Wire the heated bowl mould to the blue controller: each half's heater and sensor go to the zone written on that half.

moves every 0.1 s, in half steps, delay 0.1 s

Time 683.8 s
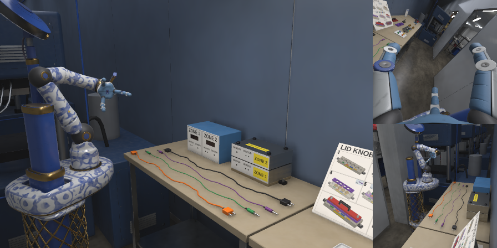C514 R410553615548507413413492451142t500418647i571541647m429541647e330530607

hold
B500498498
B500491493
B500482487
B500474480
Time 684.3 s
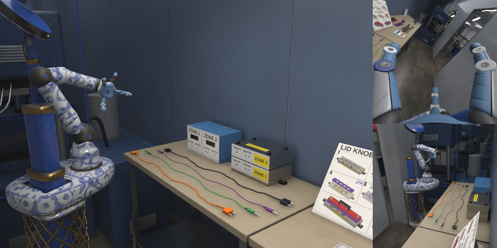C514 R413553612547507412412492453142t500418647i571541647m429541647e334530605

B499467474
B499460468
B499455464
B499451461
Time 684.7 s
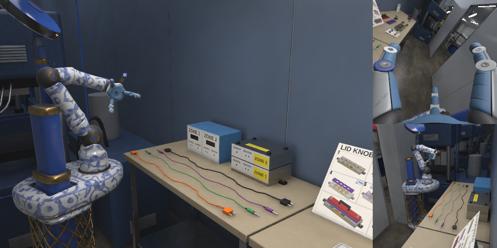C514 R426553597538507408408492462142t500418647i571541647m429541647e347530597

B498448459
B498446458
B498446458
B498447459
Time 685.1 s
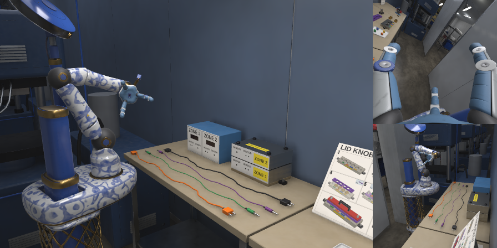C514 R443553574526507404404492474142t500418647i571541647m429541647e364530585

B499450461
B499454464
B499459468
B499466473
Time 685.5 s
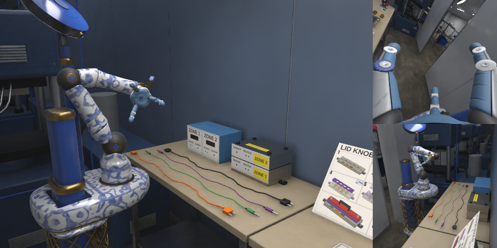C514 R454553552515507401402492485142t500418647i571541647m429541647e377530572

B500473479
B500481485
B500490491
hold
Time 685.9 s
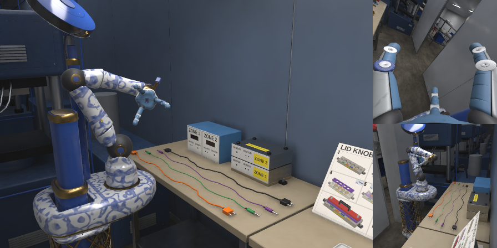C514 R459553542510507401401492490142t500418647i571541647m429541647e382530567

hold
hold
hold
hold
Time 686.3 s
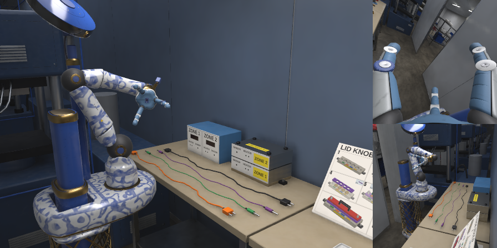C514 R458553543510507401401492490142t500418647i571541647m429541647e382530567

hold
Rt500504500i495497500m505497500
Rt500517505i482490505m518490505
Rt500539508i475485506m525485506
Rt500539505i475486503m525486503
Rt500543498i482490500m518490500
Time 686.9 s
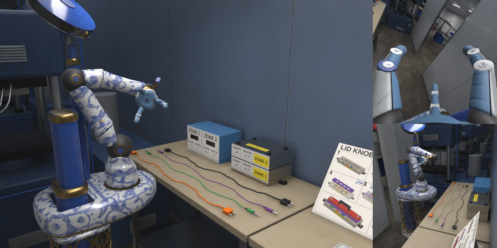C514 R458553543510507401401492490100t500445654i552530652m448530652e382530567

Rt500545487i488493498m512493498
Rt500542481i490494497m510494497
Rt500538472i491495496m509495496
Rt500531467i493496497m507496497
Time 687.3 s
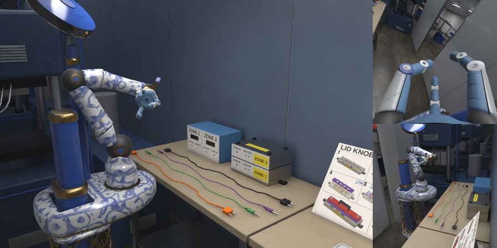C514 R458553543510507401401492490037t500500639i534520649m466520649e382530567

Rt500523472
hold
Rt500504489
hold
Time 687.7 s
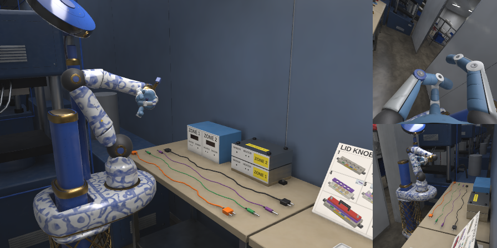C514 R458553543510507401401492490048t500528607i529517647m471517647e382530567

R504500505500498500500t500500496
R515500515500494500500t500499497
R528502529498490501500
R544504546497484503500e534482518
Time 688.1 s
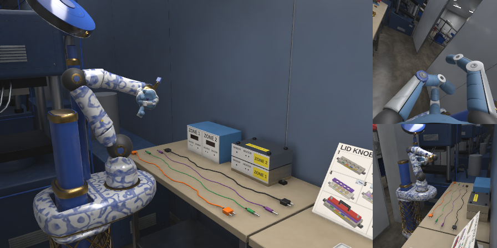C514 R461554545513507401401492487048t500528601i529517647m471517647e385529567

R556510565500478504500e543478525
R566518583502472506500e555476526
R573530599504466509500t500500501e566476528
R575548618507462512500e579478531
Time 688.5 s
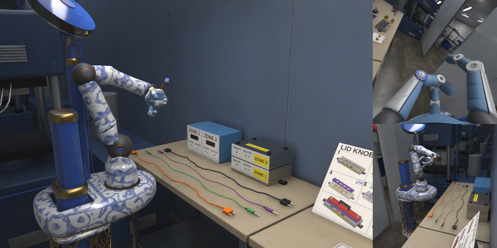C514 R474557561530508405406488469048t500528600i529517647m471517647e398524573

R571566635513458516500t500501502e589482536
R560582650518454523500e596486537
R542598663525452528500e601492537
R518612673533454536500e607502537
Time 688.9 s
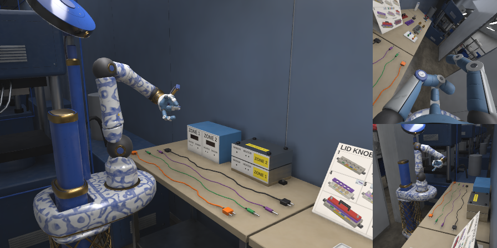C514 R490573592555524420422481440048t500528602i529517647m471517647e420520581

R487618678540456542500e612512537
R455614678547460547500e610520533
R422602673551464557500e609530531
R404584657548468566500e610540522
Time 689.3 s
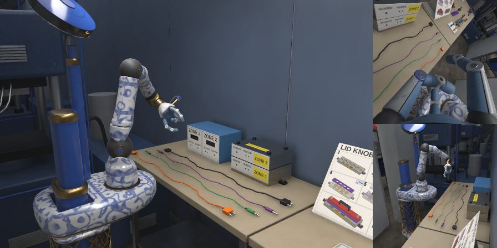C514 R485600632561563453451484415048t500529602i529517647m471517647e447525589

R398562633542470573500e610548513
R398534612539472575500e611558505
R408508600538466573500e608566499
R439494591537448567500e602574493
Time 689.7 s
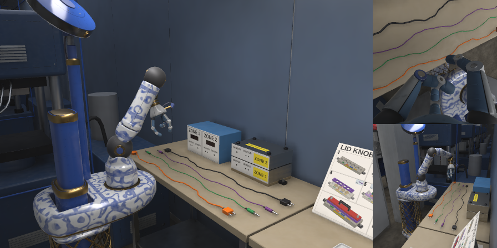C514 R462611662524596488477494403048t500529603i529517647m471517647e470538592

R471486584538432553500
R489480576543430538500
R499476568545438529500
R507472558544448520500
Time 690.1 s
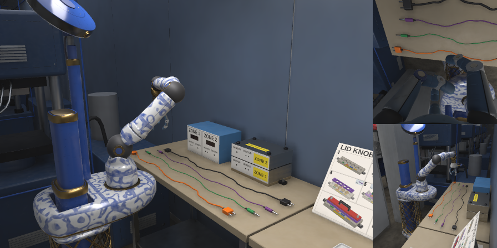C514 R455607681487597520522523405048t500529602i529517647m471517647e488554590

R512472549541456515500
R512474538538466512500e534550488
R514478529532476508500
R512482519523484503500
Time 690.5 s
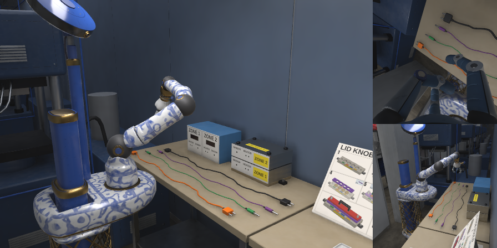C514 R457601691469586541545551427048t500529602i529517647m471517647e496566588

R507490512514490503500
R502496506
hold
hold
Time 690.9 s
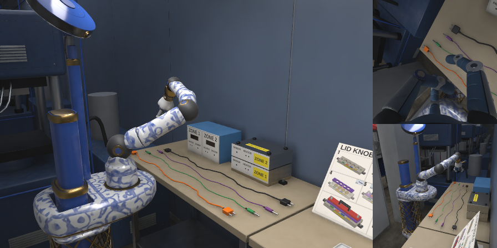C514 R459599693465581547549558435048t500529602i529517647m471517647e497568588

R504516509
R509536522
R515552535
R521564543
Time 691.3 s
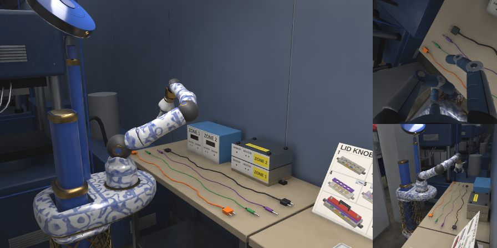C514 R460604697465581547548558435048t500529602i529517647m471517647e498572591

R522572551
R526580556502500499500
R527584558
R526586556
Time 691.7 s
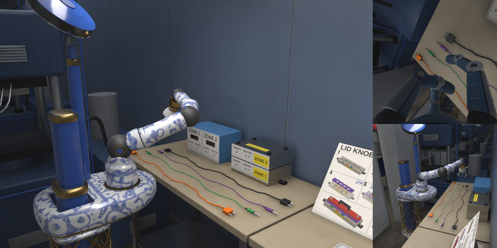C514 R466621708465581546549558435048t500529602i529517647m471517647e499582601

R524588555502502499500
R520588550
R511582541
R504570529
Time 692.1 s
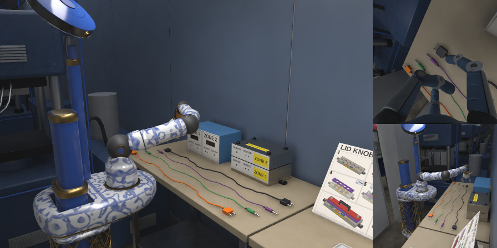C514 R471641720465581547548558435048t500529602i529517647m471517647e498593611

R500552520
R497538514
R496520506
hold
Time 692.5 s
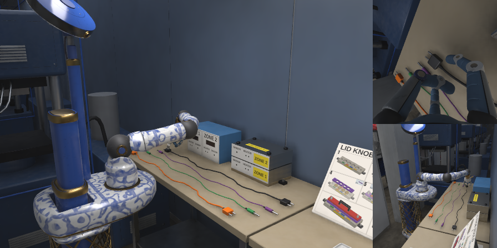C514 R471652724465581547548558435048t500529603i529517647m471517647e497597614

hold
hold
hold
R496500502
R492500501501500502500
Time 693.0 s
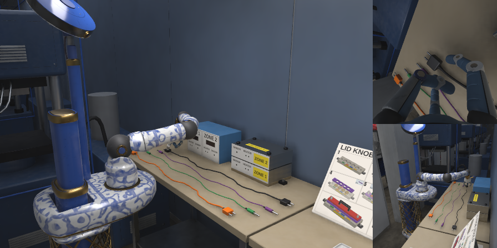C514 R470652724466581547548558435048t500529602i529517647m471517647e497597614

R488502503
R490502502
R490504502
R490504502
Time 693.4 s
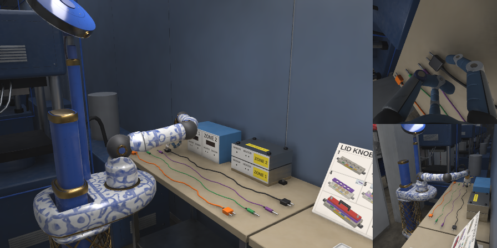C514 R468653725465581547548559435048t500529602i529517647m471517647e496598614

R493504503
R493506503
R494506502
R494508502
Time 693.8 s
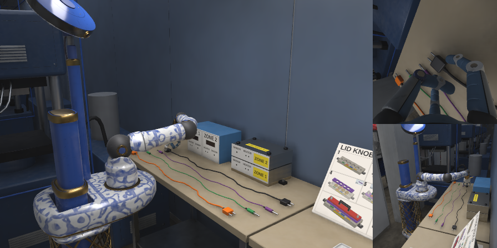C514 R466654725465581547548559435048t500529602i529517647m471517647e496598615

R495508504
R497508503
R498510501
R498510501
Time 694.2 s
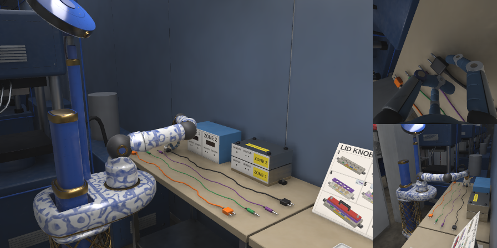C514 R466656726465581547548559435048t500529602i529517647m471517647e495599616

R498510501
R498508501
R500506500
R500500500
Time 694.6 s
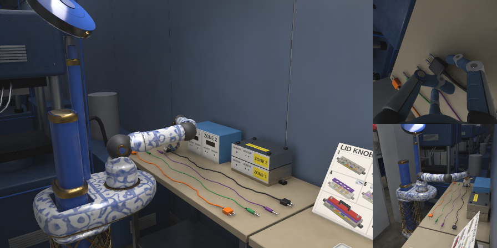C514 R465658726465581547548559435048t500529603i529516647m471516647e495600616

Ri500501500m499501500
Ri501502499m499502499
Rm499503499
Rm500501500
Ri500500501
Rm500499502
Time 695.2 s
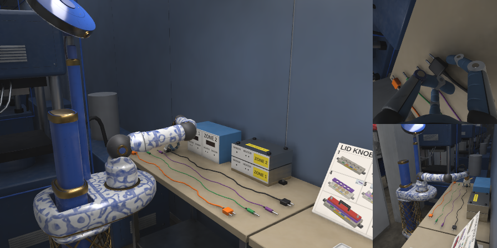C514 R465658726465581547548559435049t500529603i530517647m471517647e495600616

R500498500
Ri499499501m501498502
R498498501i500499500m501499500
hold
Rm500501498
Rm499501499
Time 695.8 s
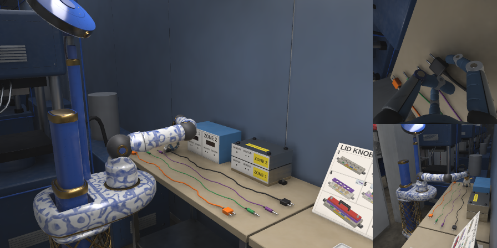C514 R465658726465581547548559435047t500529602i529516647m472516647e495600616

Ri495498500m505498500
Ri489494503m511494503
Ri489494502
Ri487493500m513492500
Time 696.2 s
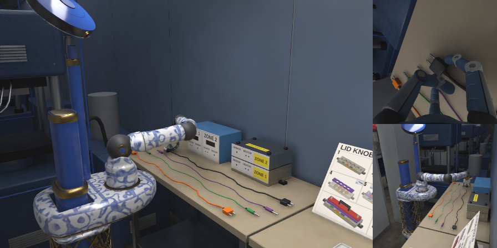C514 R465658726465581547548559435040t500529602i524514649m476513649e495600616

Ri484492497m516492497
Ri482493496m520493495
Ri482495496
Ri481497495m518497495
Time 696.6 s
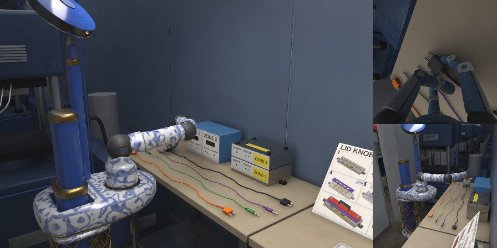C514 R465658726465581547548559435035t500529602i523508652m478508651e495600616

hold
hold
R503492497500502500500
R504484494500504500500
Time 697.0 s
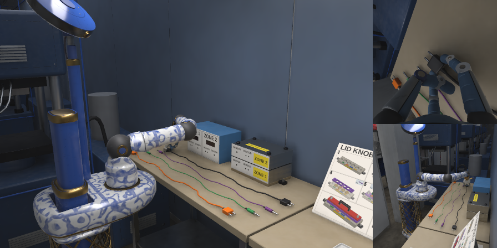C514 R465658726465581547548559435035t500529602i523508652m478508652e495599616

R506478493500508500500
R506476493500514500500
R506476493500520500500
R506478493500526500500
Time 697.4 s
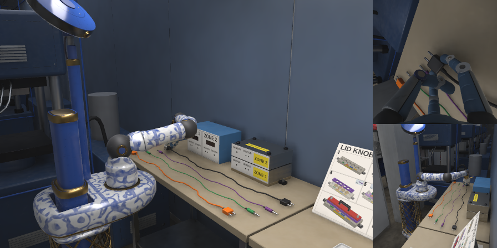C514 R466653725469581550542559431035t500529603i523508652m478508652e496593613

R508478492499532498500
R509476492499534498500
R509474492500536500500
R509474492500538500500
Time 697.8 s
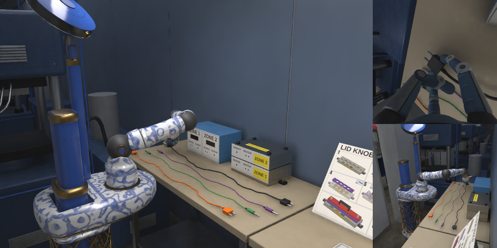C514 R469648724483581556524559423035t500529602i523508652m478508652e495581610

R510476489499538498500
R513478490499536498500
R513478490500536500500
R514480487500538500500e478458499
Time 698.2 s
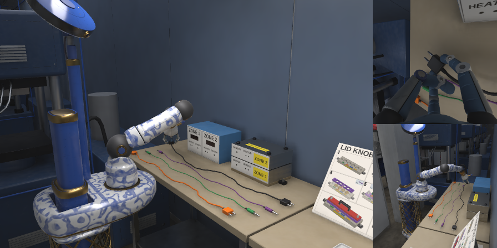C514 R472642722499581558502558419035t500529602i523508652m478508652e490568609

R518482486497538499500e477462501
R519484488498538501500e476464504
R520488485500538500500e476468504
R522494484499538498500e478474505
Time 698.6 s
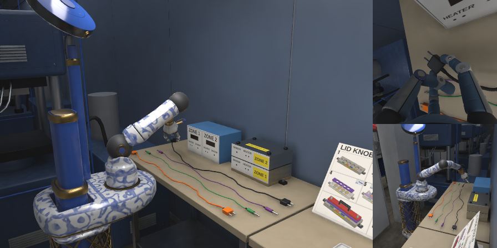C514 R476639718515582556478558421035t500529602i523508652m478508652e485560609

R522500486499536498500
R522506486500536500500
R520510487500538500500
R519514489499538498500
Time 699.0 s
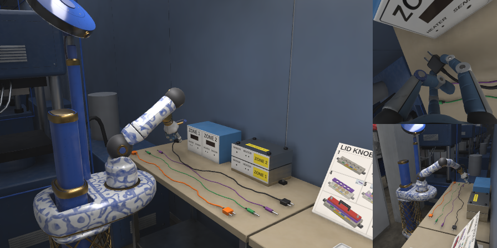C514 R481640715530582549457558430035t500529602i523508652m478508652e481557612

R517518495497538499500
R516520497500536500500
R513520499500532500500
R512518502500526500500
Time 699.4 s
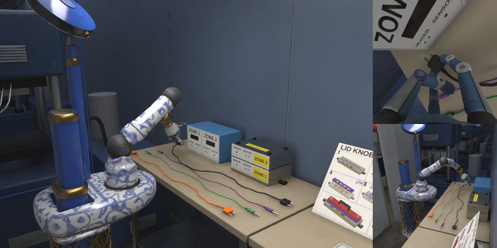C514 R485644713543582538440557445035t500529602i523508652m478508652e478559619

R512520503500518500500
R513520505500512500500
R509512505
hold
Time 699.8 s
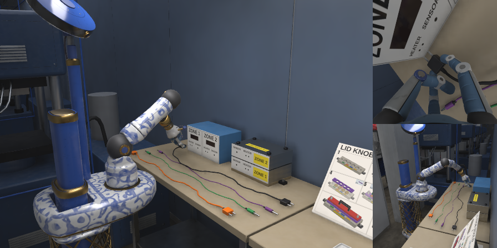C514 R488649714547582532433557453035t500529602i523508652m478508652e477562623

hold
hold
hold
R503498501498502501500
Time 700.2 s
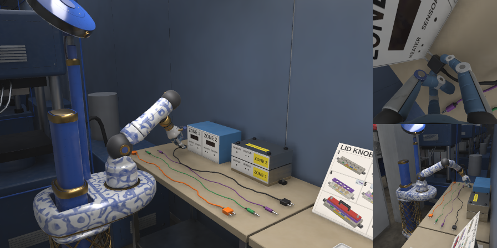C514 R488649714547582532433557452035t500529603i523508652m478508652e477562623

R508498503
R509500505497502499500
R509500505497504499500
R507500506
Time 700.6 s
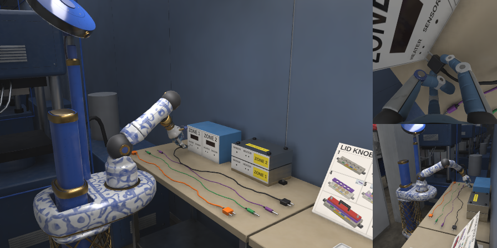C514 R490649715547583530432556453035t500529602i523508652m478508652e477564624

R507500506
R509498505
R509498507
R509498507
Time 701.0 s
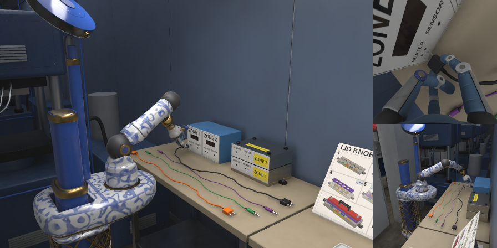C514 R492649716548583529432556453035t500529602i523508652m478508652e477565625

R509500505
R509500505
R509498505
R509498505
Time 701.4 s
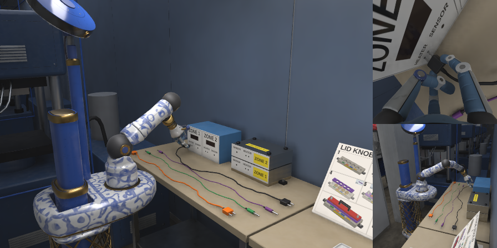C514 R494649718548583529432556453035t500529602i523508652m478508652e477565625

R509498507
R511498506
R511498506
R514498507
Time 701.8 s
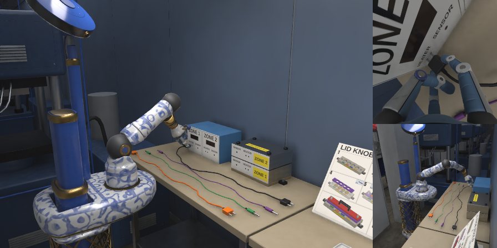C514 R495648719548583529432556453036t500529602i523511652m478509652e477566626

R514498507
R511498506e505510502
R511498506
R511498506
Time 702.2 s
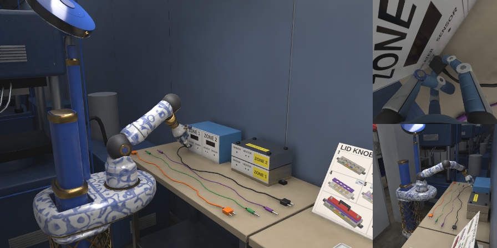C514 R497648720547583529432556453037t500529602i523513653m478512652e478568626

hold
hold
R508500503i503502500m497502500
Ri511506498m489506498
Ri511505497
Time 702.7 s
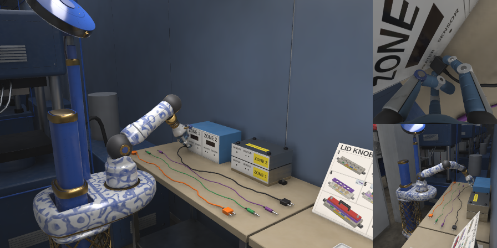C514 R498648720548583529432556453041t500529602i524515653m476514653e478568626

Ri511505497m489506497
Ri503501497m495503497
Rm499501498
Ri498499498m501499498
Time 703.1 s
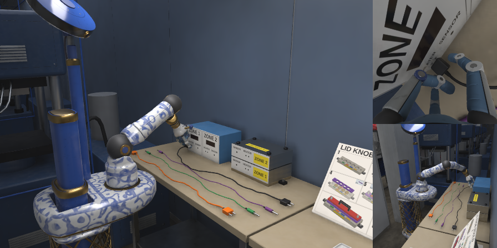C514 R498648720548583529432556453055t500529602i533520649m466519649e478568626

hold
Ri500500499m500500499
Rm500500499
Ri501500499
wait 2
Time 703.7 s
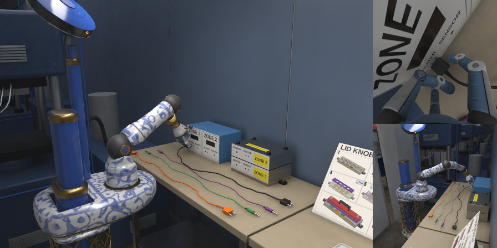C514 R498648720548583529432556453053t500529602i532519647m468519647e478568626

R497498499
R493496494
R477496482503502501500
R464502472503504503500
R472516480503502503500
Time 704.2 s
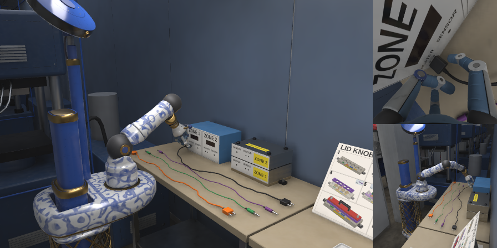C514 R494648718548583530431556455053t500529602i533519647m468519647e478565624

R487528490
R497522497
hold
hold
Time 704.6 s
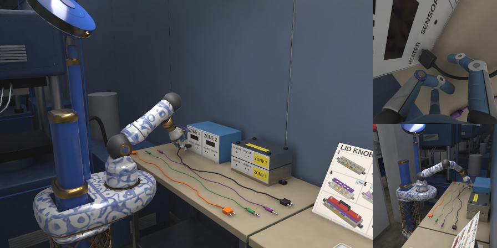C514 R491652716547583531430556455053t500529602i533519647m468519647e478566624

hold
Ri486492501m513493501
Ri489494502m512493502
Ri488493501m513493501
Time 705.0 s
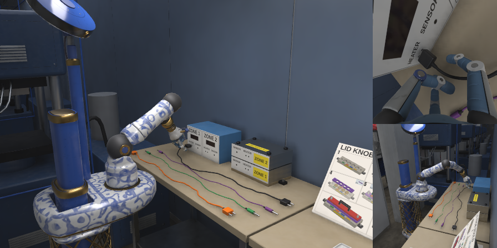C514 R491652716547583531430556455041t500529602i525514648m475514648e478566624

Ri485492498m515491498
Ri484491497m516491496
Ri485492496m514492496
hold
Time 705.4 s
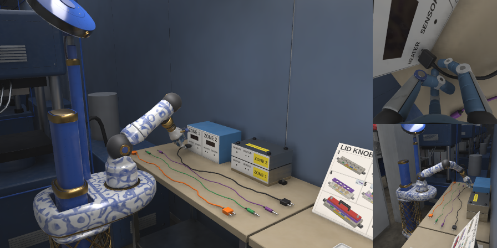C514 R491652716547583531430556455018t500529602i510506647m490506646e478566624

Ri490494496m511493495
Ri485492492m516491492
Ri481491489m519490489
Ri479492487m521491487
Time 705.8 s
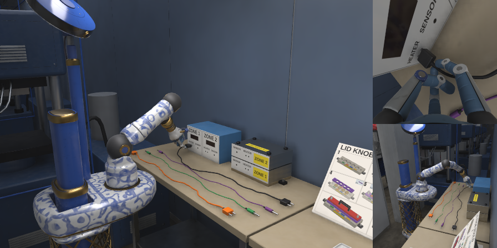C514 R491652716547583531430556455016t500529602i510502647m492502646e478566624

Ri476493486m523492485
Ri475495484m524493484
R509498505
R515496509
R520496511
R523496512
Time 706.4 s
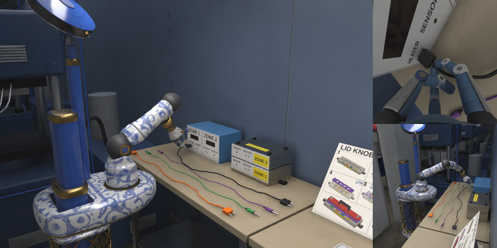C514 R491652716547583530430556455017t500529603i510505647m492505646e478566625

R523498514
R523498514
R523496514
R527498517i493492497m507488495
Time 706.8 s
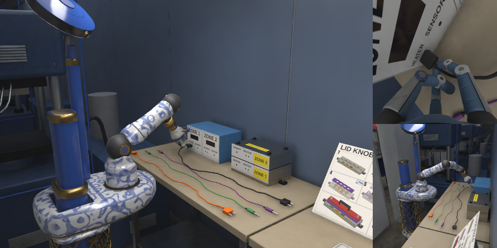C514 R493651718546583530430555455021t500529602i510510647m492510647e478567625

R526498515501500497500m510480490
R519500509
R510504502
R503506497
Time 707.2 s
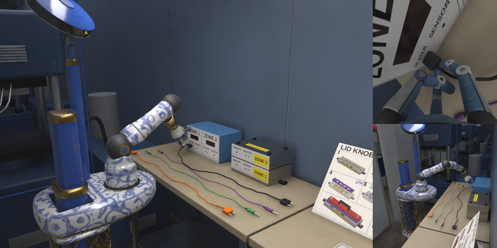C514 R494651718546584530430555454024t500529602i512512649m492512647e478567625

R494506492i492492496
R492506491
R494502492
Rm512491491
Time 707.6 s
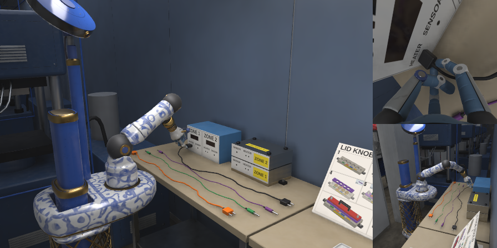C514 R492653717547583530430556455016t500529603i510503647m491500646e478566625

Ri493499497
Ri493498497m513492491
Ri507504500m497501499
Ri511507499m489506499
Rm490507499
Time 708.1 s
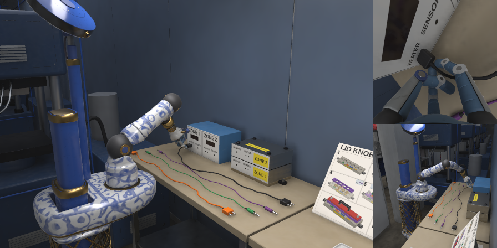C514 R492652716547583530430556455019t500529602i512504646m489499645e478566625

Ri506504500m489508499
Ri500501501m497506502
Rm501504502
Rt500500499i497500500m504502502
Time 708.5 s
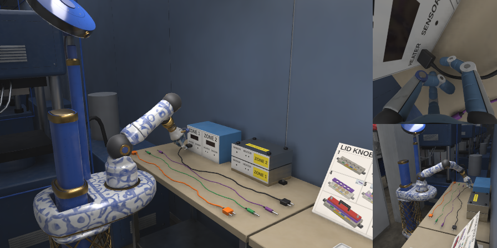C514 R492652716547583530430556455032t500529603i519509647m479508645e478566625

hold
R500500500t500499500i499501500m502500501
Rt500500501
hold
hold
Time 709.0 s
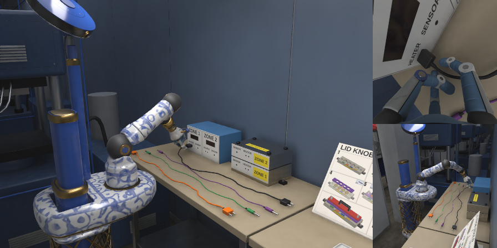C514 R492652716547583530430556455029t500529603i517510647m483509647e478566625

R495484498500494500500t500500498
R491470495500486500500t500500499
R491466493498478501500e513482470
R489468496498472501500t500500501
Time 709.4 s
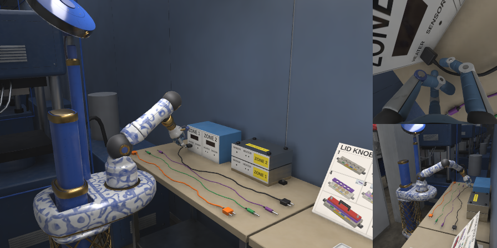C514 R490647716544583535435556448029t500529601i517510647m483509647e479563621

R486472497499468503500
R481472497499464503500
R479474496498462501500
R475478498498462501500
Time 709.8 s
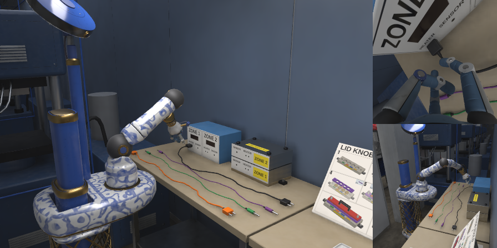C514 R486641715533583544451555432029t500529602i517510647m483509647e482559613

R471482499498462501500
R470486500499462503500
R467492499499462503500
R468496501498462501500e523522483
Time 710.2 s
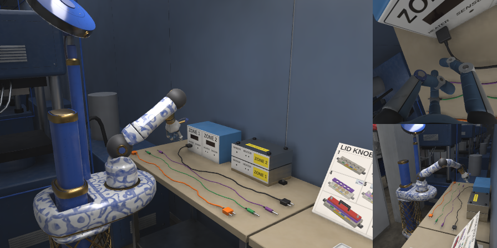C514 R479637716518584551472554421029t500529602i517510647m483509647e485559608

R466500502498462501500
R466506502498462501500
R466510502498462501500
R468514503499462503500
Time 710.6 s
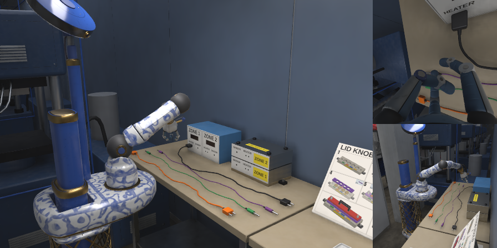C514 R471638716503585553497553415029t500529602i517510647m483509647e489565607

R470516502499460503500
R472520501498460501500
R473522503498462501500
R476526504498462501500
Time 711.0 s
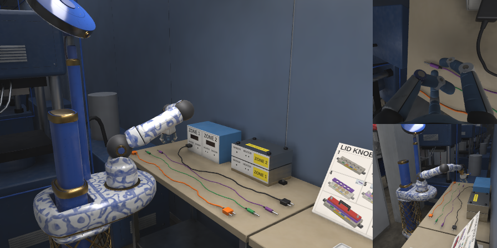C514 R464643717487585551521553418029t500529602i517510647m483509647e493575608

R479528502498462501500
R482528503497462499500
R484528503499466498500
R486526504500472500500
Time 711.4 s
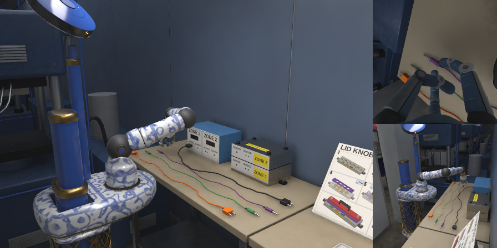C514 R460649718474586544544551426029t500529602i517510647m483509647e495585612

R491524504500480500500
R493524505500488500500
R494514502
R498504501
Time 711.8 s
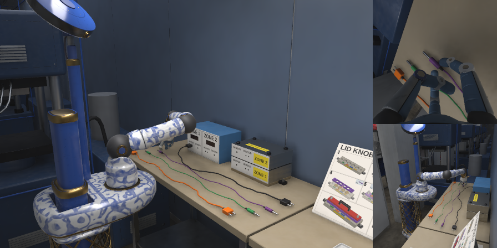C514 R458654719469586541551551431029t500529602i517510647m483509647e495590614

R500500500500500500500
hold
hold
R497500499500502500500
R494502501500504500500
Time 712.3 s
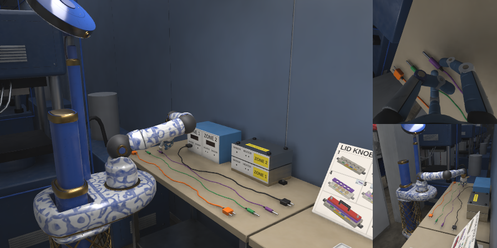C514 R458654719469586541551551431029t500529602i517510647m483509647e495590614

R490502502500504500500
R490504502500504500500
R492506501500504500500
R494506501500504500500
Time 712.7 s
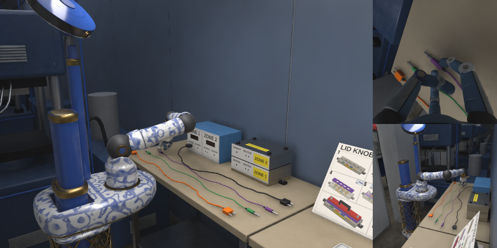C514 R456655719471586542549551430029t500529602i517510647m483509647e495589615

R494508502500504500500
R494508502
R496508502500502500500
R498508501
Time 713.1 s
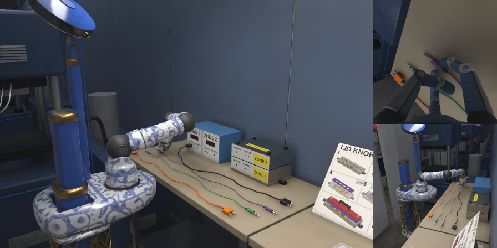C514 R455657720471586543547551428029t500529602i517510647m483509647e494589616

R498508501
R498510501
R498510501
R500508500
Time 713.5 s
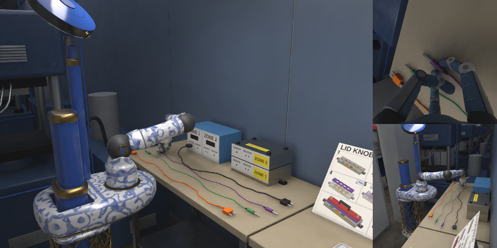C514 R454659720472586543547551428029t500529602i517510647m483509647e494590616

R500506500m500501500
R500498500m501502500
Ri500502501m501504500
hold
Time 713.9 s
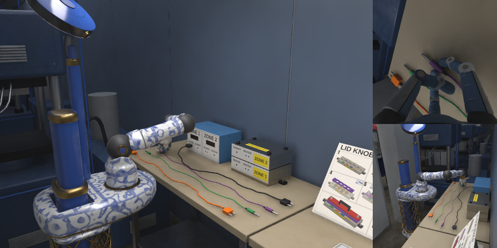C514 R454659720472586543547551428028t500529602i517509646m484509646e494590616

Rm499501500
Rm498500501
Rm497499501
Ri500501499m498498501
Ri500500499
R500498500m500499500
Rm501500500
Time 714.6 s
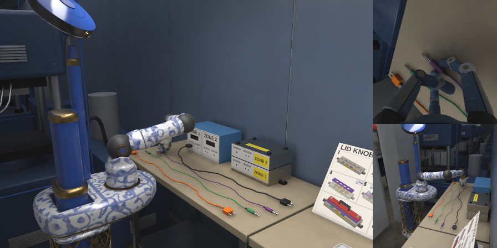C514 R454659720472586543547551428029t500529602i516510646m482509647e494590616

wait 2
Ri500500501m501501500
Ri496497500m505498500
Ri496497500
Ri496497500
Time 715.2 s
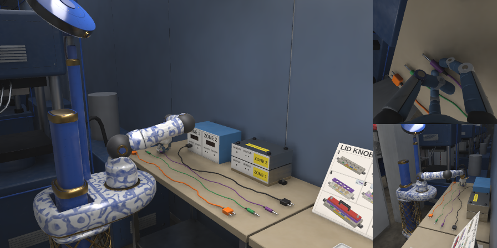C514 R454659720472586543547551428025t500529602i514508646m486508647e494590616

Ri496498500m504498500
Ri496498500m504498500
Ri495498500m505498500
Ri495499500m505499500
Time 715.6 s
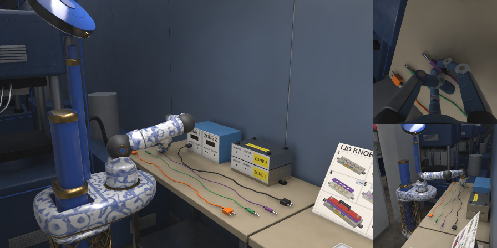C514 R454659720472586543547551428021t500529602i512506647m487506648e494590616

Ri495500500m506499499
Ri494500500m507499498
Ri493501499
Rt500499498i491500497
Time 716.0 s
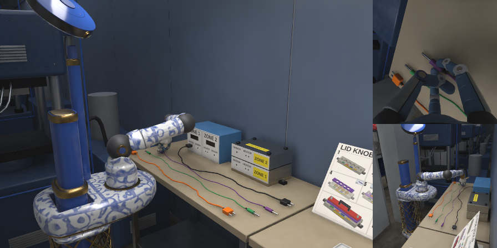C514 R454659720472586543547551428020t500529602i511506649m488506649e494590616

hold
hold
R501494497
R502486495
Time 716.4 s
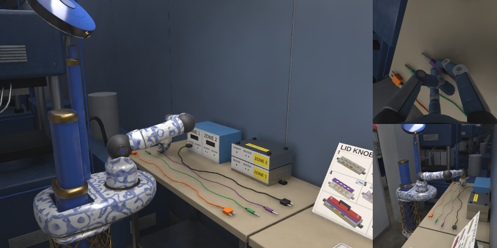C514 R454658720472586543547551428020t500528600i510506649m487506650e494590616

R507476491500504500500
R510468489500510500500
R512464488500518500500
R514466487497526499500
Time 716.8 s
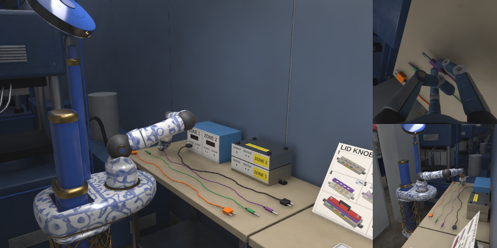C514 R457652717475586545541551425019t500528600i510506649m487506650e495584612

R518468486497530499500
R522470484499534498500
R523472483499538498500
R525474483497538499500
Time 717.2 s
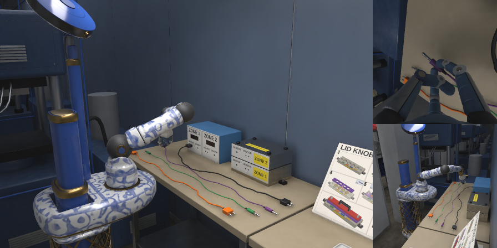C514 R461645714488587549521550416020t500528600i510506649m487506650e492572608

R529478481498536501500
R533482479498536501500
R533484479497538499500e484464487
R533486481497538499500
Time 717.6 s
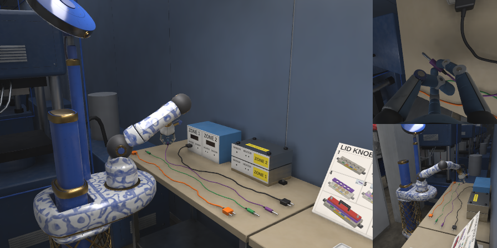C514 R468641710502587549496549413019t500528600i510506649m487506650e489562604

R533492481497536499500
R535494481499536498500
R535494481499538498500
R535498481498538501500
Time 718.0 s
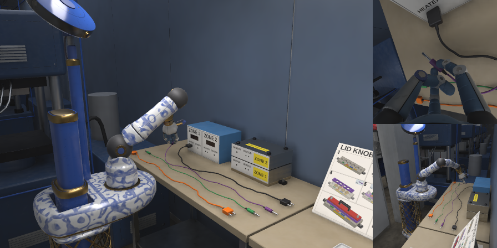C514 R477639705515588545471548417020t500528600i510506649m487506650e484555603

R535502481498536501500
R538504482497536499500
R536506482497536499500
R534510483498538501500
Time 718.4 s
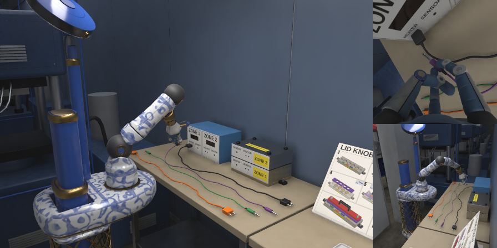C514 R485641700526589538449546427020t500528600i510506649m487506650e481552603

R533514486500538500500
R534518488500536500500e500508515
R529522492498532501500
R524524496498526501500
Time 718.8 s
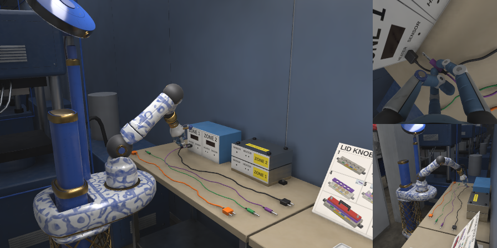C514 R492645697535589529431545444019t500528600i510506649m487506650e481553607

R520524502500516500500
R519524505500508500500
R512516503
hold
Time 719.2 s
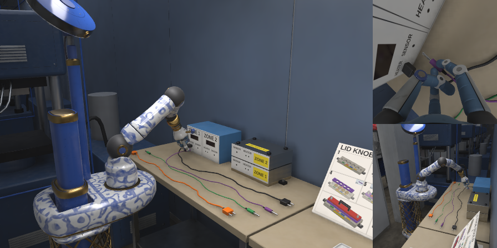C514 R496650698536590525426544449020t500528600i510506649m487506650e482557610

hold
hold
hold
hold
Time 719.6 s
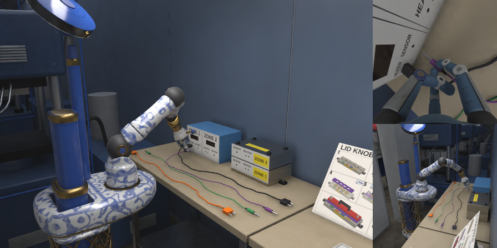C514 R496650698537590525426545449019t500528600i510506649m487506650e482557610

R503498501
R506496504500498500500
R509494505
R509494505502498499500
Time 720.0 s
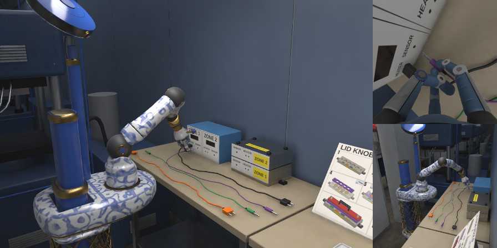C514 R497649698536590526427545449020t500528600i510506649m487506650e482557610

R508496503502496499500
R508496503
R509496505500498500500
R509498505
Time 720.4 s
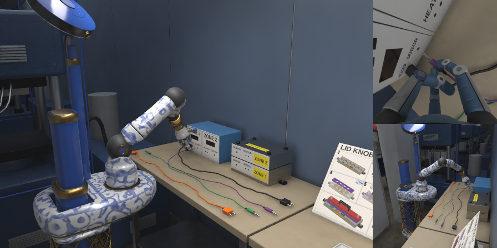C514 R499648699536589527428545447020t500528600i510506649m487506650e483557609

R509500505
R509500507
R509500507
R509500505
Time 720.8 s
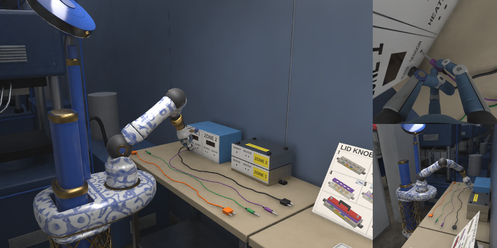C514 R501648701536589527428545447019t500528600i510506649m487506650e483559610

R509498505
R509498507
R509498507
R509498505
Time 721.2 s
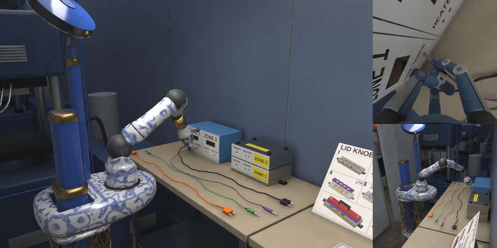C514 R504648702536589527428545447020t500528600i510506649m487506650e484560610

R509498505
R509498505
R505496502
R500492500
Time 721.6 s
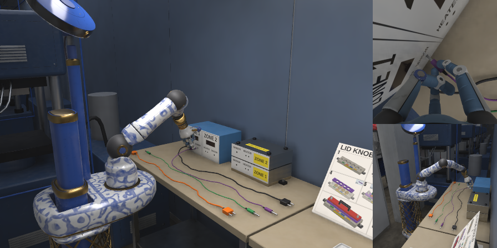C514 R505648703536589527428545447020t500528600i509508649m488507650e484560611

hold
hold
Rt500499498i501497500
Ri502498500
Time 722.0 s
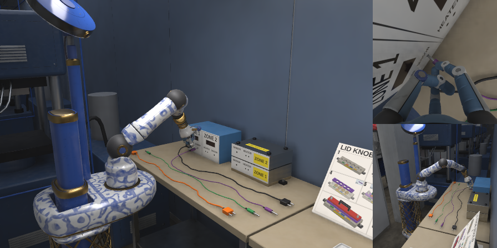C514 R505647703536589527428545447014t500527600i506506647m492506648e484560611

Rt500500499
hold
hold
Rt500500501
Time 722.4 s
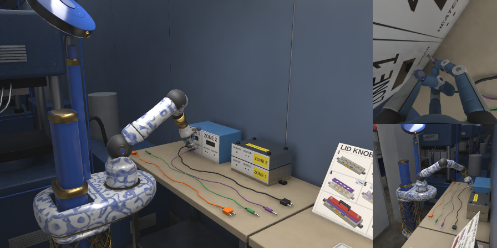C514 R505647703536589527428545447014t500527599i508504647m493505648e484560611

Rt500500502
Rt500500501i504502500m495501500
Rt500500498
Ri504502500m495502500
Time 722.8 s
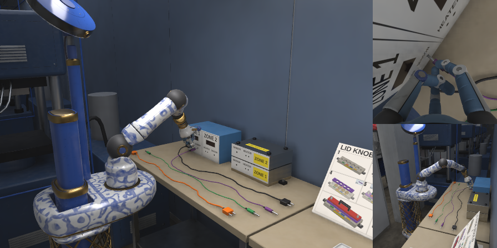C514 R505647703536589527428545447017t500527600i510506647m490506647e484560611

Ri504502500m496502500
Ri504503500m496502500
Ri504503499m496502499
Rt500500501i504503500m496502500
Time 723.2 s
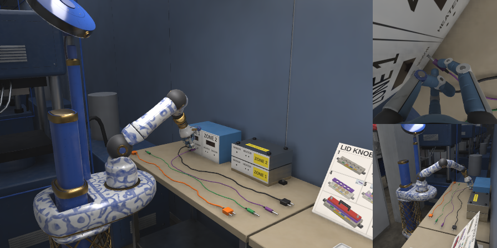C514 R505647703536589527428545447024t500527598i514508647m486508647e484560611

Ri504502499m496503499
Rt500500502i505503500m496503500
Ri505503500m495503500
Rt500501502
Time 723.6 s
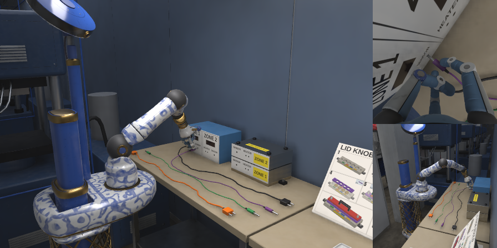C514 R505647703536589527428545447032t500527600i519511646m481511647e484560611

Rt500501502
Rt500501502i501500500
hold
R497496499
R489494494501502497500
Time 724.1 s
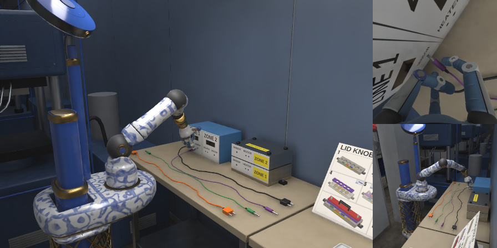C514 R505647703536589527428545447036t500529602i521512646m479512647e484560610

R474494485506508489500
R470506480509512485500
R479528487
R491538495
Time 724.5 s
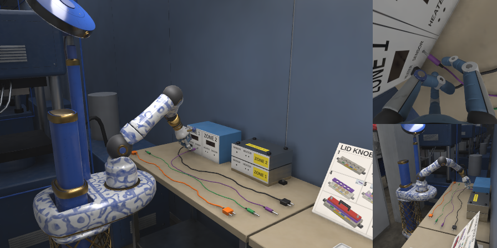C514 R499649700544585528429553454036t500529602i521512646m479512647e480555612

R499524498500500500500
R499506498
hold
hold
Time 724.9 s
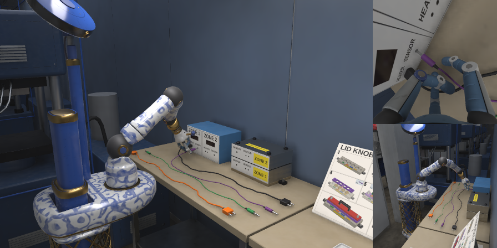C514 R499652700544585528429553454036t500529602i521512646m479512647e480557612

Ri489494501m511494501
Ri481489493m519489492
Ri480489491m520488490
Ri482490489m517490489
Ri482490487m519490487
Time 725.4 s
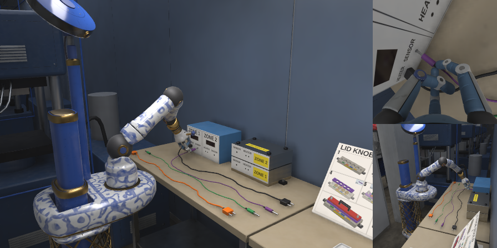C514 R499652700544585528429552454014t500529602i507503642m493503642e480557612

Ri480492485m520492485
Ri480494486m519494486
hold
hold
R509498505
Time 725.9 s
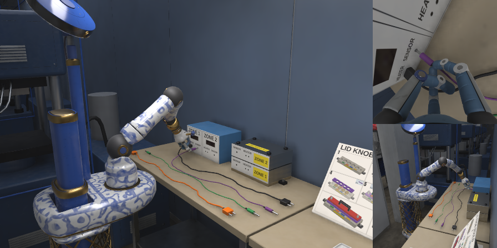C514 R499652699544585528429552454013t500529602i507499642m493499642e480557612

R513498510
R516500511
R516498511
R518496512
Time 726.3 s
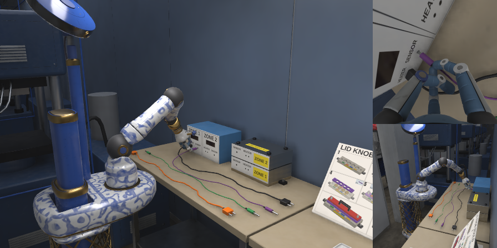C514 R501652701544585528428552453012t500529602i507500642m493500642e481558613

R521498513
R524498516i480491485m519491485
R527500517i480491485m519491485
R525502518i480491486m519491486
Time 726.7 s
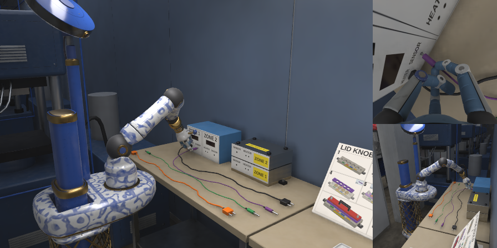C514 R503651703544585528428552453013t500529602i507503642m493503642e481559614

R522498517
R527500517
R529502518
R528504519
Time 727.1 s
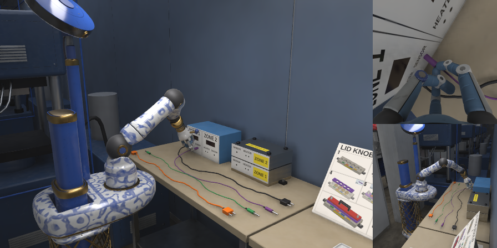C514 R505650704543586528428551453018t500529602i508509643m494509643e482560614

R524506516
R515510509
R507514501
R499514498
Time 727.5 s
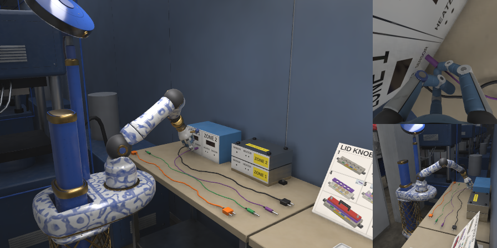C514 R504650703543586528428551453017t500529602i508508643m494508643e481559614

R496512495
hold
R503506501
hold
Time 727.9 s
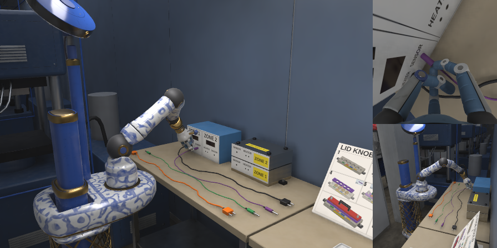C514 R503652702544585528428552454012t500529602i507500642m493500641e481559614

hold
Ri499501499m499502500
Ri512507501m488507501
Ri510506499m490506499
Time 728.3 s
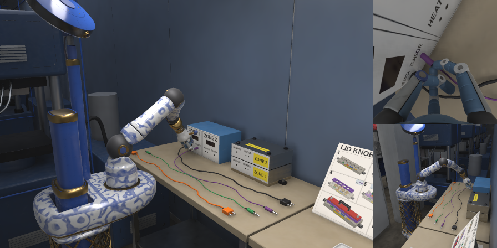C514 R503652702544585528429553454015t500529602i509501641m491501641e481559614

Ri510506498m489506499
Ri508506503m492506503
Ri503504505m497504505
Ri498502505m502502505
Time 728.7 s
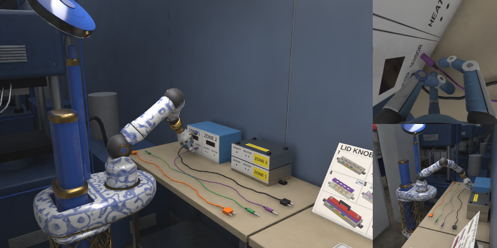C514 R503652703544585528429553454033t500529602i520509643m480509644e481559614

Ri497501503
Ri497500501m503500501
hold
hold
R492480497500496500500
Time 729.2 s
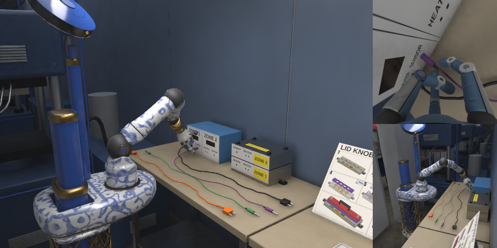C514 R503652703544585528429553454029t500529602i517509646m483509646e481559614

R484460494500492500500e497478477
R478456494500482500500
R471462497500474500500
R461466501498468501500
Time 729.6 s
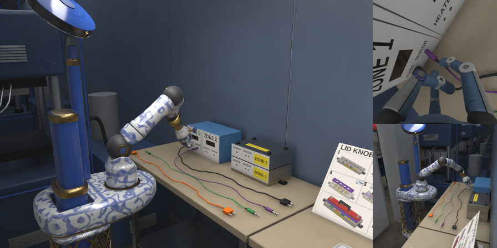C514 R499645702541585533434553447029t500529602i517509646m483509646e480553608

R455470502499462503500
R451476503499462503500
R448482505498462501500
R444488507498462501500
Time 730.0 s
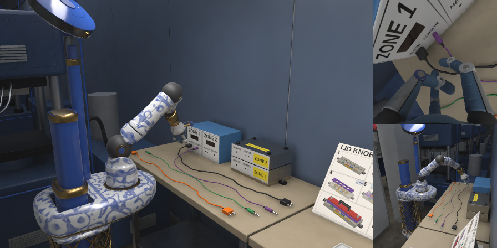C514 R489638703530585542451552430029t500529602i517509646m483509646e480550603

R446492506501462502500
R444496507501462502500e518512490
R444498507498462501500
R445502508498462501500
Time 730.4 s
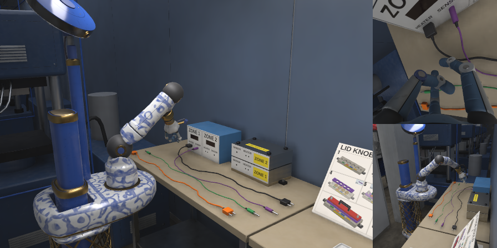C514 R476637705517585549473552419029t500529602i517509646m483509646e482552601

R443504509499462503500
R442506507499462503500
R444508507499462503500
R445510508500462500500
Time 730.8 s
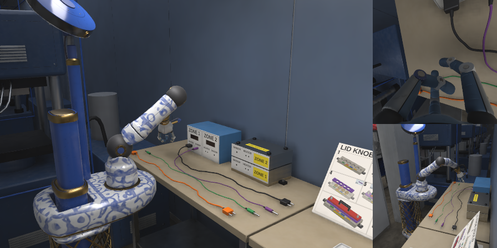C514 R463638707502586551497551414029t500529602i517509646m483509646e486557603

R447514510500462500500
R447518510498462501500
R449522509499462503500
R452526510499462503500
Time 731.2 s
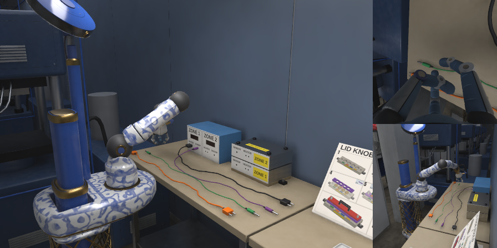C514 R451641710487586549523551417029t500529602i517509646m483509646e489565608

R456530510500462500500
R463532510500466500500
R471534508500472500500
R480534509500482500500
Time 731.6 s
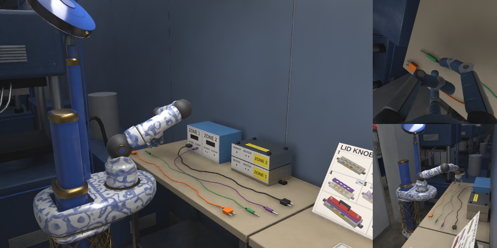C514 R441648712474586543544551426029t500529602i517509646m483509646e491575614

R487532510500492500500
R492518506
hold
R502500499500500500500
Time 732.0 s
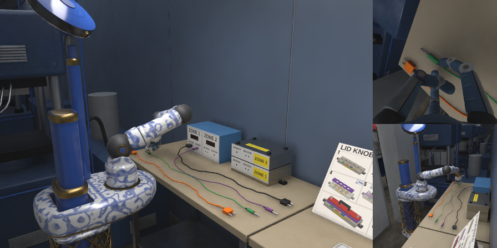C514 R438653714472586542548550428029t500529602i517509646m483509646e491579617

hold
hold
hold
R496500502
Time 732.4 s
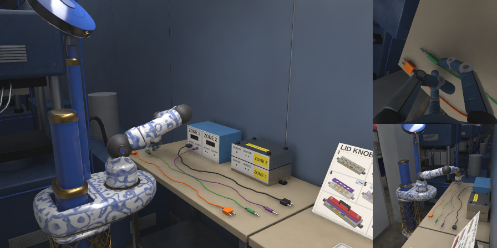C514 R439653713472586542549550429029t500529602i517509646m483509646e491579617

R493502505
R492504508e499510507
R494506507
R496506506500502500500
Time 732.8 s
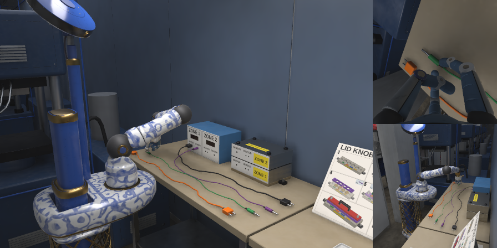C514 R437654715472586542548550428029t500529602i517509646m483509646e490580618

R493504505
R493504505
R494506507
R494506507
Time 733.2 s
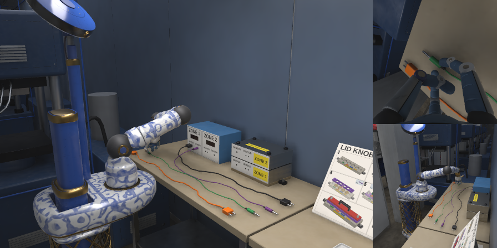C514 R436656716472586542548550428029t500529602i517509646m483509646e489581620

R495506504
R497508503
R497508503
R495508504
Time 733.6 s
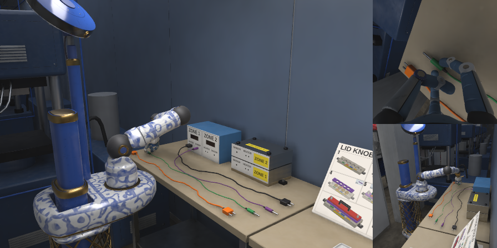C514 R435657717472586542548550428029t500529602i517509646m483509646e488582621

R497508503
R499508503
R500508500
R500508500
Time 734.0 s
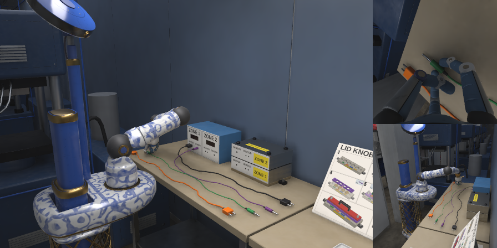C514 R435659718472586542548550428028t500529602i517509646m483509646e488582622

R500498500i500501501m500501501
Ri499503502m500503502
hold
hold
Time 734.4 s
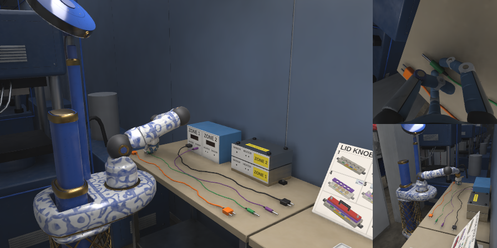C514 R435659718472586542548550428028t500529602i516509647m484509647e488582622

Ri500502500
Rm499502500
Ri501502499
Ri502501499m498502500
hold
Ri500499500m499500500
Ri500499501m499500501
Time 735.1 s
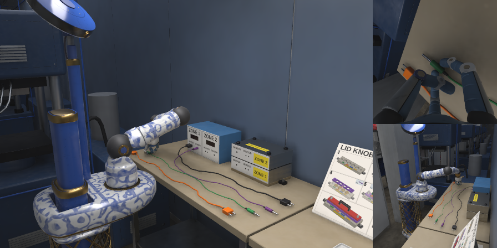C514 R435659718472586542548550428029t500529602i517510646m483510646e488582622

hold
R500498500
Rm499500501
R500500500i499500500m500500501
hold
Rm500501500
Rm500502499
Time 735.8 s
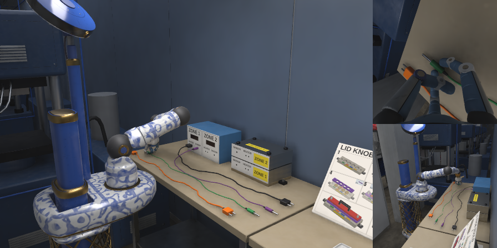C514 R435659718472586542548550428028t500529602i516510647m483509647e488582622

hold
R500498500m500503499
Ri501500500m500501499
Rm500499500
hold
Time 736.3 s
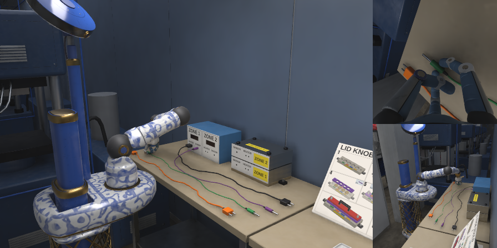C514 R435659718472586542548550428029t500529602i517510647m484511646e488582622

Ri496498500m504497500
Rm504497500
Rm504497500
Ri496498500m504497500
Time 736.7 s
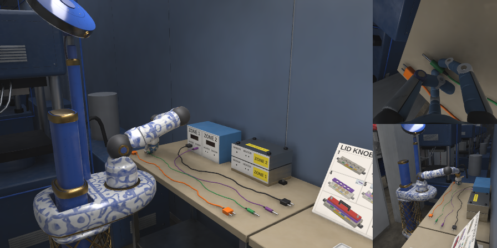C514 R435659718472586542548550428024t500529602i514508647m487508646e488582622

Ri496498500m504497500
Ri496498500m504498500
Ri496498500m505498500
Ri495498500m505499500
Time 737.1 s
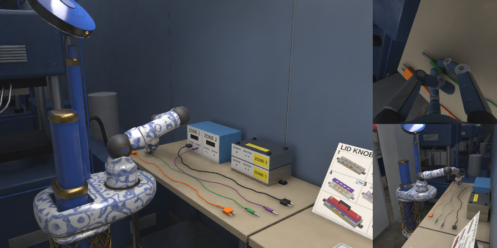C514 R435659718472586542548550428021t500529602i512506648m488506648e488582622

Rt500499499i495499500m506500500
Rt500499498i493499498m507501499
Ri492499498m509500498
hold
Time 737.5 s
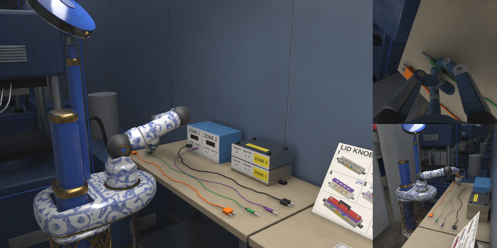C514 R435658718472586542548550428019t500528601i512506649m489505649e488582622

hold
R501496497
R505488496
R509476492
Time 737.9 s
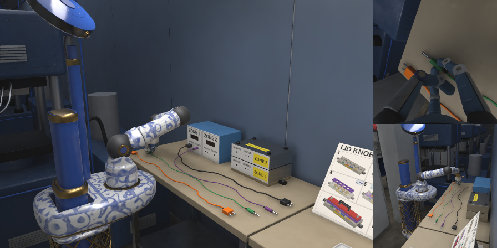C514 R435657717472586542548550428019t500528600i513506650m490506649e488581621

R515466485500502500500
R528460475500508500500
R540458467498516501500
R548462464497526499500
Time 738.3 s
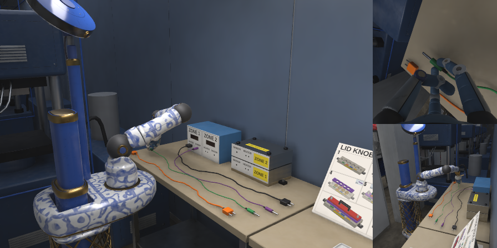C514 R441649712475586543543550425020t500528600i513506650m490506649e491575613

R551468463499532498500
R555474461499536498500
R557478460498536501500
R558484462498536501500e497462451
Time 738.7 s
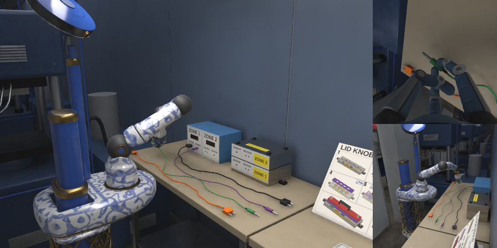C514 R454643703487587548522550416019t500528600i513506650m490506649e490563602

R560486461497536499500
R560488461497536499500
R560490461497536499500
R560494461497536499500
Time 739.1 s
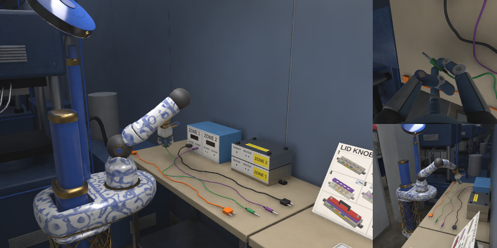C514 R467640694501588548498548413020t500528600i513506650m490506649e487554592

R560496461497536499500
R561496461497534499500
R561496461497534499500e487478471
R561498461500536500500e487480475
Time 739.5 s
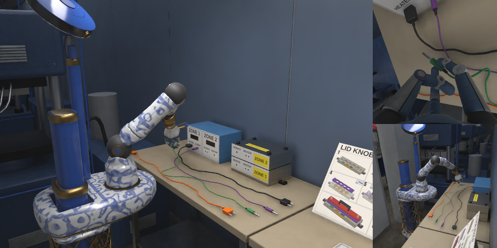C514 R481639685513588545474547416020t500528600i513506650m490506649e484548585

R560502461500536500500e487482480
R560504461497536499500
R560504461497536499500
R560506463498536501500
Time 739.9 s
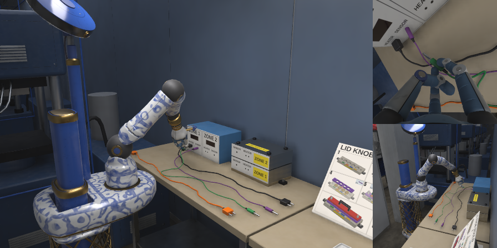C514 R495640676525589539452546426019t500528600i513506650m490506649e481544581

R562508462498536501500
R563512464498536501500
R560514468499534498500
R557522471499528498500e512512502
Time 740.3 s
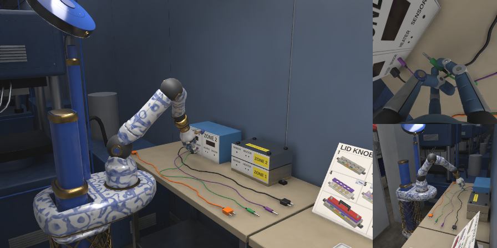C514 R508643668533589530433545441020t500528600i513506650m490506649e480544580

R553526477498522501500
R543526488500512500500
R526524500
R512514502
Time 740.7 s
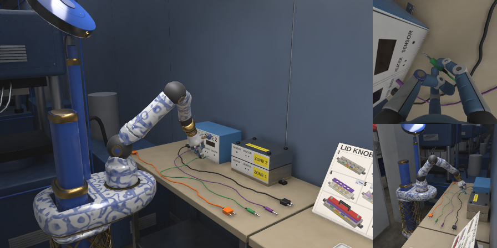C514 R518649664536589527427545448019t500528600i513506650m490506649e484548580

R503504501
hold
hold
R503498501
R506498504500502500500
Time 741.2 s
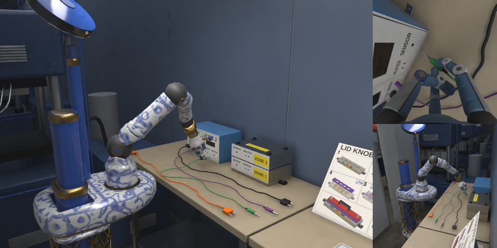C514 R518650664536589527428545448020t500528600i513506650m490506649e485548581

R507498506
R507496506501502497500
R506496504
R506498504
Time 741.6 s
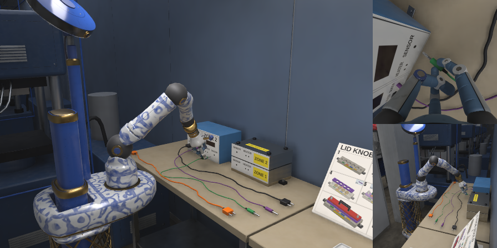C514 R520649666537589527427546449020t500528600i513506650m490506649e485549582

R509498505500502500500
R509498505
R507498506502502499500
R507500506
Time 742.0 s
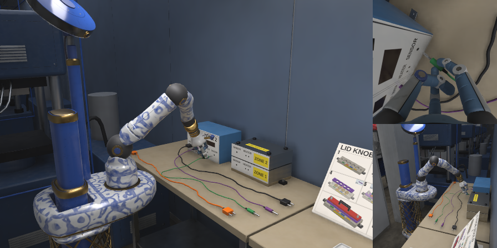C514 R522649667538589526427546450019t500528600i513506650m490506649e486550582

R507500506
R507500506
R509498507
R509498507
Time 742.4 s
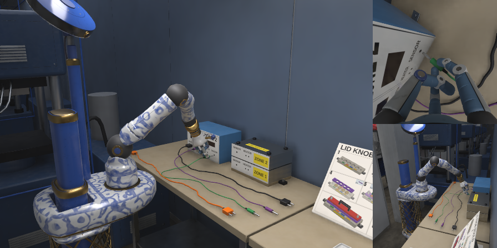C514 R523649668538589527427546451020t500528600i513506650m490506649e486551583

R509500505
R509500505
R509498507
R509498507
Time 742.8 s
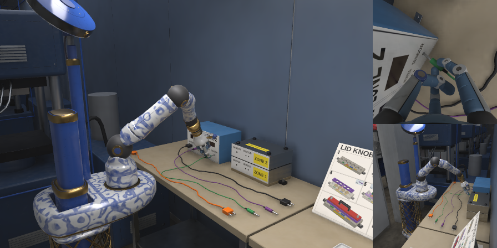C514 R525649669538589527427547451019t500528600i513506650m490506649e487552584

R509498505
R509498505
R506496504
R503494501
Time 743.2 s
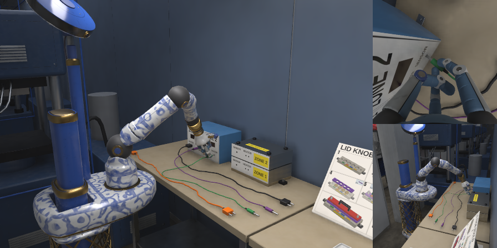C514 R527648670538589526426546451020t500528600i512508650m491508650e488553584

R500492500
hold
hold
hold
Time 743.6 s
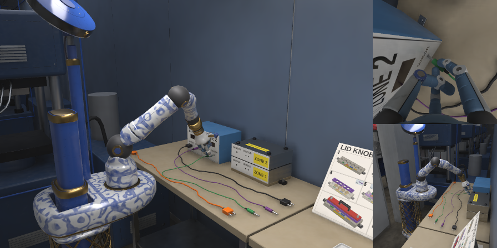C514 R527647670538589526427546451020t500528600i512507650m491507649e487552584

hold
Rt500501502i504502500m496502500
Rt500500499
Ri504503500m496503500
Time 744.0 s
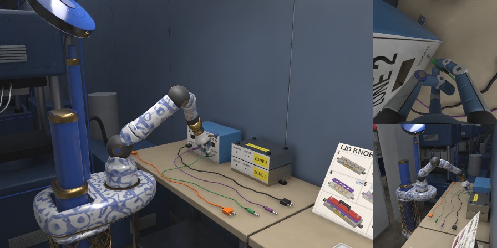C514 R527647670538588527427547451022t500528601i513508650m490508649e487552584

R500500500i504502500m496502500
Ri504502500m495501500
Ri504502499m495501499
Rt500500501i504502500m495501500
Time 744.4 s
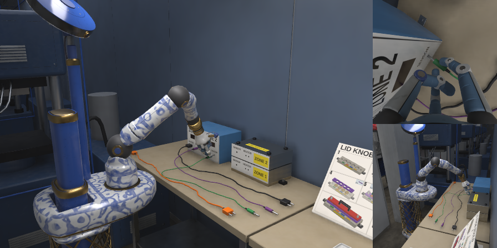C514 R527647670538588527427547451029t500528599i518511650m484510649e487552584

Ri504502499m496502499
Rt500501502i504502499m496502499
Rt500501502m496502499
Ri501501499m498501499
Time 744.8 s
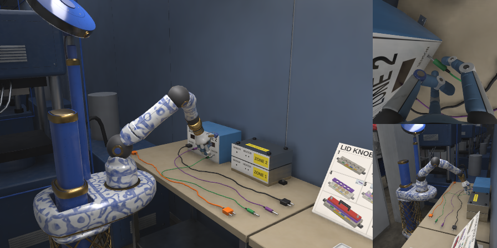C514 R527647670538588527427547451035t500528601i522513649m480512648e487552584

Rt500500501i499500498
Ri499499498m500500499
R499496498
R495494493499500498500
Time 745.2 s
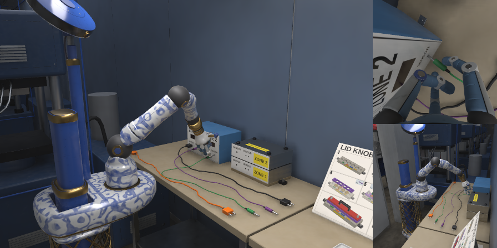C514 R527647670538588527427547451036t500528603i521513647m479512647e487552584

R482496484503502492500
R469502479508504488500e473470494
R475520482507504491500e489488500
R488536492
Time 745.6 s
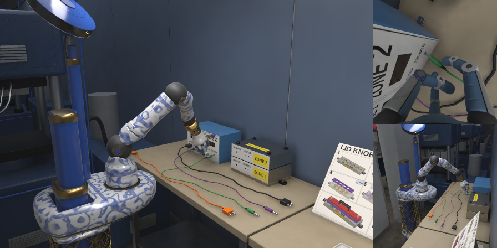C514 R523647667544585529429553453036t500529602i522512647m479512647e484548584

R497528499
hold
hold
hold
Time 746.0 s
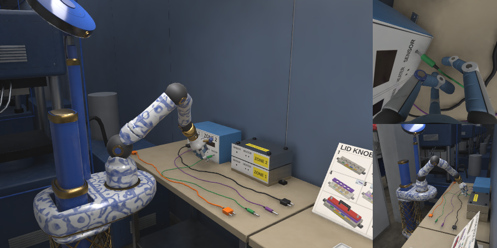C514 R522652667545585529429553454036t500528603i522512647m479512647e485549585

Ri492495500m508495500
Ri481489493m519489493
Ri481489492m519489492
Ri481489490m519489490
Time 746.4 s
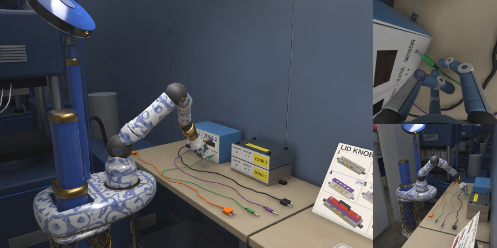C514 R522652667545585529429553454015t500528603i508504642m492504643e485549585

Ri482491488m518490488
Ri481492486m519491486
hold
Rm519495487
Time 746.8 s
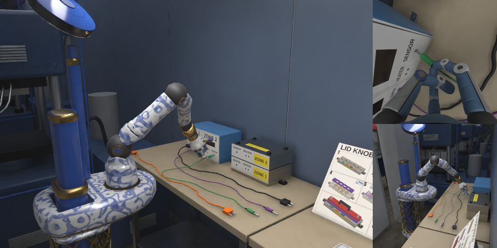C514 R522652666545585529429553454012t500528603i507500642m493500642e485549584

Ri481496487
Rt500500499
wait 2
R508496508
R514494512
R516496511
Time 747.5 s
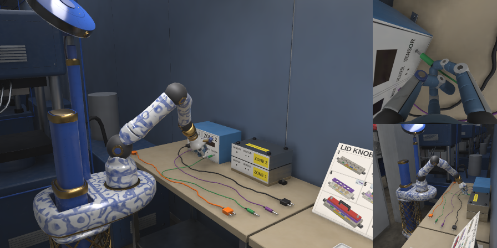C514 R522652667545585529429553454012t500528602i507500642m493500642e485549585

R515498509
R518496512
R521498513
R521498513
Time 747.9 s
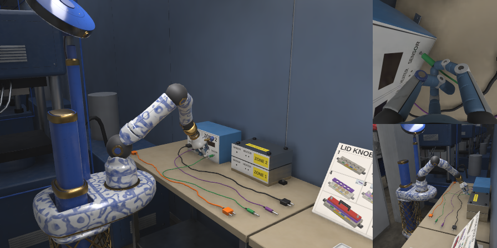C514 R525651669544585528429553454013t500528602i508502642m494503642e486551586

R518498512
R519498514
R523498514
R527498517t500500501
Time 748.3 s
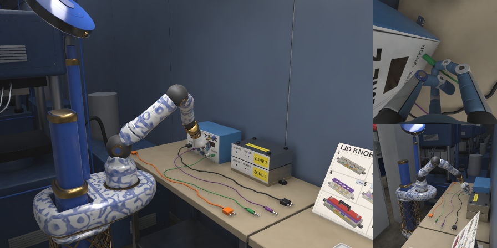C514 R526650670544585528429552454015t500528602i508506643m494506643e487551586

R528500519
hold
hold
R514508507
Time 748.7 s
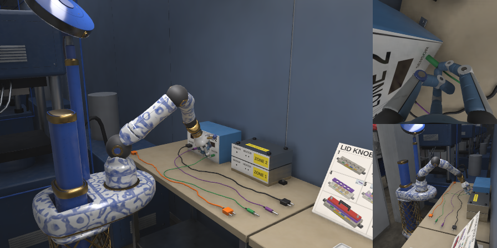C514 R527649671544585528428552454021t500529603i509511644m494511643e487552587

R504512500
R498512496
R495510493t500500499
R497508497i480493487m519492487
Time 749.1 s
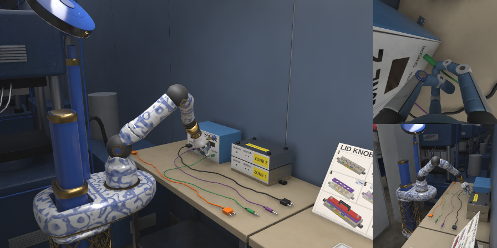C514 R526651670544585528429553454013t500528603i508503642m494503642e486551586

Ri481496488m519496488
R503502501i481498488
Rt500500501
Ri499501499m500502500
Ri511506499m489506499
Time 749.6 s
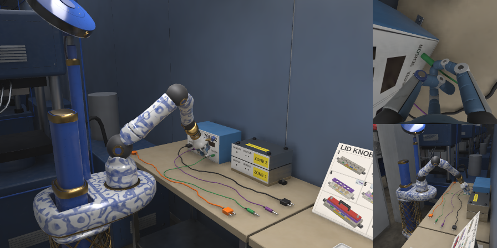C514 R526651669545585529429553454013t500529602i508501642m494501642e486551586

hold
Ri511506498m489506498
Ri515510502m485510502
Rt500500499i514511505m485511505
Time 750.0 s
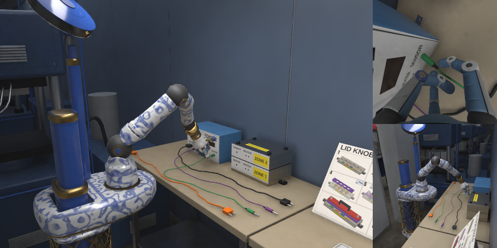C514 R526652669545585529429553454032t500528603i520508640m481508640e486551586

Ri510509506m489509506
Ri504504504
Rt500500501m499501502
Rt500500501i499500501
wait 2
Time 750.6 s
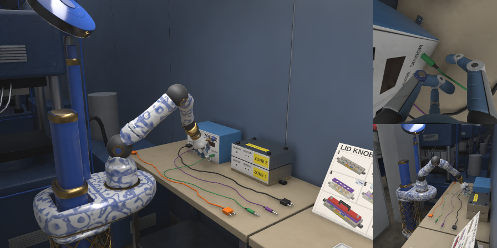C514 R526652669545585529429553454048t500529603i530517647m470517646e486551586

R491480499
R480462498500496500500
R462456503500488500500e479474481
R446456512500480500500
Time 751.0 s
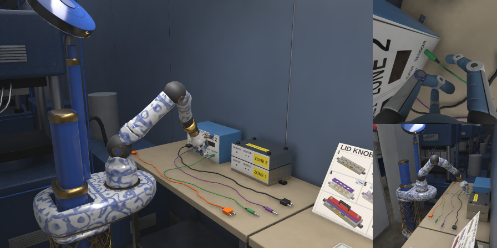C514 R521645670544584531431554451048t500529603i529516647m470517646e482546584

R433464520500472500500
R422472525500466500500
R419480529500464500500
R418484531500462500500
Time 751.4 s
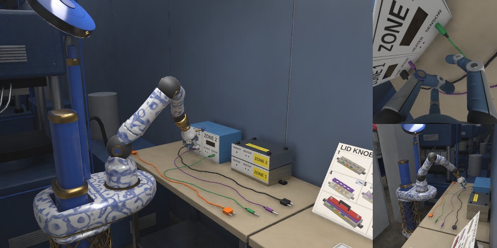C514 R504638676536584541445554436048t500528603i529516647m470517646e477541582

R416488532501462502500e502500499
R416492532501464502500e507506501
R418494531501464502500
R416496532501462502500
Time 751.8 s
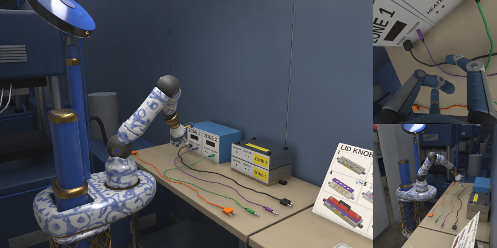C514 R485636684523584549465554424048t500529603i529516647m470517646e477541583

R417498534501462502500
R418502533501464502500
R416502532501464502500
R416504532502462499500
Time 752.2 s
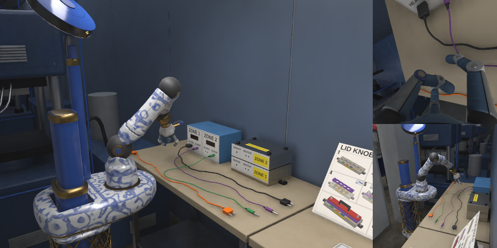C514 R466636692508584554488555417048t500529603i529516647m470517646e479544589

R417506534502462499500
R417508534501464502500e522534541
R418508531501464502500
R419512530501464502500
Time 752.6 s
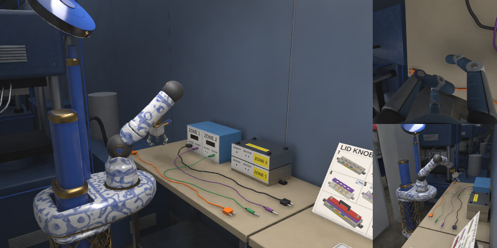C514 R447637699493583555512555418048t500529603i529516647m470517646e482550598

R418516531501464502500
R420518532501462502500
R422522531501462502500
R424528531501464502500
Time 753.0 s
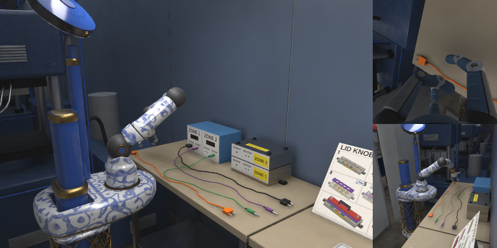C514 R429642707477583551534556424048t500529603i529516647m470517646e484560611

R434534528503470501500
R448536525503478501500
R465534519501488502500
R480528513
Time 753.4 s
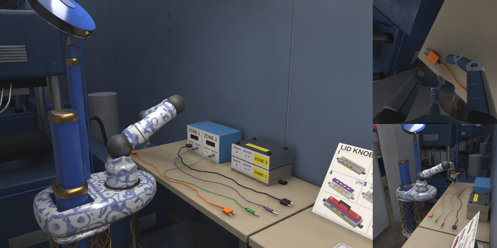C514 R417650713468583546546556432048t500528603i529516647m470517646e482569622

R492516506
hold
hold
hold
hold
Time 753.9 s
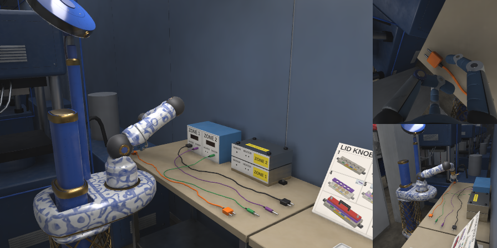C514 R416652713468582547546557432048t500529603i529516647m470517646e482570624

hold
R498500501
R495502504
R494504507
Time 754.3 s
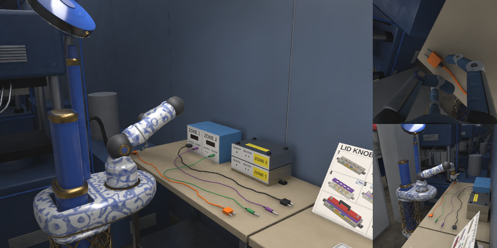C514 R415652714468582547546557432048t500529603i529516647m470517646e481571624

R494504507
R493504505502502499500
R493504505e496504506
R493504505
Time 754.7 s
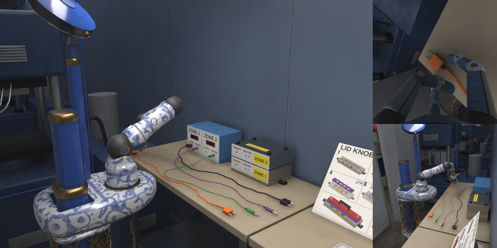C514 R414653715469582548546557432048t500529603i529516647m470517646e480571626

R496504506
R496506506
R493506505500502500500
R493506505
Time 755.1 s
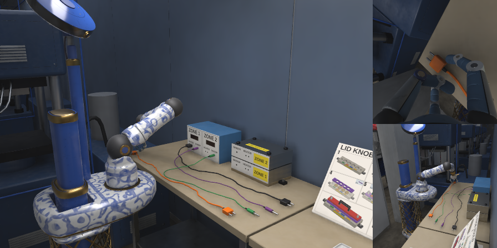C514 R413655717469582548545557431048t500529603i529516647m470517646e479572628

R495506504
R498508505
R497508503
R498508501
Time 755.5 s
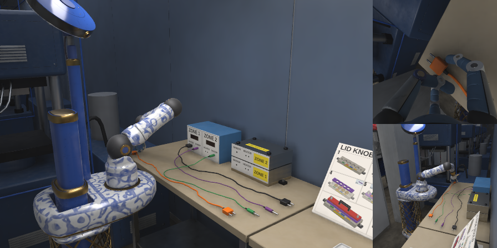C514 R412656718469582548545557431048t500528603i529516647m470517646e478573629

R500508500
R500508500
R500508500
R500506500
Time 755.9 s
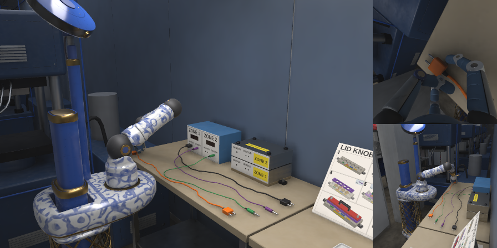C514 R412658718469582548545557431048t500529603i529516647m471516646e478574630

R500498500i500501500m500502501
Ri500503500m500504501
Rm500505501
Ri500501500
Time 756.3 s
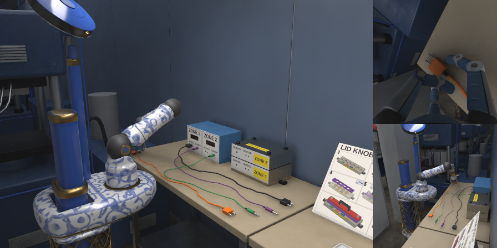C514 R412658718469582548545557431048t500529603i529518647m471517647e478574630

Ri500499500m499505501
hold
Rm498504501
R500500500m498503500
Rm497503500
Rm497502500
Rm497501500
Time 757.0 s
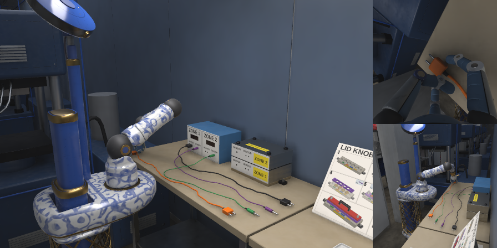C514 R412658718469582548545557431049t500529603i529517647m469518646e478574630

Rm498500501
Rm499499501
Ri487492500m499500500
Ri490494503m511494500
Ri489494502m511495503
R500498500i486492499
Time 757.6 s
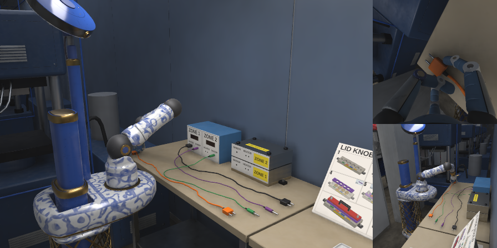C514 R412658718469582548545557431040t500528603i521512649m473515647e478574630

Ri484492497
Ri482492495
Ri483496495m508499499
Ri486500496m510499498
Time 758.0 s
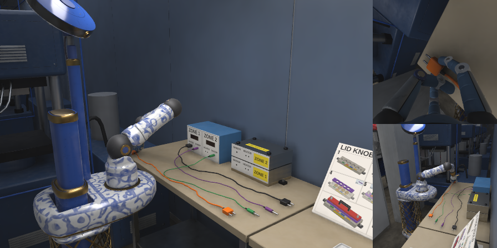C514 R412657718469582548545557431035t500529603i516504650m471512651e478574629

Ri488502497m511498497
Ri489503497m512498497
hold
hold
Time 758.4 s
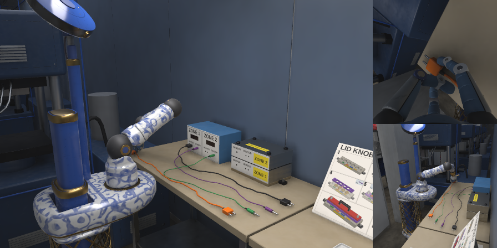C514 R412657718469582548545557431035t500528603i516505650m471512651e478574630

R501494497
R504486494
R509476492
R519468488
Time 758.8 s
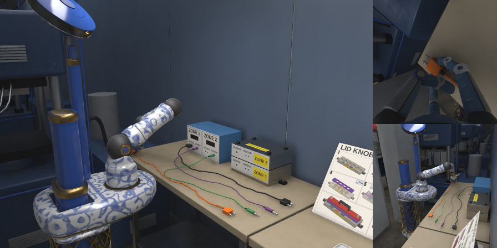C514 R412655717469582548545557431035t500529603i516506650m471513651e479572628

R533460481500508500500
R546456476498516501500
R554460474499524503500
R561470474499532503500
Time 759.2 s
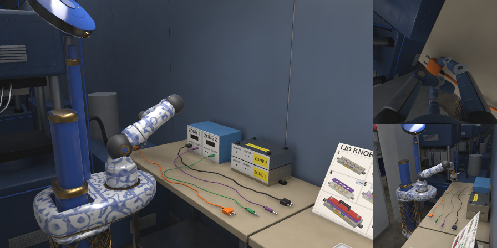C514 R421646712473582550539557428035t500528603i516506650m471513651e482563618

R563476475498536501500
R563480475498536501500e496458456
R565484474498536501500
R566486476497536503500
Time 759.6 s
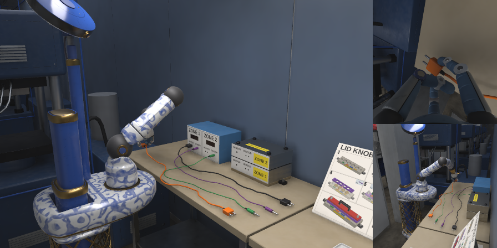C514 R435641706486582555517557420035t500529603i516506650m471513651e481553607

R566488476499536503500
R567492473498534501500
R567494473498534501500
R566494476499536503500
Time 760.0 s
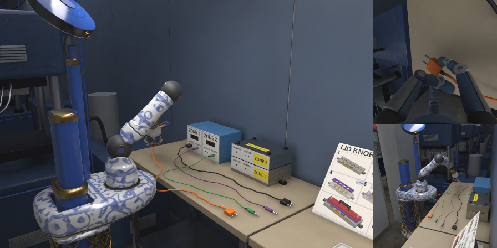C514 R450639700499583556494556417035t500529603i516506650m471513651e478547599

R566494476499536503500
R568498475498536501500e494486476
R568500475500536500500
R568500475501536502500
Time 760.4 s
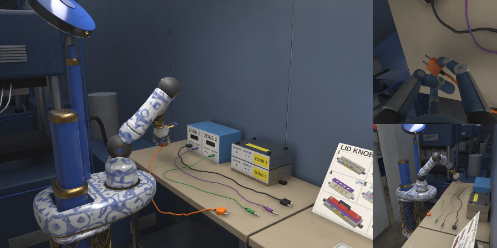C514 R465639695513583554470555422035t500528603i516506650m471513651e476543594

R567500473501536502500
R569502473499536503500
R566504476499534503500
R566506476501534502500
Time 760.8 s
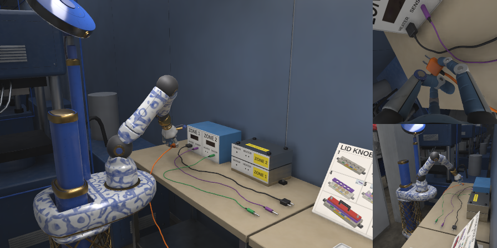C514 R481639688525584549449554433036t500529603i515507650m471514651e475541591

R568508475501536502500e507504495
R566510476501536502500e511508500
R565514479500536500500e511510504
R566518480500534500500
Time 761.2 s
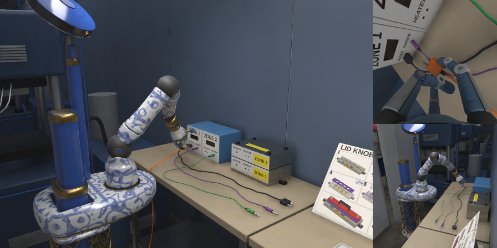C514 R496641682535584541431553450036t500528603i515507650m471514651e477543590

R563522484503528501500
R555528487503520501500
R543528494500512500500
R529524503499504498500
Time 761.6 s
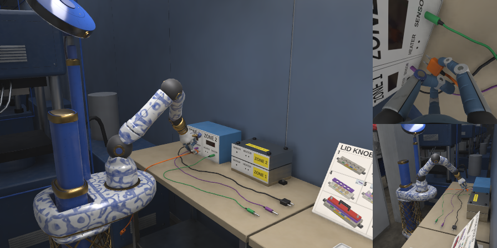C514 R509647678542584534423553465036t500529603i515507650m471514651e481547591

R515514504
R503504501
hold
hold
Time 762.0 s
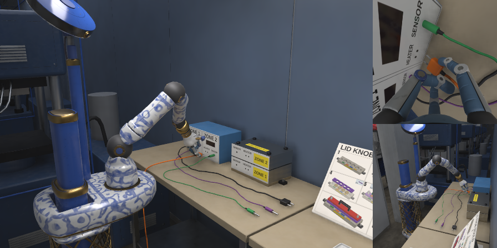C514 R512650679542584534423553465036t500528603i515507650m471514651e483549592

hold
hold
hold
R501498502
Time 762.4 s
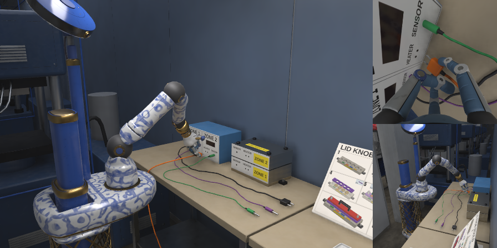C514 R512650679543584534423553465036t500529603i515507650m471514651e483549592

R504496505500498500500
R507496506
R506496504501498497500
R506496504
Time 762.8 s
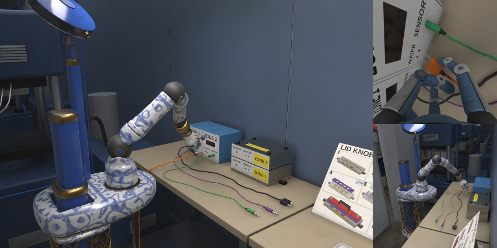C514 R513649680542584534424553464036t500529603i515507650m471514651e483549592

R507496506
R509498505500498500500
R509498505
R509498505
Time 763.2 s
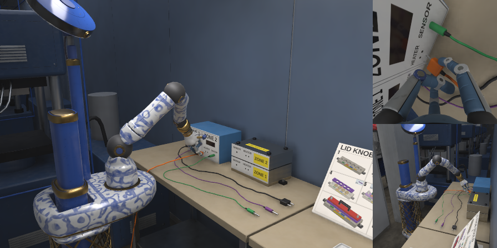C514 R514649681543583535425554463036t500528603i515507650m471514651e483549592

R509500505
R509500505
R509500507
R509500507
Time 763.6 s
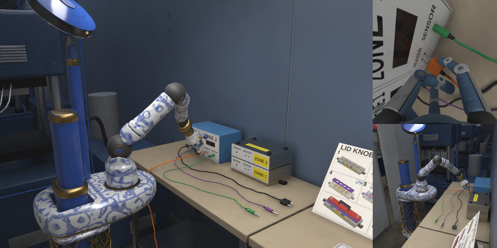C514 R516649682543583535424554463036t500529603i515507650m471514651e484550593

R509500505
R509498505
R509498507
R509498507
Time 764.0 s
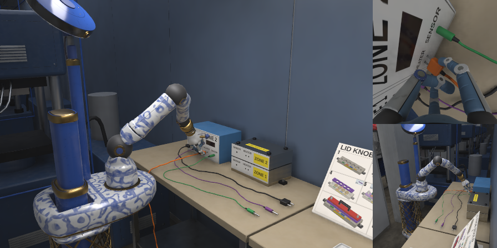C514 R518649683543583535424554463036t500528603i516508651m471514651e485551594

R511498506
R512498508
R513498510
R513498510
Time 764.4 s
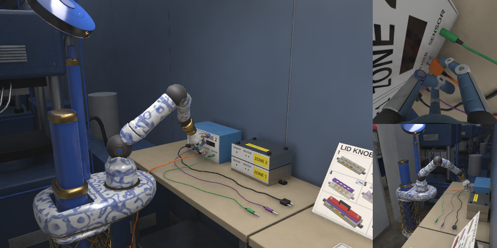C514 R520648684542583535424554463038t500529603i516511651m471517651e485552594

R512498508
R509498507
hold
R506500504
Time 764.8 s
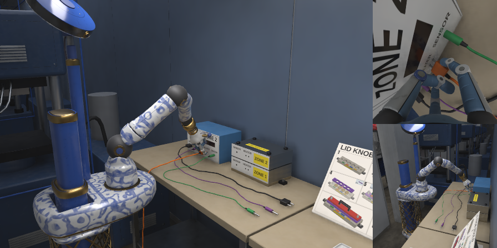C514 R521648685542584535424554463039t500528603i516512651m471518651e486553594

hold
hold
hold
hold
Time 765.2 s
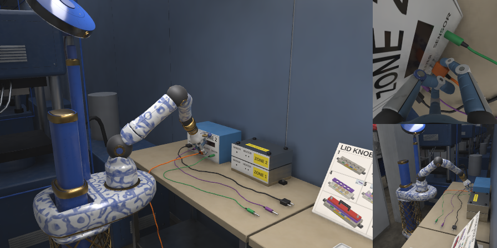C514 R521648685542584535424554463039t500529603i516512651m471518651e486553594

hold
hold
hold
R507500506
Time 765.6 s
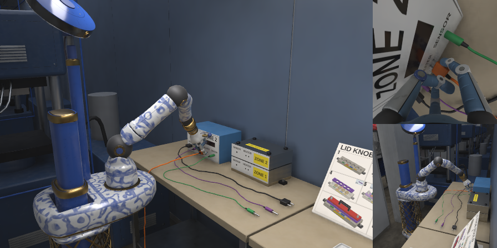C514 R521648685542584535424554463039t500529603i516512651m471518651e486553594

R509498507
R512498508
R512496508
R512496508
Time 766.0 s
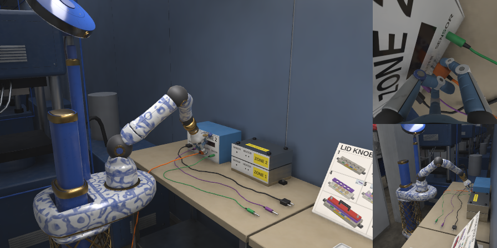C514 R523648686542584535424554463039t500528603i516512651m471518651e486554595

R512496508
R509498507
hold
Rt500499500
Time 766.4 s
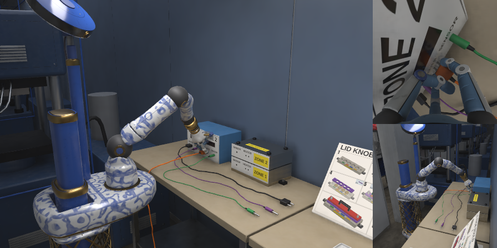C514 R524647687542584535424554463040t500529602i516512651m471518652e486554595

Rt500498501
hold
Rt500497504
Rt500497504
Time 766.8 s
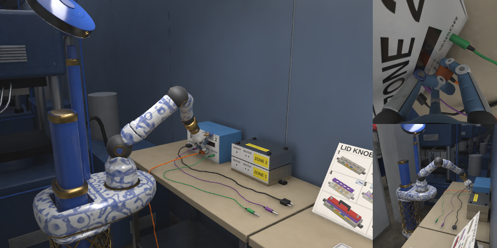C514 R524647687543583535425554463039t500528602i516512651m471518652e486554595

Ri515508500m500500499
Rt500498502i513507499
Ri512507498m500500499
Ri509506500
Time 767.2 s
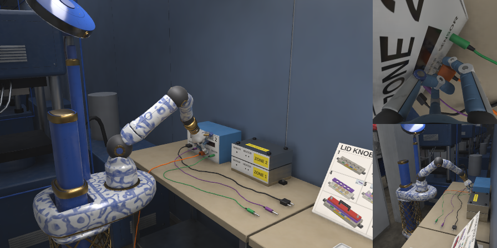C514 R524647687543583536425555464047t500528601i526518651m471518651e486554595

Rt500497504i503502501
Rt500497506i500500502m500500501
Rt500497504i497498501
Rt500496501
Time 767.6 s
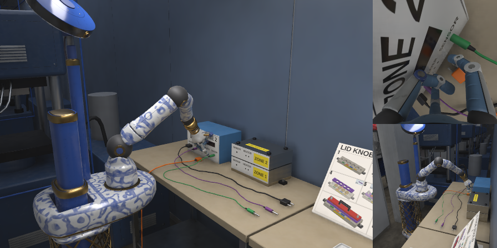C514 R524647687544583536425555464050t500528603i530520651m471518651e486554595

Rt500496499
Rt500495500
Rt500496504
Rt500496511
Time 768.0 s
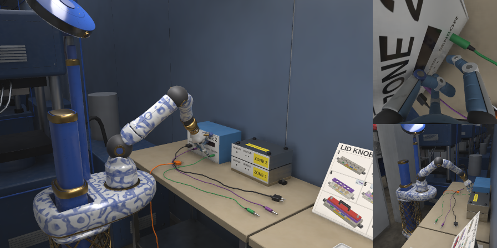C514 R524647687544582536425555464048t500528597i528519652m471518652e486554595

Rt500496515
hold
Rt500497506
Rt500498500
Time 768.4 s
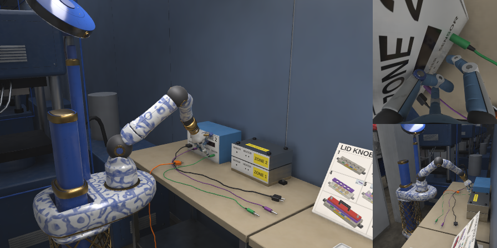C514 R524647687544582536425556464048t500527607i528519652m471518652e486554595

Rt500498496
Rt500498495
Rt500498496
Rt500498501
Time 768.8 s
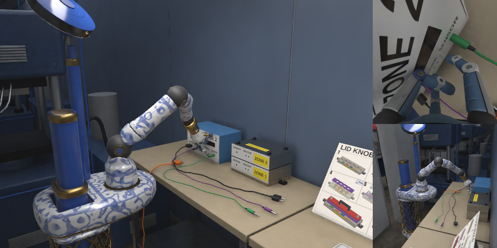C514 R524647687544582536425556464049t500528598i528519652m471518652e486554595

Rt500498503
R505500502t500497505
Rt500496507
Rt500495511
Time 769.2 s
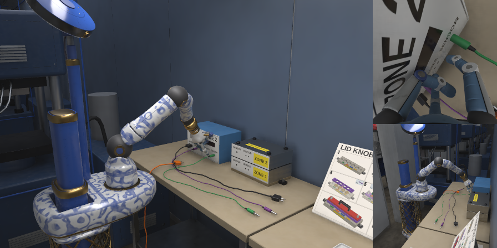C514 R524647687544583536425555464049t500528597i528519652m471518652e486554595

Rt500494514
Rt500493516
Rt500494513
Rt500496505
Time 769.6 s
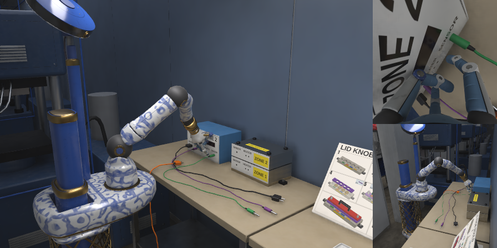C514 R524647687544582536425556464047t500527609i528519652m471518652e486554595

Rt500498495
Rt500499494
Rt500499493
Rt500498494
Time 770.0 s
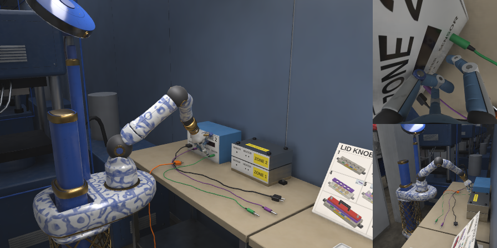C514 R524647687544582536425556464048t500528601i528519652m471518652e486554595

Rt500498498
Rt500498505
Rt500497508
Rt500496510
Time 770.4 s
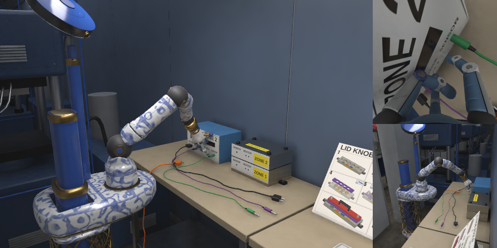C514 R524647687544583536425555464049t500528597i528519652m471518652e486554595

Rt500495512
Rt500494513
Rt500494513
hold
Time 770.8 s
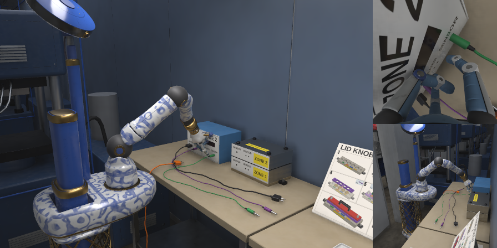C514 R524647687544582536425555464048t500528605i528519652m471518652e486554595

Rt500496505
Rt500498496
Rt500499493
Rt500499492
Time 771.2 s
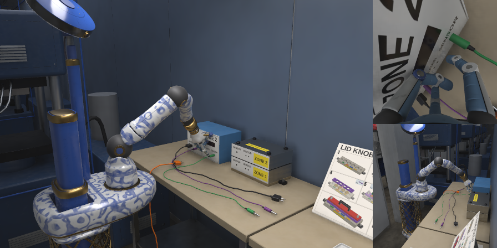C514 R524647687544582536425556464048t500527604i528519652m471518652e486554595

Rt500499492
Rt500499497
Rt500499506
Rt500497515
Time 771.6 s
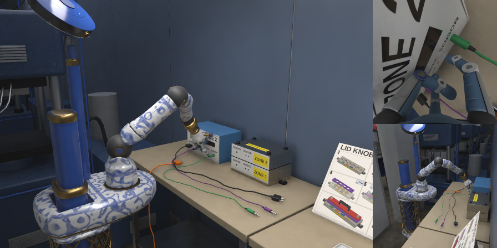C514 R524647687544582536425556464049t500529593i528519652m471518652e486554595

Rt500495517
Rt500493515
Rt500493510
Rt500494505
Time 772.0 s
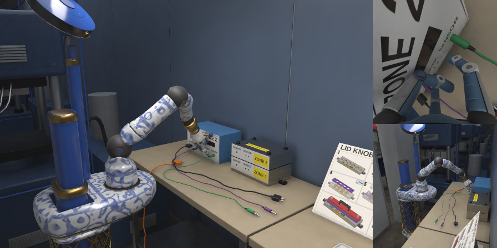C514 R524647687544583536425555464048t500527607i528519652m471518652e486554595

Rt500496499
Rt500497495
Rt500498494
R505498502t500499493
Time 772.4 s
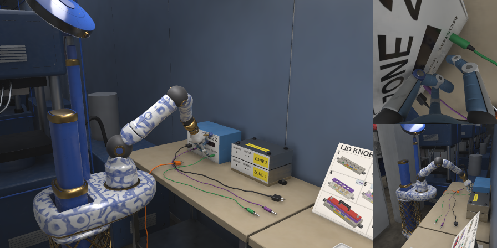C514 R524647687544582536425556464048t500527601i528519652m471518652e486554595

R493494494t500499495e502498490
R476488484t500499499e494486485
R456486473t500501506i501500499m499500499e482472484
R441486469498500501500t500502507i503500497m498500497e471464484
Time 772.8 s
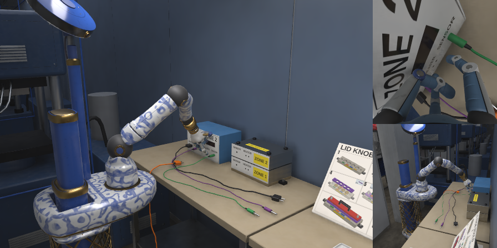C514 R520646685543583536425555464047t500526595i528519652m471518652e484550593

R430488465495500498500t500502506m497500497e465462489
R421492462492500497500i503500497m497501497
R418494461493500499500i503500498m498501498
R419498463493502499500
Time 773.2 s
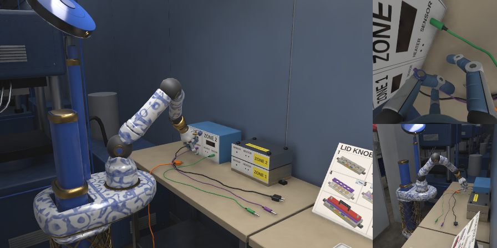C514 R504643677545583533426555462051t500528602i531519648m469518648e475541591

R417504464492502497500
R420512465492502497500e471482513
R431518471493500499500e485494515
R444524476494500501500
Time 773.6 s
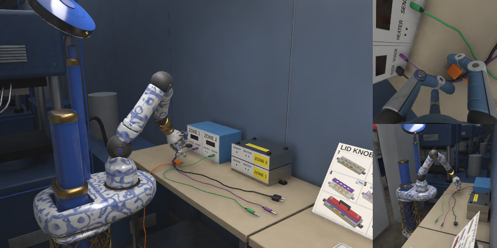C514 R486645670547584528427555460053t500529602i532519647m468519647e468537594

R462526484
R478522490
R491514495
hold
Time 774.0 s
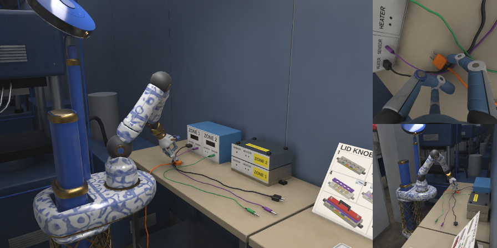C514 R479650666547584526426554459053t500529603i532519647m468519647e469538597

hold
hold
hold
hold
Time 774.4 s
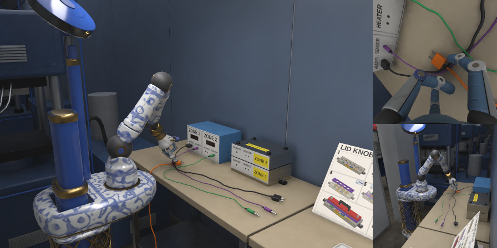C514 R479650666547585526426553459053t500529602i532519647m468519647e469538597

Ri499499499m501499499
Ri497498500m503498500
hold
Ri498499500m502499500
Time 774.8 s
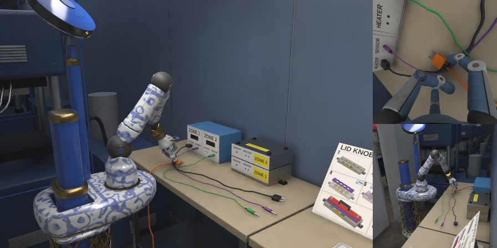C514 R479650666547585526426553459050t500529602i531518647m469518647e469538597

hold
hold
hold
hold
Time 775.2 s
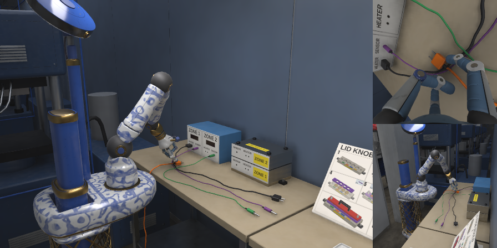C514 R479650667547585526426553459048t500529603i530517647m471517647e469538597

hold
hold
hold
hold
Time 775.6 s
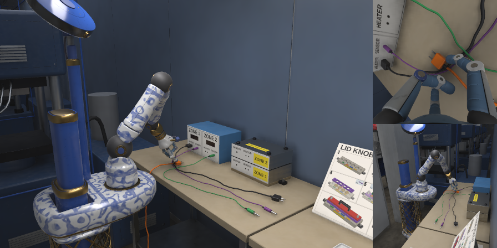C514 R479650667547585526426553459048t500529602i530517647m471517647e469538597

hold
R503502503
R507502506499498503500
R509504507500498504500
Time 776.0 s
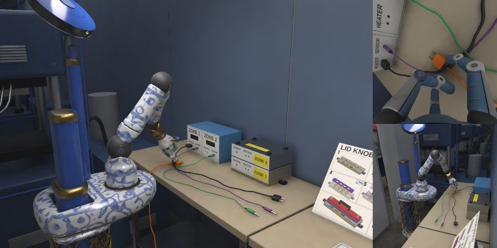C514 R479650667546585526426553458048t500529603i529517647m471517647e469539597

R509506505500498504500
R509506505500498504500
R506506504500498504500
R506508504499498503500
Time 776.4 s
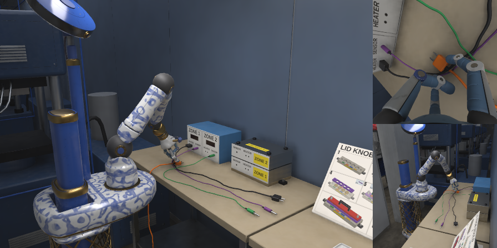C514 R481652668543586527425550457048t500529602i529517647m471517647e471540596

R505510502499498503500
R503510501499498503500
R503510501499498503500
R501510502
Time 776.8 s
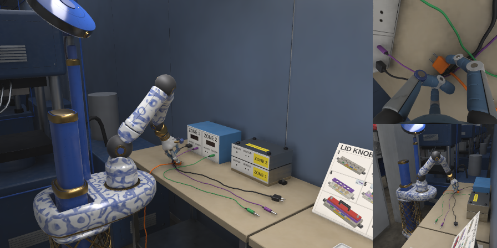C514 R482654669541587527425548455048t500529603i529517647m471517647e473542597

R501510502
R500510500
R500510500
R500508500
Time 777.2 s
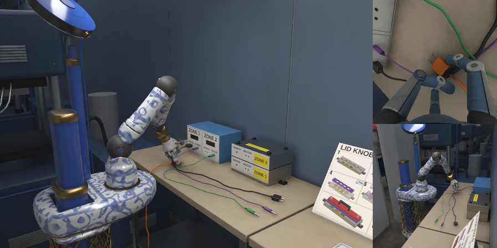C514 R482656669540588527425548455048t500529602i529517647m471517647e475543598

R500504500
hold
hold
hold
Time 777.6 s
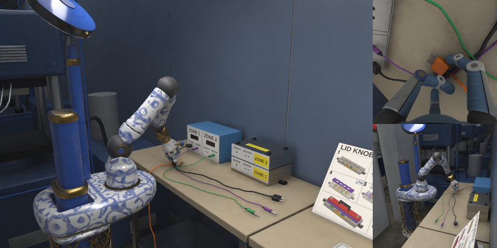C514 R482657669540588527425548455048t500529602i529517647m471517647e475544598

hold
hold
R499502498502502495500
R499502498503502492500
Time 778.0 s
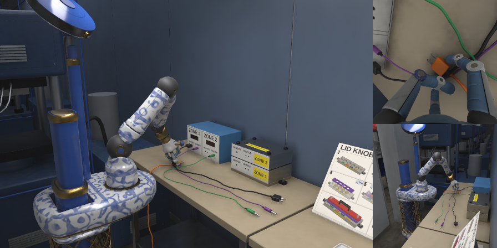C514 R482657669541587527425549456048t500529603i529517647m471517647e475544599

R499502498502502490500
R500502496504504489500
hold
hold
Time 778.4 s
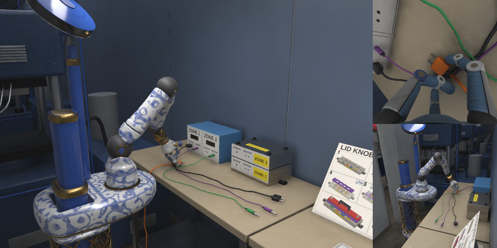C514 R482658668547584528427555459048t500529602i529517647m471516647e474544601

hold
hold
hold
hold
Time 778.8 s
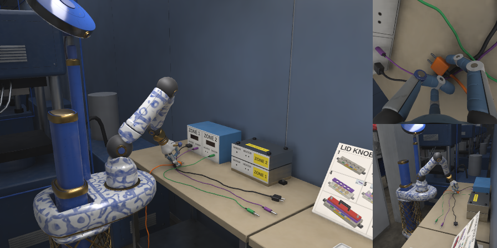C514 R482658668547584528427555459048t500529603i529517647m470516647e474544601

hold
hold
hold
hold
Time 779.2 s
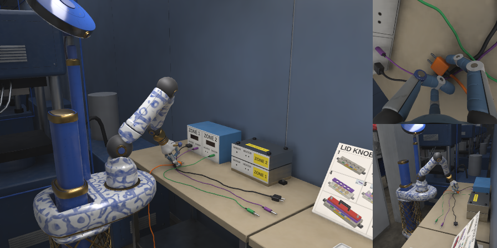C514 R482658668547584528427555459048t500529602i529517647m470516647e474544601

hold
Ri486492500m514493500
Ri488493502m512494502
Ri488493501m513493501
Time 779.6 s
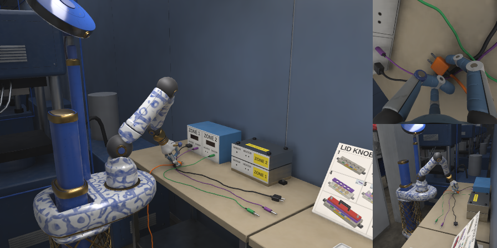C514 R482658668547584528427555459040t500529603i524514648m476514647e474544601

Ri486493499m514493499
Ri483494497m517493497
Ri482495496m518495496
Ri482497495m518497495
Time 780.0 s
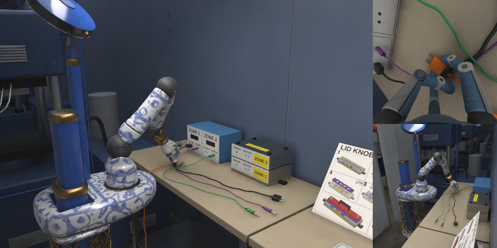C514 R482658668547584528427555459035t500529602i523509651m478509651e474544601

hold
hold
hold
hold
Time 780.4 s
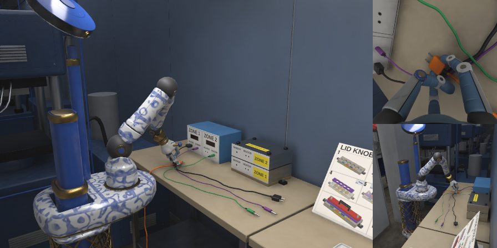C514 R482658668547584528427555459035t500529602i523509651m478508651e474544601

hold
hold
R497494499
R494486496
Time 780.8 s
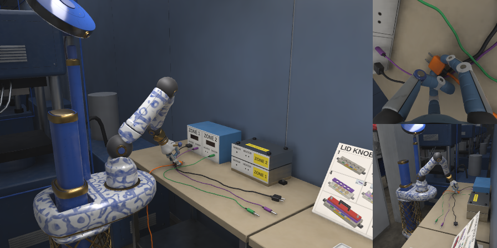C514 R482657668547584528427555459035t500529603i523509651m478508651e474544601

R498474496
R509466501e486480478
R532466514501500497500e495488478
R557470526e505498482
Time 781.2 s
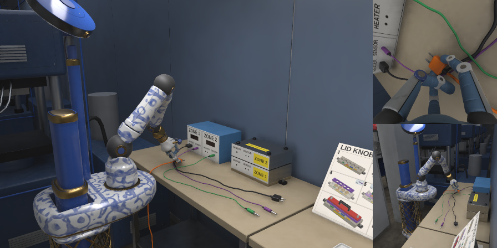C514 R483651668548583528428555459035t500529602i523509652m478509651e471540597

R577478537
R587486541502498499500
R580494540
R569498533503500497500
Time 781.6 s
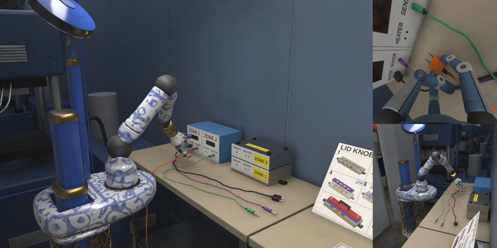C514 R500647676548583529428556458035t500529603i523509652m478509651e476544596

R550504526503500497500
R534508518
R517504510
hold
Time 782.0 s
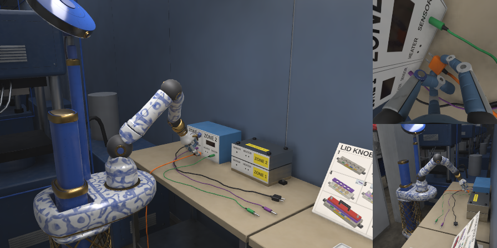C514 R510649681549582530429557459035t500529602i523509652m478508651e480547598

hold
hold
hold
hold
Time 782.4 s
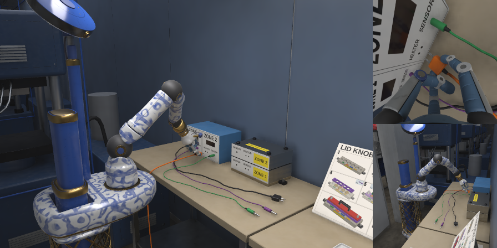C514 R511649681549582530429557459035t500529603i523509652m478508651e480547598

hold
R501500502
R503500503
R506498504500498500500
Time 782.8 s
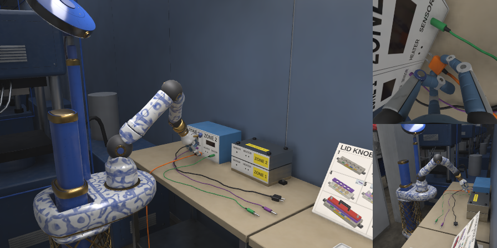C514 R511649681549582530429557459035t500529602i523509652m478509651e480548598

R508498503
R508498503498498501500
R509500505
R507500506
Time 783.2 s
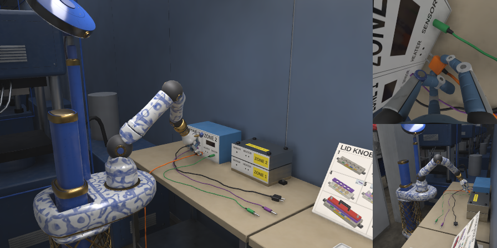C514 R512648682548582530430557457035t500529602i523509652m478508651e480548598

R507500506
R509498505
R509498505
R509500505
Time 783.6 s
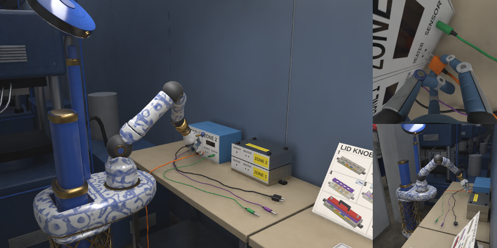C514 R514648683548582530430557457035t500529603i523509652m478508651e481549598

R509500507
R509498507
R509498507
R509500507e509510501
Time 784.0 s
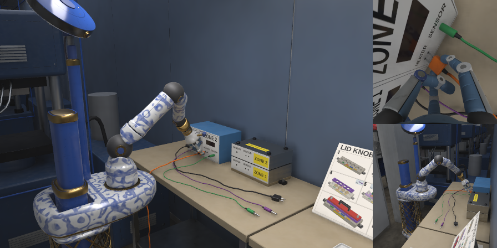C514 R516648685548582530430557457035t500529602i523509652m478508651e482550599

R509500505500498500500
R509498505
R509496507
R512498508
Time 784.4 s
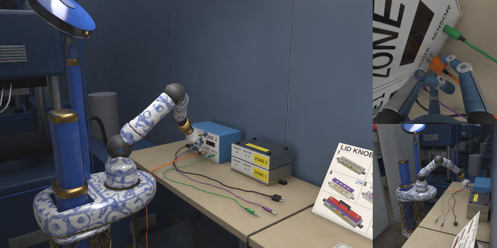C514 R518648686548582530430557457036t500529603i523511652m478510652e483552599

R514498507
R515500509
R512500508
R512498508
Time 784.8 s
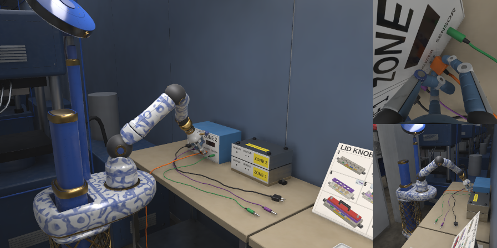C514 R519648687548583530430556457037t500529602i523513652m479512652e483552599

hold
R500500500500500500500
hold
hold
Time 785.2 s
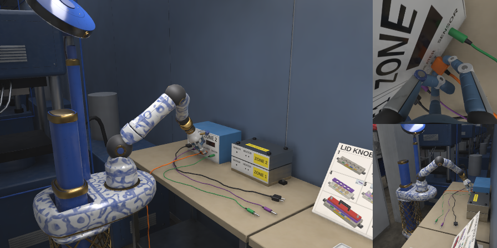C514 R520648687547583530430556456038t500529603i523513652m478513652e483552599

R503500501
hold
hold
hold
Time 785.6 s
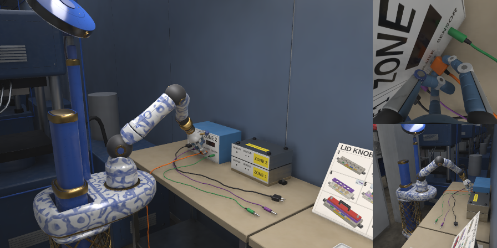C514 R520648687547583530430556456038t500529602i523513652m478513652e484552599

hold
hold
R502500499501500497500
R501502497
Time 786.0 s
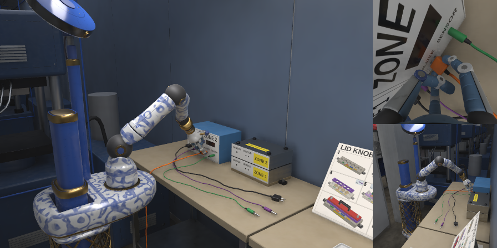C514 R519648687548583530430556456037t500529602i523513652m478512652e483552599

R498502496
R498500496
R499500498
R499500498
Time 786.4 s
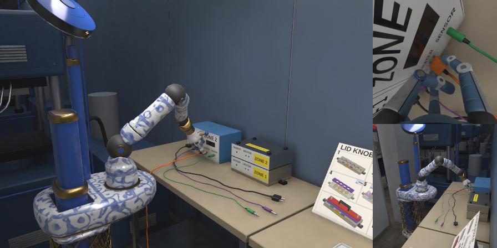C514 R519648686548582530430557456036t500529603i522511652m477510652e483552599

hold
hold
hold
hold
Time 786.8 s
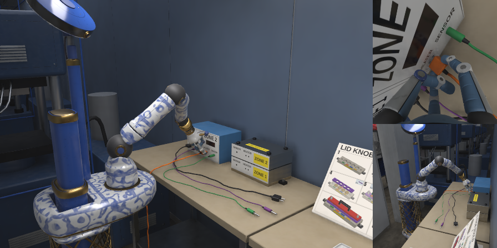C514 R519648686548582530430557457036t500529602i522510652m477510652e483552599

hold
hold
R497500499
R497500497
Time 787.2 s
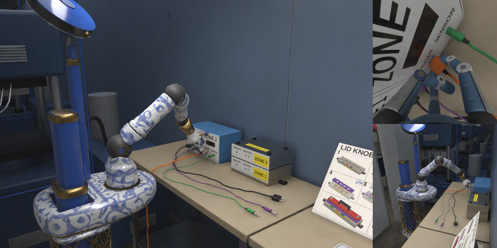C514 R519648686548582530430557457036t500529603i522510652m477510652e483552599

R497500497
hold
hold
hold
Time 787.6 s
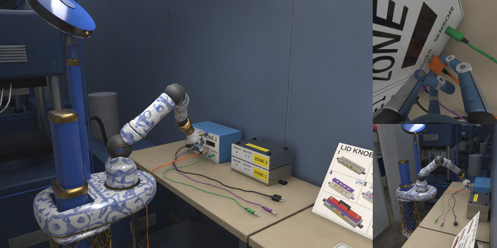C514 R519649686548582530430557457035t500529602i522509652m478509652e483552599

hold
R500498500
R503498503
R504498505
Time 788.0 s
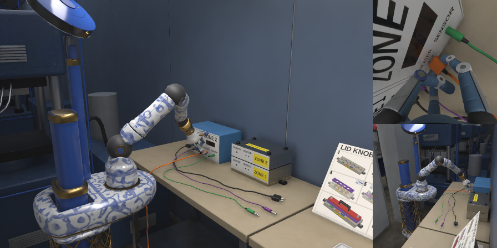C514 R519648686548582530430557457035t500529602i522509652m478509652e483552599

R506498504
hold
hold
hold
Ri505503500m495503500
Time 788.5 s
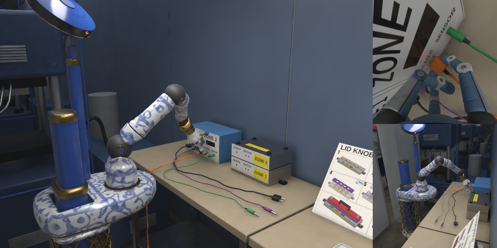C514 R519648687548582530430557456036t500529603i523511652m478511652e483552599

Ri513508499m487508499
Ri512507498m488507498
Ri512507498m487508498
Ri503503498m496503498
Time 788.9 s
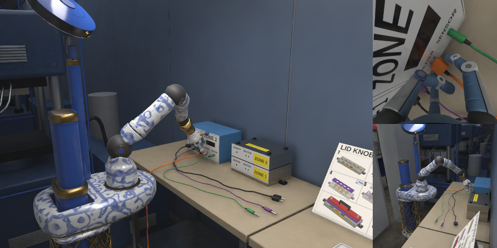C514 R520648687548582530430557457052t500529602i533517651m468517651e483552600

Ri499501498m501501498
Ri497499498m503499498
Ri498500498m502500498
hold
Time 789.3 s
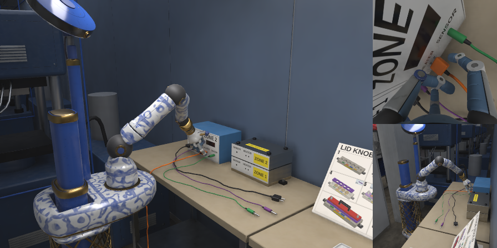C514 R520648687548582530430557457053t500529602i532519647m467519647e483552600

hold
Ri500500499
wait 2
R497498499
R493496494
R478498483
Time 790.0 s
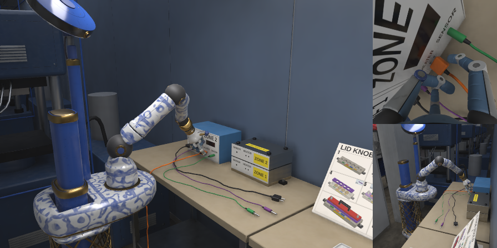C514 R519648686548582530430557456053t500529603i532519647m467519647e483552599

R466500476500498500500
R472512481
R488524492
R497520499
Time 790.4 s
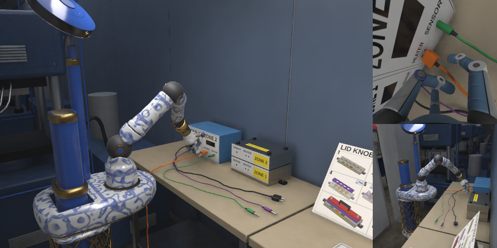C514 R513651683548582531431557456053t500529602i532519647m467519647e481550599

hold
hold
hold
Ri491495500m508495500
Ri489493503m511494503
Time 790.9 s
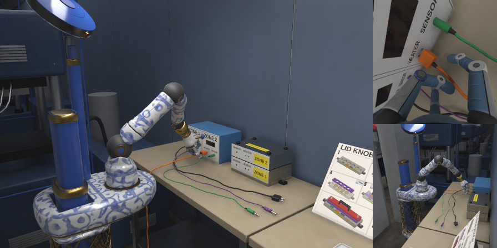C514 R513652683548582531431557456051t500529602i531518647m469518647e482550599

Ri489493502m512493501
Ri487492500m514492499
Ri484491496m517490496
Ri484491496m516490496
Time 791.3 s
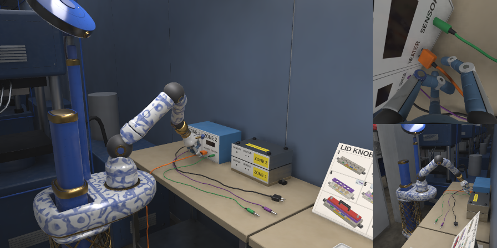C514 R513652683548582531431557456026t500529603i515508648m485509648e482550599

hold
Rm508495497
Ri489494495m513494493
Ri486493493m518492490
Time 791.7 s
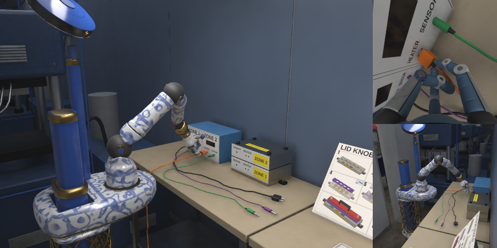C514 R513652683548582531431557456017t500529603i510505647m490504647e482550599

Rm522491486
Rt500500499m524492484
Ri486495493m524494484
R511498504m525495484
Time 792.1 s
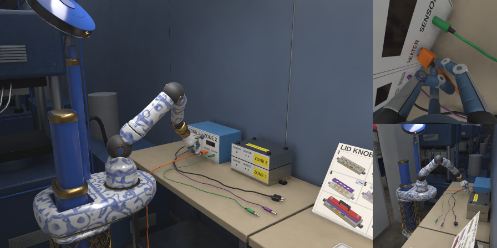C514 R513652683548582531431557456016t500529602i510503647m492502646e482550599

R517496508
R520496511
R523498512
R523496514t500500501m501493498
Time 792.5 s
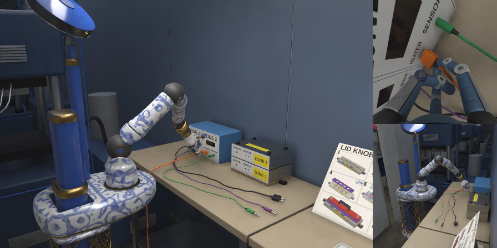C514 R514651684547583531430556456020t500529602i514507649m497509645e482551599

R526496515m499486497
R528496514m499479495
R526496515m506475492
Rm510473489
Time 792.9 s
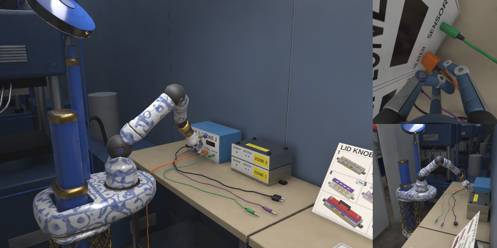C514 R517651685547583530430556455022t500529603i508511648m491511647e483552600

Rm510473488
R509498505
R500500500
R493500494
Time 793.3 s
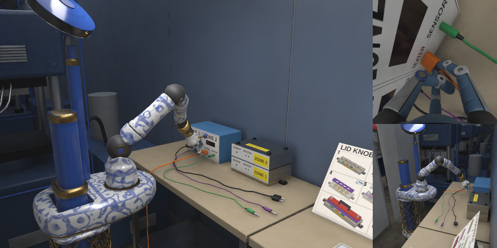C514 R516652684547583530430556455017t500529602i508507647m491506647e483552600

R489498494
R492496497i488495493m512482488
R496492500i487499493
Rm513485488
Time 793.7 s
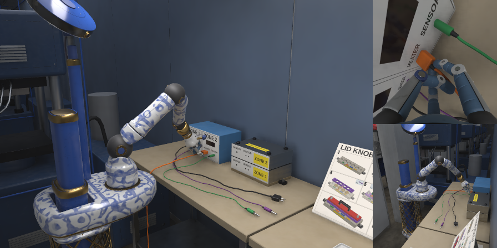C514 R515653683548583530430556455015t500529603i507500646m490499646e482551600

Ri486501494
Rt500500499i506504500m497500499
Ri511506499m489506499
Ri512505499
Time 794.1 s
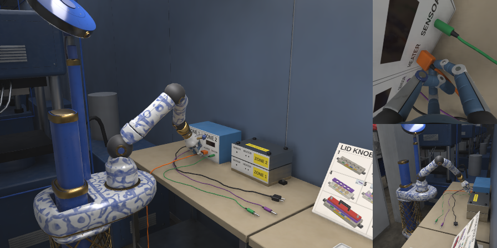C514 R515652684548582530431557456020t500529602i511504646m487503646e482551600

Rt500500501i512505498m488503498
Ri513509501m488509500
Ri512510502m489511502
Ri508508502m494510502
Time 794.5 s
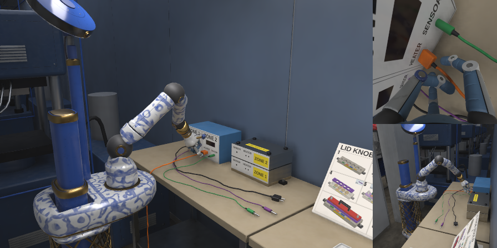C514 R515652684548582531431557456042t500529603i526512645m473511646e482551600

hold
hold
hold
R496482491e497490484
R496464480
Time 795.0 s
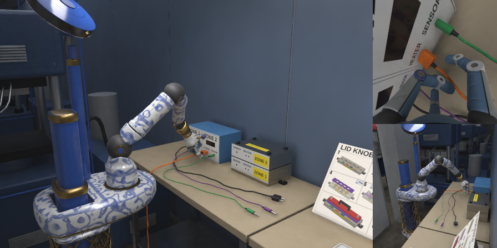C514 R514652683548582531431557456048t500529603i529516646m471516647e482550598

R504456459500506500500
R511456441500512500500
R524462424500518500500
R535470413500524500500
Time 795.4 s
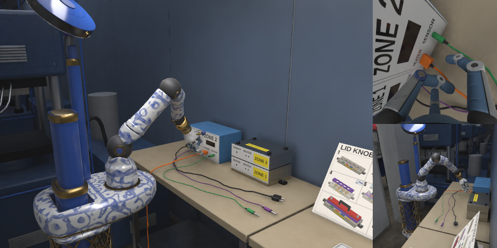C514 R516642673550582528428557460048t500529603i529516646m471516647e475541589

R542478410500528500500e474470455
R544482411500528500500e478478459
R547486412499526498500e481482465
R547490412499526498500
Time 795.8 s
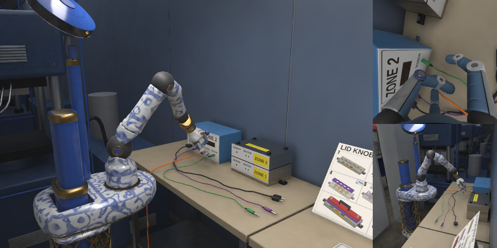C514 R525637653555582518422558476048t500529603i529516646m471516647e469535579

R551492411500528500500
R552494412500528500500
R553494416497528499500
R555496415497528499500e505502476
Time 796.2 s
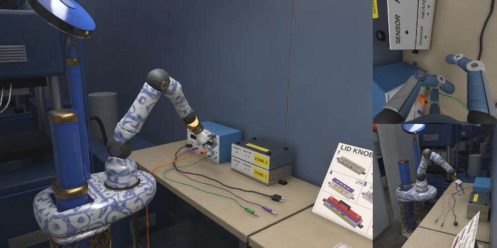C514 R536636632558581507419558493048t500529603i529516646m471516647e467533574

R555500415499526498500e508506473
R555502415499526498500
R558500416499528498500
R558502416499528498500
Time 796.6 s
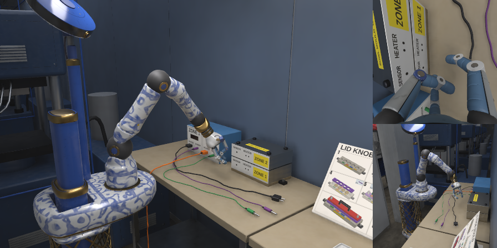C514 R548636613558581494419558509048t500529603i529516646m471516647e469535568

R558506418499526498500
R559508420499526498500
R561508419499528498500e533528475
R562510421499528498500
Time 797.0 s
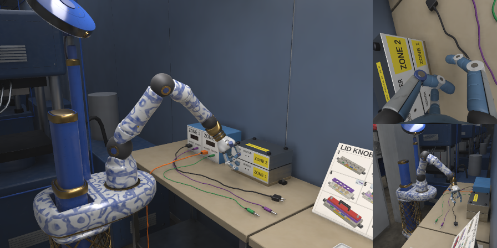C514 R561637594556581482423559525048t500529603i529516646m471516647e474540564

R563514423499526498500
R563516425499526498500
R566522426499526498500
R567528432499526498500
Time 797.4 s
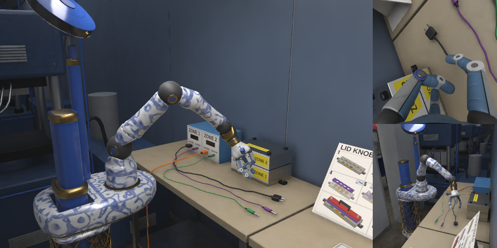C514 R575641575551581471430559541048t500529603i529516646m471516647e483548560

R559532444499520498500
R548532460499514498500
R535532474
R520528487
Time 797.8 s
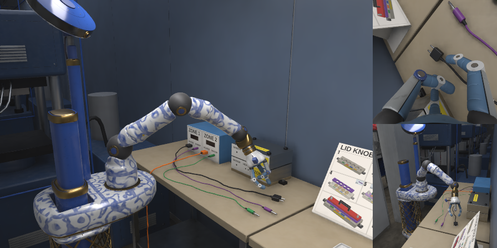C514 R586648563546581463437559550048t500529603i529516646m471516647e491559559

R508516494
hold
hold
R501498502
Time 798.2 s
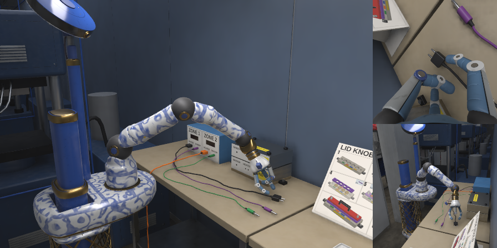C514 R588651562547580463437560550048t500529603i529516646m471516647e492561559

hold
R502502499
R505506496500502500500
R507508495
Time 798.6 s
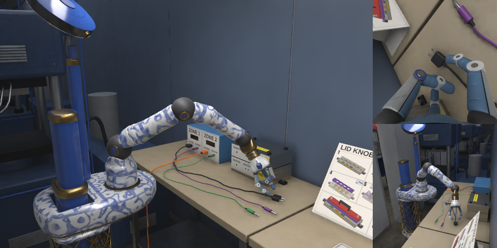C514 R589652562547580463437560550048t500529603i529516646m471516647e493561559

R505508496
R505506496
R507506495
R505508496500502500500
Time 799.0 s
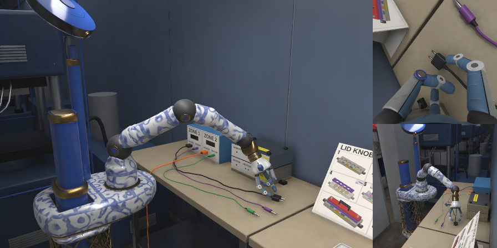C514 R590654560547580463437560550048t500529603i529516646m471516647e494563559

R505508496
R506508498
R506508498
R504508498
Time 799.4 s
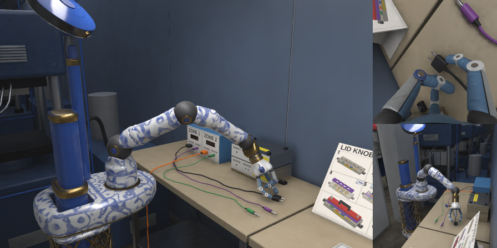C514 R591656560546580462438560551048t500529603i529516646m471516647e495565559

R503508497
R503510497
R503510497
R502508499
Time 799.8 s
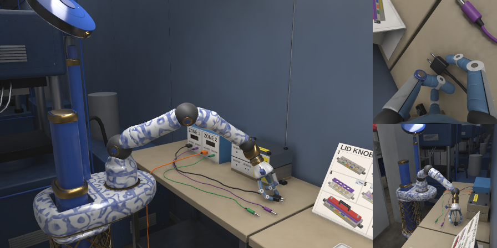C514 R592658559546580462438560551048t500529603i529516646m471516647e496567559

R500506500
R500506500
R500508500
R500500500m500502500
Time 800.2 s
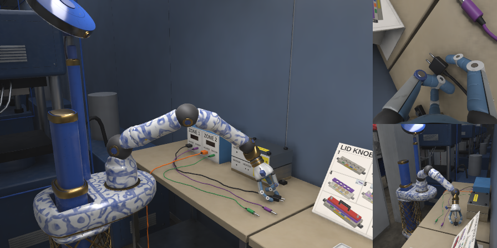C514 R592659559547580463438560551047t500529603i530516646m471515646e496567559

Ri500502501m499504501
Ri500502501m499506501
Rm499506501
R500500500m498506501
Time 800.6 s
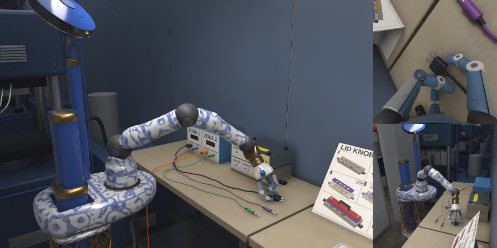C514 R592659559547580463438560551048t500529603i529517647m471517647e496567559

Ri500502500
Ri500501500
Rm497505500
R500500500i500499500m497504500
Ri501499499m497503500
Rm498501501
Rm499499501
Ri500500501m499498501
R500500500m500497501
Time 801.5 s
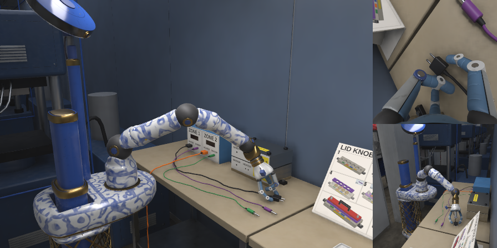C514 R592659559546580463438560551049t500529603i530517646m469517647e496567559

Rm501497501
Ri487493500m511494500
Ri489494503m512495502
Ri488494502m513494501
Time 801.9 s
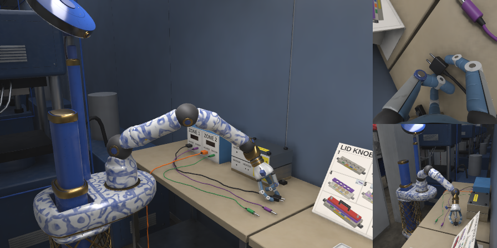C514 R592659559546580463438560551039t500529603i523513648m476512648e496567559

Ri487493500m514494500
Ri483493497m516495498
Ri481494495m519496496
Ri481496495m519498496
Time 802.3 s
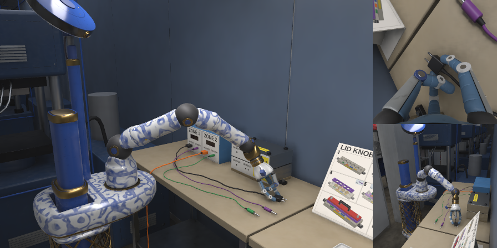C514 R592658559546580463438560551035t500529603i522508652m478508652e496567559

Ri481498495m519499495
hold
Rm519498494
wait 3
R498494501
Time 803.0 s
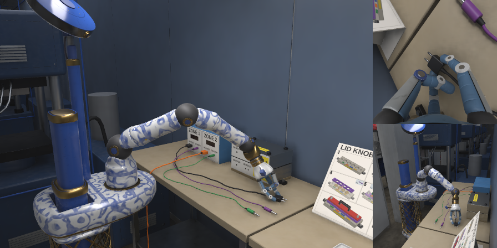C514 R592658559546580463438560551035t500529603i522508652m478508652e496567559

R495484504
R491472508500498500500
R486464513500494500500
R480458519500486500500
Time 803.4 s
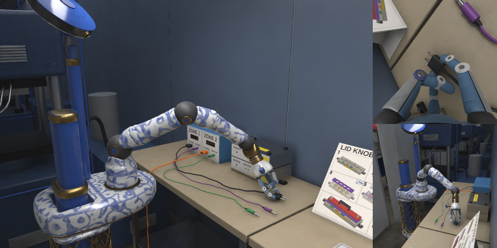C514 R590654560547580463437560550035t500529603i522509653m478508652e493562559

R475458524501476502500
R470460531501468502500
R467464536501464502500
R465470539501462502500
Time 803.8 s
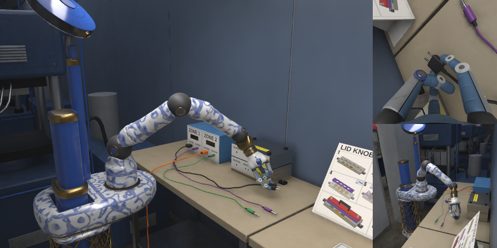C514 R585645567553580473428560536035t500529603i522509653m478508652e485552556

R462476543501462502500
R461480545501462502500
R461484547501462502500
R459490546501462502500
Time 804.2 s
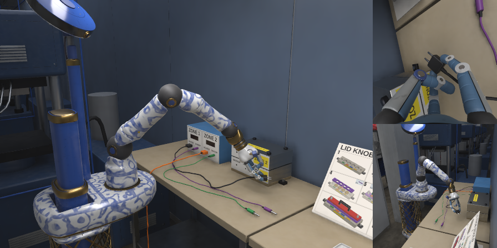C514 R577640577558581490421559514035t500529603i522509653m478509652e477544554

R459494546501462502500e476486480
R460498548501462502500e482492477
R460502550501462502500
R460506550501462502500
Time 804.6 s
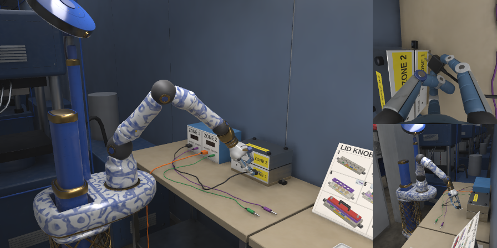C514 R568638589558581507420559490035t500529603i522509653m478509652e472542550

R460510550501462502500
R464514548501462502500
R466520547501464502500
R473526544501468502500
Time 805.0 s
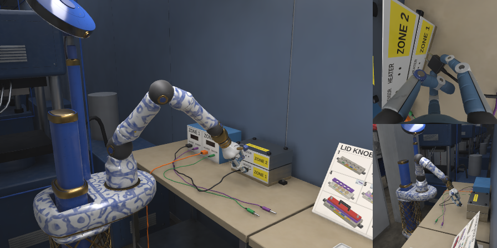C514 R560641601554581523426558467035t500529603i522509653m478509652e472543546

R484532538501474502500
R496532530501484502500
R504528520
R505518511
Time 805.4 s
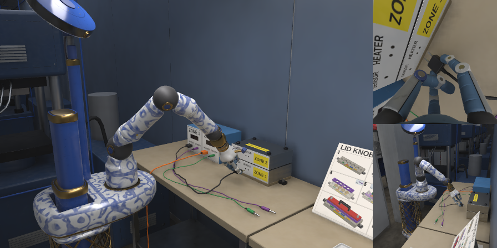C514 R557647609548582532431558456035t500529603i522509653m478509652e478548545

hold
hold
hold
R500498500
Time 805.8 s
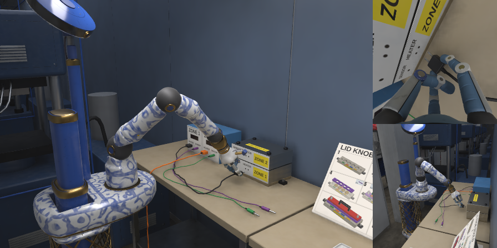C514 R557649609548582532431558456035t500529603i522509653m478509652e478549546

R502498504502500499500
R503496507
R504496509501502497500
R506496508
R506498508501502497500
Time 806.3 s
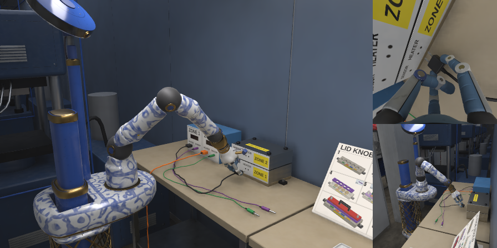C514 R558648611550581532432559457035t500529603i522509653m478509652e479548548

R508498508e504502505
R508498508e504506500
R508498508502502499500e505504502
R508498508
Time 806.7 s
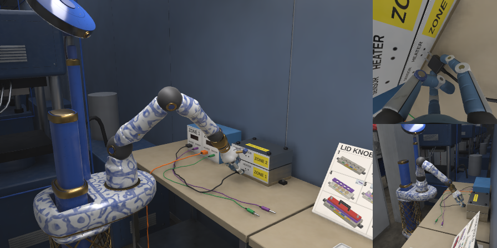C514 R560648613551580532432560458035t500529603i522509653m478509652e480549549

R508500508
R509500507
R509498505
R509498505
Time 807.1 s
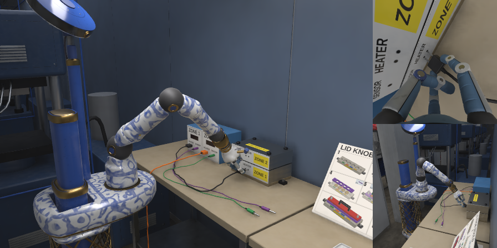C514 R562648614551580532432560459035t500529603i522509653m478509652e481550549

R509498507
R509498507
R509498505
R509498507
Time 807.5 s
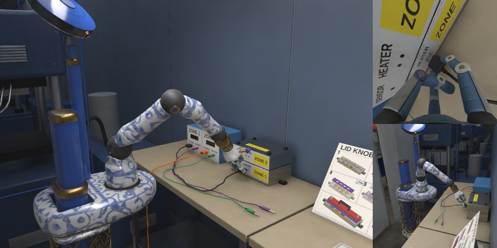C514 R564648615551580532432560459036t500529603i523509653m478510653e483552549

R510498509
R512498508
R513498510
R513498510
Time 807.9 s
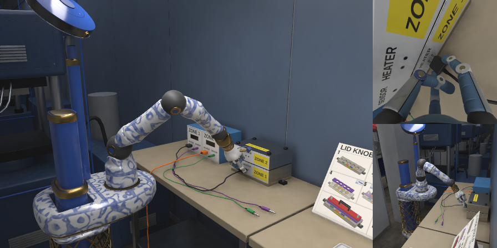C514 R565647616551580532431560459037t500529603i522512653m478513653e484553550

R512496508
hold
R500502500500500500500
hold
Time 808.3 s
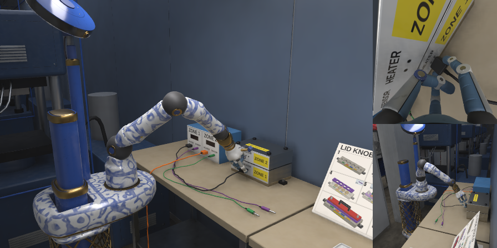C514 R566647617550580532431560459039t500529603i522514653m478515653e484553550

hold
hold
hold
hold
R503498503501500497500i506504500m494504500
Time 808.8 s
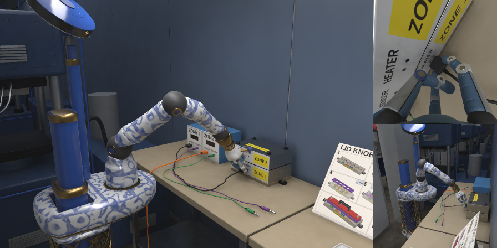C514 R566648617550580532431560459038t500529603i523513653m478513653e484553550

Ri510506498m489506498
Ri511506498
Ri511506497m489505497
R499500498i504502497m496502497
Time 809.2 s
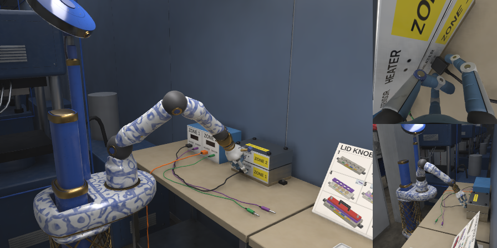C514 R566647617551580532432560459051t500529603i531518652m469518651e484553550

Ri500500497m500500497
Ri498499497
Rm501499498
hold
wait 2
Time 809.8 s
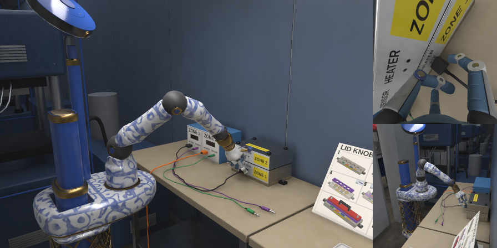C514 R566647617551580532432560459053t500529603i532518647m468518647e484553550

R497498499
R491496495
R478498485499496498500
R468502477498494496500
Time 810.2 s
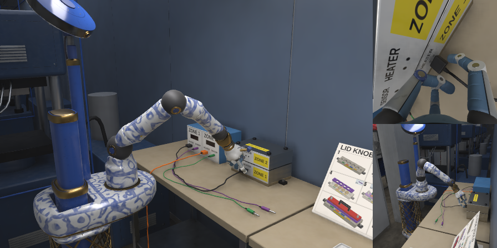C514 R564647615551579533433561458053t500529603i532518647m468518647e482551550

R475516482
R489530494
R496522500
hold
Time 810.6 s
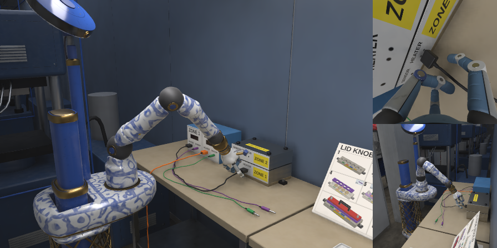C514 R560651613551579533434561457053t500529603i532518647m468518647e481549551

hold
hold
Ri491495500m509495500
R500500500i488493502m512493502
Ri487493501m512493502
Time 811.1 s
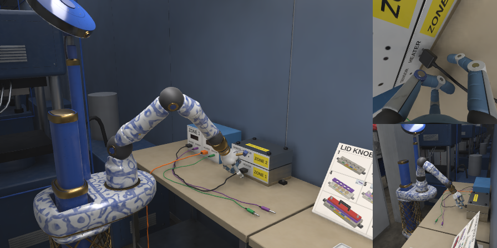C514 R560651613552579533434561457047t500529603i529516647m472516647e481549551

Ri486492499m513492500
Ri484491497m516491497
Ri485491496m516491496
hold
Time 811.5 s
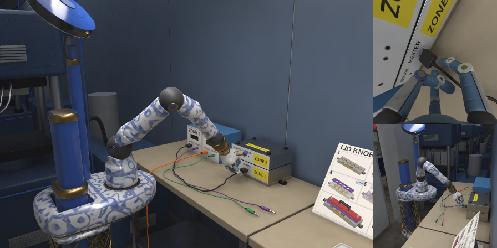C514 R560651613552579533434561457021t500529603i512507647m488507647e481549551

Ri491495496m509495496
Ri488494494m514494493
Rm518492489
R503500501502500499500m522492485
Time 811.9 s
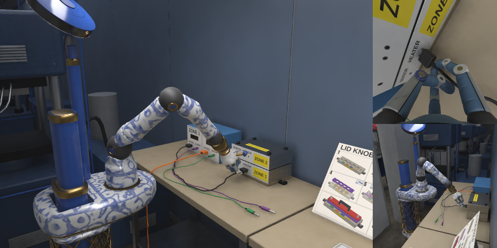C514 R560651613551579533434561457017t500529603i510504647m491503647e481549551

Rt500500499m524492484
Rm524494484
R503498503m525495484
R509498505
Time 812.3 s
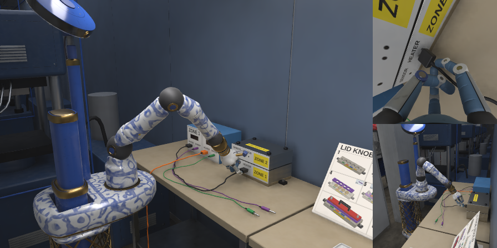C514 R560652613552579534434561457016t500529602i511502647m493502646e481549550

R512496508
R516496511
R517496510
R520496511
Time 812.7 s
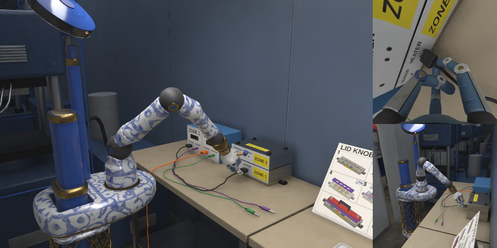C514 R561651614551579533434561457019t500529602i514506648m496508645e482550551

R523496512t500500501m500490498
R525498513m499482496
R527498517t500500499m502477493
R525496518t500500499m509474489
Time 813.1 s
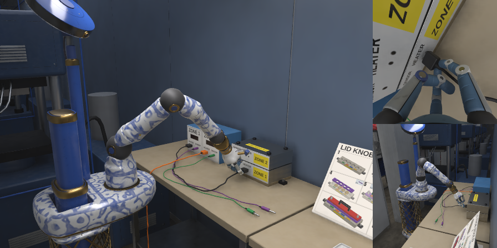C514 R563651615551579533433561457022t500529603i511510648m492510647e483551551

R525494518m510473488
Rt500500501
hold
R515500509
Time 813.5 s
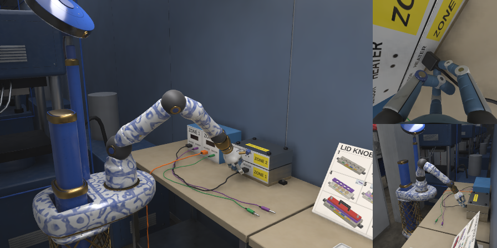C514 R563651615550580532433560457023t500529602i510511648m491511647e484552551

R506502504
R499504498
R494502496
R497500499i488496494
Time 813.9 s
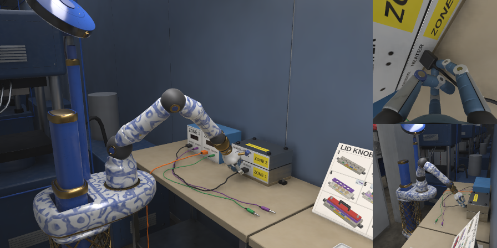C514 R562652614551579533433561457016t500529603i510503647m491502646e482550552

R503496501i487500494m511482489
Rm512482488
hold
Ri507504500m500494496
Ri511506499m490506499
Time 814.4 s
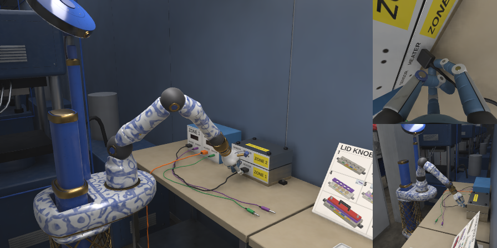C514 R561652614551579533434561457016t500529602i509501646m490498645e482550552

Ri511506499m490507499
Ri509505500m490507499
Ri502503501m494507501
Ri498502501m500504502
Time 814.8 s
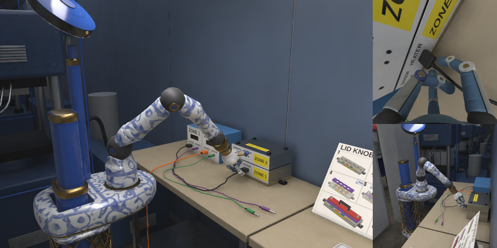C514 R562652614552579534434562457031t500529603i520507646m480505644e482550552

Rm503503503
Rt500500499i497501500
hold
Rt500499500m502500500
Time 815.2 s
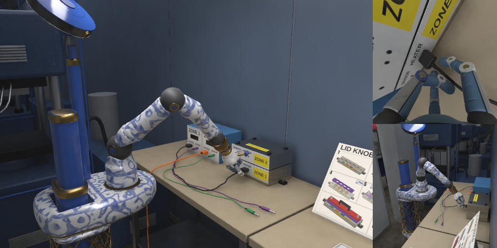C514 R562652614552579534434562457029t500529602i517509646m482509647e482550552

Rt500500501
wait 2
R495480493500502500500t500500498
R490462487498506501500t500500499
R492456475499514503500
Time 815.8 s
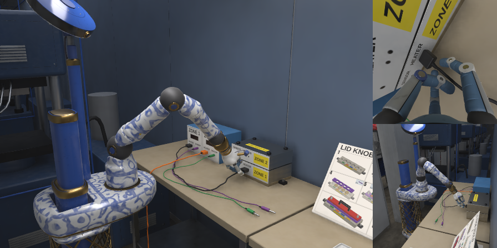C514 R561649613552579533433562458029t500529602i517510646m483509647e479547552

R497458462499524503500t500500501
R500462450499532503500
R503468440499536503500
R505478437499536503500
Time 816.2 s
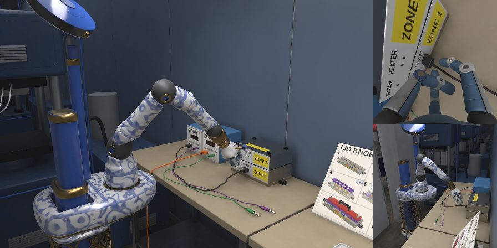C514 R561640603556580522425560472029t500529602i517510646m483509647e471539553

R508484433499536503500
R510488432499536503500m500501500
R509492431497538503500
R509496431499538503500
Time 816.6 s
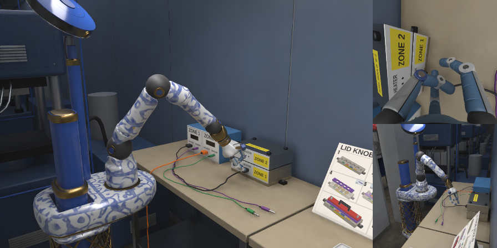C514 R562637588558581505419558493029t500529602i517510646m483509647e468536555

R510500432499536503500
R512502432499536503500e508508492
R512506432499536503500
R512510432499536503500
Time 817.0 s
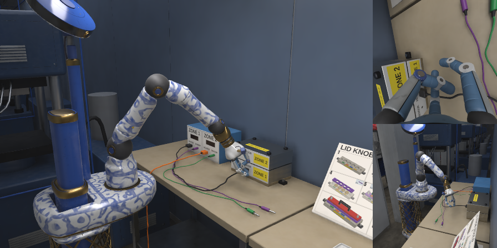C514 R564637572555583489419556516029t500529602i517510646m483510647e469538553

R511512434502538504500
R511516434502538504500
R512522436501536502500
R513528440501536502500
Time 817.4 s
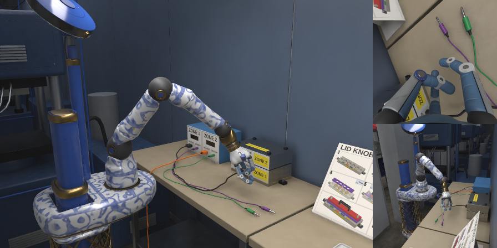C514 R566641556547585475425553540029t500529602i517510646m483510647e473541552

R514532442501536502500
R514536451501532502500
R512538462501526502500
R510536474498516501500
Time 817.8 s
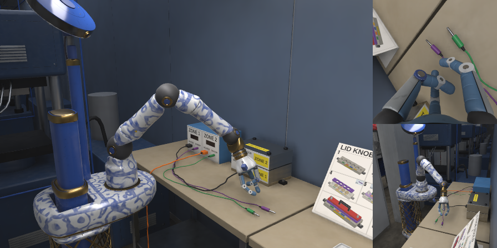C514 R568649544538586466437551558029t500529602i517510646m483510647e480548550

R508530483
R504518494500502500500
hold
hold
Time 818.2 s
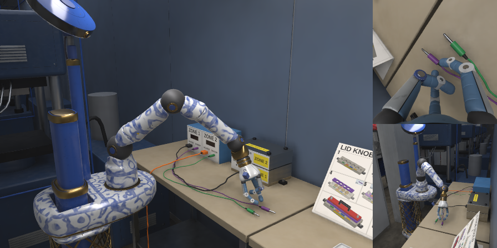C514 R570654541536586463440551561029t500529602i517510646m483510647e483552550

hold
hold
R503502497
R507504495499500498500
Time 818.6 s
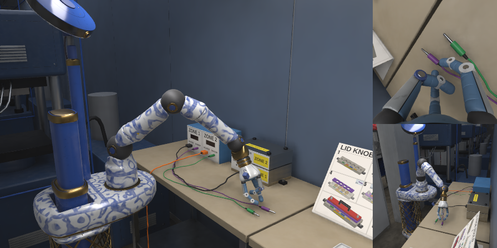C514 R570654541536586463440551561029t500529602i517510646m483510647e483552550

R508504494
R507504497500502500500
R507504495
R508504494
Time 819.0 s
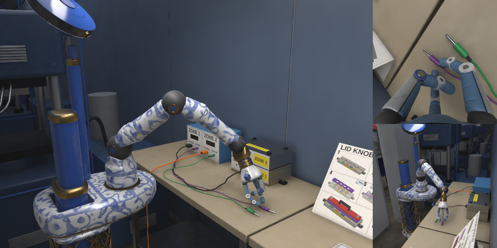C514 R571655540536586463441552562029t500529602i517510646m483510647e484553550

R507506495
R505506496499502498500
R506506498
R507506497
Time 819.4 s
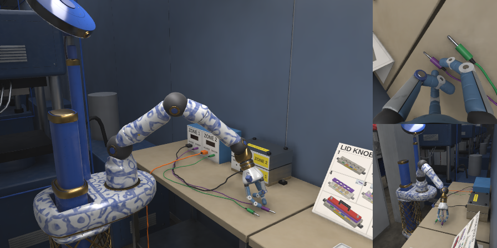C514 R573657538536585462441552562029t500529602i517510646m483510647e486555550

R507508495
R504508494
R503508497
R501508497
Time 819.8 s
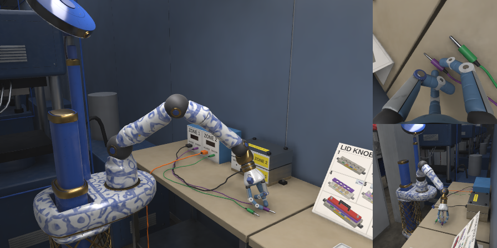C514 R574658537536585462442552562029t500529602i517510646m483510647e487557549

R502508499
R500508500
R500508500
R500500500
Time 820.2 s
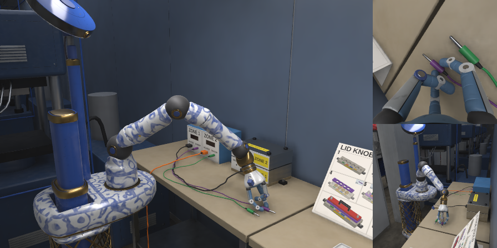C514 R574660537536585462442552562028t500529602i517509646m484509646e487557549

Ri500502501
Rm499503501
Rm499503502
Rm499503502
Ri501501501
hold
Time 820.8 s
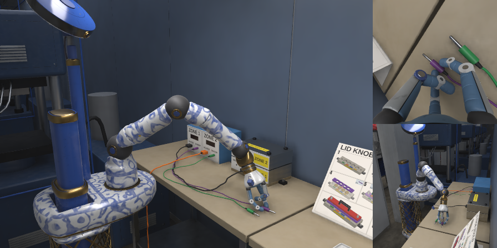C514 R574660537536585462442552562028t500529602i516510647m484509647e487557549

R499500498m498503501
Rm497503500
Ri501500500
R500500500m497503499
Ri501499499m498501499
Ri500500499m499500500
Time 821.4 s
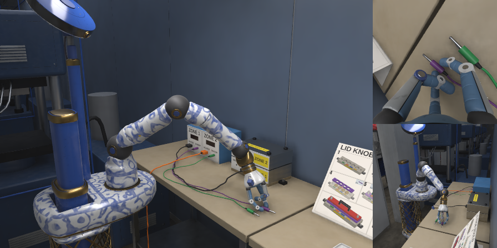C514 R574660537536585462442552562031t500529602i517509647m481511646e487557549

Ri498499499m503498500
Ri496498500m504497500
Rm504497500
Ri496498500m504497500
Ri496498500m504498500
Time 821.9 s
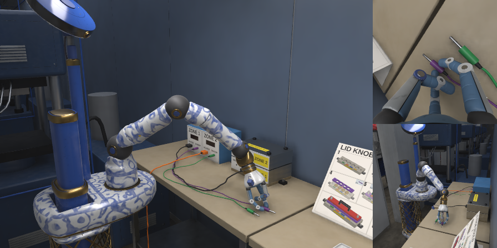C514 R574660537536585462442552562025t500529602i514508646m485509646e487557549

Ri496498500m504498500
Ri496498500m504498500
Ri495498500m505498500
Ri495499500m505499500
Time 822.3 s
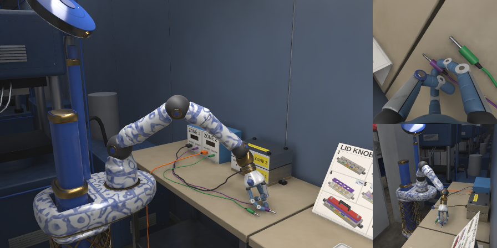C514 R574660537536585462442552562021t500529602i512506648m487507648e487557549

Ri494500500
Rt500499498i493500499m506500500
Ri491500498
hold
hold
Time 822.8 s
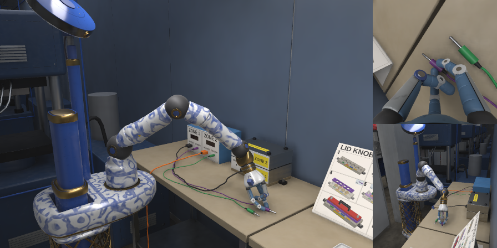C514 R574659537536585462442552562020t500528600i511505649m487506650e487557549

R498496501
R497488503
R493478509
R488468518500498500500t500500499i501498499
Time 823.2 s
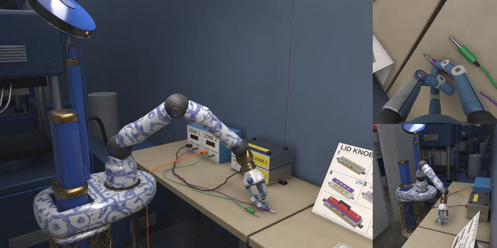C514 R573657538536585462442552562018t500528600i508506649m489507649e486555550

R483458531500492500500t500500498i503498499m505499498
R478454544501484502500i504498499m505498498
R474458555501474502500
R473466559501466502500t500500501i498500498m504498499
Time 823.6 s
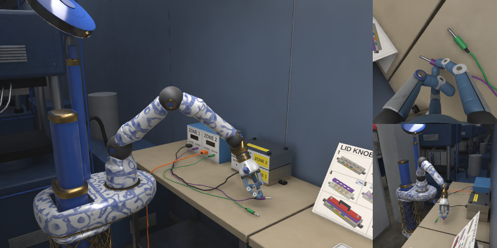C514 R569647548540585467434552554017t500528598i512504648m493506648e479546552

R472472562501464502500t500500502i493500497m504498499
R473478564501466502500i488501496m504498498
R472482566501466502500i489502497m505498498
R473486568502464504500t500499498i490503497m506498497
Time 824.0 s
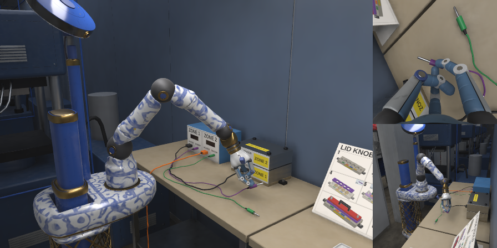C514 R563642563547586479422552535017t500528600i509504647m490506649e472539555

R473490568502464504500i490503497e481486495
R473492568501464502500e483490496
R474494570501464502500t500500499i491500497
R472496571501464502500
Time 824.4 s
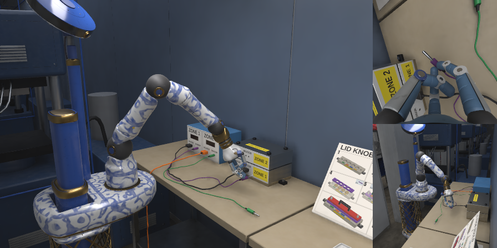C514 R558640579550586493414551512017t500527598i506510648m489504649e468537555

R474498570501466502500
R474500570502466504500
R474502570502464504500
R475504569501464502500t500501503i503495500
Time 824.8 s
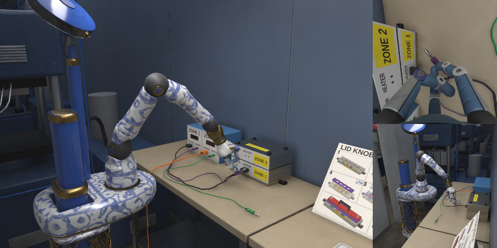C514 R552640596549587506414549488014t500527598i504508647m492504648e467536555

R475508569501464502500t500501502
R477510569501466502500t500500499
R486506543501478502500t500499498
hold
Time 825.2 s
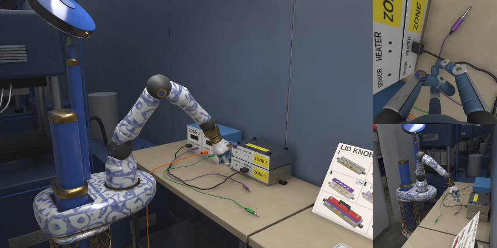C514 R548641609545587517418548469013t500527598i509505648m495503647e470538555

hold
R500500500500500500500
Rt500500501
Rt500501501
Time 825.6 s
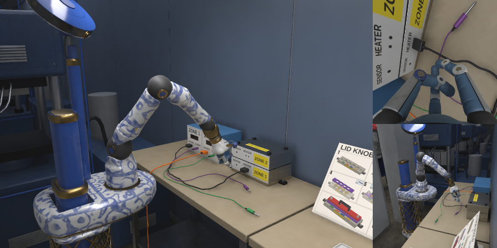C514 R548641610545588517418548468012t500527598i509504648m495503647e470538555

Rt500501502
Rt500501502
Rt500500501
Rt500499498
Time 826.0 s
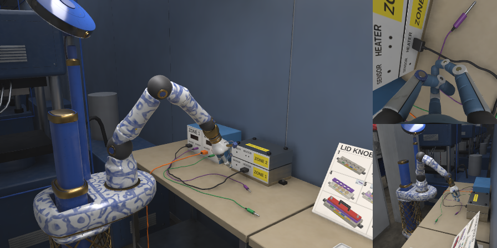C514 R548641609545588517418548468013t500528600i509504648m495503647e470538555

Rt500499499
Rt500499498
Rt500500499
Ri504503500m496502500
Rt500500501
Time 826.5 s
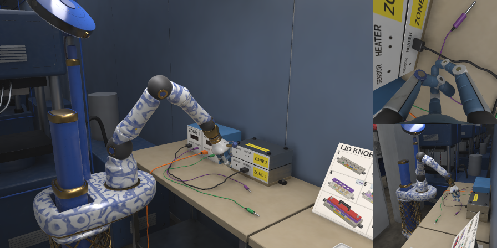C514 R548641609545588517418548468013t500527598i509505648m495504647e470538555

Rt500500501i504503500m496502500
Rt500501502i504503500m496502500
Rt500501502i504502500m496502500
Rt500501501m496502500
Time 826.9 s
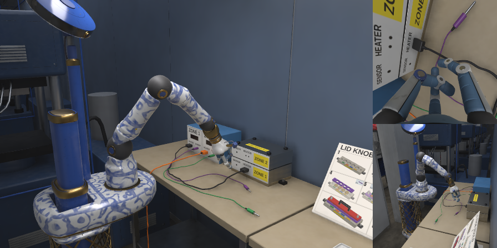C514 R548641609545588517418548468021t500528600i514508647m490506647e470538555

Rt500499498i502501499m496502499
Rt500499499m496502500
Rt500499498m496502500
hold
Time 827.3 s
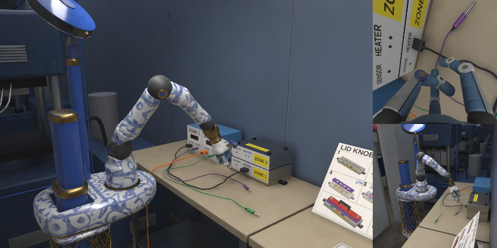C514 R548641609545588517418548468026t500527599i516509646m485509646e470538555

hold
Rt500500501
hold
R501500497500502500500t500501502
R502504488500508500500t500501502
R502506484500516500500t500501502
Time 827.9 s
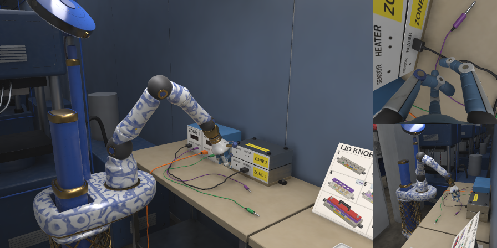C514 R548641609545588517418548470027t500527599i516509646m484509646e470538555

R502506484500522500500t500501502
R500504485499528498500
R500504485499534498500t500500501
R502504484499538498500
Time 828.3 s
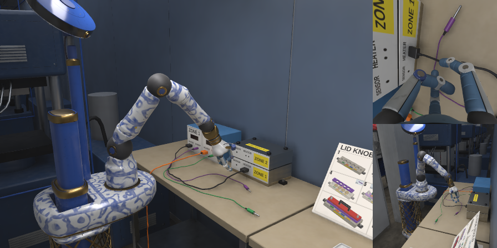C514 R548643605548587508414549485028t500529602i516509646m484509646e469536562

R504506483499538498500
R504506485500536500500
R507506486500536500500
R507508486499538498500
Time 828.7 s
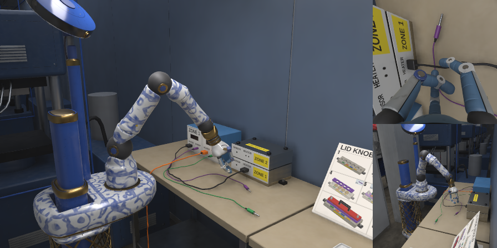C514 R549644601548587494413549510028t500528602i516509646m484509646e470536567

R510508487499538498500
R510506489499536498500
R511508491499536498500
R511508491500536500500
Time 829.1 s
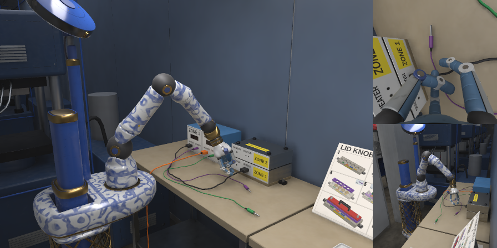C514 R551646598545587480420549534028t500528602i516509646m484509646e475539571

R514508492500536500500
R515506494499538498500
R515506496499538498500
R515506496500536500500
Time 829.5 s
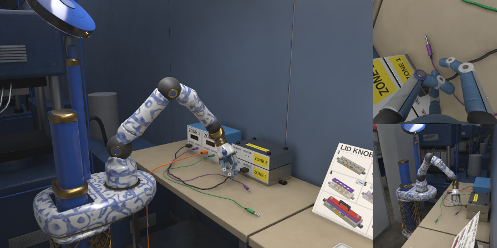C514 R554648596538587468434550556028t500528602i516509646m484509646e480544575

R515508496500536500500e530532513
R516508497499536498500e530534515
R517506499499536498500
R515506500500536500500
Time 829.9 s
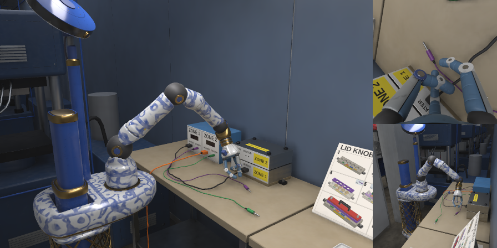C514 R557650594528587459452550572028t500528602i516509646m484509646e487551579

R517508499500536500500
R516508502497534499500
R513508501497530499500
R511510500500524500500
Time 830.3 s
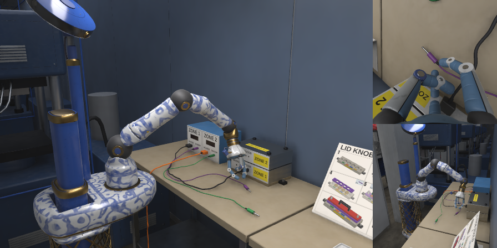C514 R560652594516586452473551582028t500528602i516509646m484509646e492559583

R510510498500518500500
R508510499499512498500
hold
hold
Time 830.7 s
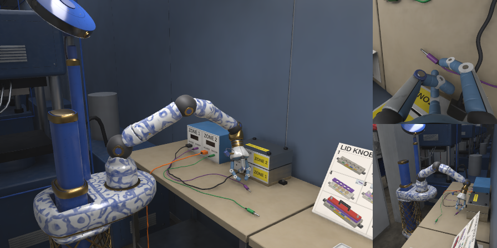C514 R562654594510586450484551585028t500528602i516509646m484509646e495563585

hold
R501500497
R502502495
R503504492
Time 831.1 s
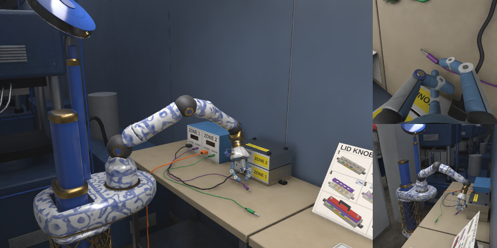C514 R562654593510586450483551585028t500528602i516509646m484509646e495563585

R505504491501498502500
R505504491
R503504492
R503504492
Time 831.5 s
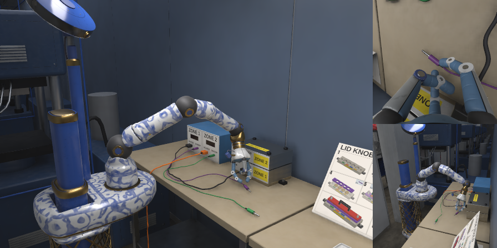C514 R563655591510586451482550585028t500528602i516509646m484509646e495564583

R503506492
R503506492
R503506492500498500500
R503506492
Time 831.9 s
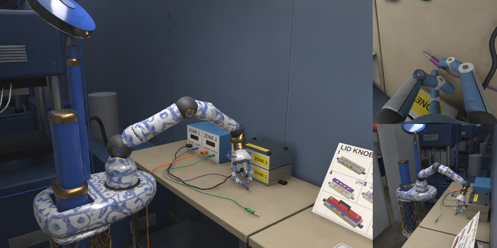C514 R564657589510586451482550585028t500528602i516509646m484509646e496564583

R501506493
R502508495
R502508495
R502508495
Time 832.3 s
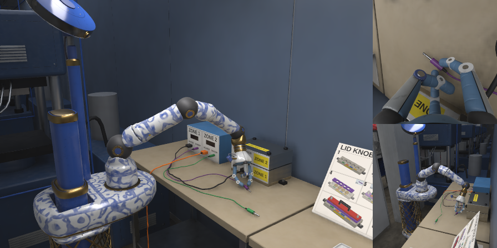C514 R564658588510586451482550584028t500528602i516509646m484509646e496565582

R502508495
R500508496
R499508498
R499508498
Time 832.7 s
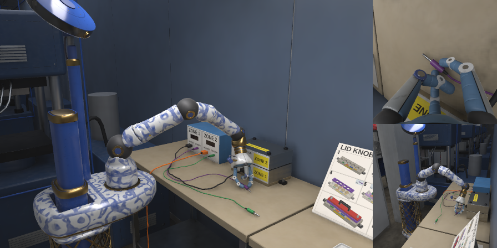C514 R564660587510586451482550584028t500528602i516509646m484509646e497566582

R500508500
R500498500i501502501m499502501
Ri501504502m498504502
hold
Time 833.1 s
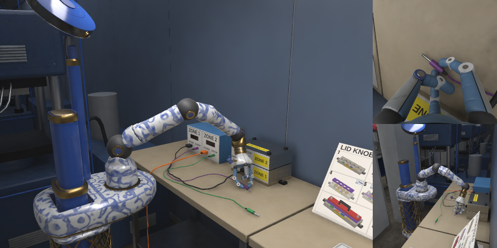C514 R564660587510586451482550584028t500528602i516510647m484509647e496566582

Ri501501501
hold
Ri502500500m499501500
hold
Ri502500500
hold
Ri501500500
R500498500i500501500
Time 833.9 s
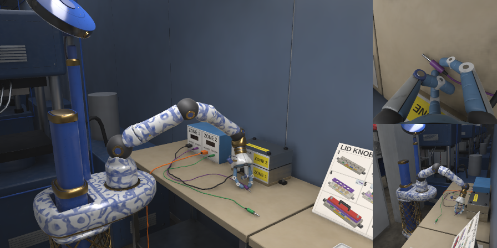C514 R564660587510586451482550584029t500528602i518510647m483510647e496566582

Ri499500500
hold
Ri496498501m504497501
Ri496498500
Ri496498500
Ri496498500m504498500
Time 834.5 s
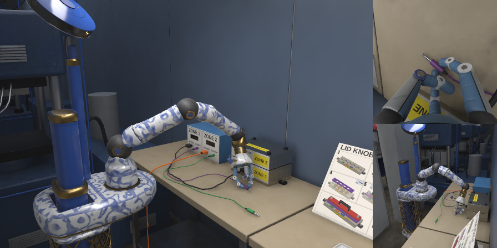C514 R564660587510586451482550584025t500528602i514508647m486508648e496566582

Ri496498500m505497500
Ri496498500m504498500
Ri495498500m505498500
Ri495499500m507498499
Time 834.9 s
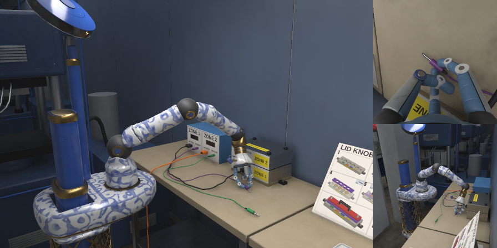C514 R564660587510586451482550584022t500528602i513506648m487506649e496566582

Ri494499499
Ri492499498m506499498
hold
hold
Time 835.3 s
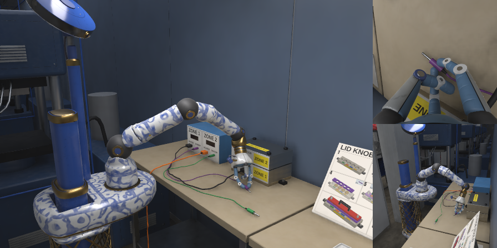C514 R564660587510586451482550584021t500528602i512506649m488505650e496566582

hold
hold
R501496493
R503490486
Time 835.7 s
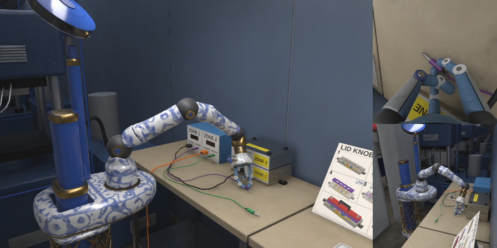C514 R564660587510586451482550584021t500528602i512506649m488505650e496565582

R504484479
R506478473
R506476458
R506480443t500500498
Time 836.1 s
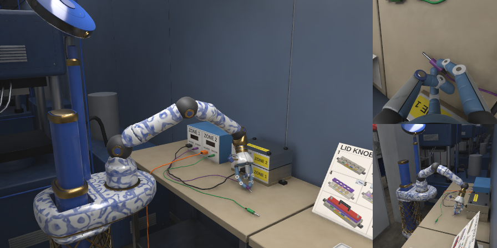C514 R565656582510586451482550584020t500528602i511506649m488505650e495562578

R508484427t500499498
R507486416
R508480412
R507472414500496500500
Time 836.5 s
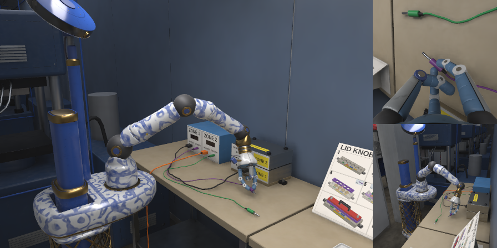C514 R567652565510586451482550584019t500527600i511506649m488505650e492558569

R504460424500486500500
R501446436500474500500
R493438459500468500500
R486434482500466500500
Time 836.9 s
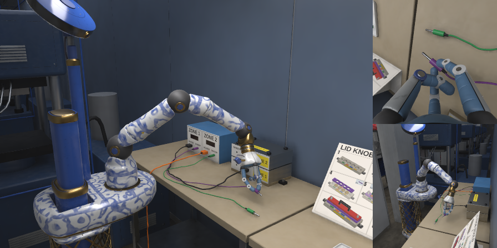C514 R567642549517587453470550581019t500527600i511506649m488505650e484549560

R480432504501464502500
R475432517501462502500
R471438530501462502500
R467444540501464502500e441458495
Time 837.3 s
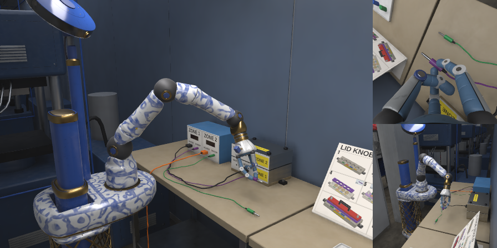C514 R563627551530587460448550569019t500527600i511506649m488505650e470537559

R469452548501464502500
R468460553501464502500
R465470556501464502500
R464476559501464502500
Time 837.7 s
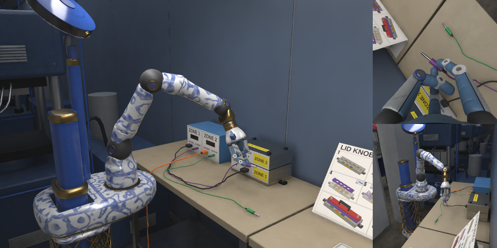C514 R556617563539587470430550552019t500527600i511506649m488505650e458530560

R465482561502464504500
R466488563503464503500
R467494564503462501500
R467500564501462502500
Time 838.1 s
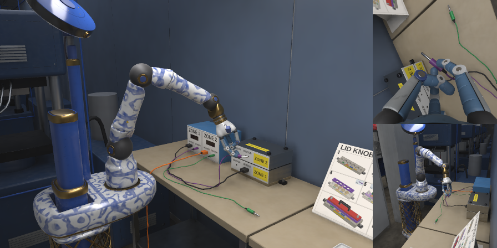C514 R549613577546587483418549531019t500527600i511506649m488505650e448525564

R469506564502464504500
R469510564502464504500
R469516565501462502500
R473524564501462502500e501502491
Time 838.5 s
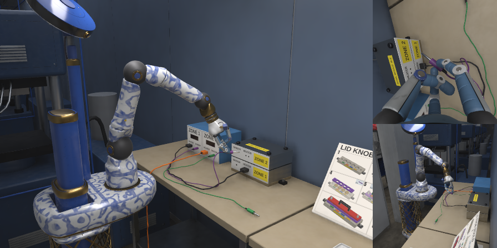C514 R542615592547588496412548506019t500527600i511506649m488505650e444524566

R477530562501462502500e514508483
R480536559501464502500e525510483
R483542557501464502500e536514482
R491548554501462502500e547520482
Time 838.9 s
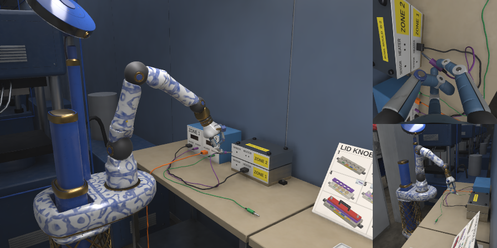C514 R537622607546588509414547481019t500527600i511506649m488505650e449526563

R497554549501462502500e559526479
R504558544501462502500e566532480
R515564539501466502500
R525568537501470502500
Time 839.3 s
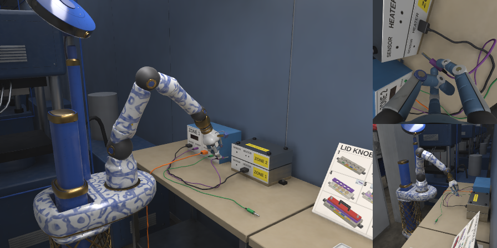C514 R537635618540589522422546457019t500527600i511506649m488505650e464533559

R529560533503482501500
R531548526502492499500
R526534519
R522522515
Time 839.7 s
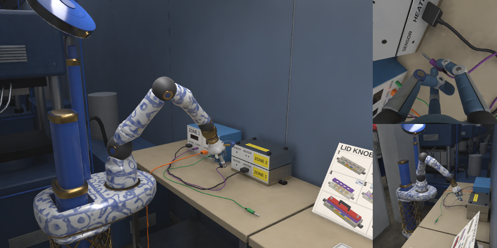C514 R543647625537589527428546448019t500527600i511506649m488505650e477542561

R512510508
hold
hold
hold
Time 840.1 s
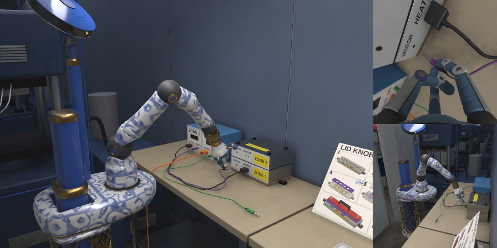C514 R545650626537589527428546448019t500527600i511506649m488505650e478543562

hold
R502498499
R503496503500502500500
R506494504500504500500
R506494504
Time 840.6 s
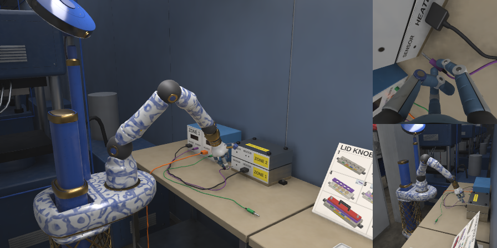C514 R546649627537589527427546449019t500527600i511506649m488505650e478543563

R506496504500502500500
R507498506500502500500
R507498506500502500500
R507498506500502500500
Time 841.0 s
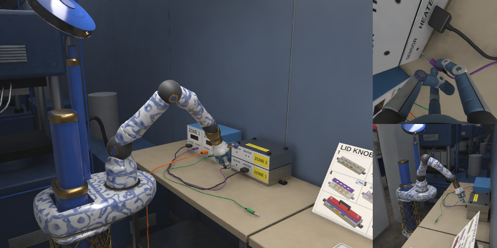C514 R548648628538589526426546450019t500527600i511506649m488505650e479544563

R509498505
R509498505
R509498507
R509498507
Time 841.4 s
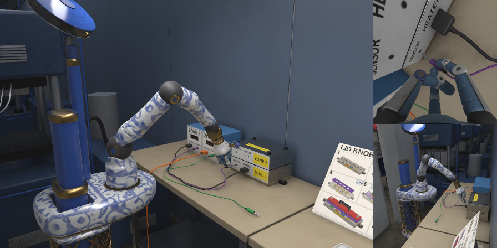C514 R550648629538589526426546451019t500527600i511506649m488505650e481545564

R509500507
R509500505
R509498505
R508498508
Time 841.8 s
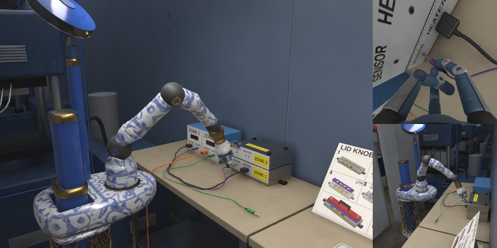C514 R552648630538589526426546451019t500527600i511506649m488505650e482546564

R508498508
R509498505
R505496502t500500498
R500494500
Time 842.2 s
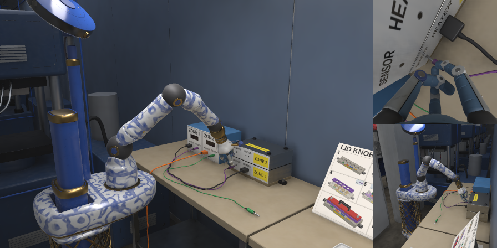C514 R553648631538589526426546451014t500527600i506505648m492505648e483548565

R497494499t500500499
hold
R500498500t500500501
Rt500501501
R500500500t500501502
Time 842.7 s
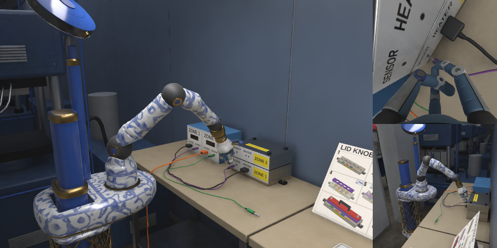C514 R553647631538589526426546451014t500528599i506505648m492505648e483547564

R500500500i504501500m496502500
Rt500499499i505501500
Rt500499499m496502500
Rt500499499i504502500m496502500
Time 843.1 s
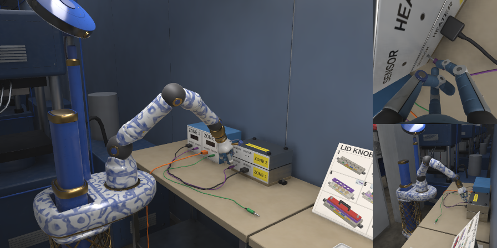C514 R553647631538589526426546451019t500527599i510506648m489507648e483547564

Rt500500499i504502500m496502500
Rt500500499i504502500m496502500
Ri504502500m496502500
Rt500500501i504502500m496502500
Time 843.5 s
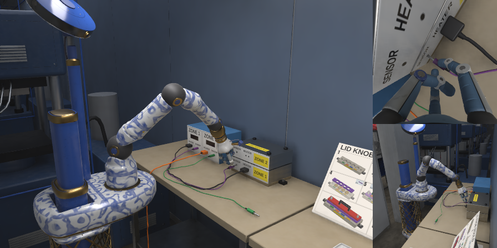C514 R553647631538589526426546451025t500527598i514508647m485509648e483547564

Ri504502499m496502499
Rt500500502i504502499m496502499
Rt500501502i504503499m496502499
Rt500501503i504502500
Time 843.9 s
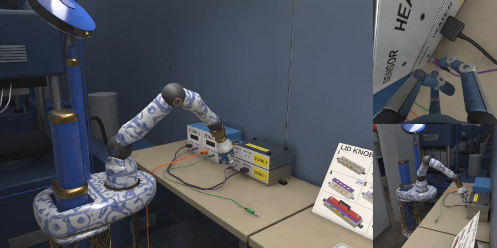C514 R553647631538589526426546451032t500528601i519511646m480511647e483547564

hold
hold
R499496498
R497494497
R484496489504502494500
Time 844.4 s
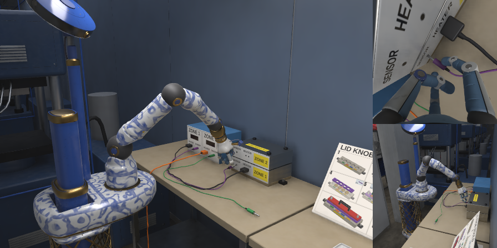C514 R553646631538589526426546451035t500528603i521512647m479512647e482547564

R472498481509504485500
R472516481508502488500
R485540491504500494500
R498538496
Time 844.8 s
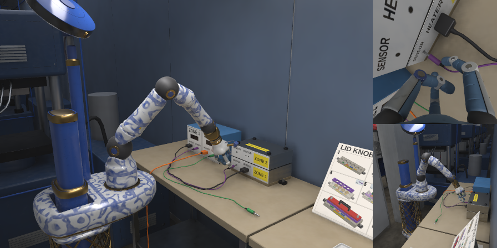C514 R548649628545584529429553454036t500529603i521512647m479512647e476540571

R498516501
hold
hold
Ri497499500m503498500
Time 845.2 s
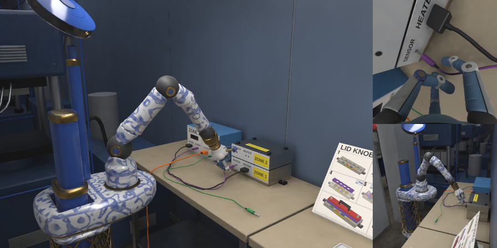C514 R548652628545584529429554454036t500529603i521512647m479512647e476540573

Ri484491496m516491496
Ri481489492m519489492
Ri481489491m519489491
Ri483491490m516491491
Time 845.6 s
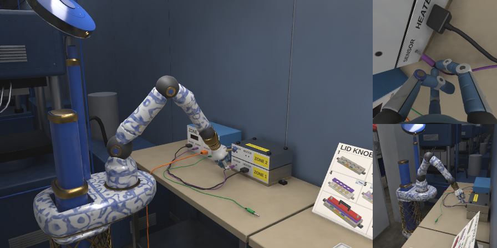C514 R548652628545584529429554454014t500529603i507503642m493503642e476540573

Ri481491487m519491487
Ri481493486m520493486
hold
Rm519496487
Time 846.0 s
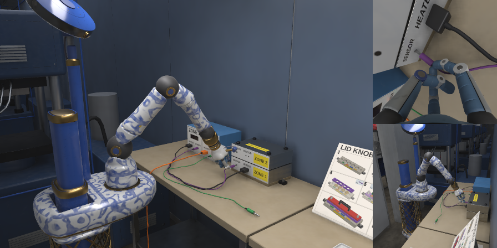C514 R548653628545584529429554454012t500528603i507499642m493499642e476540573

Ri480496487
Rt500500499
hold
R503498501
R507498506
R513496510
R516496513
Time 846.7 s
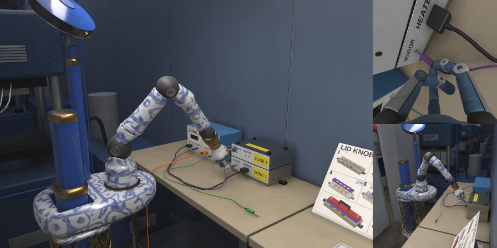C514 R549652628545584529429554454012t500529602i507500642m493500642e477541572

R516498513
R518496512
R521498513
R522500515
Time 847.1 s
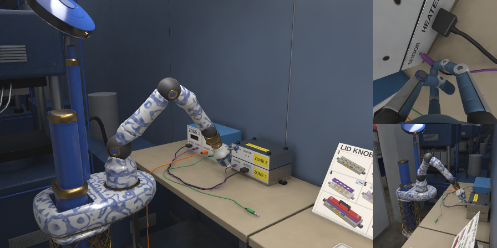C514 R551652630545585529429553454012t500528602i507501642m493502642e479543571

R522498515
R522498517
R522498517
R528500519t500500501
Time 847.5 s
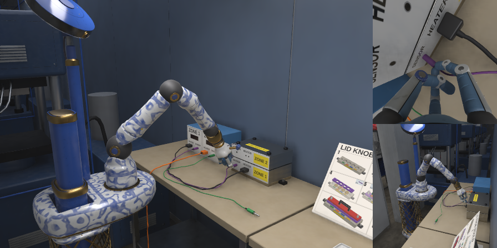C514 R553651631545585529429553454015t500528602i507506643m493506643e481545570

R528500520502500499500
R528504519
R522506517
R513510510
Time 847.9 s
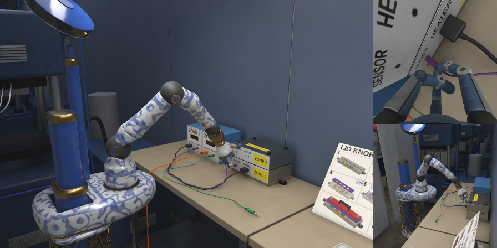C514 R554650632544585528428552454020t500529603i507510644m493511643e482546569

R506512504
R497512499
R494512496
R497508499
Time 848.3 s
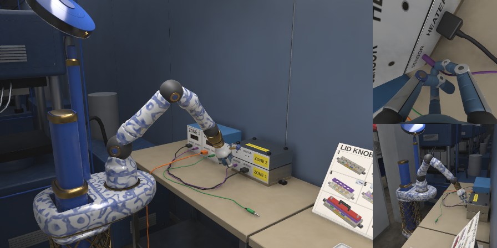C514 R552652631545585529429553454012t500529603i507501642m493501642e480544571

hold
hold
Ri500502500m500502500
Ri512507501m488507501
Ri510506499m490506499
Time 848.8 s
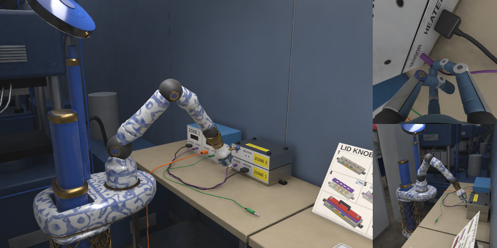C514 R552652631545585529429553454015t500529603i509500641m491501641e480543571

Ri511506499m490506499
Ri508506503m492506503
Ri503505505m497504505
Rt500500499i499503505m501502505
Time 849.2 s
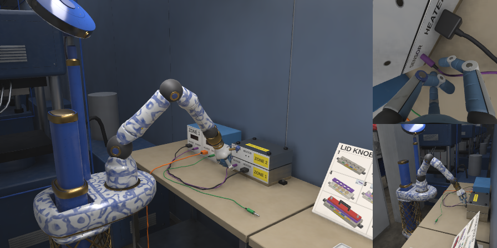C514 R552652631545585529429553454032t500528603i520508644m480509644e480544571

Rm503501503
Ri497500501m503500501
hold
hold
R495482493t500499498
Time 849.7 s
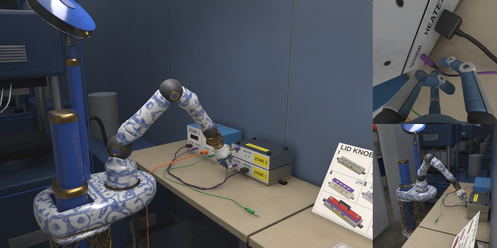C514 R552652631545585529429553454029t500529602i517510646m483509646e480544571

R492464486500504500500t500499499
R492456471500512500500
R494458457500522500500t500500501
R497462447500530500500t500501502
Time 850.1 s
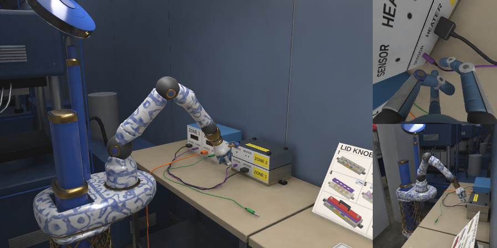C514 R551645626547584526426554459028t500528601i517510646m483509646e473538568

R499470437498534501500
R502478434498536501500
R501484432499536503500
R503486431501534502500
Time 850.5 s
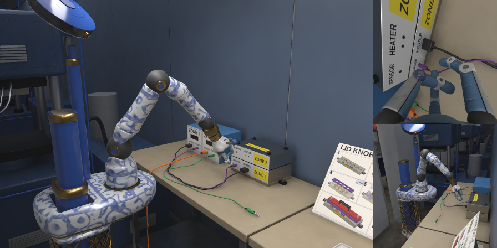C514 R550639612551585513418553479029t500529603i517510646m483509646e465532569

R504490429500536500500
R505494430498536501500
R503496431498534501500
R504498429498534501500
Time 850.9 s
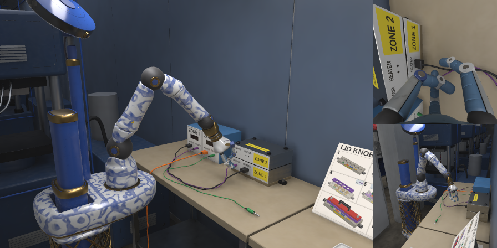C514 R551637595552585499415552502029t500529602i517510646m483509646e461530569

R505500430500536500500
R505502430500536500500
R505504430498536501500
R505506430498536501500
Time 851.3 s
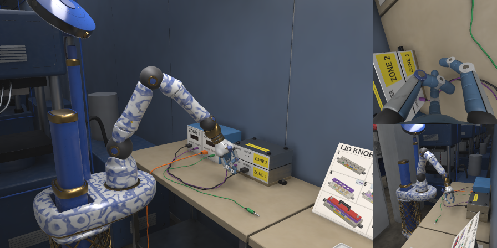C514 R552637579550586485418552525029t500529603i517510646m483509646e461530569

R505508430500534500500
R505510430500534500500
R507514430498536501500
R506518434499536503500
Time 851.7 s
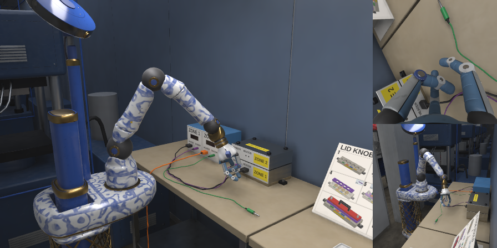C514 R552639563543586473428551546029t500529602i517510646m483509646e465533567

R506520434500536500500
R506524434500536500500
R507528440500534500500
R508534449500528500500
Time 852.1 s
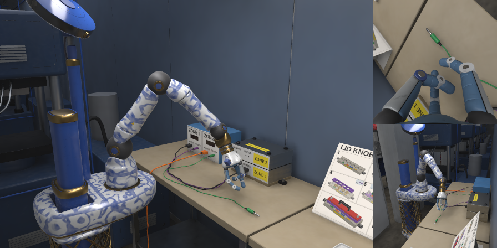C514 R553645548533586462443550565029t500529603i517510646m483509646e472537565

R508538457500522500500
R508536468500514500500
R507530482500506500500
R502516490
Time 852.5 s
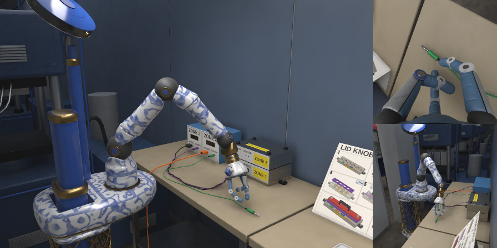C514 R555653539527587458453550573029t500529602i517510646m483509646e478543563

hold
hold
hold
R500500500
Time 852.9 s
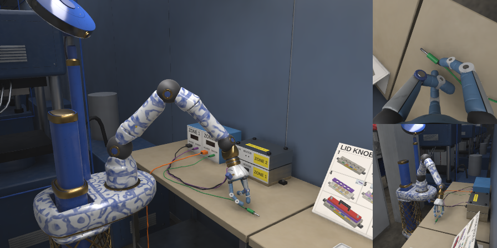C514 R555654538527587458453550573029t500529602i517510646m483509646e478543563

R503502497
R505504496
R506506493
R506504493
R506504493
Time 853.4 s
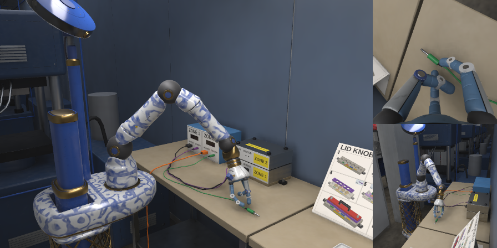C514 R556655537527587458453550573029t500529603i517510646m483509646e479544562

R506506493497498499500
R506506493
R506506493
R506506493
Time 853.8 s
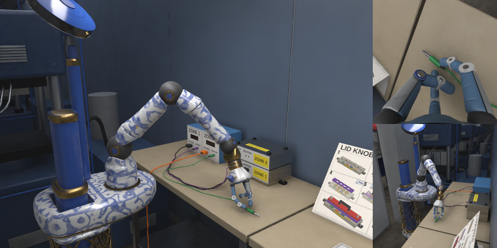C514 R557656536528586457452551572029t500529602i517510646m483509646e481546562

R506506493e503506488
R504506494
R504508494
R505508496
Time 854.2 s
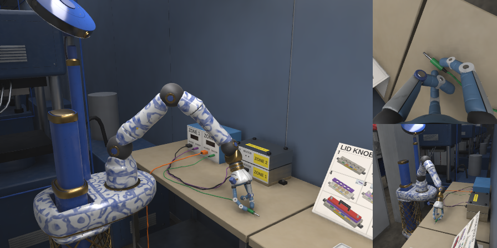C514 R558658534528586457452551572029t500529603i517510646m483509646e482547560

R503508497
R501508497
R500508500
R500508500
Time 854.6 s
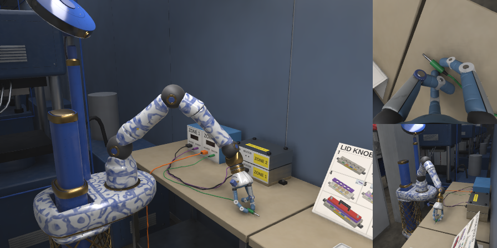C514 R559660533528586457452551572029t500529602i517509646m483509646e483548560

R500500500m500501501
Ri499502501m500502502
Ri499503501m500503502
Rm500504502
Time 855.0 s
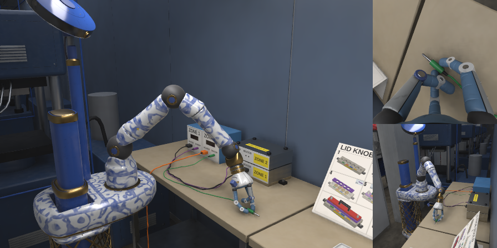C514 R559660533528586457452551572028t500529602i517509647m484509647e483548560

Rm499505501
hold
Ri501501501m498505500
R500500500i502500501
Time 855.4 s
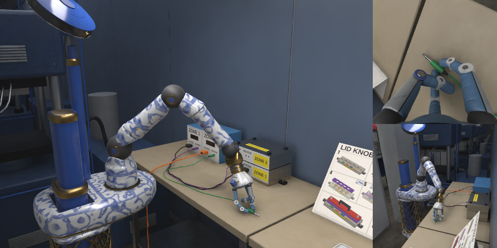C514 R559660533528586457452551572028t500529603i516510647m484510647e483548560

Rm497505500
Ri501499499m500498500
Rm500496501
Rm500494501
Rm500496501
Rm500501500
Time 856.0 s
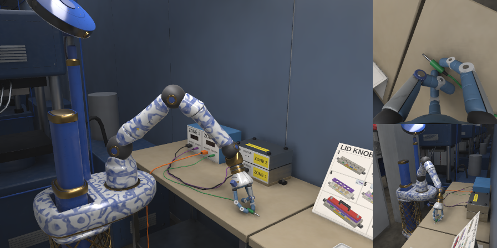C514 R559660533528586457452551572028t500529602i517509646m483507647e483548560

hold
Ri500500501
Ri496498501m505499501
hold
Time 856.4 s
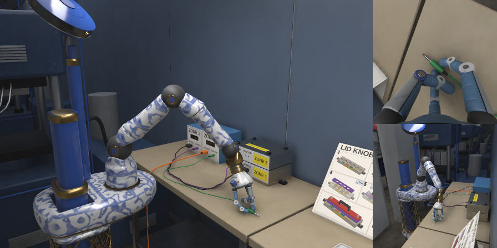C514 R559660533528586457452551572028t500529602i516509647m484508647e483548560

Ri496498500
Ri496498500m505499500
Ri496498500m505500500
Ri495499500m506500499
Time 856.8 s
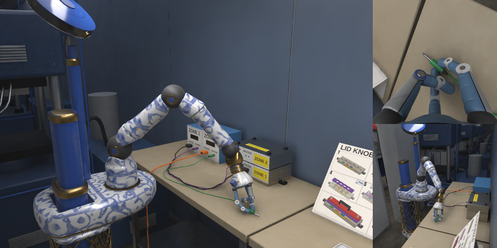C514 R559660533528586457452551572022t500529603i514507648m488506649e483548560

Ri495499500m507500499
Ri494500500
Ri493500499
hold
Ri493500498
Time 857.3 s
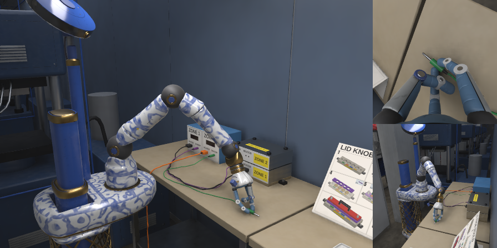C514 R559660534528586457452551572022t500529602i513507650m488506650e483548560

hold
hold
R500494500
R501484502
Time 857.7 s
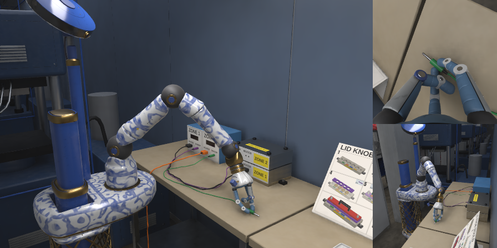C514 R558659534528586457452551572022t500529602i513507650m488507650e482548560

R504470505
R506460508
R512448517500494500500
R518438527500484500500
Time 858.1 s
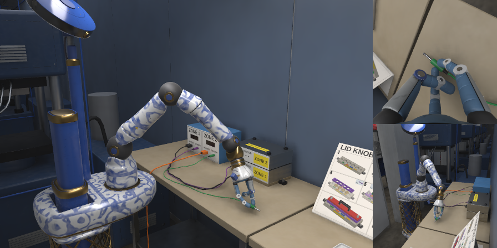C514 R560650536529586458451551571021t500529603i512508650m489507650e479544560

R522436536501474502500
R523438544501468502500t500500499
R518444553501464502500
R510448559501462502500i493500499
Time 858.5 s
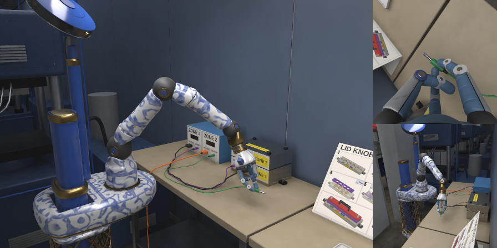C514 R565637546537586466435550557021t500529602i512508650m489507650e473539560

R502454565503462501500
R494458568503462501500
R489462570501462502500
R484466570501462502500
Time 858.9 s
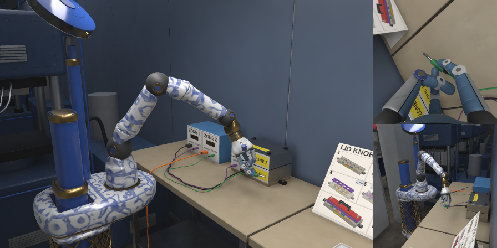C514 R565627561545587478421549536021t500529602i511508651m489507650e466534560

R481472573503462501500
R480476574501462502500
R477480573501464502500
R475484574501464502500
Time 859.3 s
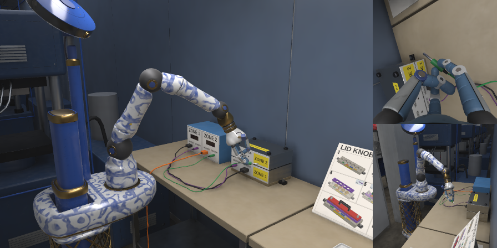C514 R561621578548587492414549513021t500529602i511508651m489507650e460531561

R473488575501462502500
R471492574501462502500
R468498573502462504500
R464502572502462504500e498502486
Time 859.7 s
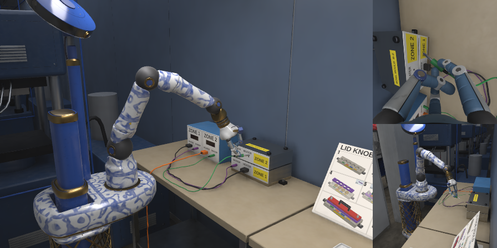C514 R555619595548588506413548487021t500529602i511508651m489507650e457530561

R463508570501462502500
R463514570501462502500
R467522571501462502500
R476528567501464502500
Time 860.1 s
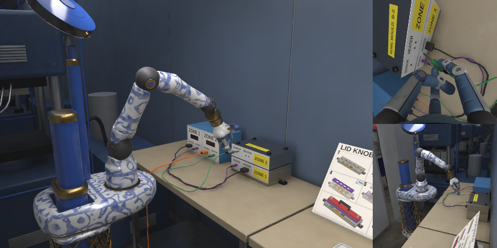C514 R547622612543588519420547462021t500529602i511508651m489507650e459531559

R486536563501472502500
R494540557501482502500
R497534545503490501500
R500524530
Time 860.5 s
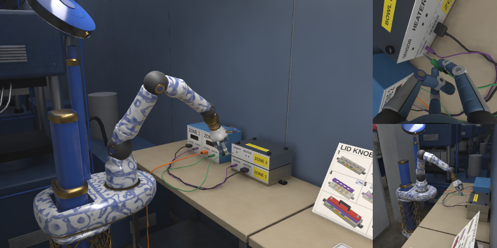C514 R545630624539588526427547451021t500529602i511508651m489507650e467535561

R500512515500500500500
hold
hold
hold
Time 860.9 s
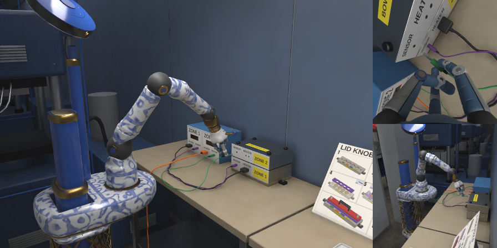C514 R545632626539589526427547451021t500529602i511508651m489507650e469536562

hold
R504498500
R508494503
R509494505
R509496505
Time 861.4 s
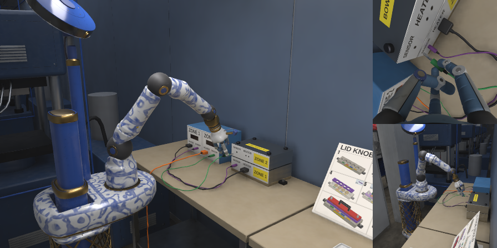C514 R546631627539588526427547451021t500529602i511508651m489507650e469536562

R509498505
R509498505501500497500
R509498505
R509498505
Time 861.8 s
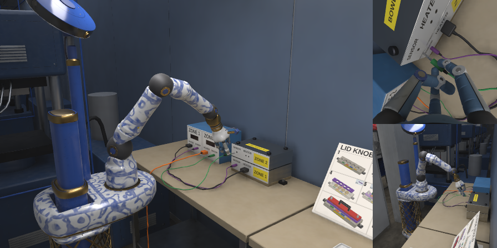C514 R548630628539588526427547451021t500529602i511508651m489507650e471537563

R509498507
R509498507
R508498508
R508500508
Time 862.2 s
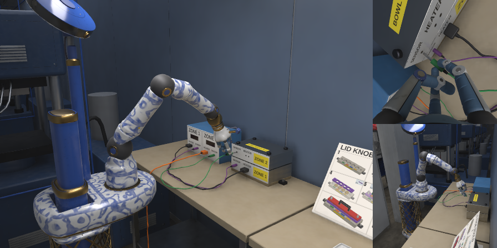C514 R550630629539588526427547451021t500529602i511508651m489507650e472538563

R509500505
R509498505
R509498505
R509498507
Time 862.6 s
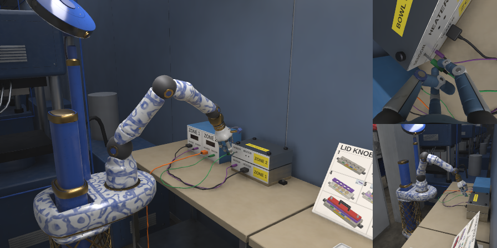C514 R552630631539588526427547451021t500529602i511508651m489507650e474539564

R509498507
R509498505
R505494502
R499492498t500500501
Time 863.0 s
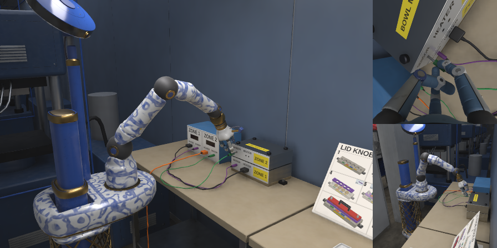C514 R554630632539588526427547451018t500529602i508508650m492507649e475540564

Ri496500499m503500499
Rt500500499i497500499m503500499
Rt500499500
Rt500499499
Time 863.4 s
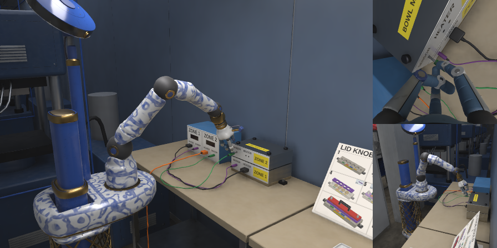C514 R554629631540588526427548451017t500529602i506508650m493507649e475540564

Rt500499499
Ri504499500m497500500
Rt500499498i506499500m495500500
Ri506499500m495500500
Rt500500498i505501500m495501500
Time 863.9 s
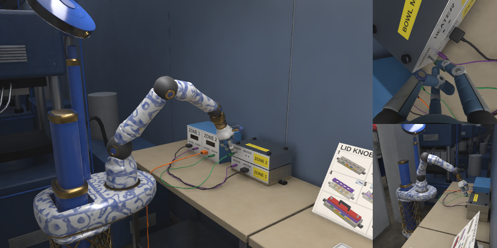C514 R554629631540588526427548451018t500527600i510507649m490507648e475540564

Rt500500499i504502500m496502500
Rt500500501i504502500m496502500
Ri504502500m496502500
Rt500501502i504502500m496502500
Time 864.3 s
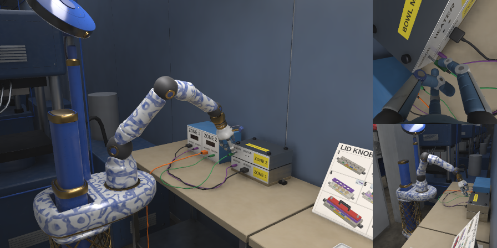C514 R554629631540588526427548451025t500527599i515509649m485508648e475540564

Rt500501502i504502500m496502500
Rt500501502i504502499m496503499
Ri504502499m496503499
Ri504502499m496502499
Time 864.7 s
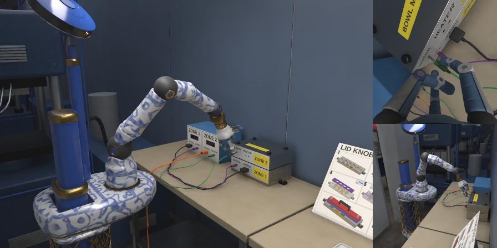C514 R554629631540588526427548451032t500528602i519511649m481511648e475540564

Ri502502499m498501499
Ri500500498
R497498499
R495494498
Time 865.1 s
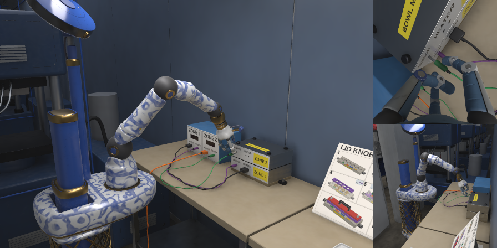C514 R554629631540588526427547451036t500528602i521512647m479512647e475540564

R483494490503502497500
R466498477509504490500
R469518479507502491500
R484542489503500497500
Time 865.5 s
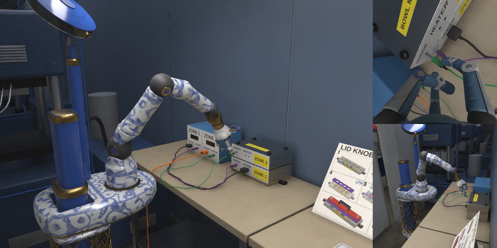C514 R549628628544585529429553454035t500528602i521512646m479512647e468535564

R497540497
hold
hold
hold
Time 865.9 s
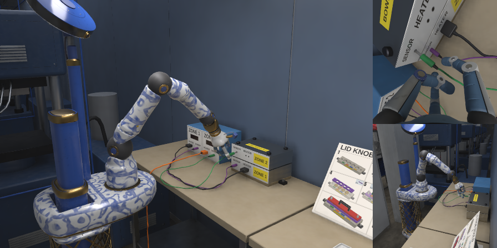C514 R548635628545585529429553454035t500528602i521512646m479512647e469535565

Ri497499500m503498500
Ri484491496m516491496
Ri481489492m519489492
Ri482489491m519489491
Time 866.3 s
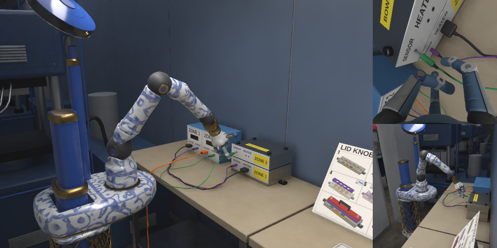C514 R548635628545585529429553454023t500528602i513508645m487508645e469535565

Ri485491491m515491491
Ri482491488m518491488
R503500501i481493488m519493487
hold
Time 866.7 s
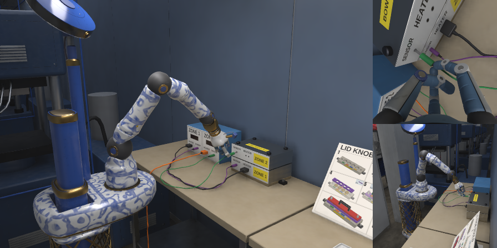C514 R548635627544585529429553454012t500528602i507500642m493500642e469535565

hold
R503496503i482495488
R503494503
R509494505
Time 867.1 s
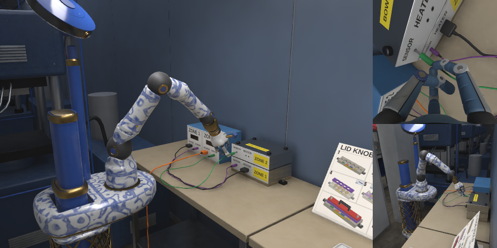C514 R548634628544585529429553454012t500528602i507500642m493500642e469535565

R515496509
R518496512
R517496510
R518496512
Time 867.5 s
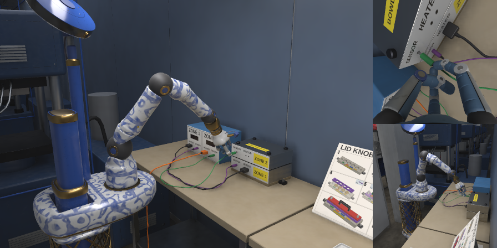C514 R550633629544585529429553454013t500528602i507502642m493502642e471537565

R520498515
R522498517501500497500
R527498517
R528498519
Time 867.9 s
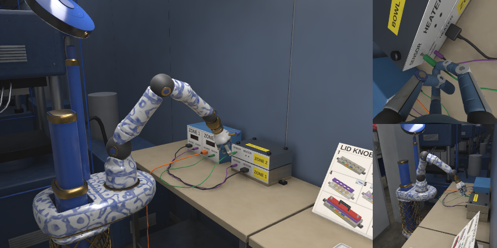C514 R551633630544585528428552454018t500528602i508508644m494509643e472538565

R531500521
R534502523
R530504520i481488486m519487486
hold
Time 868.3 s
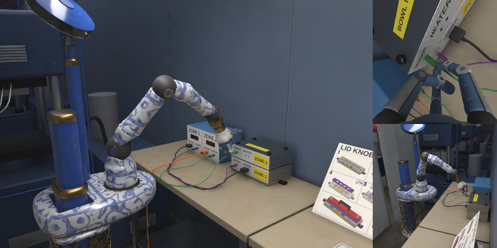C514 R554632632544585528428552454020t500528602i508510644m493511644e475540566

hold
R512508508
R503512501
R497512497
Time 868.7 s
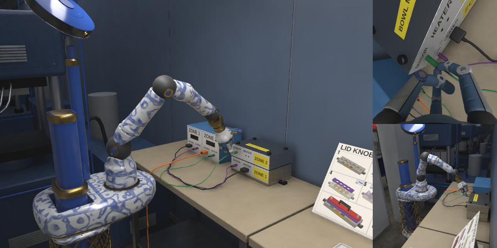C514 R553632631544585529428553454016t500528602i508507643m493508643e474539566

R493510494
R496508495i480493487m519492487
Ri481497488m519496488
hold
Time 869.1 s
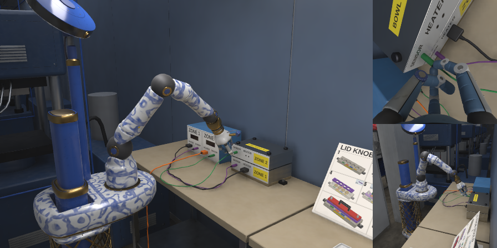C514 R552634630545584529429554454013t500528602i508500642m494501642e472538566

hold
Ri511506499m488507501
Rm489506499
Ri511506499m489506499
Ri514509501m486508501
Ri509508504m490508504
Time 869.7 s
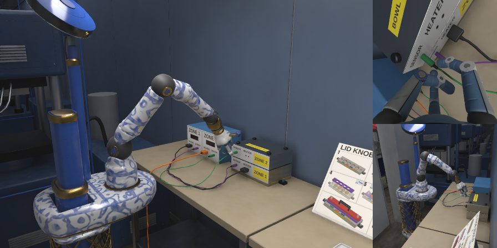C514 R552634630545584529429554454027t500528602i518506641m484507641e472538566

Ri505506505m494506505
Ri500503504m499503504
Ri498501502m501500502
Ri498500501
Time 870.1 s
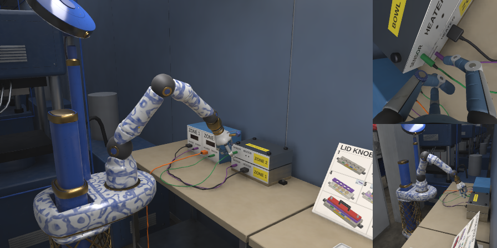C514 R552634630545584529429554454040t500528602i524513646m476514646e472538566

hold
hold
R495480498
R487460495
R468450496
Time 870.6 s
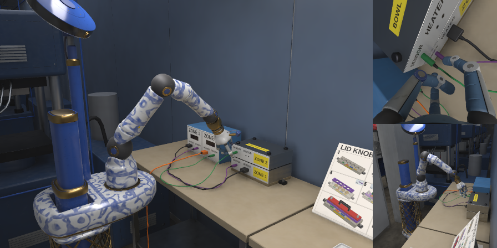C514 R551631630545584529429554454039t500528602i523513646m477513646e470536564

R449450507
R426466525
R413486542502500499500
R412500553501498497500
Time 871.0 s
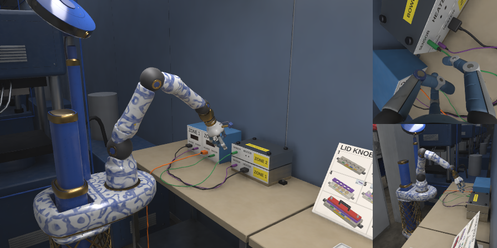C514 R538622634546584529429554454038t500528602i523513646m477513646e456528568

R417506560
R422512566502498499500
R429518572
R433524577502500499500
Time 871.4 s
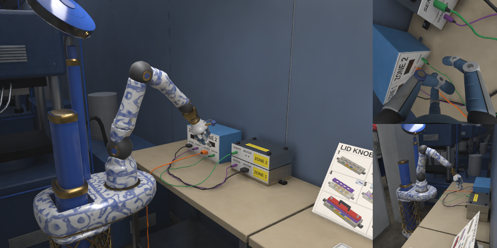C514 R520624648547583531431556454038t500528602i523513646m477513646e448525579

R437530577502500499500
R441540575501498497500
R446550571503498497500
R455564563
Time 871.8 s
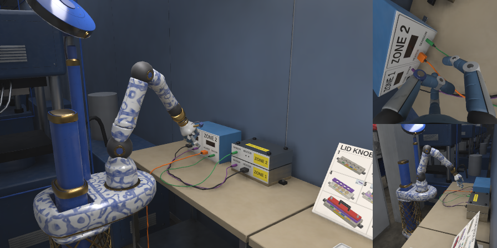C514 R507632665547582531432557453038t500528602i523513646m477513646e452528591

R465576550
R479580531
R491572515
R498554505
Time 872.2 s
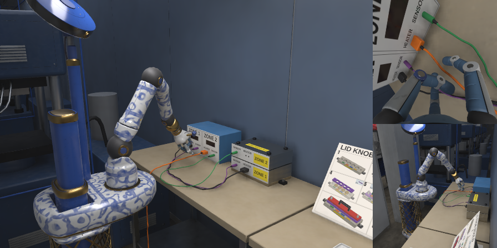C514 R500649675547582531432557454038t500528602i523513646m477513646e462536604

R501538502502500499500
R500520500
hold
hold
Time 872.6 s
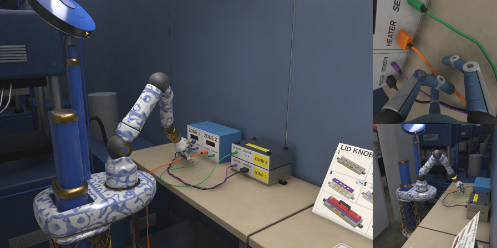C514 R500656675548582532432557454038t500528602i523513646m477513646e465540606

hold
R499504503
R495508504
R494510507
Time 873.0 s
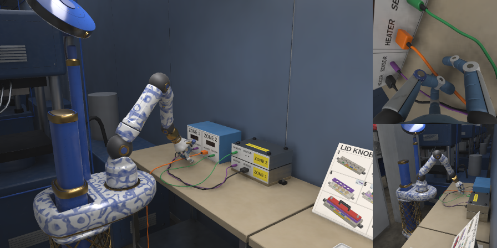C514 R500657676548582532432557454038t500528602i523513646m477513646e466540607

R496508506
R499506503
hold
hold
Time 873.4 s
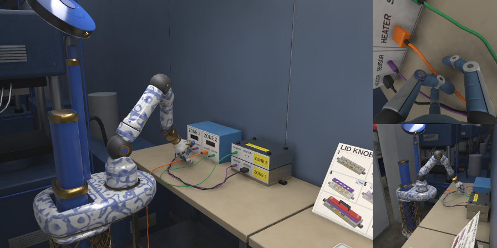C514 R499659677548582532432557454038t500528602i523513646m477513646e466541608

hold
Ri488493500m511494501
Ri484491496m516491496
Ri483490495m518490495
Ri483491493m518490492
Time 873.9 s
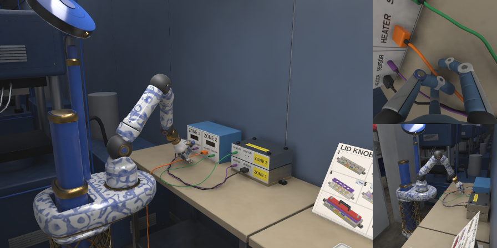C514 R499659677548582532432557454017t500528602i509505644m490505644e466541608

hold
Ri492496496
hold
hold
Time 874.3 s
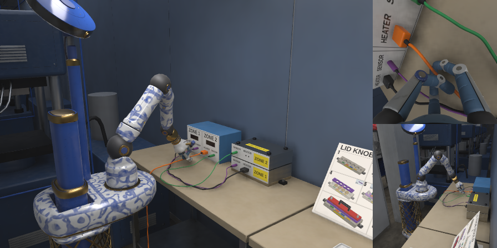C514 R499659677548582532432557454011t500528602i506500643m494500643e466541608

hold
Re518506490
Re543518477
R500502500e556530469
Re562538467
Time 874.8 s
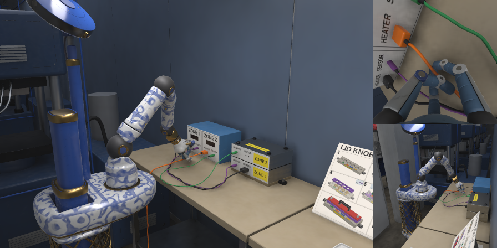C514 R499659677548582532432557454011t500528602i506500643m494500643e474545604

R500500500e565544463
Re565552463
Re563560464
R500500500500498500500e553556471
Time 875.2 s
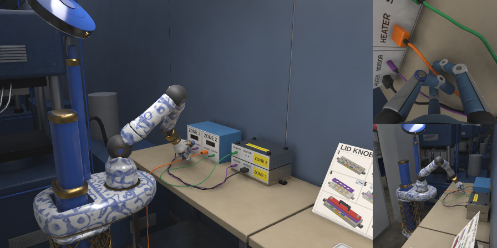C514 R499658677548582532432557454011t500528602i506500643m494500643e488556595

Re528532484
hold
hold
hold
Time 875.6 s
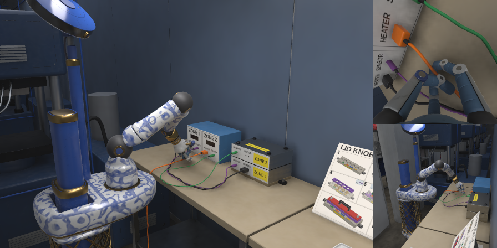C514 R499658677547582532432557454011t500528602i506500643m494500643e491560593

R494496496
R488490492499502503500
R484482487497502503500
R479476483495500504500
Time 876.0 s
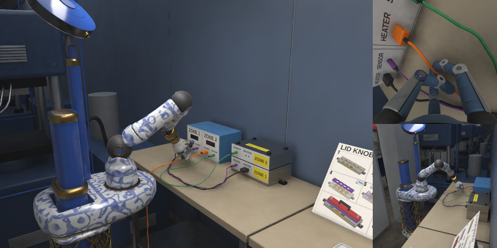C514 R497656675547583531431556454011t500528602i506500643m494500643e490558592

R474470476494500507500
R472462471495500509500
R473460464495500509500e481466460
R476460460493500509500e481468456
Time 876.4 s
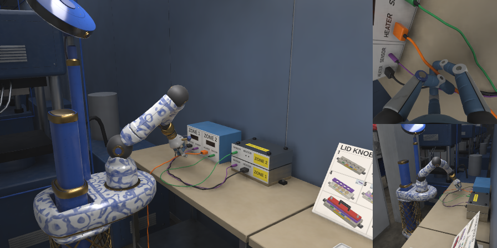C514 R491648669542586529428551452010t500528602i506500643m495500642e485550586

R482460458493500509500e479470452
R489460455492500508500e480472448
R495464452492500508500e480478443
R500466450494500507500e483484440
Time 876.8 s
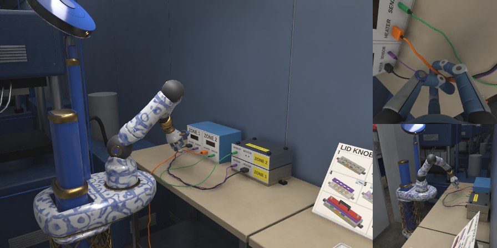C514 R488640659536590524426544449010t500528602i505500642m494500643e481544574

R508468449494500507500
R514472446494502507500
R518476446496502506500
R521478447496500506500
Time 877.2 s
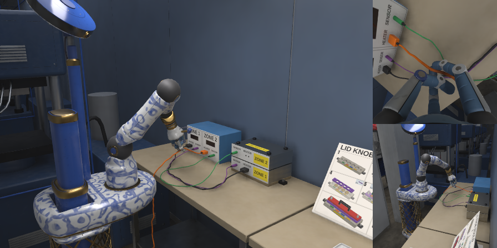C514 R491634648532592522423539449011t500528602i505499642m493499644e477543560

R525480446496500506500e496516436
R526484450495500504500e498518440
R523486457497500503500
R518490466
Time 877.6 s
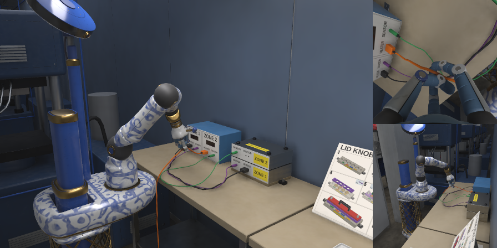C514 R496630637529594520422535448011t500528602i504499641m492500644e476546547

R511494480
hold
hold
hold
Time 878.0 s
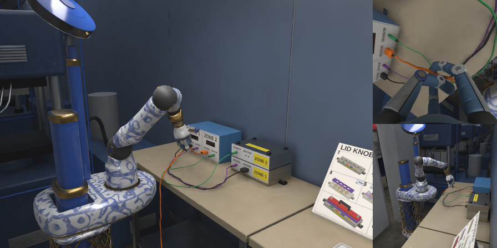C514 R497630634528594519422534448011t500528602i504499641m492500644e475547545

hold
hold
hold
hold
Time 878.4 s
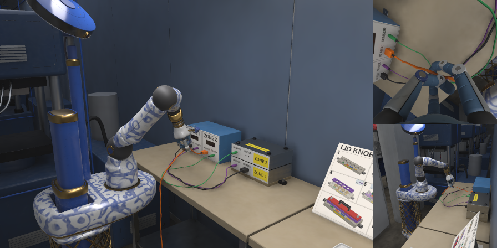C514 R497630634529594519422534448011t500528602i504499641m492500644e475547545

R502496490500498500500
R507494480498496501500
R512492467498494501500
R516490456501494502500
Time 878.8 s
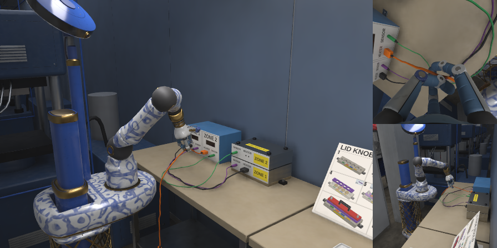C514 R499629630528594519423534445011t500528602i503499641m491499644e474548540

R519488444501492502500
R521486439498490501500
R522486436498492501500
R520488435499492503500
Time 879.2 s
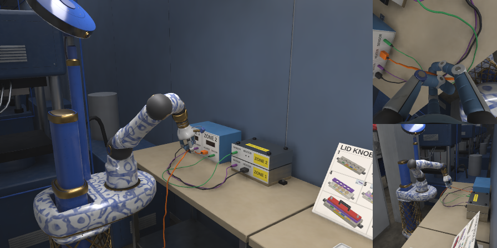C514 R503626618526594521427533440011t500528602i502499641m490498644e469554526

R518488431498492501500e475540437
R516486432500492500500e469540439
R512488432499492503500
R509488431499492503500
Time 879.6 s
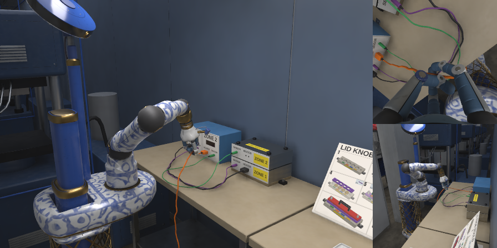C514 R506624603523595522430532436011t500528602i502499641m491499644e462562513

R507488431498492501500
R505488430498492501500
R503490431498492501500
R503490431498492501500
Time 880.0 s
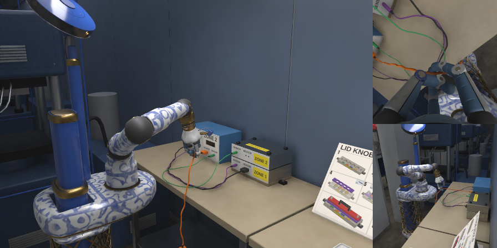C514 R507622587522595523435532431011t500528602i502499641m491499644e452570504

R500490430499494503500e460536467
R500490430499494503500
R500488430498492501500
R500488430498494501500
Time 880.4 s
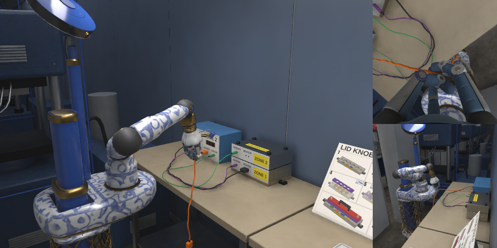C514 R507620572520595524438531428011t500528602i502498640m491499644e443577497

R500488430500494500500
R501488428500494500500
R500486424498494501500
R501484421498496501500
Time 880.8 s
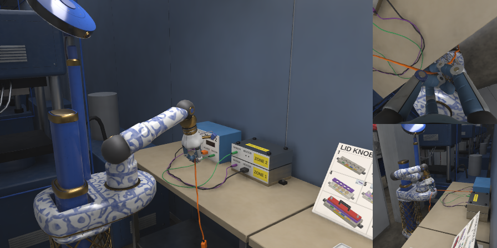C514 R507618560519595524442531425024t500528602i498498639m475487646e435582494

R501484421500496500500m525509493e474524490
R498484420500496500500m528508494
R499500487502500499500m531507494 B500500500
R496502517
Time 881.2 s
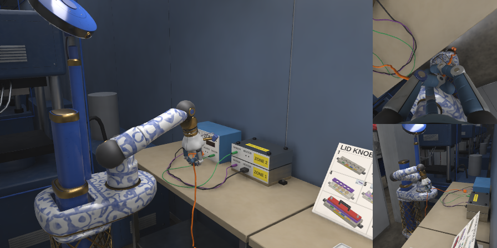C514 R506617551520595525442532425011t500528602i500499639m489497646e432585493

R503504523
hold
hold
hold
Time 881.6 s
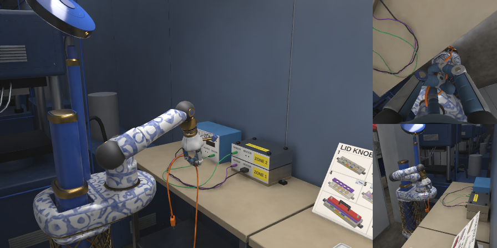C514 R507618553520595525443532424010t500528602i501500640m490498646e433585493

hold
hold
hold
hold
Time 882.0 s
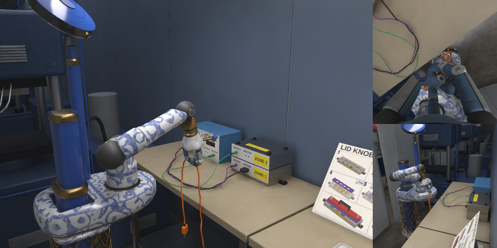C514 R507618554519595525443532424010t500528602i501500640m490498646e433585493

hold
R500498500
hold
hold
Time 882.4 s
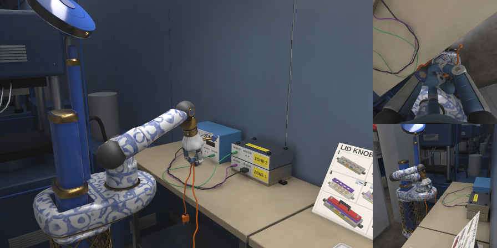C514 R507618554519595525443532424010t500528602i501500640m490498646e433585493

hold
hold
hold
hold
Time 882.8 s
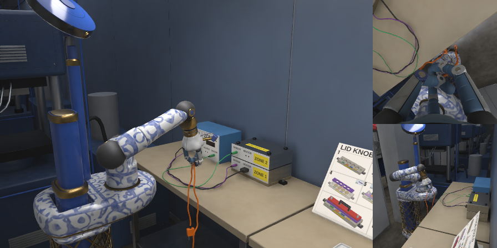C514 R507618554519595525443532424010t500528602i501500640m490498646e433585493

hold
hold
hold
hold
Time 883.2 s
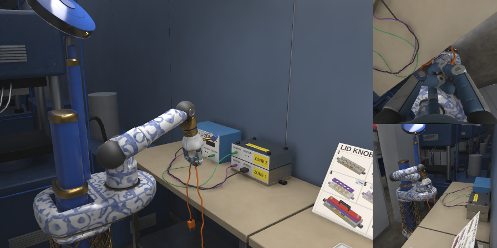C514 R507618554519595525443532424010t500528602i501500640m490498646e433585493

hold
hold
hold
hold
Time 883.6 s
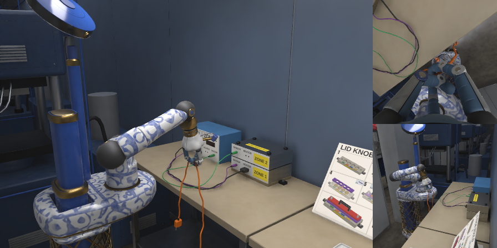C514 R507618554519595525443532424010t500528602i501500640m490498646e433585493

hold
hold
hold
hold
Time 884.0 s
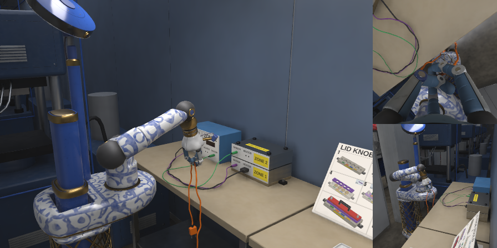C514 R507618554519595525443532424010t500528602i501500640m490498646e433585493

hold
hold
hold
hold
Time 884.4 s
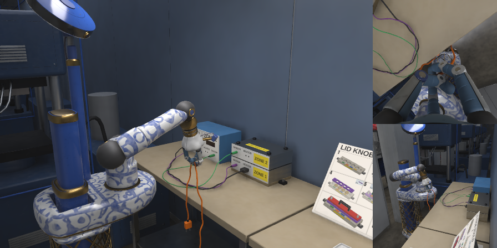C514 R507618554519595525443532424010t500528602i501500640m490498646e433585493

hold
hold
hold
hold
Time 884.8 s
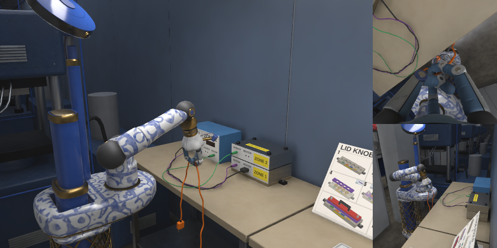C514 R507618554519595525443532424010t500528602i501500640m490498646e433585493

hold
hold
hold
hold
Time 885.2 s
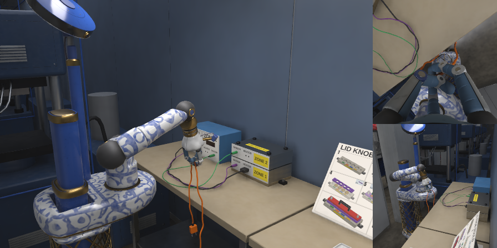C514 R507618554519595525443532424010t500528602i501500640m490498646e433585493

hold
hold
hold
hold
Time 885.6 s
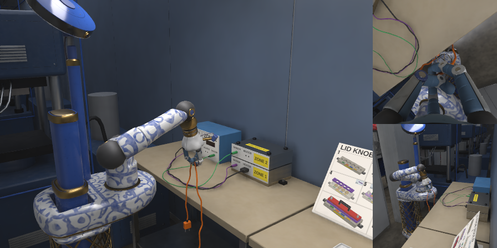C514 R507618554519595525443532424010t500528602i501500640m490498646e433585493

hold
hold
hold
hold
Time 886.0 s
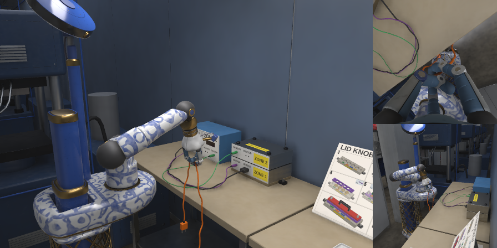C514 R507618554519595525443532424010t500528602i501500640m490498646e433585493

hold
hold
hold
hold
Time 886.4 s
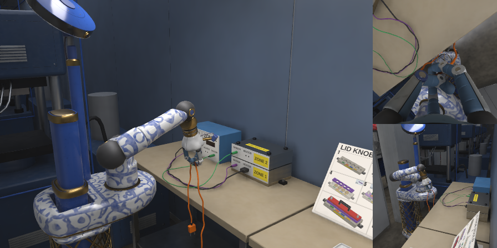C514 R507618554519595525443532424010t500528602i501500640m490498646e433585493

hold
hold
hold
hold
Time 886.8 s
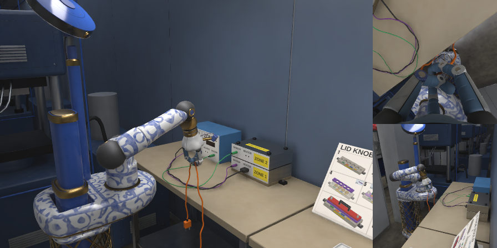C514 R507618554519595525443532424010t500528602i501500640m490498646e433585493

hold
hold
hold
hold
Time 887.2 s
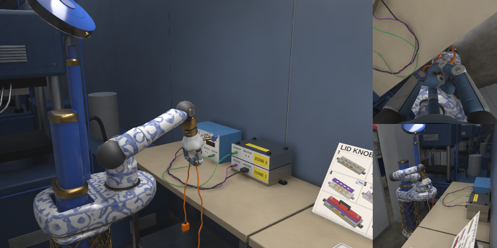C514 R507618554519595525443532424010t500528602i501500640m490498646e433585493

hold
hold
hold
hold
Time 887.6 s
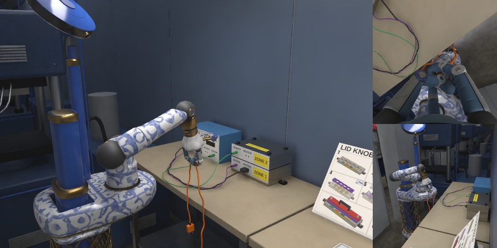C514 R507618554519595525443532424010t500528602i501500640m490498646e433585493

hold
hold
hold
hold
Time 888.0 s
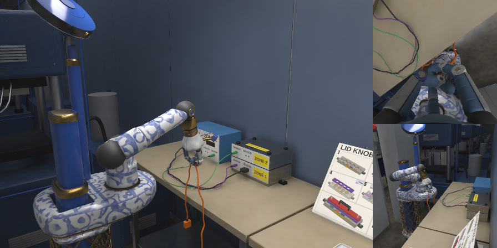C514 R507618554519595525443532424010t500528602i501500640m490498646e433585493

hold
hold
hold
hold
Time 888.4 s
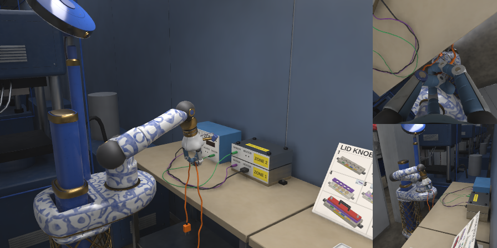C514 R507618554519595525443532424010t500528602i501500640m490498646e433585493

hold
hold
hold
hold
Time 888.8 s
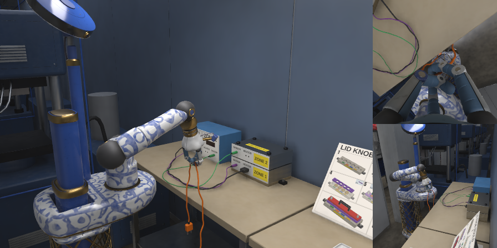C514 R507618554519595525443532424010t500528602i501500640m490498646e433585493

hold
hold
hold
hold
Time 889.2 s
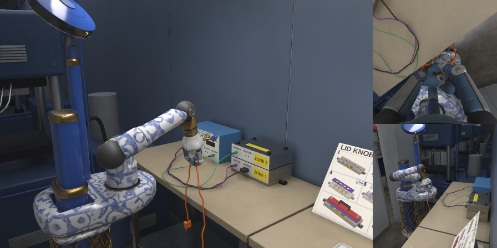C514 R507618554519595525443532424010t500528602i501500640m490498646e433585493

hold
hold
hold
hold
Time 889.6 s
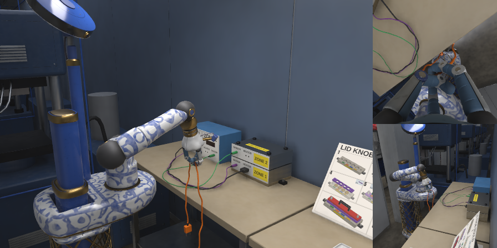C514 R507618554519595525443532424010t500528602i501500640m490498646e433585493

hold
hold
hold
R494494496500502500500
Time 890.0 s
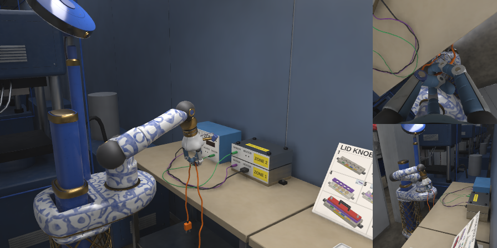C514 R507618554519595525443532424010t500528602i501500640m490498646e433585493

R490488491501504502500
R486482487
R483478481
R482468477
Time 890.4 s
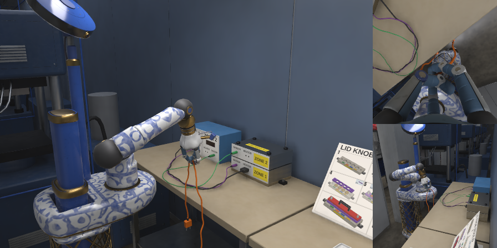C514 R504614551519595525442532425010t500528602i501500640m490498646e429584493

R482458473
R486446473
R495436474500502500500e476450515
R503434477e484446518
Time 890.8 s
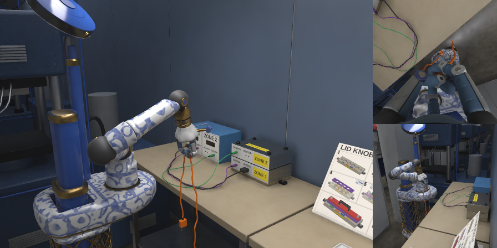C514 R501603545520595525441532426010t500528602i501500640m490498646e424578495

R507432482500502500500e499454518
R511432484502504499500e494448522
R509432485504504498500e491446525
R508430488503506497500
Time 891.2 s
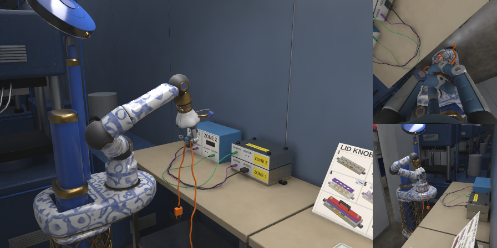C514 R502588541521594526440534427010t500528602i501500640m490498646e423567500

R510430487503508497500
R509432490505508496500
R507432491507510495500e494464522
R506430489507512495500e485454530
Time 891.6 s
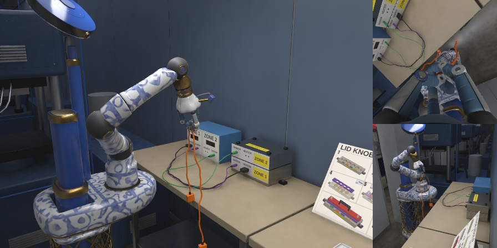C514 R504572538526592528436538433010t500528602i501500640m490498646e423559504

R506430489508514492500e490462526
R508432488509518490500
R507432486509522490500
R508432488510526487500
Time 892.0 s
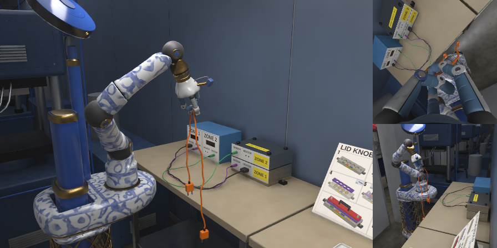C514 R506556535536589529431546445010t500528602i501500640m490498646e421552509

R510434489510528483500
R512436486512530482500
R515438485512532482500
R520440485509532481500
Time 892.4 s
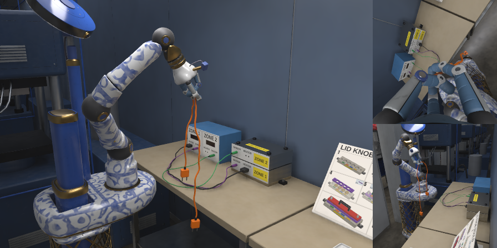C514 R509541532553580526427560466010t500528602i501500640m490498646e418548513

R524440485507532480500
R527442486506532478500
R529448486506532478500
R535454485504532479500
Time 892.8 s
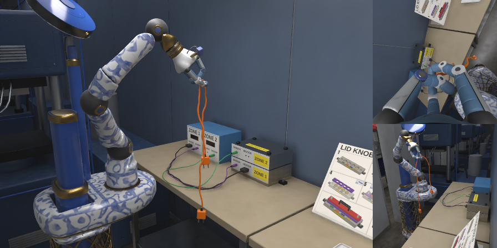C514 R515528528570570515432572486010t500528602i501500640m490498646e415543517

R542458486502532480500
R553462490500530480500
R560470494500530480500
R566480496499530483500
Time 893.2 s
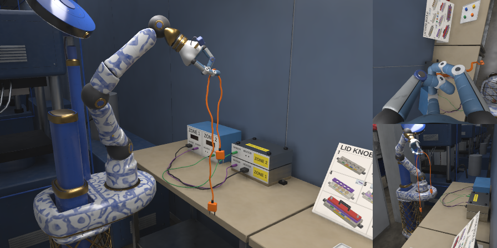C514 R526520525581559497441581502010t500528602i501500640m490498646e417538523

R568486497498528486500
R570494500498526486500
R571500504497524488500
R570504507497524493500
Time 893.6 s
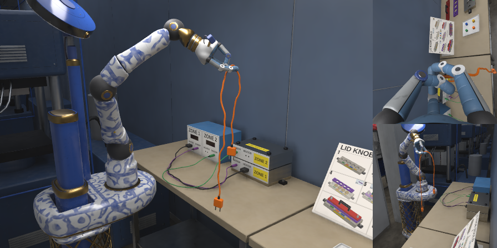C514 R542518524584551480450586512010t500528602i501500640m490498646e424533531

R571508509498524496500
R570512511498524496500e553476562
R568512510498524496500
R558508512498520496500
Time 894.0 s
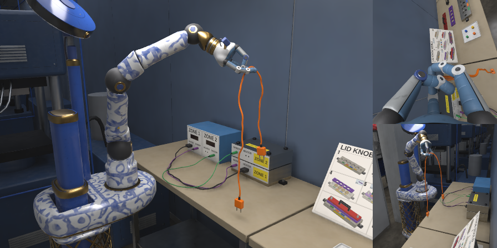C514 R557520525580550465455587520010t500528602i501500640m490498646e436528543

R550508509499516498500
R540508507499512498500
R532508508499510498500
R522506506499508498500
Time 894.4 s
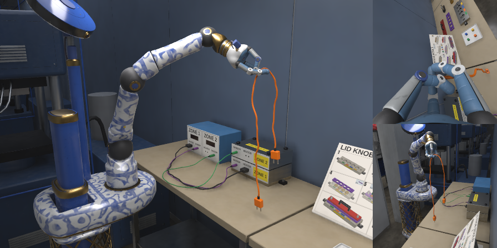C514 R567523526576549457458587524010t500528602i501500640m490498646e447530547

R515504504
R508502503500502500500
hold
hold
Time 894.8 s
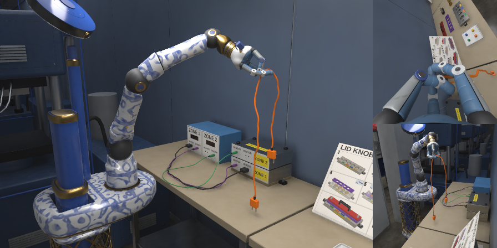C514 R569523527575549456458587525010t500528602i501500640m490498646e450530548

hold
hold
hold
hold
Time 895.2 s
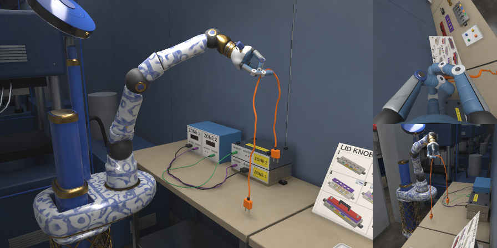C514 R569523527575549456458587525010t500528602i501500640m490498646e450530548

hold
hold
hold
hold
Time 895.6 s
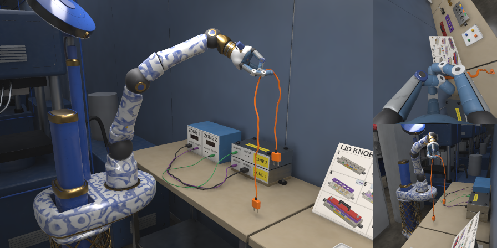C514 R569523527575549456458587525010t500528602i501500640m490498646e450530548

hold
hold
hold
hold
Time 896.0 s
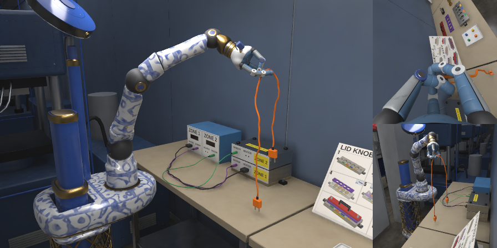C514 R569523527575549456458587525010t500528602i501500640m490498646e450530548

hold
hold
hold
hold
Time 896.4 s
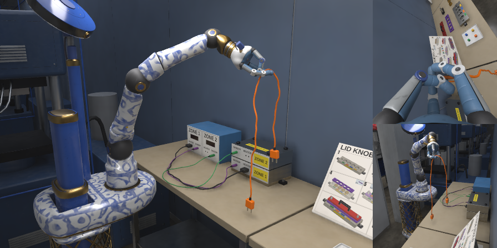C514 R569523527575549456458587525010t500528602i501500640m490498646e450530548

hold
hold
hold
hold
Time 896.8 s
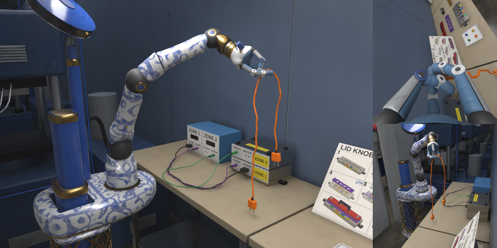C514 R569523527575549456458587525010t500528602i501500640m490498646e450530548

hold
hold
hold
hold
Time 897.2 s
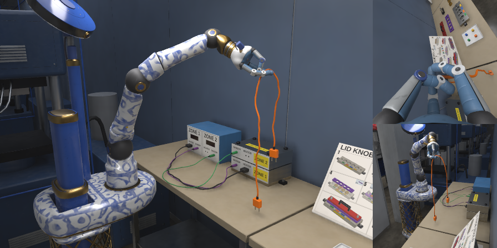C514 R569523527575549456458587525010t500528602i501500640m490498646e450530548

hold
hold
hold
hold
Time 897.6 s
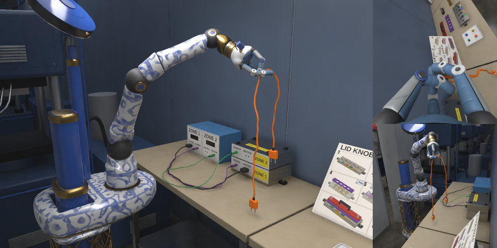C514 R569523527575549456458587525010t500528602i501500640m490498646e450530548

hold
hold
hold
hold
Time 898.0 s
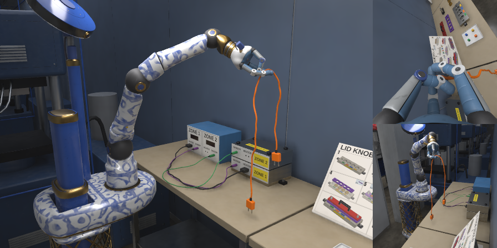C514 R569523527575549456458587525010t500528602i501500640m490498646e450530548

hold
hold
hold
hold
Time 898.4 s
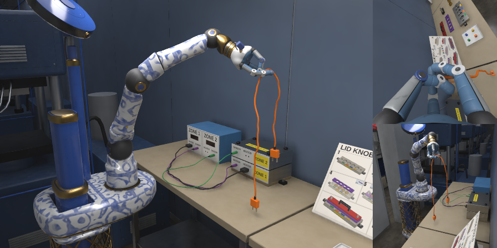C514 R569523527575549456458587525010t500528602i501500640m490498646e450530548

hold
hold
hold
hold
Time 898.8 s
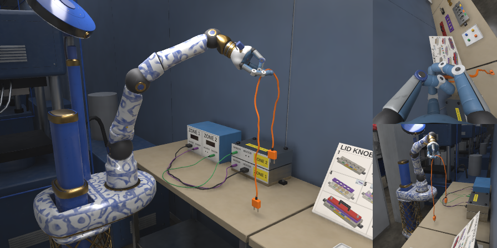C514 R569523527575549456458587525010t500528602i501500640m490498646e450530548

hold
hold
hold
hold
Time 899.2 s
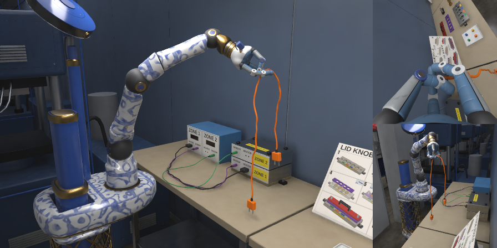C514 R569523527575549456458587525010t500528602i501500640m490498646e450530548

hold
hold
hold
hold
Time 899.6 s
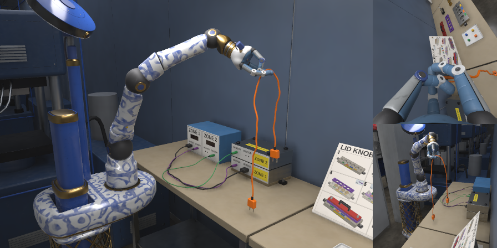C514 R569523527575549456458587525010t500528602i501500640m490498646e450530548

hold
hold
hold
hold
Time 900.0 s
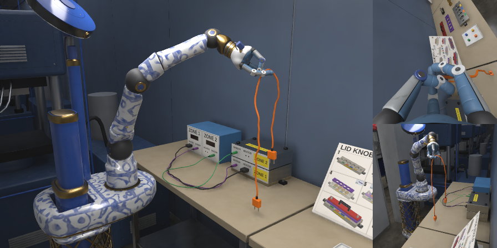C514 R569523527575549456458587525010t500528602i501500640m490498646e450530548

hold
hold
hold
hold
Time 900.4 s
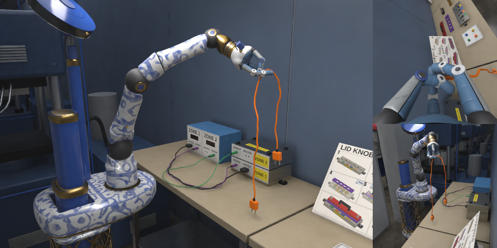C514 R569523527575549456458587525010t500528602i501500640m490498646e450530548

hold
hold
hold
hold
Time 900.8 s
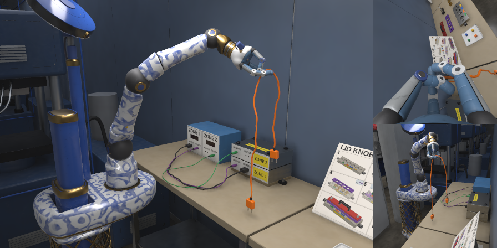C514 R569523527575549456458587525010t500528602i501500640m490498646e450530548

hold
hold
hold
hold
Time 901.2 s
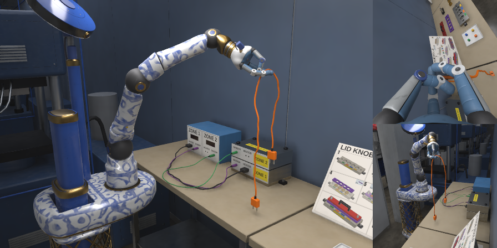C514 R569523527575549456458587525010t500528602i501500640m490498646e450530548

hold
hold
hold
hold
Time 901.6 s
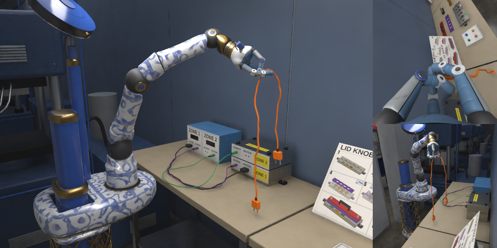C514 R569523527575549456458587525010t500528602i501500640m490498646e450530548

hold
hold
hold
hold
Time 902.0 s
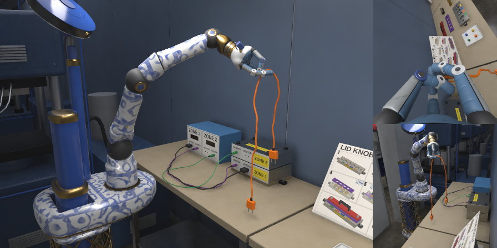C514 R569523527575549456458587525010t500528602i501500640m490498646e450530548

hold
hold
hold
hold
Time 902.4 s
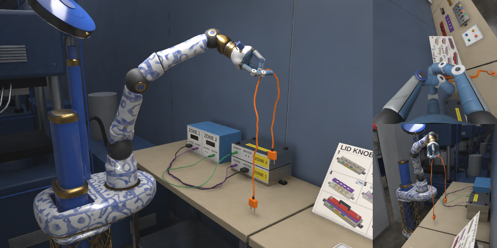C514 R569523527575549456458587525010t500528602i501500640m490498646e450530548

hold
hold
hold
hold
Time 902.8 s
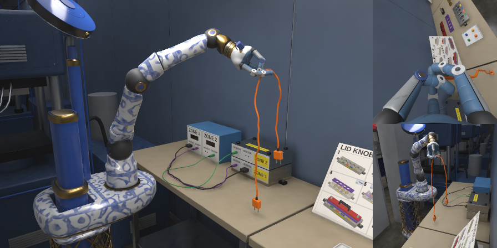C514 R569523527575549456458587525010t500528602i501500640m490498646e450530548

hold
hold
hold
hold
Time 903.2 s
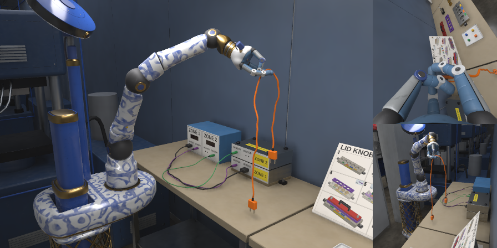C514 R569523527575549456458587525010t500528602i501500640m490498646e450530548

hold
hold
R496500506
R490500513498502501500
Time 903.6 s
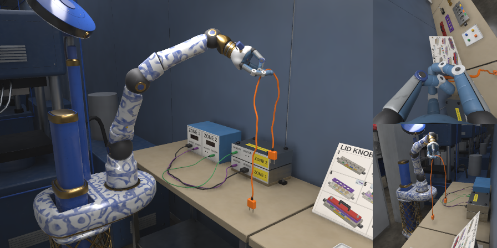C514 R569523527575549456458587525010t500528602i501500640m490498646e450530548

R483502521499502503500
R477504527
R471506534501500502500
R464506544503500503500
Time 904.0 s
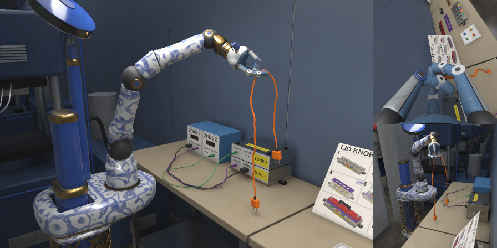C514 R564524533574549455458587525010t500528602i501500640m490498646e444527551

R461508547502500506500
R461510547502500506500
R463510544
R463512544502500506500
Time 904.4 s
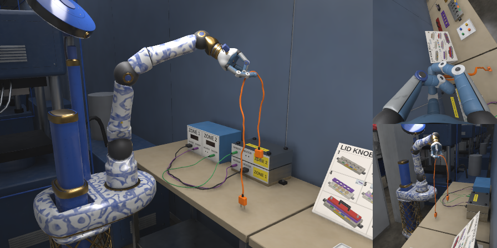C514 R556526544573552456456586526010t500528602i501500640m490498646e435523558

R463514544502500506500
R463516544504500505500
R462518543504500505500
R463520540502500506500
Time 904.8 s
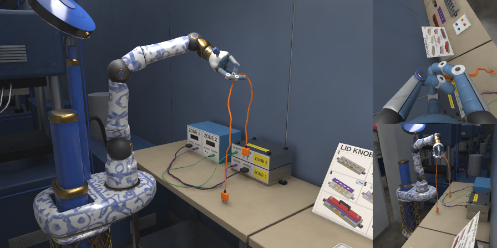C514 R548529554572555457453584528010t500528602i501500640m490498646e430522560

R465524541503500507500
R468528542505500507500
R472532540505500507500
R475536539503500507500
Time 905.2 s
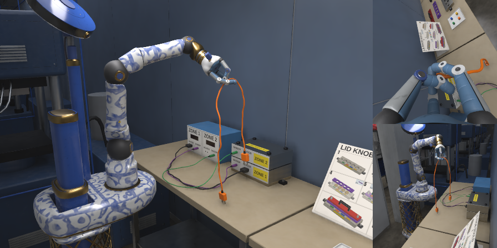C514 R541536564569559458450581530010t500528602i501500640m490498646e428523556

R481542537503500507500e495498504
R486546534503498507500e496498506
R493548529503498507500e500500504
R498552527505498507500e503498507
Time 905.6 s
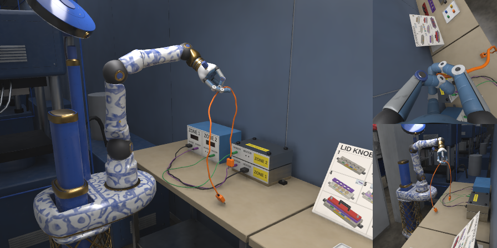C514 R538546572567563460445578531010t500528602i501500640m490498646e427523557

R506554519505498507500e503498512
R512554512505500507500
R515548509
R513538505502500504500
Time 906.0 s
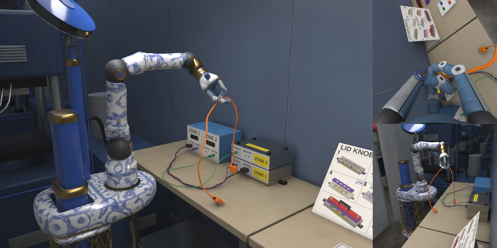C514 R540558575564567462442575533010t500528602i501500640m490498646e429522561

R512530502502498504500
R509520501
R504510500
hold
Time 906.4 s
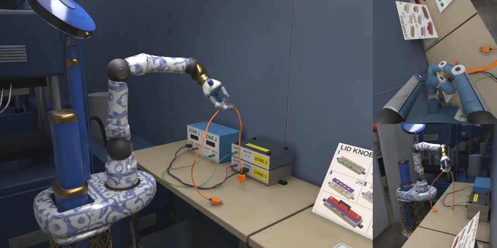C514 R542563576563568463441573533010t500528602i501500640m490498646e429522563

hold
R500498500
hold
hold
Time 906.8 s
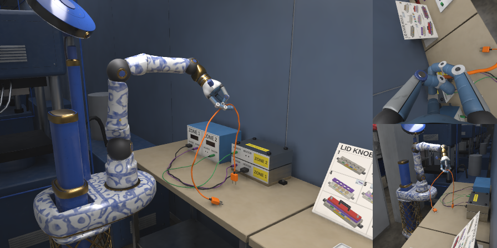C514 R542563576564568463441573533010t500528602i501500640m490498646e429522563

hold
hold
hold
hold
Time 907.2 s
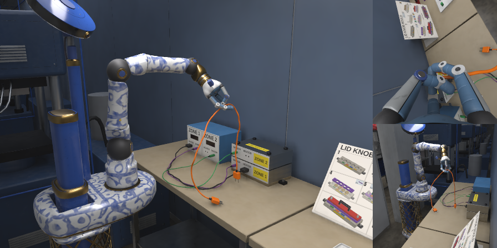C514 R542563576564568463441573533010t500528602i501500640m490498646e429522563

hold
hold
hold
hold
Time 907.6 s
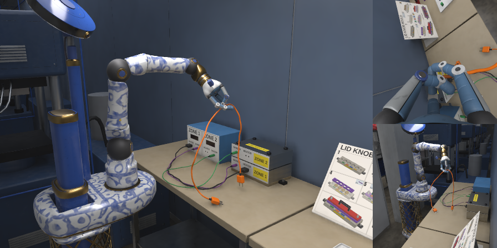C514 R542563576564568463441573533010t500528602i501500640m490498646e429522563

hold
hold
hold
hold
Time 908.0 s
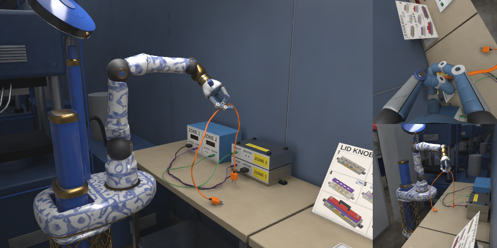C514 R542563576564568463441573533010t500528602i501500640m490498646e429522563

hold
hold
hold
hold
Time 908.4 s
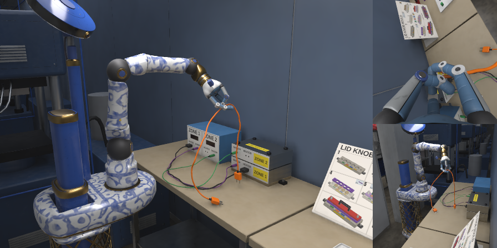C514 R542563576564568463441573533010t500528602i501500640m490498646e429522563

hold
hold
hold
hold
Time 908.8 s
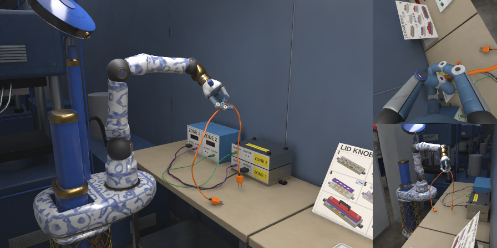C514 R542563576564568463441573533010t500528602i501500640m490498646e429522563

hold
hold
hold
hold
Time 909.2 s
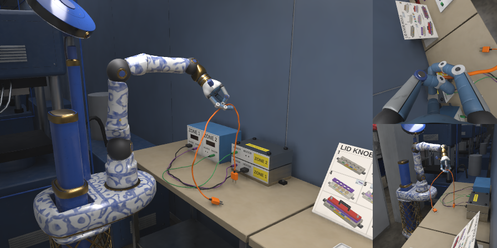C514 R542563576564568463441573533010t500528602i501500640m490498646e429522563

hold
hold
hold
hold
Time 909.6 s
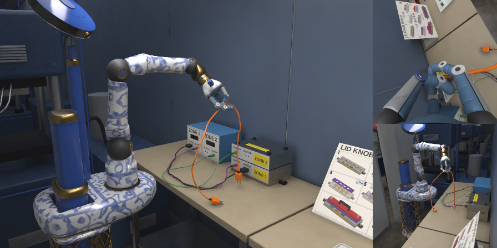C514 R542563576564568463441573533010t500528602i501500640m490498646e429522563

hold
hold
hold
hold
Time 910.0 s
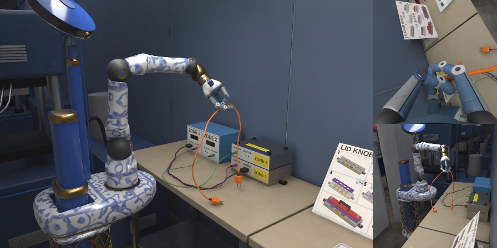C514 R542563576564568463441573533010t500528602i501500640m490498646e429522563

hold
hold
hold
hold
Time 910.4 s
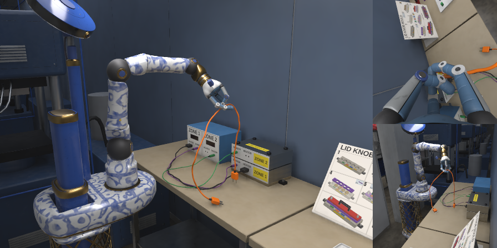C514 R542563576564568463441573533010t500528602i501500640m490498646e429522563

hold
hold
hold
hold
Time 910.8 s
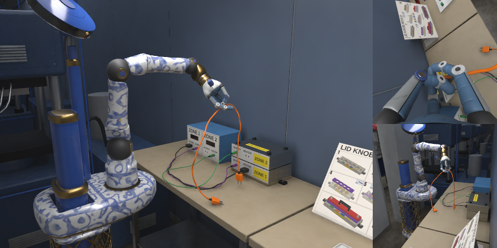C514 R542563576564568463441573533010t500528602i501500640m490498646e429522563

hold
hold
hold
Re505502491
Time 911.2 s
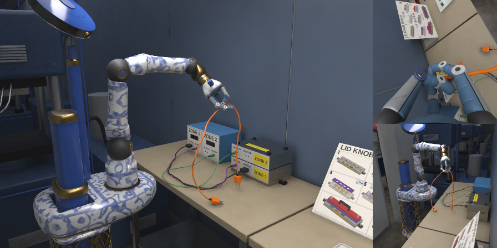C514 R542563576564568463441573533010t500528602i501500640m490498646e429522563

Re510504483
R501496497
R507490495e508502492
R509486490502502499500e507500497
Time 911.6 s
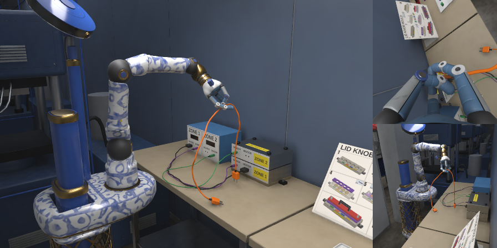C514 R542562575563568463441573533010t500528602i501500640m490498646e431523560

R513480484
R517470478499500498500
R520462472498500496500
R525458467498500494500
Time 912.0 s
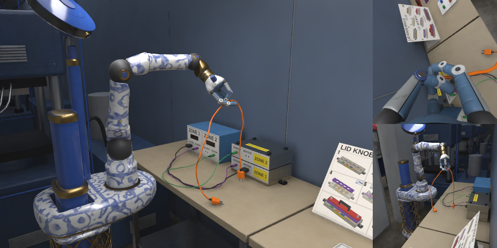C514 R546556570564567463442574534010t500528602i501500640m490498646e432522561

R527456467498500494500
R529456466497498493500
R531458465494498492500e507500506
R531458465493498490500e507500506
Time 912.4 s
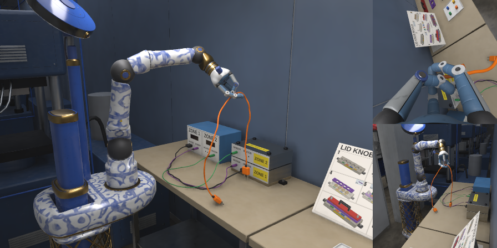C514 R552547562567563462445577531010t500528602i501500640m490498646e434523562

R532460469494496487500e507502497
R533462466494494487500e507502495
R533462466494494487500
R534462468494494487500
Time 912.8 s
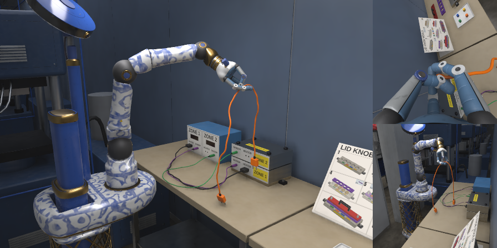C514 R559538554574556462451583526010t500528602i501500640m490498646e437523560

R536462467494494487500
R536464467494494487500
R537464469495494489500
R539464470496494491500
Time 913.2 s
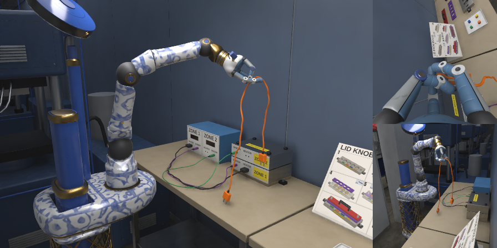C514 R567530547580548463457588520010t500528602i501500640m490498646e442526554

R544468470496494491500
R529480481497496493500
hold
hold
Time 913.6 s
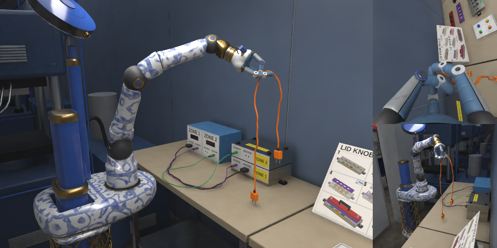C514 R573525542583544464460590517010t500528602i501500640m490498646e447528551

hold
hold
hold
hold
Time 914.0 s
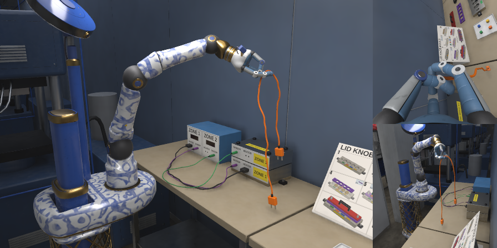C514 R573525543583543464460590517010t500528602i501500640m490498646e447528551

hold
hold
hold
hold
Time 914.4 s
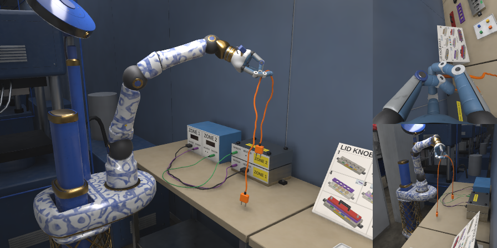C514 R573525543583543464460590517010t500528602i501500640m490498646e447528551

hold
hold
hold
hold
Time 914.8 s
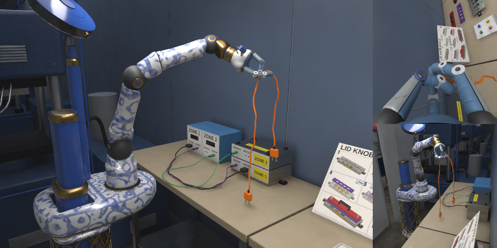C514 R573525543583543464460590517010t500528602i501500640m490498646e447528551

hold
hold
hold
hold
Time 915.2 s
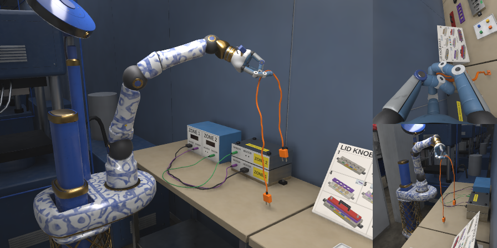C514 R573525543583543464460590517010t500528602i501500640m490498646e447528551

hold
hold
hold
hold
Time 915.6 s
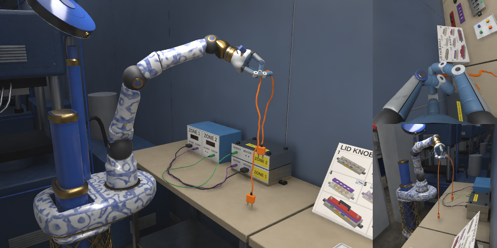C514 R573525543583543464460590517010t500528602i501500640m490498646e447528551

hold
hold
hold
hold
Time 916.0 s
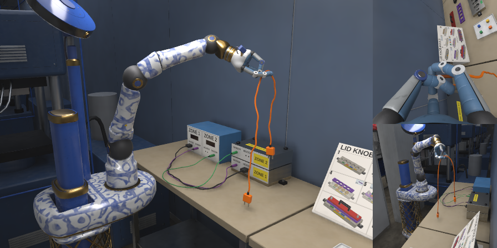C514 R573525543583543464460590517010t500528602i501500640m490498646e447528551

hold
hold
hold
hold
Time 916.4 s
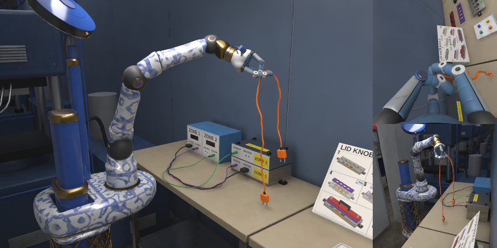C514 R573525543583543464460590517010t500528602i501500640m490498646e447528551

hold
hold
hold
hold
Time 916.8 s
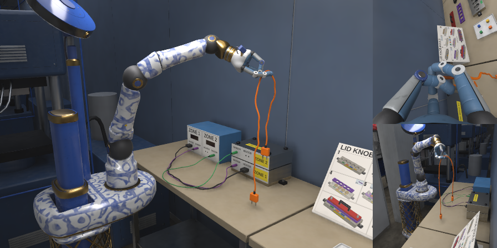C514 R573525543583543464460590517010t500528602i501500640m490498646e447528551

hold
hold
hold
hold
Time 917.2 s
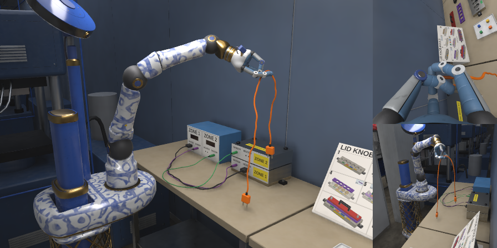C514 R573525543583543464460590517010t500528602i501500640m490498646e447528551

hold
hold
hold
hold
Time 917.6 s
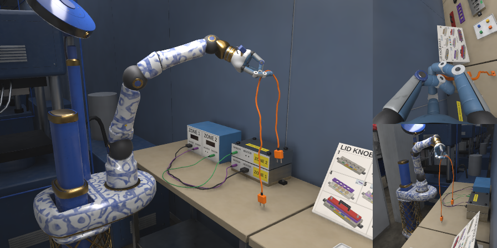C514 R573525543583543464460590517010t500528602i501500640m490498646e447528551

hold
hold
hold
hold
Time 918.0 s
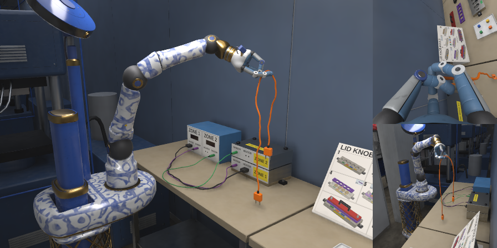C514 R573525543583543464460590517010t500528602i501500640m490498646e447528551

hold
hold
R507502497
R517504493500502500500
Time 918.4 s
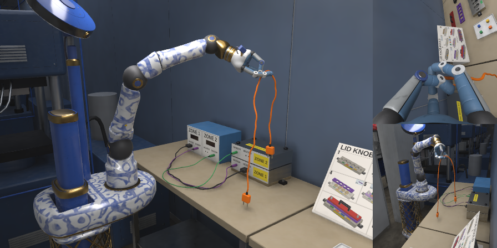C514 R574526542583543464460590517010t500528602i501500640m490498646e448528551

R526510489499504498500
R529514487499504498500
R533528486499506498500
R536540487499508498500
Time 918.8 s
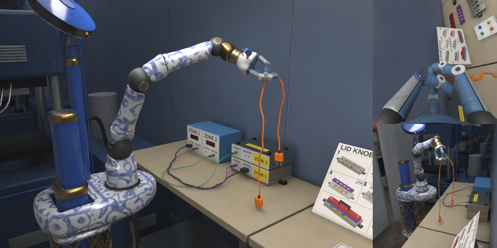C514 R580530539582543461461590518010t500528602i501500640m490498646e454531550

R525552493501508502500
R511560500502510504500
R498562505502510504500
R491562508502508506500
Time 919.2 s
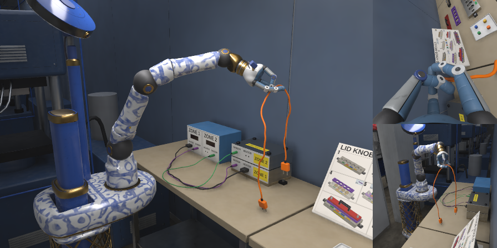C514 R584543539578545456461589522010t500528602i501500640m490498646e457532550

R482560510505508507500
R475556513505508507500
R471554514506508508500
R470552515507508510500
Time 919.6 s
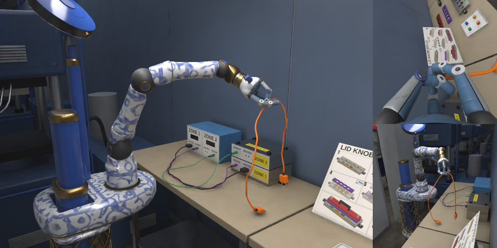C514 R579556542573550453458587527010t500528602i501500640m490498646e454530552

R469552518505506511500
R467552521507504510500e488494503
R466550523507504510500e490496502
R467548525506504508500e492494506
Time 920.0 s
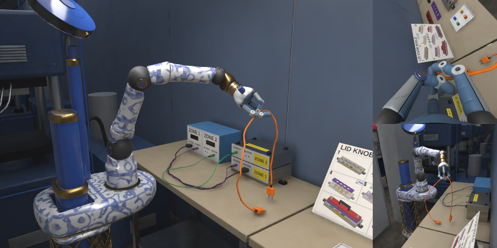C514 R571568546567557453453582533010t500528602i501500640m490498646e451529554

R468546531506504508500
R466544532506502508500
R465540535506500508500
R465536539506500508500
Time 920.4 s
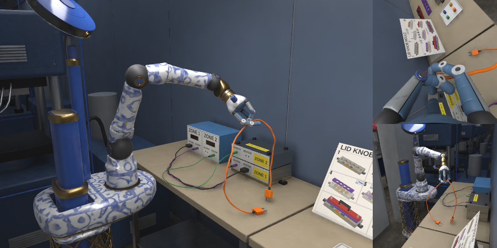C514 R564578554563562454449578536010t500528602i501500640m490498646e448527556

R464532544506500508500
R466530543506500508500
R464528544505500507500
R465528545505500507500
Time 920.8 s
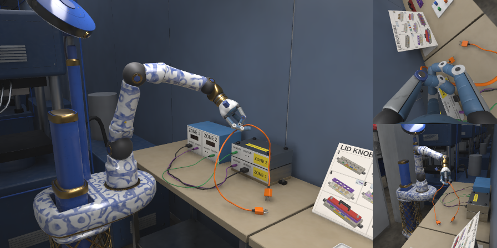C514 R556585564560567457446574540010t500528602i501500640m490498646e445525561

R466526547503500507500e498498510
R466528547503500507500e499500507
R467530545505500507500
R467530545504498505500
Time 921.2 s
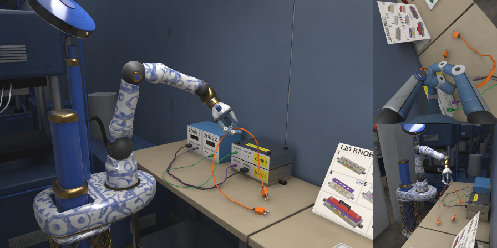C514 R549592575557571459442570541010t500528602i501500640m490498646e444524563

R466530543502496506500
R466532543502496506500
R466534543504496505500
R466534543504496505500
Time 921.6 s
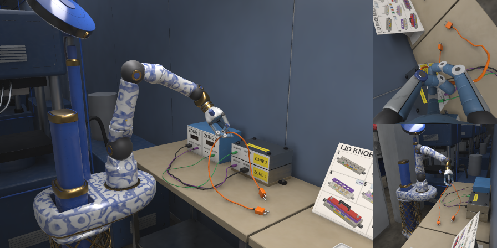C514 R541599585556574462439568541010t500528602i501500640m490498646e442524567

R468534542502496506500e509502501
R470536541502496506500e514504498
R469538539504496505500e513504501
R467538540504496505500e516504502
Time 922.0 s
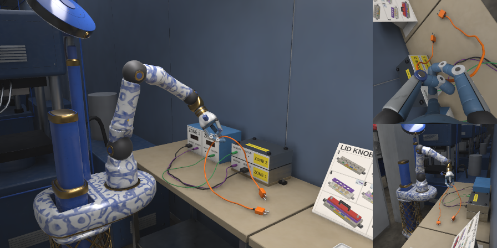C514 R534607595555576466435565541010t500528602i501500640m490498646e444524568

R469540539502496504500e520506502
R471540539502496504500e526506504
R468540538502496506500e526508504
R470538537504496505500e528510505
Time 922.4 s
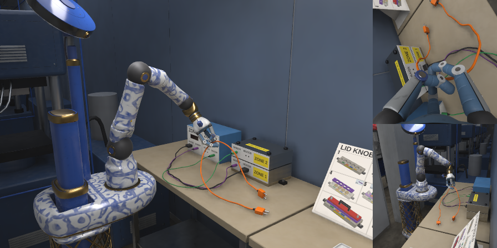C514 R527616604553578468432562539010t500528602i501500640m490498646e450526569

R473534533
R477530527501496502500
R483524521
R489516516501498502500
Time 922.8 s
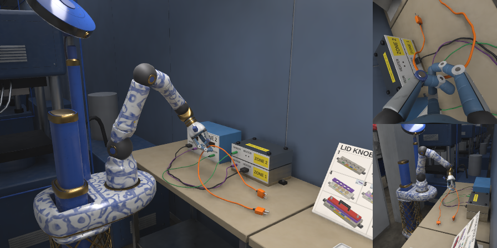C514 R522623610553579470431561538010t500528602i501500640m490498646e455527570

hold
hold
hold
hold
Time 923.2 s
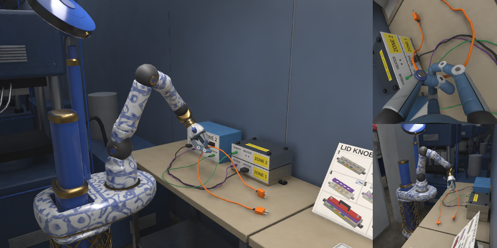C514 R521624611553580471430560538010t500528602i501500640m490498646e456528571

R496508506503500501500
R492518512
R489528516501500502500
R487536521502498504500
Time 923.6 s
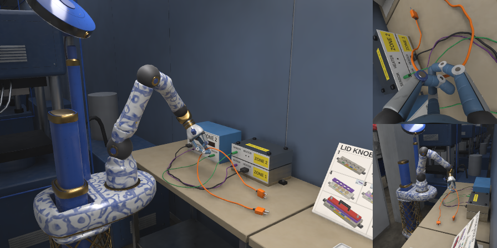C514 R520628613552581472429559539010t500528602i501500640m490498646e459529572

R485544526502498506500
R483548527502498506500
R483552527504498505500e547530517
R483552527503498503500e547532517
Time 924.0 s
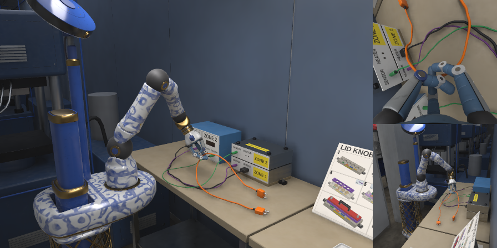C514 R516639619549583474427556539010t500528602i501500640m490498646e469535575

R485552526503498503500
R485550526502498506500
R488544523502498506500
R491538519503498503500
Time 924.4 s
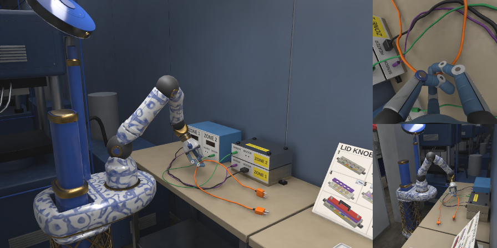C514 R513650625547585476425553539010t500528602i501500640m490498646e478542580

R493528514
R495520509501498502500
R497510503
R498502501501500502500
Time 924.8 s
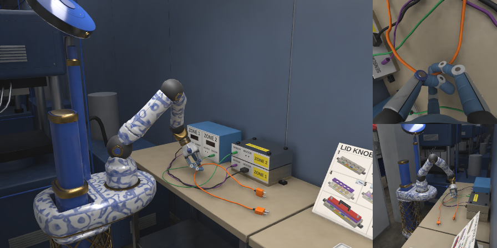C514 R512655627546586477424552539010t500528602i501499640m491498646e481545583

hold
hold
R500500500i509506506m492511501
Ri514509504m492512499
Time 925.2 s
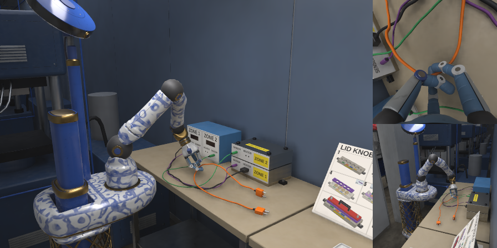C514 R512655627546586477423551539011t500528602i503500641m490500646e481545583

Ri514509503m488513502
Ri514509502m483512503
Ri516510502m481512503
Ri514508502m481511501
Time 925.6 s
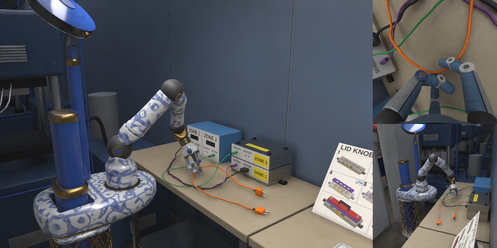C514 R512655627546586477423551539039t500528602i520511646m473516649e481545583

Rm482510499
Rm482510498
Rm486508498
hold
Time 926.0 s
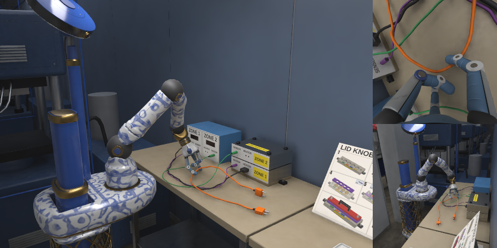C514 R512655627546586477423551539062t500528602i529516646m452528647e481545583

hold
hold
R505480496
R511458491e480478478
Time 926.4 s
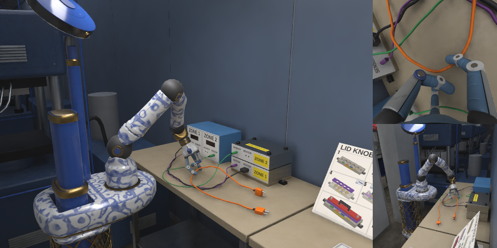C514 R512653627546586477423551539065t500528602i529516646m448530647e480544582

R515442485500502500500e471470469
R524430479499506498500e462466466
R535424470499510498500
R545424459497512499500
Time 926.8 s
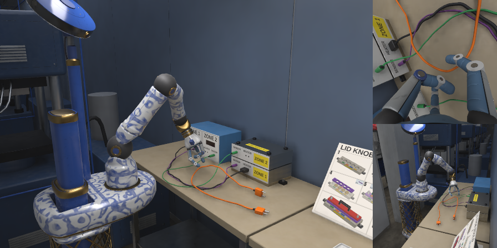C514 R518638622545586475425552542065t500528602i529516646m448530647e471536574

R555434446497514497500
R563448438498516496500e480488469
R567464432498514496500e495498467
R569478427497514497500e501504471
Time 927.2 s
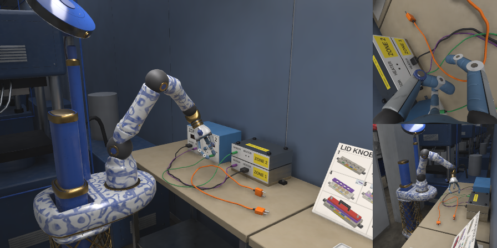C514 R531626608544585469431553549065t500528602i529516646m448530647e466533567

R565490424497514497500e508510473
R564502422497514497500e516514471
R564516422498514496500e524520474
R564526427498514496500e532526478
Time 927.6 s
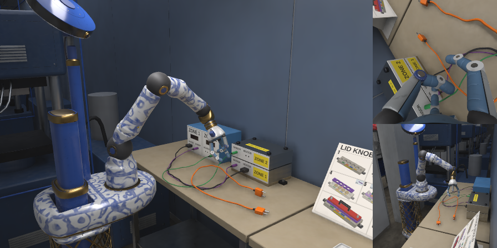C514 R545627590541583463438555556065t500528602i529516646m448530647e470537561

R566538435497514497500e542536482
R569550442497514497500e553546486
R570562459498514496500e561558495
R568568475498512494500e563564505
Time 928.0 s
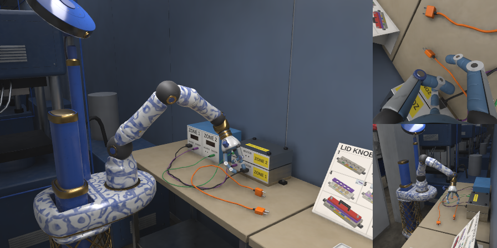C514 R560638577537582457445557561065t500528602i529516646m448530647e481547558

R560566487498508496500
R550558496
R538544501499500498500
R526530504
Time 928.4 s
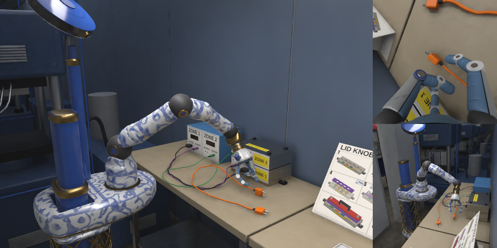C514 R571650574536582455448558563065t500528602i529516646m448530647e491559559

R512516503
hold
hold
hold
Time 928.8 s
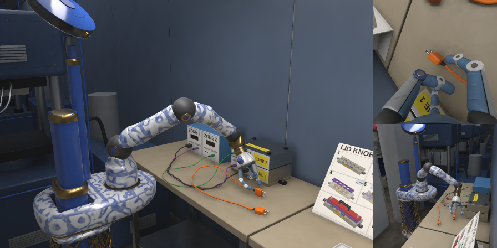C514 R573652574537581455448558563065t500528602i529516646m448530647e493561560

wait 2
Rm519489500
Rm522488500
Rm519489499
hold
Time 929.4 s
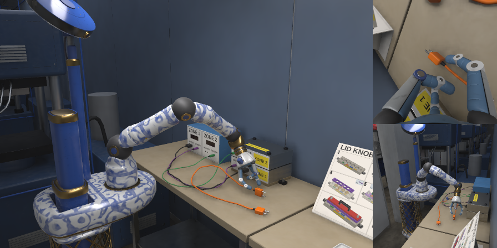C514 R573652574537581455448558563052t500528602i529516646m465520647e493561560

Rm504498500
hold
hold
hold
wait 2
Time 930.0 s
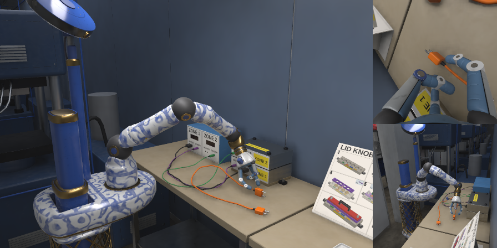C514 R573652575537581455448558563048t500528602i529516646m471517647e493561560

hold
hold
R504500498
R510502498
R510502498
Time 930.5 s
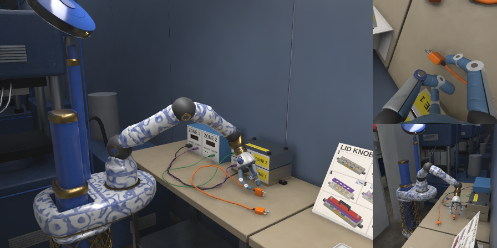C514 R573652574537581455448558563048t500528602i529516646m471517647e493562560

R509504496
R509504496
R507506497
R507506497500498500500
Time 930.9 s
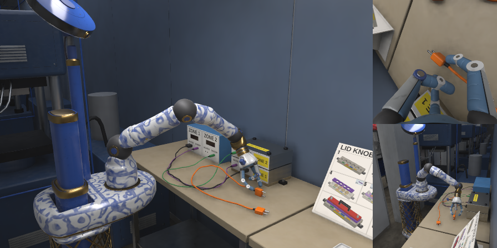C514 R576653573537581455448558563048t500528602i529516646m471517647e494563560

R507506497
R507506495
R505508496
R506510498
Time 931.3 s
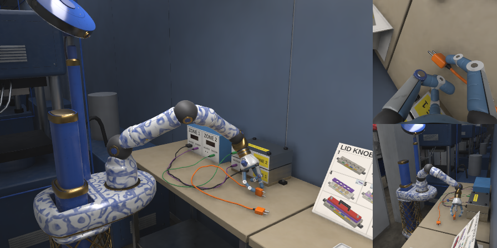C514 R577655573537581455448558562048t500528602i529516646m471517647e495565560

R506508498
R506508498
R503508497
R504510498
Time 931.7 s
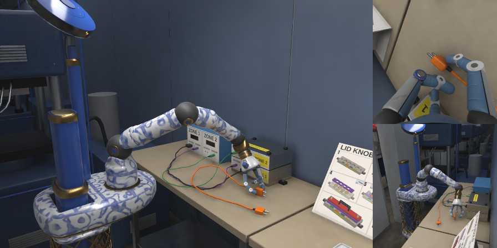C514 R578657572537581455448558562048t500528602i529516646m471517647e496566560

R504510498
R504510498500498500500
R504510498
R500498500500500500500i500501500m498501500
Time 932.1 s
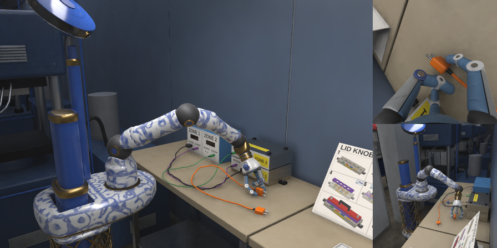C514 R579659572538581456447558562047t500528602i529516646m472516646e496568560

Ri500503501m497503501
hold
Ri500501500m500501500
Ri501500500
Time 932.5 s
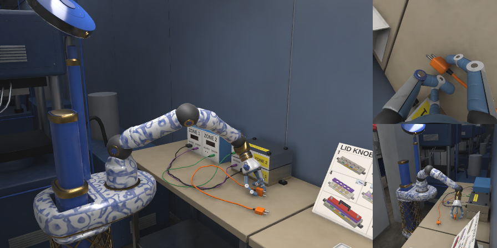C514 R579659572537581455447558562049t500528602i530517647m470517647e496567560

Ri501499500m501500501
Rm501500501
R499498498m502500501
R499498498
Ri499500500m501501499
Rm499500499
R498498501
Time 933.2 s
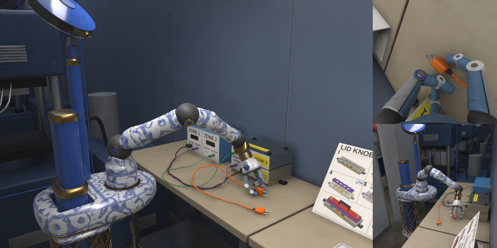C514 R579658572537581455447558562047t500528602i529517647m472517647e496567560

R491494510500498500500
R481490521500496500500
R480494524500496500500
R483500521500496500500
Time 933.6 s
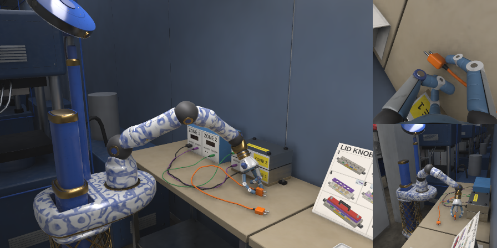C514 R576657575539581456446558561048t500528602i529517647m471517647e495564561

R490504511
hold
hold
R500500500
R502502499
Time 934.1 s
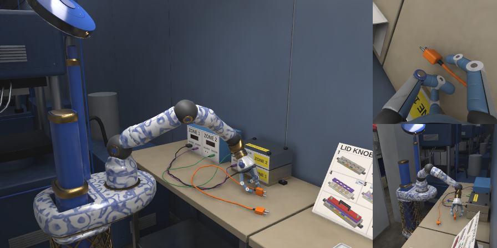C514 R574658577539581457445558560048t500528602i529517647m471517647e495564561

R507504495500498500500
R508504494
R507504495
R507504495
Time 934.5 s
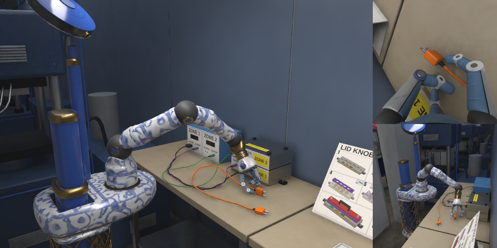C514 R576659576539581457445558560048t500528602i529517647m471517646e495565561

R508504494
R508506492i500501500
R498500501i501502500m499501501
Rm498503502
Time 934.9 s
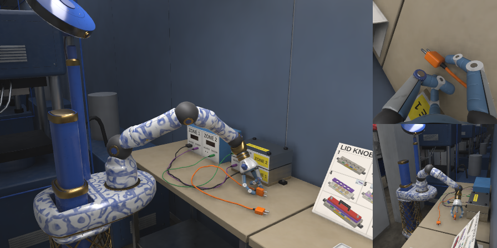C514 R577659575539581457445558560047t500528602i529516646m471516646e495565561

Ri502504501m498504502
Ri502503501m498505502
Ri502503501m498506501
hold
Ri502501501m497506500
R498500501i502500501m497506499
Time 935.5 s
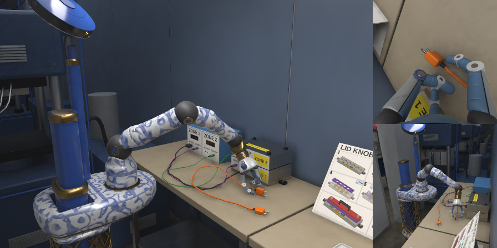C514 R577659575539581457445558560049t500528602i530518647m471517647e495565561

Ri502499500m497506498
Ri501498500m498504499
Ri499499499m499501499
Rm501498501
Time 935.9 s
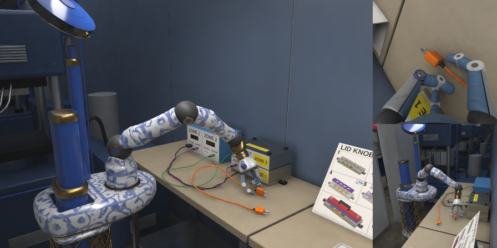C514 R576659575539581457445558560050t500528602i530516647m469519645e495565561

Rm502495502
Rm503493503
Rm503494503
R498498501m501500500
R498494501m500503499
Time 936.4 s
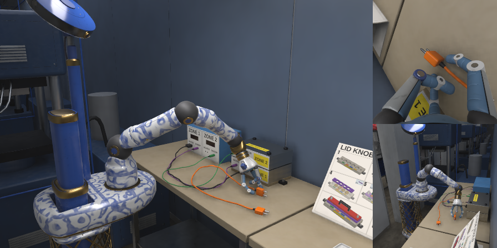C514 R576659575539581457445558560047t500528602i530516646m472513648e495565561

R498492501500498500500
Rm499502499
hold
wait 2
R503502497
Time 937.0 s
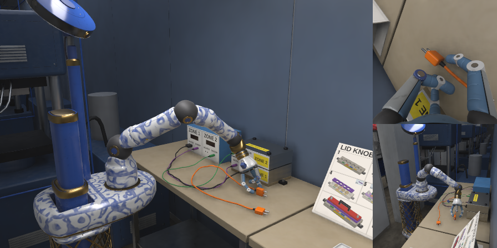C514 R576658576540581457444558559048t500528602i530516646m471517647e495564561

R507504495
R508504494
R507504495
R507506495499500498500
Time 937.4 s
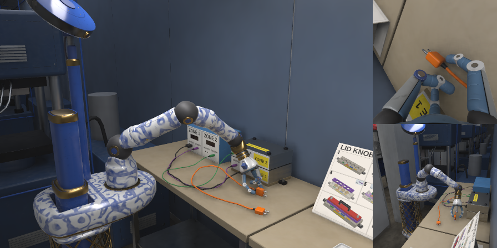C514 R577658575540581457444558559048t500528602i530516646m471517647e495565561

R508506494
R500500500500500500500i499501500m499501500
R496498502i499502501m497503501
Ri499503501m497504501
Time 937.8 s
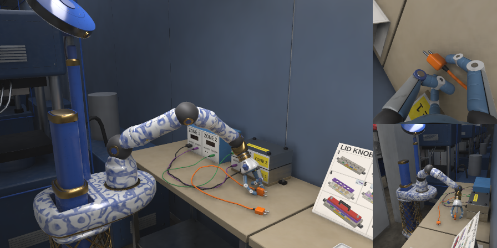C514 R578659574540581457444558559047t500528602i529516646m471516646e495566561

Ri499503501m497504501
hold
Ri501502500m498503501
Rm499502501
R500500500i502501500
Ri503500500m500501501
R500498500i502499500
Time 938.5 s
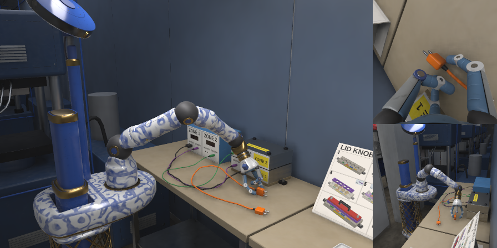C514 R578658574540581457445559559049t500528602i530518647m470517647e495565561

Ri500499500m501500500
R500500500
Rm501499499
Ri499500500
hold
R499496494
R498488486m499500500
R498484479
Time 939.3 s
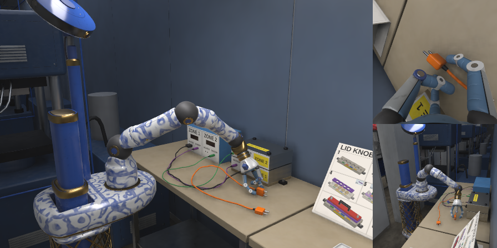C514 R578658573540581457445559559048t500528602i530517647m471517647e495564560

R502484480
R502486480
R495492483
R488498483
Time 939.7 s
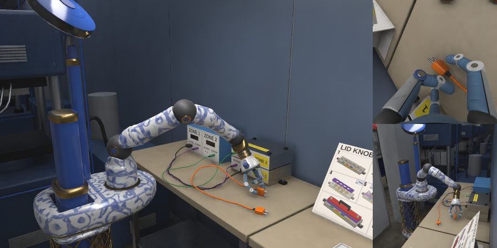C514 R578655569540581457445559559048t500528602i530517647m471517647e493562557

R487500484
R486500487
R485500485
R485500485
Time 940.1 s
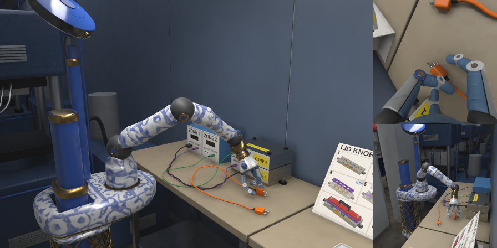C514 R574655566540581457445559559048t500528602i530517647m470517647e490560555

R486500487
R488498488
R487494490
R489490500
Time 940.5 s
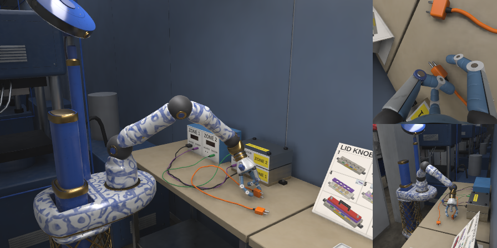C514 R571654563540581457445559559049t500528602i530517647m470517647e488557554

R489488516
R491490525
R491496530
R492502527
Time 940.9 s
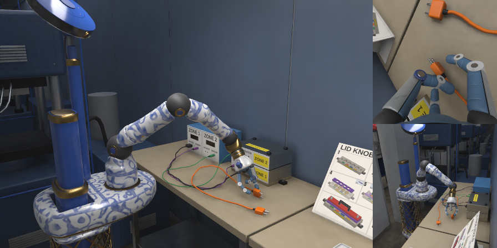C514 R569652566540581457445559559048t500528602i530517647m470517647e488556556

R494502522
R496502515
hold
hold
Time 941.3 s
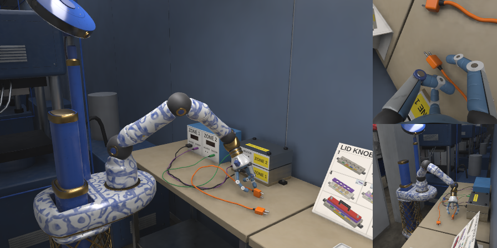C514 R568653571540581457445559559049t500528602i530517647m470517647e488556558

hold
hold
R496490491
R493482479e486488482
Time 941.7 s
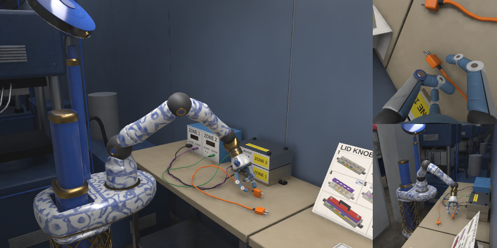C514 R568652570540581457445559559049t500528602i530517647m470517647e488555557

R493482468
R496488460
R499498463
R503504471
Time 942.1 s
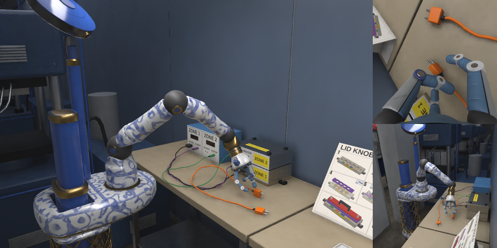C514 R567650562540581458445559559048t500528602i530517647m470517647e485553553

R505508482
R506512493
R507510501
R509506507m498504502
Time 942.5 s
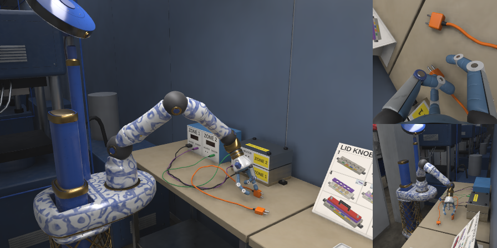C514 R568651560540581458445559559046t500528602i530517647m473514645e485554552

R512504508m495507503
R513502510m491511504
R514504512m487514504
R514508512m484516503
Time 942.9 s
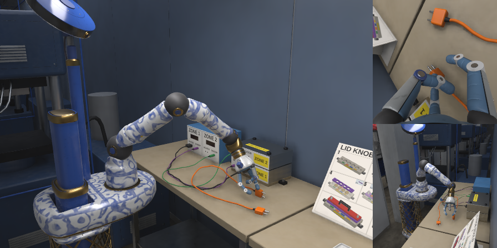C514 R570651562540581458445559559046t500528602i530517647m474514646e487555553

R516512511m481518503
R514516512m479520502
R514520512m479521502
R513524510m480523502
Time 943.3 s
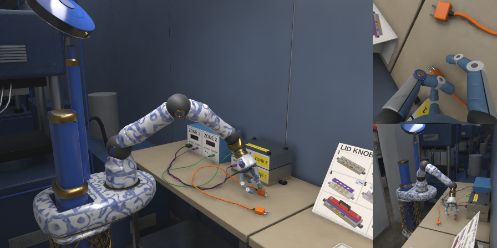C514 R573651564541581458445559560046t500528602i530517647m472514645e489557554

R512526508m481525502
R509530505m482526502
Rm483527502
R503524501m486531502
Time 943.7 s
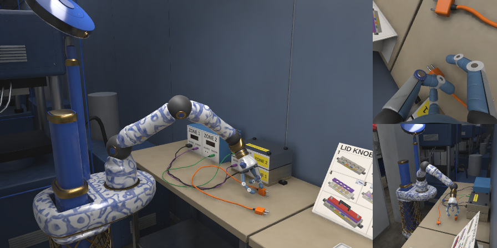C514 R574652565542581458446559560045t500528602i530517647m474510642e490558555

R502514504m487530503
R500506511m488529503
R497502528498508505500m490528503
R494502542497516503500m494526503
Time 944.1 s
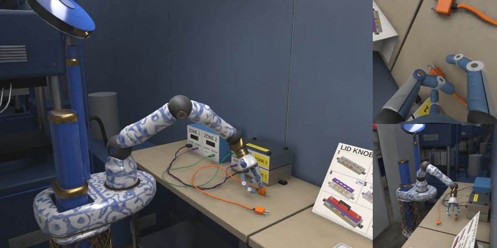C514 R574651567540581457447558561048t500528602i530517647m473518642e490558557

R494510546499518503500m498520503
R492516543499516503500m500512504e522526530
R494518527499510503500m501504504
Rm497497505
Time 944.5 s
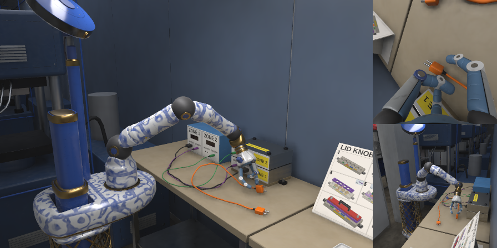C514 R573652576534582453454558567046t500528602i530517647m480523643e493562562

Rm490488505
Rm485487504
R501500502498500501500m493496501
Rm500504499
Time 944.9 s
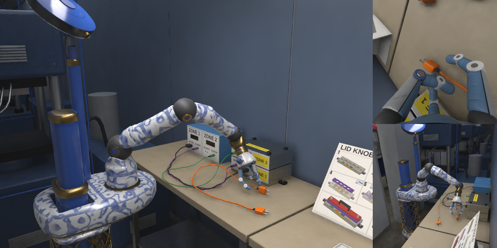C514 R573653575533581453453558567049t500528602i530517647m467510648e494562563

hold
R505500502500494500500m502504499
R513502505501488502500
R517506504503486501500m501501500
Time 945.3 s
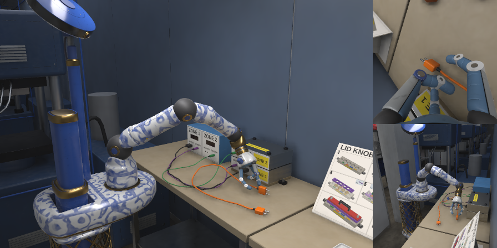C514 R574653576535582454450558565049t500528602i530517647m470517647e494563563

R517508499503486501500
R514510498501486502500
R514512496501488502500
R510514493501492502500
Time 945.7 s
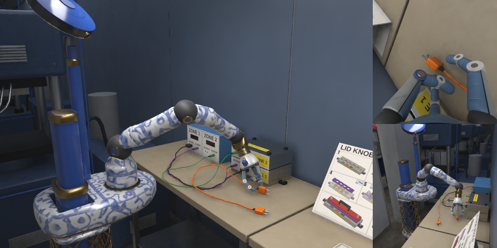C514 R578655575538583459443556560048t500528602i530517647m471517647e495564561

R508514492
R507512495
R506508498
hold
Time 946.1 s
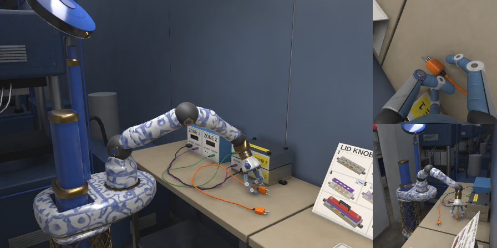C514 R579658574538583459442556559048t500528602i530517647m471517647e496566560

hold
Ri495497500m505497500
Ri489494502m511494502
Ri487492500m513492500
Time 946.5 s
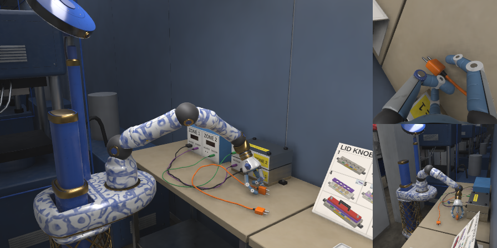C514 R579658574539583459442556559042t500528602i526515647m475515647e496566560

Ri485492498m515491498
Ri483490495m517490495
Ri485491495m515492495
Ri483492494m518492493
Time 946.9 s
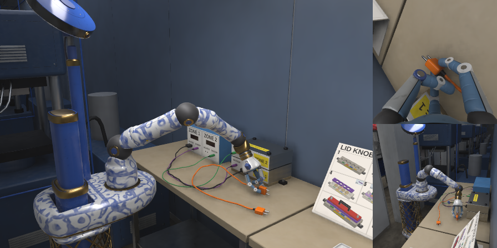C514 R579658574539583459442556559024t500528602i515505647m486505647e496566560

Ri481494492m519494492
Ri481496492m519496492
Ri481497492m519498492
hold
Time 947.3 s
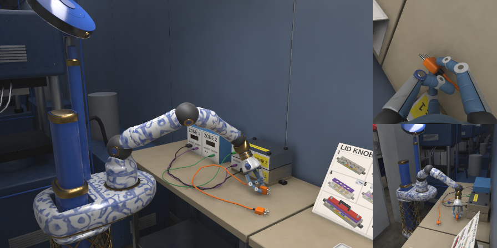C514 R579658574539583459442556559022t500528602i514503648m486502648e496566560

hold
R499492498
R498480496
R495468493502500499500
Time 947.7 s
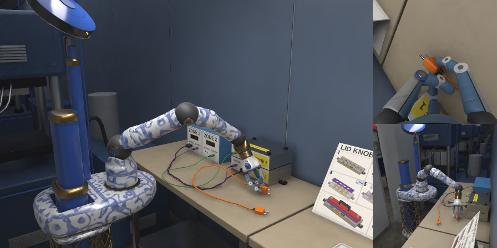C514 R579656574539583459442556559022t500528602i514503648m486502648e495565560

R495460493504498498500
R494458492511492500500
R492460492520488500500
R492460492525484498500
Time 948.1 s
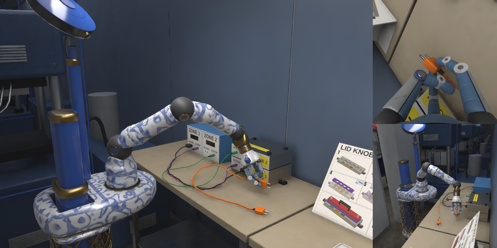C514 R578647573541586469439551561022t500528602i514503648m486502648e489558554

R491462495530480498500
R490466498532478499500e459488426
R489466500532478499500e463500424
R488468503534480498500
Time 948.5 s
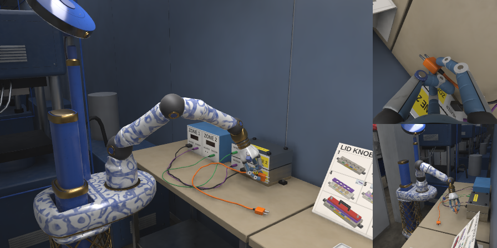C514 R576639573546589496431539561022t500528602i514503648m486502648e480555539

R487468506533480497500
R484470509532478497500
R483472512532478499500
R484476513534478498500
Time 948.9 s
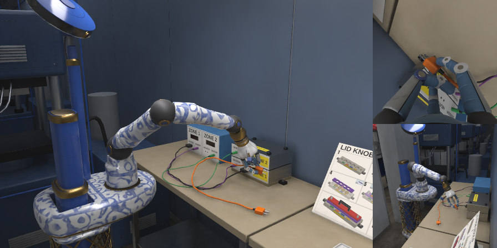C514 R573632576547585524423527557022t500528602i514503648m486502648e473559525

R481478517534478498500
R478480520534478498500
R476484521534478498500
R475490522534478498500
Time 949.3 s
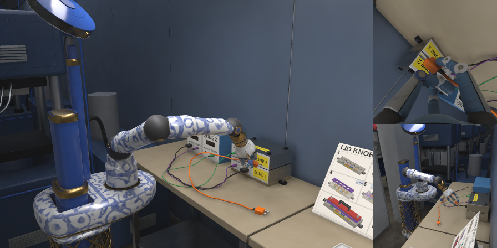C514 R568627580543574551415516550022t500528602i514503648m486502648e469573512

R474494524533480497500
R471498528532480497500
R471500528532478499500
R471504530534478498500
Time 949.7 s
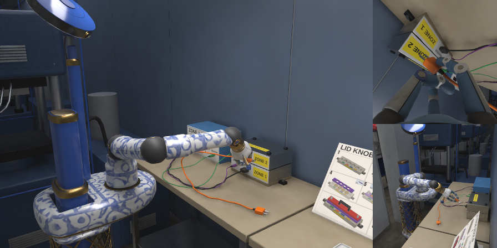C514 R562625587535558573408507539022t500528602i514503648m486502648e467590505

R471508530533478497500
R472510532532478497500
R477514532532480499500
R481516532532480499500
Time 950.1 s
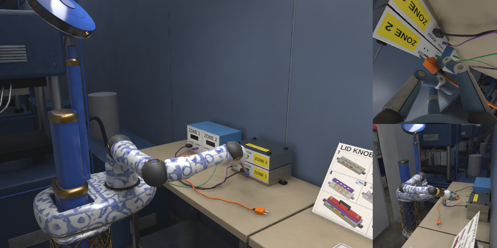C514 R556627594524537590403502525022t500528602i514503648m486502648e468611504

R484516533533478497500
R488518533533478497500
R495520533530480498500
R504522535525482498500
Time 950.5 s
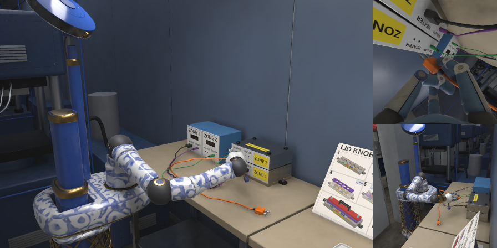C514 R553631602509513599400501509022t500528602i514503648m486502648e472630511

R514524538521486498500
R519522533513494499500
R520516526
R513508514
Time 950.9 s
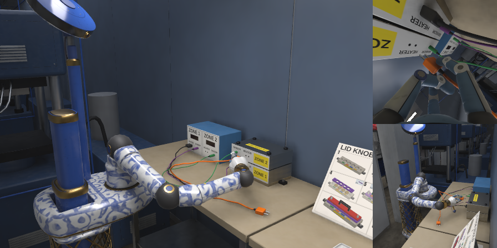C514 R557635609503503600400501503022t500528602i514503648m486502648e478637520

hold
hold
hold
hold
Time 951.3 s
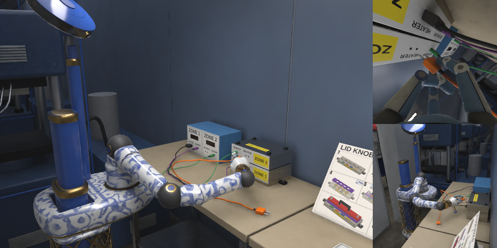C514 R557636609504504600400501504022t500528602i514503648m486502648e479637520

hold
hold
hold
hold
R503500501
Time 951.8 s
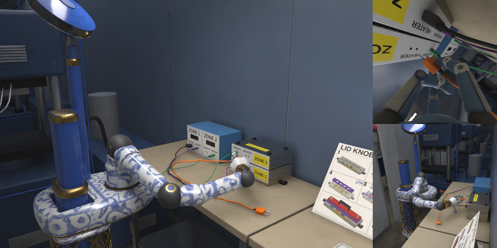C514 R557636609504504600400501504022t500528602i514503648m486502648e479636520

R506498499500498500500
R509498501
R510498502
R510498502
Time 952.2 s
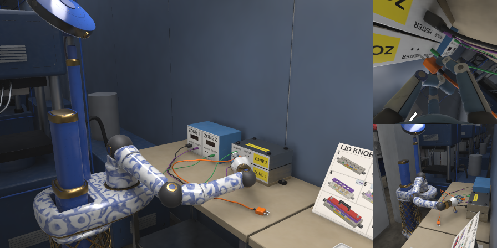C514 R559635609503504600400501503022t500528602i514503648m486502648e480636522

R508500503
R508500503
R508498503500498500500
R509498505
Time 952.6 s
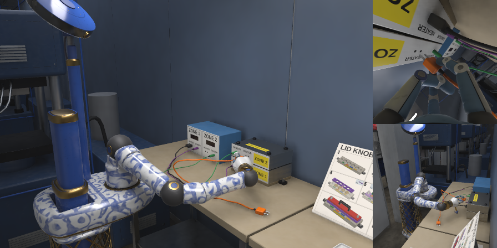C514 R561635610502504600400501502022t500528602i514503648m486502648e482635523

R509500507
R509500507
R509500505
R509498505
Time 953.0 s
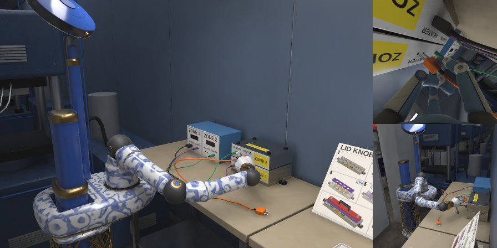C514 R563635611502504600400501502022t500528602i514503648m486502648e484634525

R509498507
R509500507
R509500505
R511498504
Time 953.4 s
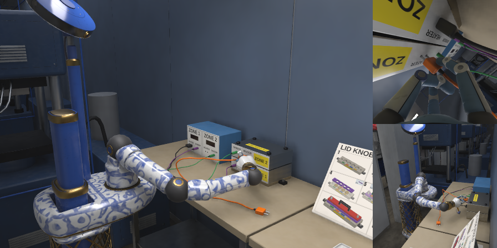C514 R565635612502504600400501502022t500528602i515503648m486503648e486634527

R511498506
R511500506
R512500508
R512500508
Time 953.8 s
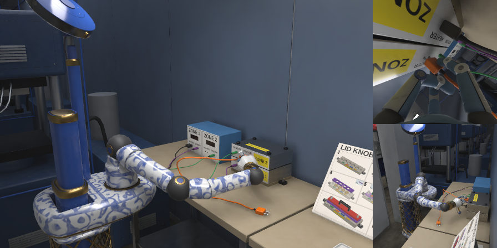C514 R567635613502504600400501501023t500528602i515505649m486505648e488633529

R512500508
R511500506
R500502500
hold
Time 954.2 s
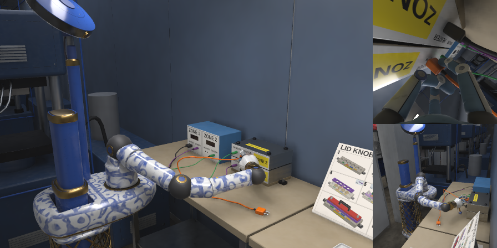C514 R568635613501504600400501501024t500528602i515508649m487507649e488632530

R501500502
hold
hold
hold
hold
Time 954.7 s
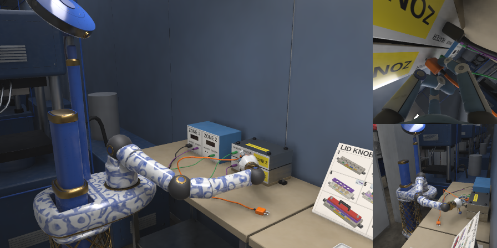C514 R567635613502504600400501502024t500528602i515506649m486506649e488633530

Ri514508500m487508500
Ri511507499m489506499
Ri511506498m489506498
Ri512507499m487508499
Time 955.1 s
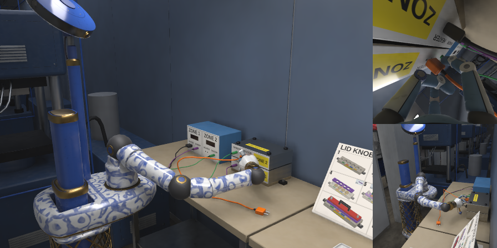C514 R568635614502504600400501502038t500528602i524512648m477511647e488633530

Ri506505500m492506500
Ri503503500m496504500
hold
hold
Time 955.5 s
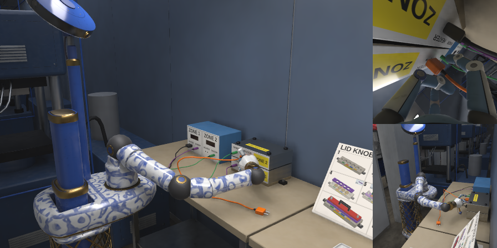C514 R568635614502504600400501502048t500528602i530516647m471517647e488633530

hold
R494500496496500495500
R486498493490500491500
R483496490482500488500
R482496488477500486500
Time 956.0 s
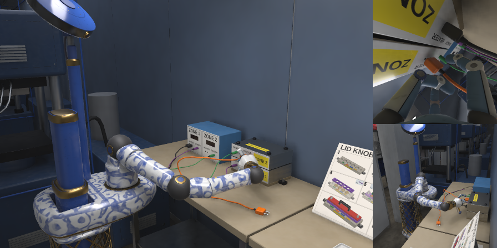C514 R566635613502509600400505502048t500528602i530516647m471517647e486630526

R483496492473500483500
R487494495472500480500
R492496497469500479500
R496496500469500479500
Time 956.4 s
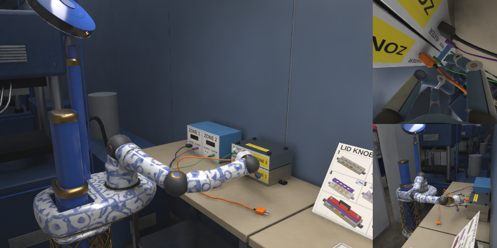C514 R563635611505529595402519500048t500528602i530516647m471517647e485621520

R498496501469500479500
R499494503470500480500
R497494503470500480500
R497496503469500479500
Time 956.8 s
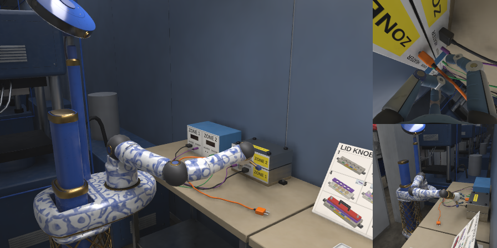C514 R562634611511550586406533493048t500528602i530516647m471517647e485608518

R497496503469500479500
R497496503470500480500
R497496503472500480500
R497498503471500478500
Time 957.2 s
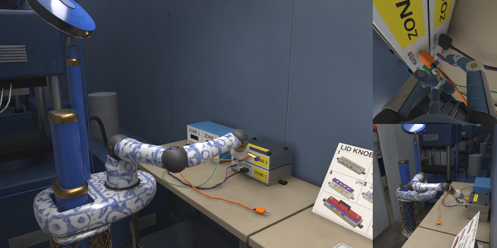C514 R562634612520566572412545484048t500528602i530516647m471517647e484594518

R498496505469500479500
R496496506470500480500
R495498504470500480500
R497498503469502479500
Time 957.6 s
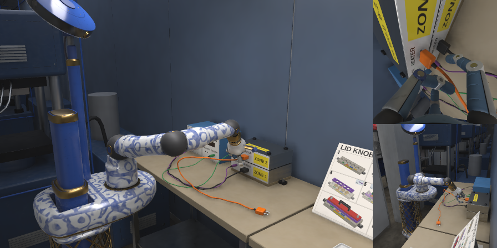C514 R562634613532577555420553472048t500528602i530516647m471517647e483579523

R497498503469502479500
R495498504470500480500
R497498503475500482500e496454532
R499498503481500486500
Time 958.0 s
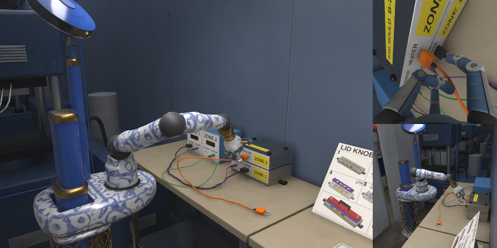C514 R561634613544582536428556460048t500528602i530516647m471517647e482566530

hold
R498500501497500497500
hold
hold
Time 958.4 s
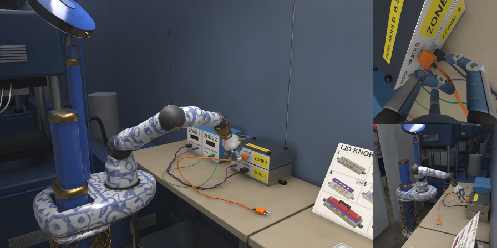C514 R561634613548582531431557456048t500528602i530516647m471517647e482563532

Ri492496500m508495500
Ri487493501m512493502
Ri487493501m512493501
Ri486492499m514492499
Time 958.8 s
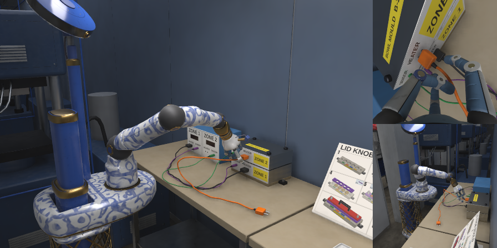C514 R561634613548582531431557456036t500528602i522512648m478512648e482563532

Ri484491496m516491496
Rm513493496
hold
Ri490495495m511495495
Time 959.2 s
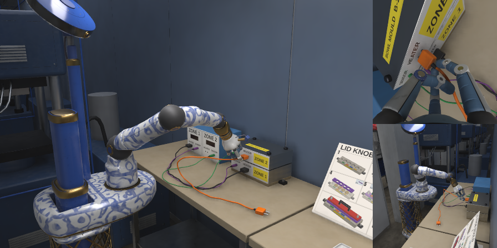C514 R561634613548582531431557456017t500528602i510505647m490505647e482563532

Ri485493492m516493492
Ri480491488m520491488
Ri478491486m522492486
Ri477492484m524493484
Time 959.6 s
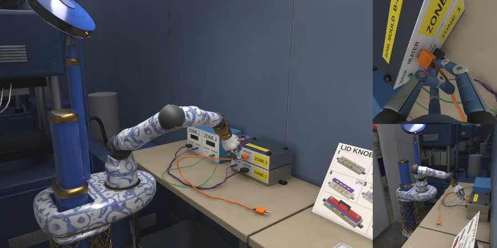C514 R561634613548582531431557456015t500528602i509503646m491503646e482563532

Ri476494484m525494484
R506496504
R509496507
R516496511500500500500
R518496512
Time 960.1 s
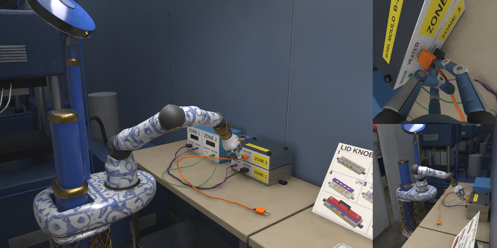C514 R561634613548582530431557456016t500528602i509505646m491505646e483564533

R522496515
R522496517
R525496518
R524496516
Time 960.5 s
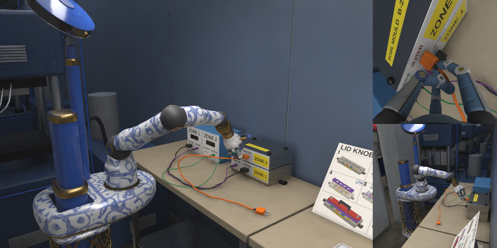C514 R563633615547583530430556455021t500528602i509510647m491510647e484564535

R524496516
R522498515
R516500511
R506504504
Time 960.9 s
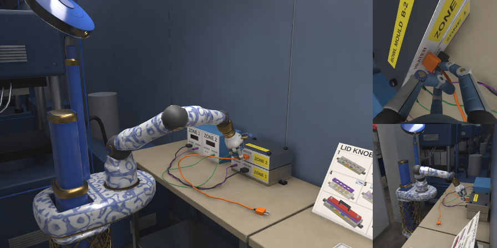C514 R564633615547583530430555455026t500528602i508515647m491515647e485564535

R497506499
R491506495
R491504495i477488485m525488484
R495502498
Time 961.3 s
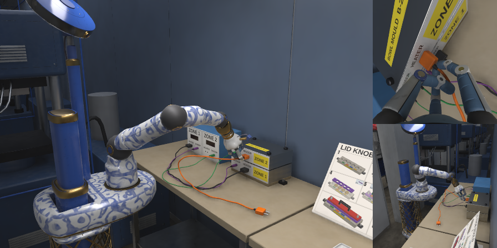C514 R562634614547583530430556455017t500528602i509506646m491505646e483563533

hold
R500498500
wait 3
Ri502503498m499503498
Ri510506499m489506499
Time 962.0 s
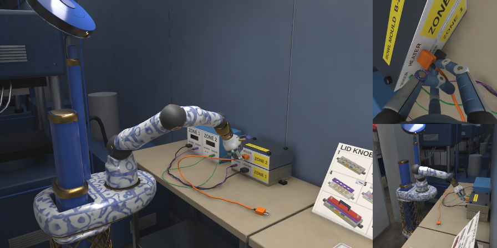C514 R562634614548582531431557456016t500528602i509504646m492504646e483563533

Ri511506499
Ri511506498m489505498
Ri515509501m486508500
Ri511508502m488508502
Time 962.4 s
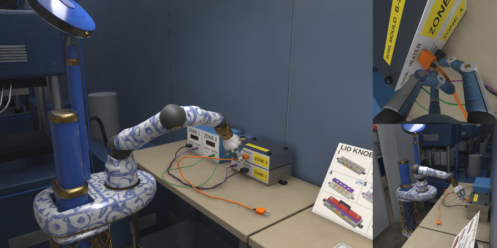C514 R562634614548582531431557456032t500528602i520510643m481510644e483563533

Ri507505503
hold
Rm499501501
hold
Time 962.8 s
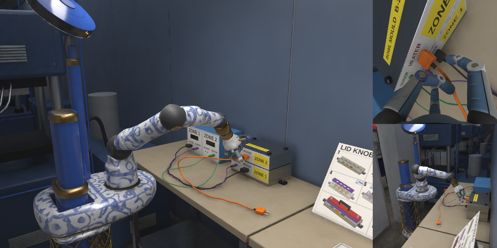C514 R562634614548582531431557456048t500528602i530517646m471517646e483563533

hold
R495482493
R493466483500504500500
R490464463500514500500
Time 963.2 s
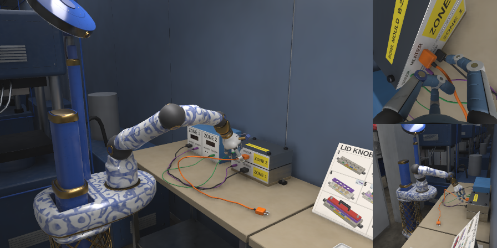C514 R561630612548582530430557457048t500528602i530517647m470517647e480561532

R492468445500522500500e463474479
R497480427500528500500
R500490419500532500500
R502500414500534500500
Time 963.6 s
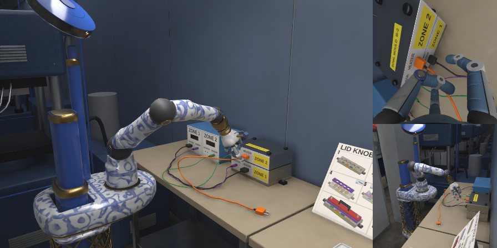C514 R560625597554582520423557472048t500528602i530517647m470517647e471555528

R502506414500536500500
R504508413500536500500
R502512414497534499500e476490489
R503516416497534499500e481494491
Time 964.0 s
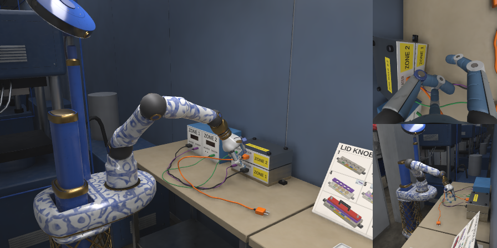C514 R560627577557582505418557493048t500528602i530517647m470517647e464551525

R506520417500534500500
R506522417500534500500
R504524418499534498500
R505530421499536498500
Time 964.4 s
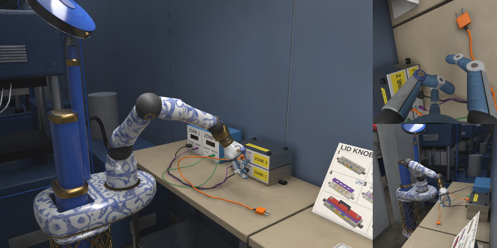C514 R561633558557582490420558515048t500528602i530517647m470517647e462550524

R506536423498536501500e512514493
R506544428498534501500
R506548434499534498500
R508550449499530498500
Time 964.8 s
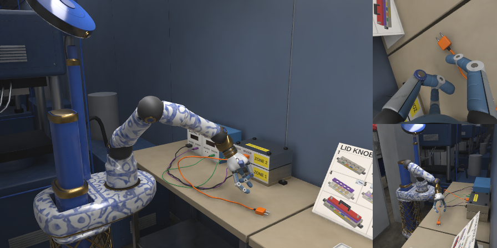C514 R562642541552582476426557536048t500528602i530517647m470517647e465554522

R509550461497522499500
R509542476498514501500
R508530488500506500500
R504516494e508518492
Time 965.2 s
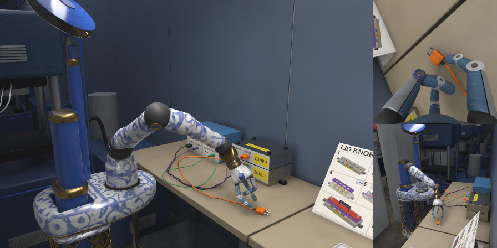C514 R564652535549582469431557544048t500528602i530517647m470517647e470560522

R502506499
hold
R500498500
hold
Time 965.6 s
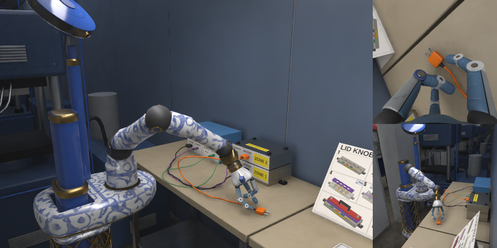C514 R564653535549582469431558544048t500528602i530517647m470517647e470561521

R504500498500502500500
R508504499
R507506497500504500500
R507504497
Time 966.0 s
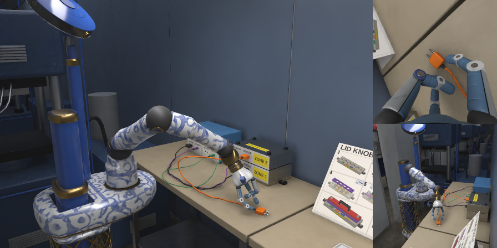C514 R565654534548582468432558545048t500528602i530517647m470517647e472562521

R507504497499504498500
R507506497
R507506497500504500500
R506506498
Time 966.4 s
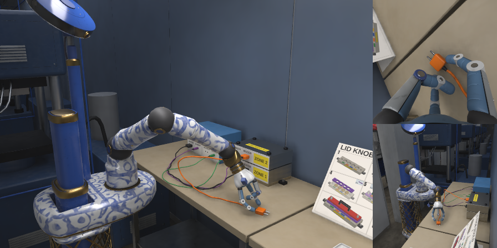C514 R567655533548581467433558547048t500528602i530517647m470517647e473564522

R506506498500502500500
R506506498
R506508498
R506508498
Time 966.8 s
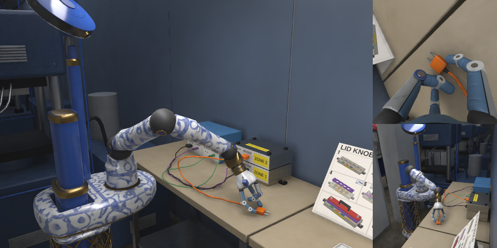C514 R568657533547582466434558548048t500528602i530517647m470517647e475565522

R503508497
R503508497
R502508499
R500508500
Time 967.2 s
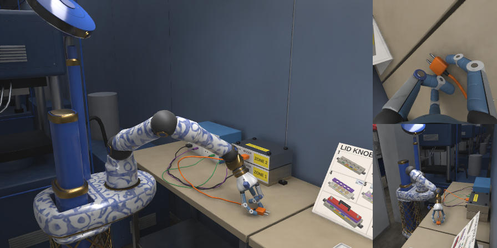C514 R568658532547582466434558548048t500528602i530517647m471516646e476566522

R500500500
Ri499502500m500503500
Ri500502500m500504501
Ri500501500m500504501
Rm499504501
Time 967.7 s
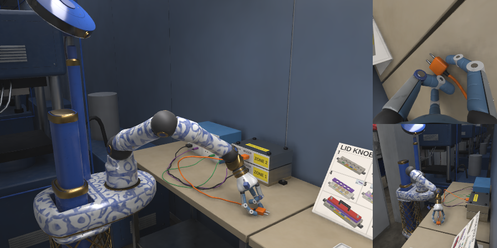C514 R569658532547581467434558548048t500528602i529517646m471517647e476566522

hold
Rm498504501
R500500500
R500498500
hold
Rm498503500
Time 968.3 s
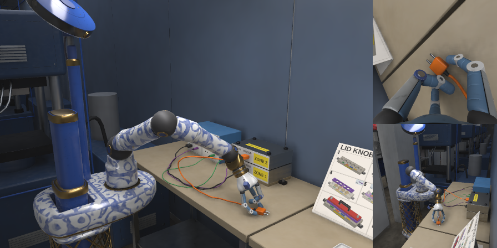C514 R568658532547582466434558548049t500528602i529517646m470518647e475566522

hold
Rm498501499
Rm498500499
Rm499498499
R500498500m501498500
hold
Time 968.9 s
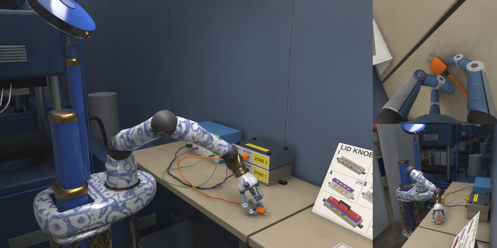C514 R569658532547582466434558548049t500528602i529517646m469517646e475566522

hold
Ri499499500
Ri490494503m511494503
hold
Ri488493501m511494502
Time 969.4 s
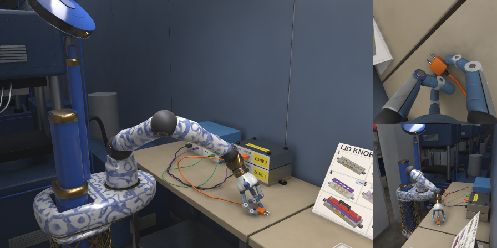C514 R568658532547582466434558548040t500528602i524514649m476513649e475566522

Ri485491498m515492499
Ri483491496m517493497
Ri482493495m520494495
Ri482496495m520497495
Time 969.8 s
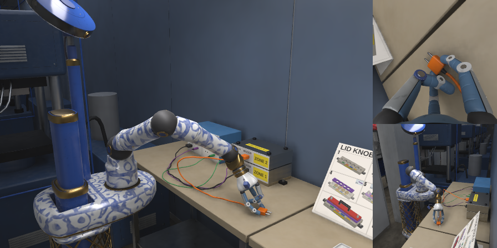C514 R568658532547582466434558548035t500528602i522507651m477508652e475566522

Ri482498495
hold
hold
hold
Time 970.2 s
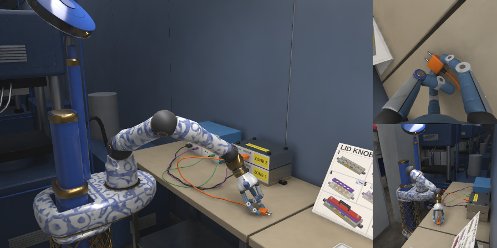C514 R568658532547582466434558548034t500528602i523508652m478508652e475566522

hold
R498490501
R499480503
R499472503
R500462504
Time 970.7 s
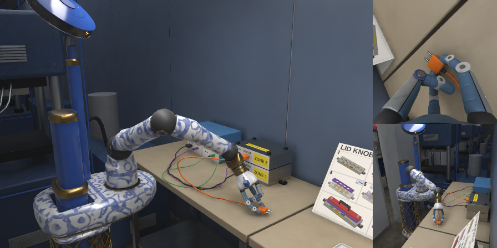C514 R568655532547581466434558548035t500528602i523508652m478508652e474564523

R499446507
R497432512
R495418519498498501500e477464512
R495410528498494501500
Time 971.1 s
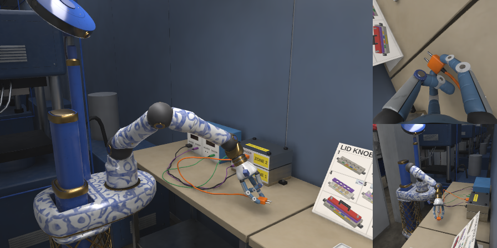C514 R568642534548581466434558547034t500528602i523508652m478508652e470556525

R492410536500490500500
R489414544501486502500
R487418551501484502500e472468512
R485424556500484500500
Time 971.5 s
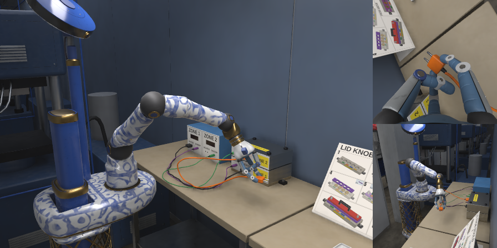C514 R566622543550581470430558541035t500528602i523508652m478508652e463547529

R480428561500482500500
R478432566501482502500
R474440570503482501500
R471446574502482499500e481480512
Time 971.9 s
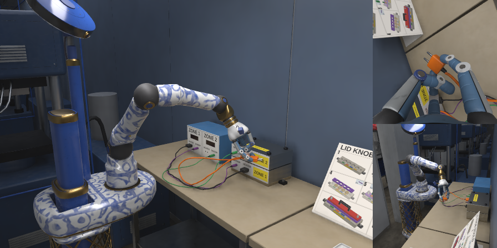C514 R562606558553582478425558531035t500528602i523508652m478508652e458541533

R468452577500482500500
R466458578501482502500
R463464581501482502500
R459470583501482502500
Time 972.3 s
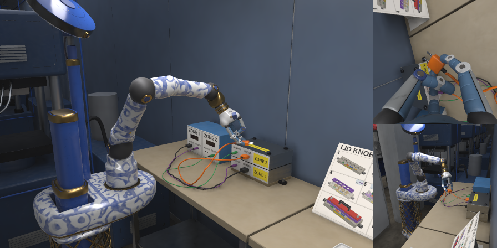C514 R555596576556581486421558521034t500528602i523508652m478508652e454536537

R458474584501482502500
R457478582502482499500e496492515
R455482583502482499500
R453484583501484502500
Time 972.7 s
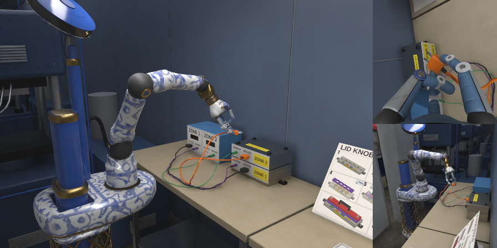C514 R546590595558581494419558510035t500528602i523507652m478508652e453534542

R451488584501484502500
R451492582501482502500
R450494580503482501500
R448498581503482501500
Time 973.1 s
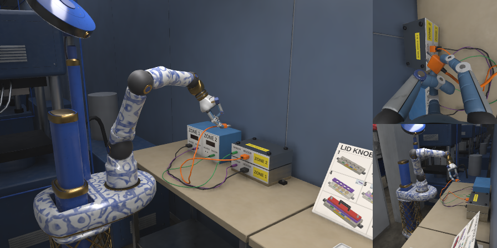C514 R535588614558582501418558499034t500528602i523507652m478508652e453531548

R448504581500482500500
R448510581500482500500
R449516579501482502500
R450522576501482502500
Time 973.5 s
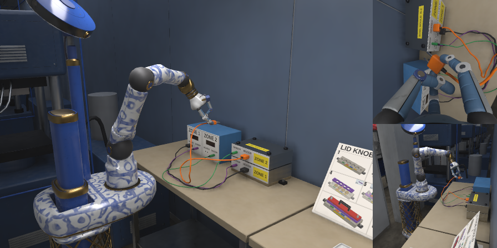C514 R524589633557582509419558488035t500528602i523507652m478508652e453529555

R452530575503482501500
R452538575503482501500
R456546569501482502500
R459554566501480502500
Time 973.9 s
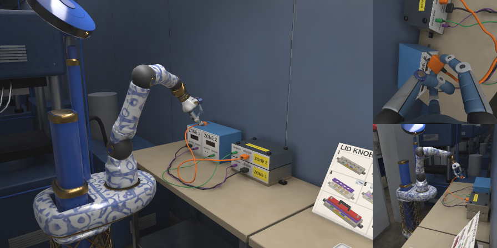C514 R513597650555582517421557478034t500528602i523507652m478508652e455528565

R463560562503482501500
R468568557502482499500
R472574551502482499500
R476580545501482502500e548526540
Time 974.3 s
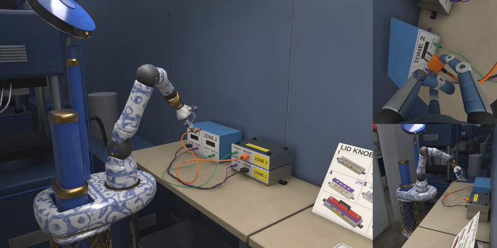C514 R505611664552582525425558467035t500528602i523507652m478509652e460529576

R484586538501484502500e554532540
R492590532503486501500e553536542
R499592529503490501500e554542544
R509590527e555550546
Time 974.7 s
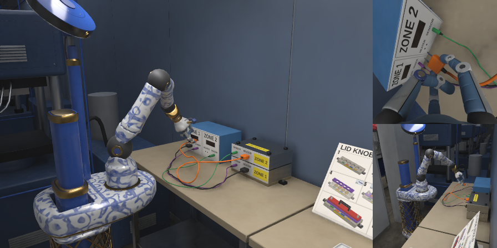C514 R502631673548582531429557459035t500528602i523507652m478509652e472538586

R523574527500498500500e550552541
R533556525
R532538519
R526524515
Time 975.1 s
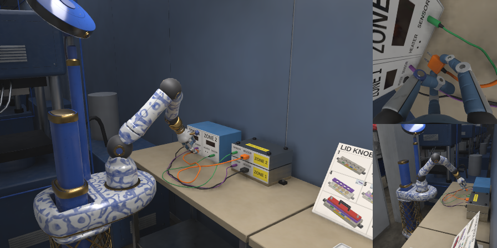C514 R507646679547582531429557458035t500528602i523507652m478509652e481548593

R514512507
R505504502
hold
hold
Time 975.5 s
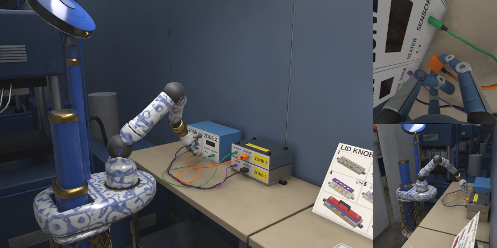C514 R510649680548582531429557458035t500528602i523507652m478509652e482549594

hold
R503498501
R507498506501500502500
R509498507
R509498505503502501500
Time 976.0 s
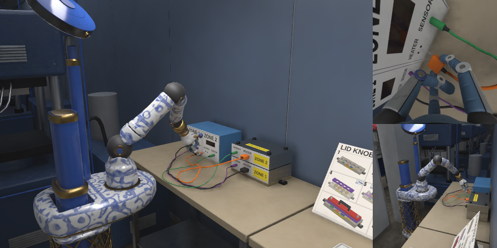C514 R511649681547583532429556458035t500528602i523507652m478509652e483550594

R509498505
R509500507501500502500
R509500507
R509498505
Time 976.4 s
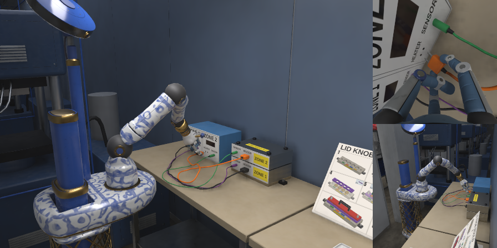C514 R513649682546583532428556459035t500528602i523507652m478509652e484551595

R509498505
R509500507
R509500507
R509498505
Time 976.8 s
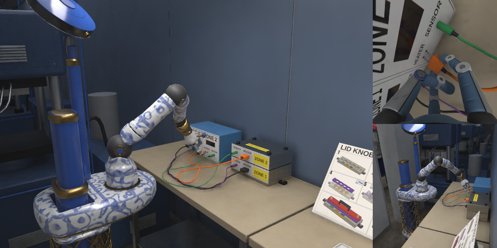C514 R515648684546583532428556459035t500528602i523507652m478509652e484552595

R509500505
R509500505
R509498507
R509496507
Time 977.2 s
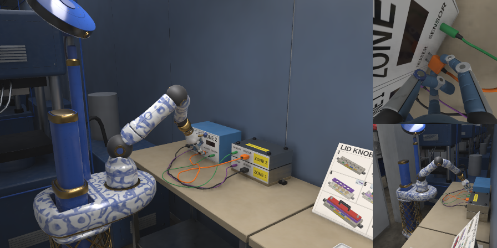C514 R517648685546583532428556459035t500528602i523508652m478510652e485553596

R511498506
R512498508
R514498507
R515500509
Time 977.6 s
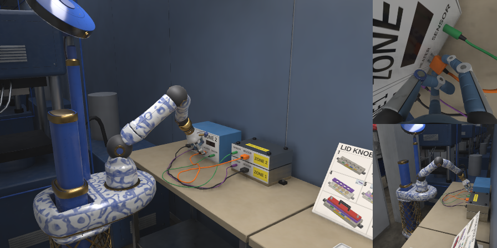C514 R518648686546583532428556459037t500528602i523512652m479514653e485553596

R500502500
hold
hold
hold
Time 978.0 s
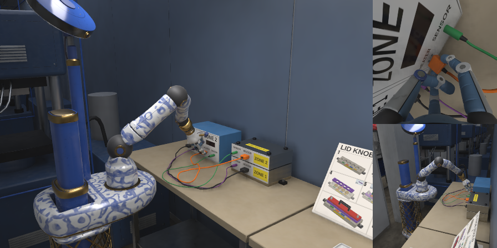C514 R518648686546583532428556459035t500528602i523509652m479510653e485553596

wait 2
R499500498i512508499m488508499
Ri509508498m490507498
Ri509509497m490508497
Ri508507497m492506497
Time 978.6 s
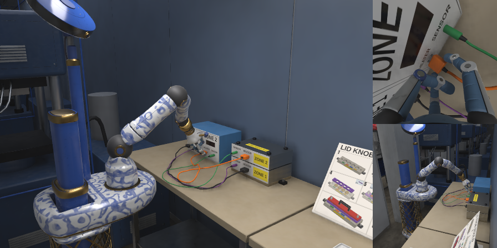C514 R518648686546583532428556459048t500528602i531516650m470516651e485553596

Ri503503498m496503498
Ri501501498m499501498
hold
Ri499500499m501500498
Rm500500499
hold
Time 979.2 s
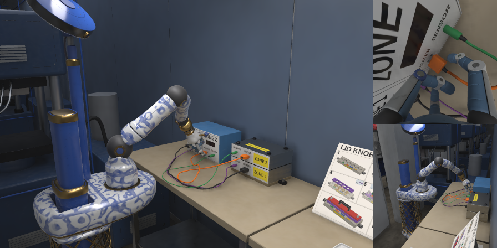C514 R518648686546583532428556459053t500528602i533518647m468519647e485553596

hold
hold
R499498498
R495496493
R484496487497498497500
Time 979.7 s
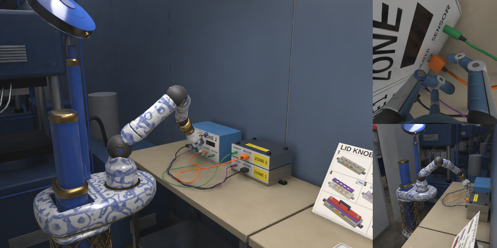C514 R518648685546583532428556459053t500528602i533518647m468519647e485553596

R475500482493494494500
R479514487
R489524496
R496518500
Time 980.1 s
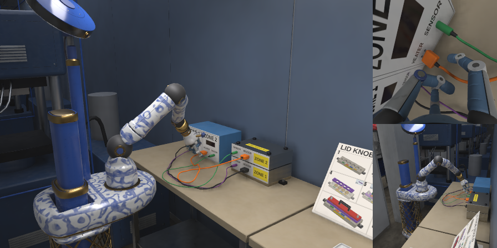C514 R514651683548582531431557456053t500528602i533518647m468519647e484552597

R497506499
hold
hold
Ri492496500m509495500
Ri489494503m512493502
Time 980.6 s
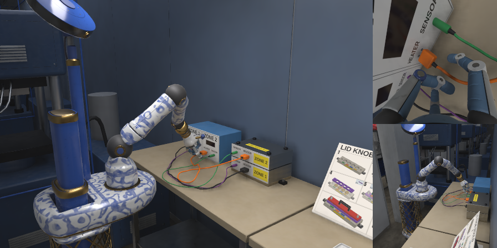C514 R513651683548582531431557456053t500528602i533518647m468518647e484552597

Ri487493502m512493502
Ri486492499m514492499
Ri482490496m516491497
Ri484491495m516491495
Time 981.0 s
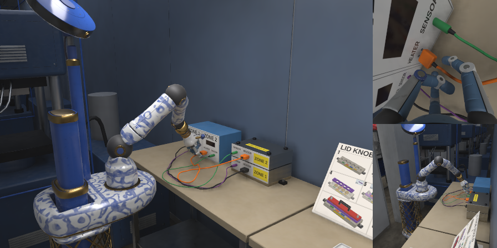C514 R513651683548582531431557456029t500528602i517510649m483510648e484552597

hold
Rm510495496
Ri490494495m515493493
Ri484492492m520492490
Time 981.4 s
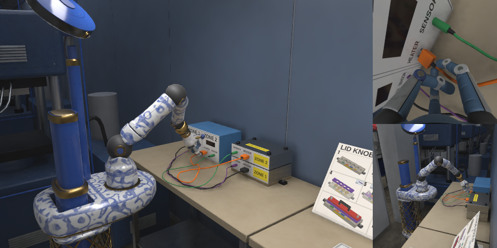C514 R513651682547582531431557456018t500528602i510505647m490504647e484552597

Ri483492491m522492487
Rm524492484
R506500504m525494484
R511498506m525495484
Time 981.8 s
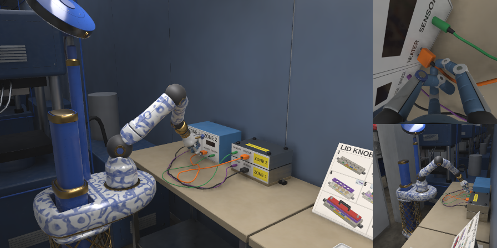C514 R513651682547583531431556455016t500528602i510503647m492502647e484552597

R517498508m526497484
R520498511
R523496514
R526496515
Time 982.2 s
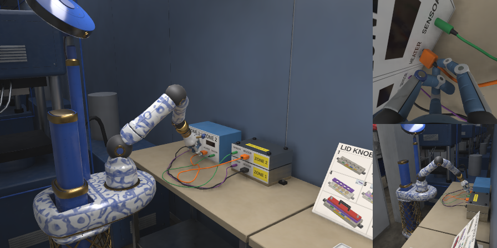C514 R514651684547583531430556455020t500528602i514507649m496509646e484553597

R528498514m501488496
R530498515m499479493
R530498515m503476490
R526498515m511473486
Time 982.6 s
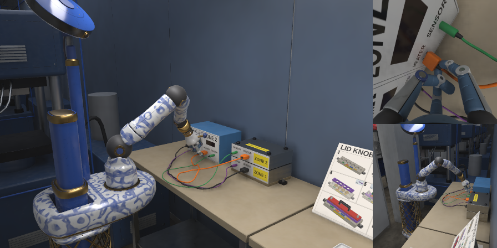C514 R517651685546583530430555455023t500528602i510512648m491512646e485554598

R520498511m512473486
R511500506
R503504501
R496504495
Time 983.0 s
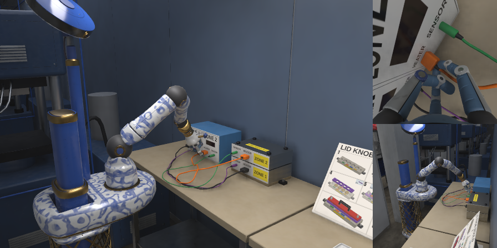C514 R516651684546583530430555455018t500528602i509507648m490506646e485554598

R493502494
R497498497i484495491m513481487
Ri484499492m514483487
Rm514483486
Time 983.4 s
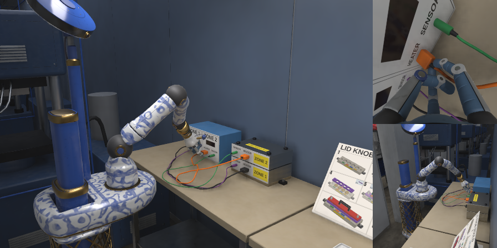C514 R515653683547583531430556455016t500528602i508499646m490498644e484553598

Ri483501492m514482485
Ri504503499m500494496
Ri511506499m490507499
R501494502i511506499
Ri511506498m490508498
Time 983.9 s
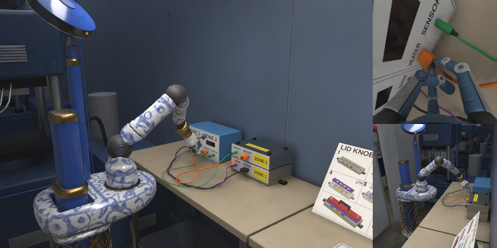C514 R515652683547582531431557455025t500528602i516504645m484502643e484553598

Ri513510501m488511501
Ri510510502m489511503
Rm493509504
Ri502504501m498505503
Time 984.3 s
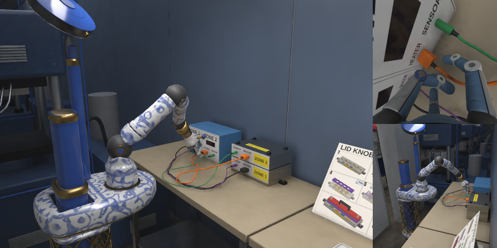C514 R515652683548582531431557456044t500528602i528514646m472514645e484553598

hold
hold
R497484497i500501500e499494492
R490468491
R480452485
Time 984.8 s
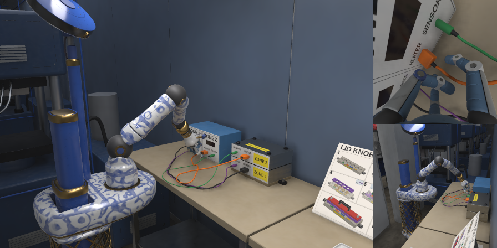C514 R514650683548582531430557456046t500528602i528516646m472516647e483551596

R472440480
R462434473
R453434466
R447436462e442448457
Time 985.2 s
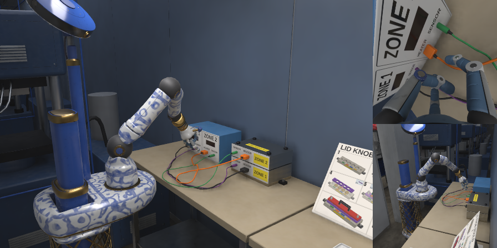C514 R507636678548582531431557456046t500528602i528516646m472516647e473539589

R443438459e437452455
R443440459e428452455
R443444459498500501500e423456457
R453458466
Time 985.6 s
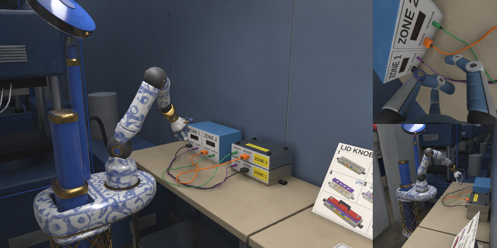C514 R494622670548582532431557456046t500528602i528516646m472516647e456528579

R467472475
R484486487
hold
R500500500498500501500
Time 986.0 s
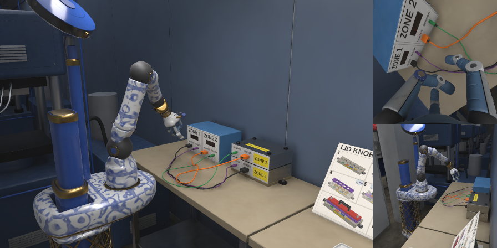C514 R488617665548582531431557456046t500528602i528516646m472516647e450525575

hold
hold
hold
hold
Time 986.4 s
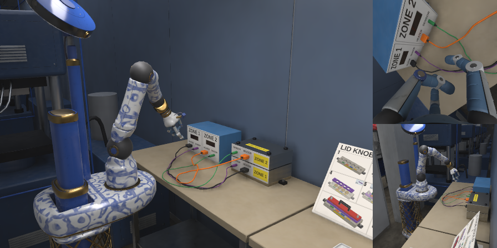C514 R488617665548582531431557455046t500528602i528516646m472516647e450525575

hold
hold
hold
hold
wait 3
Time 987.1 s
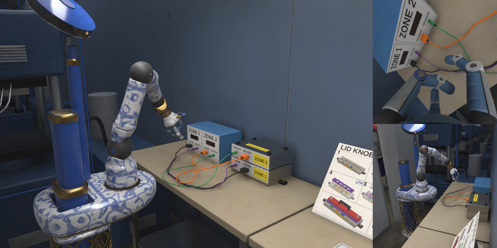C514 R488617665548582531431557455046t500528602i528516646m472516647e450525575

hold
hold
hold
hold
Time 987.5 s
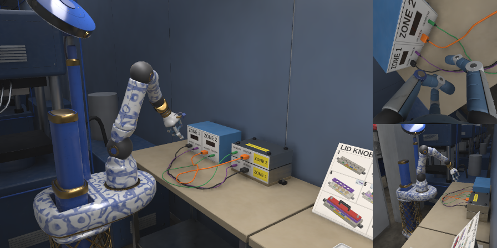C514 R488617665548582531431557455046t500528602i528516646m472516647e450525575

done
